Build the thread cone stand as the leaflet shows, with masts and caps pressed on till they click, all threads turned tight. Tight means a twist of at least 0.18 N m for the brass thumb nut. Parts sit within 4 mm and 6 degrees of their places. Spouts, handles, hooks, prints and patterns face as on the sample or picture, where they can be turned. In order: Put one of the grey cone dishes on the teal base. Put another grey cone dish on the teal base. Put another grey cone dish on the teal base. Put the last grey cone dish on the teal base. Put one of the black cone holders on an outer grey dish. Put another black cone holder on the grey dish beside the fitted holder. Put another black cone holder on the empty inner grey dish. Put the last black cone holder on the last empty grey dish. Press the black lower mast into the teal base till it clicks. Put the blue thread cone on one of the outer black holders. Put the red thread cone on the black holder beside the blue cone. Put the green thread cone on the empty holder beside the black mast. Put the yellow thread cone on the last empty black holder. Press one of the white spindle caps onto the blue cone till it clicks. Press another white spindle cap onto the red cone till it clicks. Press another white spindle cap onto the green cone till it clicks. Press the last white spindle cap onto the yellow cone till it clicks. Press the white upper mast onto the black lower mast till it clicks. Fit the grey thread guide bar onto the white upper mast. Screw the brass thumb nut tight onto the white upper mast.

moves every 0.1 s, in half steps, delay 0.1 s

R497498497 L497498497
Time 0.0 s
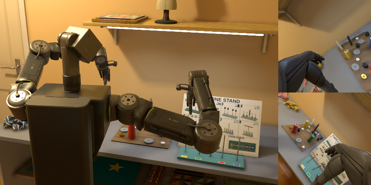C519 R563637572500600500508500600080t513490603i518589604m503590605r489590602l476588586e562627483 L459630647500600500492500400081t513510603i518411604m503410605r489410602l476412586e388577591

L486500494500498497500
L466500491503494494500
L435502485506490489500
L406506478509484483500
L380510472510480479500e377494472
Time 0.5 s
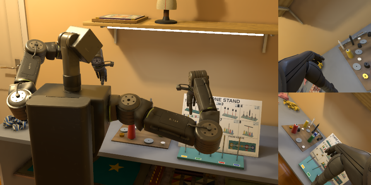C519 R563637572500600500508500600080t513490603i518589604m503590605r489590602l476588586e562627483 L454630646504600502495502400081t513510603i518411604m503410605r489410602l476412586e383577590

L367516467512478478500e366500463
L363524466513478476500e363512455
L365530464513478476500e365526450
L365538464514480478500e368540445
L366542466514480480500
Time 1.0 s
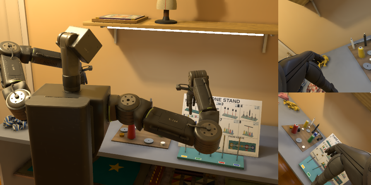C519 R563637572500600500508500600080t513490603i518589604m503590605r489590602l476588586e562627483 L428634641519597513511511401081t513510603i518411604m503410605r489410602l476412586e356578583

L369546466514480480500
L376550467514482480500
L394546472513484485500
L417538478510488487500
L445526484507492493500e452554460
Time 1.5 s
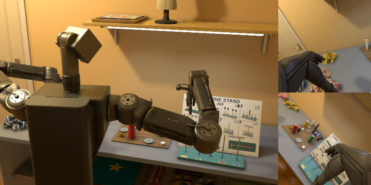C519 R562637572500600500508500600080t513490603i518589604m503590605r489590602l476588586e562627483 L404643635529592526526518405081t513510603i518411604m503410605r489410602l476412586e332591570

L470514490
hold
hold
hold
hold
hold
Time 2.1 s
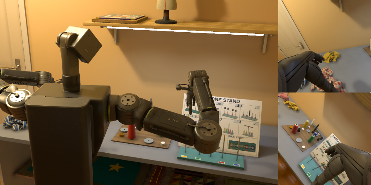C519 R562637572500600500508500600080t513490603i518589604m503590605r489590602l476588586e562627483 L399646634530591529528520406081t513510603i518411604m503410605r489410602l476412586e325598564

hold
L497498497
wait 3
Ri499500500m500493500r500498500
Ri497500500m500474495r500479500l501492504
Ri496500500m501455478r501454487l503466504
Ri496500500m502457461r502450465l506448486
Rm501474464r502467455l505456465
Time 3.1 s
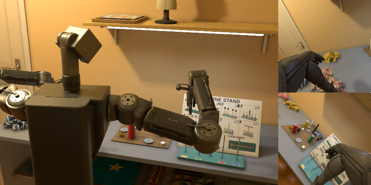C519 R562637572500600500508500600073t513490603i515589604m504562599r490567601l477576591e562627483 L398646634530591529528520406081t513510603i518411604m503410605r489410602l476412586e325598564

Rr501490469l503479463
Rm501498492r501499486l500497479
Rr500500496l500500493
R499496499m500500499 L497498497
R499486499l501500498e500488500 L497488497e500488500
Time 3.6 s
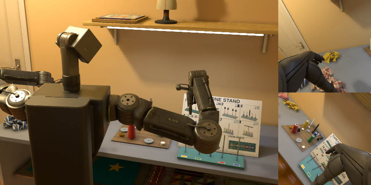C519 R562637572500600500508500600060t513489603i513588604m505536563r492534557l482533553e562627483 L398646634530591529528520406081t513510603i518411604m503410605r489410602l476412586e325598564

R499470499r500500499e500470500 L497470497e500470500
R499452499e500452500 L499452499e501452501
R499444499l500500499e500444500 L499444499e501444501
R499448499l500500499e500446500 L499448499e501448501
R499462499e500460500 L499462499e501462501
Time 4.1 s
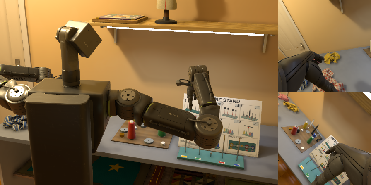C519 R562630572500600500508500600060t513489603i513588604m505536562r492534556l482532551e562620483 L398640634530591529528520406081t513510603i518411604m503410605r489410602l476412586e325592564

hold
hold
hold
hold
hold
B506502500
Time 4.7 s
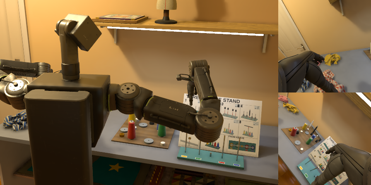C519 R563626573500600500508500600060t513489603i513588604m505536562r492534555l482532551e562616483 L398635634530591529528520406081t513510603i518411604m503410605r489410602l476412586e325587564

B516506499
B526510498
B536513497
B545516496
B551519496
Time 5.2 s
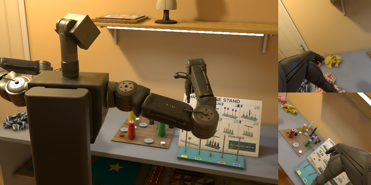C519 R560626582500600500509500600060t513489603i513588604m505536562r492534555l482532551e559615493 L396635644530591529528520406081t513510603i518411604m503410605r489410602l476412586e323587576

B555521496
R499498499 B557521495
B557521495
B555521496
B550519496
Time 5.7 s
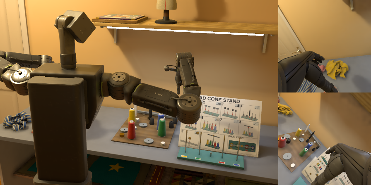C519 R553626612500600500511500599060t513489603i513588604m505536562r492534555l482532551e551616522 L390635677531591528526520406081t513510603i518411604m503410605r489410602l476412586e315587609

B544516496
L500496492 B536513497
B527510498
B516506499
B506502500
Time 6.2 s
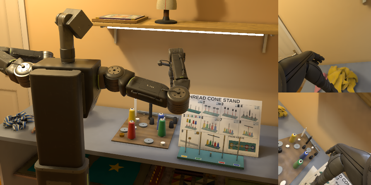C519 R547626634500600499512501599060t513489603i513588604m505536562r492534555l482532551e544616544 L385635701531591527525520405081t513510603i518411604m503410605r489410602l476412586e310587633

hold
hold
hold
hold
hold
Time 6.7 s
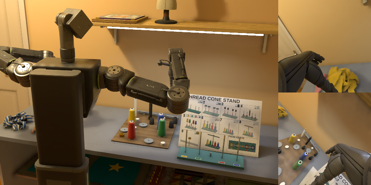C519 R548626634500600500512500599060t513489603i513588604m505536562r492534555l482532551e544616545 L386635701531591528525520405081t513510603i518411604m503410605r489410602l476412586e310587635

hold
hold
hold
hold
hold
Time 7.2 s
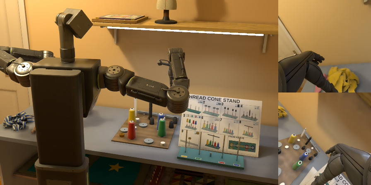C519 R547626635500600500512500599060t513489603i513588604m505536562r492534555l482532551e544616545 L385635702531591528525520405081t513510603i518411604m503410605r489410602l476412586e310587635

R499500499i500499500
R494510497502502504500t500506501i500495501
R487524493502502510500t500511501i500495501
R471544484503498520500t500508501i500497500
R454560476503492528500t500505500i500500499e471546470
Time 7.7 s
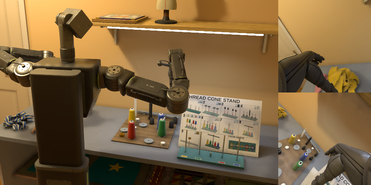C519 R547627635498600500512500599050t513495604i513580606m505536562r492534555l482532551e543616545 L385635702531591527525520405081t513510603i518411604m503410605r489410602l476412586e310587635

R438576469504484534500i500502499e462556464
R431588468502480538500i500503498
R434600473501480534500i500503498
R442610480502482530500t500501500i500505498e458552471
R452618487501484523500t500506501i500503500m500500499l500500499e460558481
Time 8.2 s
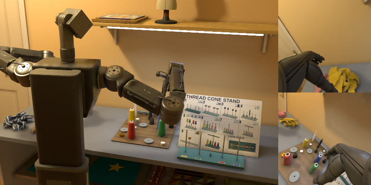C519 R535643630476597500503500600044t513500604i513577607m505536562r492534555l482532551e536626537 L385635702531591528525520405081t513510603i518411604m503410605r489410602l476412586e310587635

R463624492500488517500t499500500i500506498m500501500
R472628498500490511500t500499500i500502498e467556499
R479630502499490507500i500500499m500500501e469560506
R482632505499490504500t500501500i500499500
R483632506500492503500t500499500i500498500
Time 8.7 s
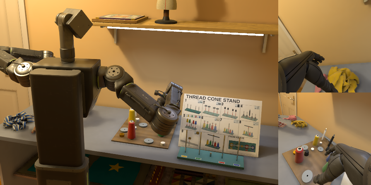C519 R527668629464593498494500600045t513501605i513580605m505537562r492534555l482532550e529637535 L385635702531591527525520405081t513510603i518411604m503410605r489410602l476412586e310587635

R485630505500492500500
R485624505500494500500
R484606502500494500500
R486582500
R490550499
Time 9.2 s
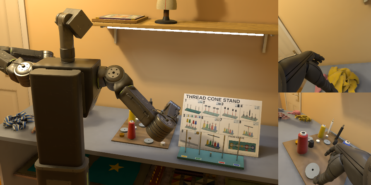C519 R524694630463593495488500599045t513500605i513578605m505537563r492534555l482532550e525646539 L385635702531591527525520405081t513510603i518411604m503410605r489410602l476412586e310587635

R493526499
R496508499
hold
hold
hold
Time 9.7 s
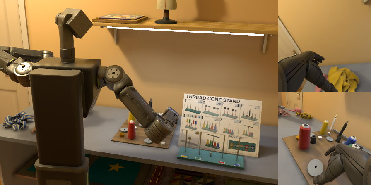C519 R523701630463593495487500599045t513500605i513578605m505537563r492534555l482532550e524648539 L385635702531591528525520405081t513510603i518411604m503410605r489410602l476412586e310587635

hold
R500498497
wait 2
R493510496
R486522495
R480532495
R480536495
R486534498
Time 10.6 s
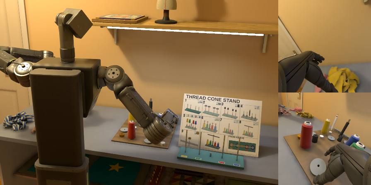C519 R521704629463593495487500599045t513500605i513578605m505537563r492534555l482532550e523649539 L385635702531591528525520405081t513510603i518411604m503410605r489410602l476412586e310587635

R491530497
R496520499
hold
hold
hold
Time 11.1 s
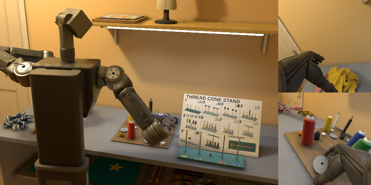C519 R519709629463593495487500599045t513500605i513578605m505537563r492534555l482532550e521651540 L385635702531591527525520405081t513510603i518411604m503410605r489410602l476412586e310587635

hold
Rt500504500i500495500
hold
Rt500504500i500495500
Rt500504500i500495500
Rt500504500i499495500
Rt500504500i500495500
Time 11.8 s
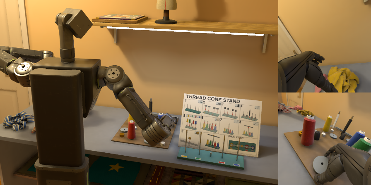C519 R519709629463593495487500599036t513505605i513571605m505537563r492534555l482532550e521651540 L385635702531591528525520405081t513510603i518411604m503410605r489410602l476412586e310587635

Rt500499500i500499500
Rt500505500i500494500m500500499
Rt501511500i501489499m500500497r500500497l500501498
Rt501516499i501485498l501500498
R501486499m500500497l501500498
R506466497500504500500t501517498i502485498m500500497r500500498l501500498
R523440497500512500500r500500498
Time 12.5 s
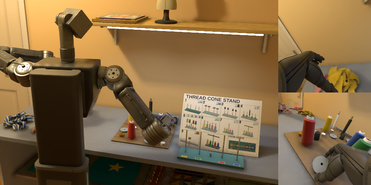C519 R520708629463593495487500599033t513507605i513568605m505537559r492534553l483533548e521651540 L385635702531591528525520405081t513510603i518411604m503410605r489410602l476412586e310587635

R544416495500522500500i501484498m500500497r500500498l500500498
R570408490500532500500r500500498l500500498
R591414479501540501500
R608426471501546501500m500500498r500500498l500501498
R618438463500548500500
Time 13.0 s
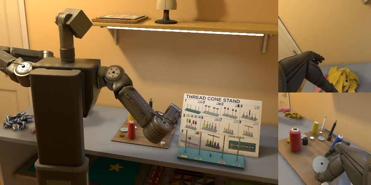C519 R532692628463593502506500600032t513507604i512568605m505537556r492534550l482533545e522646535 L385635702531591528525520405081t513510603i518411604m503410605r489410602l476412586e310587635

R625446459500550500500e483504486
R628452453500550500500t500516499i502484498m500501498r500501499l500501499e484510493
R629458449500550500500
R629460446500550500500
R627462445500550500500
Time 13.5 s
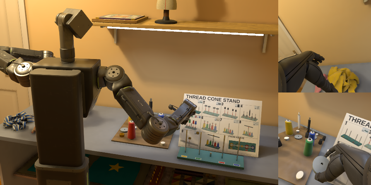C519 R557682620465593515540500592033t512507605i513568605m505538553r492535548l482535543e520645532 L385635702531591528525520405081t513510603i518411604m503410605r489410602l476412586e310587635

R626464440500550500500r499501499
R624466436499550499500
R623466432499550499500
R621468428500550497500
R620468426500550497500
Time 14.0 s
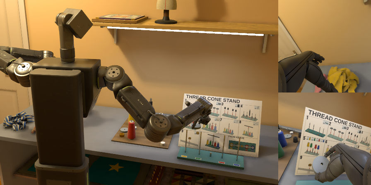C519 R583675608472593525568501573033t512507605i513568605m505538553r491535547l482535543e523643533 L385635702531591528525520405081t513510603i518411604m503410605r489410602l476412586e310587635

R618470422500550497500e519498518
R616472419500550500500
R614476418500550500500
R611478418499550499500
R608484421499550499500
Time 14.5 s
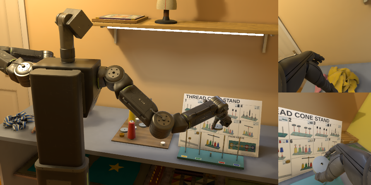C519 R607669593482592534589500546033t512507605i513568605m505538553r491535547l482535543e527641536 L385635702531591528525520405081t513510603i518411604m503410605r489410602l476412586e310587635

R604492423499550499500
R590506431499546499500
R569524445499538499500
R547528462499526499500
R524520478
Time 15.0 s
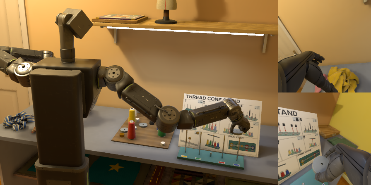C519 R626670580493592538599501517033t512507605i513568605m505538553r491535547l482535543e534636541 L386635702531591528525520405081t513510603i518411604m503410605r489410602l476412586e310587635

hold
hold
R500500497
R499500499
hold
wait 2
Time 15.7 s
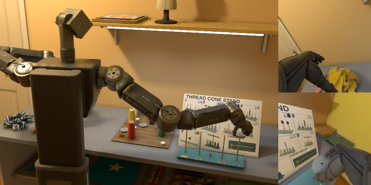C519 R628672578495593537599500513033t512507605i513568605m505538553r491535547l482535543e535636542 L386635702531591528525520405081t513510603i518411604m503410605r489410602l476412586e310587635

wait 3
R497500500
R500502500
R500504500
R500506500
R499512499
R499520499
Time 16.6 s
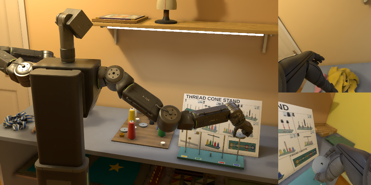C519 R629673579495593537599500513033t512507605i513568605m505538553r491535547l482535543e535637543 L386635702531591528525520405081t513510603i518411604m503410605r489410602l476412586e310587635

R497526497
R497534497
R499552499
R499572499t502516499r500501499
R499592499
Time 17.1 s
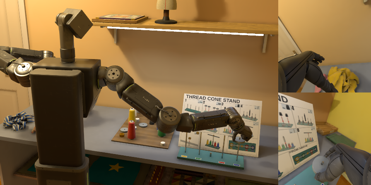C519 R629681579495593537599500513033t512507605i513568605m505538553r491535547l482535543e535639544 L385635702531591528525520405081t513510603i518411604m503410605r489410602l476412586e310587635

R497602497
R496600499
R496590499
R497568500
R499548499
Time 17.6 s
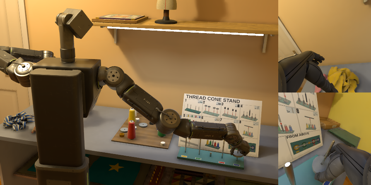C519 R628700579495593537599500513033t513507605i513568605m505538553r491536547l482535543e535644552 L386635702531591528525520405081t513510603i518411604m503410605r489410602l476412586e310587635

R499534499
R499526499
R497518500
hold
hold
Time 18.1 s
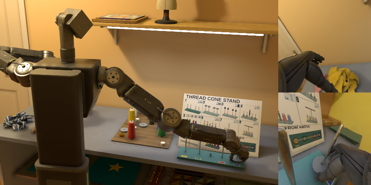C519 R629707579495593537599500513033t513507605i513568605m505538553r491536547l482535543e537645558 L386635702531591528525520405081t513510603i518411604m503410605r489410602l476412586e310587635

R497500497
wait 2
Rt500508499i501492499
R499498499t499500500i499500500
Rt500499500i500501500
R499492499t500498500i500501500
R499474499t500498500i500502500
R499448499t500498500i500502500
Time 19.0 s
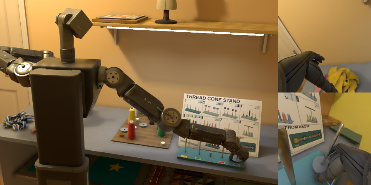C519 R628707579495593537599500513036t513506605i512570605m505538553r491536547l482535543e537645558 L385635702531591528525520405081t513510603i518411604m503410605r489410602l476412586e310587635

R496412499t500494500i500508500m500499503r500499503l500500502
R494382497t500496500m500499506l500499503e484472430
R490364496t500497500m500499506r500498506l500498505
R486356495500498500500m500500505r500500504
R477362492501494499500m500500504r500500503l500500502
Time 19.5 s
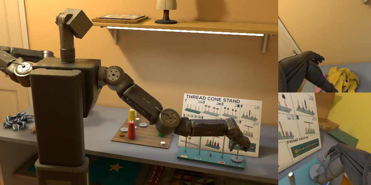C519 R628690578495593537599500513044t513500605i512578605m505536558r491535550l482534546e534642547 L386635702531591528525520405081t513510603i518411604m503410605r489410602l476412586e310587635

R466374492501490499500r500500502l501500501
R441408501501484501500l501500501
R414442515501476501500
R392470535501468501500r500500501l500500501
R378486550501462501500l500500501e442522456
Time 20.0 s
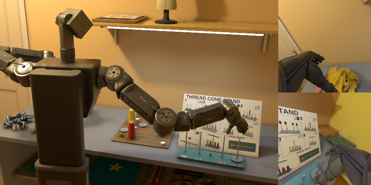C519 R620668578493593537598500520045t513500605i512579605m505536562r491534554l482533549e530638536 L386635702531591528525520405081t513510603i518411604m503410605r489410602l476412586e310587635

R371494562503460500500e444524463
R367500570503458503500r500499501
R367502575503458503500
R369504577503458503500
R370506578503458503500
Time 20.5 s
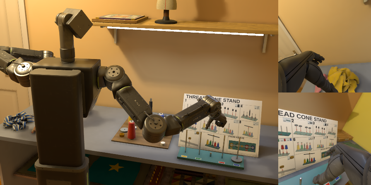C519 R595667590483593534589500545045t513500605i512579605m505536562r491534555l482533550e518642528 L385635702531591528525520405081t513510603i518411604m503410605r489410602l476412586e310587635

R372508579503458503500
R373510581503458503500
R375512582503458503500
R375516582503458503500
R376518584503456503500e500510508
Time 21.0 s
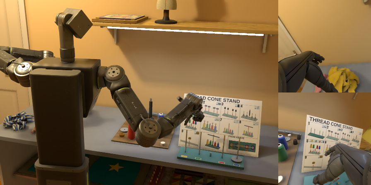C519 R569668606474592528573500568045t513500605i512579605m505536562r491533555l482533550e512646527 L385635702531591528525520405081t513510603i518411604m503410605r489410602l476412586e310587635

R378522588503456503500
R380526588503456503500
R382532589503454503500
R385536592503454503500
R388538592503454503500
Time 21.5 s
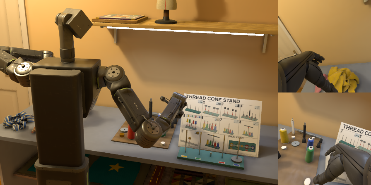C519 R544673624465592520550500587045t513500605i512579605m505536562r491533555l482533550e514649530 L385635702531591528525520405081t513510603i518411604m503410605r489410602l476412586e310587635

R389540593501454501500
R389540593501454501500
R389536596501454501500
R388530595501456501500
R386524596501458501500
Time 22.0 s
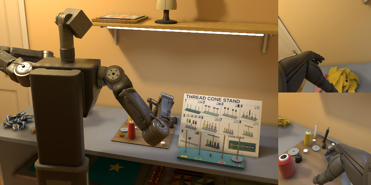C519 R521682642460591508520500598045t513500605i512579605m505536562r491533555l482533550e523652543 L385635702531591528525520405081t513510603i518411604m503410605r489410602l476412586e310587635

R385520592501462501500
R385524586501464501500
R390544572501470501500
R401568555501478501500
R422578533501486501500
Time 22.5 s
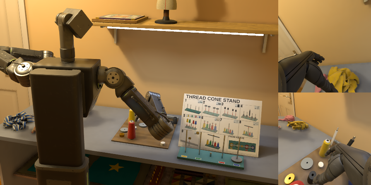C519 R498688660458591497494501600045t513500605i512579605m505536562r491533555l482533550e529658565 L385635702531591528525520405081t513510603i518411604m503410605r489410602l476412586e310587635

R444574515
R466552506501496499500
hold
hold
hold
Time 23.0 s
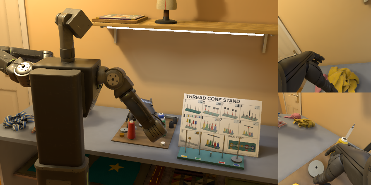C519 R487700664458591494487500599045t513500605i512579605m505536562r491533555l482533550e523664570 L385635702531591528525520405081t513510603i518411604m503410605r489410602l476412586e310587635

hold
hold
hold
hold
R503500497
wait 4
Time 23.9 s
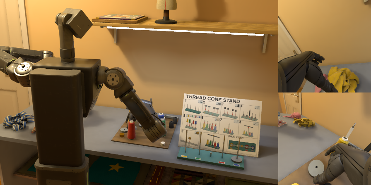C519 R487701664458591494487500599045t513500605i512579605m505536562r491533555l482533550e523664570 L385635702531591528525520405081t513510603i518411604m503410605r489410602l476412586e310587635

R494510497
R487524496
R483534495
R480538495
R484534496
R491530497
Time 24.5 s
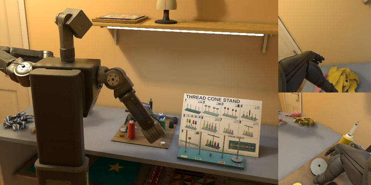C519 R485705664458591494487500599045t513500605i512579605m505536562r491533555l482533550e521665570 L385635702531591528525520405081t513510603i518411604m503410605r489410602l476412586e310587635

hold
hold
R500502497
hold
hold
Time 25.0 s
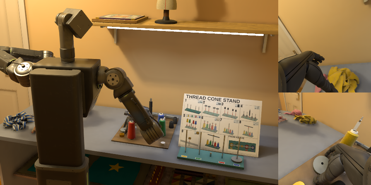C519 R484709664458591494487500599045t513500605i512579605m505536562r491533555l482533550e519666570 L385635702531591528525520405081t513510603i518411604m503410605r489410602l476412586e310587635

Re487508499
Re462524497
Re431540495
Re407550499
Re393550505
Re386544513
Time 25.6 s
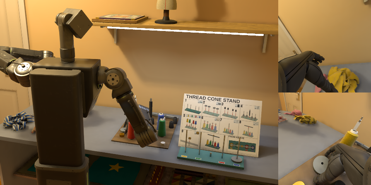C519 R484709664458591495487500599045t513500605i512579605m505536562r491533555l482533550e510672569 L385635702531591528525520405081t513510603i518411604m503410605r489410602l476412586e310587635

R500500497500500500500e389536518
Re417524518
hold
hold
hold
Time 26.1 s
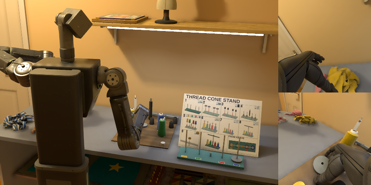C519 R484709664458591495487500599045t513500605i512579605m505536562r491533555l482533550e492678571 L385635702531591527525520405081t513510603i518411604m503410605r489410602l476412586e310587635

hold
Ri500499500
Rt499504500i500495500
hold
Rt500503500i500495500
Rt500503500i500495500
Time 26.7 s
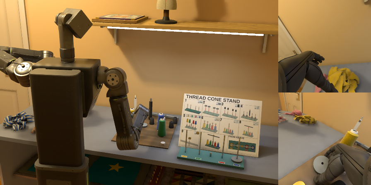C519 R484709663458591495487500599041t513502605i512575605m505536562r491533555l482533550e491678571 L385635702531591528525520405081t513510603i518411604m503410605r489410602l476412586e310587635

R500500500t500503500i500495500
Ri500495500
Rt500503500i500495500
Rt499504500i500495500
Ri500495500
Rt500502500i501497500
Rt500508500i501491499m500500499r500501498l500500499
Rt501514499i502486498m500500497r500500497l501500498
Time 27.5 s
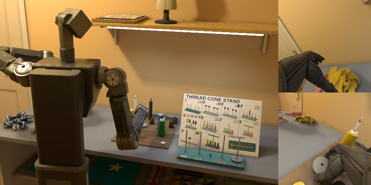C519 R484709664458591495487500599034t513505605i513568605m505536562r491533555l482533550e491678571 L385635702531591528525520405081t513510603i518411604m503410605r489410602l476412586e310587635

R503484497t500516499i501485498e513498498
R503462497t501517499i501485498m500500497r500500498l501501498e534492496
R513428495500504500500m500500497r500500498l501500498e565482493
R522400494500508500500r500500498l500500498e596468489
R539386485500516500500m500500497r500500498l500500498e617454482
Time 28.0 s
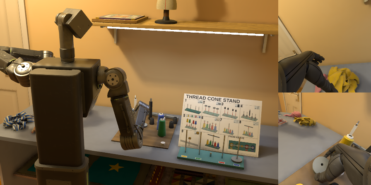C519 R485702663458591495489500599033t513506605i513566605m505537557r492534552l483533547e495677571 L385635702531591528525520405081t513510603i518411604m503410605r489410602l476412586e310587635

R555386478500522500500e627438472
R577402463501532501500m500500498r500500498l500500498e622424448
R594424448501538501500e610410422
R606446435500542500500m500501498r500501498l500501498e571418405
R611464427500542500500e527438402
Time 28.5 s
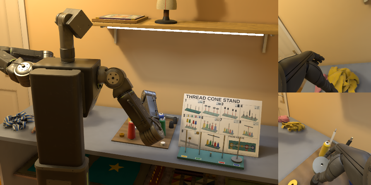C519 R499683657459591503508500600033t513506605i513566605m505537555r492534549l482533544e519665563 L385635702531591527525520405081t513510603i518411604m503410605r489410602l476412586e310587635

R616480422500544500500
R616492419500546497500
R618498417500546497500r500501499l500501500
R620500415500546497500
R621500414499544499500
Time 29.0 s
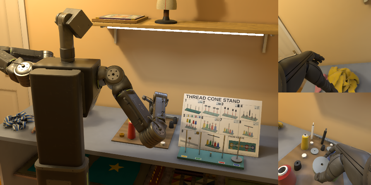C519 R522679643462591516538500592033t513506605i513566605m505538553r492535548l482535543e519656543 L385635702531591527525520405081t513510603i518411604m503410605r489410602l476412586e310587635

R621500414497544497500e456494453
R620498415497544497500e458500466
R620494415497542497500e467500474
R618490417499542499500e478496479
R618488417499540499500
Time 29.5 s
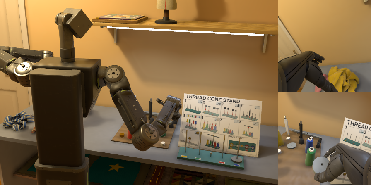C519 R546678627469591526564500577033t513506605i513566605m505538553r492535547l482535543e511655534 L385635702531591527525520405081t513510603i518411604m503410605r489410602l476412586e310587635

R620484418497540497500
R620480418497538497500
R620474421497538497500
R618472422499536499500
R618470422499536499500
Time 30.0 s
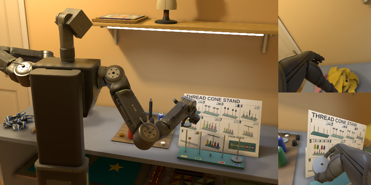C519 R571674612477592532582500558033t513506605i513566605m505538553r492535547l482535543e511652531 L385635702531591528525520405081t513510603i518411604m503410605r489410602l476412586e310587635

R618472422499534499500
R618474419499530499500
R618476419497528497500
R615484417
R611496415
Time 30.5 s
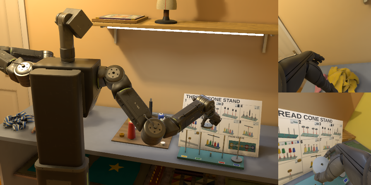C519 R595669597484592535592501540033t513506605i513566605m505538553r492535547l482535543e518648533 L385635702531591528525520405081t513510603i518411604m503410605r489410602l476412586e310587635

R593512423
R571526438499500499500
R543528458
hold
R507508487
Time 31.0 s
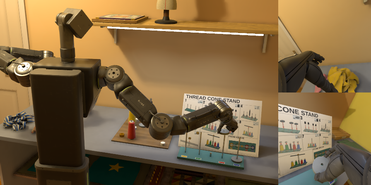C519 R611672585485592535592501538033t513506605i513566605m505538553r492535547l482535543e526643537 L386635702531591528525520405081t513510603i518411604m503410605r489410602l476412586e310587635

hold
hold
hold
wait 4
R499500501
R499502504
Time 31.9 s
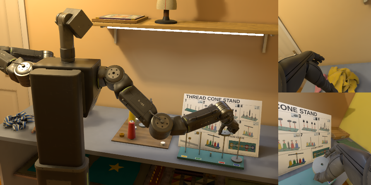C519 R611672584486593535593500538033t513506605i513566605m505538553r492535547l482535543e526643537 L385635702531591528525520405081t513510603i518411604m503410605r489410602l476412586e310587635

R502502504
R500506503
R500512500
R499522499
R497528497
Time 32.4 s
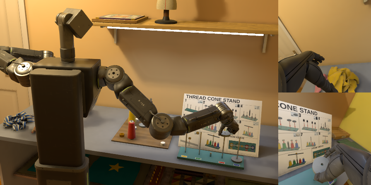C519 R612674585486593535593500538033t513506605i513566605m505538553r492535547l482535543e527643538 L385635702531591528525520405081t513510603i518411604m503410605r489410602l476412586e310587635

R497534497
R499550499
R499572499
R499592499
R497604500
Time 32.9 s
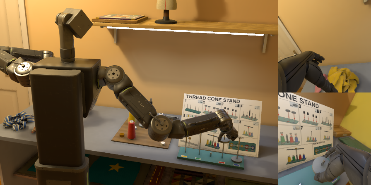C519 R612684584485593535593500538033t513506605i513566605m505538553r492535547l482535543e526646540 L385635702531591528525520405081t513510603i518411604m503410605r489410602l476412586e310587635

R497600500
R497590500
R499568499t502517499r500501499
R497550497
R499534499
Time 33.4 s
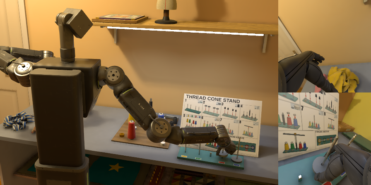C519 R612703585485593535593500538033t513506605i512566605m505538553r492536547l482535543e525652546 L386635702531591528525520405081t513510603i518411604m503410605r489410602l476412586e310587635

R497528500
R497518500
hold
hold
R499502499
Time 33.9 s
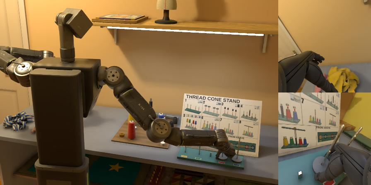C519 R612707585486593535593500538033t513506605i512567605m505538553r492536547l482535543e525653548 L385635702531591528525520405081t513510603i518411604m503410605r489410602l476412586e310587635

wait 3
Rt500508500i500492499
R499500499t499500500i500499500
Rt500499500i500501500
R499494499t500499500i500502500
R499476499t500498500i500502500
R499452499t500497500i500503500
R499418499t500493500i500509500m500499503r500499503l500499502
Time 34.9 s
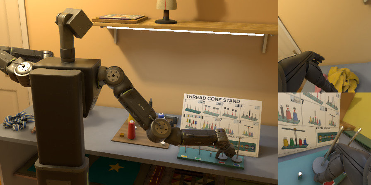C519 R612706585486593535593500538037t513504605i512569605m505538553r492536547l482535543e525653548 L386635702531591528525520405081t513510603i518411604m503410605r489410602l476412586e310587635

R497390497t499495500m500499506e502466455
R498370496t499499500m500499506r500498506l501498504
R498364496m500500505r500499503l500499502
R498374496500496500500m500500504l501498503
R490394499500492500500r500500502
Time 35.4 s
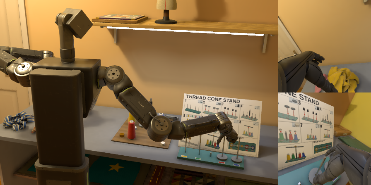C519 R612683584486593534593500538045t512500605i512578605m505536560r492534552l482533547e525647540 L385635702531591528525520405081t513510603i518411604m503410605r489410602l476412586e310587635

R468426513500482500500l501499502
R443452534500472500500
R415472554501462501500r500500502
R400484567501456501500l500501501
R389490576501452501500
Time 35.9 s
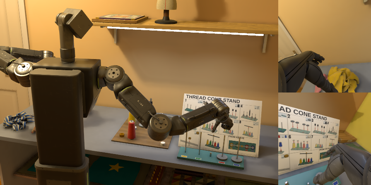C519 R603670590481593532585500552044t512500605i512578605m505536562r492534554l483532549e525643535 L385635702531591528525520405081t513510603i518411604m503410605r489410602l476412586e310587635

R386492579501450501500e483498481
R383494582501448501500e491486478
R382496583501448501500e498484484
R383498588501450501500
R385500592501450501500
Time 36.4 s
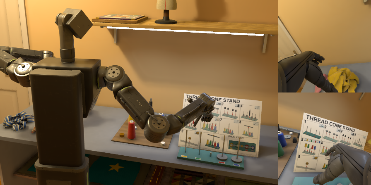C519 R580669606471593523563500578044t512500605i512578605m505536562r492534555l482533550e522643532 L385635702531591528525520405081t513510603i518411604m503410605r489410602l476412586e310587635

R391500597501452501500
R395502601501452501500
R401504607501454501500
R408504611501456501500
R414506617501458501500
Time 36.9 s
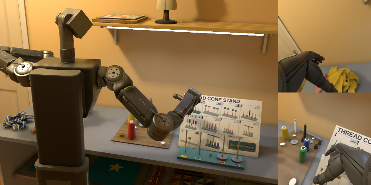C519 R558669626465593512534500594044t512500605i512578605m505536562r492534555l482533550e526644537 L385635702531591528525520405081t513510603i518411604m503410605r489410602l476412586e310587635

R421508621501460501500
R428510625501462501500e569472593
R435510629501464501500
R442512633503466500500
R449514634501468499500
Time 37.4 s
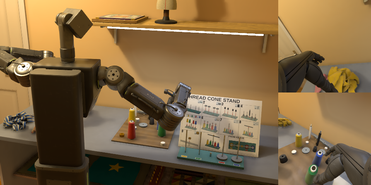C519 R543671651462592502507501600044t512500605i512578605m505536562r492534555l482533550e539640553 L385635702531591528525520405081t513510603i518411604m503410605r489410602l476412586e310587635

R459518635501472499500e541468639
R469522634501474499500e515502647
R478528633503476497500
R483536633503478497500
R496550620503482497500
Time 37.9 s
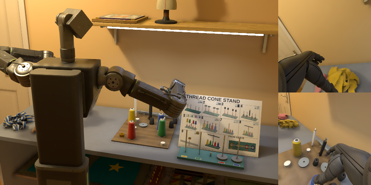C519 R536677678462592494487501599044t512500605i512578605m505536562r492534555l482533550e545637581 L385635702531591528525520405081t513510603i518411604m503410605r489410602l476412586e310587635

R512564600
R534582563503500497500
R549594530503508497500
R547594506501512499500
R534582496501510499500
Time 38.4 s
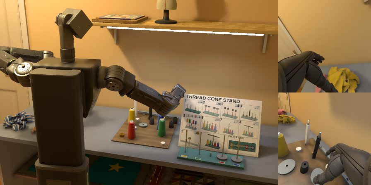C519 R541691693462592494483500599044t512500605i512578605m505536562r492534555l482533550e536645604 L385635702531591528525520405081t513510603i518411604m503410605r489410602l476412586e310587635

R520554497
R508528497500504497500
hold
hold
hold
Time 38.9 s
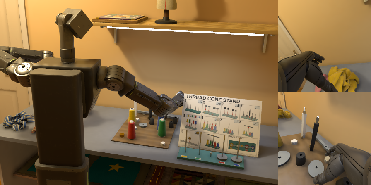C519 R544700693462593495487500599044t512500605i512578605m505536562r492534555l482533550e533647607 L385635702531591528525520405081t513510603i518411604m503410605r489410602l476412586e310587635

hold
R494512497
R487524496
R483534495
R483538495
R487536496
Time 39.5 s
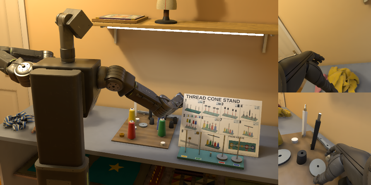C519 R543704693463593495487500599044t512500605i512578605m505536562r492534555l482533550e532649607 L385635702531591528525520405081t513510603i518411604m503410605r489410602l476412586e310587635

R493530496
R496518496
hold
hold
hold
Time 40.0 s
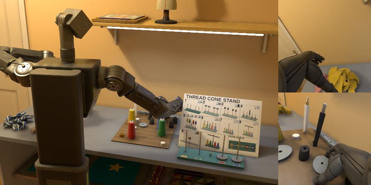C519 R541709692463593495487500599044t512500605i512578605m505536562r492534555l482533550e530650608 L385635702531591528525520405081t513510603i518411604m503410605r489410602l476412586e310587635

Rt500503500i500495500
hold
R499500499i500495500
Rt500504500i500495500
Ri500495500
Ri500495500
Rt500504500i500495500
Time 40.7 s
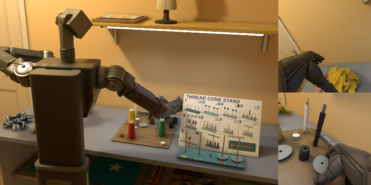C519 R541709692463593495487500599040t513502605i512572605m505536562r492534555l482533550e530650608 L385635702531591528525520405081t513510603i518411604m503410605r489410602l476412586e310587635

Ri500495500
Rt500504500i500495500
Rt500504500i500495500
Rt500504500i500495500
Rt500501500i501499500
Rt500506500i501493499m500500499
Rt500512500i501487499m500500497r500500497l500500498
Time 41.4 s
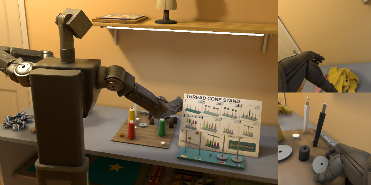C519 R541709692463593495487500599035t513505604i513569605m505536562r492534555l482533550e530650608 L385635702531591528525520405081t513510603i518411604m503410605r489410602l476412586e310587635

Rt500516499i501484498
Ri501486498m500500497
R499488499t500518499i501485498m500500497r500500498l501500498
R499466499r499500498
R497430497i502484498m500500497r499500498l501501498
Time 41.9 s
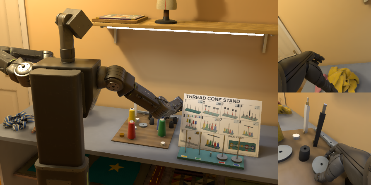C519 R541709692463593495487500599033t513506605i512567605m505536558r492534552l483533547e530650608 L385635702531591528525520405081t513510603i518411604m503410605r489410602l476412586e310587635

R494398494
R488374489t501516498m500500498r500500498l500500498
R478364485500502500500m500500498l500500498e546456455
R471374470500506500500
R468400450500512500500t502516499m500501498r500501498
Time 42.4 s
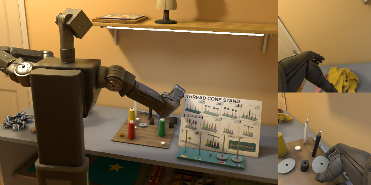C519 R539687691464593496488500599033t512506604i513567605m505536554r492534549l482533544e537645600 L385635702531591528525520405081t513510603i518411604m503410605r489410602l476412586e310587635

R476430424500522503500
R491454400500532503500
R503472384500538503500e529446356
R513482374500542503500e502474353
R522490369500546503500
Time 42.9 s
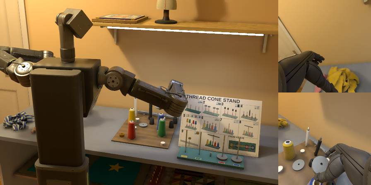C519 R537675674463593503507500600033t513506605i513567606m505537553r492535548l482534544e546635578 L385635702531591527525520405081t513510603i518411604m503410605r489410602l476412586e310587635

R534494363500550500500
R546496359499550499500
R556496357499550499500
R565496357499548499500
R570494360499546499500
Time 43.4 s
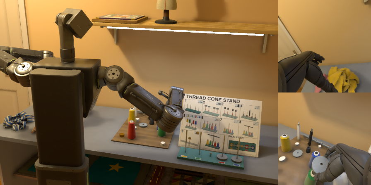C519 R544674648465592516539499592033t513506605i513567606m505537553r492535548l482534544e537640549 L385635702531591527525520405081t513510603i518411604m503410605r489410602l476412586e310587635

R579490365499540499500e417526418
R588488373497534500500e429522441
R595486380497528500500
R602484390497522500500
R609482394499518499500
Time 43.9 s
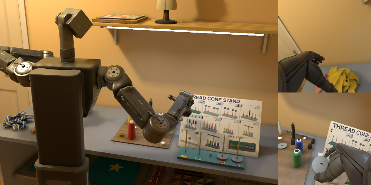C519 R561672623470593523561500579033t513506605i513567606m505537553r492535548l482534544e522644533 L385635702531591527525520405081t513510603i518411604m503410605r489410602l476412586e310587635

R611480396500518500500
R602482393500520500500
R581490389500526500500
R557502391499528499500
R532518406499528499500
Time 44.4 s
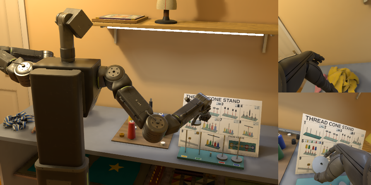C519 R581669603473592527571500570033t513506605i513567606m505537553r492535548l482534544e520642529 L386635702531591527525520405081t513510603i518411604m503410605r489410602l476412586e310587635

R514526430499522499500
R503522459
R500512480500508500500
hold
hold
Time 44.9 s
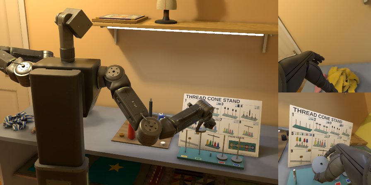C519 R584672592477593530579500561033t513506605i513567606m505537553r492535548l482534544e514644526 L385635702531591528525520405081t513510603i518411604m503410605r489410602l476412586e310587635

hold
R501502499
R506504500
R504504501
R503506500
R500514500
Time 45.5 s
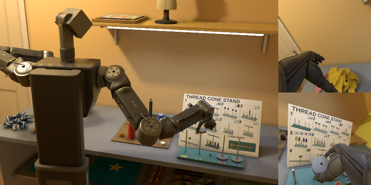C519 R584673592477593530580500561033t513506605i513567606m505537553r492535548l482534544e514644526 L385635702531591528525520405081t513510603i518411604m503410605r489410602l476412586e310587635

R499522499
R499528499
R499534499
R499552499
R499572499
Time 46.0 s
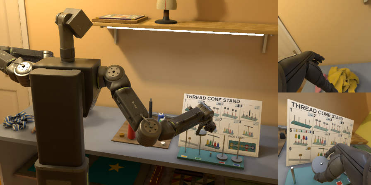C519 R585677592477593530580500561033t514506605i513567606m505537553r492535548l482534544e513645527 L385635702531591528525520405081t513510603i518411604m503410605r489410602l476412586e310587635

R499592499
R499602499
R499602499
R499592499
R499570499
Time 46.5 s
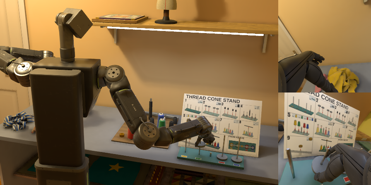C519 R585695592477593530579500561033t514506605i513567606m505537553r492535548l482534544e511652531 L385635702531591528525520405081t513510603i518411604m503410605r489410602l476412586e310587635

R499550499
R499534499
R499528499
R499518499t502517498i501484497r500501499l500501499
hold
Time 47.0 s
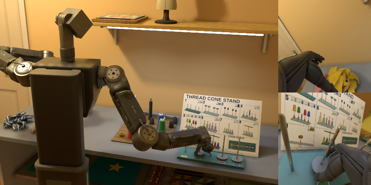C519 R584706592477593530579500561033t514506605i513567606m505537553r492535548l482534544e510656535 L385635702531591528525520405081t513510603i518411604m503410605r489410602l476412586e310587635

hold
hold
hold
Rt500508500i500492499
R500500497t499500500i500500501
Rt500499500i500501500
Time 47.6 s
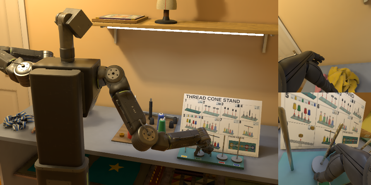C519 R584707593478593530580499561033t515506604i513567605m505537553r492536547l482535543e510656535 L385635702531591528525520405081t513510603i518411604m503410605r489410602l476412586e310587635

R501496499t500499500i500502500
R500478500t500498500i500502500
R500454500t500498500i500503500
R499418499t499493500i500509500m500499504r500500502l500500502
R499390499500498500500t499496500m500499506r500499503l500499503e513456463
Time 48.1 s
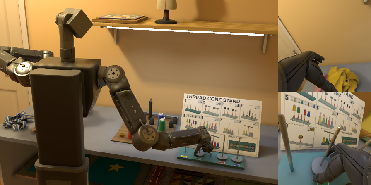C519 R585705593477593530580500561038t514503604i513570606m505537553r492536547l482535543e510655534 L386635702531591528525520405081t513510603i518411604m503410605r489410602l476412586e310587635

R500370500500496500500t499498500m500499506r500498506l500498505
R500364503500494500500t499501500m500500505r500500504l500500503
R503372506500492500500m500500504r500500503l500500503
R503386508501488501500r500500502
R495422523501484501500
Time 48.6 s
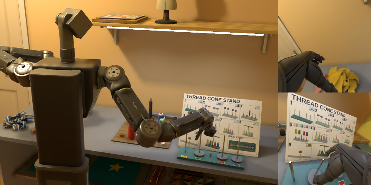C519 R585680593477593529578500562045t513499604i513578605m505536561r492535553l482534548e514646527 L385635702531591528525520405081t513510603i518411604m503410605r489410602l476412586e310587635

R481456540501480501500r500500502l500500501
R456482563501482501500
R433492582501484501500r500500501l501499501
R415496595501488501500
R406496601
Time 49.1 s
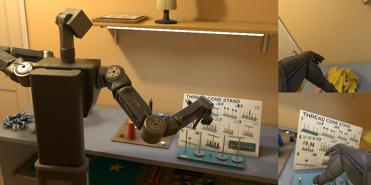C519 R580671602473593527570500571045t513500604i513578605m505536562r492534555l482533549e518643528 L385635702531591528525520405081t513510603i518411604m503410605r489410602l476412586e310587635

R402498603503494503500
R399498603504494501500
R399502603503494503500
R401504604503492503500
R403508604501492501500e531512543
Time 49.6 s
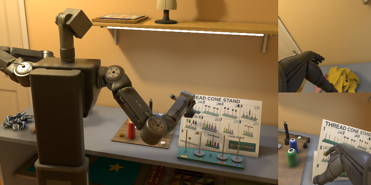C519 R560671623471592526567500574045t513500604i513578605m505536562r492534555l482532550e519646532 L385635702531591528525520405081t513510603i518411604m503410605r489410602l476412586e310587635

R405510605503490500500
R405514605504490501500
R406518607503488503500
R409524607503486503500
R412528607501486501500
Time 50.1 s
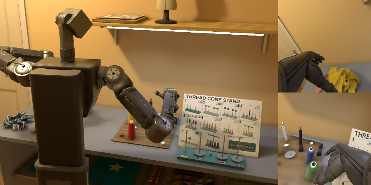C519 R541673645468592525562500579045t513500604i513578605m505536562r492534555l482532550e526649543 L385635702531591528525520405081t513510603i518411604m503410605r489410602l476412586e310587635

R415532607501486501500
R416536608501486501500
R423542606501486501500
R430552602503488500500
R443574586503492500500
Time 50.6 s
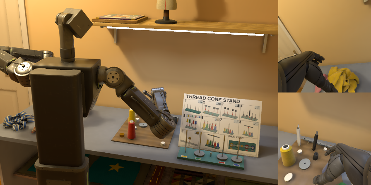C519 R524680666465591522554501584045t513500604i513578605m505536562r492534555l482532550e531654563 L385635702531591528525520405081t513510603i518411604m503410605r489410602l476412586e310587635

R452594568503494500500
R464596543
R475584523
R486556512
R494530503
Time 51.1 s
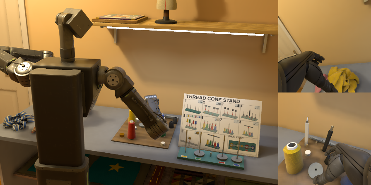C519 R515697680464591521550500587045t513500604i513578605m505536562r492534555l482532550e525663575 L385635702531591528525520405081t513510603i518411604m503410605r489410602l476412586e310587635

hold
hold
hold
hold
hold
hold
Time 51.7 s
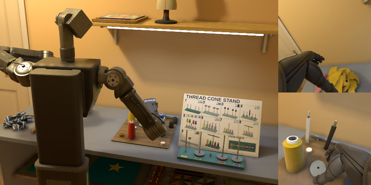C519 R514701680464591521550500587045t513500604i513578605m505536562r492534555l482532550e523664575 L385635702531591528525520405081t513510603i518411604m503410605r489410602l476412586e310587635

R501498499
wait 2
R497512500
R494524503
R492534503
R492536503
R493534502
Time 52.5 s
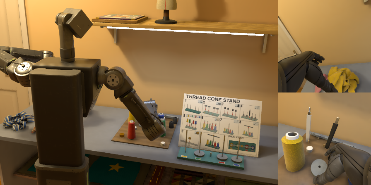C519 R513705681464591521550500587045t513500604i513578605m505536562r492534555l482532550e522665576 L385635702531591528525520405081t513510603i518411604m503410605r489410602l476412586e310587635

R497528500
R499518499
hold
hold
hold
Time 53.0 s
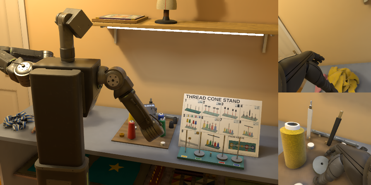C519 R513709681464591521550500587045t513500604i513578605m505536562r492534555l482532550e520666576 L385635702531591528525520405081t513510603i518411604m503410605r489410602l476412586e310587635

hold
Rt500505500i500495500
hold
Rt500505500i500495500
Rt500505500i500495500
Ri500495500
Rt500504500i500495500
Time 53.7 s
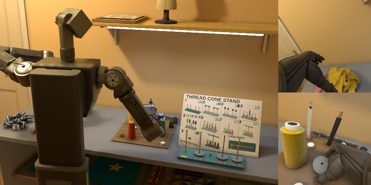C519 R513709681464591521550500587037t513504604i513572605m505536562r492534555l482532550e520666576 L385635702531591528525520405081t513510603i518411604m503410605r489410602l476412586e310587635

Rt500504500i500495500
Rt499502500i500498500
Rt500508500i501492499m500500499r500500499l500501499
Rt500514499i501487498m500500497r500500497l500500498
R500488497t500516499i501486498
R500464494t500518498i501485498m500500497l501500498
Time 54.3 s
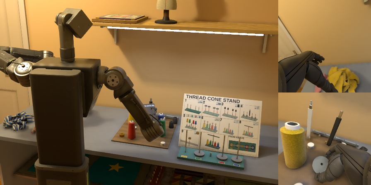C519 R513709681464591521550500587033t513506604i513568605m505536561r492534554l482533549e520666576 L385635702531591528525520405081t513510603i518411604m503410605r489410602l476412586e310587635

R504432487500502500500m500500497r500500498l501501498
R507400476500504500500r500500498
R517384459500506500500i501484498m500500497r500500498l500500498
R530382440500510500500
R545394418500514500500t501516499m500500498r500500498l500500498
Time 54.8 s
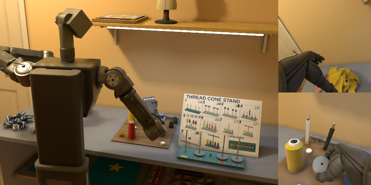C519 R514696678464591522552500585032t513508604i513568605m505536556r492534551l483533546e524663573 L385635702531591527525520405081t513510603i518411604m503410605r489410602l476412586e310587635

R560414402499520499500
R571434391499524499500m500501498r500501498
R577452385499526499500
R582462382499528499500
R583470381497530497500
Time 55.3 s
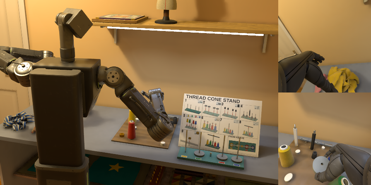C519 R526679660468591527563500578032t513507605i512568605m505537553r492535548l482533544e528655555 L385635702531591528525520405081t513510603i518411604m503410605r489410602l476412586e310587635

R586474378497532497500r499501499l500501499
R585476376496536499500
R583478375496540499500
R585480374497542497500
R583482372497544497500
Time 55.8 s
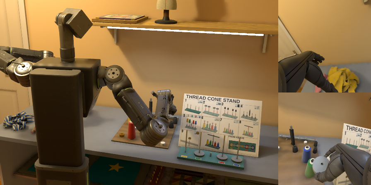C519 R543673636475592532579500561032t513507605i512568605m505537553r491536547l482534543e518651536 L385635702531591528525520405081t513510603i518411604m503410605r489410602l476412586e310587635

R583482372497546497500
R579486371496544499500
R575490370496540499500
R562498380499532499500e441500469
R549510400499522499500e444512483
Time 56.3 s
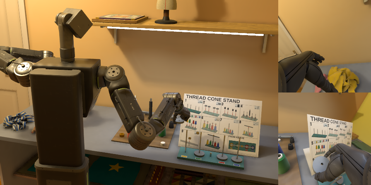C519 R560670611486592536593500535032t513508605i512568605m505537553r491536547l482534543e506648524 L385635702531591527525520405081t513510603i518411604m503410605r489410602l476412586e310587635

R531516430499514499500
R517514459
hold
hold
R500502497
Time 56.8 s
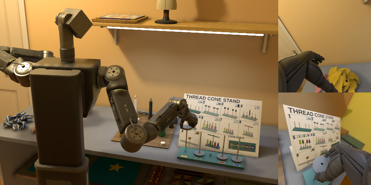C519 R567672598490593536597500526032t513508605i512568605m505537553r491536547l482534543e498650522 L385635702531591528525520405081t513510603i518411604m503410605r489410602l476412586e310587635

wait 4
R499500499
hold
hold
R499500501
R500502503
R500504503
R500508500
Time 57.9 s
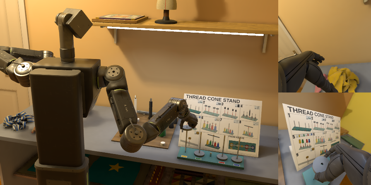C519 R566673598491593536597500525032t513508605i512568605m505537553r491536547l482534543e498650522 L385635702531591528525520405081t513510603i518411604m503410605r489410602l476412586e310587635

R500514500
R499522499
R499528499
R499536499
R501552499
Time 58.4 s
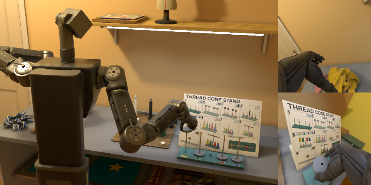C519 R566676598491593536597500526032t513508605i512568605m505537553r491536547l482534543e497651523 L385635702531591528525520405081t513510603i518411604m503410605r489410602l476412586e310587635

R500574500
R500592500
R499604499
R499602499
R499592499
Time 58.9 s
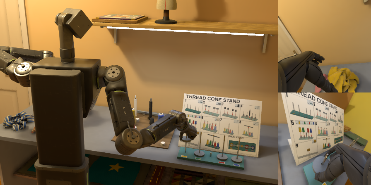C519 R567691598490593536597500525032t513507605i512568605m505537553r491536547l482534543e493656526 L385635702531591528525520405081t513510603i518411604m503410605r489410602l476412586e310587635

R499570499
R499550499
R499536499
R499528499
R499518499
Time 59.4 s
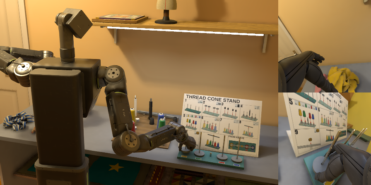C519 R567705598490593536597500526032t513508605i512568605m505537553r491536547l482534543e490660529 L385635702531591528525520405081t513510603i518411604m503410605r489410602l476412586e310587635

hold
R499504499
hold
hold
R500502500t500508499i501492499
Rt499500500i499500500
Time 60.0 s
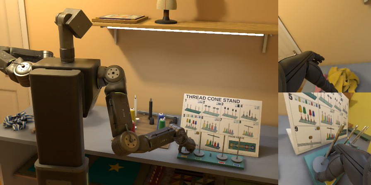C519 R566707598491593536597500526033t513507604i512568605m505537553r491536547l482534543e490660529 L385635702531591528525520405081t513510603i518411604m503410605r489410602l476412586e310587635

R500500500t500499500i500501500
R501496499t500498500i500502500
R500478497t500498500i500502500
R500452497t500498500i500502500
R501416499500502500500t500493500i500508500m500499503r500500501l500499503
R501386499500504500500t500495500m500500505r500498505
R501368499500508500500m500500505l501498503
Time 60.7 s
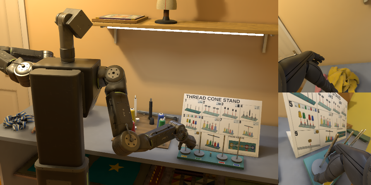C519 R567701598491593536597500525039t513503605i512573605m505537554r491536548l482534544e490659528 L385635702531591528525520405081t513510603i518411604m503410605r489410602l476412586e310587635

R501362499500512500500i501502500m500500505r500499502l500499504
R503376497501520501500m500500504r500500502
R500400500501524501500m500500503
R488430519m500500502r500499502
R467456543r500500502l501500501e522506512
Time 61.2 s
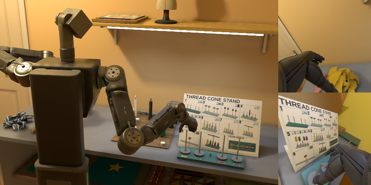C519 R567676598494593537599500515045t513499604i513579605m505537561r492534553l482532549e496654525 L385635702531591528525520405081t513510603i518411604m503410605r489410602l476412586e310587635

R444480571503490500500e520506514
R426496592503474500500e533488503
R416508605503462500500r500500501e543488507
R415514612501456501500e550494520
R422516619503454503500e560506541
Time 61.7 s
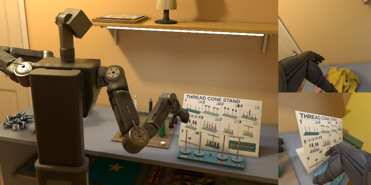C519 R557671612492592537598500522045t513499604i513579605m505537562r492534555l482532550e501654527 L385635702531591528525520405081t513510603i518411604m503410605r489410602l476412586e310587635

R434516627503454503500e572512561
R454512635504458501500e597498576
R475508642504462501500e614482586
R499504643503468500500e614476603
R520502641501476501500e603476615
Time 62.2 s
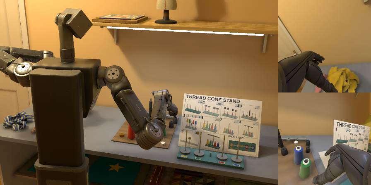C519 R544674638480592535587500549045t513499604i513579605m505537562r492534555l482532550e518654539 L385635702531591528525520405081t513510603i518411604m503410605r489410602l476412586e310587635

R539502639501482501500e588478622
R548506635503488500500e572478621
R555518619503494500500
R556536598503502500500
R549566558503512500500
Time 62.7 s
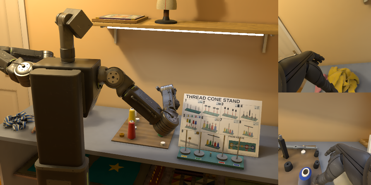C519 R550676666475591532580501560045t513499605i513579605m505537562r492534555l482532550e535650563 L385635702531591528525520405081t513510603i518411604m503410605r489410602l476412586e310587635

R540588525503522500500
R523596505503520500500
R510586501501516499500
R501560501
hold
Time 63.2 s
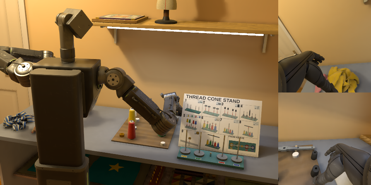C519 R558692674478591536586501552045t513499605i513579605m505537562r492534555l482532550e532656571 L385635702531591528525520405081t513510603i518411604m503410605r489410602l476412586e310587635

hold
hold
hold
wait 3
R500496497
hold
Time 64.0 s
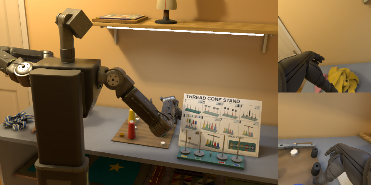C519 R558696674479591536587500550045t513499605i513579605m505537562r492534555l482532550e530658572 L385635702531591528525520405081t513510603i518411604m503410605r489410602l476412586e310587635

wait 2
Rt500503500i500497500
Rt500508500i500491500
Rt500512500i500488500
Rt500505500i500498500
Rt500505500i500495500
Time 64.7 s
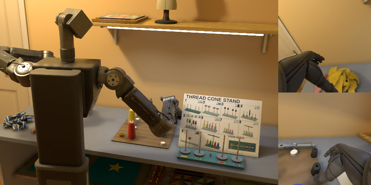C519 R558695674479591536587500550035t513506605i513571605m505537562r492534555l482532550e530658572 L385635702531591528525520405081t513510603i518411604m503410605r489410602l476412586e310587635

Rt500499500i500498500
Rt500502500i500496500
Rt500501500
Rt500507499i500493499m500500499r500500499
Rt500501500i500499500m500500501r500500501
R500500500t500503500i500497500m500500501r500500501
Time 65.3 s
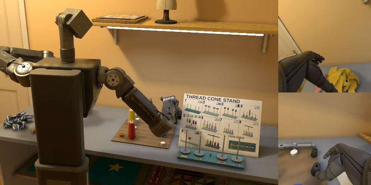C519 R558695674479591536587500550024t513513604i513563605m505537562r492534555l482532550e530658572 L385635702531591528525520405081t513510603i518411604m503410605r489410602l476412586e310587635

R496512504t499500500i500503500m500500501
R493524510
R490534513
R490538513
R492536509
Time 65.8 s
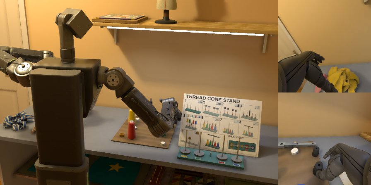C519 R557699676479591536587500550025t512513604i513566605m505537563r492533556l482532550e529659573 L385635702531591528525520405081t513510603i518411604m503410605r489410602l476412586e310587635

R496528504
R497518500
hold
R499502499
hold
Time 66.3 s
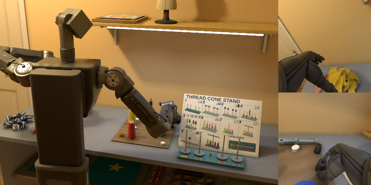C519 R556704677479591536587500550025t512513604i513566605m505537563r492533556l482532550e527661575 L385635702531591528525520405081t513510603i518411604m503410605r489410602l476412586e310587635

hold
Rt500503500i500498500
Rt500505500i500495500
hold
Rt500504500i500496500
Rt500504500i500496500
Ri500496500
Rt500503500i500496500
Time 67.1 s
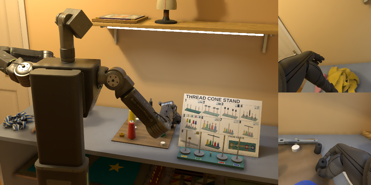C519 R556704677479591536587500550016t513520604i513559605m505537563r492533556l482532550e527661575 L385635702531591528525520405081t513510603i518411604m503410605r489410602l476412586e310587635

Rt500504500i500496500
Rt500501500i500499500
Rt501507498i501494498m500500498r500500498l500501499
Rt501512497i501488497m500500497l500500498
Rt501514496i501486496r500500497
R499494499t501514496i502486496m500500497l501500498
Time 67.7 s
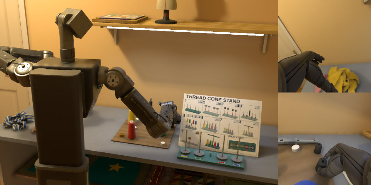C519 R556704677479591536587500550012t513522604i513557605m505537561r492534554l482533549e527661575 L385635702531591528525520405081t513510603i518411604m503410605r489410602l476412586e310587635

R499474499t501515496m500500497r500500498l501501498
R500448497r500500498
R500412497m500500497r500500498l500500498e528472494
R498384496e535464495
R498364496501502501500t502514496m500500497r500500498l500500498e541456498
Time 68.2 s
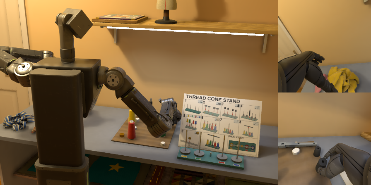C519 R556698676479591536587500550012t512522604i514557605m505537557r492533551l483533546e529659574 L385635702531591528525520405081t513510603i518411604m503410605r489410602l476412586e310587635

R497356494
R498352493500502500500m500500498r500500498l500501498e552436503
R498350490500502500500e568408498
R497350486500502500500e578378491
R494354480500504500500m500501499r500501499l500501499e573364487
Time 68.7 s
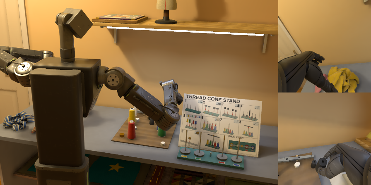C519 R557669676480591537587500548011t512522604i514557605m505537554r492533549l482534543e538648574 L385635702531591527525520405081t513510603i518411604m503410605r489410602l476412586e310587635

R491366469500508500500e555376483
R490386455499510501500e533408474
R500422428499512501500e506462453
R513458399497512500500r500501499e484504427
R530490376497510500500e467526402
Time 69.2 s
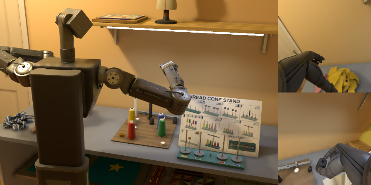C519 R556644669481591538590500544012t512522604i514557605m505538553r492534548l482535543e548628569 L385635702531591527525520405081t513510603i518411604m503410605r489410602l476412586e310587635

R544510365499510499500e455524385
R552524362497506497500e446516377
R556530360497506497500i501486496r499501500e436518381
R559534363e428524396
R565536366496506499500e426528410
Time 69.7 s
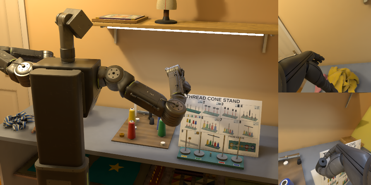C519 R564646644484591538592500539012t512522604i513557605m505538553r492535547l482535543e539633547 L385635702531591528525520405081t513510603i518411604m503410605r489410602l476412586e310587635

R570538368496506499500e430524425
R576536374496508499500e435530444
R582534379497510497500
R589532383497514497500
R598532392497518497500
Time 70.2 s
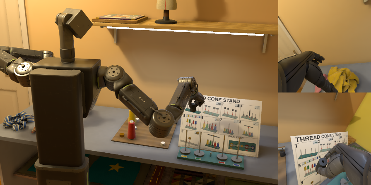C519 R578653618486592537594500535012t513522604i512557605m505538553r491536547l482535543e526639532 L385635702531591528525520405081t513510603i518411604m503410605r489410602l476412586e310587635

R605528399497520500500
R611526407497522500500
R615524411496522499500
R618522414497522497500e527496526
R618520417497522497500e535500539
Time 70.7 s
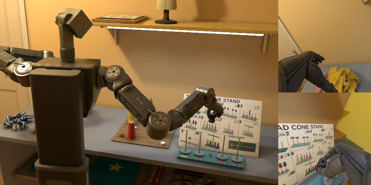C519 R600659598491592537597501523012t513522604i512557605m505538553r491536547l482535543e524639531 L385635702531591528525520405081t513510603i518411604m503410605r489410602l476412586e310587635

R620522418
R614522424497512497500
R593530437
R567534453497504497500
R540526472
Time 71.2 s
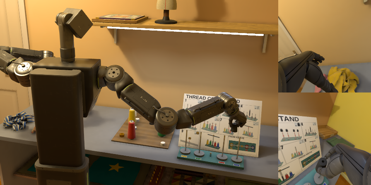C519 R623664582494593537599501513012t513522604i512557605m505538553r491536547l482535543e533637539 L386635702531591528525520405081t513510603i518411604m503410605r489410602l476412586e310587635

R518514487
R506504494499500499500
hold
hold
hold
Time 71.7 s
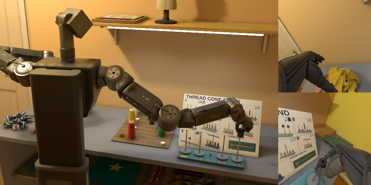C519 R628667579495593536599500513012t513522604i512557605m505538553r491536547l482535543e535636542 L385635702531591528525520405081t513510603i518411604m503410605r489410602l476412586e310587635

R499500499508500500500
R497502497514500500500
R497504497514500500500
R497504497
R497504497
R497504497
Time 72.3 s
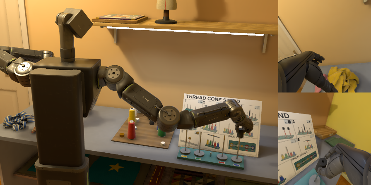C519 R628668579495591542599499513012t513522604i512557605m505538553r491536547l482535543e535637543 L386635702531591528525520405081t513510603i518411604m503410605r489410602l476412586e310587635

R499510499
R499518499
R497524500t500514496
R496530499
R497546497
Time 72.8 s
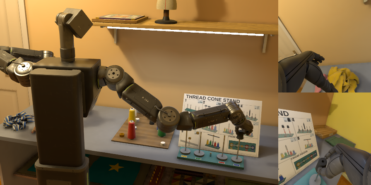C519 R628671579495590542599499513012t513522604i512557605m505538553r491536547l482535543e534638544 L385635702531591528525520405081t513510603i518411604m503410605r489410602l476412586e310587635

R499566499
R499586499
R499596499
R499592499
R497582500
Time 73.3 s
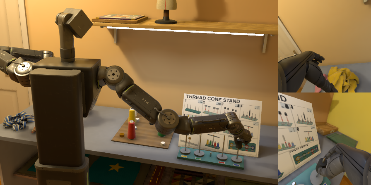C519 R628685579495590542599499513012t512522604i512557605m505538553r491536547l482535543e534643547 L385635702531591528525520405081t513510603i518411604m503410605r489410602l476412586e310587635

R497562500
R499544499
R499532499
R499524499
R499516499
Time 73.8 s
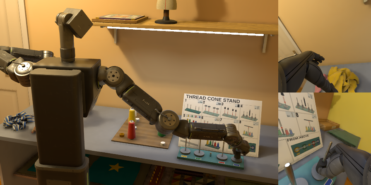C519 R628698579495590542599499513012t511522604i512557605m505538553r491536547l482535543e535646553 L386635702531591528525520405081t513510603i518411604m503410605r489410602l476412586e310587635

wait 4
Rt501507498i501493498
R499500499t499500500i500500501
Rt500499500i500501500
R499494499t500499500i500502500
R499476499t500498500i500502499
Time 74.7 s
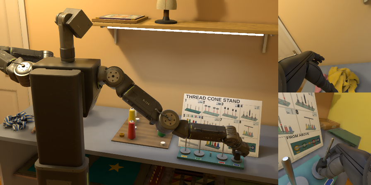C519 R628700579496591542599499513014t512521604i512558606m505538553r491536547l482535543e535646554 L385635702531591528525520405081t513510603i518411604m503410605r489410602l476412586e310587635

R499450499t500497500i500503500
R496414499500498500500t500493500i500506500m500499504r500500502l500499503
R494386500500496500500t501494500m500500505r500499503
R494366503500494500500m500500505r500498506l501498505
R493358504500492500500m500500505l500500503e507454457
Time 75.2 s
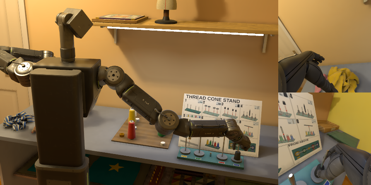C519 R628689579495591542599499513023t512515604i512564605m505537556r491535549l482534545e534644549 L386635702531591528525520405081t513510603i518411604m503410605r489410602l476412586e310587635

R492354506500488500500i500501500m500499504r500500503l500500503e513448466
R489354509501486501500m500499504r500500502e516446474
R479358516501482501500e515450481
R467366526500480500500m500500501r500500502l501500501
R440394540500478500500
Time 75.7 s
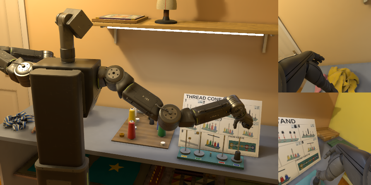C519 R627660580492591542598499521025t512513604i512565605m505536562r491534554l481534549e536634542 L386635702531591528525520405081t513510603i518411604m503410605r489410602l476412586e310587635

R414426553500480500500
R391466562501482501500l500499501
R378498567501486501500
R374524568501488501500e444546466
R376540569501490501500e441546469
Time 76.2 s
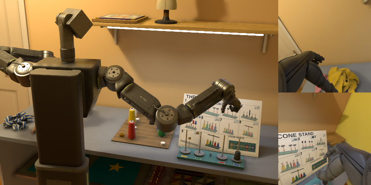C519 R610646591487591540594499533025t512513604i512566605m505536562r491534556l482533550e531635536 L385635702531591528525520405081t513510603i518411604m503410605r489410602l476412586e310587635

R376548569501490501500
R377554571
R380554576503492503500
R383552579
R387548586501492501500
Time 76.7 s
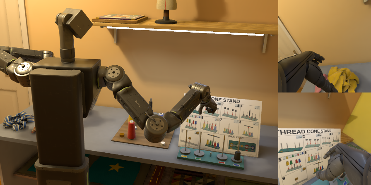C519 R586655605485591539592499538025t512513604i512566605m505536562r491534556l482533550e520644531 L385635702531591528525520405081t513510603i518411604m503410605r489410602l476412586e310587635

R390546592
R395542599501494501500
R401536604501494501500e513514527
R406530610e536498532
R414524617501496501500e552494547
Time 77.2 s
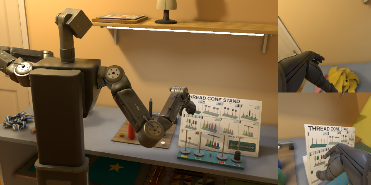C519 R564665624483591538591500542025t512513604i512566605m505536562r491534556l482533550e516651535 L385635702531591528525520405081t513510603i518411604m503410605r489410602l476412586e310587635

R424522623501496501500e572482563
R435520629501496501500e580484584
R451526633501496501500e577488601
R469534634501496501500e565494614
R495544630500496500500
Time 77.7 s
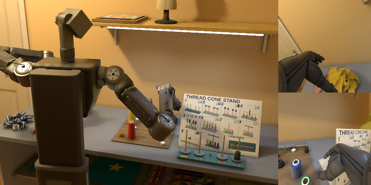C519 R549670649481591538590500544025t512513604i512566605m505536562r491534556l482533550e530649548 L385635702531591528525520405081t513510603i518411604m503410605r489410602l476412586e310587635

R518552625501494499500
R544562616501494499500
R563568607501494499500
R576572597
R577574590501496499500
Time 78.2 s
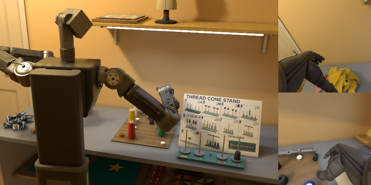C519 R553681674480591537588501547025t512513604i512566605m505536562r491534556l482533550e537649571 L385635702531591528525520405081t513510603i518411604m503410605r489410602l476412586e310587635

R564568575501496499500
R547558558
R528538535501498499500
hold
R506506506
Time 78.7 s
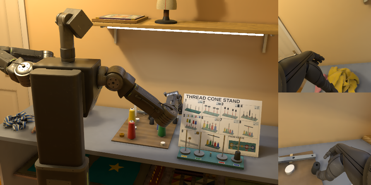C519 R565694689479591536587501550025t512513604i512566605m505536562r491534556l482533550e535652587 L385635702531591528525520405081t513510603i518411604m503410605r489410602l476412586e310587635

hold
hold
hold
R497512503
R493524507
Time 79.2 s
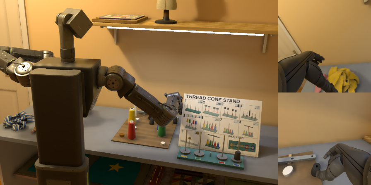C519 R566695690479591537587500550025t512513604i512566605m505536562r491534556l482533550e535652589 L385635702531591528525520405081t513510603i518411604m503410605r489410602l476412586e310587635

R490534513
R489538514
R492536509
R494530503
R497518500
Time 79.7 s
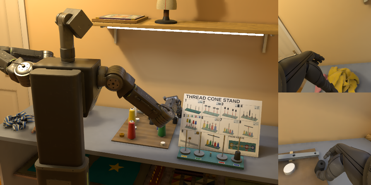C519 R564702692479591537587500550025t512513604i512566605m505536562r491534556l482533550e532655592 L385635702531591527525520405081t513510603i518411604m503410605r489410602l476412586e310587635

hold
hold
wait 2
Rt500505500i500495500
hold
hold
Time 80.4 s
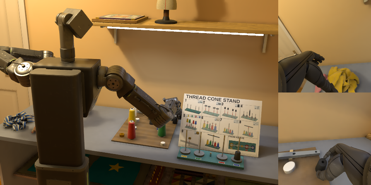C519 R564704692479591537587500550024t512514604i512565605m505536562r491534556l482533550e531656592 L385635702531591528525520405081t513510603i518411604m503410605r489410602l476412586e310587635

Rt500504500i500496500
Ri500496500
Rt500503500i500496500
Rt500503500i500496500
Rt500504500i500496500
Rt500502500
Rt501508498i502492498m500500498r500500498l501500498
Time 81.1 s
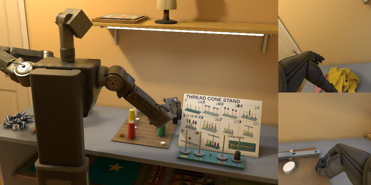C519 R564704692479591537587500550013t513521604i512557605m505536562r491534556l482533550e531656592 L385635702531591528525520405081t513510603i518411604m503410605r489410602l476412586e310587635

Rt501513496i502487496m500500497
Rt501514496i502486496r500500497
R499486499t501515496i502486496m500500497l501500498
R500464497r500500498
R503432494t501510498i501490498m500500497r500500498l501500498
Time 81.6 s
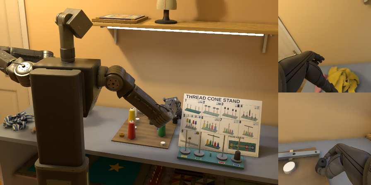C519 R564703692479591537587500550012t513522604i513556605m506536558r491534553l483533547e531656592 L385635702531591528525520405081t513510603i518411604m503410605r489410602l476412586e310587635

R505400489t500506499i500494499r500500498l500500498
R508376483m500500497r500500498e542454476
R509362479t501508499i501492498r500500498l500501498e546446475
R512358476500502500500t501510498i501490497r500501498e546440478
R516358471t502511498i502489497m500501498
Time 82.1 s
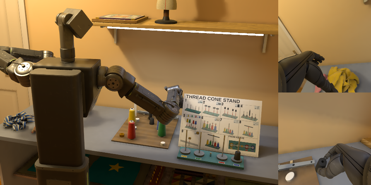C519 R566682690480591537587500549012t512521604i513556605m506536555r492534550l482533545e537649588 L385635702531591528525520405081t513510603i518411604m503410605r489410602l476412586e310587635

R522360463t501513496i502488496r500501498l500501499
R529364453t501514496i502487496
R537372438t501515496i502486496l500501499
R545382427r500501499
R553396412500498500500e521446440
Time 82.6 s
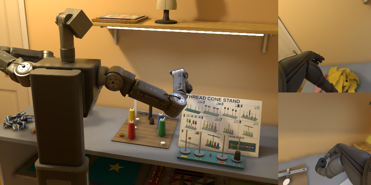C519 R572655681480591537588500548012t513522604i513556605m506537553r492535548l482535543e546636582 L385635702531591527525520405081t513510603i518411604m503410605r489410602l476412586e310587635

R560408405500496500500e514456439
R565420397500496500500e508462436
R568432391500496500500e503470436
R569444384500496500500e497478436
R568456377e491486434
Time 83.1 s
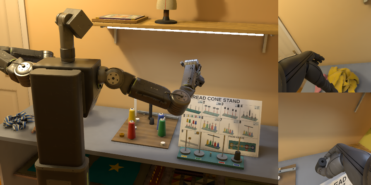C519 R584638662479590537586500550012t513522604i513556605m506537553r492536547l482535543e548629569 L385635702531591527525520405081t513510603i518411604m503410605r489410602l476412586e310587635

R565470371e487488430
R561486367e483488425
R556502363e477498426
R549516362e470510430
R543532362499502499500e464512427
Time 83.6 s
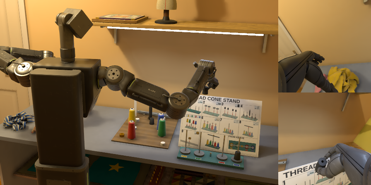C519 R597635636478590537586500551012t513522604i513556605m506537553r492536547l482535543e545627555 L385635702531591527525520405081t513510603i518411604m503410605r489410602l476412586e310587635

R536544363499504499500e460518432
R532554365e456526439
R528560366500504500500e456530447
R527566371
R527572373
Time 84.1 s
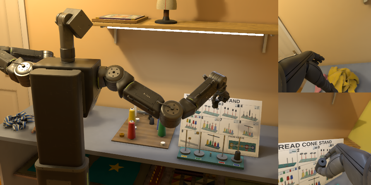C519 R604645610479590537587500550012t513522604i513556605m506537553r492536547l482535543e537631542 L385635702531591528525520405081t513510603i518411604m503410605r489410602l476412586e310587635

R527580382
R529588392
R525588410
R518580432
R512560456
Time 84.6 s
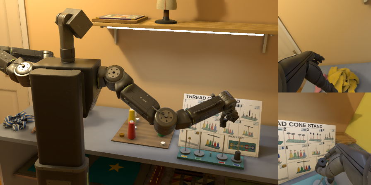C519 R610661588479590538587500549012t513522604i513556605m506537553r492536547l482535543e531637537 L385635702531591528525520405081t513510603i518411604m503410605r489410602l476412586e310587635

R505536474
hold
Rt501512497i502488497
Rt500507498i501492498
Rt500506499i501494499
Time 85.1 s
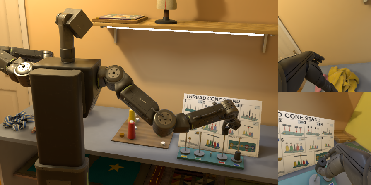C519 R611668584479590537587500549012t513522604i513556605m506537553r492536547l482535543e530639538 L385635702531591528525520405081t513510603i518411604m503410605r489410602l476412586e310587635

Rm500500501r500500501l500500501
hold
R497496500500498500500i501493498
hold
hold
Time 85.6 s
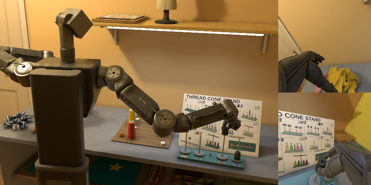C519 R611668584479590537587500550013t513521605i513556605m506537554r492536548l482535544e530639538 L385635702531591528525520405081t513510603i518411604m503410605r489410602l476412586e310587635

hold
R499502499499500501500
R500508500497500503500
R500516500
R500522500
R499526499
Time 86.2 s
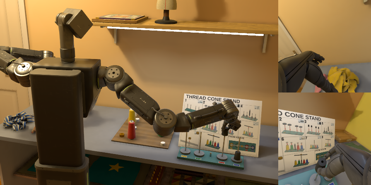C519 R612669584478591536587502550013t513521605i513556605m506537554r492536548l482535544e530639538 L385635702531591528525520405081t513510603i518411604m503410605r489410602l476412586e310587635

R499532499
R499548499
R499566499
R497586497
R499596499
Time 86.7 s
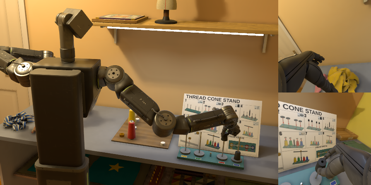C519 R612677584477591536587502550013t513521605i513556605m506537554r492536548l482535544e530642540 L385635702531591528525520405081t513510603i518411604m503410605r489410602l476412586e310587635

R499594499t501508498m500500501
R499582499t501509498i501492498
R497562497t501511497i501490497m500500499r500500499l500500499
R497544497t501512497i501489497
R497532500t501511497i501490497
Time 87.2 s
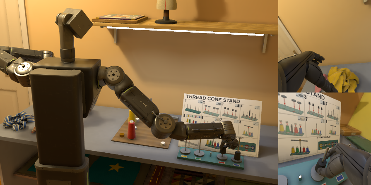C519 R612695584477590536587502550013t513521604i513556605m506537554r492536548l482535544e530647546 L386635702531591528525520405081t513510603i518411604m503410605r489410602l476412586e310587635

R499526499t501506499i501494499
Rm500500501l501500501
R499508499r500500501
hold
Rt500509498i501492498
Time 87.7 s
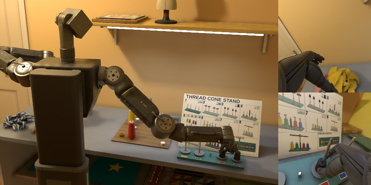C519 R612700584478591536587502550013t513521605i513556605m506537554r492536548l482535544e530649548 L385635702531591528525520405081t513510603i518411604m503410605r489410602l476412586e310587635

Rt500510498i501491498r499500499
Rt500512497i501489497m500500499l500500499
Rt500506499i501495499
R499500499t500499500i500501500m500500501r501500501l500500501
Rm500500501r501500501l500500501
R499498499t500498500i500502500
R499486499t500498500i500502500
R499464499t500497500i500503500
R499432499t500494500i500507500m500499503r500500502l500500501
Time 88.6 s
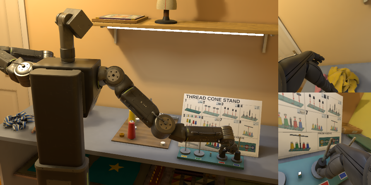C519 R612700584477591536587502550016t513519605i513558605m506537554r492535549l482535544e530648548 L386635702531591528525520405081t513510603i518411604m503410605r489410602l476412586e310587635

R499400499m500500505l500500502e499468460
R499378499500498500500m500499506r500497503l501498504e505458457
R499370499501496501500m500500505r500498503l500499503e510452463
R493386504501492501500r500499503
R483414515500484500500l500500501
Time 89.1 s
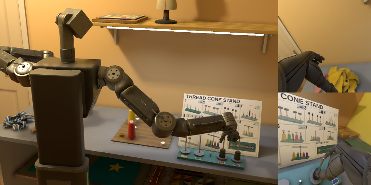C519 R612681584477591535586502550025t513513605i513565605m506536561r492533552l482533548e530642541 L385635702531591528525520405081t513510603i518411604m503410605r489410602l476412586e310587635

R461446532499476499500r499501503l501499502
R433474552499468499500
R408492570499462499500l500500501e478502476
R393504583501458499500e477504475
R385510586501456499500
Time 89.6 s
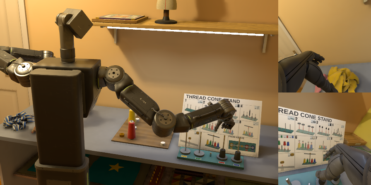C519 R603670591473591530577502564025t513513605i513565605m506537562r491534555l482533550e529640537 L386635702531591528525520405081t513510603i518411604m503410605r489410602l476412586e310587635

R382514589501456499500
R380514588500456500500
R380516588500456500500
R379516586500456500500
R376516584501456499500
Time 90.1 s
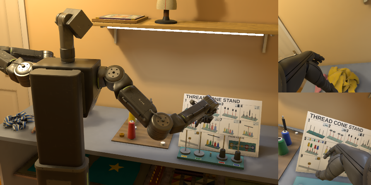C519 R580672608466592520555502584025t513513605i513565605m506537562r491534556l482533550e525642535 L385635702531591528525520405081t513510603i518411604m503410605r489410602l476412586e310587635

R375516582501456499500e503508511
R375516579503454500500
R373516578503452500500
R372516574501452499500
R370518572501450499500
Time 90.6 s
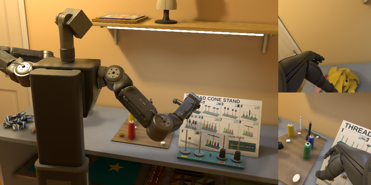C519 R555676625463592509526501596025t513513605i513565605m506537562r491534556l482533550e526644537 L385635702531591528525520405081t513510603i518411604m503410605r489410602l476412586e310587635

R370518567501450499500
R370520567501450499500
R371522565501450499500
R373526567503448500500
R376532569503448500500
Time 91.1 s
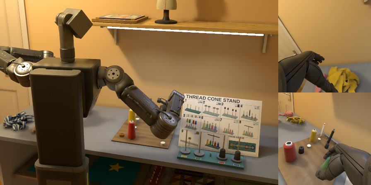C519 R529680639463593496492501600025t513513605i513565605m506537562r491534556l482533550e531645546 L385635702531591528525520405081t513510603i518411604m503410605r489410602l476412586e310587635

R380540571503450500500
R387550572501452499500
R404556563501458499500
R425558547504468498500
R447548530504478498500
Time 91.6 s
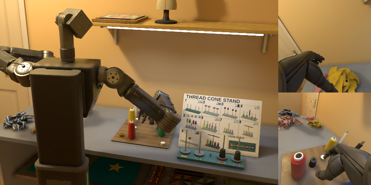C519 R506689653467593484459501591025t513513605i513565605m506537562r491534556l482533550e537648565 L385635702531591528525520405081t513510603i518411604m503410605r489410602l476412586e310587635

hold
hold
hold
hold
hold
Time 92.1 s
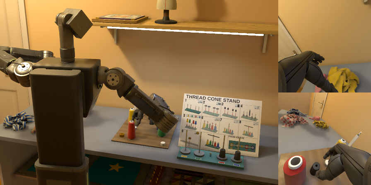C519 R499695656469593482450500587025t513513605i513565605m506537562r491534556l482533550e535652571 L385635702531591528525520405081t513510603i518411604m503410605r489410602l476412586e310587635

hold
hold
R500500497
hold
R501500499
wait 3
R493512493
R487524490
R483534486
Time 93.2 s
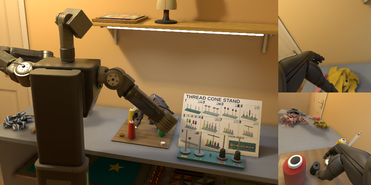C519 R499696656469594483450500587025t513513605i513565605m506537562r491534556l482533550e535652571 L385635702531591528525520405081t513510603i518411604m503410605r489410602l476412586e310587635

R481538488
R487536490
R493530493
R497520497
hold
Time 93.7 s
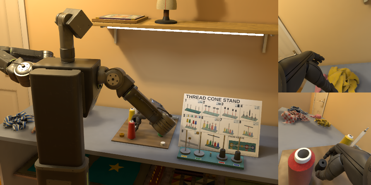C519 R497703654469593482450500587025t513513605i513565605m506537562r491534556l482533550e532655570 L385635702531591528525520405081t513510603i518411604m503410605r489410602l476412586e310587635

R499502499500500500500
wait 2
Rt500505500i500495500
hold
Rt499505500i500495500
Rt499505500i500495500
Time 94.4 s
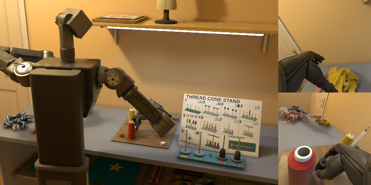C519 R496704654469593482450500587020t513516605i513562605m506537562r491534556l482533550e532655570 L385635702531591528525520405081t513510603i518411604m503410605r489410602l476412586e310587635

Ri500495500
Rt500505500i500495500
Rt500505500i500497500
Rt500504499i500496499
Rt501509497i501491497m500500499r500500498l500500499
Rt501514496i502485496m500500497l501500498
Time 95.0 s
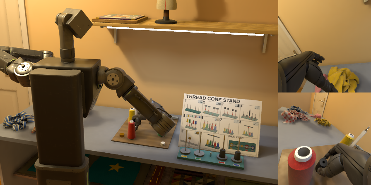C519 R496704654469593482450500587013t512521605i513557605m506537562r491534556l482533550e532655570 L385635702531591528525520405081t513510603i518411604m503410605r489410602l476412586e310587635

R503488497500502500500t501515496i502485496r500500497
R506466497500504500500i502485496m500500497l501500498
R520438491500512500500m500500497r500500498l500500498
R539412482499522501500t502515496r500500498l500500498
R560402469499532501500m500500497r500500498l500500498
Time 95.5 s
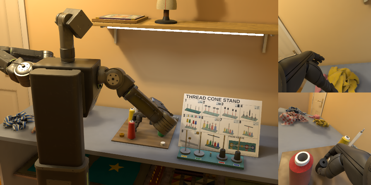C519 R498698654469593483454500589012t512521604i512555605m506537557r491534552l482533547e534653569 L385635702531591527525520405081t513510603i518411604m503410605r489410602l476412586e310587635

R580404454500540503500e516446419
R593416440500544503500m500500498r500500498l500501498e495460404
R602428431500548503500m500500498r500501498
R607438423499548501500
R608444418499550501500
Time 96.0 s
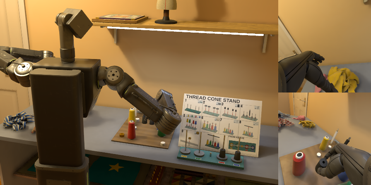C519 R515681644463593494481499598012t513521604i512555605m506537554r492534549l482534544e536644553 L385635702531591528525520405081t513510603i518411604m503410605r489410602l476412586e310587635

R611450415499550501500t501515496m500501499r500501498l500501499
R611454413499550501500
R611458413497550503500
R610462411497550503500
R608466410499550501500
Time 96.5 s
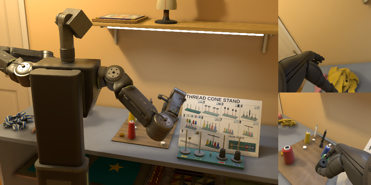C519 R537671629461592507515499599012t512521604i512555605m506538553r492535547l482535543e525643536 L385635702531591528525520405081t513510603i518411604m503410605r489410602l476412586e310587635

R608470407499550501500
R607476406500550503500
R605480404500550503500
R604484406501552501500
R605488407501552501500e480490478
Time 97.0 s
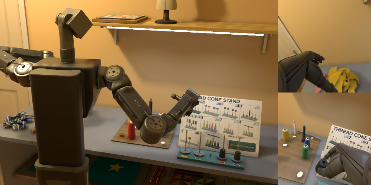C519 R559665611464591520548500588012t512521604i512555605m506538553r492535547l482535543e518643528 L385635702531591528525520405081t513510603i518411604m503410605r489410602l476412586e310587635

R603492410501550501500
R601496414501550501500
R590506426501544501500
R571520443500536500500
R549526461500526500500
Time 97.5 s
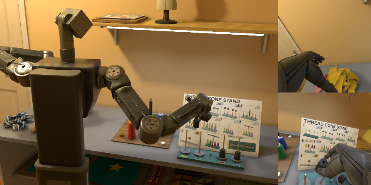C519 R579664595471590532574500567012t512521604i512555605m506538553r492535547l482535543e515641525 L385635702531591528525520405081t513510603i518411604m503410605r489410602l476412586e310587635

hold
hold
hold
hold
hold
R496500504493500493500
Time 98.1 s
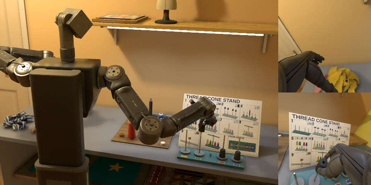C519 R584667592474590534580500561012t512521604i512555605m506538553r492535547l482535543e515642525 L385635702531591528525520405081t513510603i518411604m503410605r489410602l476412586e310587635

R493502507488500489500e497504500
R493504507488500489500e496514507
R494504503e495520511
R499504501
R499504499
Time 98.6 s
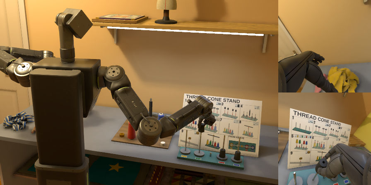C519 R583668593479593529580499561012t512521604i512555605m506538553r492535547l482535543e514644526 L385635702531591528525520405081t513510603i518411604m503410605r489410602l476412586e310587635

R499510499
R499518499
R499524499
R499532499
R499548499
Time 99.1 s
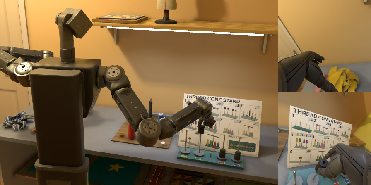C519 R583671593479594528580499561012t512521604i512555605m506538553r492535547l482535543e513646527 L385635702531591528525520405081t513510603i518411604m503410605r489410602l476412586e310587635

R499566499
R499586499
R499598499
R499594499
R499582499500500500500
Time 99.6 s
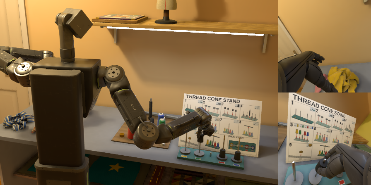C519 R583685593479594529579499561012t512521604i512555605m506538553r492535547l482535543e510650529 L385635702531591528525520405081t513510603i518411604m503410605r489410602l476412586e310587635

R499562499
R499544499
R499532499
R499526499
R499518499
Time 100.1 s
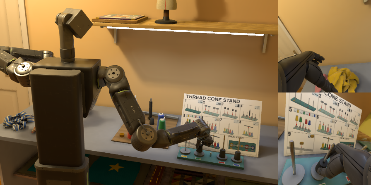C519 R583698593479593529579499561012t512521604i512556605m506538553r492535547l482535543e509655532 L385635702531591528525520405081t513510603i518411604m503410605r489410602l476412586e310587635

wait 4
Rt500511497i502489497r500501500
R499500499t500504499i501496499r500501500
R499498499t500499500i500501500r500499500
R499494499t500499500i500501500r500499500
R499478499t500498500i500502500
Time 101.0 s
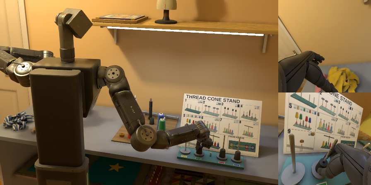C519 R583700593479594529579499561014t512521604i513557605m506538553r492536547l482535543e508655533 L385635702531591528525520405081t513510603i518411604m503410605r489410602l476412586e310587635

R500454500t500498500i500502500
R500420500t500495500i500506500m500500501r500500501l500499501
R501394499t500494500i500507500m500499505r500498502l500500502
R499380499m500498506r500499505l500499503
R499378501m500499506
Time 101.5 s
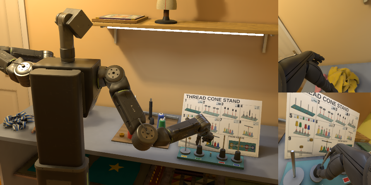C519 R584689593479594529580499561022t512516604i513563605m506537554r492535548l481535544e510652530 L385635702531591528525520405081t513510603i518411604m503410605r489410602l476412586e310587635

R496400510m499500505r500500503l501498504
R488430522500502500500r500500502
R471460547r500500502
R452480570501502501500m500500501l500500502
R436490593501502501500r500500502
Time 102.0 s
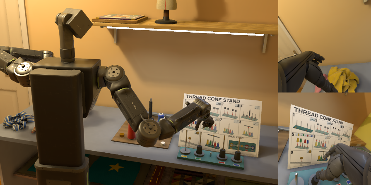C519 R582671596480594528580499560025t512513604i513566605m505536562r492534553l482533549e513646528 L385635702531591528525520405081t513510603i518411604m503410605r489410602l476412586e310587635

R426492606501504501500
R419492614
R418492615
R419494616500502500500
R421496618e548500546
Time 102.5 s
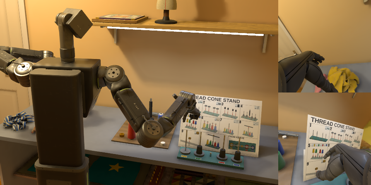C519 R568670617480594529581500558025t512513604i513566605m505536562r492534555l482533550e516650532 L385635702531591528525520405081t513510603i518411604m503410605r489410602l476412586e310587635

R424500621e562488551
R426506621e564490564
R431512622e560500579
R432516623e566490590
R436522625501498501500e570478597
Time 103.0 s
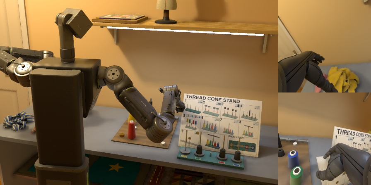C519 R553670642480594529582500558025t512513604i513566605m505536562r492534555l482533550e527650544 L385635702531591528525520405081t513510603i518411604m503410605r489410602l476412586e310587635

R439526624e562480606
R441530623
R442534622
R439538619500504500500
R436544613500508500500
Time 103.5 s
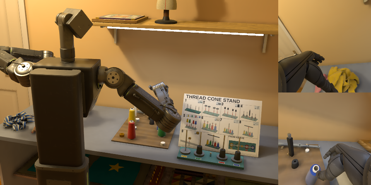C519 R540676668479594529581500558025t512513604i513566605m505536562r492534555l482533550e537648567 L385635702531591528525520405081t513510603i518411604m503410605r489410602l476412586e310587635

R433560599501514499500
R435574582503516500500
R449580556503512500500
R468574533
R485554513500504500500
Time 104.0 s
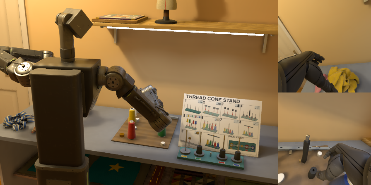C519 R528689687482593531586500551025t512513604i513566605m505536562r492534555l482533550e528659587 L385635702531591528525520405081t513510603i518411604m503410605r489410602l476412586e310587635

hold
R499512499
hold
hold
hold
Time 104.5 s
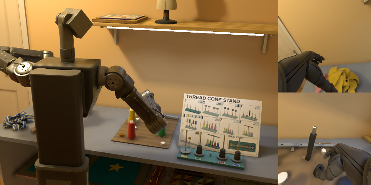C519 R526695689482593531587500550025t512513604i513566605m505536562r492534555l482533550e525662588 L385635702531591528525520405081t513510603i518411604m503410605r489410602l476412586e310587635

R500512497
R500526497
R500536497
R500538497
R500534497
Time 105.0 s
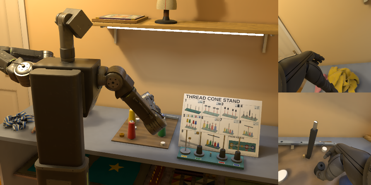C519 R526700689482593531587500550025t512513604i513566605m505536562r492534555l482533550e524663588 L385635702531591528525520405081t513510603i518411604m503410605r489410602l476412586e310587635

R499528499
R499518499
hold
hold
hold
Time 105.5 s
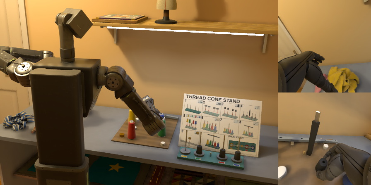C519 R526704689482593531587500550025t512513604i513566605m505536562r492534555l482533550e522665588 L385635702531591528525520405081t513510603i518411604m503410605r489410602l476412586e310587635

hold
Rt500505500i500495500
hold
Ri500495500
Rt500504500i500495500
Rt500504500i500495500
Rt500504500i500494500
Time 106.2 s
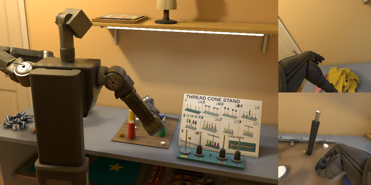C519 R526704689482593531587500550016t512519604i513559606m505536562r492534555l482533550e522665588 L385635702531591528525520405081t513510603i518411604m503410605r489410602l476412586e310587635

Rt500504500i500494500
Rt500503499i500496499
Rt501509498i501491497m500500498r500500498l500500498
R501500499t501515496i502486495m500500497l501500498
R501488499r500500497
R500466497t501516496i502486496m500500497l501500498
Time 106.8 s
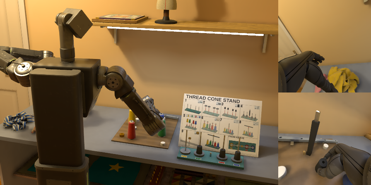C519 R526704689482593531587500550013t512520604i513555605m505536560r492534554l482533548e522665588 L385635702531591528525520405081t513510603i518411604m503410605r489410602l476412586e310587635

R500432497t502516496m500500497r500500498e523482505
R500402494r500500498l500500498e530474509
R503382491500504500500t502515496m500500497r500500498l500500498e533470512
R503374489501506501500e558442517
R501376484501508501500m500500498r500500498l500500498e608374520
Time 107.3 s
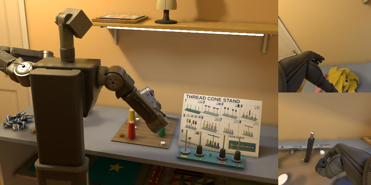C519 R527688688483593531587500548012t512521604i512556605m505537556r492533551l482533546e526661588 L385635702531591528525520405081t513510603i518411604m503410605r489410602l476412586e310587635

R505386472500514500500m500500498r500500498e633312520
R519404449497520500500e626278507
R540428414496524502500e594294468
R557446388497520503500m500501499r500501499l500501499e563316428
R562454377499504501500
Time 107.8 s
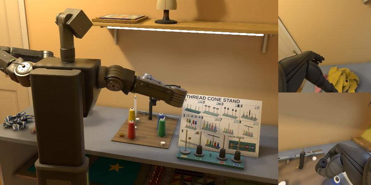C519 R529668681487593534592499539012t512521604i512556605m505537554r492533548l482533544e548629591 L385635702531591527525520405081t513510603i518411604m503410605r489410602l476412586e310587635

R564454375499488501500
R564452378499472501500
R564452378499464501500r499501499l500501499e455284391
R564456375499464501500
R565462371499468501500
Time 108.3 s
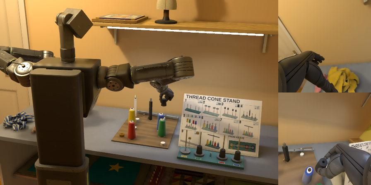C519 R542659657483593532586499551013t512521604i512556605m505538553r492535547l482535543e551588569 L385635702531591528525520405081t513510603i518411604m503410605r489410602l476412586e310587635

R565472368499476501500
R565484368499484501500
R563500367499496501500
R561514367499506501500
R555524367497516500500
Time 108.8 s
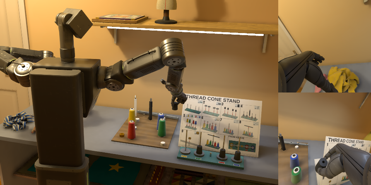C519 R555656631478593529579500561013t512521604i512556605m505538553r491535547l482535542e537566550 L385635702531591528525520405081t513510603i518411604m503410605r489410602l476412586e310587635

R549530367497524500500
R541534367497530500500
R534540375500534500500
R524544396500532500500
R515544426500524500500
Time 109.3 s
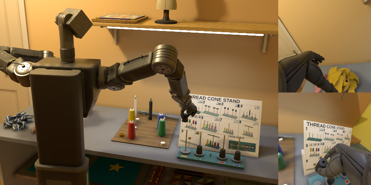C519 R565662605483593533589500546013t512521604i512556605m505538553r491535547l482535542e527570533 L385635702531591527525520405081t513510603i518411604m503410605r489410602l476412586e310587635

R507532457497514500500
hold
hold
R499502499
hold
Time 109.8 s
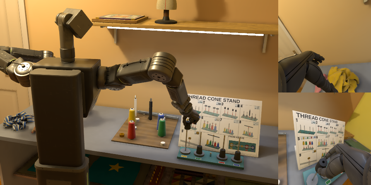C519 R567667598486593533592500538013t512521604i512556605m505538553r491535547l482535542e525576526 L385635702531591528525520405081t513510603i518411604m503410605r489410602l476412586e310587635

hold
R497500500
R496502502
R496504502
R497506500
R497512500e506510500
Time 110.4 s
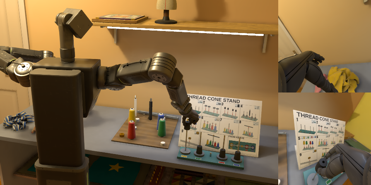C519 R566668598486593533592500538013t512521604i512556605m505538553r491535547l482535542e525576527 L385635702531591528525520405081t513510603i518411604m503410605r489410602l476412586e310587635

R499518499e507518498
R499524499e508524497
R499528499e508530494
R499540499e511542494
R499558499t500515496r500501500e514558491
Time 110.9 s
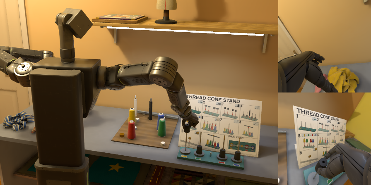C519 R566672598486593533592500538013t512521604i512556605m505538553r491535547l482535542e526580526 L385635702531591528525520405081t513510603i518411604m503410605r489410602l476412586e310587635

R499578499e515580490
R499594499e517596494
R499596499e514596497
R499588499e510586498
R497570500e504568501
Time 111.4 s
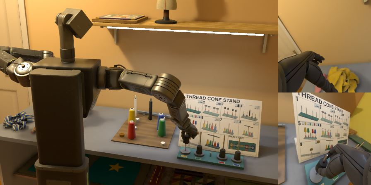C519 R566689598486593533592500538012t511522604i512556605m505538553r491536547l482535542e529596524 L385635702531591528525520405081t513510603i518411604m503410605r489410602l476412586e310587635

R497552500e504550504
R497538500500500500500e501534501
R499530499e501524501
R499520499t503514496i503485495
hold
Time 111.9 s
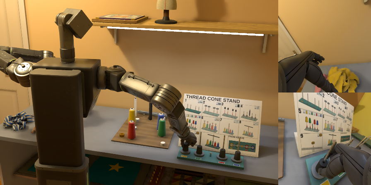C519 R566699598486593533592500538012t511522604i512556605m505538553r491536547l482535542e530607524 L385635702531591528525520405081t513510603i518411604m503410605r489410602l476412586e310587635

R499504499
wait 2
Ri501486496
R499500499t501507499i500493499
Rt500499500i501500500
R500498497i501501500
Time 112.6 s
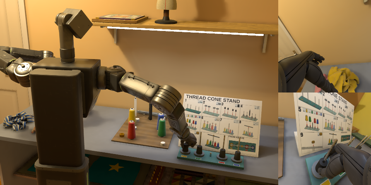C519 R566700598486593533592500538014t512521604i514557606m505538553r491536547l482535542e530608525 L385635702531591528525520405081t513510603i518411604m503410605r489410602l476412586e310587635

R500496497t500498500i500501500
R500484500t500498500i500502500
R499470499t500497500i500503500
R499452499t501494500i500507500m500499504r500498502l500499501
R499436499i499506500m500500505r500498505l500498504
R500414500m500500505r500498505l500499503
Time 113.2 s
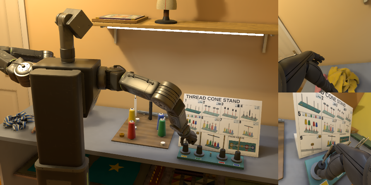C519 R566695598486593533592500538021t512516604i514563606m505537555r491535548l482534543e530604524 L385635702531591528525520405081t513510603i518411604m503410605r489410602l476412586e310587635

R500396500m500500505r500500503l501499505
R497384500m500500504r500500502
R497376500m500500503r500500502l501500503
R497378500m500500502
R499384501r500500502l500500502
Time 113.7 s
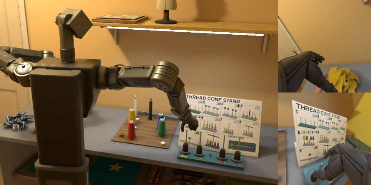C519 R566673598486593533592500538025t513513604i513565606m505537561r492534553l482533549e527584525 L385635702531591528525520405081t513510603i518411604m503410605r489410602l476412586e310587635

R499404501
R499428501
R499456499r500500501
R499476499
hold
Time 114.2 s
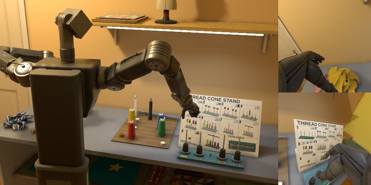C519 R566658598486593533592500538025t513513604i513565606m505537562r492534555l482533550e521566530 L385635702531591528525520405081t513510603i518411604m503410605r489410602l476412586e310587635

hold
hold
hold
R496500518499492499500t500505501i500495500
R492500540497484497500
R485502568494470497500t500505500i500494500
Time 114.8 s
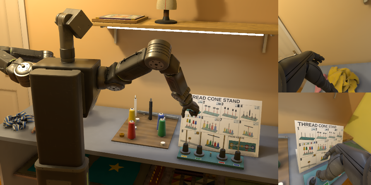C519 R566657600486593532592500540022t513515605i513563606m505537562r492534556l482533550e521565530 L385635702531591528525520405081t513510603i518411604m503410605r489410602l476412586e310587635

R477506588493462496500t500505500i500495500
R470506601493454496500t500504499i500495499l500500499
R464506604494452494500t501509498i501491498m500500498r500500498l500500498
R463502606494450494500t500501500i500499500m500499500r500501500l501500500
R461500604494450492500t500504499i500495499m500500499r500500499l501500500
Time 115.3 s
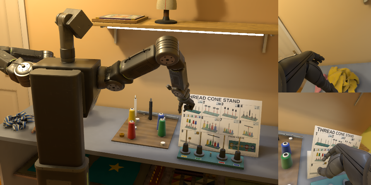C519 R561658618481595523577500564008t513524604i514553604m505537561r492534555l482533549e530563543 L385635702531591528525520405081t513510603i518411604m503410605r489410602l476412586e310587635

R459500604496450493500t499498501i499503501m500500501r500500501l500500501
R459500604496450493500
R457500603497450492500
R459500604497450492500t500499500
R457502603497450492500i500501500
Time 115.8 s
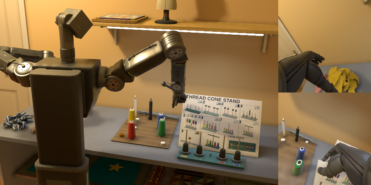C519 R553658639480597511550500587011t512522605i513556605m505537562r492534555l482533550e538561563 L385635702531591528525520405081t513510603i518411604m503410605r489410602l476412586e310587635

R457502603498450490500
R457504603498450490500
R457504603498450490500
R457504603501450490500e500516602
R457504603501448490500e497522596
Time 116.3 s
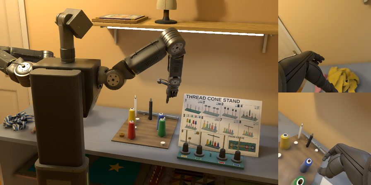C519 R545659660484599502517501599012t512522604i513557605m505537562r492534555l482533550e540561585 L385635702531591528525520405081t513510603i518411604m503410605r489410602l476412586e310587635

R456506601501448490500
R456506601501450490500
R456508601504450490500
R457508603504450490500
R457510603505450491500
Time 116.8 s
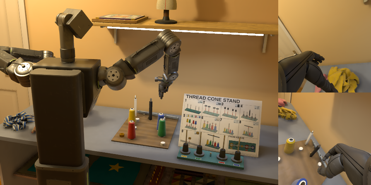C519 R537661681491600497481501598012t512522604i513557605m505537562r492534555l482533550e538565605 L385635702531591528525520405081t513510603i518411604m503410605r489410602l476412586e310587635

R459510601505450491500
R461514601505450491500
R464516598505452491500
R469524581507458493500
R476528563506468494500
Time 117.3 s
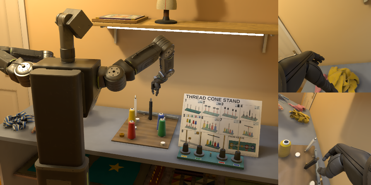C519 R529664701498600498449501586012t512522604i513557605m505537562r492534555l482533550e532575623 L385635702531591528525520405081t513510603i518411604m503410605r489410602l476412586e310587635

R485522536506480497500
R492512517
hold
R500500500501498499500
hold
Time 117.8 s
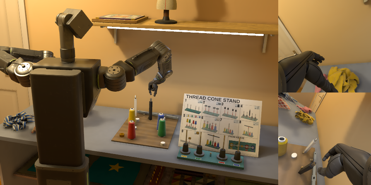C519 R527668708499600500439500579012t512522604i513557605m505537562r492534555l482533550e530583631 L385635702531591528525520405081t513510603i518411604m503410605r489410602l476412586e310587635

hold
R499498499
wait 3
R499496499
hold
hold
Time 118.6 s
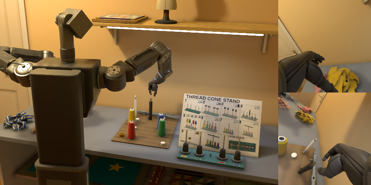C519 R527668708500600500439500579012t512522604i513557605m505537562r492534555l482533550e529583631 L385635702531591528525520405081t513510603i518411604m503410605r489410602l476412586e310587635

hold
R494512492
R488524486
R485536483
R484538482
R487538485e492512514
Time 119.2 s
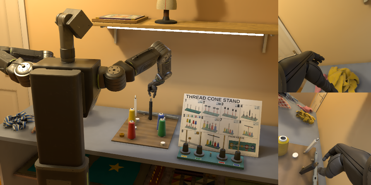C519 R526671707500600500439500579012t512522604i513557605m505537562r492534555l482533550e530584631 L385635702531591528525520405081t513510603i518411604m503410605r489410602l476412586e310587635

R491532489e479506525
Re477500525
R499508499
hold
hold
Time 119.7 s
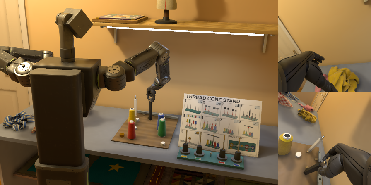C519 R524677705500600500439500579012t512522604i513557605m505537562r492534555l482533550e528584634 L385635702531591527525520405081t513510603i518411604m503410605r489410602l476412586e310587635

hold
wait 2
Rt500503500i500497500
Rt500505500i500495500
Ri500495500
Rt500504500i500494500
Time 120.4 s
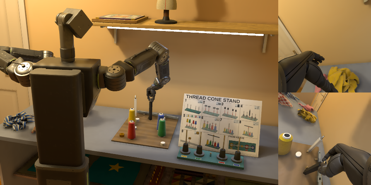C519 R524677705500600500439500579007t513525604i513553606m505537562r492534555l482533550e527584634 L385635702531591528525520405081t513510603i518411604m503410605r489410602l476412586e310587635

Rt500504500i501494500
Rt500504500i501494500
Rt500504500i501494500
Rt500501500i500496500
Rt501505498i501494497m500500499r500500499l500500499
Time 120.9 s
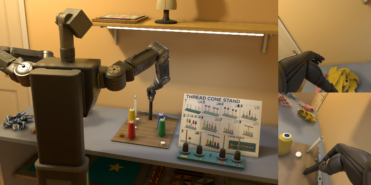C519 R524677705500600500439500579000t512529605i514547606m505537562r492534555l482533550e527584634 L385635702531591528525520405081t513510603i518411604m503410605r489410602l476412586e310587635

Rt501508497i501492496m500500497r500500497l501500498
R500496497i501494497
R501476496t501510498i502492498m500500497l501500498e504490493
R503450491m500500497r500500498l500500498e508472480
R509420479i502490497r500500498l500500498e517452461
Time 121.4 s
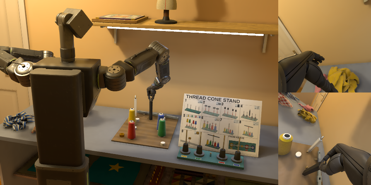C519 R524675705500600500439500579000t513530604i514547606m505537559r492534553l483533548e528584633 L385635702531591527525520405081t513510603i518411604m503410605r489410602l476412586e310587635

R519398463e526438441
R533392440500502500500t501508497m500500497r500500498l500500498e532430420
R542398421500504500500e532430409
R549414400499508501500
R551428388499512501500
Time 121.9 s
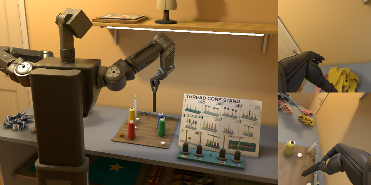C519 R530656695500600501440499580000t512530605i515546606m505537555r492533550l482533545e533571620 L385635702531591528525520405081t513510603i518411604m503410605r489410602l476412586e310587635

R554440380497516500500i500491497m500501500r500501499l500501499
R555450376497518500500
R554456371497522500500
R555462370499524501500
R556466369499526501500t502509498r500501499l500501500
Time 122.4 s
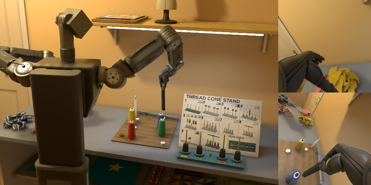C519 R541645672500600501450499587000t512530604i513546606m505538554r492534549l482534544e537560597 L385635702531591527525520405081t513510603i518411604m503410605r489410602l476412586e310587635

R556472369497528500500
R561478370497528500500
R565484371497530500500
R571492371497530500500
R575500372497532500500
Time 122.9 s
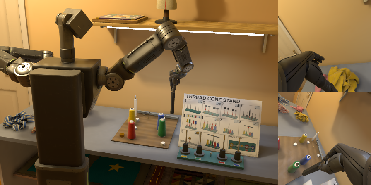C519 R553640646500600501468499595000t513530605i513546606m505538554r492535548l482535544e534554574 L385635702531591527525520405081t513510603i518411604m503410605r489410602l476412586e310587635

R579508376497534500500
R583516381499534499500
R586526386499536499500
R589532389499536499500
R591540390499536499500
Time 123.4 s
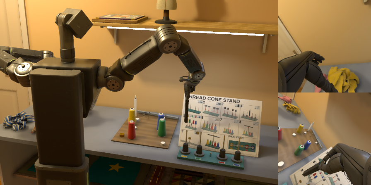C519 R570643623500600501491499600000t513530605i513546606m505538554r492535548l482535544e532554560 L385635702531591527525520405081t513510603i518411604m503410605r489410602l476412586e310587635

R591544393499534499500
R588548393499534499500
R585552393499534499500
R580560396499534499500
R570566401499530499500
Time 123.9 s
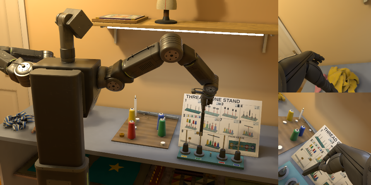C519 R588653602499600501514499599000t513530605i513546606m505538554r492535548l482535544e535562552 L385635702531591527525520405081t513510603i518411604m503410605r489410602l476412586e310587635

R555566419499524499500
R538560440499518499500
R522540463
R511520480
hold
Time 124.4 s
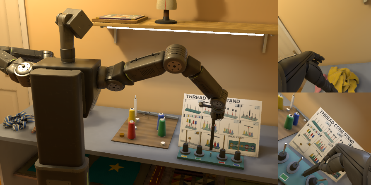C519 R597665589499600501528499596000t513530605i513546606m505538554r492535548l482535544e540573549 L386635702531591528525520405081t513510603i518411604m503410605r489410602l476412586e310587635

hold
R498498496499500499500
hold
R499498499500502497500
R496500502503504497500
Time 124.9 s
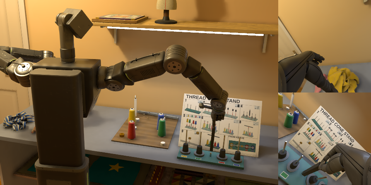C519 R597665588500600500528500596000t513530605i513546606m505538554r492535548l482535544e540573549 L386635702531591528525520405081t513510603i518411604m503410605r489410602l476412586e310587635

hold
R496502502
R497504500501500499500
hold
R499504499
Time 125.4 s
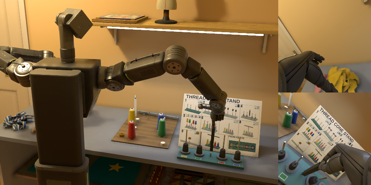C519 R597666589501600501530498595000t513530605i513546606m505538554r492535548l482535544e540574548 L385635702531591528525520405081t513510603i518411604m503410605r489410602l476412586e310587635

R499510499
R499518499
R499522499
R499524499
R497526497
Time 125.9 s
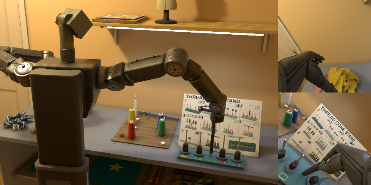C519 R597669589501600501530498595000t513530605i513546606m505538554r492535548l482535544e540576548 L385635702531591528525520405081t513510603i518411604m503410605r489410602l476412586e310587635

R497526497
R497524497
R499518499
R499510499
hold
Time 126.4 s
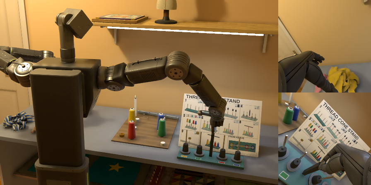C519 R597674589501600502530498595000t513530605i513546606m505538554r492535548l482535544e542579548 L386635702531591528525520405081t513510603i518411604m503410605r489410602l476412586e310587635

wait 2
R499504499t500509497
R499508499
R499514499
R497522497
R499526499
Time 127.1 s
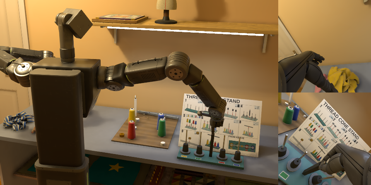C519 R597675589502600502530498595000t512530605i513546606m505538554r492535548l482535544e542580548 L385635702531591528525520405081t513510603i518411604m503410605r489410602l476412586e310587635

R500532497
R501534499
R501536499
hold
hold
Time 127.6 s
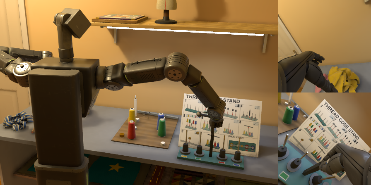C519 R597675589503600502530497595000t512530605i514546606m505538554r492535548l482535544e543581548 L384635702532591528525520405081t513510603i518411604m503410605r489410602l476412586e310587635

R503536497
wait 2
R503528497t501508498
R501518499t501507498i501493497
R501510499t501506498i501494498m500499501r500500501l501499501
R501504499t501505498r500500502
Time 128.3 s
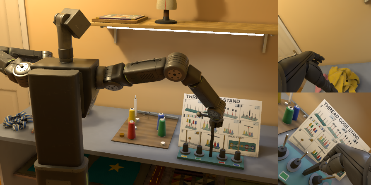C519 R597675589502600502530497595000t512530605i514546606m505538555r492535548l482535544e543582548 L384635702532591528525520405081t513510603i518411604m503410605r489410602l476412586e310587635

R501500499t501505499m500499502
R500496497i501494498m500500502l500500501
Ri501495498r500499501l500500501
R498494496t500505499r500499501
Rm500500501l500500501
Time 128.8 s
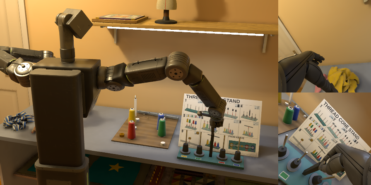C519 R597675589501600501530498595000t513530605i514546606m505537557r492535550l482534546e542580548 L385635702531591528525520405081t513510603i518411604m503410605r489410602l476412586e310587635

R499492499t500504499r500500501
R499490499i501494499m500500501
R499490499
R497490497
hold
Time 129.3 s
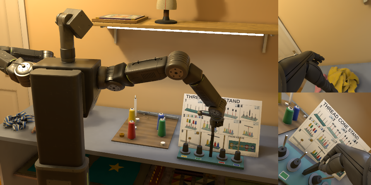C519 R597674589501600501530498595000t513530605i514547606m505537558r492534551l482534546e542579548 L386635702531591528525520405081t513510603i518411604m503410605r489410602l476412586e310587635

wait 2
Rt500503499i500496499
R497494497t500501500i500499500
R499494499t500499500i500501500
R499492499t500499500i500501500
R492478503500502500500t500498500i500502500
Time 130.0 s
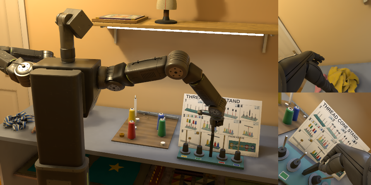C519 R597673589501600501530498595001t513529605i514547607m505537558r492534551l482534546e542579548 L386635702531591528525520405081t513510603i518411604m503410605r489410602l476412586e310587635

R482464510500506500500t500497500i500503500
R458462529501514501500t500494499i499509499m500500501r500500501
R435470551503520503500t500491500i498515499m500500502r500500502l500500501
R414482570503524506500t500487499i499516498m500500503r500499502
R403492584503524508500t500484500i499516499r500500502l500500501
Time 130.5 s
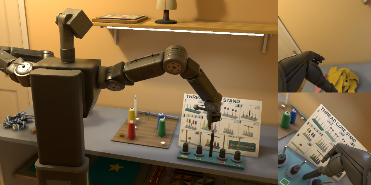C519 R592668593501600502536498593010t512523605i513553606m505537559r492534552l482534547e539572547 L386635702531591528525520405081t513510603i518411604m503410605r489410602l476412586e310587635

R399494591504522510500i500512500l500500501
R398494596505520513500t500494500m500500501r500500502l500499503
R400494599505518513500
R405496603506518514500
R409502607507518513500
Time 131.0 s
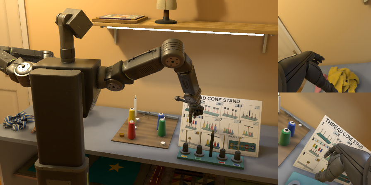C519 R572667612495600504550499587033t512508605i513571605m505537562r492534555l482533550e537567550 L385635702531591528525520405081t513510603i518411604m503410605r489410602l476412586e310587635

R415508610509520514500e533536535
R421518612510522512500e543556541
R425524614509524511500e549574547
R431528616509524511500
R435530618509522511500
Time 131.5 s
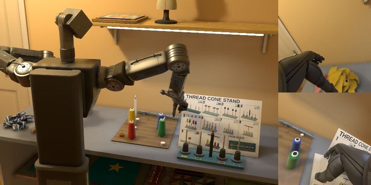C519 R555669635487599510562500578033t512508605i513571605m505537562r492534556l482533550e544575557 L385635702531591528525520405081t513510603i518411604m503410605r489410602l476412586e310587635

R439532619509518508500
R445532616509512508500
R454534597
R465534574504502504500
R477524544
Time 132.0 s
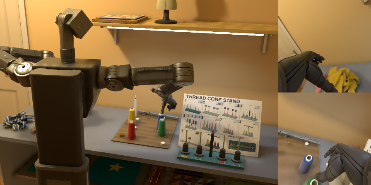C519 R544676659482597517571501570033t512508605i513571605m505537562r492534556l482533550e552597570 L385635702531591528525520405081t513510603i518411604m503410605r489410602l476412586e310587635

hold
hold
hold
hold
hold
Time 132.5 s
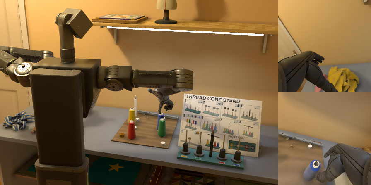C519 R541679665482597518571500570033t512508605i513571605m505537562r492534556l482533550e553604575 L385635702531591528525520405081t513510603i518411604m503410605r489410602l476412586e310587635

hold
R494512503
R490524507
R486534512
R488538513
R490536510
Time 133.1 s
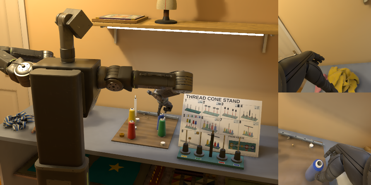C519 R540683666482597518571501570033t512508605i513571605m505537562r492534556l482533550e553607577 L385635702531591528525520405081t513510603i518411604m503410605r489410602l476412586e310587635

R493530504
hold
R499508499
hold
hold
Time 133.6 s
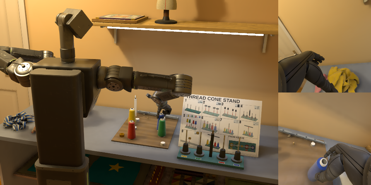C519 R539688667482597518571500570033t512508605i513571605m505537562r492534556l482533550e553611579 L385635702531591528525520405081t513510603i518411604m503410605r489410602l476412586e310587635

hold
Rt500503500i500498500
Rt500505500i500495500
hold
Rt500504500i500495500
Rt500504500i500495500
Rt500504500i500495500
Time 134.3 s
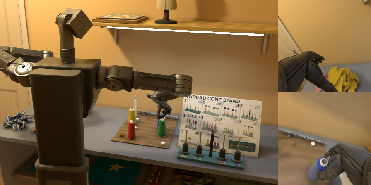C519 R539688667482597518571500570025t512513605i513565605m505537562r492534556l482533550e553611579 L385635702531591528525520405081t513510603i518411604m503410605r489410602l476412586e310587635

Rt500504500i500495500
Rt500500499i500499500
Rt501505499i501494499r500500499l501500499
Rt501511498i501488497m500500497r500500497l501500498
R497496497t501516497i502485496
R498476496l500500498
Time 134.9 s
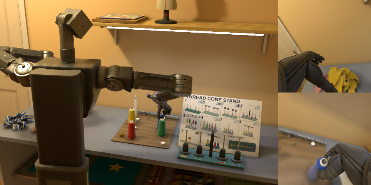C519 R539688667482597518571500570021t513515604i513561605m505537561r492534554l482533549e553611579 L385635702531591528525520405081t513510603i518411604m503410605r489410602l476412586e310587635

R500452497t501516497i502486497m500500497r500500498l500500498
R504418493r499500498
R507392487m500500497r499500498l501500498
R512374478m500500497r500500498
R519368468
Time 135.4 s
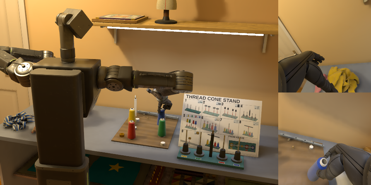C519 R539677667482597518571500570020t513516604i513561605m506537557r492534551l482533547e553605576 L385635702531591528525520405081t513510603i518411604m503410605r489410602l476412586e310587635

R529374453500500500500m500500498r500500498l500500498
R538384437500502500500
R549402420500504500500e458396410
R559420404500506500500m500501499r500501499l500501499e446398409
R565438394500506500500
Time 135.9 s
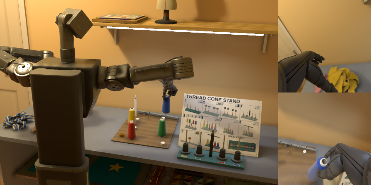C519 R546653657482597518572500570020t513516604i513561605m506537554r492533549l482533544e549585562 L385635702531591528525520405081t513510603i518411604m503410605r489410602l476412586e310587635

R569452387501508501500
R572464384500508500500
R575472384500508500500r500501499l500501499
R579478385500510500500
R585484388500510500500
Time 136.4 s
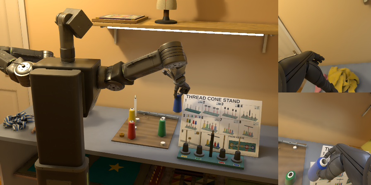C519 R560644635483597519575500566020t513516604i513561605m506538553r492535548l482534543e535567546 L385635702531591528525520405081t513510603i518411604m503410605r489410602l476412586e310587635

R594488393501510499500
R598492397500510497500
R601496403500510500500
R605502407500510500500
R608506415499510501500
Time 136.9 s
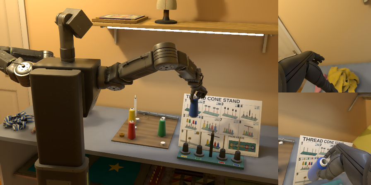C519 R579642614484596521580500561020t513516604i513561605m506538553r492535547l482535543e528569534 L385635702531591527525520405081t513510603i518411604m503410605r489410602l476412586e310587635

R613508422499510499500
R616510425499510499500
R617512427499510499500
R617514427499508499500
R616514425499508499500
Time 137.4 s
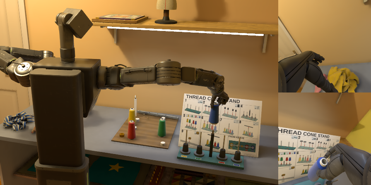C519 R602644598486596523584500555020t513516604i513561605m506538553r492535547l482535543e532584530 L385635702531591527525520405081t513510603i518411604m503410605r489410602l476412586e310587635

R610516422499508499500
R601520423499508499500
R579526432
R555530448
R530522468
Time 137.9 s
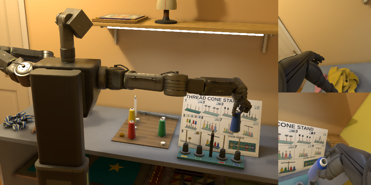C519 R624648582486596523586500550020t513516604i513561605m506538553r492535547l482535543e540597538 L386635702531591528525520405081t513510603i518411604m503410605r489410602l476412586e310587635

hold
hold
hold
hold
hold
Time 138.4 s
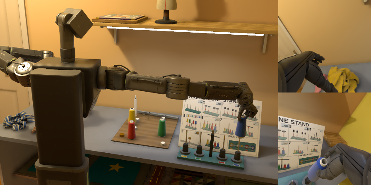C519 R628651578487597523587500550020t513516604i513561605m506538553r492535547l482535543e543601541 L385635702531591528525520405081t513510603i518411604m503410605r489410602l476412586e310587635

R499500501497500500500
R499502501
R499504501t502515497r499501500
R499506501
R497512500
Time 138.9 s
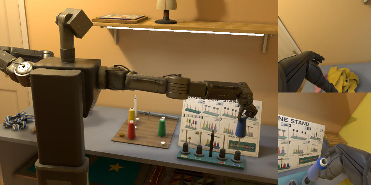C519 R629652579487597521587501550020t513516604i513561605m506538553r492535547l482535543e543601541 L386635702531591528525520405081t513510603i518411604m503410605r489410602l476412586e310587635

R499518499
R497524497
R497530497
R497546497
R499566499
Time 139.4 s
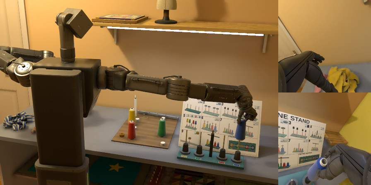C519 R629656579487597522587501550020t513516604i513561605m506538553r491536547l482535543e543603542 L386635702531591528525520405081t513510603i518411604m503410605r489410602l476412586e310587635

R497584500
R497596500
R497592500
R499580499
R499558499
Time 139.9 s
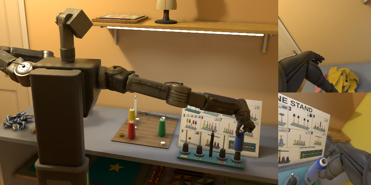C519 R629673579487597522587501550020t513516604i513561605m506538553r491536547l482535543e544612545 L386635702531591528525520405081t513510603i518411604m503410605r489410602l476412586e310587635

R499540499
R499530499
R497524497
R497516497
hold
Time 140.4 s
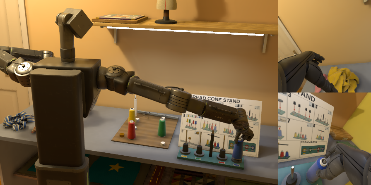C519 R629683579487597522587500550020t513516604i513561605m506538553r491536547l482535543e545618549 L385635702531591528525520405081t513510603i518411604m503410605r489410602l476412586e310587635

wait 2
R499500499
hold
Rt500508499i500492499
Rt499500500i500500501
R499498499t500499500i500501500
Rt500498500i500501500
R497486500t500498500i500502499
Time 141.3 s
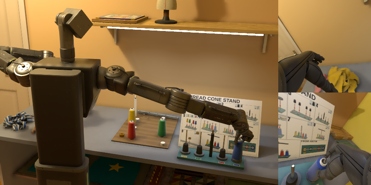C519 R629684579487597521587501550022t513515604i513562606m506538553r491536547l482535543e545619550 L385635702531591528525520405081t513510603i518411604m503410605r489410602l476412586e310587635

R496468502t500497500i500503500
R486442512500496500500t500497500i500503500
R471420528500490500500t500498500i500503500m500499503r500500501l500499503
R449414545500482500500m500500505r501497503
R424428560501472499500m500500505r500498505l500498505
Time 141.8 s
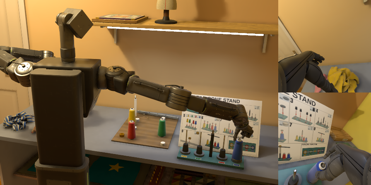C519 R627677581486597521586501552028t513511604i513566605m506538554r491536547l482535543e544613545 L386635702531591528525520405081t513510603i518411604m503410605r489410602l476412586e310587635

R403446567501466499500i500501500m500500505r500499503
R387464569503462500500m500499504r500500502l500500502
R377474565501460501500m500499504r500500502l501500501e469466454 Le500502500
R371482562501458501500l501500501e471470461
R368486560501458501500r500500502
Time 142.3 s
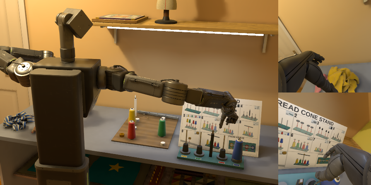C519 R609666593483597517572500569028t513511604i513567605m506537561r492534552l482533548e538604534 L386635702531591528525520405081t513510603i518411604m503410605r489410602l476412586e310587635

R367490558501458501500r500500502l500500501
R368492557503458503500l500500501
R368496557502456504500
R368500557502456504500r500500501
R368504557501456501500
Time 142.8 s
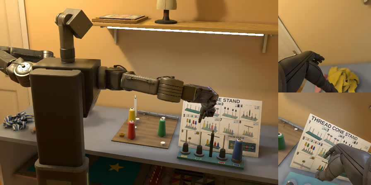C519 R583664605479597512550500587028t513511604i513567605m506536563r492534555l482533550e533599528 L385635702531591528525520405081t513510603i518411604m503410605r489410602l476412586e310587635

R368506557501456501500
R368508557501454501500
R368512557501454501500
R368516557501454501500
R368518557500454503500
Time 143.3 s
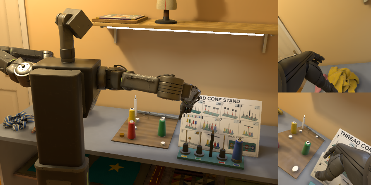C519 R557666617476597505521500598028t513511604i513567605m506536563r492534556l482533550e534597529 L385635702531591528525520405081t513510603i518411604m503410605r489410602l476412586e310587635

R370520555500452503500
R370522555500452503500
R370524555501452501500
R371526554501454501500
R371526554501454501500
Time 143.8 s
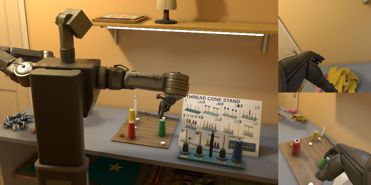C519 R531670628475597496488501599028t513511604i513567605m506536563r492534556l482533550e542598540 L385635702531591528525520405081t513510603i518411604m503410605r489410602l476412586e310587635

R371526554501454501500
R374526554501456501500
R387528547501462501500
R406530535501470501500
R434526520501480501500
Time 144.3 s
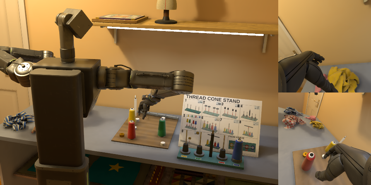C519 R506676639477597489458501591028t513511604i513567605m506536563r492534556l482533550e551602561 L385635702531591528525520405081t513510603i518411604m503410605r489410602l476412586e310587635

R463516509
hold
hold
hold
R499498499
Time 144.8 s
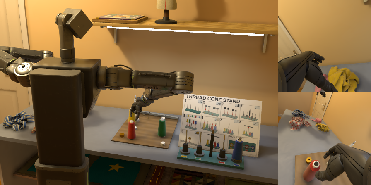C519 R498679642477597487450500587028t513511604i513567605m506536563r492534556l482533550e552605570 L385635702531591528525520405081t513510603i518411604m503410605r489410602l476412586e310587635

hold
R497500497t500497500i500503500
R494510494
R487522490
R483532489
R481536488
R487534490
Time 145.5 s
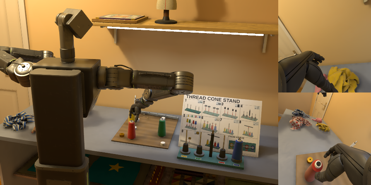C519 R496682641477597487450500587032t513508604i513570605m506536563r492534556l482533550e553606571 L385635702531591528525520405081t513510603i518411604m503410605r489410602l476412586e310587635

R491528495
R496520496
hold
hold
hold
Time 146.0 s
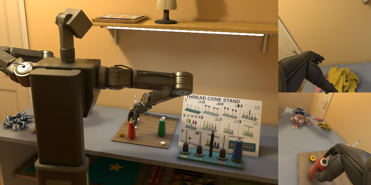C519 R494688640477597487450500587032t513508604i513570605m506536563r492534556l482533550e553607574 L385635702531591528525520405081t513510603i518411604m503410605r489410602l476412586e310587635

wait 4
R500500500
hold
hold
hold
Rt500503500i500497500
Rt500506500i500495500
hold
Rt500505500i500495500
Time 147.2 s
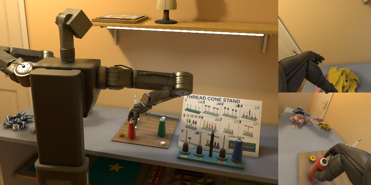C519 R494688641477597487450500587029t513511605i513568605m506536563r492534556l482533550e553607574 L385635702531591528525520405081t513510603i518411604m503410605r489410602l476412586e310587635

Rt500504500i500495500
Rt499504500i500495500
Rt499504500i500498500
Rt500504499i500495499m500500499
Rt501510498i501489498m500500498r500500498l500500498
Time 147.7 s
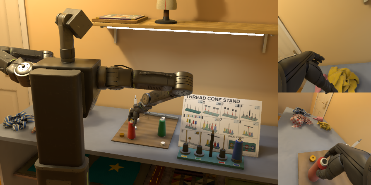C519 R494688641477597487450500587021t513515605i513563606m506536563r492534556l482533550e553607574 L385635702531591528525520405081t513510603i518411604m503410605r489410602l476412586e310587635

Rt502514497i502484496m500500497l501500498
R500494497t501514497i502485497m500500497r500500497
R504476496t501516497i502485497m500500497l501501498
R513452493m500500497r500500498
R531424488r500500498l500500498
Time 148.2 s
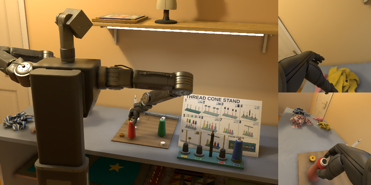C519 R495686640477597487450500587019t513516604i513561605m506537558r492534553l483534547e553607574 L385635702531591527525520405081t513510603i518411604m503410605r489410602l476412586e310587635

R549402480m500500497r500500498l500500498e488472414
R567394473500502500500e478474399
R580394466500504500500t501515497i501484496m500500498r500500498l500500498e469482393
R592404458499510501500m500500498r500500498
R604414452499516501500
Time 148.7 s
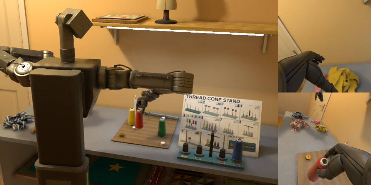C519 R507667636478597488452500588019t513517604i512561605m506537555r492534550l482534544e550601557 L385635702531591528525520405081t513510603i518411604m503410605r489410602l476412586e310587635

R612428446499522501500
R619440442500528500500m500501499r500501499l500501499
R623452438500532500500e451500421
R626460435500536500500
R627466433500538500500
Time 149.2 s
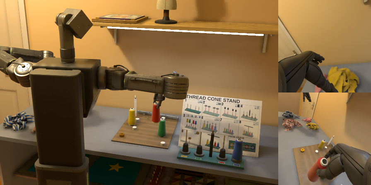C519 R530654626476597492468500595020t513517605i512561605m506538553r492534548l482534543e540599537 L385635702531591528525520405081t513510603i518411604m503410605r489410602l476412586e310587635

R627468433499540499500r500501499l500501500
R627468433499542499500
R627468433499542499500
R627468433499544499500
R627468433499544499500
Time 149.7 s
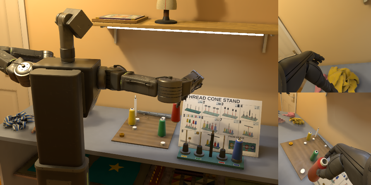C519 R556648613474597499495500600020t513517605i512561605m506538553r492535547l482535543e533599528 L385635702531591527525520405081t513510603i518411604m503410605r489410602l476412586e310587635

R627468433499546499500
R629468432500546500500
R629470432500546500500
R629474432499546499500
R629484432499544499500
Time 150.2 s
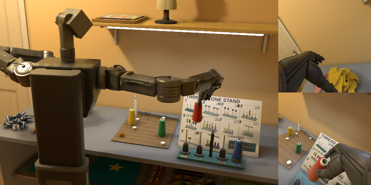C519 R582641601474596507526500597020t513517604i512561605m506538553r492535547l482535543e532598527 L385635702531591528525520405081t513510603i518411604m503410605r489410602l476412586e310587635

R626496432499540499500
R620518432499532499500t500515496r499501500
R607540437497524497500
R582556449497516497500
R557558463
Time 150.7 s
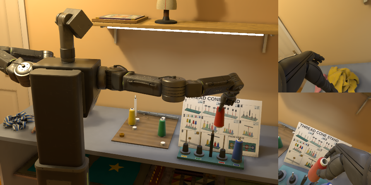C519 R606644588476596513547500588020t513517604i512561605m506538553r491536547l482535543e537600533 L386635702531591528525520405081t513510603i518411604m503410605r489410602l476412586e310587635

R532542478
hold
hold
hold
hold
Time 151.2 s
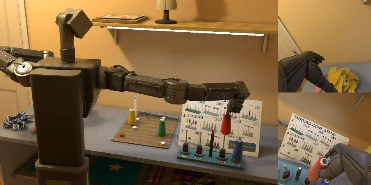C519 R611651584478597513550500587020t513517604i512561605m506538553r491536547l482535543e541604538 L385635702531591528525520405081t513510603i518411604m503410605r489410602l476412586e310587635

hold
R497502500503500500500
R496506499506500500500
R496506499
R496508499
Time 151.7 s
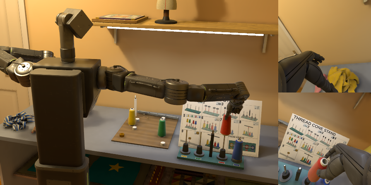C519 R611651585478596514550499587020t513517604i512561605m506538553r491536547l482535543e541604538 L386635702531591528525520405081t513510603i518411604m503410605r489410602l476412586e310587635

R496512499
R496520499
R497524497
R499530499
R499546499
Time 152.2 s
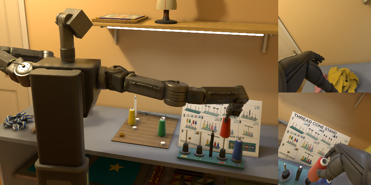C519 R611655584478596515550498587020t513517604i512561605m506538553r491536547l482535543e541606538 L386635702531591528525520405081t513510603i518411604m503410605r489410602l476412586e310587635

R499566499
R499584499
R499594499
R497592500
R497580500
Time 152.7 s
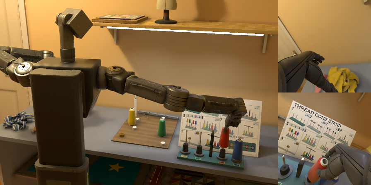C519 R611671584477596515550498587020t513517604i512561605m506538553r491536547l482535543e541613540 L386635702531591528525520405081t513510603i518411604m503410605r489410602l476412586e310587635

R496560499
R497542497
R497530497
R499524499
R499516499
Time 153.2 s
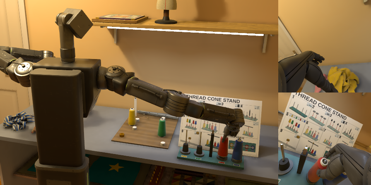C519 R611682584477596515550498587020t513517604i512561605m506538553r491536547l482535543e542619543 L385635702531591528525520405081t513510603i518411604m503410605r489410602l476412586e310587635

Rt500515497i503484496
hold
hold
hold
hold
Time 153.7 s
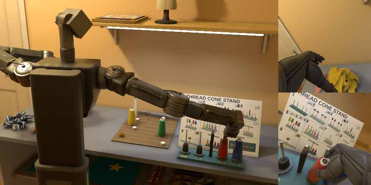C519 R611684585478596515550498587020t512517604i513561605m506538553r491536547l482535543e542621544 L385635702531591528525520405081t513510603i518411604m503410605r489410602l476412586e310587635

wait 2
Rt500508499i501492499
Rt501500500i500499500
R499498499t500499500i500501500
R499494499t500498500i500501500
R497478500t500498500i500502500
R493456502t500498500i500503500
R480426509500498500500t500497500i500504500e491452463
R462404519500494500500m500499503r500499502l500500501
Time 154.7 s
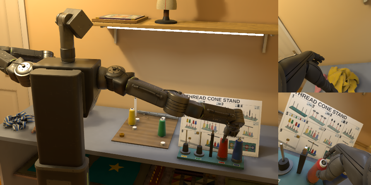C519 R611681585478596515550498587025t513513604i513564606m506538553r491536547l482535543e542619543 L386635702531591528525520405081t513510603i518411604m503410605r489410602l476412586e310587635

R440404537500488500500m500500505r500499503l500498504
R419416553500482500500m500500505l500499503
R404440569500478500500m500500505r500499505l501498504
R394462579500474500500m500500504l501499503
R390482583501472501500m500499504r500499504
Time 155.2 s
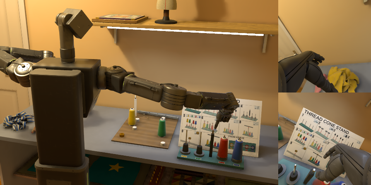C519 R600665592477597512543499590028t513511604i513567606m506537558r491535551l481534547e537608533 L385635702531591528525520405081t513510603i518411604m503410605r489410602l476412586e310587635

R387496586501470501500r500500502
R389508587501468501500l500500501
R389516587500466503500r500500501
R390522589499464501500
R393526589500464500500
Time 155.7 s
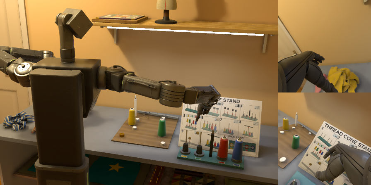C519 R578664610475597507523499597028t513511604i513567606m506536562r491534555l482533549e536605532 L385635702531591528525520405081t513510603i518411604m503410605r489410602l476412586e310587635

R395530590500462500500
R397534590501462501500
R400536593501462501500
R406536596500464500500
R416534602500466500500
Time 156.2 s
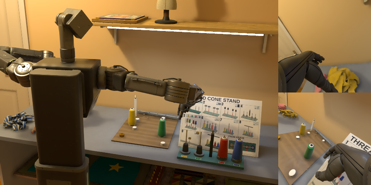C519 R557670628474597499497500600028t513511604i513567606m506536562r491534555l482533550e543605541 L385635702531591528525520405081t513510603i518411604m503410605r489410602l476412586e310587635

R429534604500468500500
R446534589500474500500
R461532567501482499500
R475522540501490499500
hold
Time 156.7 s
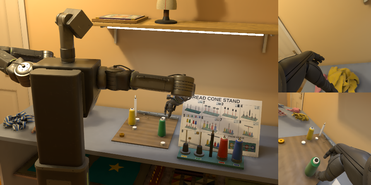C519 R544678647475597493476501597028t513511604i513567606m506536562r491534555l482533550e551606561 L385635702531591527525520405081t513510603i518411604m503410605r489410602l476412586e310587635

hold
hold
hold
hold
R491512497t500497500i500504500
R484522493
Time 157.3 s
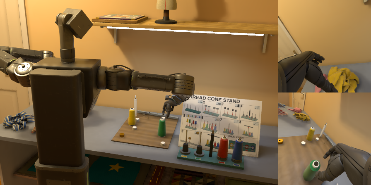C519 R543679650475597493474500597028t513511604i513567606m506536562r491534555l482533550e552606564 L385635702531591528525520405081t513510603i518411604m503410605r489410602l476412586e310587635

R480532492
R479536493
R483534495
R489530495
R496518496
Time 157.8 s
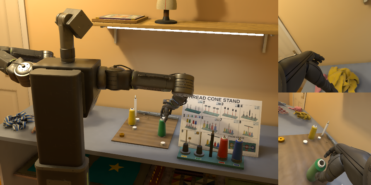C519 R539685649475597493474500597032t513508604i513571606m506536562r491534555l482533550e552607566 L385635702531591528525520405081t513510603i518411604m503410605r489410602l476412586e310587635

hold
R499502499
hold
hold
Rt500504500i500498500
Rt500506500i500496500
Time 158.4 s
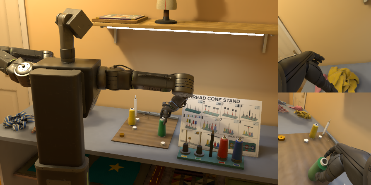C519 R539688649475597493475500597032t513508604i513571606m506536562r491534555l482533550e552607567 L385635702531591528525520405081t513510603i518411604m503410605r489410602l476412586e310587635

Ri500496500
Rt500505500i500495500
Rt500504500i500495500
Rt500504500i500495500
Ri500495500
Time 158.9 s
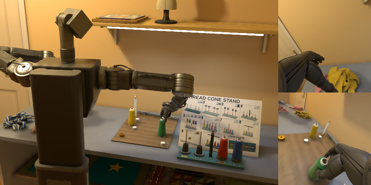C519 R539688649475597493475500597022t513516604i513564606m506536562r491534555l482533550e552607567 L385635702531591528525520405081t513510603i518411604m503410605r489410602l476412586e310587635

Rt500502500
Rt501508499i501491498m500500498r500500499l501500499
Rt501514497i502486497m500500497r500500497l501500498
R500496497t501515497i502486497
R501478493t501517496i501485496m500500497l501500498
R505456486m500500497r500500498l500500498
R518432467r500500498
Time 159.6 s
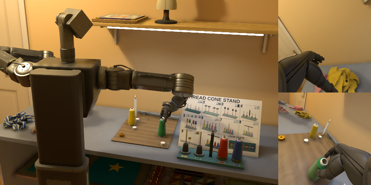C519 R539687648475597493475500597019t513517604i513561605m506536559r491534553l482533548e552607567 L385635702531591527525520405081t513510603i518411604m503410605r489410602l476412586e310587635

R531416447m500500497r500500498l500500498
R545410430
R556410421500502500500t501515497m500500497r500500498l500501498e468498412
R563414416e467502419
R567416415499502501500
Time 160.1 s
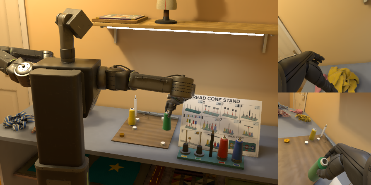C519 R546672639476597494475500597019t513517604i512561605m506536555r492534550l482533545e548605552 L385635702531591528525520405081t513510603i518411604m503410605r489410602l476412586e310587635

R570418412499502501500i503485497m500501499r500501498l500501499
R573422412499504501500
R576430409
R580438405500504500500
R583452402500504500500e484470476 Le501500501
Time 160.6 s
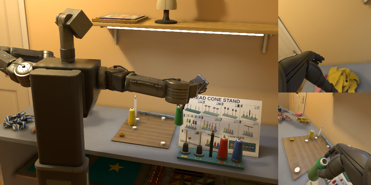C519 R560656622475597494477500597019t512517604i513561605m506537553r492534548l482535543e542605539 L385635702531591528525520405081t513510603i518411604m503410605r489410602l476412586e310587635

R584464398e491448489
R582476396499498501500e496446499
R578484398500494500500e504456510
R564498415500492500500e506472514
R547510434500492500500
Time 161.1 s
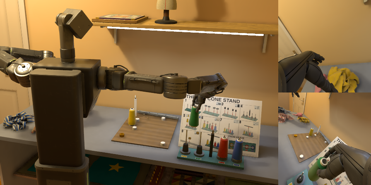C519 R577649602474596494478500597019t512517604i513561605m506537553r492534548l482535543e539597536 L385635702531591528525520405081t513510603i518411604m503410605r489410602l476412586e310587635

R527512460
R512508478
hold
hold
hold
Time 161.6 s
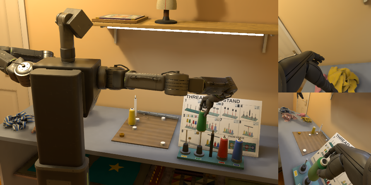C519 R584651593474596494474500597019t512517604i513561605m506537553r492534548l482535543e541596538 L386635702531591528525520405081t513510603i518411604m503410605r489410602l476412586e310587635

hold
hold
R497502500500500497500
R497508500498500496500t502516496m500501500r500501499
R496514499
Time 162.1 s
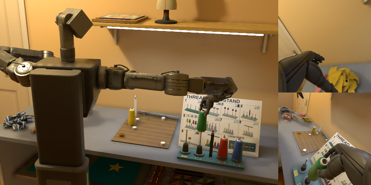C519 R584651593475597493474500597019t512517604i513561605m506537553r492534548l482535543e541596538 L386635702531591528525520405081t513510603i518411604m503410605r489410602l476412586e310587635

R497520497
R497526497
R499532499
R499548499
R499566499
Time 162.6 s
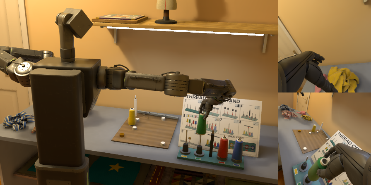C519 R584656593476597493474501597020t512517604i513562605m506538553r492535547l482535543e541597538 L386635702531591528525520405081t513510603i518411604m503410605r489410602l476412586e310587635

R499584499
R497594500
R497592497
R497580497
R497560497t503515497i501484496r500501500
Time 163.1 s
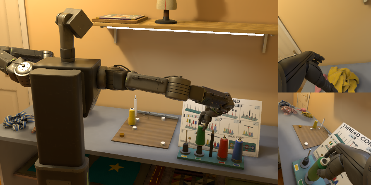C519 R584672593475597493474501597020t513517604i513562605m506538553r492535547l482535543e543603542 L386635702531591528525520405081t513510603i518411604m503410605r489410602l476412586e310587635

R499542499
R499530499
R499524499
R499516499
hold
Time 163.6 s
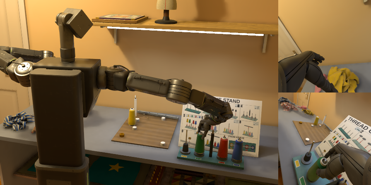C519 R584682593476597493474501597020t514517604i512561605m506538553r492536547l482535543e545607545 L386635702531591528525520405081t513510603i518411604m503410605r489410602l476412586e310587635

hold
Rt500516497i502485497
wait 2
Rt500508499i501492499
Rt501500500i500499500
Rt500499500i500501500
R499494499t500499500i500502500
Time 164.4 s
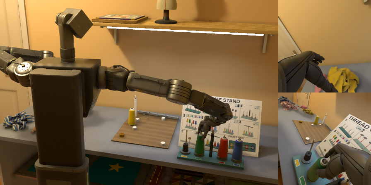C519 R584683593476597493474501597022t514515605i512562606m506538553r492536547l482535543e545607545 L385635702531591528525520405081t513510603i518411604m503410605r489410602l476412586e310587635

R496476499t500498500i500502500
R493454499t500498500i500503500
R483426500500498500500t499496500i500504500m500499503r500498502l500500501
R469408506501496501500m500500505r500497503l501498503
R448416522500494503500t499498500m500500505r500500504l501498504
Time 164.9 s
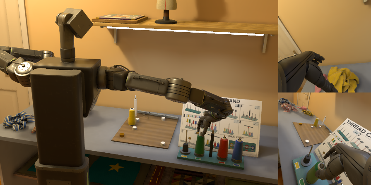C519 R582676594476597493474501597027t514512605i512566606m506537555r492535548l482535544e544605542 L386635702531591528525520405081t513510603i518411604m503410605r489410602l476412586e310587635

R433436541500494503500m500500505r500500503l500499502
R420462567500494503500i501500500m500499504r500500502l500500502
R414478587500494503500t499500500m500499504r500500502
R410490600500494506500r500500502
R412498607l500500501
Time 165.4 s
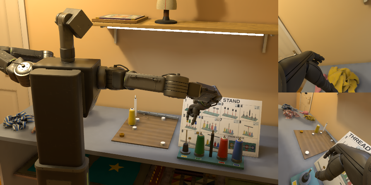C519 R569666605475596491470501595028t513511605i513567606m506537562r492534552l482533548e540599538 L385635702531591528525520405081t513510603i518411604m503410605r489410602l476412586e310587635

R413504608500496506500r500500502l500500501
R413506611500496506500l500500501
R413506611l500500501
R412508610502498504500r500500501l500500501
R411510608502498504500r500499501
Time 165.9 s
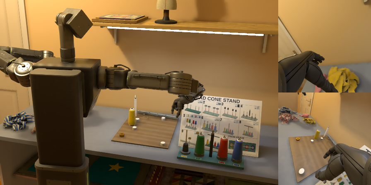C519 R551667627472596489467501594028t513511605i513567606m506537563r492534555l482533549e545599546 L385635702531591528525520405081t513510603i518411604m503410605r489410602l476412586e310587635

R408510605502498504500
R406512604499498504500l501500501
R408514603499498504500
R406516601
R405518600502498504500
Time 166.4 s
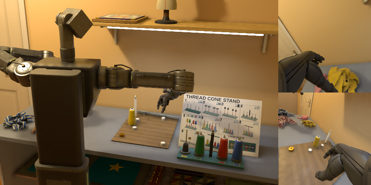C519 R533669649470595488465501594028t513511605i513567606m506537563r492533556l482533550e551601562 L385635702531591528525520405081t513510603i518411604m503410605r489410602l476412586e310587635

R402518597
R400520596502500504500
R402520597502500504500
R403520598499500504500
R408520600499498504500
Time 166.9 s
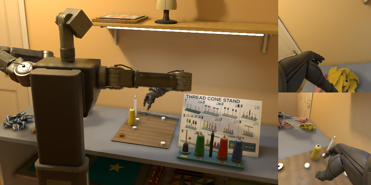C519 R514674669467594487465500593028t513511605i513567606m506537563r492533556l482533550e553608583 L385635702531591528525520405081t513510603i518411604m503410605r489410602l476412586e310587635

R413520597500496503500
R428522584
R445524564501496501500
R467518538
hold
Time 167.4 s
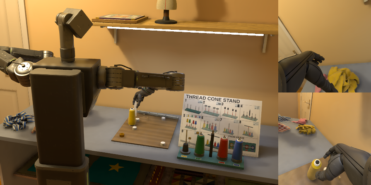C519 R499678686466593485462501592028t513511605i513567606m506537563r492533556l482533550e548615604 L385635702531591527525520405081t513510603i518411604m503410605r489410602l476412586e310587635

hold
hold
R500500500
hold
hold
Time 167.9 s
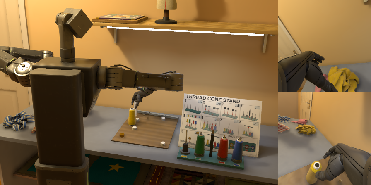C519 R498679688466593486462500592028t513511605i513567606m506537563r492533556l482533550e547616607 L385635702531591528525520405081t513510603i518411604m503410605r489410602l476412586e310587635

R494510494t500497500i500503500
R488524492
R483534489
R484538490e493510513
R488534492
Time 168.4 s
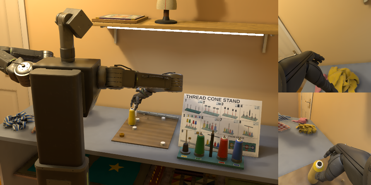C519 R496683687466593486462500592032t512508605i513570606m506537563r492533556l482533550e547617607 L385635702531591528525520405081t513510603i518411604m503410605r489410602l476412586e310587635

R493530493
R496518496
hold
hold
hold
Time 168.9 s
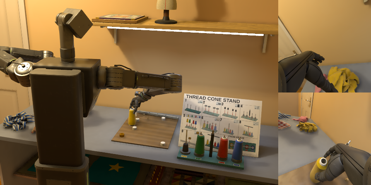C519 R495688686466593486462500592032t512508605i513570606m506537563r492533556l482533550e546618608 L385635702531591528525520405081t513510603i518411604m503410605r489410602l476412586e310587635

hold
Rt500504500i500496500
hold
Rt500504500i500496500
Rt500504500i500495500
Rt500504500i500495500
Rt500504500i500494500
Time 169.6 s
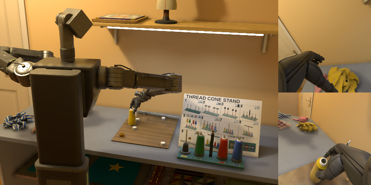C519 R495688686466593486462500592024t513513605i513564606m506537563r492533556l482533550e546618608 L385635702531591528525520405081t513510603i518411604m503410605r489410602l476412586e310587635

Rt500505500i500494500
Rt500501500i500498500
Rt500507499i500493499m500500499r500500499l500500499
Rt501513497i501488497m500500497r500500498l500500498
Rt501516496i502484496r500500497
Rm500500497l500500498
R501488496t501517497i502483496m500500497r500500498l501500498
R505466491r500500498
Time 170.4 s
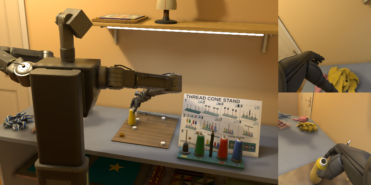C519 R495688686466593486462500592019t513516604i513560606m506537559r492533553l482533548e546618608 L385635702531591528525520405081t513510603i518411604m503410605r489410602l476412586e310587635

R518440481m500500497r500500498l500500498
R535416467500498500500
R554406446t501517496m500500497r500500498l500500498
R566408428
R576420412500496500500m500500498r500500498l500501498
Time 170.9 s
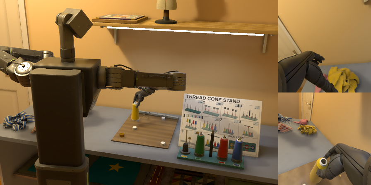C519 R501675681466593486461500592019t512516605i512560606m506537555r492533550l482533545e549613601 L385635702531591527525520405081t513510603i518411604m503410605r489410602l476412586e310587635

R580432402
R582442396
R584450392499498501500m500501499r499501499l500501499
R584456389
R585460388
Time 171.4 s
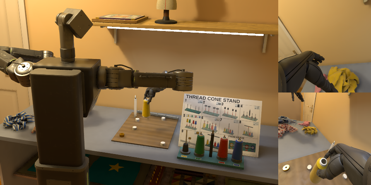C519 R517662661466593486460500592020t512516605i512560606m506537553r492534548l482534543e553605578 L385635702531591528525520405081t513510603i518411604m503410605r489410602l476412586e310587635

R586462386e482478391
R585464385r500501499
R585466385
R584470383
R584470383500502500500
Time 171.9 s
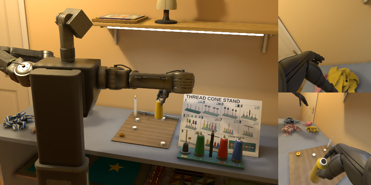C519 R535655639466593486460500592020t512516605i512560606m506538553r492535547l482535543e549600555 L385635702531591528525520405081t513510603i518411604m503410605r489410602l476412586e310587635

R584472383
R584474383500504500500
R585476382
R586480383497502500500e474476461
R586484386497502500500e480466475
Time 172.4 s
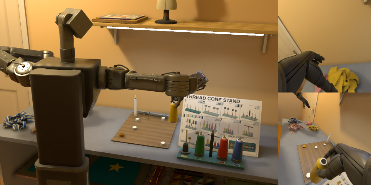C519 R552650616465593487462499593020t512516605i512560606m506538553r492535547l482535543e542598540 L385635702531591528525520405081t513510603i518411604m503410605r489410602l476412586e310587635

R580492399e487466488
R565508421e497480500
R545514447500498500500
R525514471
R511506486
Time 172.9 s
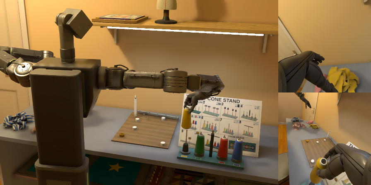C519 R566650599465593486463499593020t512516605i512560606m506538553r492535547l482535543e539593537 L385635702531591528525520405081t513510603i518411604m503410605r489410602l476412586e310587635

hold
R498498496499500499500
hold
hold
R497498500
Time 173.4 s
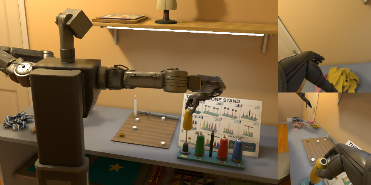C519 R567651598465593486462500593020t512516605i512560606m506538553r492535547l482535543e539593537 L385635702531591528525520405081t513510603i518411604m503410605r489410602l476412586e310587635

R497500500
R497502500
R497506500
R497512500
R499520499
R499526499
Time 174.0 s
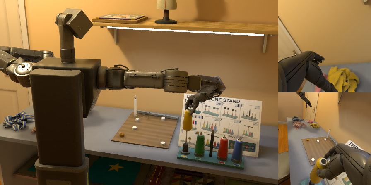C519 R567652599465593486462500593020t512516605i512560606m506538553r492535547l482535543e540593537 L385635702531591528525520405081t513510603i518411604m503410605r489410602l476412586e310587635

R499530499
R497546497
R497566497
R497586497
R499596499
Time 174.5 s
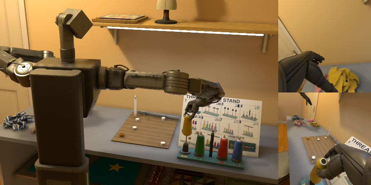C519 R567660599465593486462500593020t512516605i512560606m506538553r492535547l482535543e541596539 L385635702531591528525520405081t513510603i518411604m503410605r489410602l476412586e310587635

R499592499
R499580499501500499500
R499560499
R497542497
R497532497
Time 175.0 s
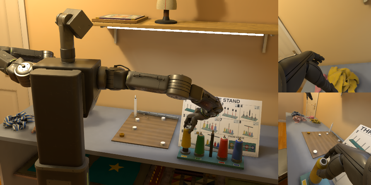C519 R567678599465592486462499593020t512516605i512560606m506538553r492535547l482535543e544602544 L386635702531591527525520405081t513510603i518411604m503410605r489410602l476412586e310587635

R497526497
R499516499
hold
hold
hold
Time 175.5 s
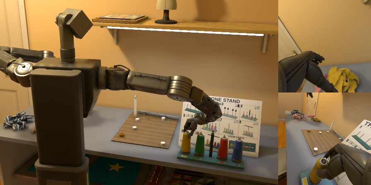C519 R567683599465593486462500593020t512516605i512560606m506538553r492535547l482535543e545603546 L385635702531591528525520405081t513510603i518411604m503410605r489410602l476412586e310587635

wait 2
Rt500508498i501491498r500501500
Rt499500500i500499500r500500499
R499496499t500499500i500501500r500499500
R499494499t500499500i500502500r500499500
R499484499t500499500i500502500
R497472497t500498500i500503500r500501500
R497460497t500495500i500506500m500499504r500500503l500500502
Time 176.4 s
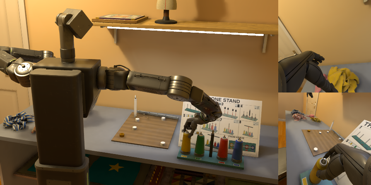C519 R567683599465593486462500593023t512514605i512563606m506538553r492534547l482535543e545603545 L386635702531591528525520405081t513510603i518411604m503410605r489410602l476412586e310587635

R497458497t501497500m500500505r500499503l500499503
R499468499t501499500i501502500m500500505r500499506l500498505
Rm500500505
Rm500499504l500500502
Rm500499504r500500502l501500501
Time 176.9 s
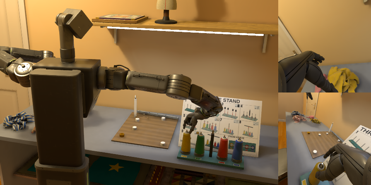C519 R567676599465593486462500593029t513511605i513568606m506537559r492533553l482533548e544601543 L385635702531591528525520405081t513510603i518411604m503410605r489410602l476412586e310587635

Rl501500501
Rr500500502
Ri500501500r500500501l500500501
Rt500495501i501507501m499501510
Rt500487500i504514500m498512528
Rt500482499i505518499m499537540
Rt500483498i505515498m500549532
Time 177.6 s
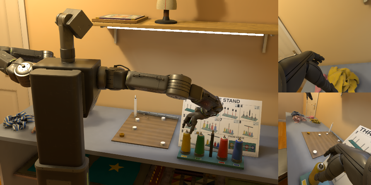C519 R567676599465593486462500593043t513503605i515578606m504541582r492533555l482533549e544601543 L385635702531591528525520405081t513510603i518411604m503410605r489410602l476412586e310587635

Ri504508498m501536514l500500501
Ri502503499m501523501
hold
hold
R489476500501500499500t500505501i500491501m501491500
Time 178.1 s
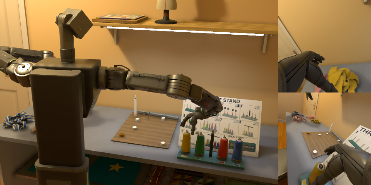C519 R567676599465593486462500593080t513489603i520589604m505589605r492533555l482533550e544601543 L385635702531591528525520405081t513510603i518411604m503410605r489410602l476412586e310587635

R478458506503498494500t500511501i500485501m500487500
R455452524505496486500t500515501i500486500m500487500
R435464543509494479500t500513500i500489500m500488500
R418494563513492469500t500512500i500489500m500488500
R408528576516488463500t500506500i500494500m500495500
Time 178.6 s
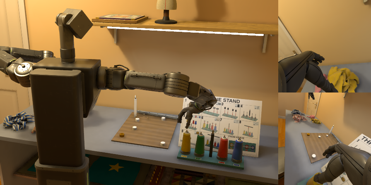C519 R560670603473596488460500592054t513505604i520571605m505572605r492533555l482533550e541597538 L385635702531591528525520405081t513510603i518411604m503410605r489410602l476412586e310587635

R411562578519488463500t500506500i500495500m500495500
R421588574518488467500t500504500m500497500
R436608564515488476500t500502500i500499500m500499500
R452618551511490483500t500507499i500496499m500497499r500501499l500500499
R465610536508492488500t500501500i500499500m500499500r500501500l501500500
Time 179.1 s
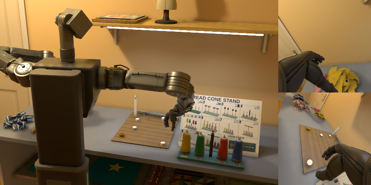C519 R545685619496600497453501588040t513512604i520565605m505566605r492533555l482533550e543598541 L385635702531591528525520405081t513510603i518411604m503410605r489410602l476412586e310587635

R476590522t500506500i500497500m500496500l500500499
R485558510t500499501i500502501m500500501r500500501l501500500
Rt500499500
Ri500502500
R497502497m500501500
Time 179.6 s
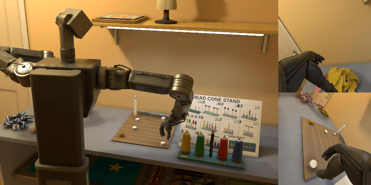C519 R541700623500600500451500587036t513515605i520564606m505564606r492534555l483533550e548604551 L385635702531591528525520405081t513510603i518411604m503410605r489410602l476412586e310587635

Rt500499500
hold
R494506497
R490518493
R484528490
R483536489
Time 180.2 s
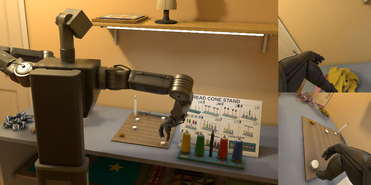C519 R540702622500600500451500587038t512514604i520565605m505565605r492534555l483533550e548605552 L385635702531591528525520405081t513510603i518411604m503410605r489410602l476412586e310587635

R484536490
R488534492
R494524494
R497514497
hold
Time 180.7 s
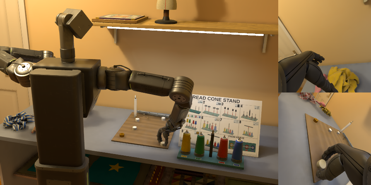C519 R538708621500600500451500587038t512514604i520565605m505565605r492534555l483533550e549608554 L385635702531591528525520405081t513510603i518411604m503410605r489410602l476412586e310587635

hold
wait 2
Rt500505500i500495500m500495500
hold
Rt500505500i500495500m500495500
Rt500504500i500495500m500495500
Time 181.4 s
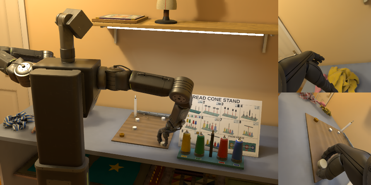C519 R538709621500600500451500587031t513517604i520561605m505561606r492534555l483533550e549608555 L385635702531591528525520405081t513510603i518411604m503410605r489410602l476412586e310587635

Rt500504500i500495500m500495500
Rt500504500i500495500m500494500
Rt500504500i500495500m500494500
Rt500499500i500495500m500499500
Rt500506498i500498499m500498498
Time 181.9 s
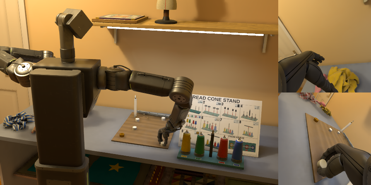C519 R538709621500600500451500587021t513521605i520555606m505555606r492534555l483533550e549608555 L385635702531591528525520405081t513510603i518411604m503410605r489410602l476412586e310587635

R499496499t501513497i499497499m500495498r500500498l500500498
R501478499t502518495i499495498m500493497
R506454497500502500500t502516496r500500497l500500498
R518424493500506500500t501515496i499492498m500491497l500500498
R531400488501510499500r500500498
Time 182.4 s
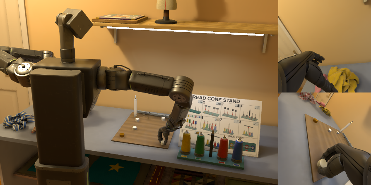C519 R539706621500600500451500587019t513523604i520555605m505555605r492534553l483533548e548607553 L386635702531591528525520405081t513510603i518411604m503410605r489410602l476412586e310587635

R548388482501516499500r500500498l500500498
R565386476500522500500e465448436
R581394470500528500500r500500498l500500498e463454440
R593404464500532500500e466460451
R602418459500538500500r500500498l500501498e468472455
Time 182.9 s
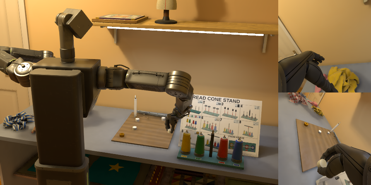C519 R549685618500600500461500592019t513523604i520554606m506554606r492534551l482533545e542597541 L385635702531591528525520405081t513510603i518411604m503410605r489410602l476412586e310587635

R609426458500540500500e474476467
R613436453500544500500
R616444451500544500500r499501499l500501499
R618454446500546500500
R618462443501546499500
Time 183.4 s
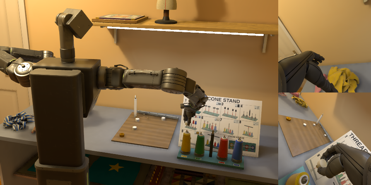C519 R571671609500600500488500599019t513523604i520554606m506554606r492534548l482534543e537592534 L385635702531591528525520405081t513510603i518411604m503410605r489410602l476412586e310587635

R619472439501548499500
R620480435501548499500r500501499
R619490431500548497500
R617498429499548499500
R616504428499548499500
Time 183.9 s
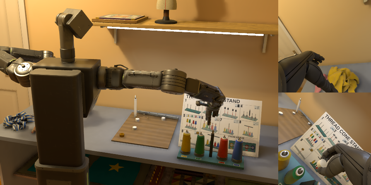C519 R595665597499600500521500598019t513523604i520554606m506554606r491535547l482535543e537593534 L385635702531591528525520405081t513510603i518411604m503410605r489410602l476412586e310587635

R616508428499548499500
R616512431500546497500
R612518435500544497500
R591526448500536497500e531554552 Le500498500
R567530464499526499500e524554548
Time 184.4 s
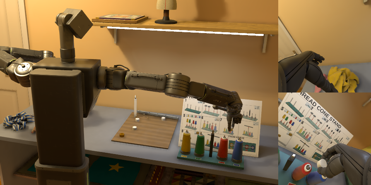C519 R619667583499600501551500586019t513523604i520554606m506554606r491535547l482535543e543600541 L386635702531591528525520405081t513510603i518411604m503410605r489410602l476412586e310587635

R541522481
R520512491
hold
hold
hold
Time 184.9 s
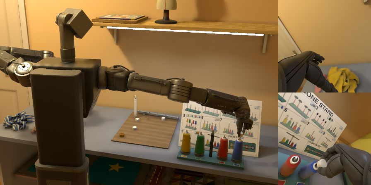C519 R628671579499600500561500579019t513523604i520554606m506554606r491535547l482535543e546607548 L386635702531591528525520405081t513510603i518411604m503410605r489410602l476412586e310587635

hold
R497504500
R496508502
R496514502
R497516500
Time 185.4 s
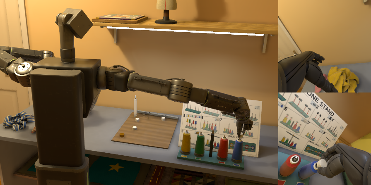C519 R628673579500600500561500579019t513523604i520554606m506554606r491535547l482535543e546607548 L386635702531591528525520405081t513510603i518411604m503410605r489410602l476412586e310587635

R499518499
R499518499
hold
hold
hold
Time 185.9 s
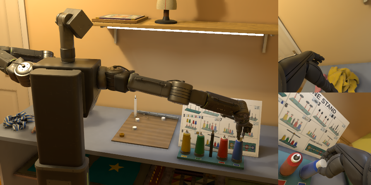C519 R628676579500600500561500579019t513523604i520554606m506554606r491535547l482535543e546610549 L386635702531591528525520405081t513510603i518411604m503410605r489410602l476412586e310587635

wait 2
Rt501508498i499496499m500496498
Rt500501500i500500501m500499500
R497496497t500499500i500501500m500501500
R497494497t500498500i500502500m500502500
R497486497t500498500i500502499m500502500
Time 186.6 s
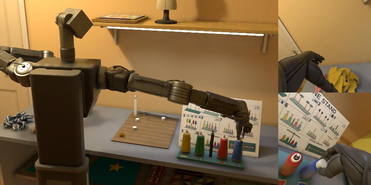C519 R628676579500600500561500579022t513521605i520556606m506556606r491535547l482535543e547610549 L386635702531591528525520405081t513510603i518411604m503410605r489410602l476412586e310587635

R497476497t500497500i500503500m500503500
R491474489t500495500i500506500m500507500r500500502l500499503
R487478479t500496500r500499503
R482486472t500498500m500503500r500498504l500498505
R481492471m500501499r500499505
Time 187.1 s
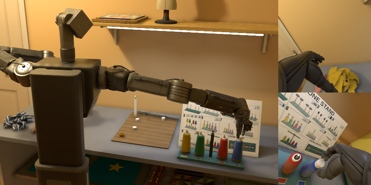C519 R627673577500600500561500579033t513516605i520562606m506563606r492535550l482534545e545608547 L385635702531591528525520405081t513510603i518411604m503410605r489410602l476412586e310587635

R485500478l500500502
R490506488r500500503l501500501
R496510493l501500501
R497516497499500499500r500500502
R497524497l500500501
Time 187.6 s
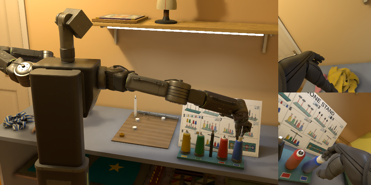C519 R625673574500600501561499579034t513516605i520563606m506563605r492534554l482533549e544607543 L385635702531591528525520405081t513510603i518411604m503410605r489410602l476412586e310587635

R499530499i500499500l500500501
R500534497m499499501
R500536497
hold
Rm500499502
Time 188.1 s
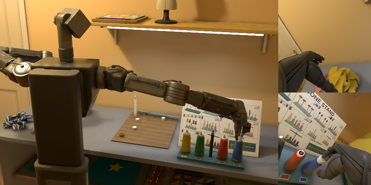C519 R625673575503600502561497579034t513516605i519563605m505563604r492534556l482533550e543609543 L384635702532591528525520405081t513510603i518411604m503410605r489410602l476412586e310587635

R501526496i501498500
R501516496m501499502
R501506496i501498501
R501498496i501498501m501499502
R498494496i501498501
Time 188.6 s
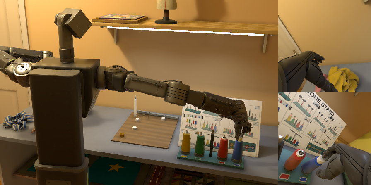C519 R625673574502600501561498579034t513516605i520563605m506563605r492534556l482533550e543608542 L385635702531591528525520405081t513510603i518411604m503410605r489410602l476412586e310587635

R499490499497500503500
R503490508i500499500
R510492518i499501500m499500500
R513494527m499501499
R515498528
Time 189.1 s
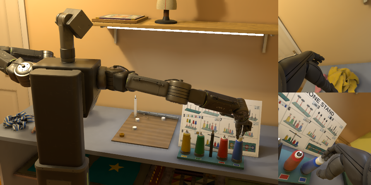C519 R626672576500600500561500579033t513516605i520562606m505562606r492534556l482533550e544607543 L386635702531591528525520405081t513510603i518411604m503410605r489410602l476412586e310587635

R509508520
R504516510
R500522503
R499522499
hold
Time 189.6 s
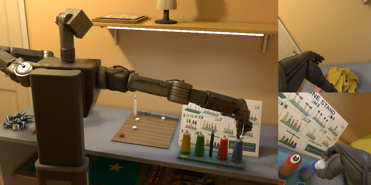C519 R628675579500600500561500579034t513516605i520562606m505563605r492534556l482533550e546609548 L386635702531591528525520405081t513510603i518411604m503410605r489410602l476412586e310587635

R499508499
hold
hold
hold
hold
hold
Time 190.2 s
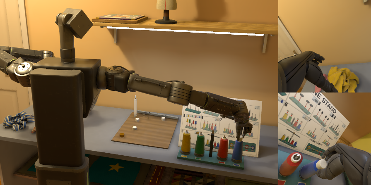C519 R628676579500600500561500579034t513516605i520562606m505563605r492534556l482533550e546610549 L386635702531591528525520405081t513510603i518411604m503410605r489410602l476412586e310587635

hold
R494498497
hold
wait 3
Rt500505500i500494500m500495500
hold
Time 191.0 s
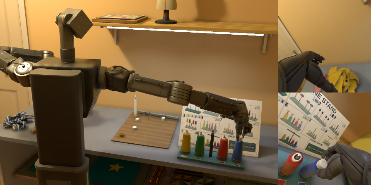C519 R628677579500600500561500579033t513516605i520562606m505563605r492534556l482533550e546610548 L386635702531591528525520405081t513510603i518411604m503410605r489410602l476412586e310587635

Rt500505500i500494500m500495500
Rt500505500i500493500m500495500
Rt500504500i500498500m500495500
Rt500502500i500499499m500497500
Rt500502499i500496499m500499499r500500499
Rm500500499r500500498l500500499
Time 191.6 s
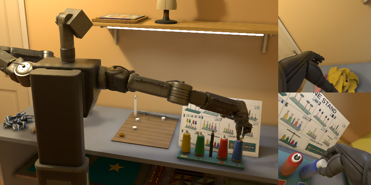C519 R628677579500600500561500579021t513522605i520556606m505557606r492534555l482533550e546610548 L386635702531591528525520405081t513510603i518411604m503410605r489410602l476412586e310587635

R497496497
R497494497
R497492497
R497492497
R497492497
hold
Rr500500499l501500499
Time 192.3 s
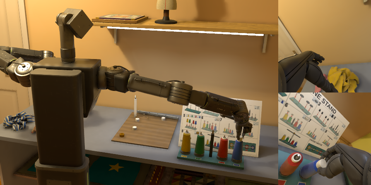C519 R628676579500600500561500579021t513522604i521556606m505557605r492534554l482533549e546610548 L386635702531591528525520405081t513510603i518411604m503410605r489410602l476412586e310587635

Rm500498500
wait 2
R497494497t500501500i499498499m500499499
Rt500501500i500501500m500500499
R497492497t500499500m500501500
R496490499t500498500i500501500m500502500
R493476502t500497500i500502500m500503500
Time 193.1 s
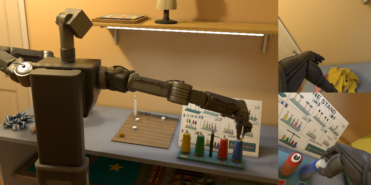C519 R628675579500600500561500579023t513522604i521557606m505558605r492534553l482533548e546609548 L386635702531591528525520405081t513510603i518411604m503410605r489410602l476412586e310587635

R486462509t500496500i500503500m500503500
R464454529500496500500t500493500i500509499m500506500r500500501l500500501
R440456548500492500500t500495500i499507499r500500502
R414466564500486500500i499504499
R397476573501478501500l500500501
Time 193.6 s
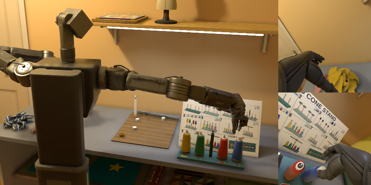C519 R622668584500600499559500581037t513515604i520565605m505564605r492534554l482533549e544603543 L386635702531591528525520405081t513510603i518411604m503410605r489410602l476412586e310587635

R386484579501472501500l500500501
R380490579501468501500
R379494578501466501500e481460482
R379494578501464501500
R377496576501462501500
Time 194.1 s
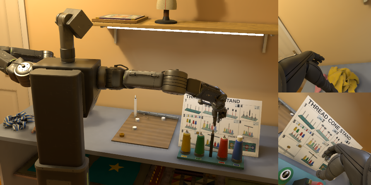C519 R600666600501600499542500591038t513514604i520565605m505565605r492534555l482533550e539594536 L386635702531591528525520405081t513510603i518411604m503410605r489410602l476412586e310587635

R377498576501462501500
R379502578501462501500
R379506578501462501500
R380510579501462501500
R382514578501462501500
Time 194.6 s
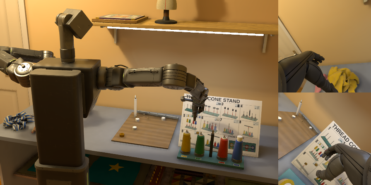C519 R576666616501600500517500598038t513514604i520565605m505565605r492534555l482533550e538588537 L385635702531591528525520405081t513510603i518411604m503410605r489410602l476412586e310587635

R382518578500462503500
R382522578500462503500
R383526576501464501500
R384530578501464501500
R386536576501464501500
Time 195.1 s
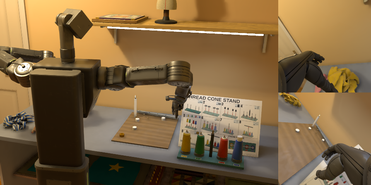C519 R552671632501600500491501600038t513514604i520565605m505565605r492534555l482533550e543587546 L385635702531591528525520405081t513510603i518411604m503410605r489410602l476412586e310587635

R387540578501466501500
R389542576500466500500
R389544576500468500500
R391546576500468500500
R394550576501470501500
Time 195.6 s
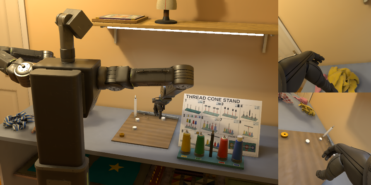C519 R530679648501600499468501595038t513514604i520565605m505565605r492534555l482533550e551596562 L385635702531591528525520405081t513510603i518411604m503410605r489410602l476412586e310587635

R396552577501472501500
R399556577503476500500
R403562576501482499500
R411568570501488499500e481582601
R428566555e478568584
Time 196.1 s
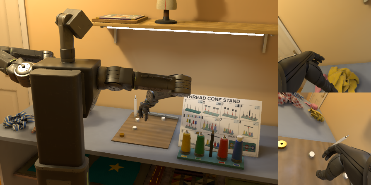C519 R510691664500600499452501588038t513514604i520565605m505565605r492534555l482533550e552613583 L385635702531591528525520405081t513510603i518411604m503410605r489410602l476412586e310587635

R444556541
R465536522
R483518509
hold
hold
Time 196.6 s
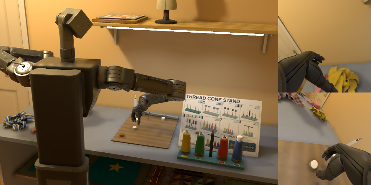C519 R501700671501600500450501587038t513514604i520565605m505565605r492534555l482533550e549623595 L385635702531591527525520405081t513510603i518411604m503410605r489410602l476412586e310587635

hold
hold
hold
R501500499
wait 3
R494510494
R488522492
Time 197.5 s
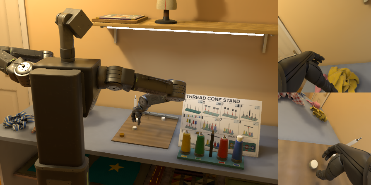C519 R501700671501600500450501587038t513514604i520565605m505565605r492534555l482533550e549623595 L385635702531591528525520405081t513510603i518411604m503410605r489410602l476412586e310587635

R486532489
R484534488501500501500
R487532490
R493528493
hold
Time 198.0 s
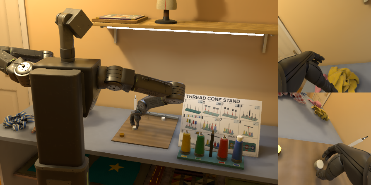C519 R499706669500600500450500587038t513514604i520565605m505565605r492534555l482533550e548626596 L385635702531591528525520405081t513510603i518411604m503410605r489410602l476412586e310587635

R500510497
hold
R499500499
hold
hold
Rt500505500i500495500m500495500
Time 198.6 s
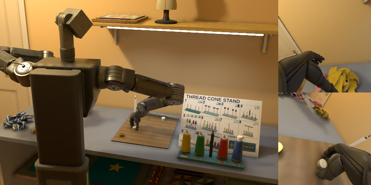C519 R498709669500600500450500587038t513514604i520565605m505565605r492534555l482533550e547628596 L385635702531591528525520405081t513510603i518411604m503410605r489410602l476412586e310587635

hold
R499498499500502500500m500495500
Rt500504500i500495500m500495500
Rt500504500m500495500
R500500497i500496500m500495500
Rt500504500i500495500m500495500
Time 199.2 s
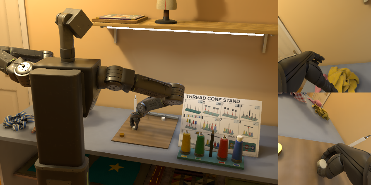C519 R498708669500600500451500587024t513520604i520557605m505557606r492534555l482533550e547628596 L385635702531591528525520405081t513510603i518411604m503410605r489410602l476412586e310587635

Rt500499500m500499500
Rt500502500i500499500m500498499
R500496497t500509498i500498499m500496498r500500499l500500499
R506478494t501515496i499496498m500494497r500500497l501500498
R515456493
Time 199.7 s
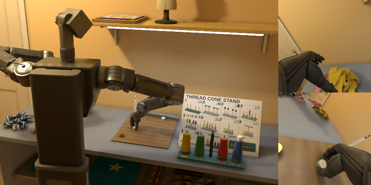C519 R499709669500600500451500587021t513521605i520555605m505554605r492534555l482533550e547628596 L385635702531591528525520405081t513510603i518411604m503410605r489410602l476412586e310587635

R536430485500504500500t501514496i499494498m500493497l501500498
R557412477500510500500i499493499r500500498l501500498
R578404467500516500500t501514496i499492498m500492497r500500498
R590404458500520500500r500500498l500500498
R594410448500526500500r500500498l500500498
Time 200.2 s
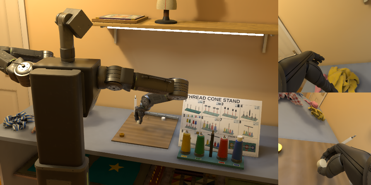C519 R507695666500600500455500589019t513523604i520555605m505554605r492534551l483533546e551618588 L385635702531591528525520405081t513510603i518411604m503410605r489410602l476412586e310587635

R595416438500532500500r500500498
R595422430500536500500
R596426423500540500500
R594430419500544500500t501515496r500501499l500501499e476422397
R594434416499546501500
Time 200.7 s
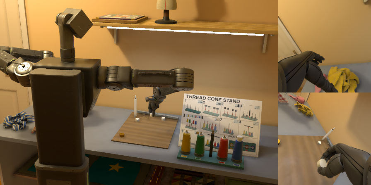C519 R526678654500600501476499597019t513523604i520555605m505554605r492533549l482533544e552600569 L385635702531591528525520405081t513510603i518411604m503410605r489410602l476412586e310587635

R594440413499548501500
R597446410500548500500
R598454409499548499500r499501499l500501499
R598460409499548499500
R601466409499548499500e453456439
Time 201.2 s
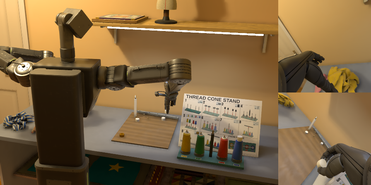C519 R546667637500600500509500600019t513523604i520555605m505554605r492535548l482534543e544585549 L385635702531591528525520405081t513510603i518411604m503410605r489410602l476412586e310587635

R604472408500550500500e456466447
R610480408500550500500e464474457
R610486408500548500500e469480465
R610492408500548500500
R610498408499548499500
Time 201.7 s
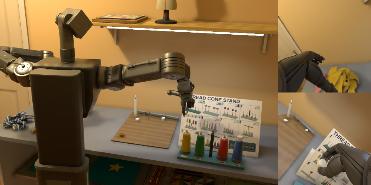C519 R568662619500600500542500591019t513523604i520555605m505554605r491535547l482535543e536578539 L385635702531591528525520405081t513510603i518411604m503410605r489410602l476412586e310587635

R611502410499548499500
R612504408499548499500
R612506408499546499500
R611510410500546497500
R608520413500544497500
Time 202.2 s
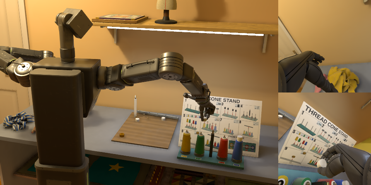C519 R590662601499600500569501572019t513523604i520555605m505554605r491535547l482535543e534578536 L385635702531591527525520405081t513510603i518411604m503410605r489410602l476412586e310587635

R601532417500540497500
R580542433499532499500
R558544451499522499500
R533534471
hold
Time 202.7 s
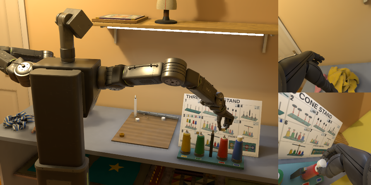C519 R609669586500600500585500552019t513523604i520555605m505554605r491535547l482535543e538584538 L386635702531591528525520405081t513510603i518411604m503410605r489410602l476412586e310587635

hold
hold
hold
hold
R499502501
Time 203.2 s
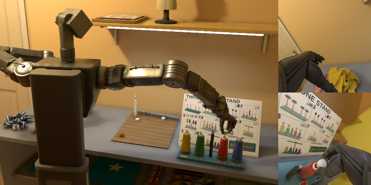C519 R611671584500600500587500550019t513523604i520555605m505554605r491535547l482535543e539586539 L385635702531591528525520405081t513510603i518411604m503410605r489410602l476412586e310587635

R497506503
R497508503
R499508501t502515496m500493498r500501499
R499510499
R499514499
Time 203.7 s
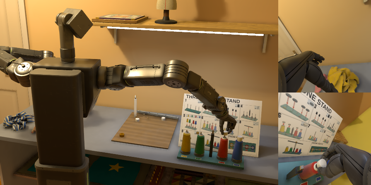C519 R611673585500600500586500550019t513523604i520555605m506554605r491536547l482535543e540586540 L386635702531591528525520405081t513510603i518411604m503410605r489410602l476412586e310587635

R497518497
R499518499
R499512499
R499506499
hold
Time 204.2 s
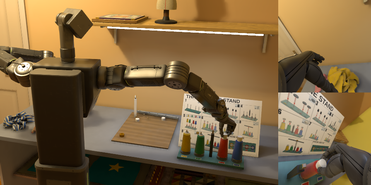C519 R611676585500600500586500550019t513523604i520555605m506554605r491536547l482535543e541588541 L386635702531591528525520405081t513510603i518411604m503410605r489410602l476412586e310587635

hold
Rt500508498i500496499m500497499
R499498499t500499500i500499500m500499500
Ri500501500m500501500
R499496499t500499500i500502500m500502500
R499486499t500499500i500503500m500503500
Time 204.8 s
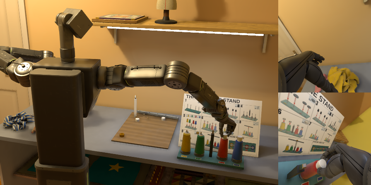C519 R611676585500600500586500550021t513520605i520555605m506554606r491536547l482535543e541588541 L385635702531591528525520405081t513510603i518411604m503410605r489410602l476412586e310587635

R494476497t500498500i500503500m500503500
R487474493t500495500i500505500m500507500r500499503l500500502
R477478489t500496500l500499503
R471486484i500503500r500499506l500498505
R468494484i500502500r500499504
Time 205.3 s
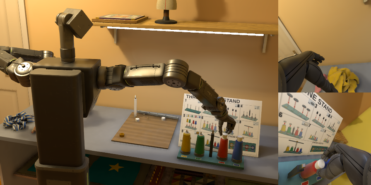C519 R610673584500600500587500550032t513517605i520561605m506562606r491535549l482535544e539585540 L386635702531591528525520405081t513510603i518411604m503410605r489410602l476412586e310587635

R476500488r500500503l500500503
R486506492r500500502l501500501
R493512496l501500501
R496516499r500500502l501500501
R497524500l500500501
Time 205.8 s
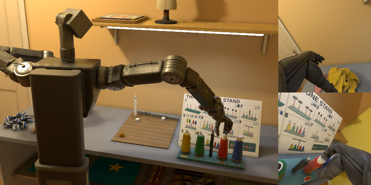C519 R606673582501600500586500550034t513516605i520563605m506563605r491534554l482533549e538582539 L385635702531591528525520405081t513510603i518411604m503410605r489410602l476412586e310587635

R499530499l500500501
R499534499m500499501r500499501
R499536499i500500501
hold
R499534499
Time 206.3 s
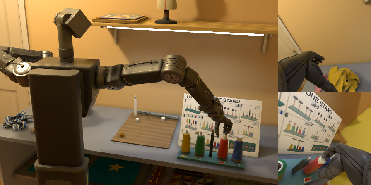C519 R606673582503600501586497550034t513516605i520562604m505563604r492534556l482533550e539582541 L384635702532591528525520405081t513510603i518411604m503410605r489410602l476412586e310587635

R499526499m500500502
R499516499i500501502
R499508499
R499500499
R499496499
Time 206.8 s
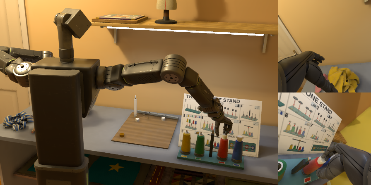C519 R606673582503600501587497550034t513516605i520562606m505563605r492533556l482533550e538581540 L385635702531591528525520405081t513510603i518411604m503410605r489410602l476412586e310587635

R500492500
R510492504
R519492509i500500499
R526494514m500500499
R526498514
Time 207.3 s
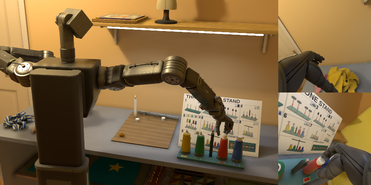C519 R607672582500600500587500550034t513516605i520563606m505563606r492533556l482533550e538583539 L386635702531591528525520405081t513510603i518411604m503410605r489410602l476412586e310587635

R519508509
R510516504
R503522500
R501522499
R499516499
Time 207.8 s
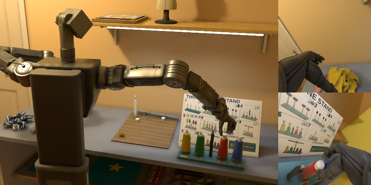C519 R611674584500600500586500550034t513516605i520563605m505563605r492533556l482533550e540587540 L386635702531591528525520405081t513510603i518411604m503410605r489410602l476412586e310587635

hold
hold
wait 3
Rt500503500i500497500m500497500
Rt500505500i500495500m500495500
Ri500495500m500495500
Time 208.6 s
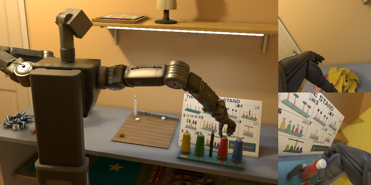C519 R611676585500600500586500550033t513516605i520562605m505562605r492533556l482533550e541587541 L386635702531591528525520405081t513510603i518411604m503410605r489410602l476412586e310587635

Rt499505500i500495500m500495500
Rt499504500i500495500m500495500
Rt499500500i500495500m500495500
Rt500499500i500499500m500495500
Rt500504499i500498499m500499499r500500499
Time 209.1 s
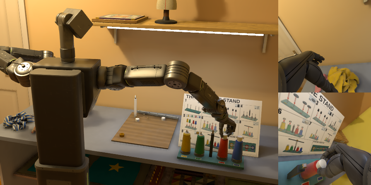C519 R611676585500600500586500550022t512520605i520555606m505554606r492533556l482533550e541587541 L386635702531591528525520405081t513510603i518411604m503410605r489410602l476412586e310587635

Rm500500499l500500499
Rr500501498
R499496499
R499494499t500503500i499499500
R499492499r500500499l501500499
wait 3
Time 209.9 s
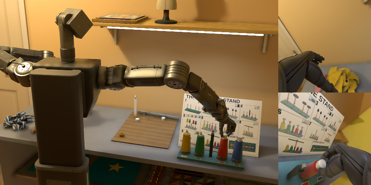C519 R611676585500600500586500550022t513521605i520555606m505555605r492534553l482533548e541587541 L386635702531591528525520405081t513510603i518411604m503410605r489410602l476412586e310587635

R499494499t500503499
Rt500501500i500499500
R499494499t500499500i500501500m500501500
R497490500t500499500i500502500m500502500
R496474502t500498500i500503500m500503500
R490456507t500497500i500503500m500503500
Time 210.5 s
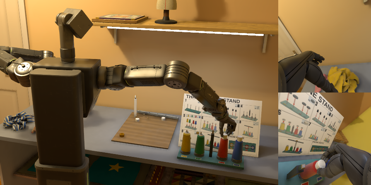C519 R611675585500600500587500550024t513519605i520556606m505556605r492534553l482533548e541587541 L386635702531591528525520405081t513510603i518411604m503410605r489410602l476412586e310587635

R479440527500494500500t500495500i500506500m500506500r500500501
R462432549500490500500t500495500i500507500m500507500l500500501
R438446574500482500500i500505500r500500502
R417464587500476500500l500500502
R402482594500472500500t500500499l500500501
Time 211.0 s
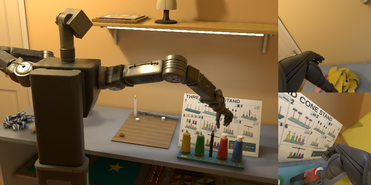C519 R606665591500600500584500554037t512514605i520564606m505564605r492534554l482533549e538580540 L386635702531591528525520405081t513510603i518411604m503410605r489410602l476412586e310587635

R393492594501470501500e497488503
R388498595501470501500
R386502593501468501500
R385504592501468501500
R385504592501468501500
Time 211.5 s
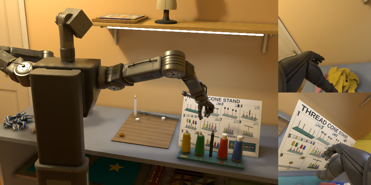C519 R586663611500600499572500570038t512514604i520565606m505565605r492534555l482533550e537577541 L385635702531591528525520405081t513510603i518411604m503410605r489410602l476412586e310587635

R386506590501468501500
R388508592501468501500
R390512595503468500500
R395516596503470500500
R398518599500470500500
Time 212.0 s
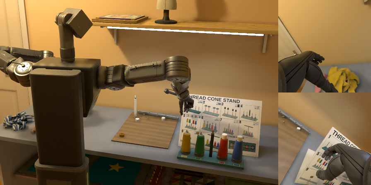C519 R563665630500600499554500584038t512514604i520565606m505565605r492534555l482533550e542583546 L385635702531591528525520405081t513510603i518411604m503410605r489410602l476412586e310587635

R399522600500470500500
R403526604500470500500
R406530604501470501500
R409532607501470501500
R413536608501470501500
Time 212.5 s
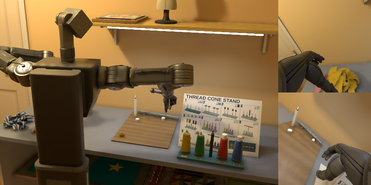C519 R544670651500600499536501593038t512514604i520565606m505565605r492534555l482533550e550595562 L385635702531591528525520405081t513510603i518411604m503410605r489410602l476412586e310587635

R416538611501472499500
R418542609501472499500
R418544609503474500500
R419548608501474501500
R422554608501476501500e470568618
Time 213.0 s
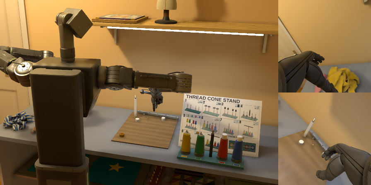C519 R527678673500600499516501599038t512514604i520565606m505565605r492534555l482533550e553611584 L385635702531591528525520405081t513510603i518411604m503410605r489410602l476412586e310587635

R423560604501478499500
R427570596501484499500
R434578586501488499500
R445578566
R459568546503496500500
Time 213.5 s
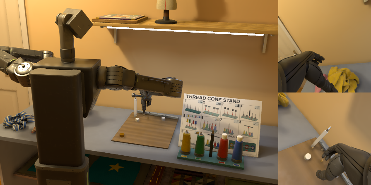C519 R511691694500600499502501600038t512514604i520565606m505565605r492534555l482533550e545625607 L385635702531591528525520405081t513510603i518411604m503410605r489410602l476412586e310587635

R475544526
hold
hold
hold
hold
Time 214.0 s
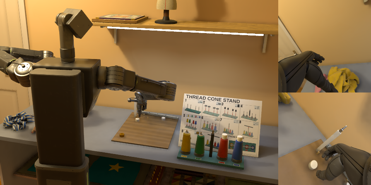C519 R506700700500600500500500600038t512514604i520565606m505565605r492534555l482533550e539631614 L385635702531591528525520405081t513510603i518411604m503410605r489410602l476412586e310587635

R494512497
R487524496
R483534495
R483536495
R487534496
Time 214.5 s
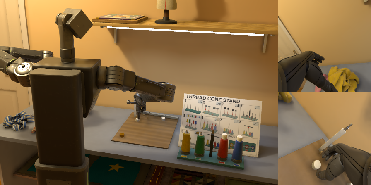C519 R504704700500600500500500600038t512514604i520565606m505565605r492534555l482533550e538633614 L385635702531591528525520405081t513510603i518411604m503410605r489410602l476412586e310587635

R491528497
R497520497
hold
hold
hold
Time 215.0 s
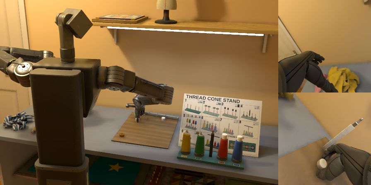C519 R503709700500600500500500600038t512514604i520565606m505565605r492534555l482533550e536636615 L385635702531591528525520405081t513510603i518411604m503410605r489410602l476412586e310587635

hold
R499498499t500505500i500494500m500495500
hold
R499498499500502500500i500494500m500495500
Rt500504500i500494500m500495500
Ri500494500m500495500
Rt500503500i500494499m500495500
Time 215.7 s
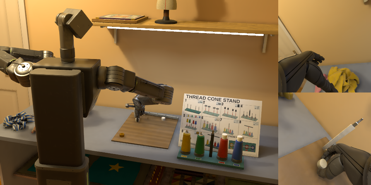C519 R503709700500600500501500600026t513519604i520557606m505559605r492534555l482533550e536636615 L385635702531591528525520405081t513510603i518411604m503410605r489410602l476412586e310587635

Rt500504500i500493499m500495500
Rt500499500i500499500m500495500
Rt500501500i500499500m500499500
R503496497t501508499i499497499m500498499r500500499
R507480493500498500500t501514497i499494498m500497498r500500497l500500498
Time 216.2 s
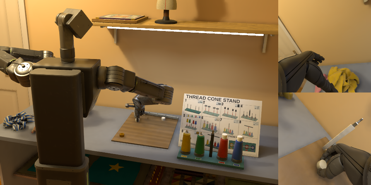C519 R503709700500600500501500600022t512519605i520553606m505553606r492534555l482533550e536636615 L385635702531591528525520405081t513510603i518411604m503410605r489410602l476412586e310587635

R514458486500496500500t501512497l501500498
R529436467500492500500t501512497i499493498m500494498
R548420447500490500500r500500498l501500498
R563418428500488500500t501512497i499492498r500500498
R573420418500488500500t502514497m499493498r500500498l500500498
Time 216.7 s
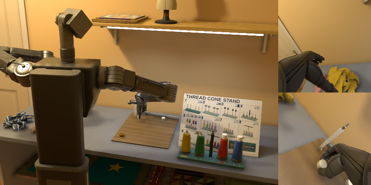C519 R507700696500600500498500600019t512521604i520553606m506554605r492534552l483533548e542630610 L385635702531591527525520405081t513510603i518411604m503410605r489410602l476412586e310587635

R576426409500488500500t502515496i498491497m499492497r500500498l500500498
R577432402499488501500t502516496r500500498
R574436396499488501500r500500498l500500498
R574440394499490501500r500501498l500501498
R572444389500492500500
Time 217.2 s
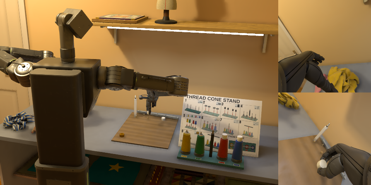C519 R522686678500600500490500599019t512521604i520552605m505553605r492534549l482533545e551615590 L385635702531591527525520405081t513510603i518411604m503410605r489410602l476412586e310587635

R572448387500492500500
R572452387
R574456385r499501499l500501499e482430394
R575462386e475436396
R577466385e468442400
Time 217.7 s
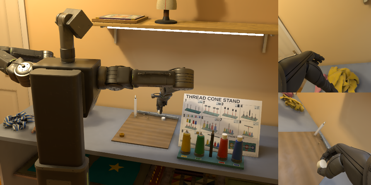C519 R537676656500600501485500599019t512521605i520552605m505553605r492535548l482534543e552599567 L385635702531591528525520405081t513510603i518411604m503410605r489410602l476412586e310587635

R578474384499504501500e464454405
R581480384499506501500e461470410
R582488385500510500500e458486410
R582494385500512500500e457500415
R582500385499514499500e457510420
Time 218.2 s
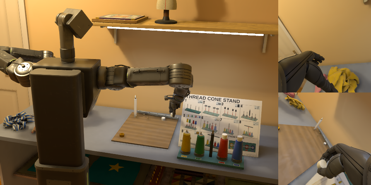C519 R553671633500600500487500599019t512521605i520552605m505553605r491535547l482535542e545591547 L385635702531591527525520405081t513510603i518411604m503410605r489410602l476412586e310587635

R581504386499516499500e459516430
R581504386500516500500
R581502386500514500500
R582498388500510500500
R577494394
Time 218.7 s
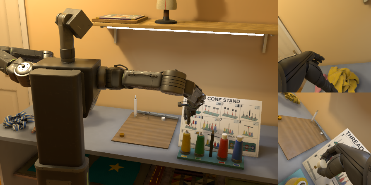C519 R570671610500600500498500600019t512521605i520552605m505553605r491535547l482535542e536594532 L385635702531591527525520405081t513510603i518411604m503410605r489410602l476412586e310587635

R564498412
R549504434
R530506460
R514504480
hold
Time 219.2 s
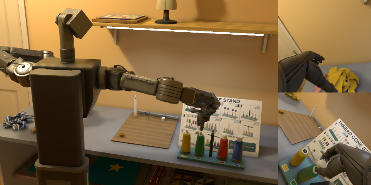C519 R583671594500600501500499600019t512521605i520552605m505553605r491535547l482535542e532600527 L385635702531591528525520405081t513510603i518411604m503410605r489410602l476412586e310587635

hold
hold
R497500500
R494504503
R494506503
R496506502
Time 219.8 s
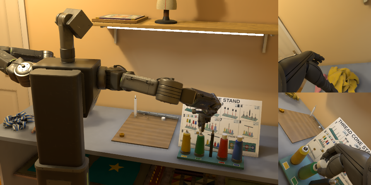C519 R583672593500600500500500600019t512521605i520552605m505553605r491535547l482535542e532600527 L385635702531591528525520405081t513510603i518411604m503410605r489410602l476412586e310587635

R497510500
R499514499
R499518499t501516496r500501500
R499518499
R499514499
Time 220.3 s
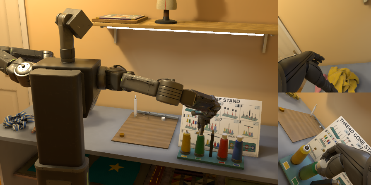C519 R583675594500600500500500600019t512521605i520552605m505553605r491536547l482535542e533602528 L385635702531591528525520405081t513510603i518411604m503410605r489410602l476412586e310587635

hold
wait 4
R499498499t501508498i500496499m500496499
Rt500501500i500500501m500499500
R499496499t500499500i500501500m500501500
R499494499t500499500i499502500m500502500
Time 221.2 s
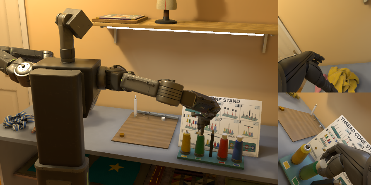C519 R583676594500600500500500600021t512520605i520553606m505553606r491536547l482535542e533602528 L385635702531591528525520405081t513510603i518411604m503410605r489410602l476412586e310587635

R499484499t500498499i500502499m500502499
R498474496t500497500i500503500m500503500
R498474484t500494500i500508500m500508500r500498502l500498502
R498478473t501497500m500507500r500499503l500498504
R498488465t501499500r500498506l500499503
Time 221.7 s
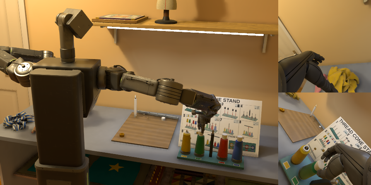C519 R583673592500600500500500600032t512515604i520559606m505560606r491535548l482534543e532601527 L385635702531591528525520405081t513510603i518411604m503410605r489410602l476412586e310587635

R499494463t501501500l501500505
R499500472r500500503
R498506484r500500502
R498512493r500500502
R497518497l500500501
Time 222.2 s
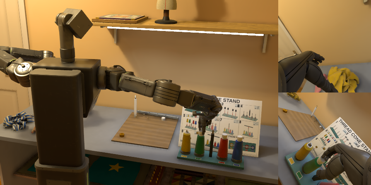C519 R583672587500600500500500600034t513516604i520563606m505563605r491534554l482533549e530601524 L385635702531591528525520405081t513510603i518411604m503410605r489410602l476412586e310587635

R499522499
R499530499
R500534497i501501500
R501534496496500502500
Rm501502502
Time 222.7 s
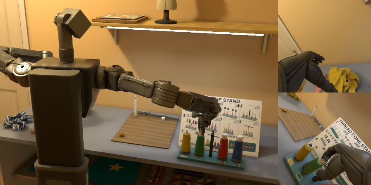C519 R583673588501600502501498600033t513516604i519561604m505561604r491534555l482533550e530603524 L384635702532591528525520405081t513510603i518411604m503410605r489410602l476412586e310587635

hold
R503522494m501503503
R503514494i502503502
R501504496m501504504
R501498496
R500492497
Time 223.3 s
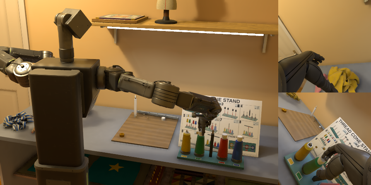C519 R583673587501600502501498600034t513516604i520562605m505562605r491534555l482533550e530603524 L385635702531591528525520405081t513510603i518411604m503410605r489410602l476412586e310587635

R499490501
R499490513i499500500
R498494526i499499500e516488515
R498496534i499499499m500498498e515486517
R498500534
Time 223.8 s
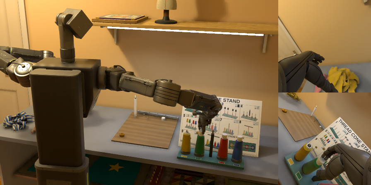C519 R583672589500600500500500600036t513516604i520564606m506565607r491534555l482533550e530601525 L385635702531591528525520405081t513510603i518411604m503410605r489410602l476412586e310587635

R498508526
R499516513
R499524504
R500524500
R499518499
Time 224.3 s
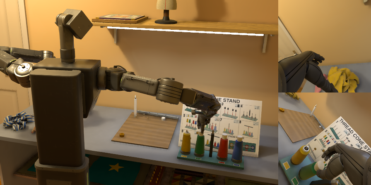C519 R583674594500600500500500600034t513516604i520563605m506563605r491534555l482533550e533601528 L385635702531591528525520405081t513510603i518411604m503410605r489410602l476412586e310587635

hold
hold
hold
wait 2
Rt500503500i500498500m499497500
Rt500505500i500496500m499495500
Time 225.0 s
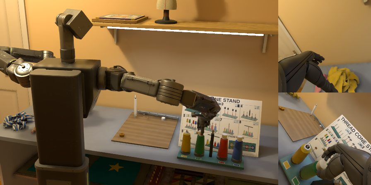C519 R583676594500600500500500600034t513516604i520563605m506563605r491534555l482533550e533602528 L385635702531591528525520405081t513510603i518411604m503410605r489410602l476412586e310587635

Rm500495500
Rt500504500i500496500m500495500
Rt500504500i500496500m500495500
Rt500499500i500496500m500495500
Ri500496500m500495500
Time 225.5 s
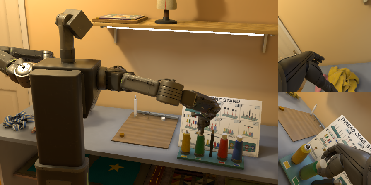C519 R583676593500600500500500600023t513520605i520557605m505555605r491534555l482533550e533602528 L385635702531591528525520405081t513510603i518411604m503410605r489410602l476412586e310587635

Ri500496501m500500499
Ri500496500
Ri500495500
Rt500504500i500498499m500498500
Rr500500499l500500499
hold
Rt500502499
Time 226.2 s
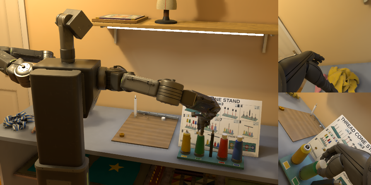C519 R583676594500600500500500600021t513520605i521553605m505554605r491534554l482533549e533602528 L385635702531591528525520405081t513510603i518411604m503410605r489410602l476412586e310587635

R497496497r500500499
R497494497
R499492499
hold
hold
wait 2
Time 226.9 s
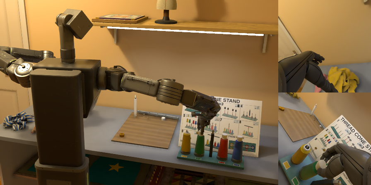C519 R583676594500600500500500600022t513519604i521553605m505554606r491534554l482533549e533602528 L386635702531591528525520405081t513510603i518411604m503410605r489410602l476412586e310587635

R497494497t500501500i500499500
Rt500501500i499500500m500501500
R497494497t500499500i500501500
R497492497t500498500i500502500m500502500
R499480499t500497500i500502500m500502500
R499464499t500496500i500503500m500503500
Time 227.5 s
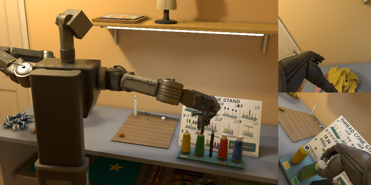C519 R583675593500600500500500600025t512518604i520555606m505556606r491534554l482533549e533601528 L385635702531591528525520405081t513510603i518411604m503410605r489410602l476412586e310587635

R499446499t500494500i500509500m500509500r500500501
R499428499t500496500l500500501
R499404499t500499500m500505499
R499384499r500500501
R497374500e483448492
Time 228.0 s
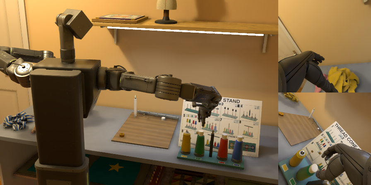C519 R583662593500600500501500600038t512513604i521564606m505565605r491534555l482533550e531597526 L386635702531591528525520405081t513510603i518411604m503410605r489410602l476412586e310587635

R497376500
R497394500
R499420499l501500500
R499450499
hold
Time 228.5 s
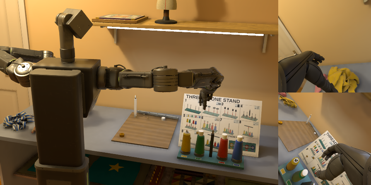C519 R583640594500600500500500600038t512514604i521565606m505565605r491534555l482533550e528588525 L385635702531591528525520405081t513510603i518411604m503410605r489410602l476412586e310587635

hold
R499496499
hold
hold
B498497504
B494490516
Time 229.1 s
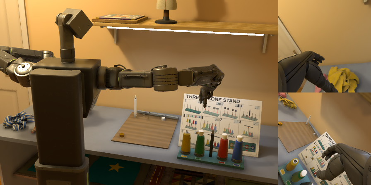C519 R583638594500600500500500600038t512514604i521565606m505565605r491534555l482533550e528587525 L385635702531591528525520405081t513510603i518411604m503410605r489410602l476412586e310587635

B488479532
R504502493 B482468547
B477460559
B475456565
B475456566
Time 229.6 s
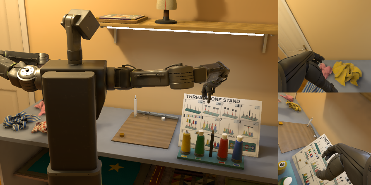C519 R591638609500600500484500599038t512514604i521565606m505565605r491534555l482533550e545587531 L379635684526591532540520411081t513510603i518411604m503410605r489410602l476412586e314587610

B477458562
B480464554
B485473542
B490483527
hold
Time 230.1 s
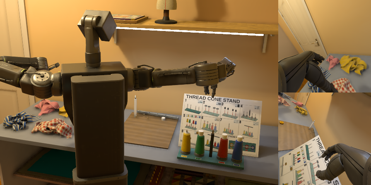C519 R599639630500600500464500593038t512514604i521565606m505565605r491534555l482533550e571587546 L376635660519591537557520421081t513510603i518411604m503410605r489410602l476412586e328587573

hold
hold
hold
hold
hold
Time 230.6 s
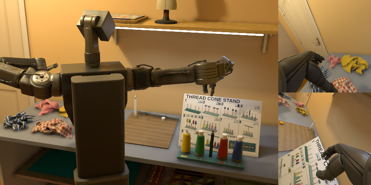C519 R598638632500600500464500593038t512514604i521565606m505565605r491534555l482533550e572587547 L374635660519591537558520421081t513510603i518411604m503410605r489410602l476412586e329587570

hold
hold
hold
hold
hold
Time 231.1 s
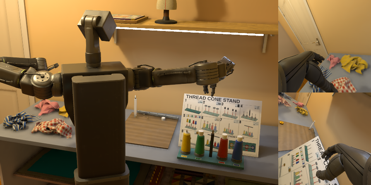C519 R599638631500600500464500593038t512514604i521565606m505565605r491534555l482533550e572587547 L375635660519591537558520421081t513510603i518411604m503410605r489410602l476412586e329587570

R498500501
R488498512500498500500
R475498531500494500500
R456504558500488500500
R443510582500482500500
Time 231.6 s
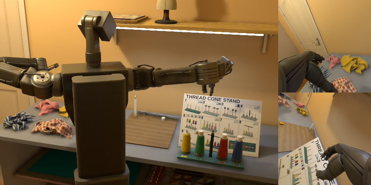C519 R596638634500600500462500593038t512514604i521565606m505565605r491534555l482533550e573587549 L375635660519591537558520421081t513510603i518411604m503410605r489410602l476412586e329587570

R432512600500474500500
R428510611500470500500
R427508613502468499500
R425510614503466501500
R426520611503464501500
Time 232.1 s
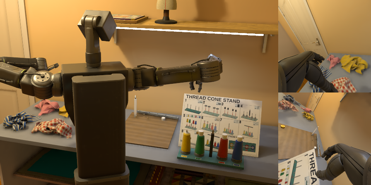C519 R583641655500600499445501584038t512514604i521565606m505565605r491534555l482533550e578589564 L375635660519591537558520421081t513510603i518411604m503410605r489410602l476412586e329587570

R426532607503462501500
R426546602502462499500
R428558597502462499500
R432572591502462499500
R435584583502462499500
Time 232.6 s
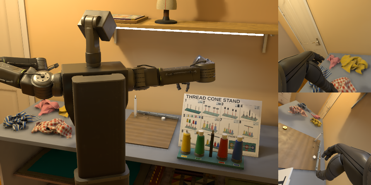C519 R569649677500600500425500566038t512514604i521565606m505565605r491534555l482533550e580597588 L375635660519591537558520421081t513510603i518411604m503410605r489410602l476412586e329587570

R439592577500466500500
R443598573502468499500
R447602571502474499500
R451606569502478499500
R453608566502484499500
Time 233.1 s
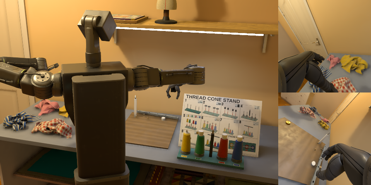C519 R557669693500600500412500548038t512514604i521565606m505565605r491534555l482533550e574608611 L375635660519591537558520421081t513510603i518411604m503410605r489410602l476412586e329587570

R458612561502488499500
R461612558502490499500
R464612552502492499500
R470598540
R477578526501498497500
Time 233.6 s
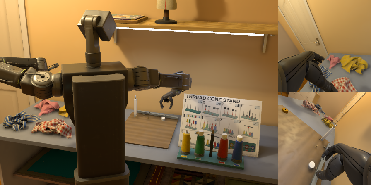C519 R549691706499600500408499540038t512514604i521565606m505565605r491534555l482533550e559622630 L375635660519591537558520421081t513510603i518411604m503410605r489410602l476412586e329587570

R485548511
hold
hold
hold
hold
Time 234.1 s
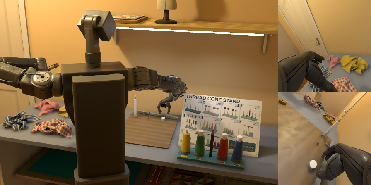C519 R547700709500600500408500539038t512514604i521565606m505565605r491534555l482533550e548629637 L375635660519591537558520421081t513510603i518411604m503410605r489410602l476412586e329587570

hold
hold
R498498496
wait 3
R497508488
R493522481
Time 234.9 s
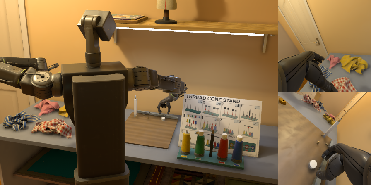C519 R547700709500600500408500539038t512514604i521565606m505565605r491534555l482533550e548629637 L375635660519591537558520421081t513510603i518411604m503410605r489410602l476412586e329587570

R491532476
R491536476
R493534481
R496530486
hold
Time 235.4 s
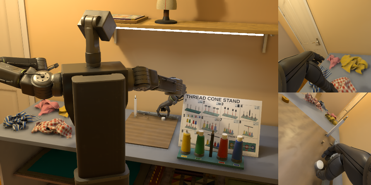C519 R546706705500600500408500539038t512514604i521565606m505565605r491534555l482533550e551632634 L375635660519591537558520421081t513510603i518411604m503410605r489410602l476412586e329587570

hold
R498504496
hold
hold
hold
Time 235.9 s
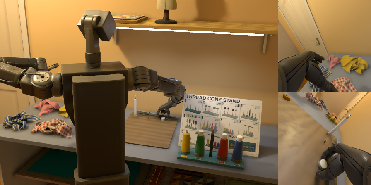C519 R546709705500600500408500539038t512514604i521565606m505565605r491534555l482533550e549633634 L375635660519591537558520421081t513510603i518411604m503410605r489410602l476412586e329587570

Rt500505500i499494499m500496500
hold
Rt500505500i500494500m500496500
Rt500504500i500496500m500496500
Rt500504500i500496500m500496500
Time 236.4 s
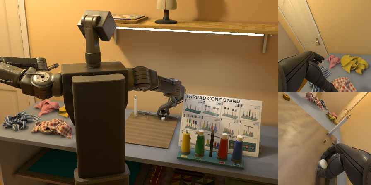C519 R545709705500600500408500539028t512519604i520558605m505560605r491534555l482533550e549633634 L375635660519591537558520421081t513510603i518411604m503410605r489410602l476412586e329587570

Rt500504500i500495500m500496500
Rt500504500m500496500
Rt500499500i500498500m500496500
Rt500502500m500499500
R498494496t501509498i499496499m500498499r500500499l500500499
R498476496t501516496i499494498m500496498r500500497l500500498
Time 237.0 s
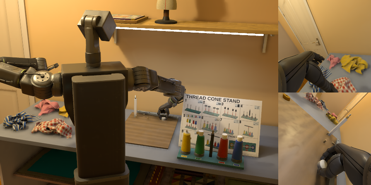C519 R545709705500600500408500539022t512520605i520554605m505555605r491534555l482533550e549633634 L375635660519591537558520421081t513510603i518411604m503410605r489410602l476412586e329587570

R499452494500496500500t501516496i499493498m500494498e534466487
R498420486501492502500t501515496i499491498m500493498l501500498e554446475
R496394473501488502500r500500498l501500498
R492382455500482500500m499492497r500500498
R490382436500478500500r500500498l500500498
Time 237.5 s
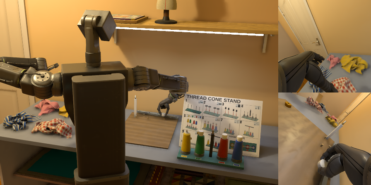C519 R545698703500600501407500536019t512523604i520554606m506556605r492534552l483533547e558626630 L375635660519591537558520421081t513510603i518411604m503410605r489410602l476412586e329587570

R490396412498478501500
R492408393498482501500m500493497r500500498l500500498
R495422381
R497432374499492503500
R499442368m500494498r500501498l500501499
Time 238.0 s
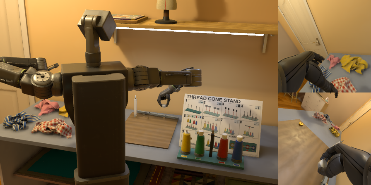C519 R544678687501600501403501524018t512523605i520553606m505555605r492534549l482533544e573611613 L375635660519591537558520421081t513510603i518411604m503410605r489410602l476412586e329587570

R501448365e536430388
R505456363498496501500
R511460363
R519470361498496501500
R526476362496496502500
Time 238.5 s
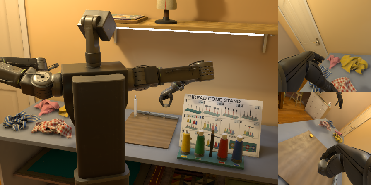C519 R545668660501600501402500521019t512523605i520553606m505555605r492534548l482534543e580596590 L375635660519591537558520421081t513510603i518411604m503410605r489410602l476412586e329587570

R534484363498496501500
R541492364498494501500
R546498366498494501500
R549504367498492501500
R551506366498490501500
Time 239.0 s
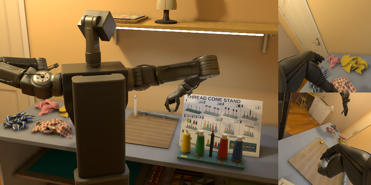C519 R552665633501600501402500518019t512523605i520553606m505555605r492534548l482534543e578585567 L375635660519591537558520421081t513510603i518411604m503410605r489410602l476412586e329587570

R553508367498488501500
R552512370498482501500
R550518375498478501500
R541526399500478500500
R532532426500482500500
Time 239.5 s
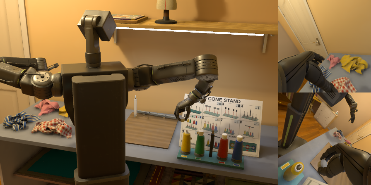C519 R562667607500600500400500509019t512523605i520553606m505555605r492534548l482534543e572582549 L375635660519591537558520421081t513510603i518411604m503410605r489410602l476412586e329587570

R519526456
R511516477497492499500
hold
hold
R499500498
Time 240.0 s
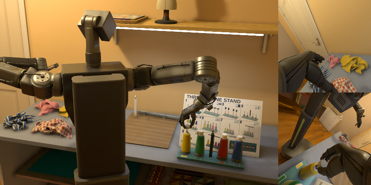C519 R566671598500600500400500501019t512523605i520553606m505555605r492534548l482534543e571583546 L375635660519591537558520421081t513510603i518411604m503410605r489410602l476412586e329587570

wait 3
R500500500
hold
R500500500
hold
hold
R499504498
R499508498
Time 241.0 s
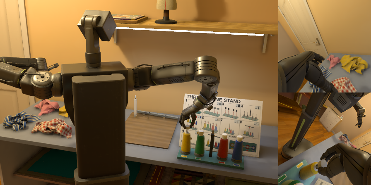C519 R566672598500600500400500500019t512523605i520553606m505555605r492534548l482534543e571583546 L375635660519591537558520421081t513510603i518411604m503410605r489410602l476412586e329587570

R499514498
R499518498
R499520498
R499518498
R499512498
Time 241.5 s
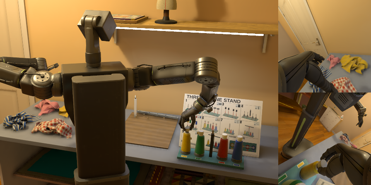C519 R566675598500600500400500500019t512523605i520553606m505555605r492534548l482534543e572584547 L375635660519591537558520421081t513510603i518411604m503410605r489410602l476412586e329587570

hold
hold
hold
Rt501508498i499496499m500497499r500501500
Rt501500500i500500501m500499500r500500499
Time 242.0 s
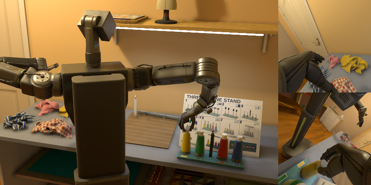C519 R566676598500600500400500500019t512523605i520553606m505555605r492534548l482534543e572585548 L375635660519591537558520421081t513510603i518411604m503410605r489410602l476412586e329587570

R499498498t500499500i500501500m500501500r500499500
R499496498t500499500i500501500m500502500r500499500
R501486497t500498500i500502499m500502500
R502478499t500498500i500503500m500503500
R511476499t500494500i500508500m500506500r500500502l500499502
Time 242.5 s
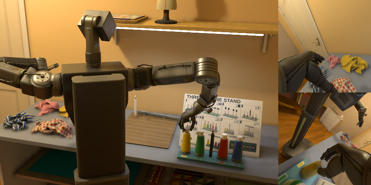C519 R566675598500600500400500500024t512520605i520556606m505558605r492534548l482534543e572585548 L375635660519591537558520421081t513510603i518411604m503410605r489410602l476412586e329587570

R520480500t500496500i500507500m500504500r500501504l500499504
R530488497r500500504
R532496498
R524502500r500500502l500500501
R513508500r500500502l500500501
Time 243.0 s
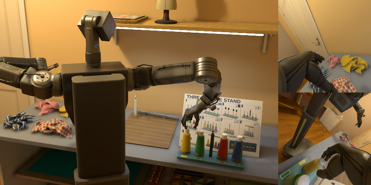C519 R571672598500600500400500500034t512516605i520563606m505562605r492534552l482533547e571584547 L375635660519591537558520421081t513510603i518411604m503410605r489410602l476412586e329587570

R504512498l500500501
R499518498r500500502l500500501
R499524498i499499500l500500501
R502532499m501501501r500500502l501500502
R504534500m501502501
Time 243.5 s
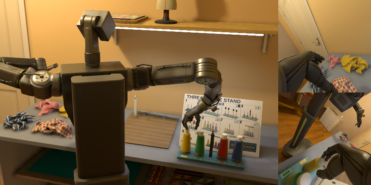C519 R571673598499600500400499500033t512516605i520562605m505561604r492534555l482533549e572585548 L374635659519591537558520421081t513510603i518411604m503410605r489410602l476412586e329587570

R507536501m501503502
Ri500502501m501504503
Ri500503502m501505503
R510524502i500504502m501506504e502500504
R510516502m501507504e499492503
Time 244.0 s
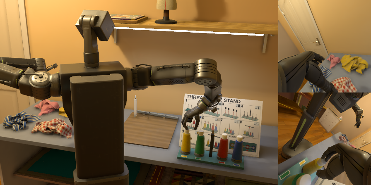C519 R570674598497600500400497500031t512516605i520560604m505559603r492534556l482533550e573587549 L374635659519591537558520421081t513510603i518411604m503410605r489410602l476412586e329587570

R509506500i500505502m501507504e496486502
R507500501i500504502m501507504
R504494500
R499492498
R488492497
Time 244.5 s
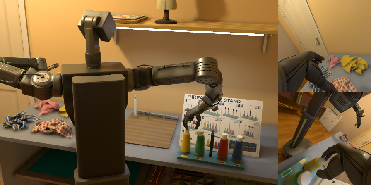C519 R572673598499600500400499500036t512516605i520565606m506564606r492534556l482533550e572585548 L375635660519591537558520421081t513510603i518411604m503410605r489410602l476412586e329587570

R474494497i500498499
R468496497m499499499
R468500497i500498499m499496498
R477508498
R486516498m500497499
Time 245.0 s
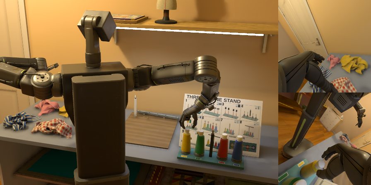C519 R567672598500600500400500500035t512516605i520563605m505565606r492534556l482533550e571583547 L375635660519591537558520421081t513510603i518411604m503410605r489410602l476412586e329587570

R496522500
R497524499
R499518498
hold
hold
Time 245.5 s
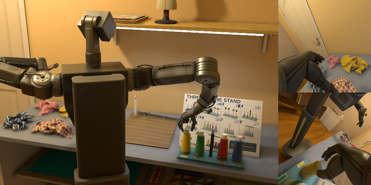C519 R566676598500600500400500500034t512516605i520563605m505563605r492534556l482533550e572584548 L375635660519591537558520421081t513510603i518411604m503410605r489410602l476412586e329587570

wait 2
Rt500505500i500495500m500494500
hold
Rt500505500i500495500m500494500
Rt500505500i500495500m500494500
Rt500505500i500495500m500499500
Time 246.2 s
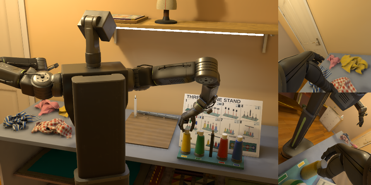C519 R566676598500600500400500500025t512520605i520558605m505557606r492534556l482533550e572585548 L375635660519591537558520421081t513510603i518411604m503410605r489410602l476412586e329587570

Rt500501500i500495500
Ri500495500m500500499
Rt500505499i500499500m500496499r500500499
Rl500500499
R500498500r500500498
R500496500l500500498
R499494498
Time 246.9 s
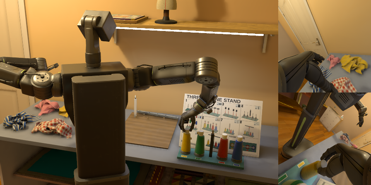C519 R566676598500600500400500500021t512522605i520554606m506556606r492534555l482533549e572585548 L375635660519591537558520421081t513510603i518411604m503410605r489410602l476412586e329587570

R499494498
hold
hold
hold
R499488498t501508498i499496499m500494498
R499480498t501513497i499494498m499492497r500500498l500500498
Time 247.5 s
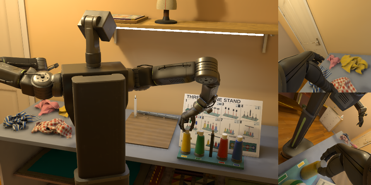C519 R566676598500600500400500500021t512522605i520554606m506557606r492534554l482533548e572584548 L375635660519591537558520421081t513510603i518411604m503410605r489410602l476412586e329587570

R499474498t502517495i499492497m499490496
R499472498t501516495r500500498
Rt500510497i499497499r500500498l500501498
R500490500t500502500m500498500r499500498
Rt500501500i500499500m500499500r499500498l500501498
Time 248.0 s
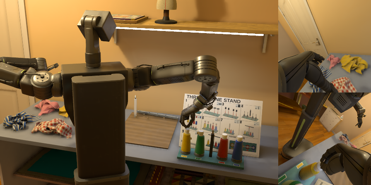C519 R566671598500600500400500500000t514537601i519547603m505547602r492534551l482534545e571582547 L375635660519591537558520421081t513510603i518411604m503410605r489410602l476412586e329587570

Rt499493504i501501502m501500503r500500505l500499505
Rt499495503m501499502
Rt499497503i501499502m500498502r500500505
Rt500503500i500496500m500495500
Rt500505500i500494500
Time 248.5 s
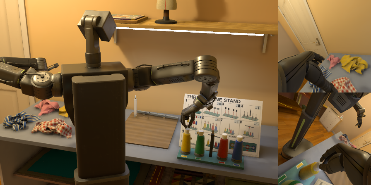C519 R566671598500600500400500500001t513532605i520548606m505546605r492534555l482533550e571582547 L375635660519591537558520421081t513510603i518411604m503410605r489410602l476412586e329587570

R499498498t500504499i499497499m500498499
R499492498t501509497i499495498m499496498r500500498l500500499
R499484498t501515494i498492496m499493496l501500498
R499480498t501508498i499496499m500496499r500500497
R499478498t500503499i500498499m500498499l501500498
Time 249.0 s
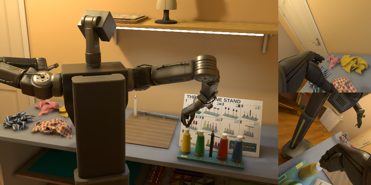C519 R566670598500600500400500500000t513538604i520543605m505542605r492534554l482533549e570582546 L375635660519591537558520421081t513510603i518411604m503410605r489410602l476412586e329587570

R499484498r500500498l500500498
Rm500498499r500500498l500500498
Ri499498500r500501498
Rl500501499
hold
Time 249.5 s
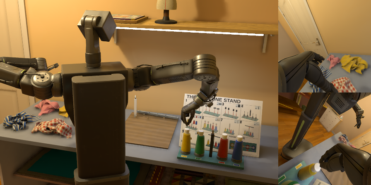C519 R566667598500600500400500500000t513537604i520544605m505543605r492534551l482533546e569581545 L375635660519591537558520421081t513510603i518411604m503410605r489410602l476412586e329587570

hold
Rt500503499i500499499
Rt500494502i501510502m499495495
Rt500478503i499526503m498489480r500500502l500500501
Rt499468502i497537501m499490467
Rt500465499i495532498m500498467r500500503l500500501
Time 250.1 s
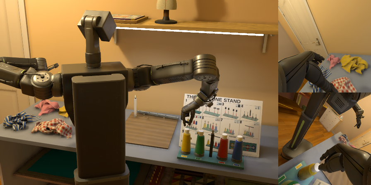C519 R566667598500600500400500500010t513524607i520560609m504534592r492534551l482534546e569581545 L375635660519591537558520421081t513510603i518411604m503410605r489410602l476412586e329587570

Rt500472496i496522495m501504478r500500503l500500501
Rt500482496i495511496m501504490r500500502l500500501
Rm501502496r500500502l500500501
Rt500496499l500500501
R499498498i499500500l501499502
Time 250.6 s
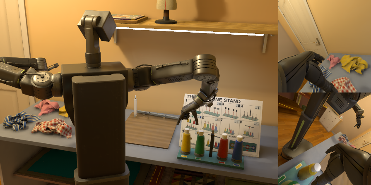C519 R566667598500600500400500500060t512490603i513589603m505536563r492534555l482534548e569581545 L375635660519591537558520421081t513510603i518411604m503410605r489410602l476412586e329587570

R499490498l501499502e500492500 L499492498e500492500
R499476498l500500501e500476500 L499476498e500478500
R501458497l500500501e500458500 L499458498e500460500
R501442497e497446499 L499442498e500446500
R501432497e497440497 L499432498e501440497
R499436498e497442497 L499436498e499442498
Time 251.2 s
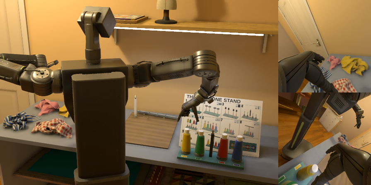C519 R566662598500600500400500500060t513489603i513589604m505536563r492534556l482533550e569575545 L375629660519591537558520421081t513510603i518411604m503410605r489410602l476412586e329582570

R499442498e499444498 L499440498e500444500
R499444498e500444500 L499442498e500444500
R499446498e501446502 L499444498e500444500
R499454498e503450503 L499454498e501448502
R499470498e504464505 L499470498e499462503
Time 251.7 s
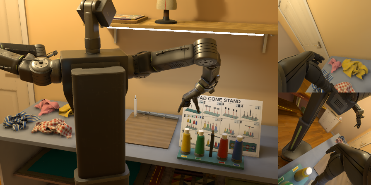C519 R566649598500600500400500500060t513489603i513589604m505536563r492534556l482533550e569564545 L375617660519591537558520421081t513510603i518411604m503410605r489410602l476412586e329570570

hold
hold
hold
hold
hold
hold
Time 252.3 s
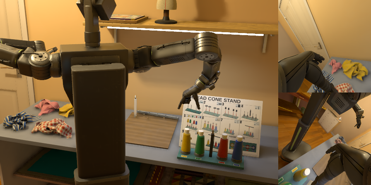C519 R566646598500600500400500500060t513489603i513589604m505536563r492534556l482533550e569559545 L375613660519591537558520421081t513510603i518411604m503410605r489410602l476412586e329566570

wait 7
R489502518500506500500t500502500i500495501
R479508541500512500500t500507501i500487501
R461514573500516500500t500512501i500483501
R447518595500518500500t500515501i500485501
R435518612500516500500t500513500i500486500
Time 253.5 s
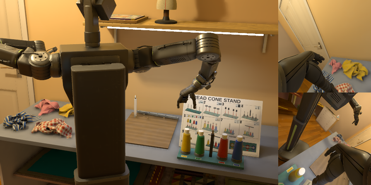C519 R562647605500600499400500506044t513499604i513574605m505536563r492534556l482533550e571560548 L375613660519591537558520421081t513510603i518411604m503410605r489410602l476412586e329565570

R428514620502512499500t500512500i500488500
R422510622503510501500t500512500i500488500
R420508623503508501500t500511500i500495500
R420506623503506501500t500509500i500496500
R422506622503506501500t500500499i500496500
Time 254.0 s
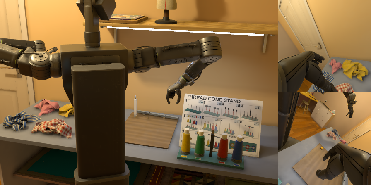C519 R548650630500600499401500514018t513517605i513558605m505536562r492534556l482533550e578566566 L375613660519591537558520421081t513510603i518411604m503410605r489410602l476412586e329565570

R422506622t500504499i501491498m500500499r500500499l500500499
R423508624503506501500t500503500i500499500m500501500r500499500l500499500
R424510626t500505500i500497499
R426514625502504499500t500500501i499504501m500500501
R426518627t500501500
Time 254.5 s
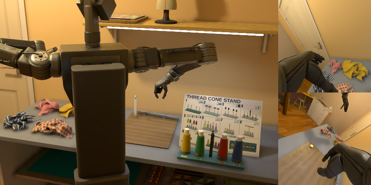C519 R533652655500600499401500517010t513522604i513553605m505537562r492533556l482532550e580576589 L375613660519591537558520421081t513510603i518411604m503410605r489410602l476412586e329565570

R429520628l500501500
R431524627t500501500
R434526628
R437530626502502499500
R437530626
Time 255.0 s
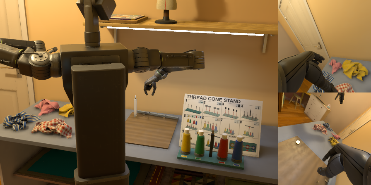C519 R519657681500600499402500518011t513522604i513556605m505537563r492533556l482533550e573590614 L375613660519591537558520421081t513510603i518411604m503410605r489410602l476412586e329565570

R437530626
R437530626e391544608
R437528626
R438524623
R444522603504500498500
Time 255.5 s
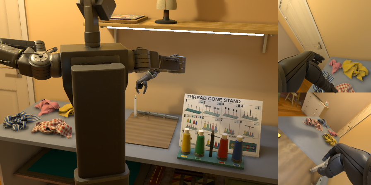C519 R507664707500600498402500519011t513522605i513556605m505537563r492533556l482533550e553601636 L375613660519591537558520421081t513510603i518411604m503410605r489410602l476412586e329566570

R456522576
R471516542
hold
R495502504
L503498497
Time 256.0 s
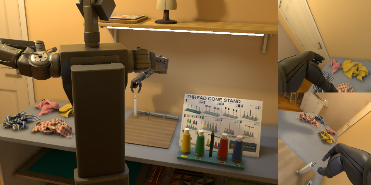C519 R500668720500600499402500519011t513522605i513556605m505537563r492533556l482533550e532605647 L375613660519591537558520421081t513510603i518411604m503410605r489410602l476412586e329566569

hold
hold
R500512491
R499524483
R498534477
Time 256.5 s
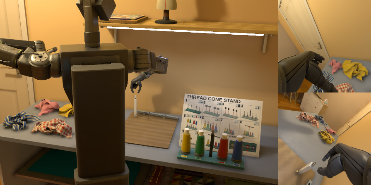C519 R500669720500600500402500519011t513522605i513556605m505537563r492533556l482533550e531605648 L375613660519591537558520421081t513510603i518411604m503410605r489410602l476412586e329566569

R497538475
R500536480
R499530487
R499518494
hold
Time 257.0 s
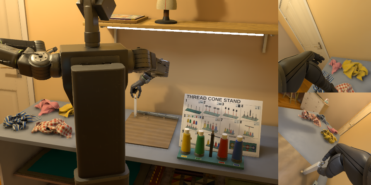C519 R499676717500600500402500519011t513522605i513556605m505537563r492533556l482533550e533609646 L375613660519591537558520421081t513510603i518411604m503410605r489410602l476412586e329566569

R500502496
hold
hold
hold
hold
hold
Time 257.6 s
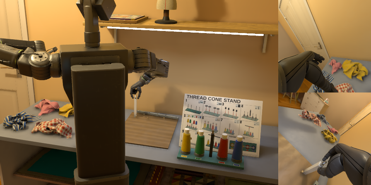C519 R499677716500600500402500519011t513522605i513556605m505537563r492533556l482533550e533609646 L375613660519591537558520421081t513510603i518411604m503410605r489410602l476412586e329566569

hold
R500496496
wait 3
Rt500503500i500497500
Rt500505500i501495500
Ri501495500
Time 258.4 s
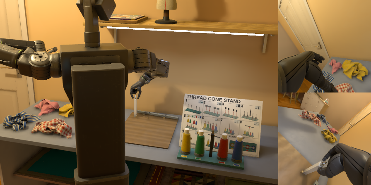C519 R499677716500600500402500519011t513523605i513556605m505537563r492533556l482533550e533609645 L375613660519591537558520421081t513510603i518411604m503410605r489410602l476412586e329566569

Rt500505500i501495500
Rt499504500i500495500
Rt499504500i500495500
Rt500505500i500495500
Rt500501499i500497499
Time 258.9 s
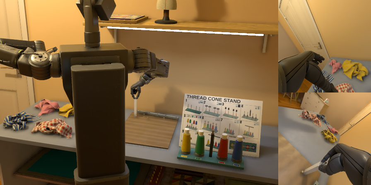C519 R499677716500600500402500519001t512529605i513548606m505536563r492533556l482533550e533609645 L375613660519591537558520421081t513510603i518411604m503410605r489410602l476412586e329566569

Rt501506498i501494498m500500498r500501499l501500499
Rt501508497i501492497m500500497r500500497l501500498
R501494497t501509497
R500474496m500500497l500500498
R504448494t501508498m500500497r500500498l500500498
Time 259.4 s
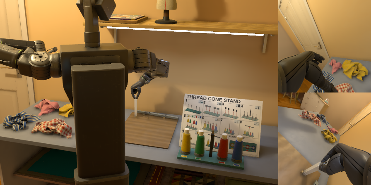C519 R499677716500600500402500519000t512530604i513547606m505537560r492533553l483533548e533609645 L375613660519591537558520421081t513510603i518411604m503410605r489410602l476412586e329566569

R512416483500502500500i501492497r500500498l500500498e558454487
R526394470m500500497r500500498l500500498e579440475
R545398446500504500500
R562414420m500500497r500501498l500501498
R572438398
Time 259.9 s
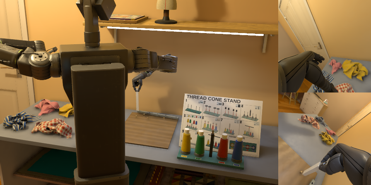C519 R503661713501600500402501520000t512530605i514547605m506537556r492533551l482533546e546601641 L375613660519591537558520421081t513510603i518411604m503410605r489410602l476412586e329566569

R578456382499502503500
R579468375
R577474372m500501500r499501499
R576478370
R576482368
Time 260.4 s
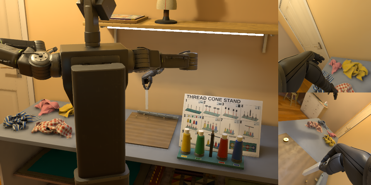C519 R518652691500600501402500522000t512530605i514547605m506537554r492534549l482534544e568592621 L375613660519591537558520421081t513510603i518411604m503410605r489410602l476412586e329566570

R576484370
R576486370497500499500
R579484371e531436382
R580484373e521440380
R583484374
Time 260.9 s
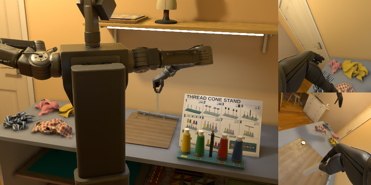C519 R533649665500600501402500522000t512530605i513547605m506538554r491535549l482534544e579579597 L375613660519591537558520421081t513510603i518411604m503410605r489410602l476412586e329566570

R585482375
R589482377498502501500
R592480380
R596480383
R597478387500502500500
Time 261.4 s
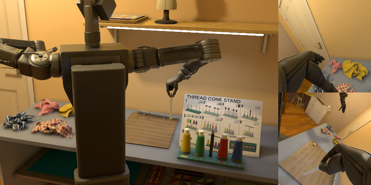C519 R551645641500600501403500523000t512530605i513547605m506538554r491535549l482534544e580569573 L375613660519591537558520421081t513510603i518411604m503410605r489410602l476412586e329566570

R602478391500504500500
R605476394
R606474396498504501500
R608472395
R605472394497504499500e477482455
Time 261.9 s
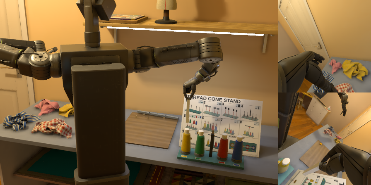C519 R571641620500600501403500525000t512530605i513547605m506538554r491535549l482534544e575564554 L375613660519591537558520421081t513510603i518411604m503410605r489410602l476412586e329566570

R602468391e477460475
R595464390499502498500e476446487
R584460391e478440501
R566468404e482440513
R547478421e488448521
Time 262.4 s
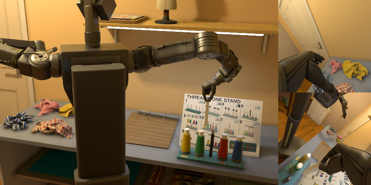C519 R591635598500600501404499527000t512530605i513547605m506538554r491535549l482534544e570557548 L375613660519591537558520421081t513510603i518411604m503410605r489410602l476412586e329566570

R527488448e493466519
R513494472
hold
hold
hold
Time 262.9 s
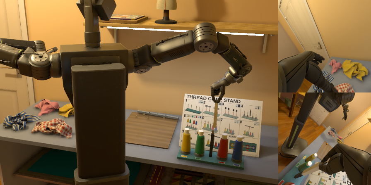C519 R597632588500600501404500527000t512530605i513547605m506538554r491535549l482534544e568551550 L375613660519591537558520421081t513510603i518411604m503410605r489410602l476412586e329566570

hold
hold
hold
R497502499
hold
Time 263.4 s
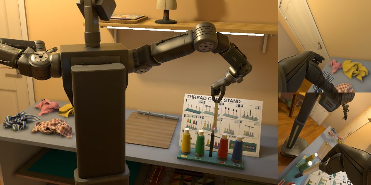C519 R597632588500600500404500527000t512530605i513547605m506538554r491535549l482534544e568551550 L375613660519591537558520421081t513510603i518411604m503410605r489410602l476412586e329566570

hold
hold
hold
R498498501501512502500
R497500503502520504500
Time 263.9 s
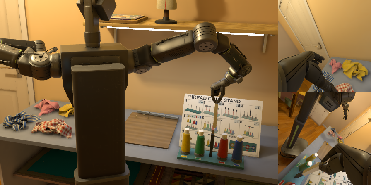C519 R597633588500600500404500527000t512530605i513547605m506538554r491535549l482534544e568551550 L375613660519591537558520421081t513510603i518411604m503410605r489410602l476412586e329566570

R496502502500520504500
R498504501502512504500
R497502499
R499502498
R499508498
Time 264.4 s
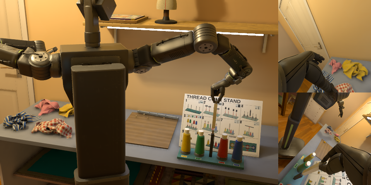C519 R597633589498600501407498536000t512530605i513547605m506538554r491535549l482534544e568552549 L375613660519591537558520421081t513510603i518411604m503410605r489410602l476412586e329566570

R499516498
R497522499
R499524498
R499526498e509508509
R499526498e509508509
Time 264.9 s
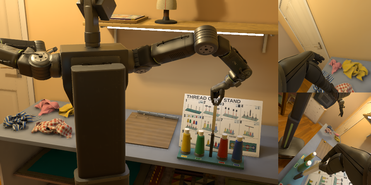C519 R597637589498600501407497536000t512530605i513547605m506538554r491535549l482534544e569554549 L375613660519591537558520421081t513510603i518411604m503410605r489410602l476412586e329566570

R499526498e508510507
R499522498
R499514498
hold
hold
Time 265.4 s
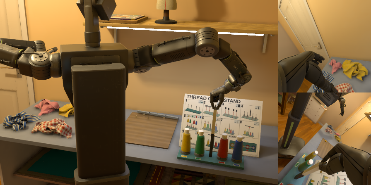C519 R597642589498600501407497536000t512530605i513547605m506538554r491535549l482534544e571556550 L375613660519591537558520421081t513510603i518411604m503410605r489410602l476412586e329565570

R497500499
hold
hold
R499504498
R499508498
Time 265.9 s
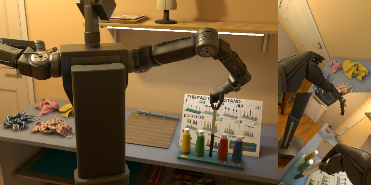C519 R597642589498600501407498536000t512530605i514547605m506538554r491535549l482534544e571556550 L375613660519591537558520421081t513510603i518411604m503410605r489410602l476412586e329565570

R499516498
R500520500
R502526499
R502530499
R502534499
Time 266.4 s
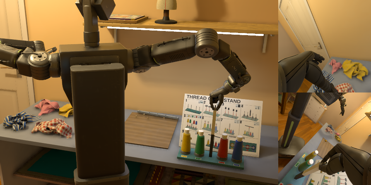C519 R596643589498600502407498536000t512530605i514545605m506538554r491535549l482534544e571557551 L374613659519591537558520421081t513510603i518411604m503410605r489410602l476412586e329565570

R504536498
hold
hold
hold
R509504500500500500500 L509498500
hold
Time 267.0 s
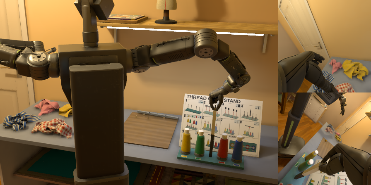C519 R596643589499600502407498537000t512529605i514545604m506538554r491535549l482534544e571558551 L374614659519591537558520421081t513510603i518411604m503410605r489410602l476412586e329565570

hold
hold
hold
R500504500
hold
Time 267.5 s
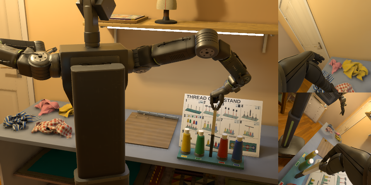C519 R597643589499600502407498537000t512530604i514546605m506538554r491535549l482534544e571557550 L375614659519591537558520421081t513510603i518411604m503410605r489410602l476412586e329566570

R502500499
hold
R500498500t501506498i501493498
R499498498498500501500t500505498i501494498
Rt500504499i501494498m500499501
R501498497499498503500t500504499i501495498r500500501l500500501
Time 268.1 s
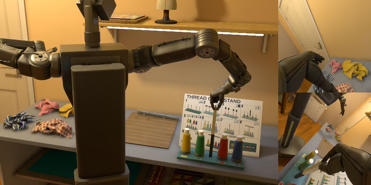C519 R597642589499600502407498536000t512530604i513547605m506538554r491535549l482534544e571557550 L375614660519591537558520421081t513510603i518411604m503410605r489410602l476412586e329566570

Rm500499502r500500502
Rt501503499i501496499l501499502
R499500498500500500500t500503499m500500502
R499498498r500500501
R499496498
R499494498m500500501r500500501l500500501
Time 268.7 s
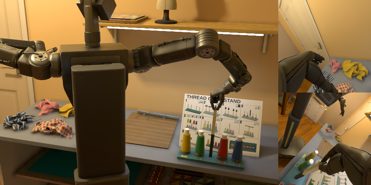C519 R597642589497600501407497536000t512530604i514547606m506537557r491535551l482533546e571557550 L375614660519591537558520421081t513510603i518411604m503410605r489410602l476412586e329566570

R499494498
R499492498t500502499
R499492498
R499492498
hold
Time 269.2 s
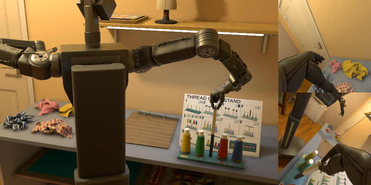C519 R597641589498600501407497536000t512530604i514548606m506537558r491535552l482533547e571557550 L375614660519591537558520421081t513510603i518411604m503410605r489410602l476412586e329566570

Rt500502500
hold
Rm500500501
hold
Rt500501500i500497499
Rt500501500i500499500m500500499
R499498498t500499500i500501500m500500499
Rt500498500i500501500
R499494498t500497500i500502500
R499486498t500497500i500503500
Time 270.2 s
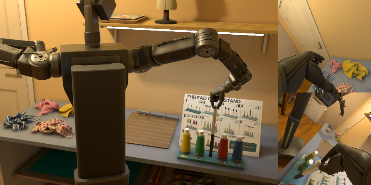C519 R597641589498600501407497536000t512530605i514548606m506537558r491535552l482533547e571556550 L375614660519591537558520421081t513510603i518411604m503410605r489410602l476412586e329566570

R499474498t500493500i499508500m500500501r500500501l500500501
R499462498m500500503r500500502e491478500
R499456498m500500502r500499502l500499502e489474501
R497458499m500500502r500499502e490474502
R497464499m500500502l500500501
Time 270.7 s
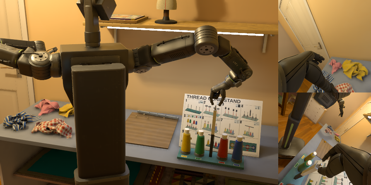C519 R597635589498600501407497536011t512522605i513556606m506537560r491534553l482533548e569553550 L375614660519591537558520421081t513510603i518411604m503410605r489410602l476412586e329566570

R499478498r500500501l501500501
Rr500500501
hold
R499498498
hold
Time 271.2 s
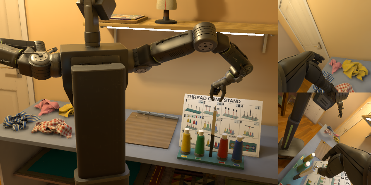C519 R597631589498600501407497536012t512522605i513557606m506537562r492534555l482533550e568551549 L375614660519591537558520421081t513510603i518411604m503410605r489410602l476412586e329566570

hold
R496484506t501495500i500506499e498486510
R491466519t501493500i500507499e493466523
R484442541500502500500e485452529
R472424564500506500500t500497500e481452522
R452422582500514500500e477460502
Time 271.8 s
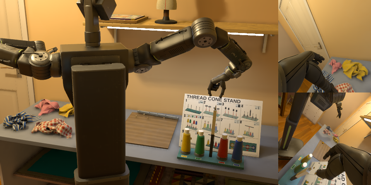C519 R596625593498600501407498536021t513516605i513563605m506537562r492534555l482533550e567546552 L375614660519591537558520421081t513510603i518411604m503410605r489410602l476412586e329566570

R434430590500526500500e474472481
R424446584500532500500e484516446
R427462571501534502500e503586411
R433472560503534501500e513620408
R435476559503538501500e515622427
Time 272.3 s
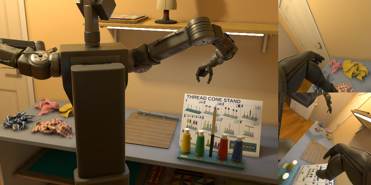C519 R583613610498600500415498552022t513515605i513563605m506537562r492534555l482533550e563545546 L375614660519591537558520421081t513510603i518411604m503410605r489410602l476412586e329565570

R428478564502544499500e509594454
R418480571500548500500e507566472
R414484575500550500500e508544490 L498500501
R413490578503550501500e511528506
R415496583503550501500e517508523
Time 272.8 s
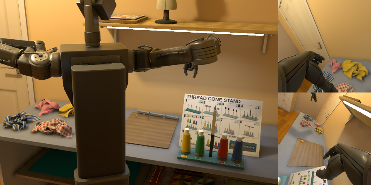C519 R568610623499600500435500576022t513515605i513564605m506537562r492534555l482533550e565563537 L375614660519591537558520421081t513510603i518411604m503410605r489410602l476412586e329565570

R420504590503550501500e520476548
R425512599502550499500
R431524609501550502500
R437534617503548501500
R444546623503544501500
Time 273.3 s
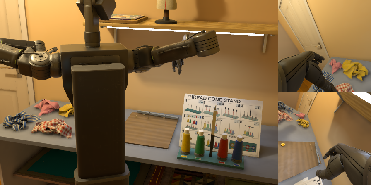C519 R553612643500600500465500594022t513515605i513564605m506537562r492534555l482533550e569556547 L375613660519591537558520421081t513510603i518411604m503410605r489410602l476412586e329565570

R454556625503540503500e518454663
R463564625502534504500
R476570624502532504500
R486576621503530501500
R494580620503528501500
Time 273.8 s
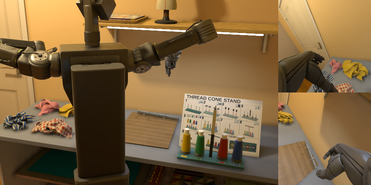C519 R545623669500600499490501600022t513515605i513564605m506537562r492534555l482533550e574549578 L375614660519591537558520421081t513510603i518411604m503410605r489410602l476412586e329565570

R497586616502528499500
R498592614502526499500
R497598607502526499500
R496604601500526500500
R495612593499526498500
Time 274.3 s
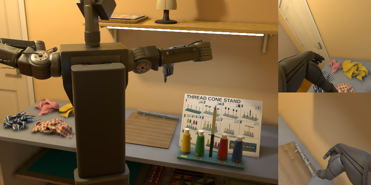C519 R544640693499600500508500600022t513515605i513564605m506537562r492534555l482533550e578576602 L375614660519591537558520421081t513510603i518411604m503410605r489410602l476412586e329565570

R494620582499526498500
R492628572499524498500
R490634560499522498500
R489642547499520498500
R488644536499520498500
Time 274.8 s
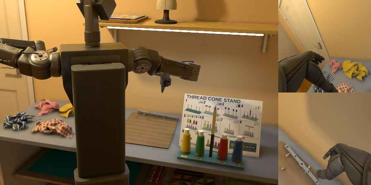C519 R543663710498600500525500597022t513515605i513564605m506537562r492534555l482533550e568604616 L375614660519591537558520421081t513510603i518411604m503410605r489410602l476412586e329565570

R488646527498518496500
R489646523498518496500
R486632517499514498500
R488612512499512498500
R490580507
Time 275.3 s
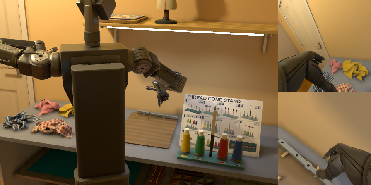C519 R541690716498600500536501593022t513515605i513564605m506537562r492534555l482533550e552622624 L375614660519591537558520421081t513510603i518411604m503410605r489410602l476412586e329565570

hold
hold
hold
hold
R500502496
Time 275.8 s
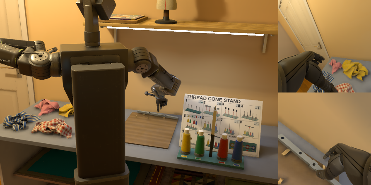C519 R540698717499600500538501592022t513515605i513564605m506537562r492534555l482533550e545626626 L375614660519591537558520421081t513510603i518411604m503410605r489410602l476412586e329565570

hold
hold
R502500495
hold
hold
R501498497
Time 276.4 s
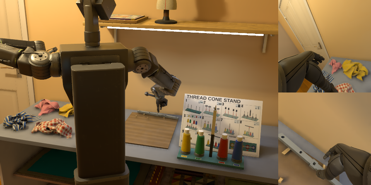C519 R540699717499600500538501592022t513515605i513564605m506537562r492534555l482533550e546627626 L375614660519591537558520421081t513510603i518411604m503410605r489410602l476412586e329565570

hold
hold
R494510501
R486522504
R483534506
R481536507502500499500
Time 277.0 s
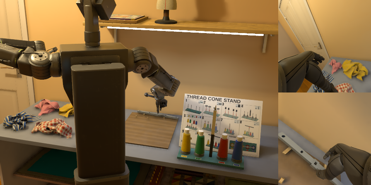C519 R539701717499600499539501592022t513515605i513564605m506537562r492534555l482533550e544627627 L375614660519591537558520421081t513510603i518411604m503410605r489410602l476412586e329565570

R486534504
R492528502
R497518497
hold
hold
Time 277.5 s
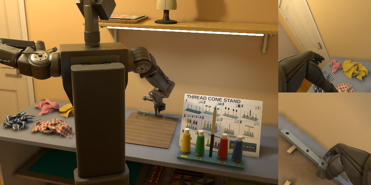C519 R537707718499600500539500592022t513515605i513564605m506537562r492534555l482533550e538630629 L375614660519591537558520421081t513510603i518411604m503410605r489410602l476412586e329565570

R499500498
R499500498
hold
hold
Rt500506500i500496500
hold
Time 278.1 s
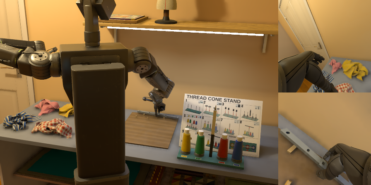C519 R537708718500600500539500592022t513515605i513564605m506537562r492534555l482533550e537630629 L375614660519591537558520421081t513510603i518411604m503410605r489410602l476412586e329565570

Rt500506500i500496500
Rt500505500i500496500
Rt500504500
Rt500504500i500496500
Rt500504500i500497500
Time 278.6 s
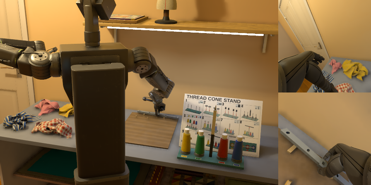C519 R537708718499600500539500592011t513523605i513558605m506537562r492534555l482533550e537630629 L375614660519591537558520421081t513510603i518411604m503410605r489410602l476412586e329565570

Rt500503500i500499500
Rt500504498i500497499
Rt500508497i501492498m500500498r500500498l500500498
Rt500510497i501490497m500500497
Rr500500497l501500498
R499488498t501509498m500500497l501500498
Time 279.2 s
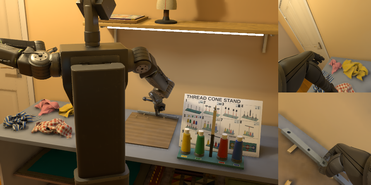C519 R537708718499600500539500592008t513526604i513556605m506537561r492534554l482533548e537630629 L375614660519591537558520421081t513510603i518411604m503410605r489410602l476412586e329565570

R501472497m500500497r500500498
R501454497r500500498l500500498
R501436497m500500497r500500498l500500498
R501430497
R501432497m500500498r500500498l500501498
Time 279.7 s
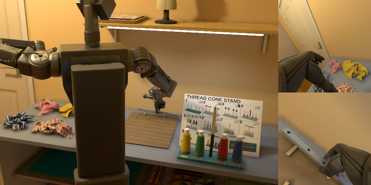C519 R537702719500600500539500592008t513526604i513556605m506537557r492533551l482533546e541629628 L375614660519591537558520421081t513510603i518411604m503410605r489410602l476412586e329565570

R499448498m500500498r500501498
hold
hold
R499494498m500501499r500501499l500501499
hold
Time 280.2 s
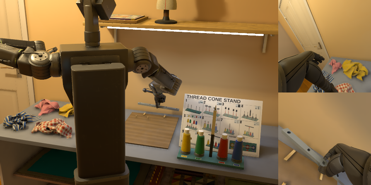C519 R537693719500600500539500592008t513526604i513556605m506537554r492534548l482534544e546626627 L375614660519591537558520421081t513510603i518411604m503410605r489410602l476412586e329565570

hold
hold
Rr499501499
R499496498
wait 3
R501496497
R501486497e500484504 L501488497e501490502
R501470497e500468504 L501472497e501474502
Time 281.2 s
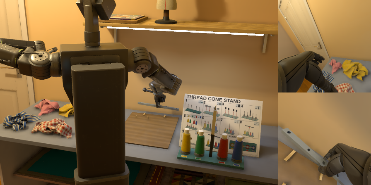C519 R537692719499600500539500592008t513526604i513556605m506538553r491536547l482535543e546625627 L375614660519591537558520421081t513510603i518411604m503410605r489410602l476412586e329565570

R499452498e498452505 L500454496e501456502
R501444497e497444503 L498444496e501446502
R501446497e495446504 L498446496e501446502
R501458497e495460504 L499460498e502458504
R499476498
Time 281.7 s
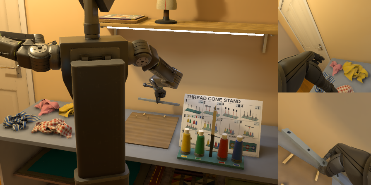C519 R537683719499600500539500592008t513526604i513556605m506538553r491536547l482535543e547617627 L375604660519591537558520421081t513510603i518411604m503410605r489410602l476412586e329558569

hold
hold
hold
hold
B500500499
L500498496 B496504490
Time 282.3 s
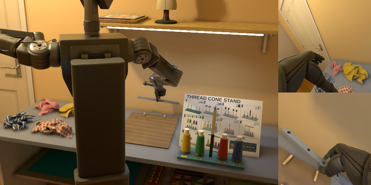C519 R537681719499600500539500592008t513526604i513556605m506538553r491536547l482535543e547614627 L375603660519591537558520421081t513510603i518411604m503410605r489410602l476412586e329555570

B489511474
B482518458
B479522450
B480521453
B485514467
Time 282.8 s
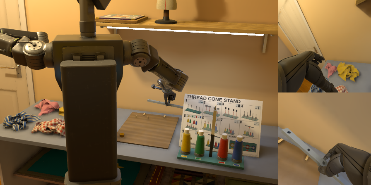C519 R553681697500600500550500586008t513526604i513556605m506538553r491536547l482535543e550614608 L385602660524591534547520414081t513510603i518411604m503410605r489410602l476412586e327555575

B494506486
hold
hold
hold
hold
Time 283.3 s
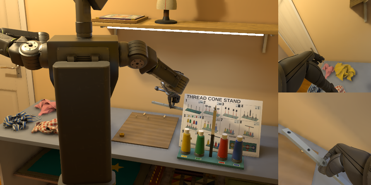C519 R557682691499600500554501584008t513526604i513556605m506538553r491536547l482535543e550614598 L387603662525591533544520412081t513510603i518411604m503410605r489410602l476412586e326555579

hold
hold
hold
hold
Rt500509497
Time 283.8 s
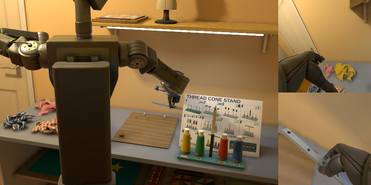C519 R557681690500600500554500584008t513526604i513556605m506538553r491536547l482535543e551614598 L387603660525591533544520412081t513510603i518411604m503410605r489410602l476412586e326555579

hold
hold
hold
hold
R504476492500498500500
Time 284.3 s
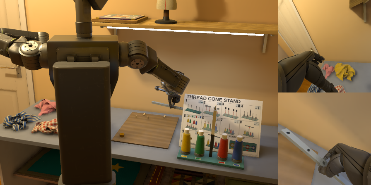C519 R557681690500600500554500584008t512526604i513556605m506538553r491536547l482535543e551614598 L387603660525591533544520412081t513510603i518411604m503410605r489410602l476412586e326555579

R513452486500494500500
R523420477500490500500
R532396466500486500500
R540380455500484500500
R542374449500484500500
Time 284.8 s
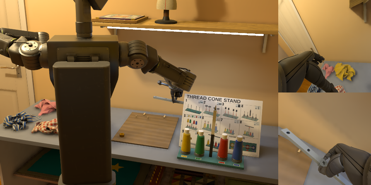C519 R561669687500600500549500587008t512526604i513556605m506538553r491536547l482535543e558609593 L387603660525591533544520412081t513510603i518411604m503410605r489410602l476412586e326555579

R546378436498484501500
R548384425498484501500
R550394411498484501500
R551402401498486501500
R552410393500488500500
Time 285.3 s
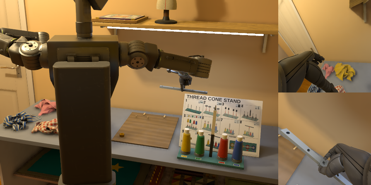C519 R571646673500600501540499592008t512526604i513556605m506538553r491536547l482535543e572589579 L387603660525591533544520412081t513510603i518411604m503410605r489410602l476412586e326555579

R552418389498490501500e513312428
R551424384498492501500e492320432
R552430379498492501500
R551438374498494501500
R551444370500494500500
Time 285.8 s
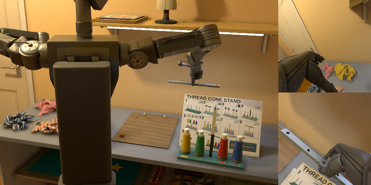C519 R581631651500600500532500595008t512526604i513556605m506538553r491536547l482535543e575553564 L387603660525591533544520412081t513510603i518411604m503410605r489410602l476412586e326555579

R547454365500496500500
R545464362
R540480358500498500500
R533496355
R523514355
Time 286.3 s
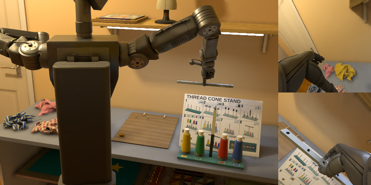C519 R591623624500600501530499595008t512526604i513556605m506538553r491536547l482535543e567534547 L387603660525591533544520412081t513510603i518411604m503410605r489410602l476412586e326555579

R519526355498502501500
R517534359498500501500
R519538365
R517544391498496501500
R515546419
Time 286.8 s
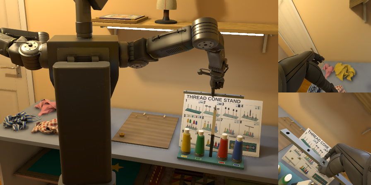C519 R595628596501600501530499595008t512526604i513556605m506538553r491536547l482535543e561543521 L387603660525591533544520412081t513510603i518411604m503410605r489410602l476412586e327555579

R509536453
hold
hold
hold
hold
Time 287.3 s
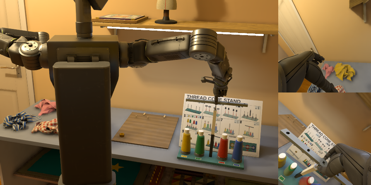C519 R597634588500600500528500596008t512526604i513556605m506538553r491536547l482535543e559551512 L387603660525591533544520412081t513510603i518411604m503410605r489410602l476412586e327555579

hold
R499504498
R497510499500502500500
R497518499
R497524499
R499528498
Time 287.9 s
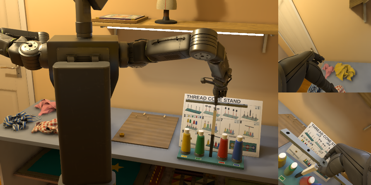C519 R597635589500600500529500596008t512526604i513556605m506538553r491536547l482535543e559551513 L387603660525591533544520412081t513510603i518411604m503410605r489410602l476412586e327555579

R499530498
R499528498
R499526498
R499518498
hold
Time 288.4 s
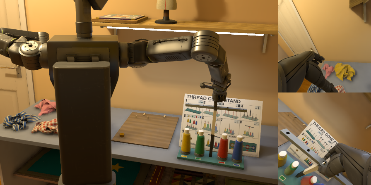C519 R597641589500600500529500596008t512526604i513556605m506538553r491536547l482535543e561553515 L387603660525591533544520412081t513510603i518411604m503410605r489410602l476412586e327555579

R499502498
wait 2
Rt501505499i501496499
R499498498t500499500i500499500
Ri500501500
R499494498t500498500i500501500
R499488498t500498500i500502500
R499476498i500502500
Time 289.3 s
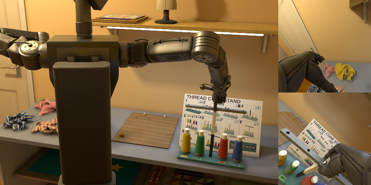C519 R597642589500600500529500596011t512524604i512557605m506538553r491536547l482535543e562554515 L387603660525591533544520412081t513510603i518411604m503410605r489410602l476412586e327555579

R499464498t500498500
R499456498t500497500m500499504r500498502l501498502
R499454498m500500505r500498505l500499504
R499460498m500500505r500499504
R499474498t500498500m499500505l500500502
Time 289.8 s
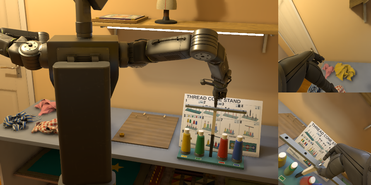C519 R597636589500600500529500596015t512520604i512559605m506537556r491534549l482533545e560551513 L387603660525591533544520412081t513510603i518411604m503410605r489410602l476412586e327555579

R499486498m499499504r500500502l500500501
Rt501499500l500500501
Rm500500502
Rr500500502l501500501
Rl501500501
Rt500499501i500502501m500500501
Rt500493502i501509502m500501510l500500501
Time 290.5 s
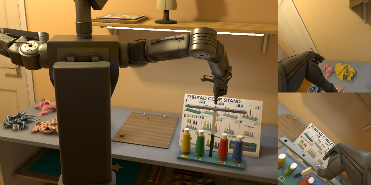C519 R597633589500600500529500596016t513519604i513560605m505536562r491534554l482533548e558550512 L387603660525591533544520412081t513510603i518411604m503410605r489410602l476412586e327555579

Rt500483502i503518502m499510528
Rt500476499i505523499m498533539r500500501
Rt500478497i505519497m500550531l501500501
Ri505512497m501539515
Rm502524502
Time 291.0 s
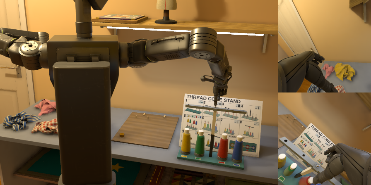C519 R597633589500600500529500596065t513496605i517584606m504565603r491534555l482533549e558550512 L387603660525591533544520412081t513510603i518411604m503410605r489410602l476412586e327555579

Rm501510500
hold
R499498498m500502500 L499498498
R499488498e499484503 L499488498e500490500
R499472498e499468503 L499472498e500474500
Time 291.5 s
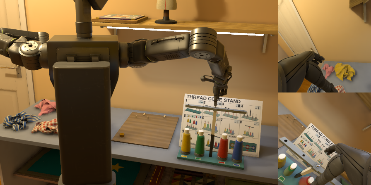C519 R597633589500600500529500596080t513490603i520589604m505590605r491534555l482533550e558550512 L387603660525591533544520412081t513510603i518411604m503410605r489410602l476412586e327555579

R499454498e498454501 L499456498e500458500
R499446498e499448498 L498448497e500450500
R498450497e500450500 L498452497e500450500
R499466498e501464502 L498466497e498464501
R499482498
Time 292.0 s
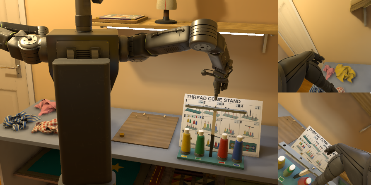C519 R597625589500600500529500596080t513490603i520589604m505590605r491534555l482533550e558542512 L387595660525591533544520412081t513510603i518411604m503410605r489410602l476412586e326547579

hold
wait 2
L499498498
hold
hold
R492500510500496500500
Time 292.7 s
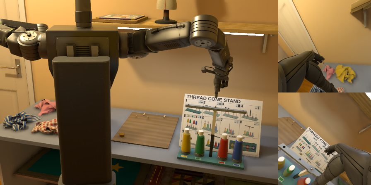C519 R597623589500600500529500596080t513490603i520589604m505590605r491534555l482533550e559540513 L387593660525591533544520412081t513510603i518411604m503410605r489410602l476412586e326545579

R480504531496486501500
R462510558490474500500e533500548
R437518585483460500500e547502572
R413528609477446499500e560510600
R384538624474436498500e564520621
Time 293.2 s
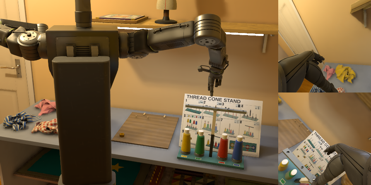C519 R590625598500600493514507599080t513490603i520589604m505590605r491534555l482533550e563539519 L387593660525591533544520412081t513510603i518411604m503410605r489410602l476412586e326545579

R354548633473428497500
R325556634476424497500
R300562626481424496500
R280562614488426496500
R264558598497432499500
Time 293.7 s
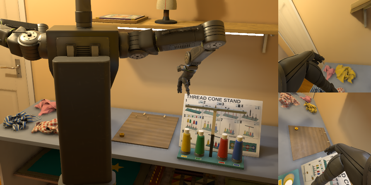C519 R559635625510597478465524590080t513490603i520589604m505590605r491534555l482533550e575547548 L387593660525591533544520412081t513510603i518411604m503410605r489410602l476412586e326545579

R257546581505440504500
R257532567511450509500e472636639
R265516551516462513500e456642618
R285502537520476518500e445644589
R311488526521486520500e437632568
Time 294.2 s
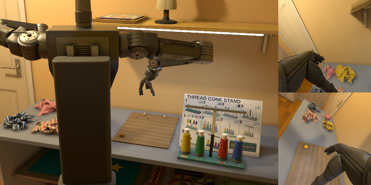C519 R511644641514598487433520571080t513490603i520589604m505590605r491534555l482533550e574573579 L387593660525591533544520412081t513510603i518411604m503410605r489410602l476412586e326545579

R343480519519494521500e439614549
R375476513516500520500e444594534
R409478509514504517500e454570522
R441482507509504513500e469546512
Re482526505
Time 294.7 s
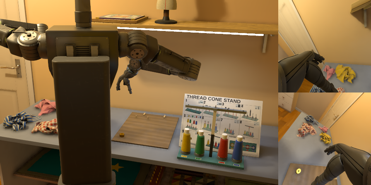C519 R482640645502600498429503571080t513490603i520589604m505590605r491534555l482533550e562595589 L387593660525591533544520412081t513510603i518411604m503410605r489410602l476412586e326545579

hold
hold
hold
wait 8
R503504501t500506501i500496501m500498500
R505516504t500512501i500488501m500493500
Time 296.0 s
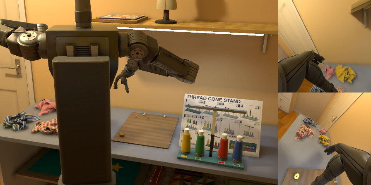C519 R480639646500600500430500571080t513490603i520589604m505590605r491534555l482533550e560598590 L387593660525591533544520412081t513510603i518411604m503410605r489410602l476412586e326545579

R506546505t500515501i500484501m500488500
R507580507t500513500i500487500m500488500
R508608504t500512500i500488500m500488500
R507624503t500507500i500494500m500488500
R506632501t500505500i500495500m500493500
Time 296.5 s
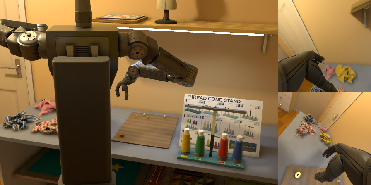C519 R481653648500600499430500571049t513509604i520569605m505574605r491534555l482533550e559601588 L387593660525591533544520412081t513510603i518411604m503410605r489410602l476412586e326545579

R506636501t500507500i500499500m500500499
R506638501t500502500i500498500m500498500
R506636501t500502500i500498500
R506634501t500507499i499495500m500493500r500500498l500500499
R504630499t500499500i500499500m500500501r501500500l500499500
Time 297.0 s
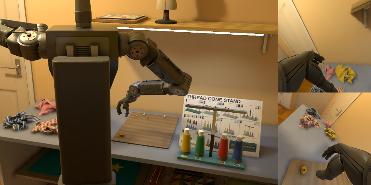C519 R482680649500600499430500571039t513515604i520565605m505567605r491534555l482533550e552611585 L387593660525591533544520412081t513510603i518411604m503410605r489410602l476412586e326545579

R502612496i500501500m500499500r500500501
R499588496r500500501l500500501
R499554496
R501526497502500499500
hold
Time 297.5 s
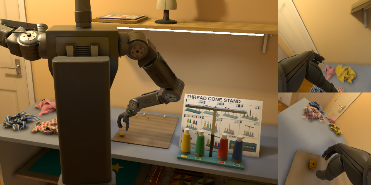C519 R482700648500600499430500571039t513514604i520565605m505566605r492534555l482533550e544618586 L387593660525591533544520412081t513510603i518411604m503410605r489410602l476412586e326545579

hold
hold
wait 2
R495512493
R489524488
R486534483
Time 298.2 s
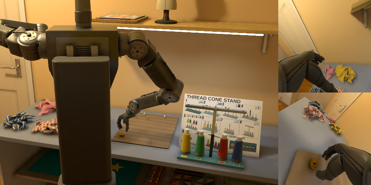C519 R482701648500600500430500571039t513514604i520565605m505566605r492534555l482533550e543619585 L387593660525591533544520412081t513510603i518411604m503410605r489410602l476412586e326545579

R486536483
R491534487
R494530492
hold
hold
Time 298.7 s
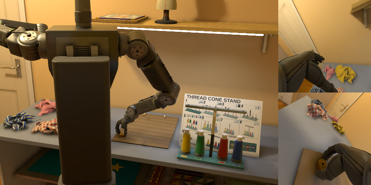C519 R480708646500600500430500571039t513514604i520565605m505566605r492534555l482533550e539622585 L387593660525591533544520412081t513510603i518411604m503410605r489410602l476412586e326545579

hold
hold
R501500497t500503500i500497500m500497500
R501500497500502500500t500505500i500495500m500495500
Rt500505500m500495500
Rt500505500i500495500m500495500
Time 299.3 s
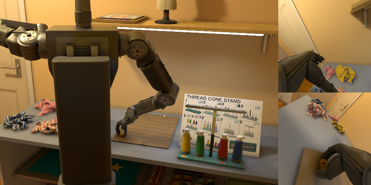C519 R480709646500600500430500571033t513517605i520562605m505562605r492534555l482533550e538623585 L387593660525591533544520412081t513510603i518411604m503410605r489410602l476412586e326545579

Rt500504500i500495500m500495500
Rt500504500i500495500m500495500
Rt500504500i500495500m500495500
Rt500499500i500495500m500501500
Rt500504499i500499500m500498499
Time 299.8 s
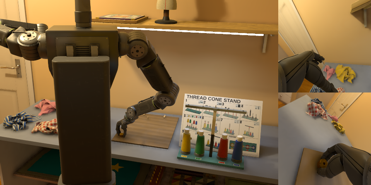C519 R480709646500600500430500572023t513520605i520556605m505556606r492534555l482533550e538623584 L387593660525591533544520412081t513510603i518411604m503410605r489410602l476412586e326545579

R502496499t501511497i499498499m500496498r500500498l500500499
R507478495500498500500t501514497i499497499m500494498l501500498
R514454493500494500500t501511497r500500497
R530424487501490502500i499495498l501500498
R544402479501486502500t500511497i499494498m500493498r500500498l501500498
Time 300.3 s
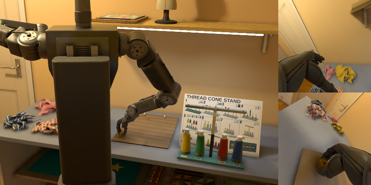C519 R481705645500600500429500570022t513522604i520556606m505557605r492534553l482533548e540622584 L387593660525591533544520412081t513510603i518411604m503410605r489410602l476412586e326545579

R557390473500482500500t501512497i499494498r500500498
R564384470500480500500t501514496i499493498m500492497r500500498l500500498
R570382468500480500500t501515496r500500498l500500498
R575384468498482501500r500500498
R581388466498486501500r500500498l500500498
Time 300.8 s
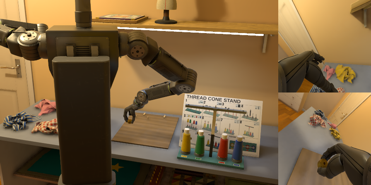C519 R493683640500600501421500561021t513522604i520555605m506556605r492534550l482533545e558606582 L387593660525591533544520412081t513510603i518411604m503410605r489410602l476412586e326545579

R585390465r500501498
R590394464
R593396465
R596402467500504500500
R599404468500508500500
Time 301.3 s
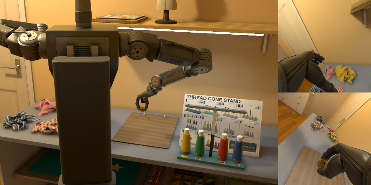C519 R511661634500600501418500557021t513522604i520555605m506556605r492534548l482533544e573581576 L387593660525591533544520412081t513510603i518411604m503410605r489410602l476412586e326545579

R602408468500514500500r500501499l500501499
R605410466500516500500
R609416464500518500500
R613420463500518500500
R614426457500516500500
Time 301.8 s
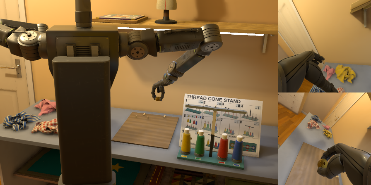C519 R532644627500600501424500565021t513522604i520555605m506556605r492535547l482534543e577554565 L387593660525591533544520412081t513510603i518411604m503410605r489410602l476412586e326545579

R616434453500514500500
R618442445500512500500
R617450441498510501500
R618458435498508501500
R617466431500506500500
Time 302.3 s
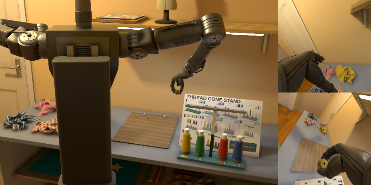C519 R556631617500600500430500571021t513522604i520555605m506556605r492535547l482534543e574541547 L387593660525591533544520412081t513510603i518411604m503410605r489410602l476412586e326545579

R617476426500504500500e484516424
R617482423500504500500e486526434
R616488422500504500500e488536440
R615494420500506500500e491536455
R608506417497508499500e493542461
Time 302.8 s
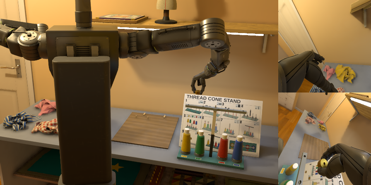C519 R580627603500600501432499574021t513522604i520555605m506556605r492535547l482534543e571544532 L387593660525591533544520412081t513510603i518411604m503410605r489410602l476412586e326545579

R598520420497512499500e493548466
R575534433499514498500e497542478
R550542449499512498500e498538487
R527534469499508498500e500528493
hold
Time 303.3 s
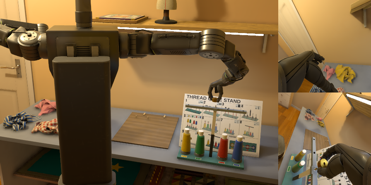C519 R596632590499600501438499579021t513522604i520555605m506556605r492535547l482534543e569553525 L387593660525591533544520412081t513510603i518411604m503410605r489410602l476412586e326545579

Rt500510498i500496499m499494498r499501499l500501500
hold
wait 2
R496498498
R493500497
R495502496
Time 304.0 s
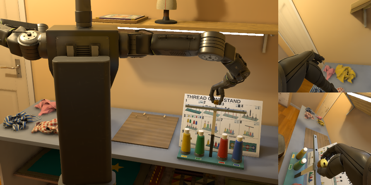C519 R597634589500600500439499579021t513521604i520555605m505556605r491536547l482535543e569555525 L387593660525591533544520412081t513510603i518411604m503410605r489410602l476412586e326544579

R496504498
R499510498
R499514498
R499518498
R498518497
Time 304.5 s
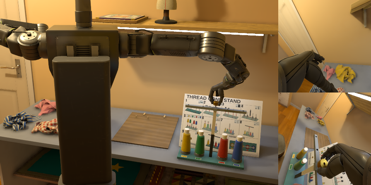C519 R597636588500600500439500580021t513521604i520555605m505556605r491536547l482535543e570556525 L387593660525591533544520412081t513510603i518411604m503410605r489410602l476412586e326544579

R498512497
R498506497
hold
hold
hold
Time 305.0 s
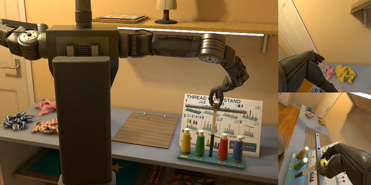C519 R597638589500600500439500579021t513522604i520555605m505556605r491536547l482535543e570557526 L387593660525591533544520412081t513510603i518411604m503410605r489410602l476412586e326544579

hold
R499498498500536500500e486498473
R499496498500570500500
R498498497500596500500
R498500497500602500500t500512497i499495499m500492497
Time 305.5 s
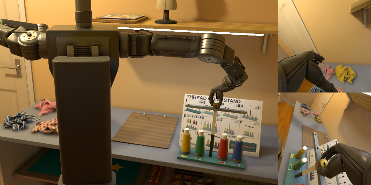C519 R597638589500600500452500588021t512522604i520555605m505556605r491536547l482535543e568556523 L387593660525591533544520412081t513510603i518411604m503410605r489410602l476412586e326545579

R498500497502576499500t501514497i499494499
R499500498503544501500t501514496m500491497
hold
Rt502514496
R501500497500502500500t502510498i499497499m500493498
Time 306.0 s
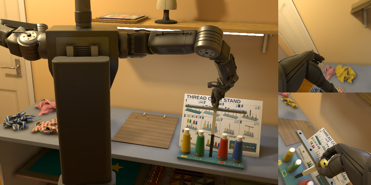C519 R597638589500600501497499600021t512522604i520555605m505557605r491536547l482535543e565550518 L387593660525591533544520412081t513510603i518411604m503410605r489410602l476412586e326545579

hold
Rt502511497i499495498m500492497
R499500498500498500500t500506499i500497500m500496499
R499500498500496500500t499500500i501500500m499500500
R501500497500494500500t500499500i500501500m500501500
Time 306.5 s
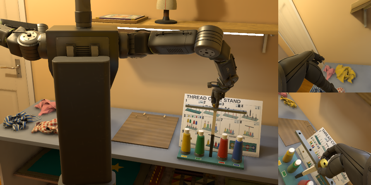C519 R597638589500600500497499600022t512521605i520555605m505557605r491536547l482535543e565550518 L387593660525591533544520412081t513510603i518411604m503410605r489410602l476412586e326545579

R501500497500494500500t500499500i500502500m500502500
R501496497500486500500t500498500i499502500m500502500
R502488499500472500500t500497500i500503500m500503500
R500484500500452500500t500495500i500507500m500505500r500499503l500499503
R500486500500432500500i500506500
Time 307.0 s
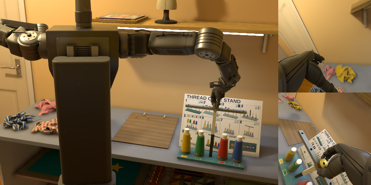C519 R597637589500600500486500599028t512518605i520559605m505560605r491536547l482535543e565551518 L387593660525591533544520412081t513510603i518411604m503410605r489410602l476412586e326545579

R499492498500422500500r500498506l501499505
R500496500500418500500r500499503
R499496498500420500500l500500502
R500496500500422500500r500500502l500500501
R499498498500424500500l500500501
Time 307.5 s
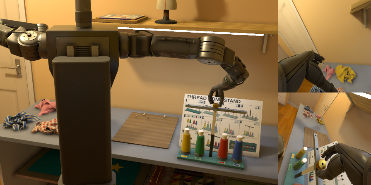C519 R597636589500600500438500578036t512515605i520564605m505564605r491534552l482534548e569559523 L387593660525591533544520412081t513510603i518411604m503410605r489410602l476412586e326545579

R497500499500424500500
R496502498500426500500r500500502l500500501e523500564
R496502498500430500500e522482570
R494502499500434500500e521472573
R496504501499436498500e516472569
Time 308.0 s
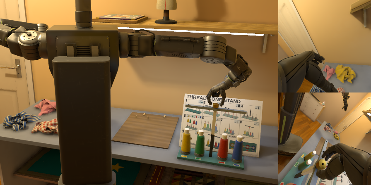C519 R597637589500600501407500537036t512515605i520564605m505564605r491534555l481534549e574560535 L387593660525591533544520412081t513510603i518411604m503410605r489410602l476412586e326545579

R494502499499438498500e515466575
R494502499500440500500e512460580
R495504496500440500500e507456583
R495504496500440500500e501456582
R497504495500440500500e499464579
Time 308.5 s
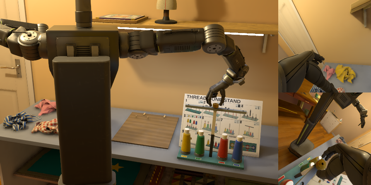C519 R597637589500600501400500494036t512515605i520564605m505564605r491534555l481534549e576552550 L387593660525591533544520412081t513510603i518411604m503410605r489410602l476412586e326545579

R499504496498444501500e496474571
R502504496498454501500e497486558
hold
hold
hold
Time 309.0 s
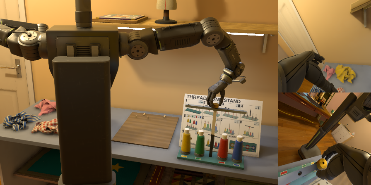C519 R597638589500600500407500463036t512515605i520564605m505564605r491534555l481534549e576547563 L387593660525591533544520412081t513510603i518411604m503410605r489410602l476412586e326545579

hold
hold
Rt501503500i500497500m500497500l501499501
Rt501505500i500495500m500495500
Rt500505500i500495500m500495500
Rt500505500i500495500m500495500
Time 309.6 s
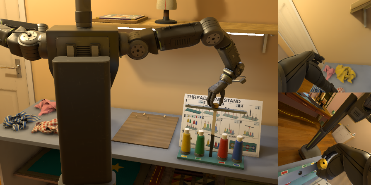C519 R597638589500600500407500462032t513517605i520562605m505562606r491534555l482533550e576547564 L387593660525591533544520412081t513510603i518411604m503410605r489410602l476412586e326545579

Rt500504500i500495500m500495500
R498498497500506500500t500505500i500495500m500495500
R498500497500538500500t500501500i500499500m500499500
R498500497500572500500t501507498i499497499m500498498l500500499
R498500497500592500500t502513496i499495498m500495497r500500497l500500498e499492464
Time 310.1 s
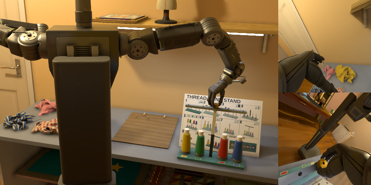C519 R597638589500600500405500467023t512520605i520557606m505556606r491534555l482533550e576547563 L387593660525591533544520412081t513510603i518411604m503410605r489410602l476412586e326545579

R498500497502596499500t502516495i499493498m500493497l501500498
R495500496500594500500l501500498
R492502496500590500500i499492498m500493498r500500498l501500498
R493500497501588502500t503514496r500500498
R496498498501588502500r500500498l500500498
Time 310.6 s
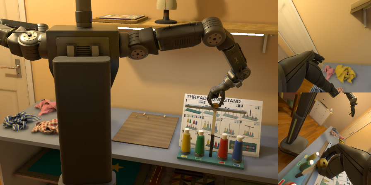C519 R597638589500600500405500531021t511522604i520556605m505556605r492534552l483533547e576546552 L387593660525591533544520412081t513510603i518411604m503410605r489410602l476412586e326545579

R499498498501592502500e480514397
R499496498500596500500t504515496i499494498r500500498l500500498e473512395
R498494497502602499500e465512390
R499494496502608499500e460508396
R498496497503612501500r500501498l500501499e459504409
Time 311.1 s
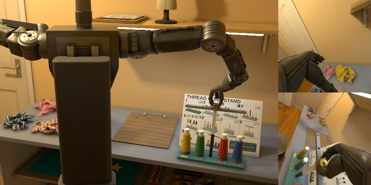C519 R597638589500600499443501582021t512522604i521556605m505556605r492534550l482533545e572547532 L387593660525591533544520412081t513510603i518411604m503410605r489410602l476412586e326545579

R499496498503606501500e464492435
R499496498503578501500
hold
hold
Ri498493498r500501499l500501499
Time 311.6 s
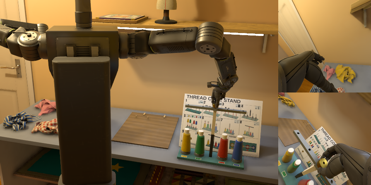C519 R597638589499600500503500600021t512522604i521556605m505556605r492534548l482534544e566547520 L387593660525591533544520412081t513510603i518411604m503410605r489410602l476412586e326545579

hold
hold
R498496497500498500500t501508498i500496499m500497499e499506496
R497496499500496500500t499500500i501500500m500500501r500499500l500499501e498514490
R499496498500494500500t500499500i500501500m500501500
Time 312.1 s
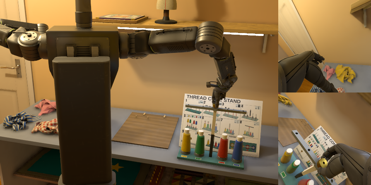C519 R597638589500600500504500600021t513522604i520556605m505556605r492535547l482535543e565546520 L387593660525591533544520412081t513510603i518411604m503410605r489410602l476412586e326545579

R498496497500490500500t500498500i500502500m500502500
R498492497500478500500t500498500i500502500m500502499
R498488497499462498500t500498500i500503500m500503500
R499488498499434498500t500496500i500504500m500505500r500500503l501500501
R499490498500408500500t500496500i500504500m500505500l501499503
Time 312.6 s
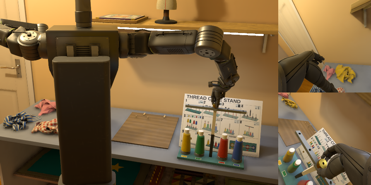C519 R597637589500600500493500600027t512519604i521559605m505559605r492534547l481534544e565550518 L387593660525591533544520412081t513510603i518411604m503410605r489410602l476412586e326545579

R502492499500396500500r500500506
R502494499501396502500i499502500
R500498500500402500500l500500503e533526565
R497500499500408500500r500500502e533512572
R496502501500412500500
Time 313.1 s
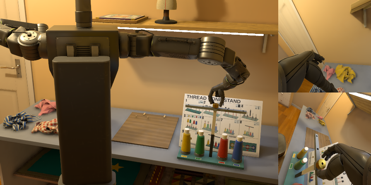C519 R597636589500600500433500574036t512515604i520564605m505564605r492534554l482533547e570559525 L387593660525591533544520412081t513510603i518411604m503410605r489410602l476412586e326545579

R494502499500414500500r500500501l500500502e526494577
R494502499500420500500e525486578
R494502499500424500500r500500501e519468580
R494502499500430500500e516456586
R494504499500434500500e511452590
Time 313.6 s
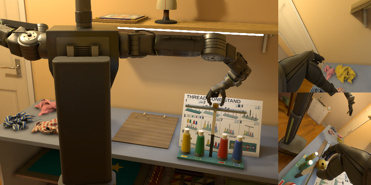C519 R597637589500600500403500524036t512515604i520564605m505564605r492534555l482533550e575558540 L387593660525591533544520412081t513510603i518411604m503410605r489410602l476412586e326545579

R493504497498434501500e505452591
R493506497498434501500e501462585
R498506497498438501500e497468583
R502506496500444500500e496476571
R504504495500462500500
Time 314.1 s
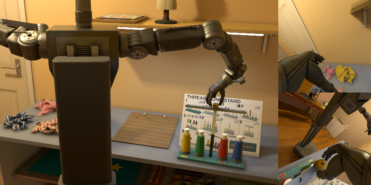C519 R597637589500600500402500478036t512515604i520564605m505564605r492534556l482533550e576549558 L387593660525591533544520412081t513510603i518411604m503410605r489410602l476412586e326545579

hold
hold
hold
R498498497
hold
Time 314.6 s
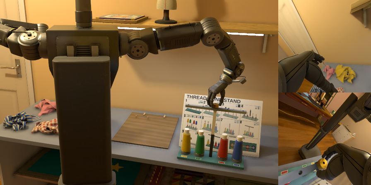C519 R597638589500600500407500462036t512515604i520564605m505564605r492534556l482533550e576547563 L387593660525591533544520412081t513510603i518411604m503410605r489410602l476412586e326544579

hold
hold
R496498498
hold
hold
R498498497
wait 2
Rt500505500i500495500m500495500
hold
Rm500495500
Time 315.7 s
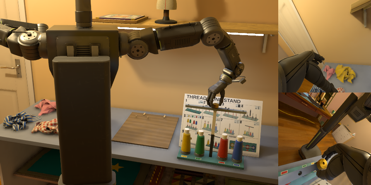C519 R597638589500600500407500462034t512516604i520563605m505563605r492534556l482533550e576547563 L387593660525591533544520412081t513510603i518411604m503410605r489410602l476412586e326544579

Rt500504500i500496500m500495500
Rt500504500i500496500m500495500
R498498497500506500500t500504500i500496500m500495500
R498500497500538500500t500501500i500499500m500499500
R498500497500572500500t501507499i500498500m500498499r500500499l500500499
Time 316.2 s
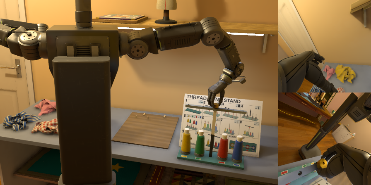C519 R597638589500600500407500463023t512520605i520557605m505556606r492534556l482533550e576547563 L387593660525591533544520412081t513510603i518411604m503410605r489410602l476412586e326544579

R498500497500592500500t502513497i499496499m500495498r500500497l501500498e498490465
R498500497500596500500t503516495i499494498m500493497
R495502496500594500500l501500498
R493502497501590502500t503516496i499492498m500491497r500500498l501500498
R493500497501588502500r500500498
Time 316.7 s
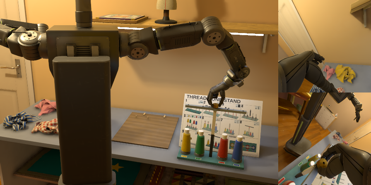C519 R597638589500600500402500518021t512522604i520556605m505556605r492534553l483533548e576545556 L387593660525591533544520412081t513510603i518411604m503410605r489410602l476412586e326545579

R494498499501588502500r500500498l500500498
R496498498500592500500m499493497r500500498l500500498e480508402
R498496497500596500500e473512395
R498496497500602500500r500500498l500500498e465514390
R499494496502608499500e459514392
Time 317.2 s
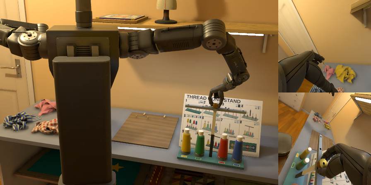C519 R597638589500600499432501573021t512521605i520555605m505555605r492534550l483533545e573547537 L387593660525591533544520412081t513510603i518411604m503410605r489410602l476412586e326545579

R499496496502610499500e458504408
R498498497504606499500r499501499l500501499e464490435
R498496497504578499500e477486463
R499496498
hold
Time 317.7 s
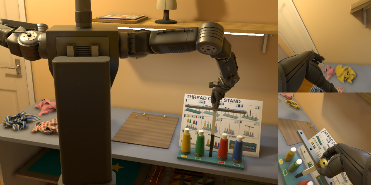C519 R597638589500600500497500600021t511522605i520556605m504556605r492535548l482534544e566547521 L387593660525591533544520412081t513510603i518411604m503410605r489410602l476412586e326545579

Rm500492497r500501499l500501499
hold
hold
R498498497499498498500t502508498i500496499m500496499e497508492
R498498497500496500500t499500500i500499500m500499500r500499501l500499501e497510492
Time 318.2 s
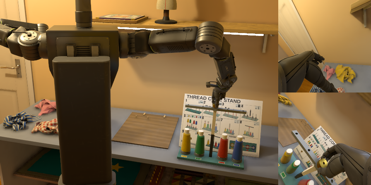C519 R597638589500600501505499600021t512522605i520556605m504556605r491536547l482535543e565546520 L387593660525591533544520412081t513510603i518411604m503410605r489410602l476412586e326545579

R498498497500494500500t500499500i500501500m500501500e498512494
R499496498500490500500t500499500i500502500m500502500e498518490
R498492497500478500500t500498500i500502500m500502500e499522491
R498486497500460500500t500497500i500503500m500503500
R499486498499432498500t501494500i500506500m500506500r500500502l501500501
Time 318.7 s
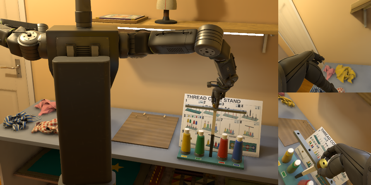C519 R597638589500600500499500600025t511520605i520558606m504558606r492534548l482534544e565549518 L387593660525591533544520412081t513510603i518411604m503410605r489410602l476412586e326544579

R499490498500408500500t501496500i500505500r500499503l501499503
R500494500500398500500m501503500
R502496499500398500500l500499504
R500498500500402500500r500500502l500500503e534524566
R498500501500406500500e532506575
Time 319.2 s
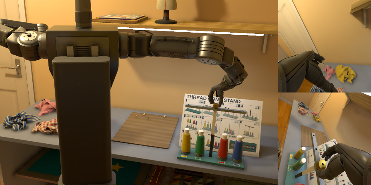C519 R597636589500600500444500583036t512515605i520564606m505564606r492534551l482533547e568558522 L387593660525591533544520412081t513510603i518411604m503410605r489410602l476412586e326545579

R496502501500410500500r500500502
R496502501500414500500r500500502l500500501e525494575
R494502499500420500500e523492572
R494502499500426500500r500500502e519474577
R496502498500430500500e515456585
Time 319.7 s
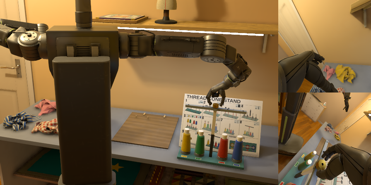C519 R597637589500600501406500534036t512515605i520564606m505563606r492533554l482533549e574559537 L387593660525591533544520412081t513510603i518411604m503410605r489410602l476412586e326545579

R496502498500434500500e511450590
R493504497498434501500e506454589
R492506498498434501500e501460585
R498506497498438501500e497468580
R502506496500446500500e496474571
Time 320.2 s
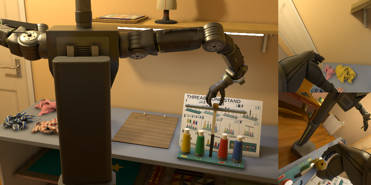C519 R596637589500600500401500486036t512515605i520564606m505563606r492533555l482533550e577550554 L387593660525591533544520412081t513510603i518411604m503410605r489410602l476412586e326545579

R504504495500462500500
hold
hold
hold
hold
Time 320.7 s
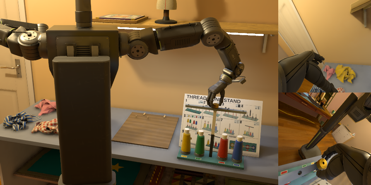C519 R597638589500600500408500462036t512515605i520564606m505563606r492533555l482533550e576547563 L387593660525591533544520412081t513510603i518411604m503410605r489410602l476412586e326544579

hold
Rt500506500i500494500m500494500
R498498497500502500500
Ri500494500m500494500
R498498497t500505500i500494500m500494500
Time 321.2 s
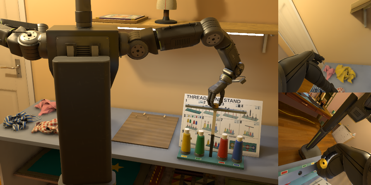C519 R597638589500600500407500462026t512520605i520559606m505558606r492533555l482533550e576547563 L387593660525591533544520412081t513510603i518411604m503410605r489410602l476412586e326544579

Rt500505500i500494500m500494500
R497498499500506500500t500501499i500498499m500498499
R499500498500536500500t501507498i499497499m500497498r500500499
R499500498500570500500t502514496i499495498m500495497r500500498l501501498
R498500497500592500500t502517495i499493498m499493497r500500497e499492464
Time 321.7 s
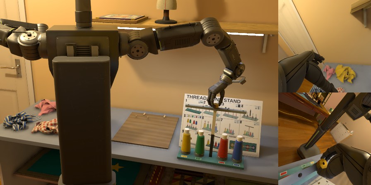C519 R597638589500600500404500472022t512520604i520555605m506556605r492533555l482533550e576547563 L387593660525591533544520412081t513510603i518411604m503410605r489410602l476412586e326544579

R497500495500598500500t502516496
R495502496500594500500i499492498m499492497r500500498l500500498
R492502496500590500500r500500498
R493500497501588502500r500500498l500500498
R496500498501588502500
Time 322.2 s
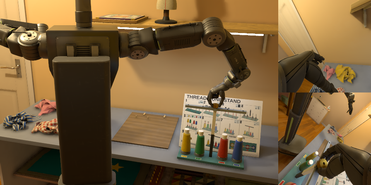C519 R597638589500600500407500536021t511521604i520554605m505555605r492533551l482534546e576546552 L387593660525591533544520412081t513510603i518411604m503410605r489410602l476412586e326545579

R497498499501592502500t504516496i499494498m500493498r500500498l500500498e480510402
R499496498500596500500e473508397
R498494497500602500500e467508396
R499494496502608499500r500501498l500501499e461508398
R499496496502610499500e460502411
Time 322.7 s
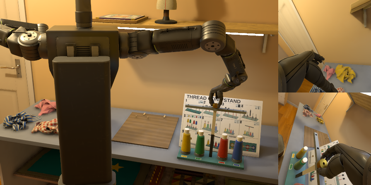C519 R597638589500600499450501586021t512521604i520555605m505555605r492533549l482534544e572547533 L387593660525591533544520412081t513510603i518411604m503410605r489410602l476412586e326545579

R498498497503606501500e464494430
R498496497503578501500
R499496498
R499498498502518499500
Ri498492498r500501499l500501499
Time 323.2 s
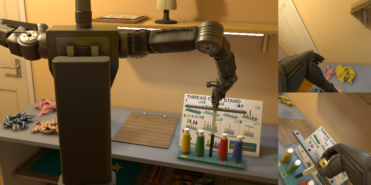C519 R597638589499600500504500600021t512522604i520555605m505556606r492534548l482535544e566546520 L387593660525591533544520412081t513510603i518411604m503410605r489410602l476412586e326544579

hold
hold
hold
R499498498500496500500t501508498i500496499m500496498
R499498498500494500500t499500500i501500500m500499500e498510494
R498498497500492500500t500499500i500501500m500501500e498516490
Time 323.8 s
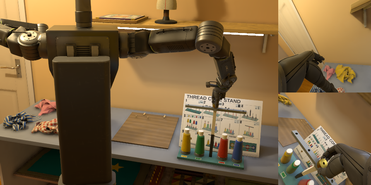C519 R597638589500600500505500600021t512522604i520556605m505556606r492535547l482536543e566546520 L387593660525591533544520412081t513510603i518411604m503410605r489410602l476412586e326544579

R498496497500490500500t500499500i500502500m500502500e496518488
R498492497500478500500t500498500i499502500m500503500e498520490
R498486497500462500500t500497500i500503500m500503500
R501486497499434498500t500495500i500506500m500506500r500500501l500500502
R501490497499408498500t501496500r500499505l500498504
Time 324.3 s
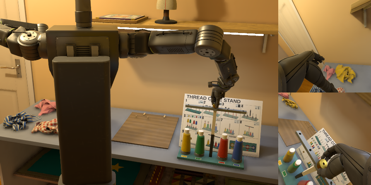C519 R597637589500600500493500600027t512519605i520558606m505559606r492535547l482536543e565550518 L387593660525591533544520412081t513510603i518411604m503410605r489410602l476412586e326544579

R502494499500398500500l501497504
R500496500501398502500l500499503e533536558
R498498501501402502500r500500502
R497500499500406500500l500500501e533512572
R496500501500410500500r500500502l500500501
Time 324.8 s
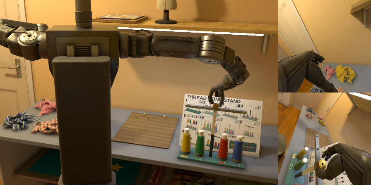C519 R597636589500600500433500574036t513515605i520564606m505564606r492534552l482534547e570558526 L387593660525591533544520412081t513510603i518411604m503410605r489410602l476412586e326545579

R494502499500414500500r500500503l501499503e524498573
R494502499500420500500r500500502e521488573
R494502499500426500500r500500502l500500501e519476577
R496502498500430500500e517464583
R496504498499434498500e510454585
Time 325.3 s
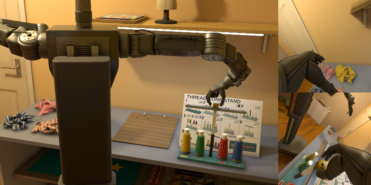C519 R597637589500600501403500524036t513515605i520564606m505564606r492534555l482533550e575557540 L387593660525591533544520412081t513510603i518411604m503410605r489410602l476412586e326544579

R494504499500434500500e506454589
R493506497500434500500e503460588
R498506497498438501500l501500501e497468580
R502504496498446501500e496476571
R502504496498462501500
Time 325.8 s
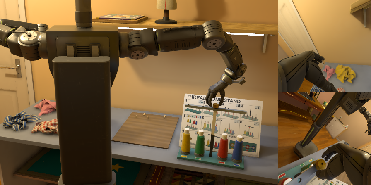C519 R596637589500600501403500478036t513515605i520564606m505564606r492534556l482533550e576549557 L387593660525591533544520412081t513510603i518411604m503410605r489410602l476412586e326545579

hold
R499500496
hold
hold
hold
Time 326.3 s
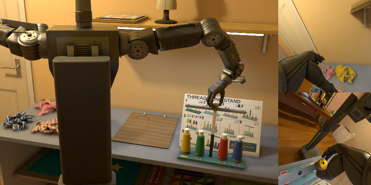C519 R597638589499600500408499462036t513515605i520564606m505564606r492534556l483533550e576547563 L387593660525591533544520412081t513510603i518411604m503410605r489410602l476412586e326544579

Rt500505500i500494500m501494500
hold
Rt500505500i500494500m500494500
Rt500505500i500494500m500494500
Rt500504500i500494500m500494500
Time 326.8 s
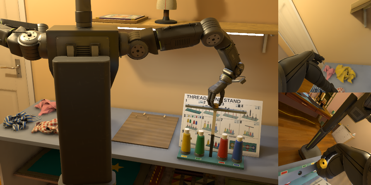C519 R597638589500600500408499462025t513519605i520557606m505558606r492534556l483533550e576547563 L387593660525591533544520412081t513510603i518411604m503410605r489410602l476412586e326544579

R498498497500508500500t500499500i500499500m500494500
R498500497500538500500t500505499i499497499m500498499r500500499l500500499
R499500498502572499500t501512497i499495498m500496497r500500498l500500498
R498500497502592499500t502518495i499493497m499494496r500500497e499490464
R498500497500598500500i499493498m499493497l500500498
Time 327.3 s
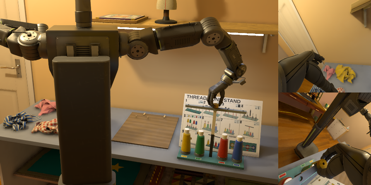C519 R597638589500600500401500485022t512520604i520555605m506555605r492534555l482533549e576547562 L387593660525591533544520412081t513510603i518411604m503410605r489410602l476412586e326544579

R495502496500594500500i499492498m499492497r500500498l500500498
R495502496500590500500r500500498
R493500497501588502500r499500498l500500498
R496500498501588502500
R496498498501592502500r500500498l500501498e482508403
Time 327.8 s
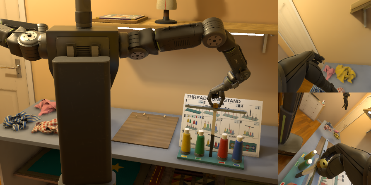C519 R597638589500600500412500548021t511521604i520554605m505555605r492534551l482533546e575546548 L387593660525591533544520412081t513510603i518411604m503410605r489410602l476412586e326545579

R498496497500596500500e475506401
R499494496500602500500t504516496r500501498l500501498e467508396
R499494496502606499500e461508398
R499496496502610499500e460502411
R498496497502606499500r500501498l500501499e465494432
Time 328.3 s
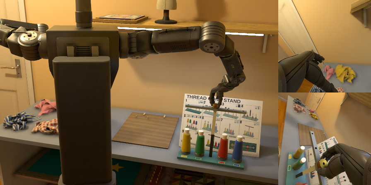C519 R597638589500600499463501593021t512521604i520554605m505555605r492535549l482535544e570547529 L387593660525591533544520412081t513510603i518411604m503410605r489410602l476412586e326545579

R498496497504578499500
R499496498504544499500
hold
hold
hold
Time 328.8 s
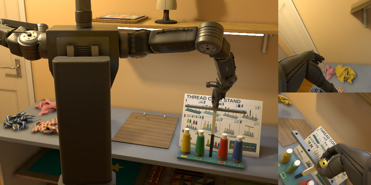C519 R597638589499600501505499600021t512521604i520555605m505555605r492535547l482535543e565547520 L387593660525591533544520412081t513510603i518411604m503410605r489410602l476412586e327544579

hold
R498498497499498498500t502508498i499496499m500496499
R498498497499494498500t499500500i500499500m500499500
R498498497500492500500t500499500i500501500m500501500e499510496
R498496497500490500500t500498500i500502500m500502500e498520490
R498492497500478500500t500498500i500502500m500502500e496520488
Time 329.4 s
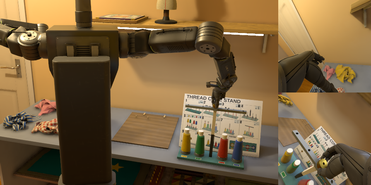C519 R597638589500600500503500600023t512520604i520556606m505556606r492535547l482535543e565547520 L387593660525591533544520412081t513510603i518411604m503410605r489410602l476412586e326544579

R498486497500462500500t500498500i500503500m500503500
R499486496500434500500t500495500i500507500m500506500r500500502l500498502
R501490497500408500500t501497500r500499503l500499503
R500492500500396500500r500497504l501498504
R501496502500396500500r500499505l500499502
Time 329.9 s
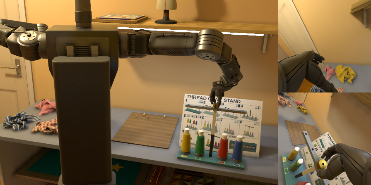C519 R597636588500600500470500596034t512516604i520563606m505562606r492535549l481534545e566554519 L387593660525591533544520412081t513510603i518411604m503410605r489410602l476412586e326545579

R500498500500402500500l500500501e534524566
R497500499500408500500r500501503l500500501e533510572
R496502501500412500500r500500502
R494502499500414500500m501500500l500500501e525498575
R494502499500420500500r500500501l500500501e524490576
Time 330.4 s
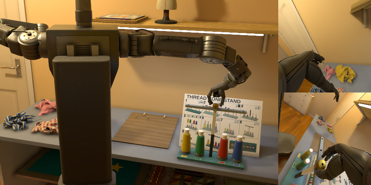C519 R597636589500600500417500555036t513515604i520564606m505563606r492534554l482533547e572559531 L387593660525591533544520412081t513510603i518411604m503410605r489410602l476412586e326544580

R496502498500424500500l501499502e518472578
R496502498500430500500e517464583
R494504499500432500500l500500501e512458587
R493504497500434500500l500500501e506456586
R493506497500434500500e501458585
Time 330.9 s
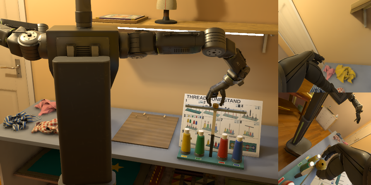C519 R597637589500600501400500505036t513515604i520564606m506563606r492534555l482532549e576554547 L387593660525591533544520412081t513510603i518411604m503410605r489410602l476412586e326544579

R498504497498438501500e498468582
R502504496497446499500e496476571
R502504496498462501500
hold
R499500496500492500500
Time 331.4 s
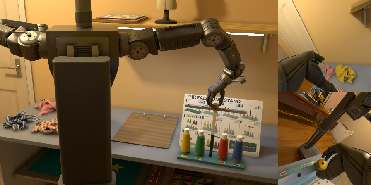C519 R597638589500600500406500465036t513515604i520564606m506563606r492534555l482532550e576547562 L387593660525591533544520412081t513510603i518411604m503410605r489410602l476412586e326545579

hold
hold
hold
Rt500505500i500494500m500494500
R499498498500502500500
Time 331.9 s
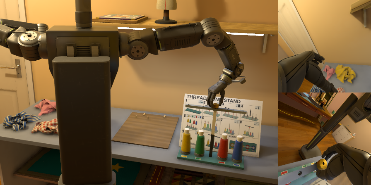C519 R597638589500600500408500462036t513515604i520564606m506563606r492534555l482532550e576547563 L387593660525591533544520412081t513510603i518411604m503410605r489410602l476412586e326545579

Rt500505500i500494499m500494499
Rt500504500i499493499m500494499
Rt500504500m500494500
R498498497500506500500t499500500i499500500m500499500
R498500497500536500500t500506499i500499500m500498499l500500499
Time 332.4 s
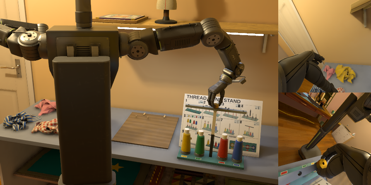C519 R597638589499600500407499463023t513520605i520556605m506555606r492534555l482532550e576547563 L387593660525591533544520412081t513510603i518411604m503410605r489410602l476412586e326545579

R498500497502570499500t501512497i500497499m499496498r500500498l500500498
R498500497500592500500t502516495i499494498m499493497l501500498e500492466
R498500497500598500500t503515496r500500497l501500498
R495502496500594500500t503515496i499493498m500492497l501501498
R492502496500590500500r500500498
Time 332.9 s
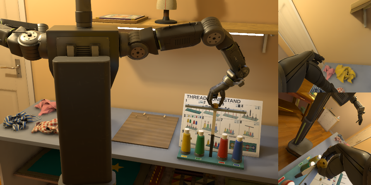C519 R597638589500600500401500512021t512522604i520556605m505555605r492534553l483533548e576546558 L387593660525591533544520412081t513510603i518411604m503410605r489410602l476412586e326545579

R493500497500588500500t502515496r500500498l500500498
R496500498501588502500r500500498l500500498
R496498498501592502500e480508402
R498496497501596502500i499494499r500500498l500500498e474512396
R498494497500602500500e465512390
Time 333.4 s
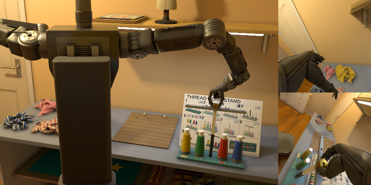C519 R597638589500600500427500568021t512521604i520555605m505555605r492534550l482533545e574546541 L387593660525591533544520412081t513510603i518411604m503410605r489410602l476412586e326544579

R499494496502608499500e460508396
R498496497502612499500t504516496r500501498l500501499e459502409
R498498497502606499500e464490435
R498496497502578499500
R499496498
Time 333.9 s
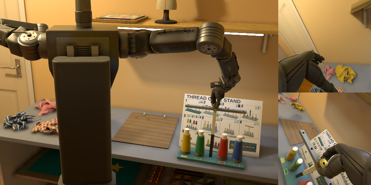C519 R597638589500600499492501600021t512522604i520556605m505556605r492535548l482534543e567547522 L387593660525591533544520412081t513510603i518411604m503410605r489410602l476412586e326544579

Rt504515496i499493498r499501499l500501500
R499498498502504499500
hold
hold
hold
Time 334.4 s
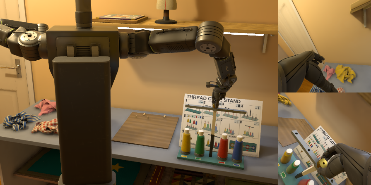C519 R597638589500600501505499600021t513522604i520556605m505556605r491535547l482535543e565546520 L387593660525591533544520412081t513510603i518411604m503410605r489410602l476412586e327545579

R498498497499498498500t501508498i499496499m500496498
R498498497500496500500t499500500i500499500m500499500e498506494
R496498498500492500500t500499500i500501500m500501500e498516490
R498496497500490500500t500499500i500502500m500502500e498518490
R498492497500478500500t501498500i500502500m500502500
R498486497500462500500t500497500i500503500m500503500
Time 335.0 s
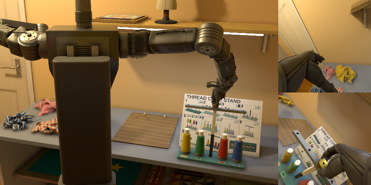C519 R597638589500600500501500600025t512520604i520557605m505557605r491535547l482535543e565548519 L387593660525591533544520412081t513510603i518411604m503410605r489410602l476412586e326545579

R499486498500434500500t500495500i500505500m500506500r500500502l500499502
R499490498499408498500i500505500r500499503l501498503
R502494499500396500500m500503500r500499506l500498504e528544544
R502496499500396500500
R500498500500402500500
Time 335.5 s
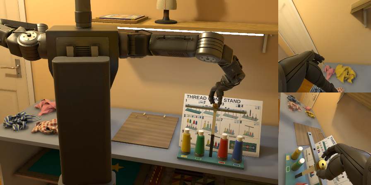C519 R597636588500600500456500590035t512515604i520563605m505564606r491534550l482533546e567556521 L387593660525591533544520412081t513510603i518411604m503410605r489410602l476412586e326545579

R498500501500408500500r500500502l501500501e531514569
R496500501500412500500r500500502l501500501
R494502499500416500500l501500501
R494502499500420500500l500500501e522496570
R496502498500424500500l500500502e519476577
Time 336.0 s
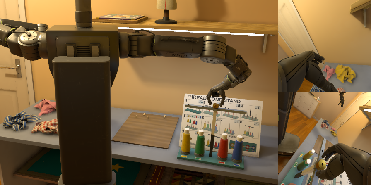C519 R597637589500600500411500545036t512515604i520564605m505564606r491534554l482533548e573559534 L387593660525591533544520412081t513510603i518411604m503410605r489410602l476412586e326544579

R496502498500430500500e517456588
R494504499498432501500e512450594
R492504498498434501500r500499501e506452593
R492506498500434500500e503460588
R498506497500438500500e498468577
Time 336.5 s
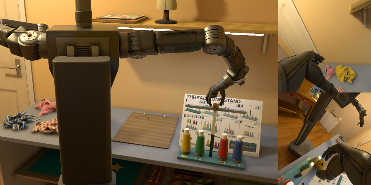C519 R597637589500600500400500496036t512515604i520564605m505564606r491534555l482533550e576552551 L387593660525591533544520412081t513510603i518411604m503410605r489410602l476412586e327544579

R504506495500446500500e495476567
R504504495498462501500
hold
hold
hold
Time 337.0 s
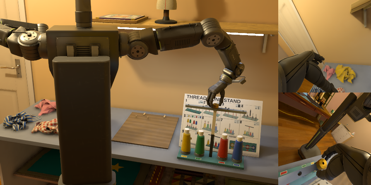C519 R597638589499600500407499463036t512515604i520564605m505564606r491533556l482533550e576548563 L387593660525591533544520412081t513510603i518411604m503410605r489410602l476412586e326544579

hold
hold
Rt500505500i500494500m500494500
hold
Rt500505500i500494500m500494500
Rt500504500i500494500m500494500
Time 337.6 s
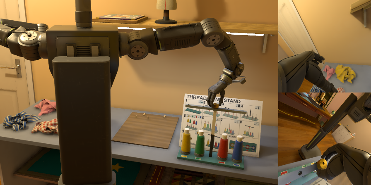C519 R597638589499600500408499462029t512518604i520559606m505559606r491533556l482533550e576548563 L387593660525591533544520412081t513510603i518411604m503410605r489410602l476412586e326544579

Rt500504500i500494500m500494500
R498498497502508499500t500499500i500496500m500497500
R498498497502538499500t501506499i499497499m500498499r500500499
R499500498500572500500t501512497i499496498m500496497r500500498l501500498
R498500497500592500500t502517496i499494498m500494497r500500497e499490467
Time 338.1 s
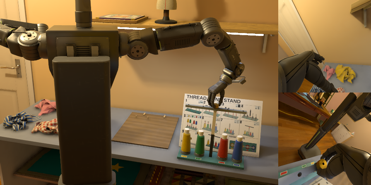C519 R597638589500600500405500468023t512519605i520555606m505555606r491533556l482533550e576547562 L387593660525591533544520412081t513510603i518411604m503410605r489410602l476412586e326544579

R498502497500596500500m499493497
R495502496500594500500t503516496i499492498m499492497r500500497l501500498
R495502496500590500500
R493500497501588502500r500500498l500500498
R496500498501588502500r500500498l500500498
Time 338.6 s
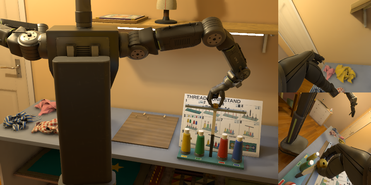C519 R597638589501600500405501531021t512521604i520555605m505555605r492533552l483533547e576546552 L387593660525591533544520412081t513510603i518411604m503410605r489410602l476412586e326545579

R497498499501592502500e480504404
R499496498500596500500r500500498l500500498e473506397
R498494497500602500500e465512390
R499494496502608499500e461512395
R499496496503610501500r500501499l500501499e460504411
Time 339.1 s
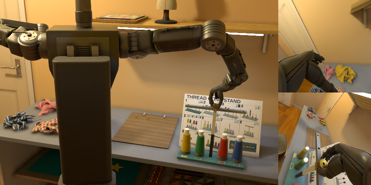C519 R597638589500600499443501582021t512521604i520554605m505555605r492533549l482533544e572547533 L387593660525591533544520412081t513510603i518411604m503410605r489410602l476412586e327544579

R499498496503606501500e464490435
R498498497503578501500
hold
R499496498502518499500t504515496r500501499l500501499
hold
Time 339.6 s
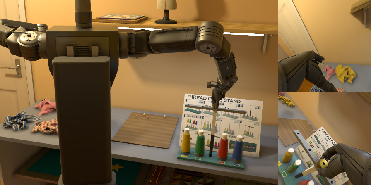C519 R597638589499600500503500600021t511521604i520555605m505555605r492534548l482534543e566546521 L387593660525591533544520412081t513510603i518411604m503410605r489410602l476412586e327545579

hold
hold
R498498497500496500500t501508498i499496499m500496499
R498498497500494500500t499500500i500499500m500499500e498514490
R498498497500492500500t500499500i500501500m500501500e498516490
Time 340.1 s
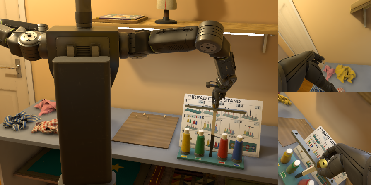C519 R597638589500600500505500600021t512521604i520555606m505555605r492535547l482535543e566546520 L387593660525591533544520412081t513510603i518411604m503410605r489410602l476412586e327545579

R498496497499490498500t500499500i500502500m500502500e498516490
R498492497499478498500t500498500i500502500m500502500
R498486497500462500500t500497500i500503500m500503500
R499488496500434500500t500495500i500507500m500506500r500499503l501499502
R501490497500410500500l501498505e518546522
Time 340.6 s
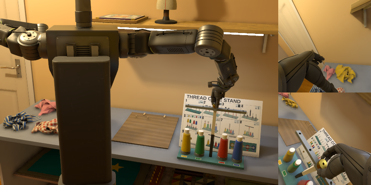C519 R597637589500600500493500600027t512518605i520558606m505558606r492535547l482535543e565550518 L387593660525591533544520412081t513510603i518411604m503410605r489410602l476412586e326544579

R502494499500398500500t501498500l500499503e527544542
R500494500500398500500r500500505l500499502
R498498501501402502500l500500501
R498500501500408500500e532514570
R496502501500412500500r500500502l500500501
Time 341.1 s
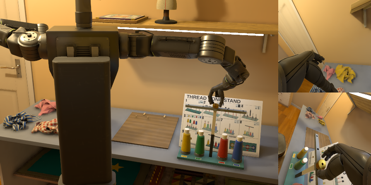C519 R597636589500600500433500575036t513515605i520564606m505563606r492534553l482533547e570558525 L387593660525591533544520412081t513510603i518411604m503410605r489410602l476412586e326545579

R494502499500414500500l500500501
R494502499500418500500l500500501e522494570 Le500498500
R496500498500424500500l500500501e521476580
R496502498500430500500l500500502e515454585
R494504499500432500500e511450590
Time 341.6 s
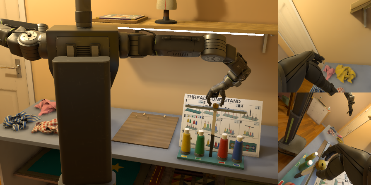C519 R597637589500600501403500524036t513515605i520564606m505563606r492534555l482533548e575558540 L387593660525591533544520412081t513510603i518411604m503410605r489410602l476412586e327544579

R493506497498434501500e507456590
R493506497498434501500e501460585
R498506497498438501500e499470583
R502504496500444500500e496474571
R502504496500462500500
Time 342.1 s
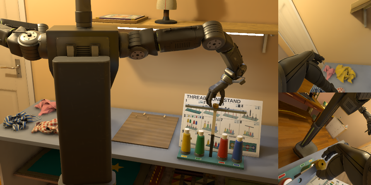C519 R596638589500600500402500478036t513515605i520564606m505563606r492534555l482533550e576549557 L387593660525591533544520412081t513510603i518411604m503410605r489410602l476412586e327544579

hold
hold
hold
hold
hold
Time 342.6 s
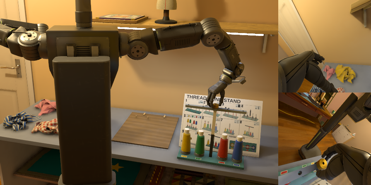C519 R597638589500600500408500462036t513515605i520564606m505563606r492534555l482533550e576547563 L387593660525591533544520412081t513510603i518411604m503410605r489410602l476412586e326544579

Rt500505500i500493500m501494500
hold
Rt500505500i500493500m500494500
Rt500505500i499493500m500494500
Rt500504500i500493500m500494500
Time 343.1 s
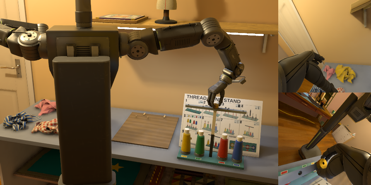C519 R597638589500600500407500462025t513519605i520557606m505557606r492534555l482533550e576547563 L387593660525591533544520412081t513510603i518411604m503410605r489410602l476412586e327544579

R498498497500506500500t500499500i500498500m500496500
R498500497500538500500t500506498i499496498m500497498
R499500498500572500500t501513496i499494497m499495497r500500498l501500498
R499500498500592500500t502518495i499492497m499494496e499492464
R498500497500596500500r500500497e499496442
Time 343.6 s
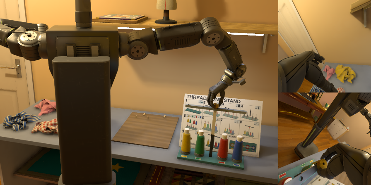C519 R597638589500600500401500485021t512520604i520554605m505555605r492534554l482533549e576547562 L387593660525591533544520412081t513510603i518411604m503410605r489410602l476412586e327544579

R495500496500594500500t503515496m500493497l501500498
R494502495500590500500i498492498r500500498
R495500496501588502500m500493498r500500498l500500498
R496498498501588502500
R497498499501592502500r500500498l500500498e479504403
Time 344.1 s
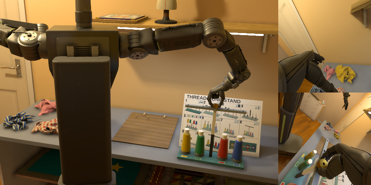C519 R597639589500600500412500547021t512521604i520554605m505555605r492534551l483533546e575546548 L387593660525591533544520412081t513510603i518411604m503410605r489410602l476412586e326544579

R499496498500596500500e473506397
R498494497500602500500r499500498l500501498e466512392
R499494496502608499500e461506398
R499496496502612499500e460502411
R499498496503606501500t504515496r500501499l500501499e466488436
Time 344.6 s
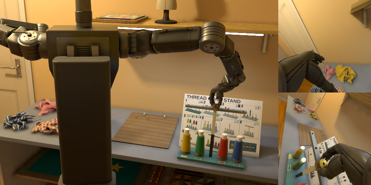C519 R597638589500600499464501593021t512521604i520554605m505555605r491533549l482534544e570547528 L387593660525591533544520412081t513510603i518411604m503410605r489410602l476412586e327544579

R498496497503578501500e476490458
hold
R498496497502518499500
Rr500501499
hold
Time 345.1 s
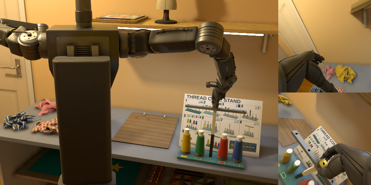C519 R597638589499600501505499600021t512521604i520554606m505555605r492534548l482535543e565547520 L387593660525591533544520412081t513510603i518411604m503410605r489410602l476412586e327544579

hold
hold
R498496497499496498500t502508499i499496499m500496499
R498496497500494500500t501500500i500500501m500499500
R498498497500492500500t500499500i500501500m500501500
R498496497500490500500t500498500i500501500m500502500e498514494
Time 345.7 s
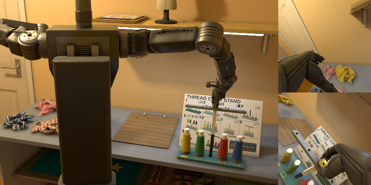C519 R597638589500600500503500600023t512520604i520556606m505556606r492535547l482535543e565547520 L387593660525591533544520412081t513510603i518411604m503410605r489410602l476412586e327544579

R498492497500478500500i500502499m500502499e498522490
R498486497500462500500t500497500i500502500m500503500
R499486496500434500500t500495500i500508500m500507500r500500502l500500502
R501490497500408500500t500497500i500506500m500505500r500499503l500499503
R502494499500396500500r500498504l500499505e527546542
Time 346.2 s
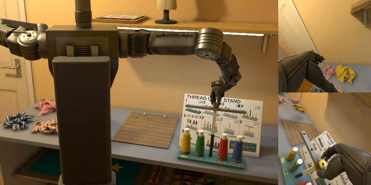C519 R597637588500600500477500597033t512516604i520561606m505562606r492535548l482535544e565551518 L387593660525591533544520412081t513510603i518411604m503410605r489410602l476412586e327544579

R501496502500396500500r500499505l500499504
R498498501500402500500
R497500502500408500500r500501503e532514570
R496500501500412500500r500500502l500500501
R494502499500414500500
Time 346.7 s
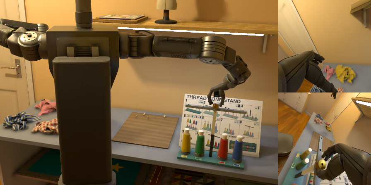C519 R597637589500600500420500560035t512515604i520563606m505563605r492534554l482533548e571559528 L387593660525591533544520412081t513510603i518411604m503410605r489410602l476412586e327544579

R496502498500420500500e521492573
R496502498500424500500l501499501e519476577
R496502498500430500500e516456586
R494504499500434500500e511450590
R493504497500434500500e507452590
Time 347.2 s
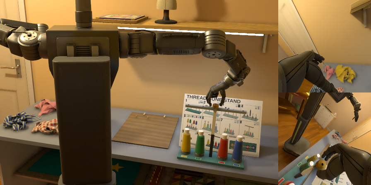C519 R597637589500600501400500510035t512515604i520563606m505563605r492533555l482533550e576556543 L387593660525591533544520412081t513510603i518411604m503410605r489410602l476412586e327544579

R493506497500434500500e501460582
R498506497498438501500e497468580
R502504496498446501500e496476571
R502504496498462501500
hold
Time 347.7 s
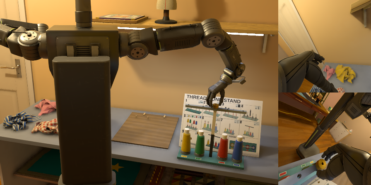C519 R597638589500600500405500467035t512515604i520563606m505563605r492533555l482532550e576548560 L387593660525591533544520412081t513510603i518411604m503410605r489410602l476412586e327544579

R499500496
hold
hold
hold
Rt501505501i500494500m500495500
Rt501505501
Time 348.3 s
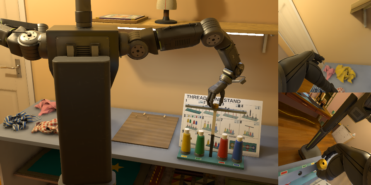C519 R597638589499600500408499462035t512515604i520563606m505563605r492533555l482532550e576547563 L387593660525591533544520412081t513510603i518411604m503410605r489410602l476412586e327544579

Rt500505500i500493500m500495500
Rt500506500i500493500m500494500
Rt500506500i500493500m500495500
R498498497502508499500t500501499i499498499m500494499
R498500497500538500500t500506499i499496499m500498499
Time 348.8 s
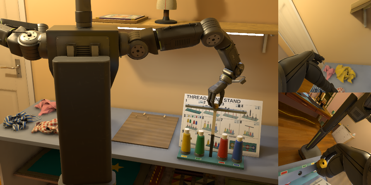C519 R597638589499600500408499462023t512520605i521555606m505556606r492533555l482532550e576547563 L387593660525591533544520412081t513510603i518411604m503410605r489410602l476412586e327544579

R498500497500572500500t501512497i499494498m500497498r500501499l500501499
R498500497500592500500t502518495i499491497m500495497r500500497l500500498e499492464
R498500497500598500500t503518495m500493497l501500498
R495502496500594500500i498491497l501500498
R495502496500590500500t504517495r500500498l501500498
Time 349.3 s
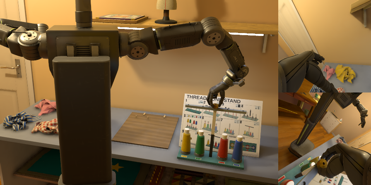C519 R597638589500600500400500505021t511521605i521554605m505555605r492534553l482533548e576546558 L387593660525591533544520412081t513510603i518411604m503410605r489410602l476412586e327544579

R494500499501588502500r500500498l500500498
R496500498501588502500r500500498l500500498
R497498499501590502500e480506404
R498496497500596500500r500500498l500500498e474506399
R498494497500602500500e466512392
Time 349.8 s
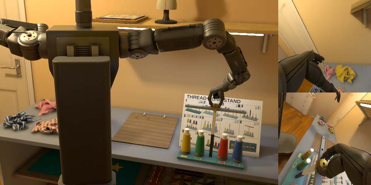C519 R597639589500600500423500563021t511521605i520554605m505555605r492533550l483533545e574546541 L387593660525591533544520412081t513510603i518411604m503410605r489410602l476412586e327544579

R499494496502608499500e461506398
R498496497502612499500r500501499l500501499e459502409
R498498497502606499500e465494432
R498496497504578499500
R499496498
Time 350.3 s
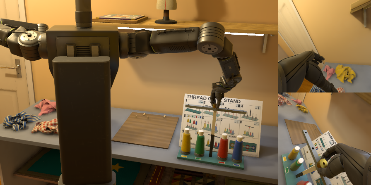C519 R597639589500600499486501599021t511522604i520555605m505556605r492534548l482534544e567547522 L387593660525591533544520412081t513510603i518411604m503410605r489410602l476412586e327544579

R499496498502518499500t505517496m499492498r499501499l500501499
hold
hold
hold
R498498497
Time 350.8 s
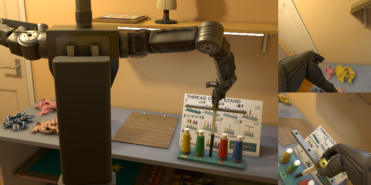C519 R597638589500600500505500600021t512522605i520555605m505555605r491535547l482535543e566546520 L387593660525591533544520412081t513510603i518411604m503410605r489410602l476412586e327544579

R498498497500498500500t502509498i499495499m500496499
R498498497500496500500t499500500i500499500m501500500
R498498497500494500500t500499500i500501500m500501500
R498498497500492500500t500499500i500502500m500502500e498514494
R498494497500484500500t500498500i500502500m499502500e496522488
R498488497500472500500t500497500i500502500m500503500
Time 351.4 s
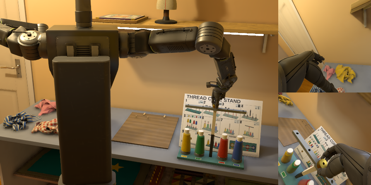C519 R597638589500600500502500600024t512520605i520557606m505557606r491535547l482535543e565547520 L387593660525591533544520412081t513510603i518411604m503410605r489410602l476412586e327544579

R501486497500448500500t500494499i500507499m500507499r500499503l500500502
R501488497500420500500t501496499i500506499m501506499l500499503e515546514
R502492499500400500500m501504500l501498505e527552535
R500494500500396500500i500501500r500500505l500499503e531542552 Le501500502
R500496500500400500500l500500503
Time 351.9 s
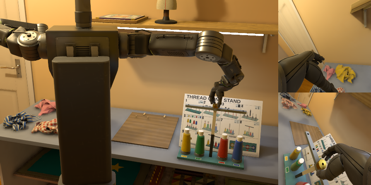C519 R597637589500600500463500593036t513515604i520563605m505564605r491534550l482534546e567555520 L387593660525591533544520412081t513510603i518411604m503410605r489410602l476412586e327544579

R498500501500404500500l500500502e531516569
R497500499500408500500r500500502
R494502499500412500500
R494502499500418500500l500500501e525496575
R494502499500422500500e522482577
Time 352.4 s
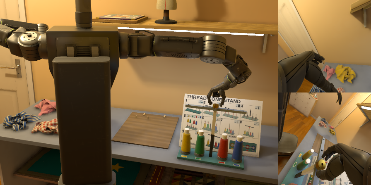C519 R597637589500600500413500549036t513515604i520563605m505564606r491534555l482533549e573559533 L387593660525591533544520412081t513510603i518411604m503410605r489410602l476412586e327545579

R494502499500428500500e517464581
R494504499500432500500e514458587
R494504499500434500500e510458588
R493506497498434501500e504462587
R495506496498436501500e501466585
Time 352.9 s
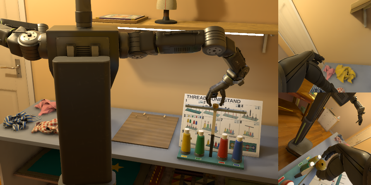C519 R597637589500600501400500500036t513515604i520563605m505564606r491534555l482533550e576553549 L387593660525591533544520412081t513510603i518411604m503410605r489410602l476412586e327544579

R501506494500440500500l501500500e496470576
R504504495500454500500e496480561
R502502496500472500500
hold
hold
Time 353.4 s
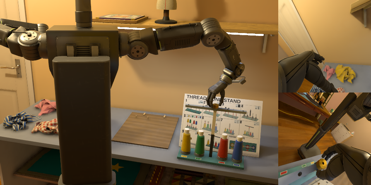C519 R597638589500600500407500464036t513515604i520563605m505564606r492534555l482533550e576547563 L387593660525591533544520412081t513510603i518411604m503410605r489410602l476412586e327544579

hold
hold
Rt500502500i500498500m500497499
Rt500504500i500495500m500494499
Rt500504500m500495500
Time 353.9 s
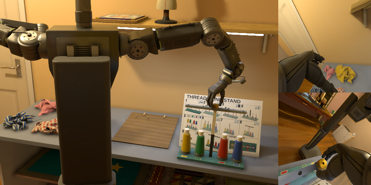C519 R597638589500600500407500462034t513515604i520562605m505563605r492534555l482533550e576547563 L387593660525591533544520412081t513510603i518411604m503410605r489410602l476412586e327544579

Rt500504500i500495500m500496500
Rt500503500i500496500m500496500
R498498497500506500500t500503500i500496500m500495500
R498500497500538500500t500503500i500495500
R498500497500572500500t500499500i499500500e500494478
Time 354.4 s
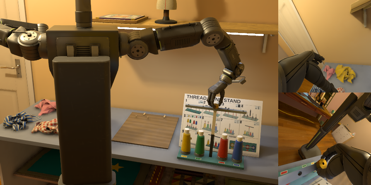C519 R597638589500600500407500464024t513519604i520556605m505556605r492534555l482533550e576547563 L387593660525591533544520412081t513510603i518411604m503410605r489410602l476412586e327544579

R498500497500592500500t501505499i499498499m500498499e500494461
R498502497500596500500t502511498i499496499m500496498r500500498l500500498
R497502495500594500500t502516496i499493498m500494497
R495502496500590500500t502513497i499494498m500495498r500500497
R493500497501588502500t503514497i499493498l501500498
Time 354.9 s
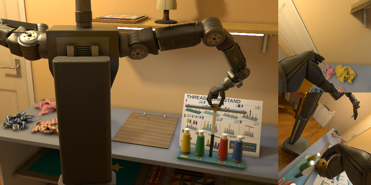C519 R597639589500600500403500524021t511521604i520555605m506555605r492534554l482533548e576546556 L387593660525591533544520412081t513510603i518411604m503410605r489410602l476412586e326544579

R496498498501588502500m499494498r500500498
R498498497501592502500t504514497i499494499r500500498l501500498e479504403
R498496497500596500500r500500498l500500498e474506399
R498494497500602500500e466512392
R498494497500608500500i499493498r500500498l500500498e460512394
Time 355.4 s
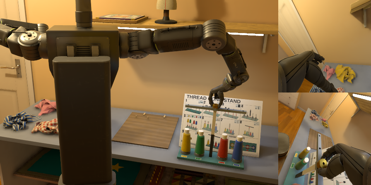C519 R597639589500600499437501578021t511521604i520555605m505555605r492534551l482533545e573547537 L387593660525591533544520412081t513510603i518411604m503410605r489410602l476412586e327544579

R498496497503612501500e460502411
R498498497504606499500e465494432
R498496497503578498500t505513497r500501499l500501499
hold
hold
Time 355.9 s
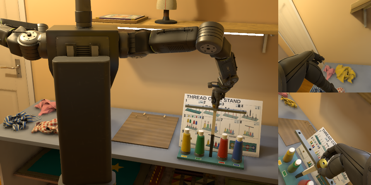C519 R597639589500600500501500600021t512521604i520556605m505555605r492534549l482534543e566547521 L387593660525591533544520412081t513510603i518411604m503410605r489410602l476412586e327544579

hold
Rr500501499l500501499
hold
R498496497500498500500t502507499i500496499m500497499
R498498497500496500500t499500500i500499500m500499500r500499501l500499501e497510492
R496498498500494500500t500499500i500501500m500501500e498516490
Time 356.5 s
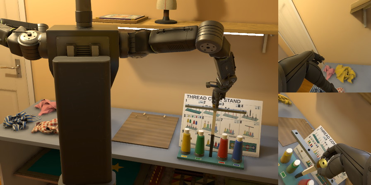C519 R597638589500600500505500600022t512521604i520556605m505555605r492535547l482535542e566546520 L387593660525591533544520412081t513510603i518411604m503410605r489410602l476412586e327544579

R496498498500492500500t500499500i500502500m500502500e496518488
R498494497500484500500t501498500i500502500m500502500
R498488497500472500500t501497500i500503500m500503500
R499486496500448500500t501495500i500506500m500507500r500500502l500500501
R499488496500420500500t500497500m500506500l500500503
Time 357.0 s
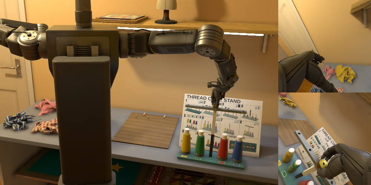C519 R597638589500600500496500600027t512518604i520559606m505558605r492534549l482534543e565549518 L387593660525591533544520412081t513510603i518411604m503410605r489410602l476412586e327544579

R501492497500402500500r500500504l500499502e523546533
R502494499502396499500l501499504
R501496502502400499500
R498498501500406500500r500500502l501500503
R496500501500410500500e531506573
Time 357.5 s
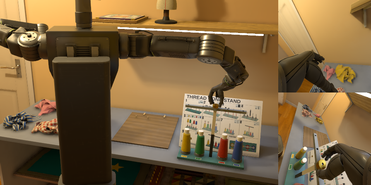C519 R597636588500600501439500579036t513515604i520564606m505564605r492534553l482533548e569558524 L387593660525591533544520412081t513510603i518411604m503410605r489410602l476412586e327545579

R496502501500414500500r500500502
R494502499500416500500l500500501
R496502498500422500500e520490571
R496502498499426498500e518466582
R496502498499430498500e516454589
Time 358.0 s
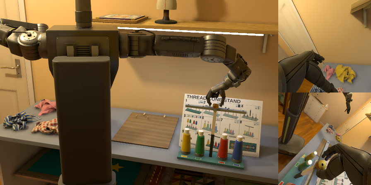C519 R597637589500600501404500530036t513515604i520564606m505564605r492534555l482533550e575559538 L387593660525591533544520412081t513510603i518411604m503410605r489410602l476412586e327544579

R494504499497432499500e509450594
R492506498498434501500e504456590
R493506497498436501500e501464585
R499506496500440500500e499472579
R504504495500452500500e496480561
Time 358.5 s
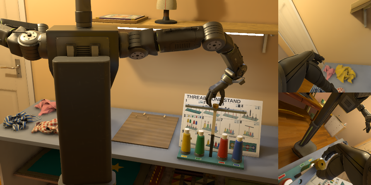C519 R596638589500600500402500482036t513515604i520564606m505564605r492534555l482533550e577550556 L387593660525591533544520412081t513510603i518411604m503410605r489410602l476412586e327544579

hold
hold
hold
R498498497
R498498497500500500500
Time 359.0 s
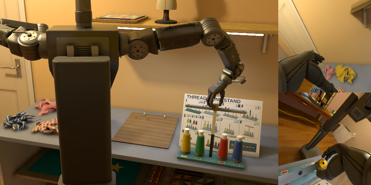C519 R597638589500600500408500462036t513515604i520564606m505564605r492534555l482533550e576547563 L387593660525591533544520412081t513510603i518411604m503410605r489410602l476412586e327544579

Rt500503500i500497500m501497500
Rt500505500i500494500m501495500
R499498498500502500500t500505500m500495500
Rt500504500i500494500m500494500
Rt500504500i500494500m500494500
Rt500504500i500494500m500494500
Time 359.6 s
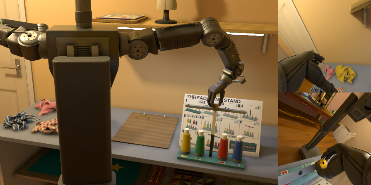C519 R597638589500600500407500462026t513520605i520558606m505559605r492534555l482533550e576547563 L387593660525591533544520412081t513510603i518411604m503410605r489410602l476412586e327544579

R498500497500506500500t500501499i500498499m500499499
R498500497500536500500t501508498i499496498m500497498l500500499
R498500497500570500500t501514497i499494498m500495498r500500497l500500498e500494478
R498500497500592500500t502516496i499493498m500493498e499492460
R498500497500598500500i499493498l501500498
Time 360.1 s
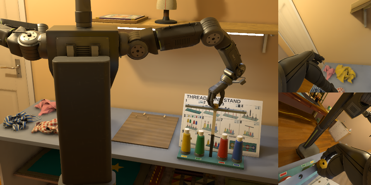C519 R597638589500600500402500478022t512521604i520555605m506556605r492534554l482533549e576547562 L387593660525591533544520412081t513510603i518411604m503410605r489410602l476412586e327544579

R495502496500594500500t503515496i498492498m499492497r500500498l501500498
R493502497501590502500r500500498
R493502497501588502500r500500498l500500498
R496500498501588502500
R497498499500590500500r499500498l500500498e479504403
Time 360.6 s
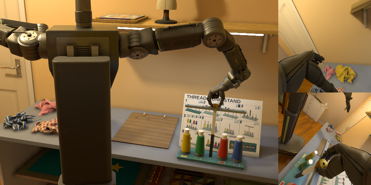C519 R597639589500600500409500542021t512521604i520555605m505555605r492534551l483533546e575546548 L387593660525591533544520412081t513510603i518411604m503410605r489410602l476412586e327544579

R499496498500596500500e474508399
R498496497502602499500e466512392
R499496496503608501500t504516496m500494498r500501498l500501499e462508400
R499496496503612501500e460504411
R501498497503606501500e466490436
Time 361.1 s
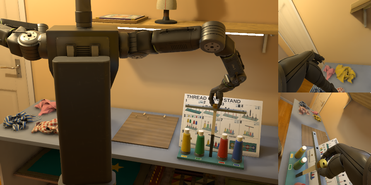C519 R597638589500600499456501590021t512521604i520555605m505555605r491534549l482533544e570547528 L387593660525591533544520412081t513510603i518411604m503410605r489410602l476412586e327544579

R499498498503578501500
Re487490482
hold
hold
hold
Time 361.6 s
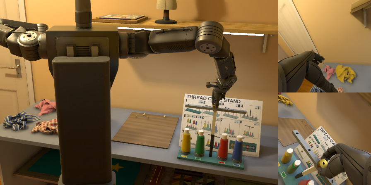C519 R597638589500600501504500600021t512522604i520555605m505556605r492535547l482534544e566546520 L387593660525591533544520412081t513510603i518411604m503410605r489410602l476412586e327544579

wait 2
R499498498500498500500t502508498i500496499m500496499r500501500
R499498498500496500500t500499500i500499500m500499500r500500499e499508496
R499498498500494500500i500501500m500501500r500499500e498514490
R498498497500490500500t500499500i500502500m500502500r500499500e498516490
R498492497499478498500t500499500i500503500m500503500e499520491
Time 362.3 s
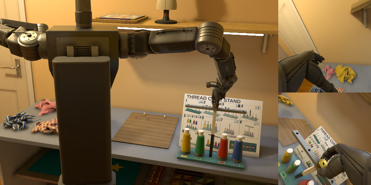C519 R597638589500600500503500600024t512520605i520556606m505556606r492535547l482534544e565547520 L387593660525591533544520412081t513510603i518411604m503410605r489410602l476412586e327544579

R498488497499462498500t500498500i500503500m500503500e501526494
R499486496500432500500t500495500i500506500m500506500r500500502l500500501e508540504
R501490497500408500500r500501504l500499504
R500492500500396500500t501497500r500500504
R500494500500398500500
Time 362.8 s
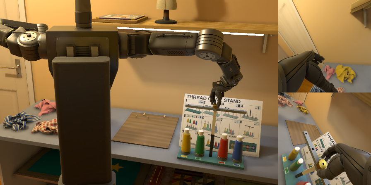C519 R597637588500600500470500595034t512516604i520563606m505563606r492534549l482534545e566554519 L387593660525591533544520412081t513510603i518411604m503410605r489410602l476412586e327545579

R500498500500402500500r500500502
R497500499500408500500r500500502l500500501e532512570
R496502501500412500500l500500501
R494502499500414500500r500500502l500500501
R494502499498420501500l500500501e520494571
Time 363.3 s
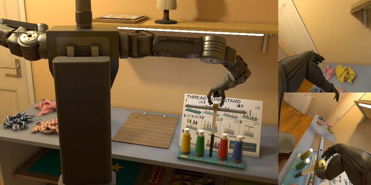C519 R597637589500600500417500555036t513515604i520564606m505564606r492534553l482533548e572559531 L387593660525591533544520412081t513510603i518411604m503410605r489410602l476412586e327544579

R496502498498424501500r500500502l501500501e518474578
R496502498498430501500e517460588
R494504499500432500500l501500501e512452591
R494504499500434500500l500500501e506452589
R493506497500434500500e501460582
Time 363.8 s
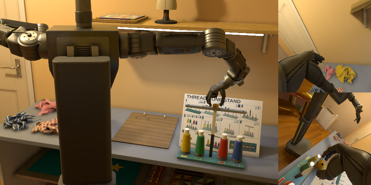C519 R597637589500600500400500505036t513515604i520564606m505564606r492534555l482533549e576554547 L387593660525591533544520412081t513510603i518411604m503410605r489410602l476412586e327544579

R498506497500438500500e498468577
R501506494500446500500e496476568
R502504496498462501500
hold
hold
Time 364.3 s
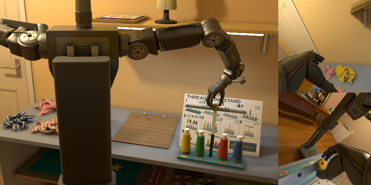C519 R597638589500600500406500465036t513515604i520564606m505564606r492534556l482533550e576548562 L387593660525591533544520412081t513510603i518411604m503410605r489410602l476412586e327544579

hold
hold
hold
Rt500505500i500494500m500494500
R498498497502502499500
Rt500505500i500494500m500494500
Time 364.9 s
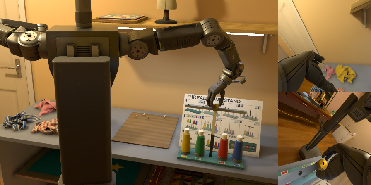C519 R597638589500600500408500462034t513515604i520563606m505563606r492534556l482533550e576548563 L387593660525591533544520412081t513510603i518411604m503410605r489410602l476412586e327544579

Rt500504500i500494500m500494500
R498498497500500500500t500504500i500494500m500494500
R499498498500506500500t500499500m500494500
R499500498500536500500t500504499i499497499m500498499
R499500498500572500500t501511497i499495498m500497497r500500498l500500498
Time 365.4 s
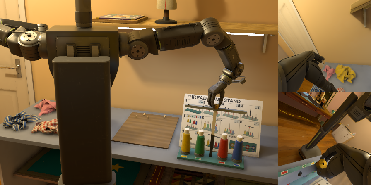C519 R597638589500600500407500463023t513519605i520555606m505555606r492534556l482533550e576547563 L387593660525591533544520412081t513510603i518411604m503410605r489410602l476412586e327544579

R498500497500592500500t502517496i499493498m500494497e500492466
R498500497500598500500t502517496i499493498m500493497r500500497l501500498e500496444
R495502496501594502500i499492497l501500498
R495502496501590502500m500492497r500500498
R495502496501588502500t503515496r500500498l500500498
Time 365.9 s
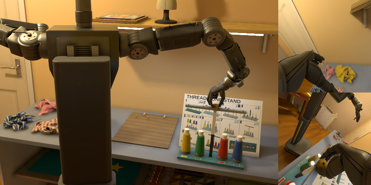C519 R597639589500600500402500519021t512521604i520554605m505555605r492534553l483533548e576546555 L387593660525591533544520412081t513510603i518411604m503410605r489410602l476412586e327544579

R496500498501588502500t504515496i498492498r500500498l500500498
R497498499500592500500e480504404
R499496498500596500500r500500498l500500498e474506399
R498494497500602500500e467508396
R499494496503606501500e461508398
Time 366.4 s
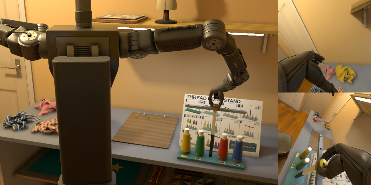C519 R597639589500600499432501573021t512521604i520554605m505555605r492534550l482533545e573547537 L387593660525591533544520412081t513510603i518411604m503410605r489410602l476412586e327544579

R499496496502610499500t504516496r500501498l500501499e460504411
R499498496502606499500e464494430
R498496497502578499500
R499496498504544499500
Rr499501499l500501499
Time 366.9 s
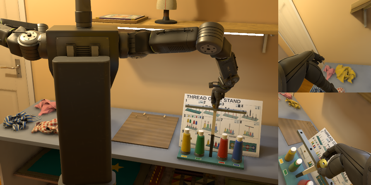C519 R597639589500600499497501600021t512521604i520555605m505555605r492535548l482534543e566547521 L387593660525591533544520412081t513510603i518411604m503410605r489410602l476412586e327544579

hold
hold
hold
R498498497499496498500t502508499i499496499m500496499
R498498497499494498500t499500500i500499500m500499500
R498498497500492500500t500499500i500501500m500501500e498510494
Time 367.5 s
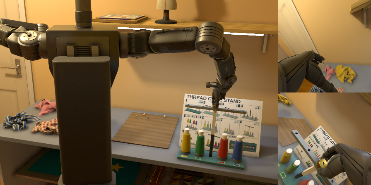C519 R597639589500600501505499600021t513521604i520555606m505555605r491536547l482535543e565547520 L387593660525591533544520412081t513510603i518411604m503410605r489410602l476412586e327544579

R498496497500490500500t500499500i500502500m500502500e496518488
R498492497500478500500t500498500i500502500m500502500e498522490
R498486497500462500500t500497500i500503500m500503500
R499486496500434500500t500494499i500507499m500507499r500499503l500499503
R501490497500408500500t500496499
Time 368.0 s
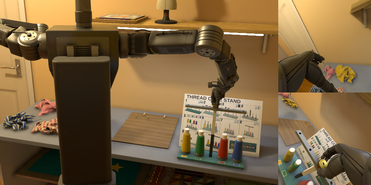C519 R597638589500600500493500600027t512518605i520558606m505558606r491536547l482535543e565550518 L387593660525591533544520412081t513510603i518411604m503410605r489410602l476412586e327544579

R500494500500396500500t500498500i500504500m500504500r500498504l501498505
R501496502500396500500m500501500r500499504l500500503e533538558
R500498500500402500500r500500503l500500503
R497500499500408500500r500500503e531506573
R496500501500412500500
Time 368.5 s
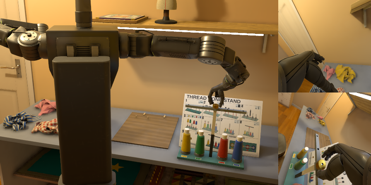C519 R597637589500600500433500574037t512514604i520564606m505564605r491534553l482534548e570559526 L387593660525591533544520412081t513510603i518411604m503410605r489410602l476412586e327544579

R494502499500414500500r500500502l501500501e526494577
R494502499500420500500e521488573
R494502499500424500500e519478577
R496502498500430500500l500499501e515464582
R494504499498434501500e510460585
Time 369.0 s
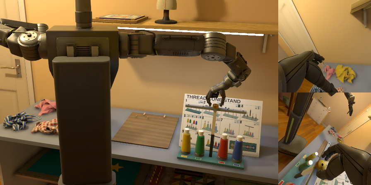C519 R597637589500600501403500524037t512515604i520564606m505564605r491534555l482534549e575557540 L387593660525591533544520412081t513510603i518411604m503410605r489410602l476412586e327544579

R493504497497434499500e507458588
R493506497500434500500e502462584
R498506497500438500500e500470580
R504504495500446500500e496474571
R502504496498462501500
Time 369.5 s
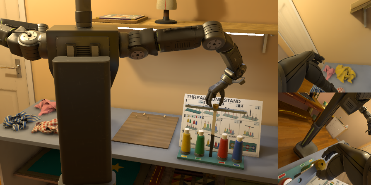C519 R596638589500600500403500478037t512515604i520564606m505564605r491534555l482533550e576549557 L387593660525591533544520412081t513510603i518411604m503410605r489410602l476412586e327544579

hold
R499500496500492500500
hold
hold
hold
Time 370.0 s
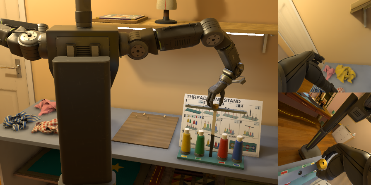C519 R597639589500600500408500462037t512515604i520564606m505564605r491534555l482533550e576548563 L387593660525591533544520412081t513510603i518411604m503410605r489410602l476412586e327544579

Rt501505500i500494500m500495500
R499498498500502500500
Rt500505500i500494500m500495500
Rt500504500i500494500m500495500
Rt500504500i500494500m500495500
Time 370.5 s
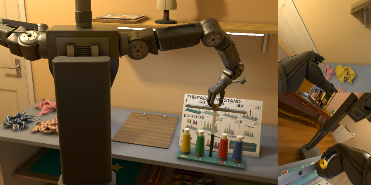C519 R597638589500600500407500462026t513519605i520558606m505559605r491534555l482533550e576548563 L387593660525591533544520412081t513510603i518411604m503410605r489410602l476412586e327544579

R498498497500506500500t500502500m500495500
R498500497500536500500i499497499m500499500
R498500497500570500500t501508498i499495498m500498499l501500499
R498500497500592500500t502514497i499493498m500496498r500500497l501500498e499492464
R498500497500598500500t503517495i499492497m500493497
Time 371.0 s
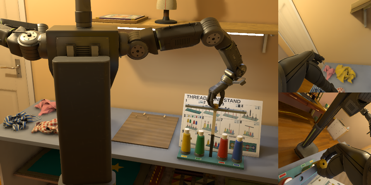C519 R597639589500600500401500484022t512520605i520555605m505556605r491534555l482533550e576547562 L387593660525591533544520412081t513510603i518411604m503410605r489410602l476412586e327544579

R495502496500594500500i499492498l501500498
R493502497500590500500i498491498r500500498l501500498
R494500499500588500500r500500498
R496500498501588502500r500500498l500500498
R499498498501592502500e480508402
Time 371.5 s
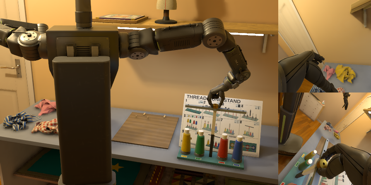C519 R597639589500600500412500548021t512521604i520554606m506555605r492534551l483533547e575546549 L387593660525591533544520412081t513510603i518411604m503410605r489410602l476412586e327544579

R499496498500596500500m499493498r500500498l500500498e473510395
R498496497502602499500e465510390
R499494496502608499500e461506398
R499496496503612501500t504516496i499491497r500501498l500501499e459502409
R501498497503606501500e466490436
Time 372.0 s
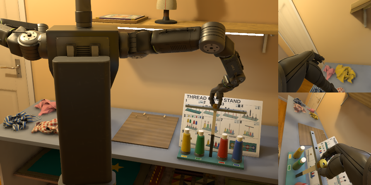C519 R597639589500600499463501593021t512521604i520554606m505555605r492533549l482533544e570548528 L387593660525591533544520412081t513510603i518411604m503410605r489410602l476412586e327544579

R499498498503578501500
hold
hold
hold
hold
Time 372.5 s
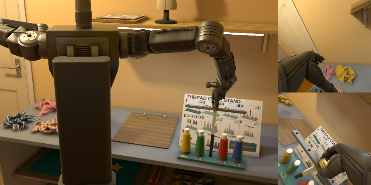C519 R597639589500600501505499600021t512521604i521554606m505555605r492534548l482534544e566546521 L387593660525591533544520412081t513510603i518411604m503410605r489410602l476412586e327544579

hold
R498498497499498498500t502508499i499495499m500496499e498506494
R498498497499496498500t499500500i500499500m500499500
R498498497500494500500t500499500i500501500m500501500
R498496497500490500500t500499500i500502500m500502500
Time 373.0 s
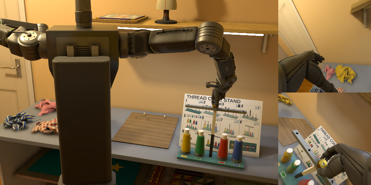C519 R597639589500600500504500600023t512520605i521555606m505556606r492534548l482534544e566547520 L387593660525591533544520412081t513510603i518411604m503410605r489410602l476412586e327544579

R499492496500478500500t500498500i500502500m500502500
R499486496500460500500t500497500i500503500m500503500
R499486496500432500500t500495500i500508500m500507500r500500502l500500501
R499490498500408500500t501497500m500505500r500499503l501498502
R500494500500398500500i499504500r500499503l500499504
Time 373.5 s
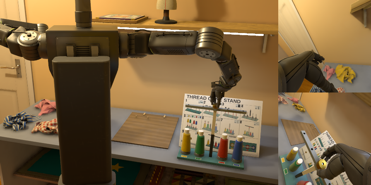C519 R597637588500600500477500597033t512516605i521562606m505562606r492534549l482534544e566551519 L387593660525591533544520412081t513510603i518411604m503410605r489410602l476412586e327544579

R500496500500398500500r500500505
R500498500500404500500r500501503
R498498501500408500500r500501503l500500501e531516569
R496500501500412500500r500500502l500500501
R494502499500414500500l500500501
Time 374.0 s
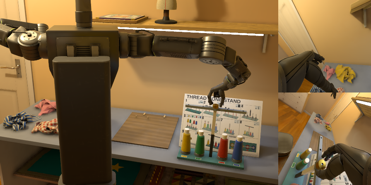C519 R597637589500600500420500560036t513515605i520564606m505563606r492534554l482533548e571559528 L387593660525591533544520412081t513510603i518411604m503410605r489410602l476412586e327544579

R494502499500420500500l500500502e522496570
R497502499500424500500e519474580
R496502498498430501500e517458588
R494504499498432501500e512450594
R492504498500434500500e507450590
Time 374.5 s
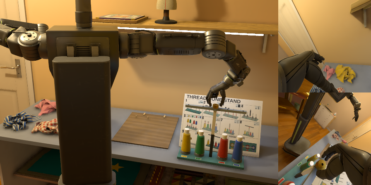C519 R597637589500600500400500510036t513515605i520564606m505563606r492534555l482533550e576556543 L387593660525591533544520412081t513510603i518411604m503410605r489410602l476412586e327544579

R493506497500434500500e503462585
R498506497500438500500e500470580
R503506493498444501500e495476569
R502504496498462501500
hold
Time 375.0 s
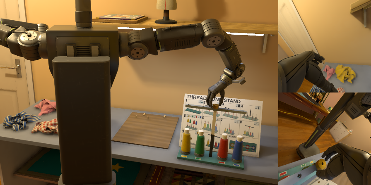C519 R597638589500600500406500467036t513515605i520564606m505563606r492534555l482533550e576548560 L387593660525591533544520412081t513510603i518411604m503410605r489410602l476412586e327544579

hold
hold
R499498496
hold
Rt500505500i500492500m500494500
hold
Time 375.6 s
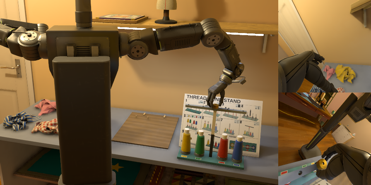C519 R597638589499600500408499462036t513515605i520564606m505563606r492534555l482533550e576548563 L387593660525591533544520412081t513510603i518411604m503410605r489410602l476412586e327544579

Rt500505500i500492499m500494499
Rt500505500i500492499m500494499
Rt500502500i500497500m500494500
Rt500499500
R498498497502522499500t500506498i499496498m500499499
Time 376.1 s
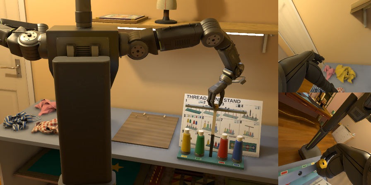C519 R597638589499600500407499462023t513520605i521555606m505555605r492534555l482533550e576548563 L387593660525591533544520412081t513510603i518411604m503410605r489410602l476412586e327544579

R499500498502558499500t501513497i499493498m500497498r500500498l501501498
R499500498500588500500e499490474
R498500497500600500500m500496498r500500497e500494451
R497502495500598500500t502512497i499493498m500495498l500500498
R495502496500590500500t503514497i498492498m500494498r500500498
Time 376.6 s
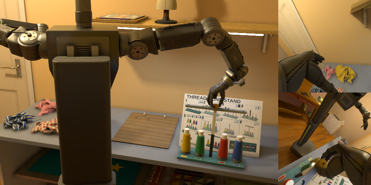C519 R597639589500600500400500500021t512521604i521555606m505555605r492534553l482533548e576546559 L387593660525591533544520412081t513510603i518411604m503410605r489410602l476412586e327544579

R493502497501582502500m500494498r500500498l500500498
R496500498501576502500t503515496r500500498l500500498
R499498498501576502500t504516496i499491498m500494498r500500498
R501498497500578500500r500500498l500501498e482508415
R501498497500566500500i499492497r500500498
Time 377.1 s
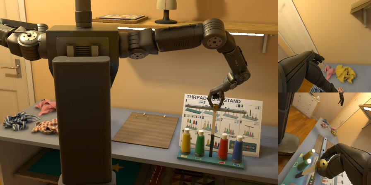C519 R597639589500600500417500556021t512521604i520554606m505555605r492534550l482533545e575547544 L387593660525591533544520412081t513510603i518411604m503410605r489410602l476412586e327544579

R499498496500544500500r499501498l500501498e486508449
hold
hold
hold
hold
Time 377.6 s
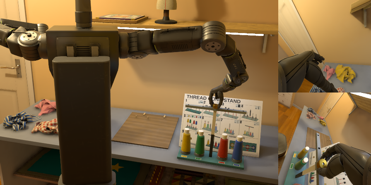C519 R597639589500600500437500578021t512521604i521554605m506555605r491534548l482535543e572548534 L387593660525591533544520412081t513510603i518411604m503410605r489410602l476412586e327544579

R498498497502498499500t503512497i499493498m499495498r500501500
R498498497502494499500t501504499i499498499m500498499
R498498497500492500500t500499500i500501500m500501500r500499500e501512494
R499496498500490500500t500499500i500501500r500499500e502516496
R497492499500478500500t500498500i500502500m500502500e502522496
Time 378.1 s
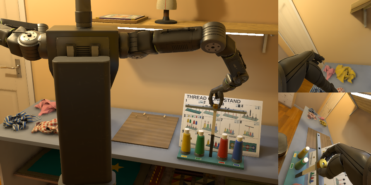C519 R597639589500600500435500576024t512520604i521556606m505556605r491534548l482535543e572548534 L387593660525591533544520412081t513510603i518411604m503410605r489410602l476412586e327544579

R497488499500462500500t500498500i500502500m500502500e503532498
R498486497500440500500t500495500i500507500m500506500r500500501l500500501e509538513
R501490497500424500500t500495500m500506500r500500503l501498502e514534534
R499496498500414500500t501497500l500499504e519520560
R497500499500410500500i499502500r500500505l500499503
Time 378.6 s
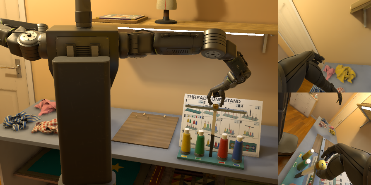C519 R597637589500600500413500549035t512515605i521563606m505562605r492534549l482534544e573554535 L387593660525591533544520412081t513510603i518411604m503410605r489410602l476412586e327544579

R496502501500414500500e516494576
R496500501500420500500r500500504l500500501e513478581
R494502499500428500500t500501500r500500502l500500501e507462588
R493504497500432500500r500500502e503462585
R493504497498432501500l501500501e498464584
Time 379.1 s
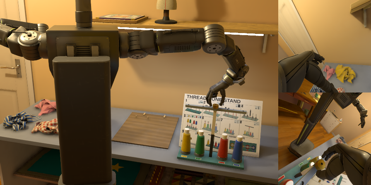C519 R597637589500600501400500494036t513515604i520564606m505564605r492534555l481533548e576552550 L387593660525591533544520412081t513510603i518411604m503410605r489410602l476412586e327544579

R495504496498430501500l501500501e495470577
R498506497498434501500l500500501e494480565
R499506496500442500500l500500501e494486548
R502504496500460500500l500500501
hold
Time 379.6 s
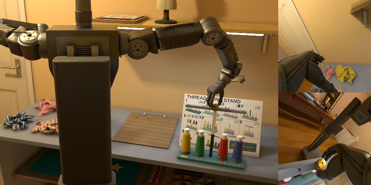C519 R596638589500600500413500451036t513515604i520564606m505564605r492534556l482533549e576547564 L387593660525591533544520412081t513510603i518411604m503410605r489410602l476412586e327544579

R499500496
Rl500500501
hold
hold
Rt500505500i500494500m500495500
hold
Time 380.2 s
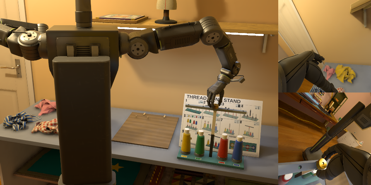C519 R597639589500600500416500445035t513515604i520564606m505563605r492534556l482533550e576546566 L387593660525591533544520412081t513510603i518411604m503410605r489410602l476412586e327544579

Rt500505500i500494500m500495500
R501498497t500504500i500494500m500495500
Rt500504500i500494500m500495500
Rt500499500i500499500m500495500
Rt500502500i500497499m500499500
Rt501514497i499491498m500495498r500500499l501500499
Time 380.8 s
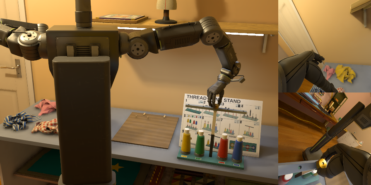C519 R597638589500600500416500446024t513519605i520557606m505555606r492534556l482533550e576546566 L387593660525591533544520412081t513510603i518411604m503410605r489410602l476412586e327544579

Rt502523493i498487496m499491496r500500497l501500498
hold
Rt502522493i498486496m500490496l501500498
R498498497r500500498l500500498
Rm500490496r500500498
Rt503522493r500500498l500500498
hold
Rr500500498l500501498
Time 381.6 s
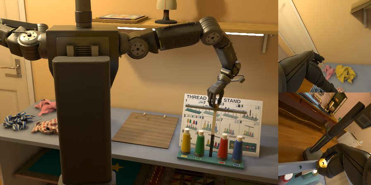C519 R597639589500600500416500446020t512522605i521555606m505554605r492534551l482533546e576546566 L387593660525591533544520412081t513510603i518411604m503410605r489410602l476412586e327544579

R499498498500516500500
R500498500500546500500
R502498499500568500500t504522492i498486495r500501498l500501498
R501498497500572500500
R498498497502568499500t505524492i497485495m500489496e502496474
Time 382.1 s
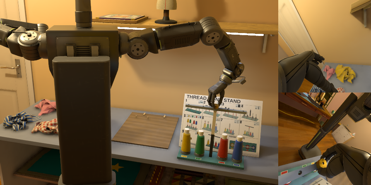C519 R597639589500600500405499468020t512522604i521555606m505554605r492534549l482535544e576547565 L387593660525591533544520412081t513510603i518411604m503410605r489410602l476412586e327544579

R498500497502566499500t505526490i496484494m500488495r500501499e503498469
R496500498500564500500t506529489i496483494m499486494
R498498497500562500500t506530488
R501498497500552500500t505522493i498486496m499490496r499501499
Rm500491496
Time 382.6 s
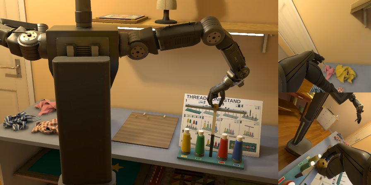C519 R597639589500600500401500512020t511522604i519555606m504554605r492535547l482535543e576546559 L387593660525591533544520412081t513510603i518411604m503410605r489410602l476412586e327544579

R498498497500516500500t506524492i499485495m500490496
Rt506527490i498484494m500489495
Rt507529488i497483493m500487494
Rt507531487i497482493
hold
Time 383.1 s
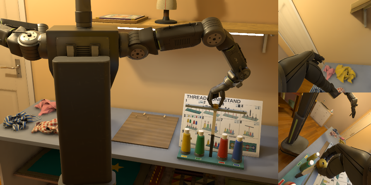C519 R597639589500600500403500523020t511522604i520555606m505554605r491536547l482535543e576546555 L387593660525591533544520412081t513510603i518411604m503410605r489410602l476412586e327544579

hold
Rt507527490i496484494m499488495
R501496497t508529488i495483493m499487494
Rt508530487i496482493
hold
hold
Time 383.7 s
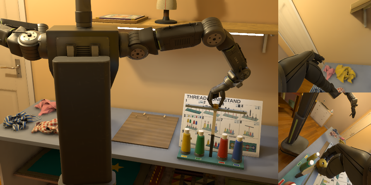C519 R597639589500600500403500522020t512522604i520555606m504554605r491536547l482535543e576546555 L387593660525591533544520412081t513510603i518411604m503410605r489410602l476412586e327544579

hold
hold
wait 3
R498498497500518500500
R497498495500536500500
R497498495500552500500t508530488i495481493
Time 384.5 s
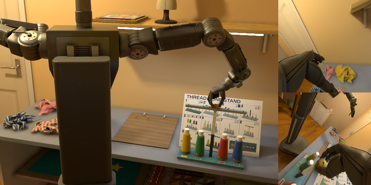C519 R597639589500600500404500527019t512523604i522555606m504554605r491536547l482535543e576546555 L387593660525591533544520412081t513510603i518411604m503410605r489410602l476412586e327544579

R497498495502556499500
R498498497502558499500
R499498496500556500500
R499498496501542502500
Rt510530487
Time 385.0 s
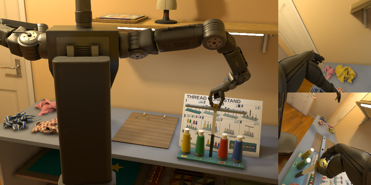C519 R597639589500600500420500560019t510522604i520555606m504554605r491536547l482535543e575547543 L387593660525591533544520412081t513510603i518411604m503410605r489410602l476412586e327544579

hold
hold
R499496498
Rt512530487m500486494
hold
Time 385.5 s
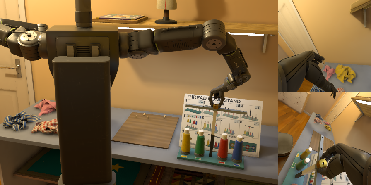C519 R597639589499600500424499565019t510522604i520555606m505554605r491536547l482535543e574547540 L387593660525591533544520412081t513510603i518411604m503410605r489410602l476412586e327544579

hold
hold
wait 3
R498498497500516500500
R498498497500530500500
R499498496500540500500t511531487i496480492
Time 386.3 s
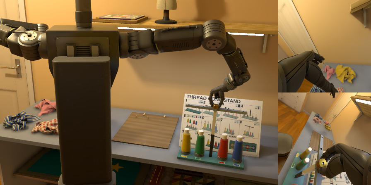C519 R597639589499600500427499568020t512522604i521555606m505554605r491536547l482535543e574547540 L387593660525591533544520412081t513510603i518411604m503410605r489410602l476412586e327544579

R499496496500544500500e486500456
R499496496500546500500e484502453
R501498497500544500500t512531487i499481493
R501498497502532499500e487500468
hold
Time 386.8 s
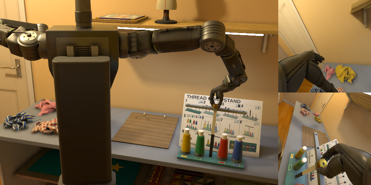C519 R597639589499600500449500586020t511522604i520555606m505555605r491536547l482535543e571547532 L387593660525591533544520412081t513510603i518411604m503410605r489410602l476412586e327544579

hold
R501498497500506500500i496481492
hold
hold
hold
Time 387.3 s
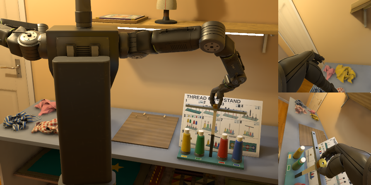C519 R597639589500600500454499589019t512522604i522554606m505555605r491536547l482535543e571547530 L387593660525591533544520412081t513510603i518411604m503410605r489410602l476412586e327544579

hold
Rt513531486i495480491
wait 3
R499496496500510500500e494504485
R499496496500520500500e490504475
R499498496500526500500e487510468
R498498497500528500500
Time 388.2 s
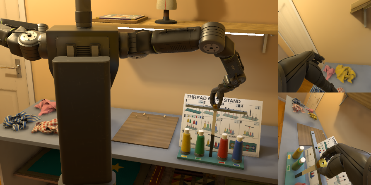C519 R597639589499600500459500591019t511523604i521554606m505555605r491536547l482535543e570548528 L387593660525591533544520412081t513510603i518411604m503410605r489410602l476412586e327544579

R499498496500522500500
hold
Rt515531486i495480492m500485493
hold
hold
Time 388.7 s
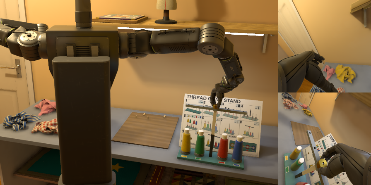C519 R597639589499600500469500595020t511522604i519555606m506555605r491536547l482535543e569548525 L387593660525591533544520412081t513510603i518411604m503410605r489410602l476412586e327544579

Rt514531486i500481494
hold
hold
Ri499479492m498486494
R495498496
Rt507517494i498488496m499493497e497504492
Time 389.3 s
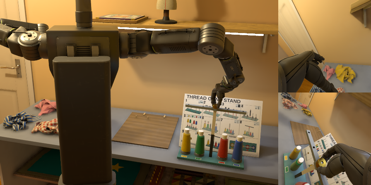C519 R598639589499600500469499595019t514523604i520556606m506554605r491536547l482535543e569548525 L387593660525591533544520412081t513510603i518411604m503410605r489410602l476412586e327544579

R494498495499498498500t500502500i498499500m501501500
R494498495500494500500t499499500i498501500m501503500
R494498495500492500500t500498500i499501500m501503500e499512496
R495498496t500498500i499501500m501503500e499514496
Rt500498500i499502500m501502500e498510494
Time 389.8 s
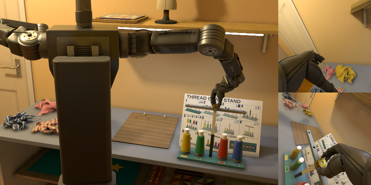C519 R598638589500600500467499595024t514521605i520558607m506556605r491536547l482535543e568550524 L387593660525591533544520412081t513510603i518411604m503410605r489410602l476412586e327544579

Rt500494500i499507499m500508500r500500501l500500501
Rm499509500r500498505l500498505
Rt499496500i500504499r500499504l500499504
Ri501500500m499501500l501498503
Rt499500500i501499500r501498503l501499502
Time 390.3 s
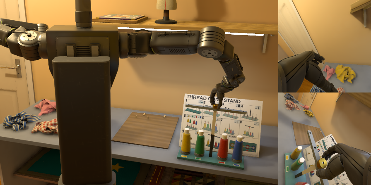C519 R597638589500600500466500594037t513515605i519565606m506566605r491534551l481534546e568551523 L387593660525591533544520412081t513510603i518411604m503410605r489410602l476412586e327544579

Rm500498500r501498503l501499502
hold
R498500501l500500501
Rr500501501l500500501
hold
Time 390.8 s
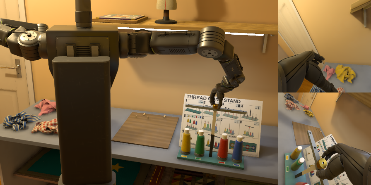C519 R597638589500600500466500594036t513515605i520564606m505564605r492533554l482532549e568551524 L387593660525591533544520412081t513510603i518411604m503410605r489410602l476412586e327544579

Rl500500501
Rr499500501
hold
R498496497t500498500i500502500m500502500
R498480497t500492500i500507500m500507500e494494492
R501462497t500487500i500513500m500513500e490496482
R513444491t500483500i500516500m500516500e486502473
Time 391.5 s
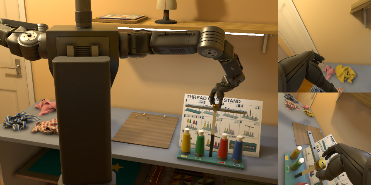C519 R597637589500600500466500594045t513511605i520568606m506568605r491533555l482532550e568551523 L387593660525591533544520412081t513510603i518411604m503410605r489410602l476412586e327544579

R529434482t500482499i500515500m500518500e485506471
R560440468t500487498i500510499m500513500e494508487
R588450456i500507498e505522504
R606460449i500504499e514536517
R609466446t500499500e521540530
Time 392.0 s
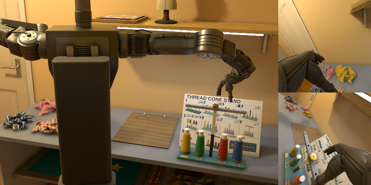C519 R608626584500600500466500594080t513491603i520587605m506589606r491533555l482532550e566552520 L387593660525591533544520412081t513510603i518411604m503410605r489410602l476412586e327544579

R593472452
R571478463
R544484476
hold
hold
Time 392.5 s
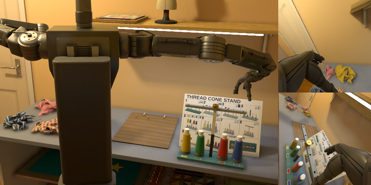C519 R624621576499600501466499594080t513489603i520589604m506589606r491533555l482532550e570558526 L387593660525591533544520412081t513510603i518411604m503410605r489410602l476412586e327544579

hold
hold
hold
hold
hold
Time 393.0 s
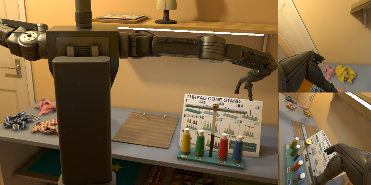C519 R625621576500600500466500594080t513490603i520589604m506589606r491533555l482532550e570558527 L387593660525591533544520412081t513510603i518411604m503410605r489410602l476412586e327544579

hold
hold
hold
hold
hold
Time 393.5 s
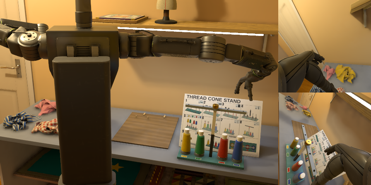C519 R625621576500600500466500594080t513490603i520589604m506589606r491533555l482532550e570558527 L387593660525591533544520412081t513510603i518411604m503410605r489410602l476412586e327544579

done
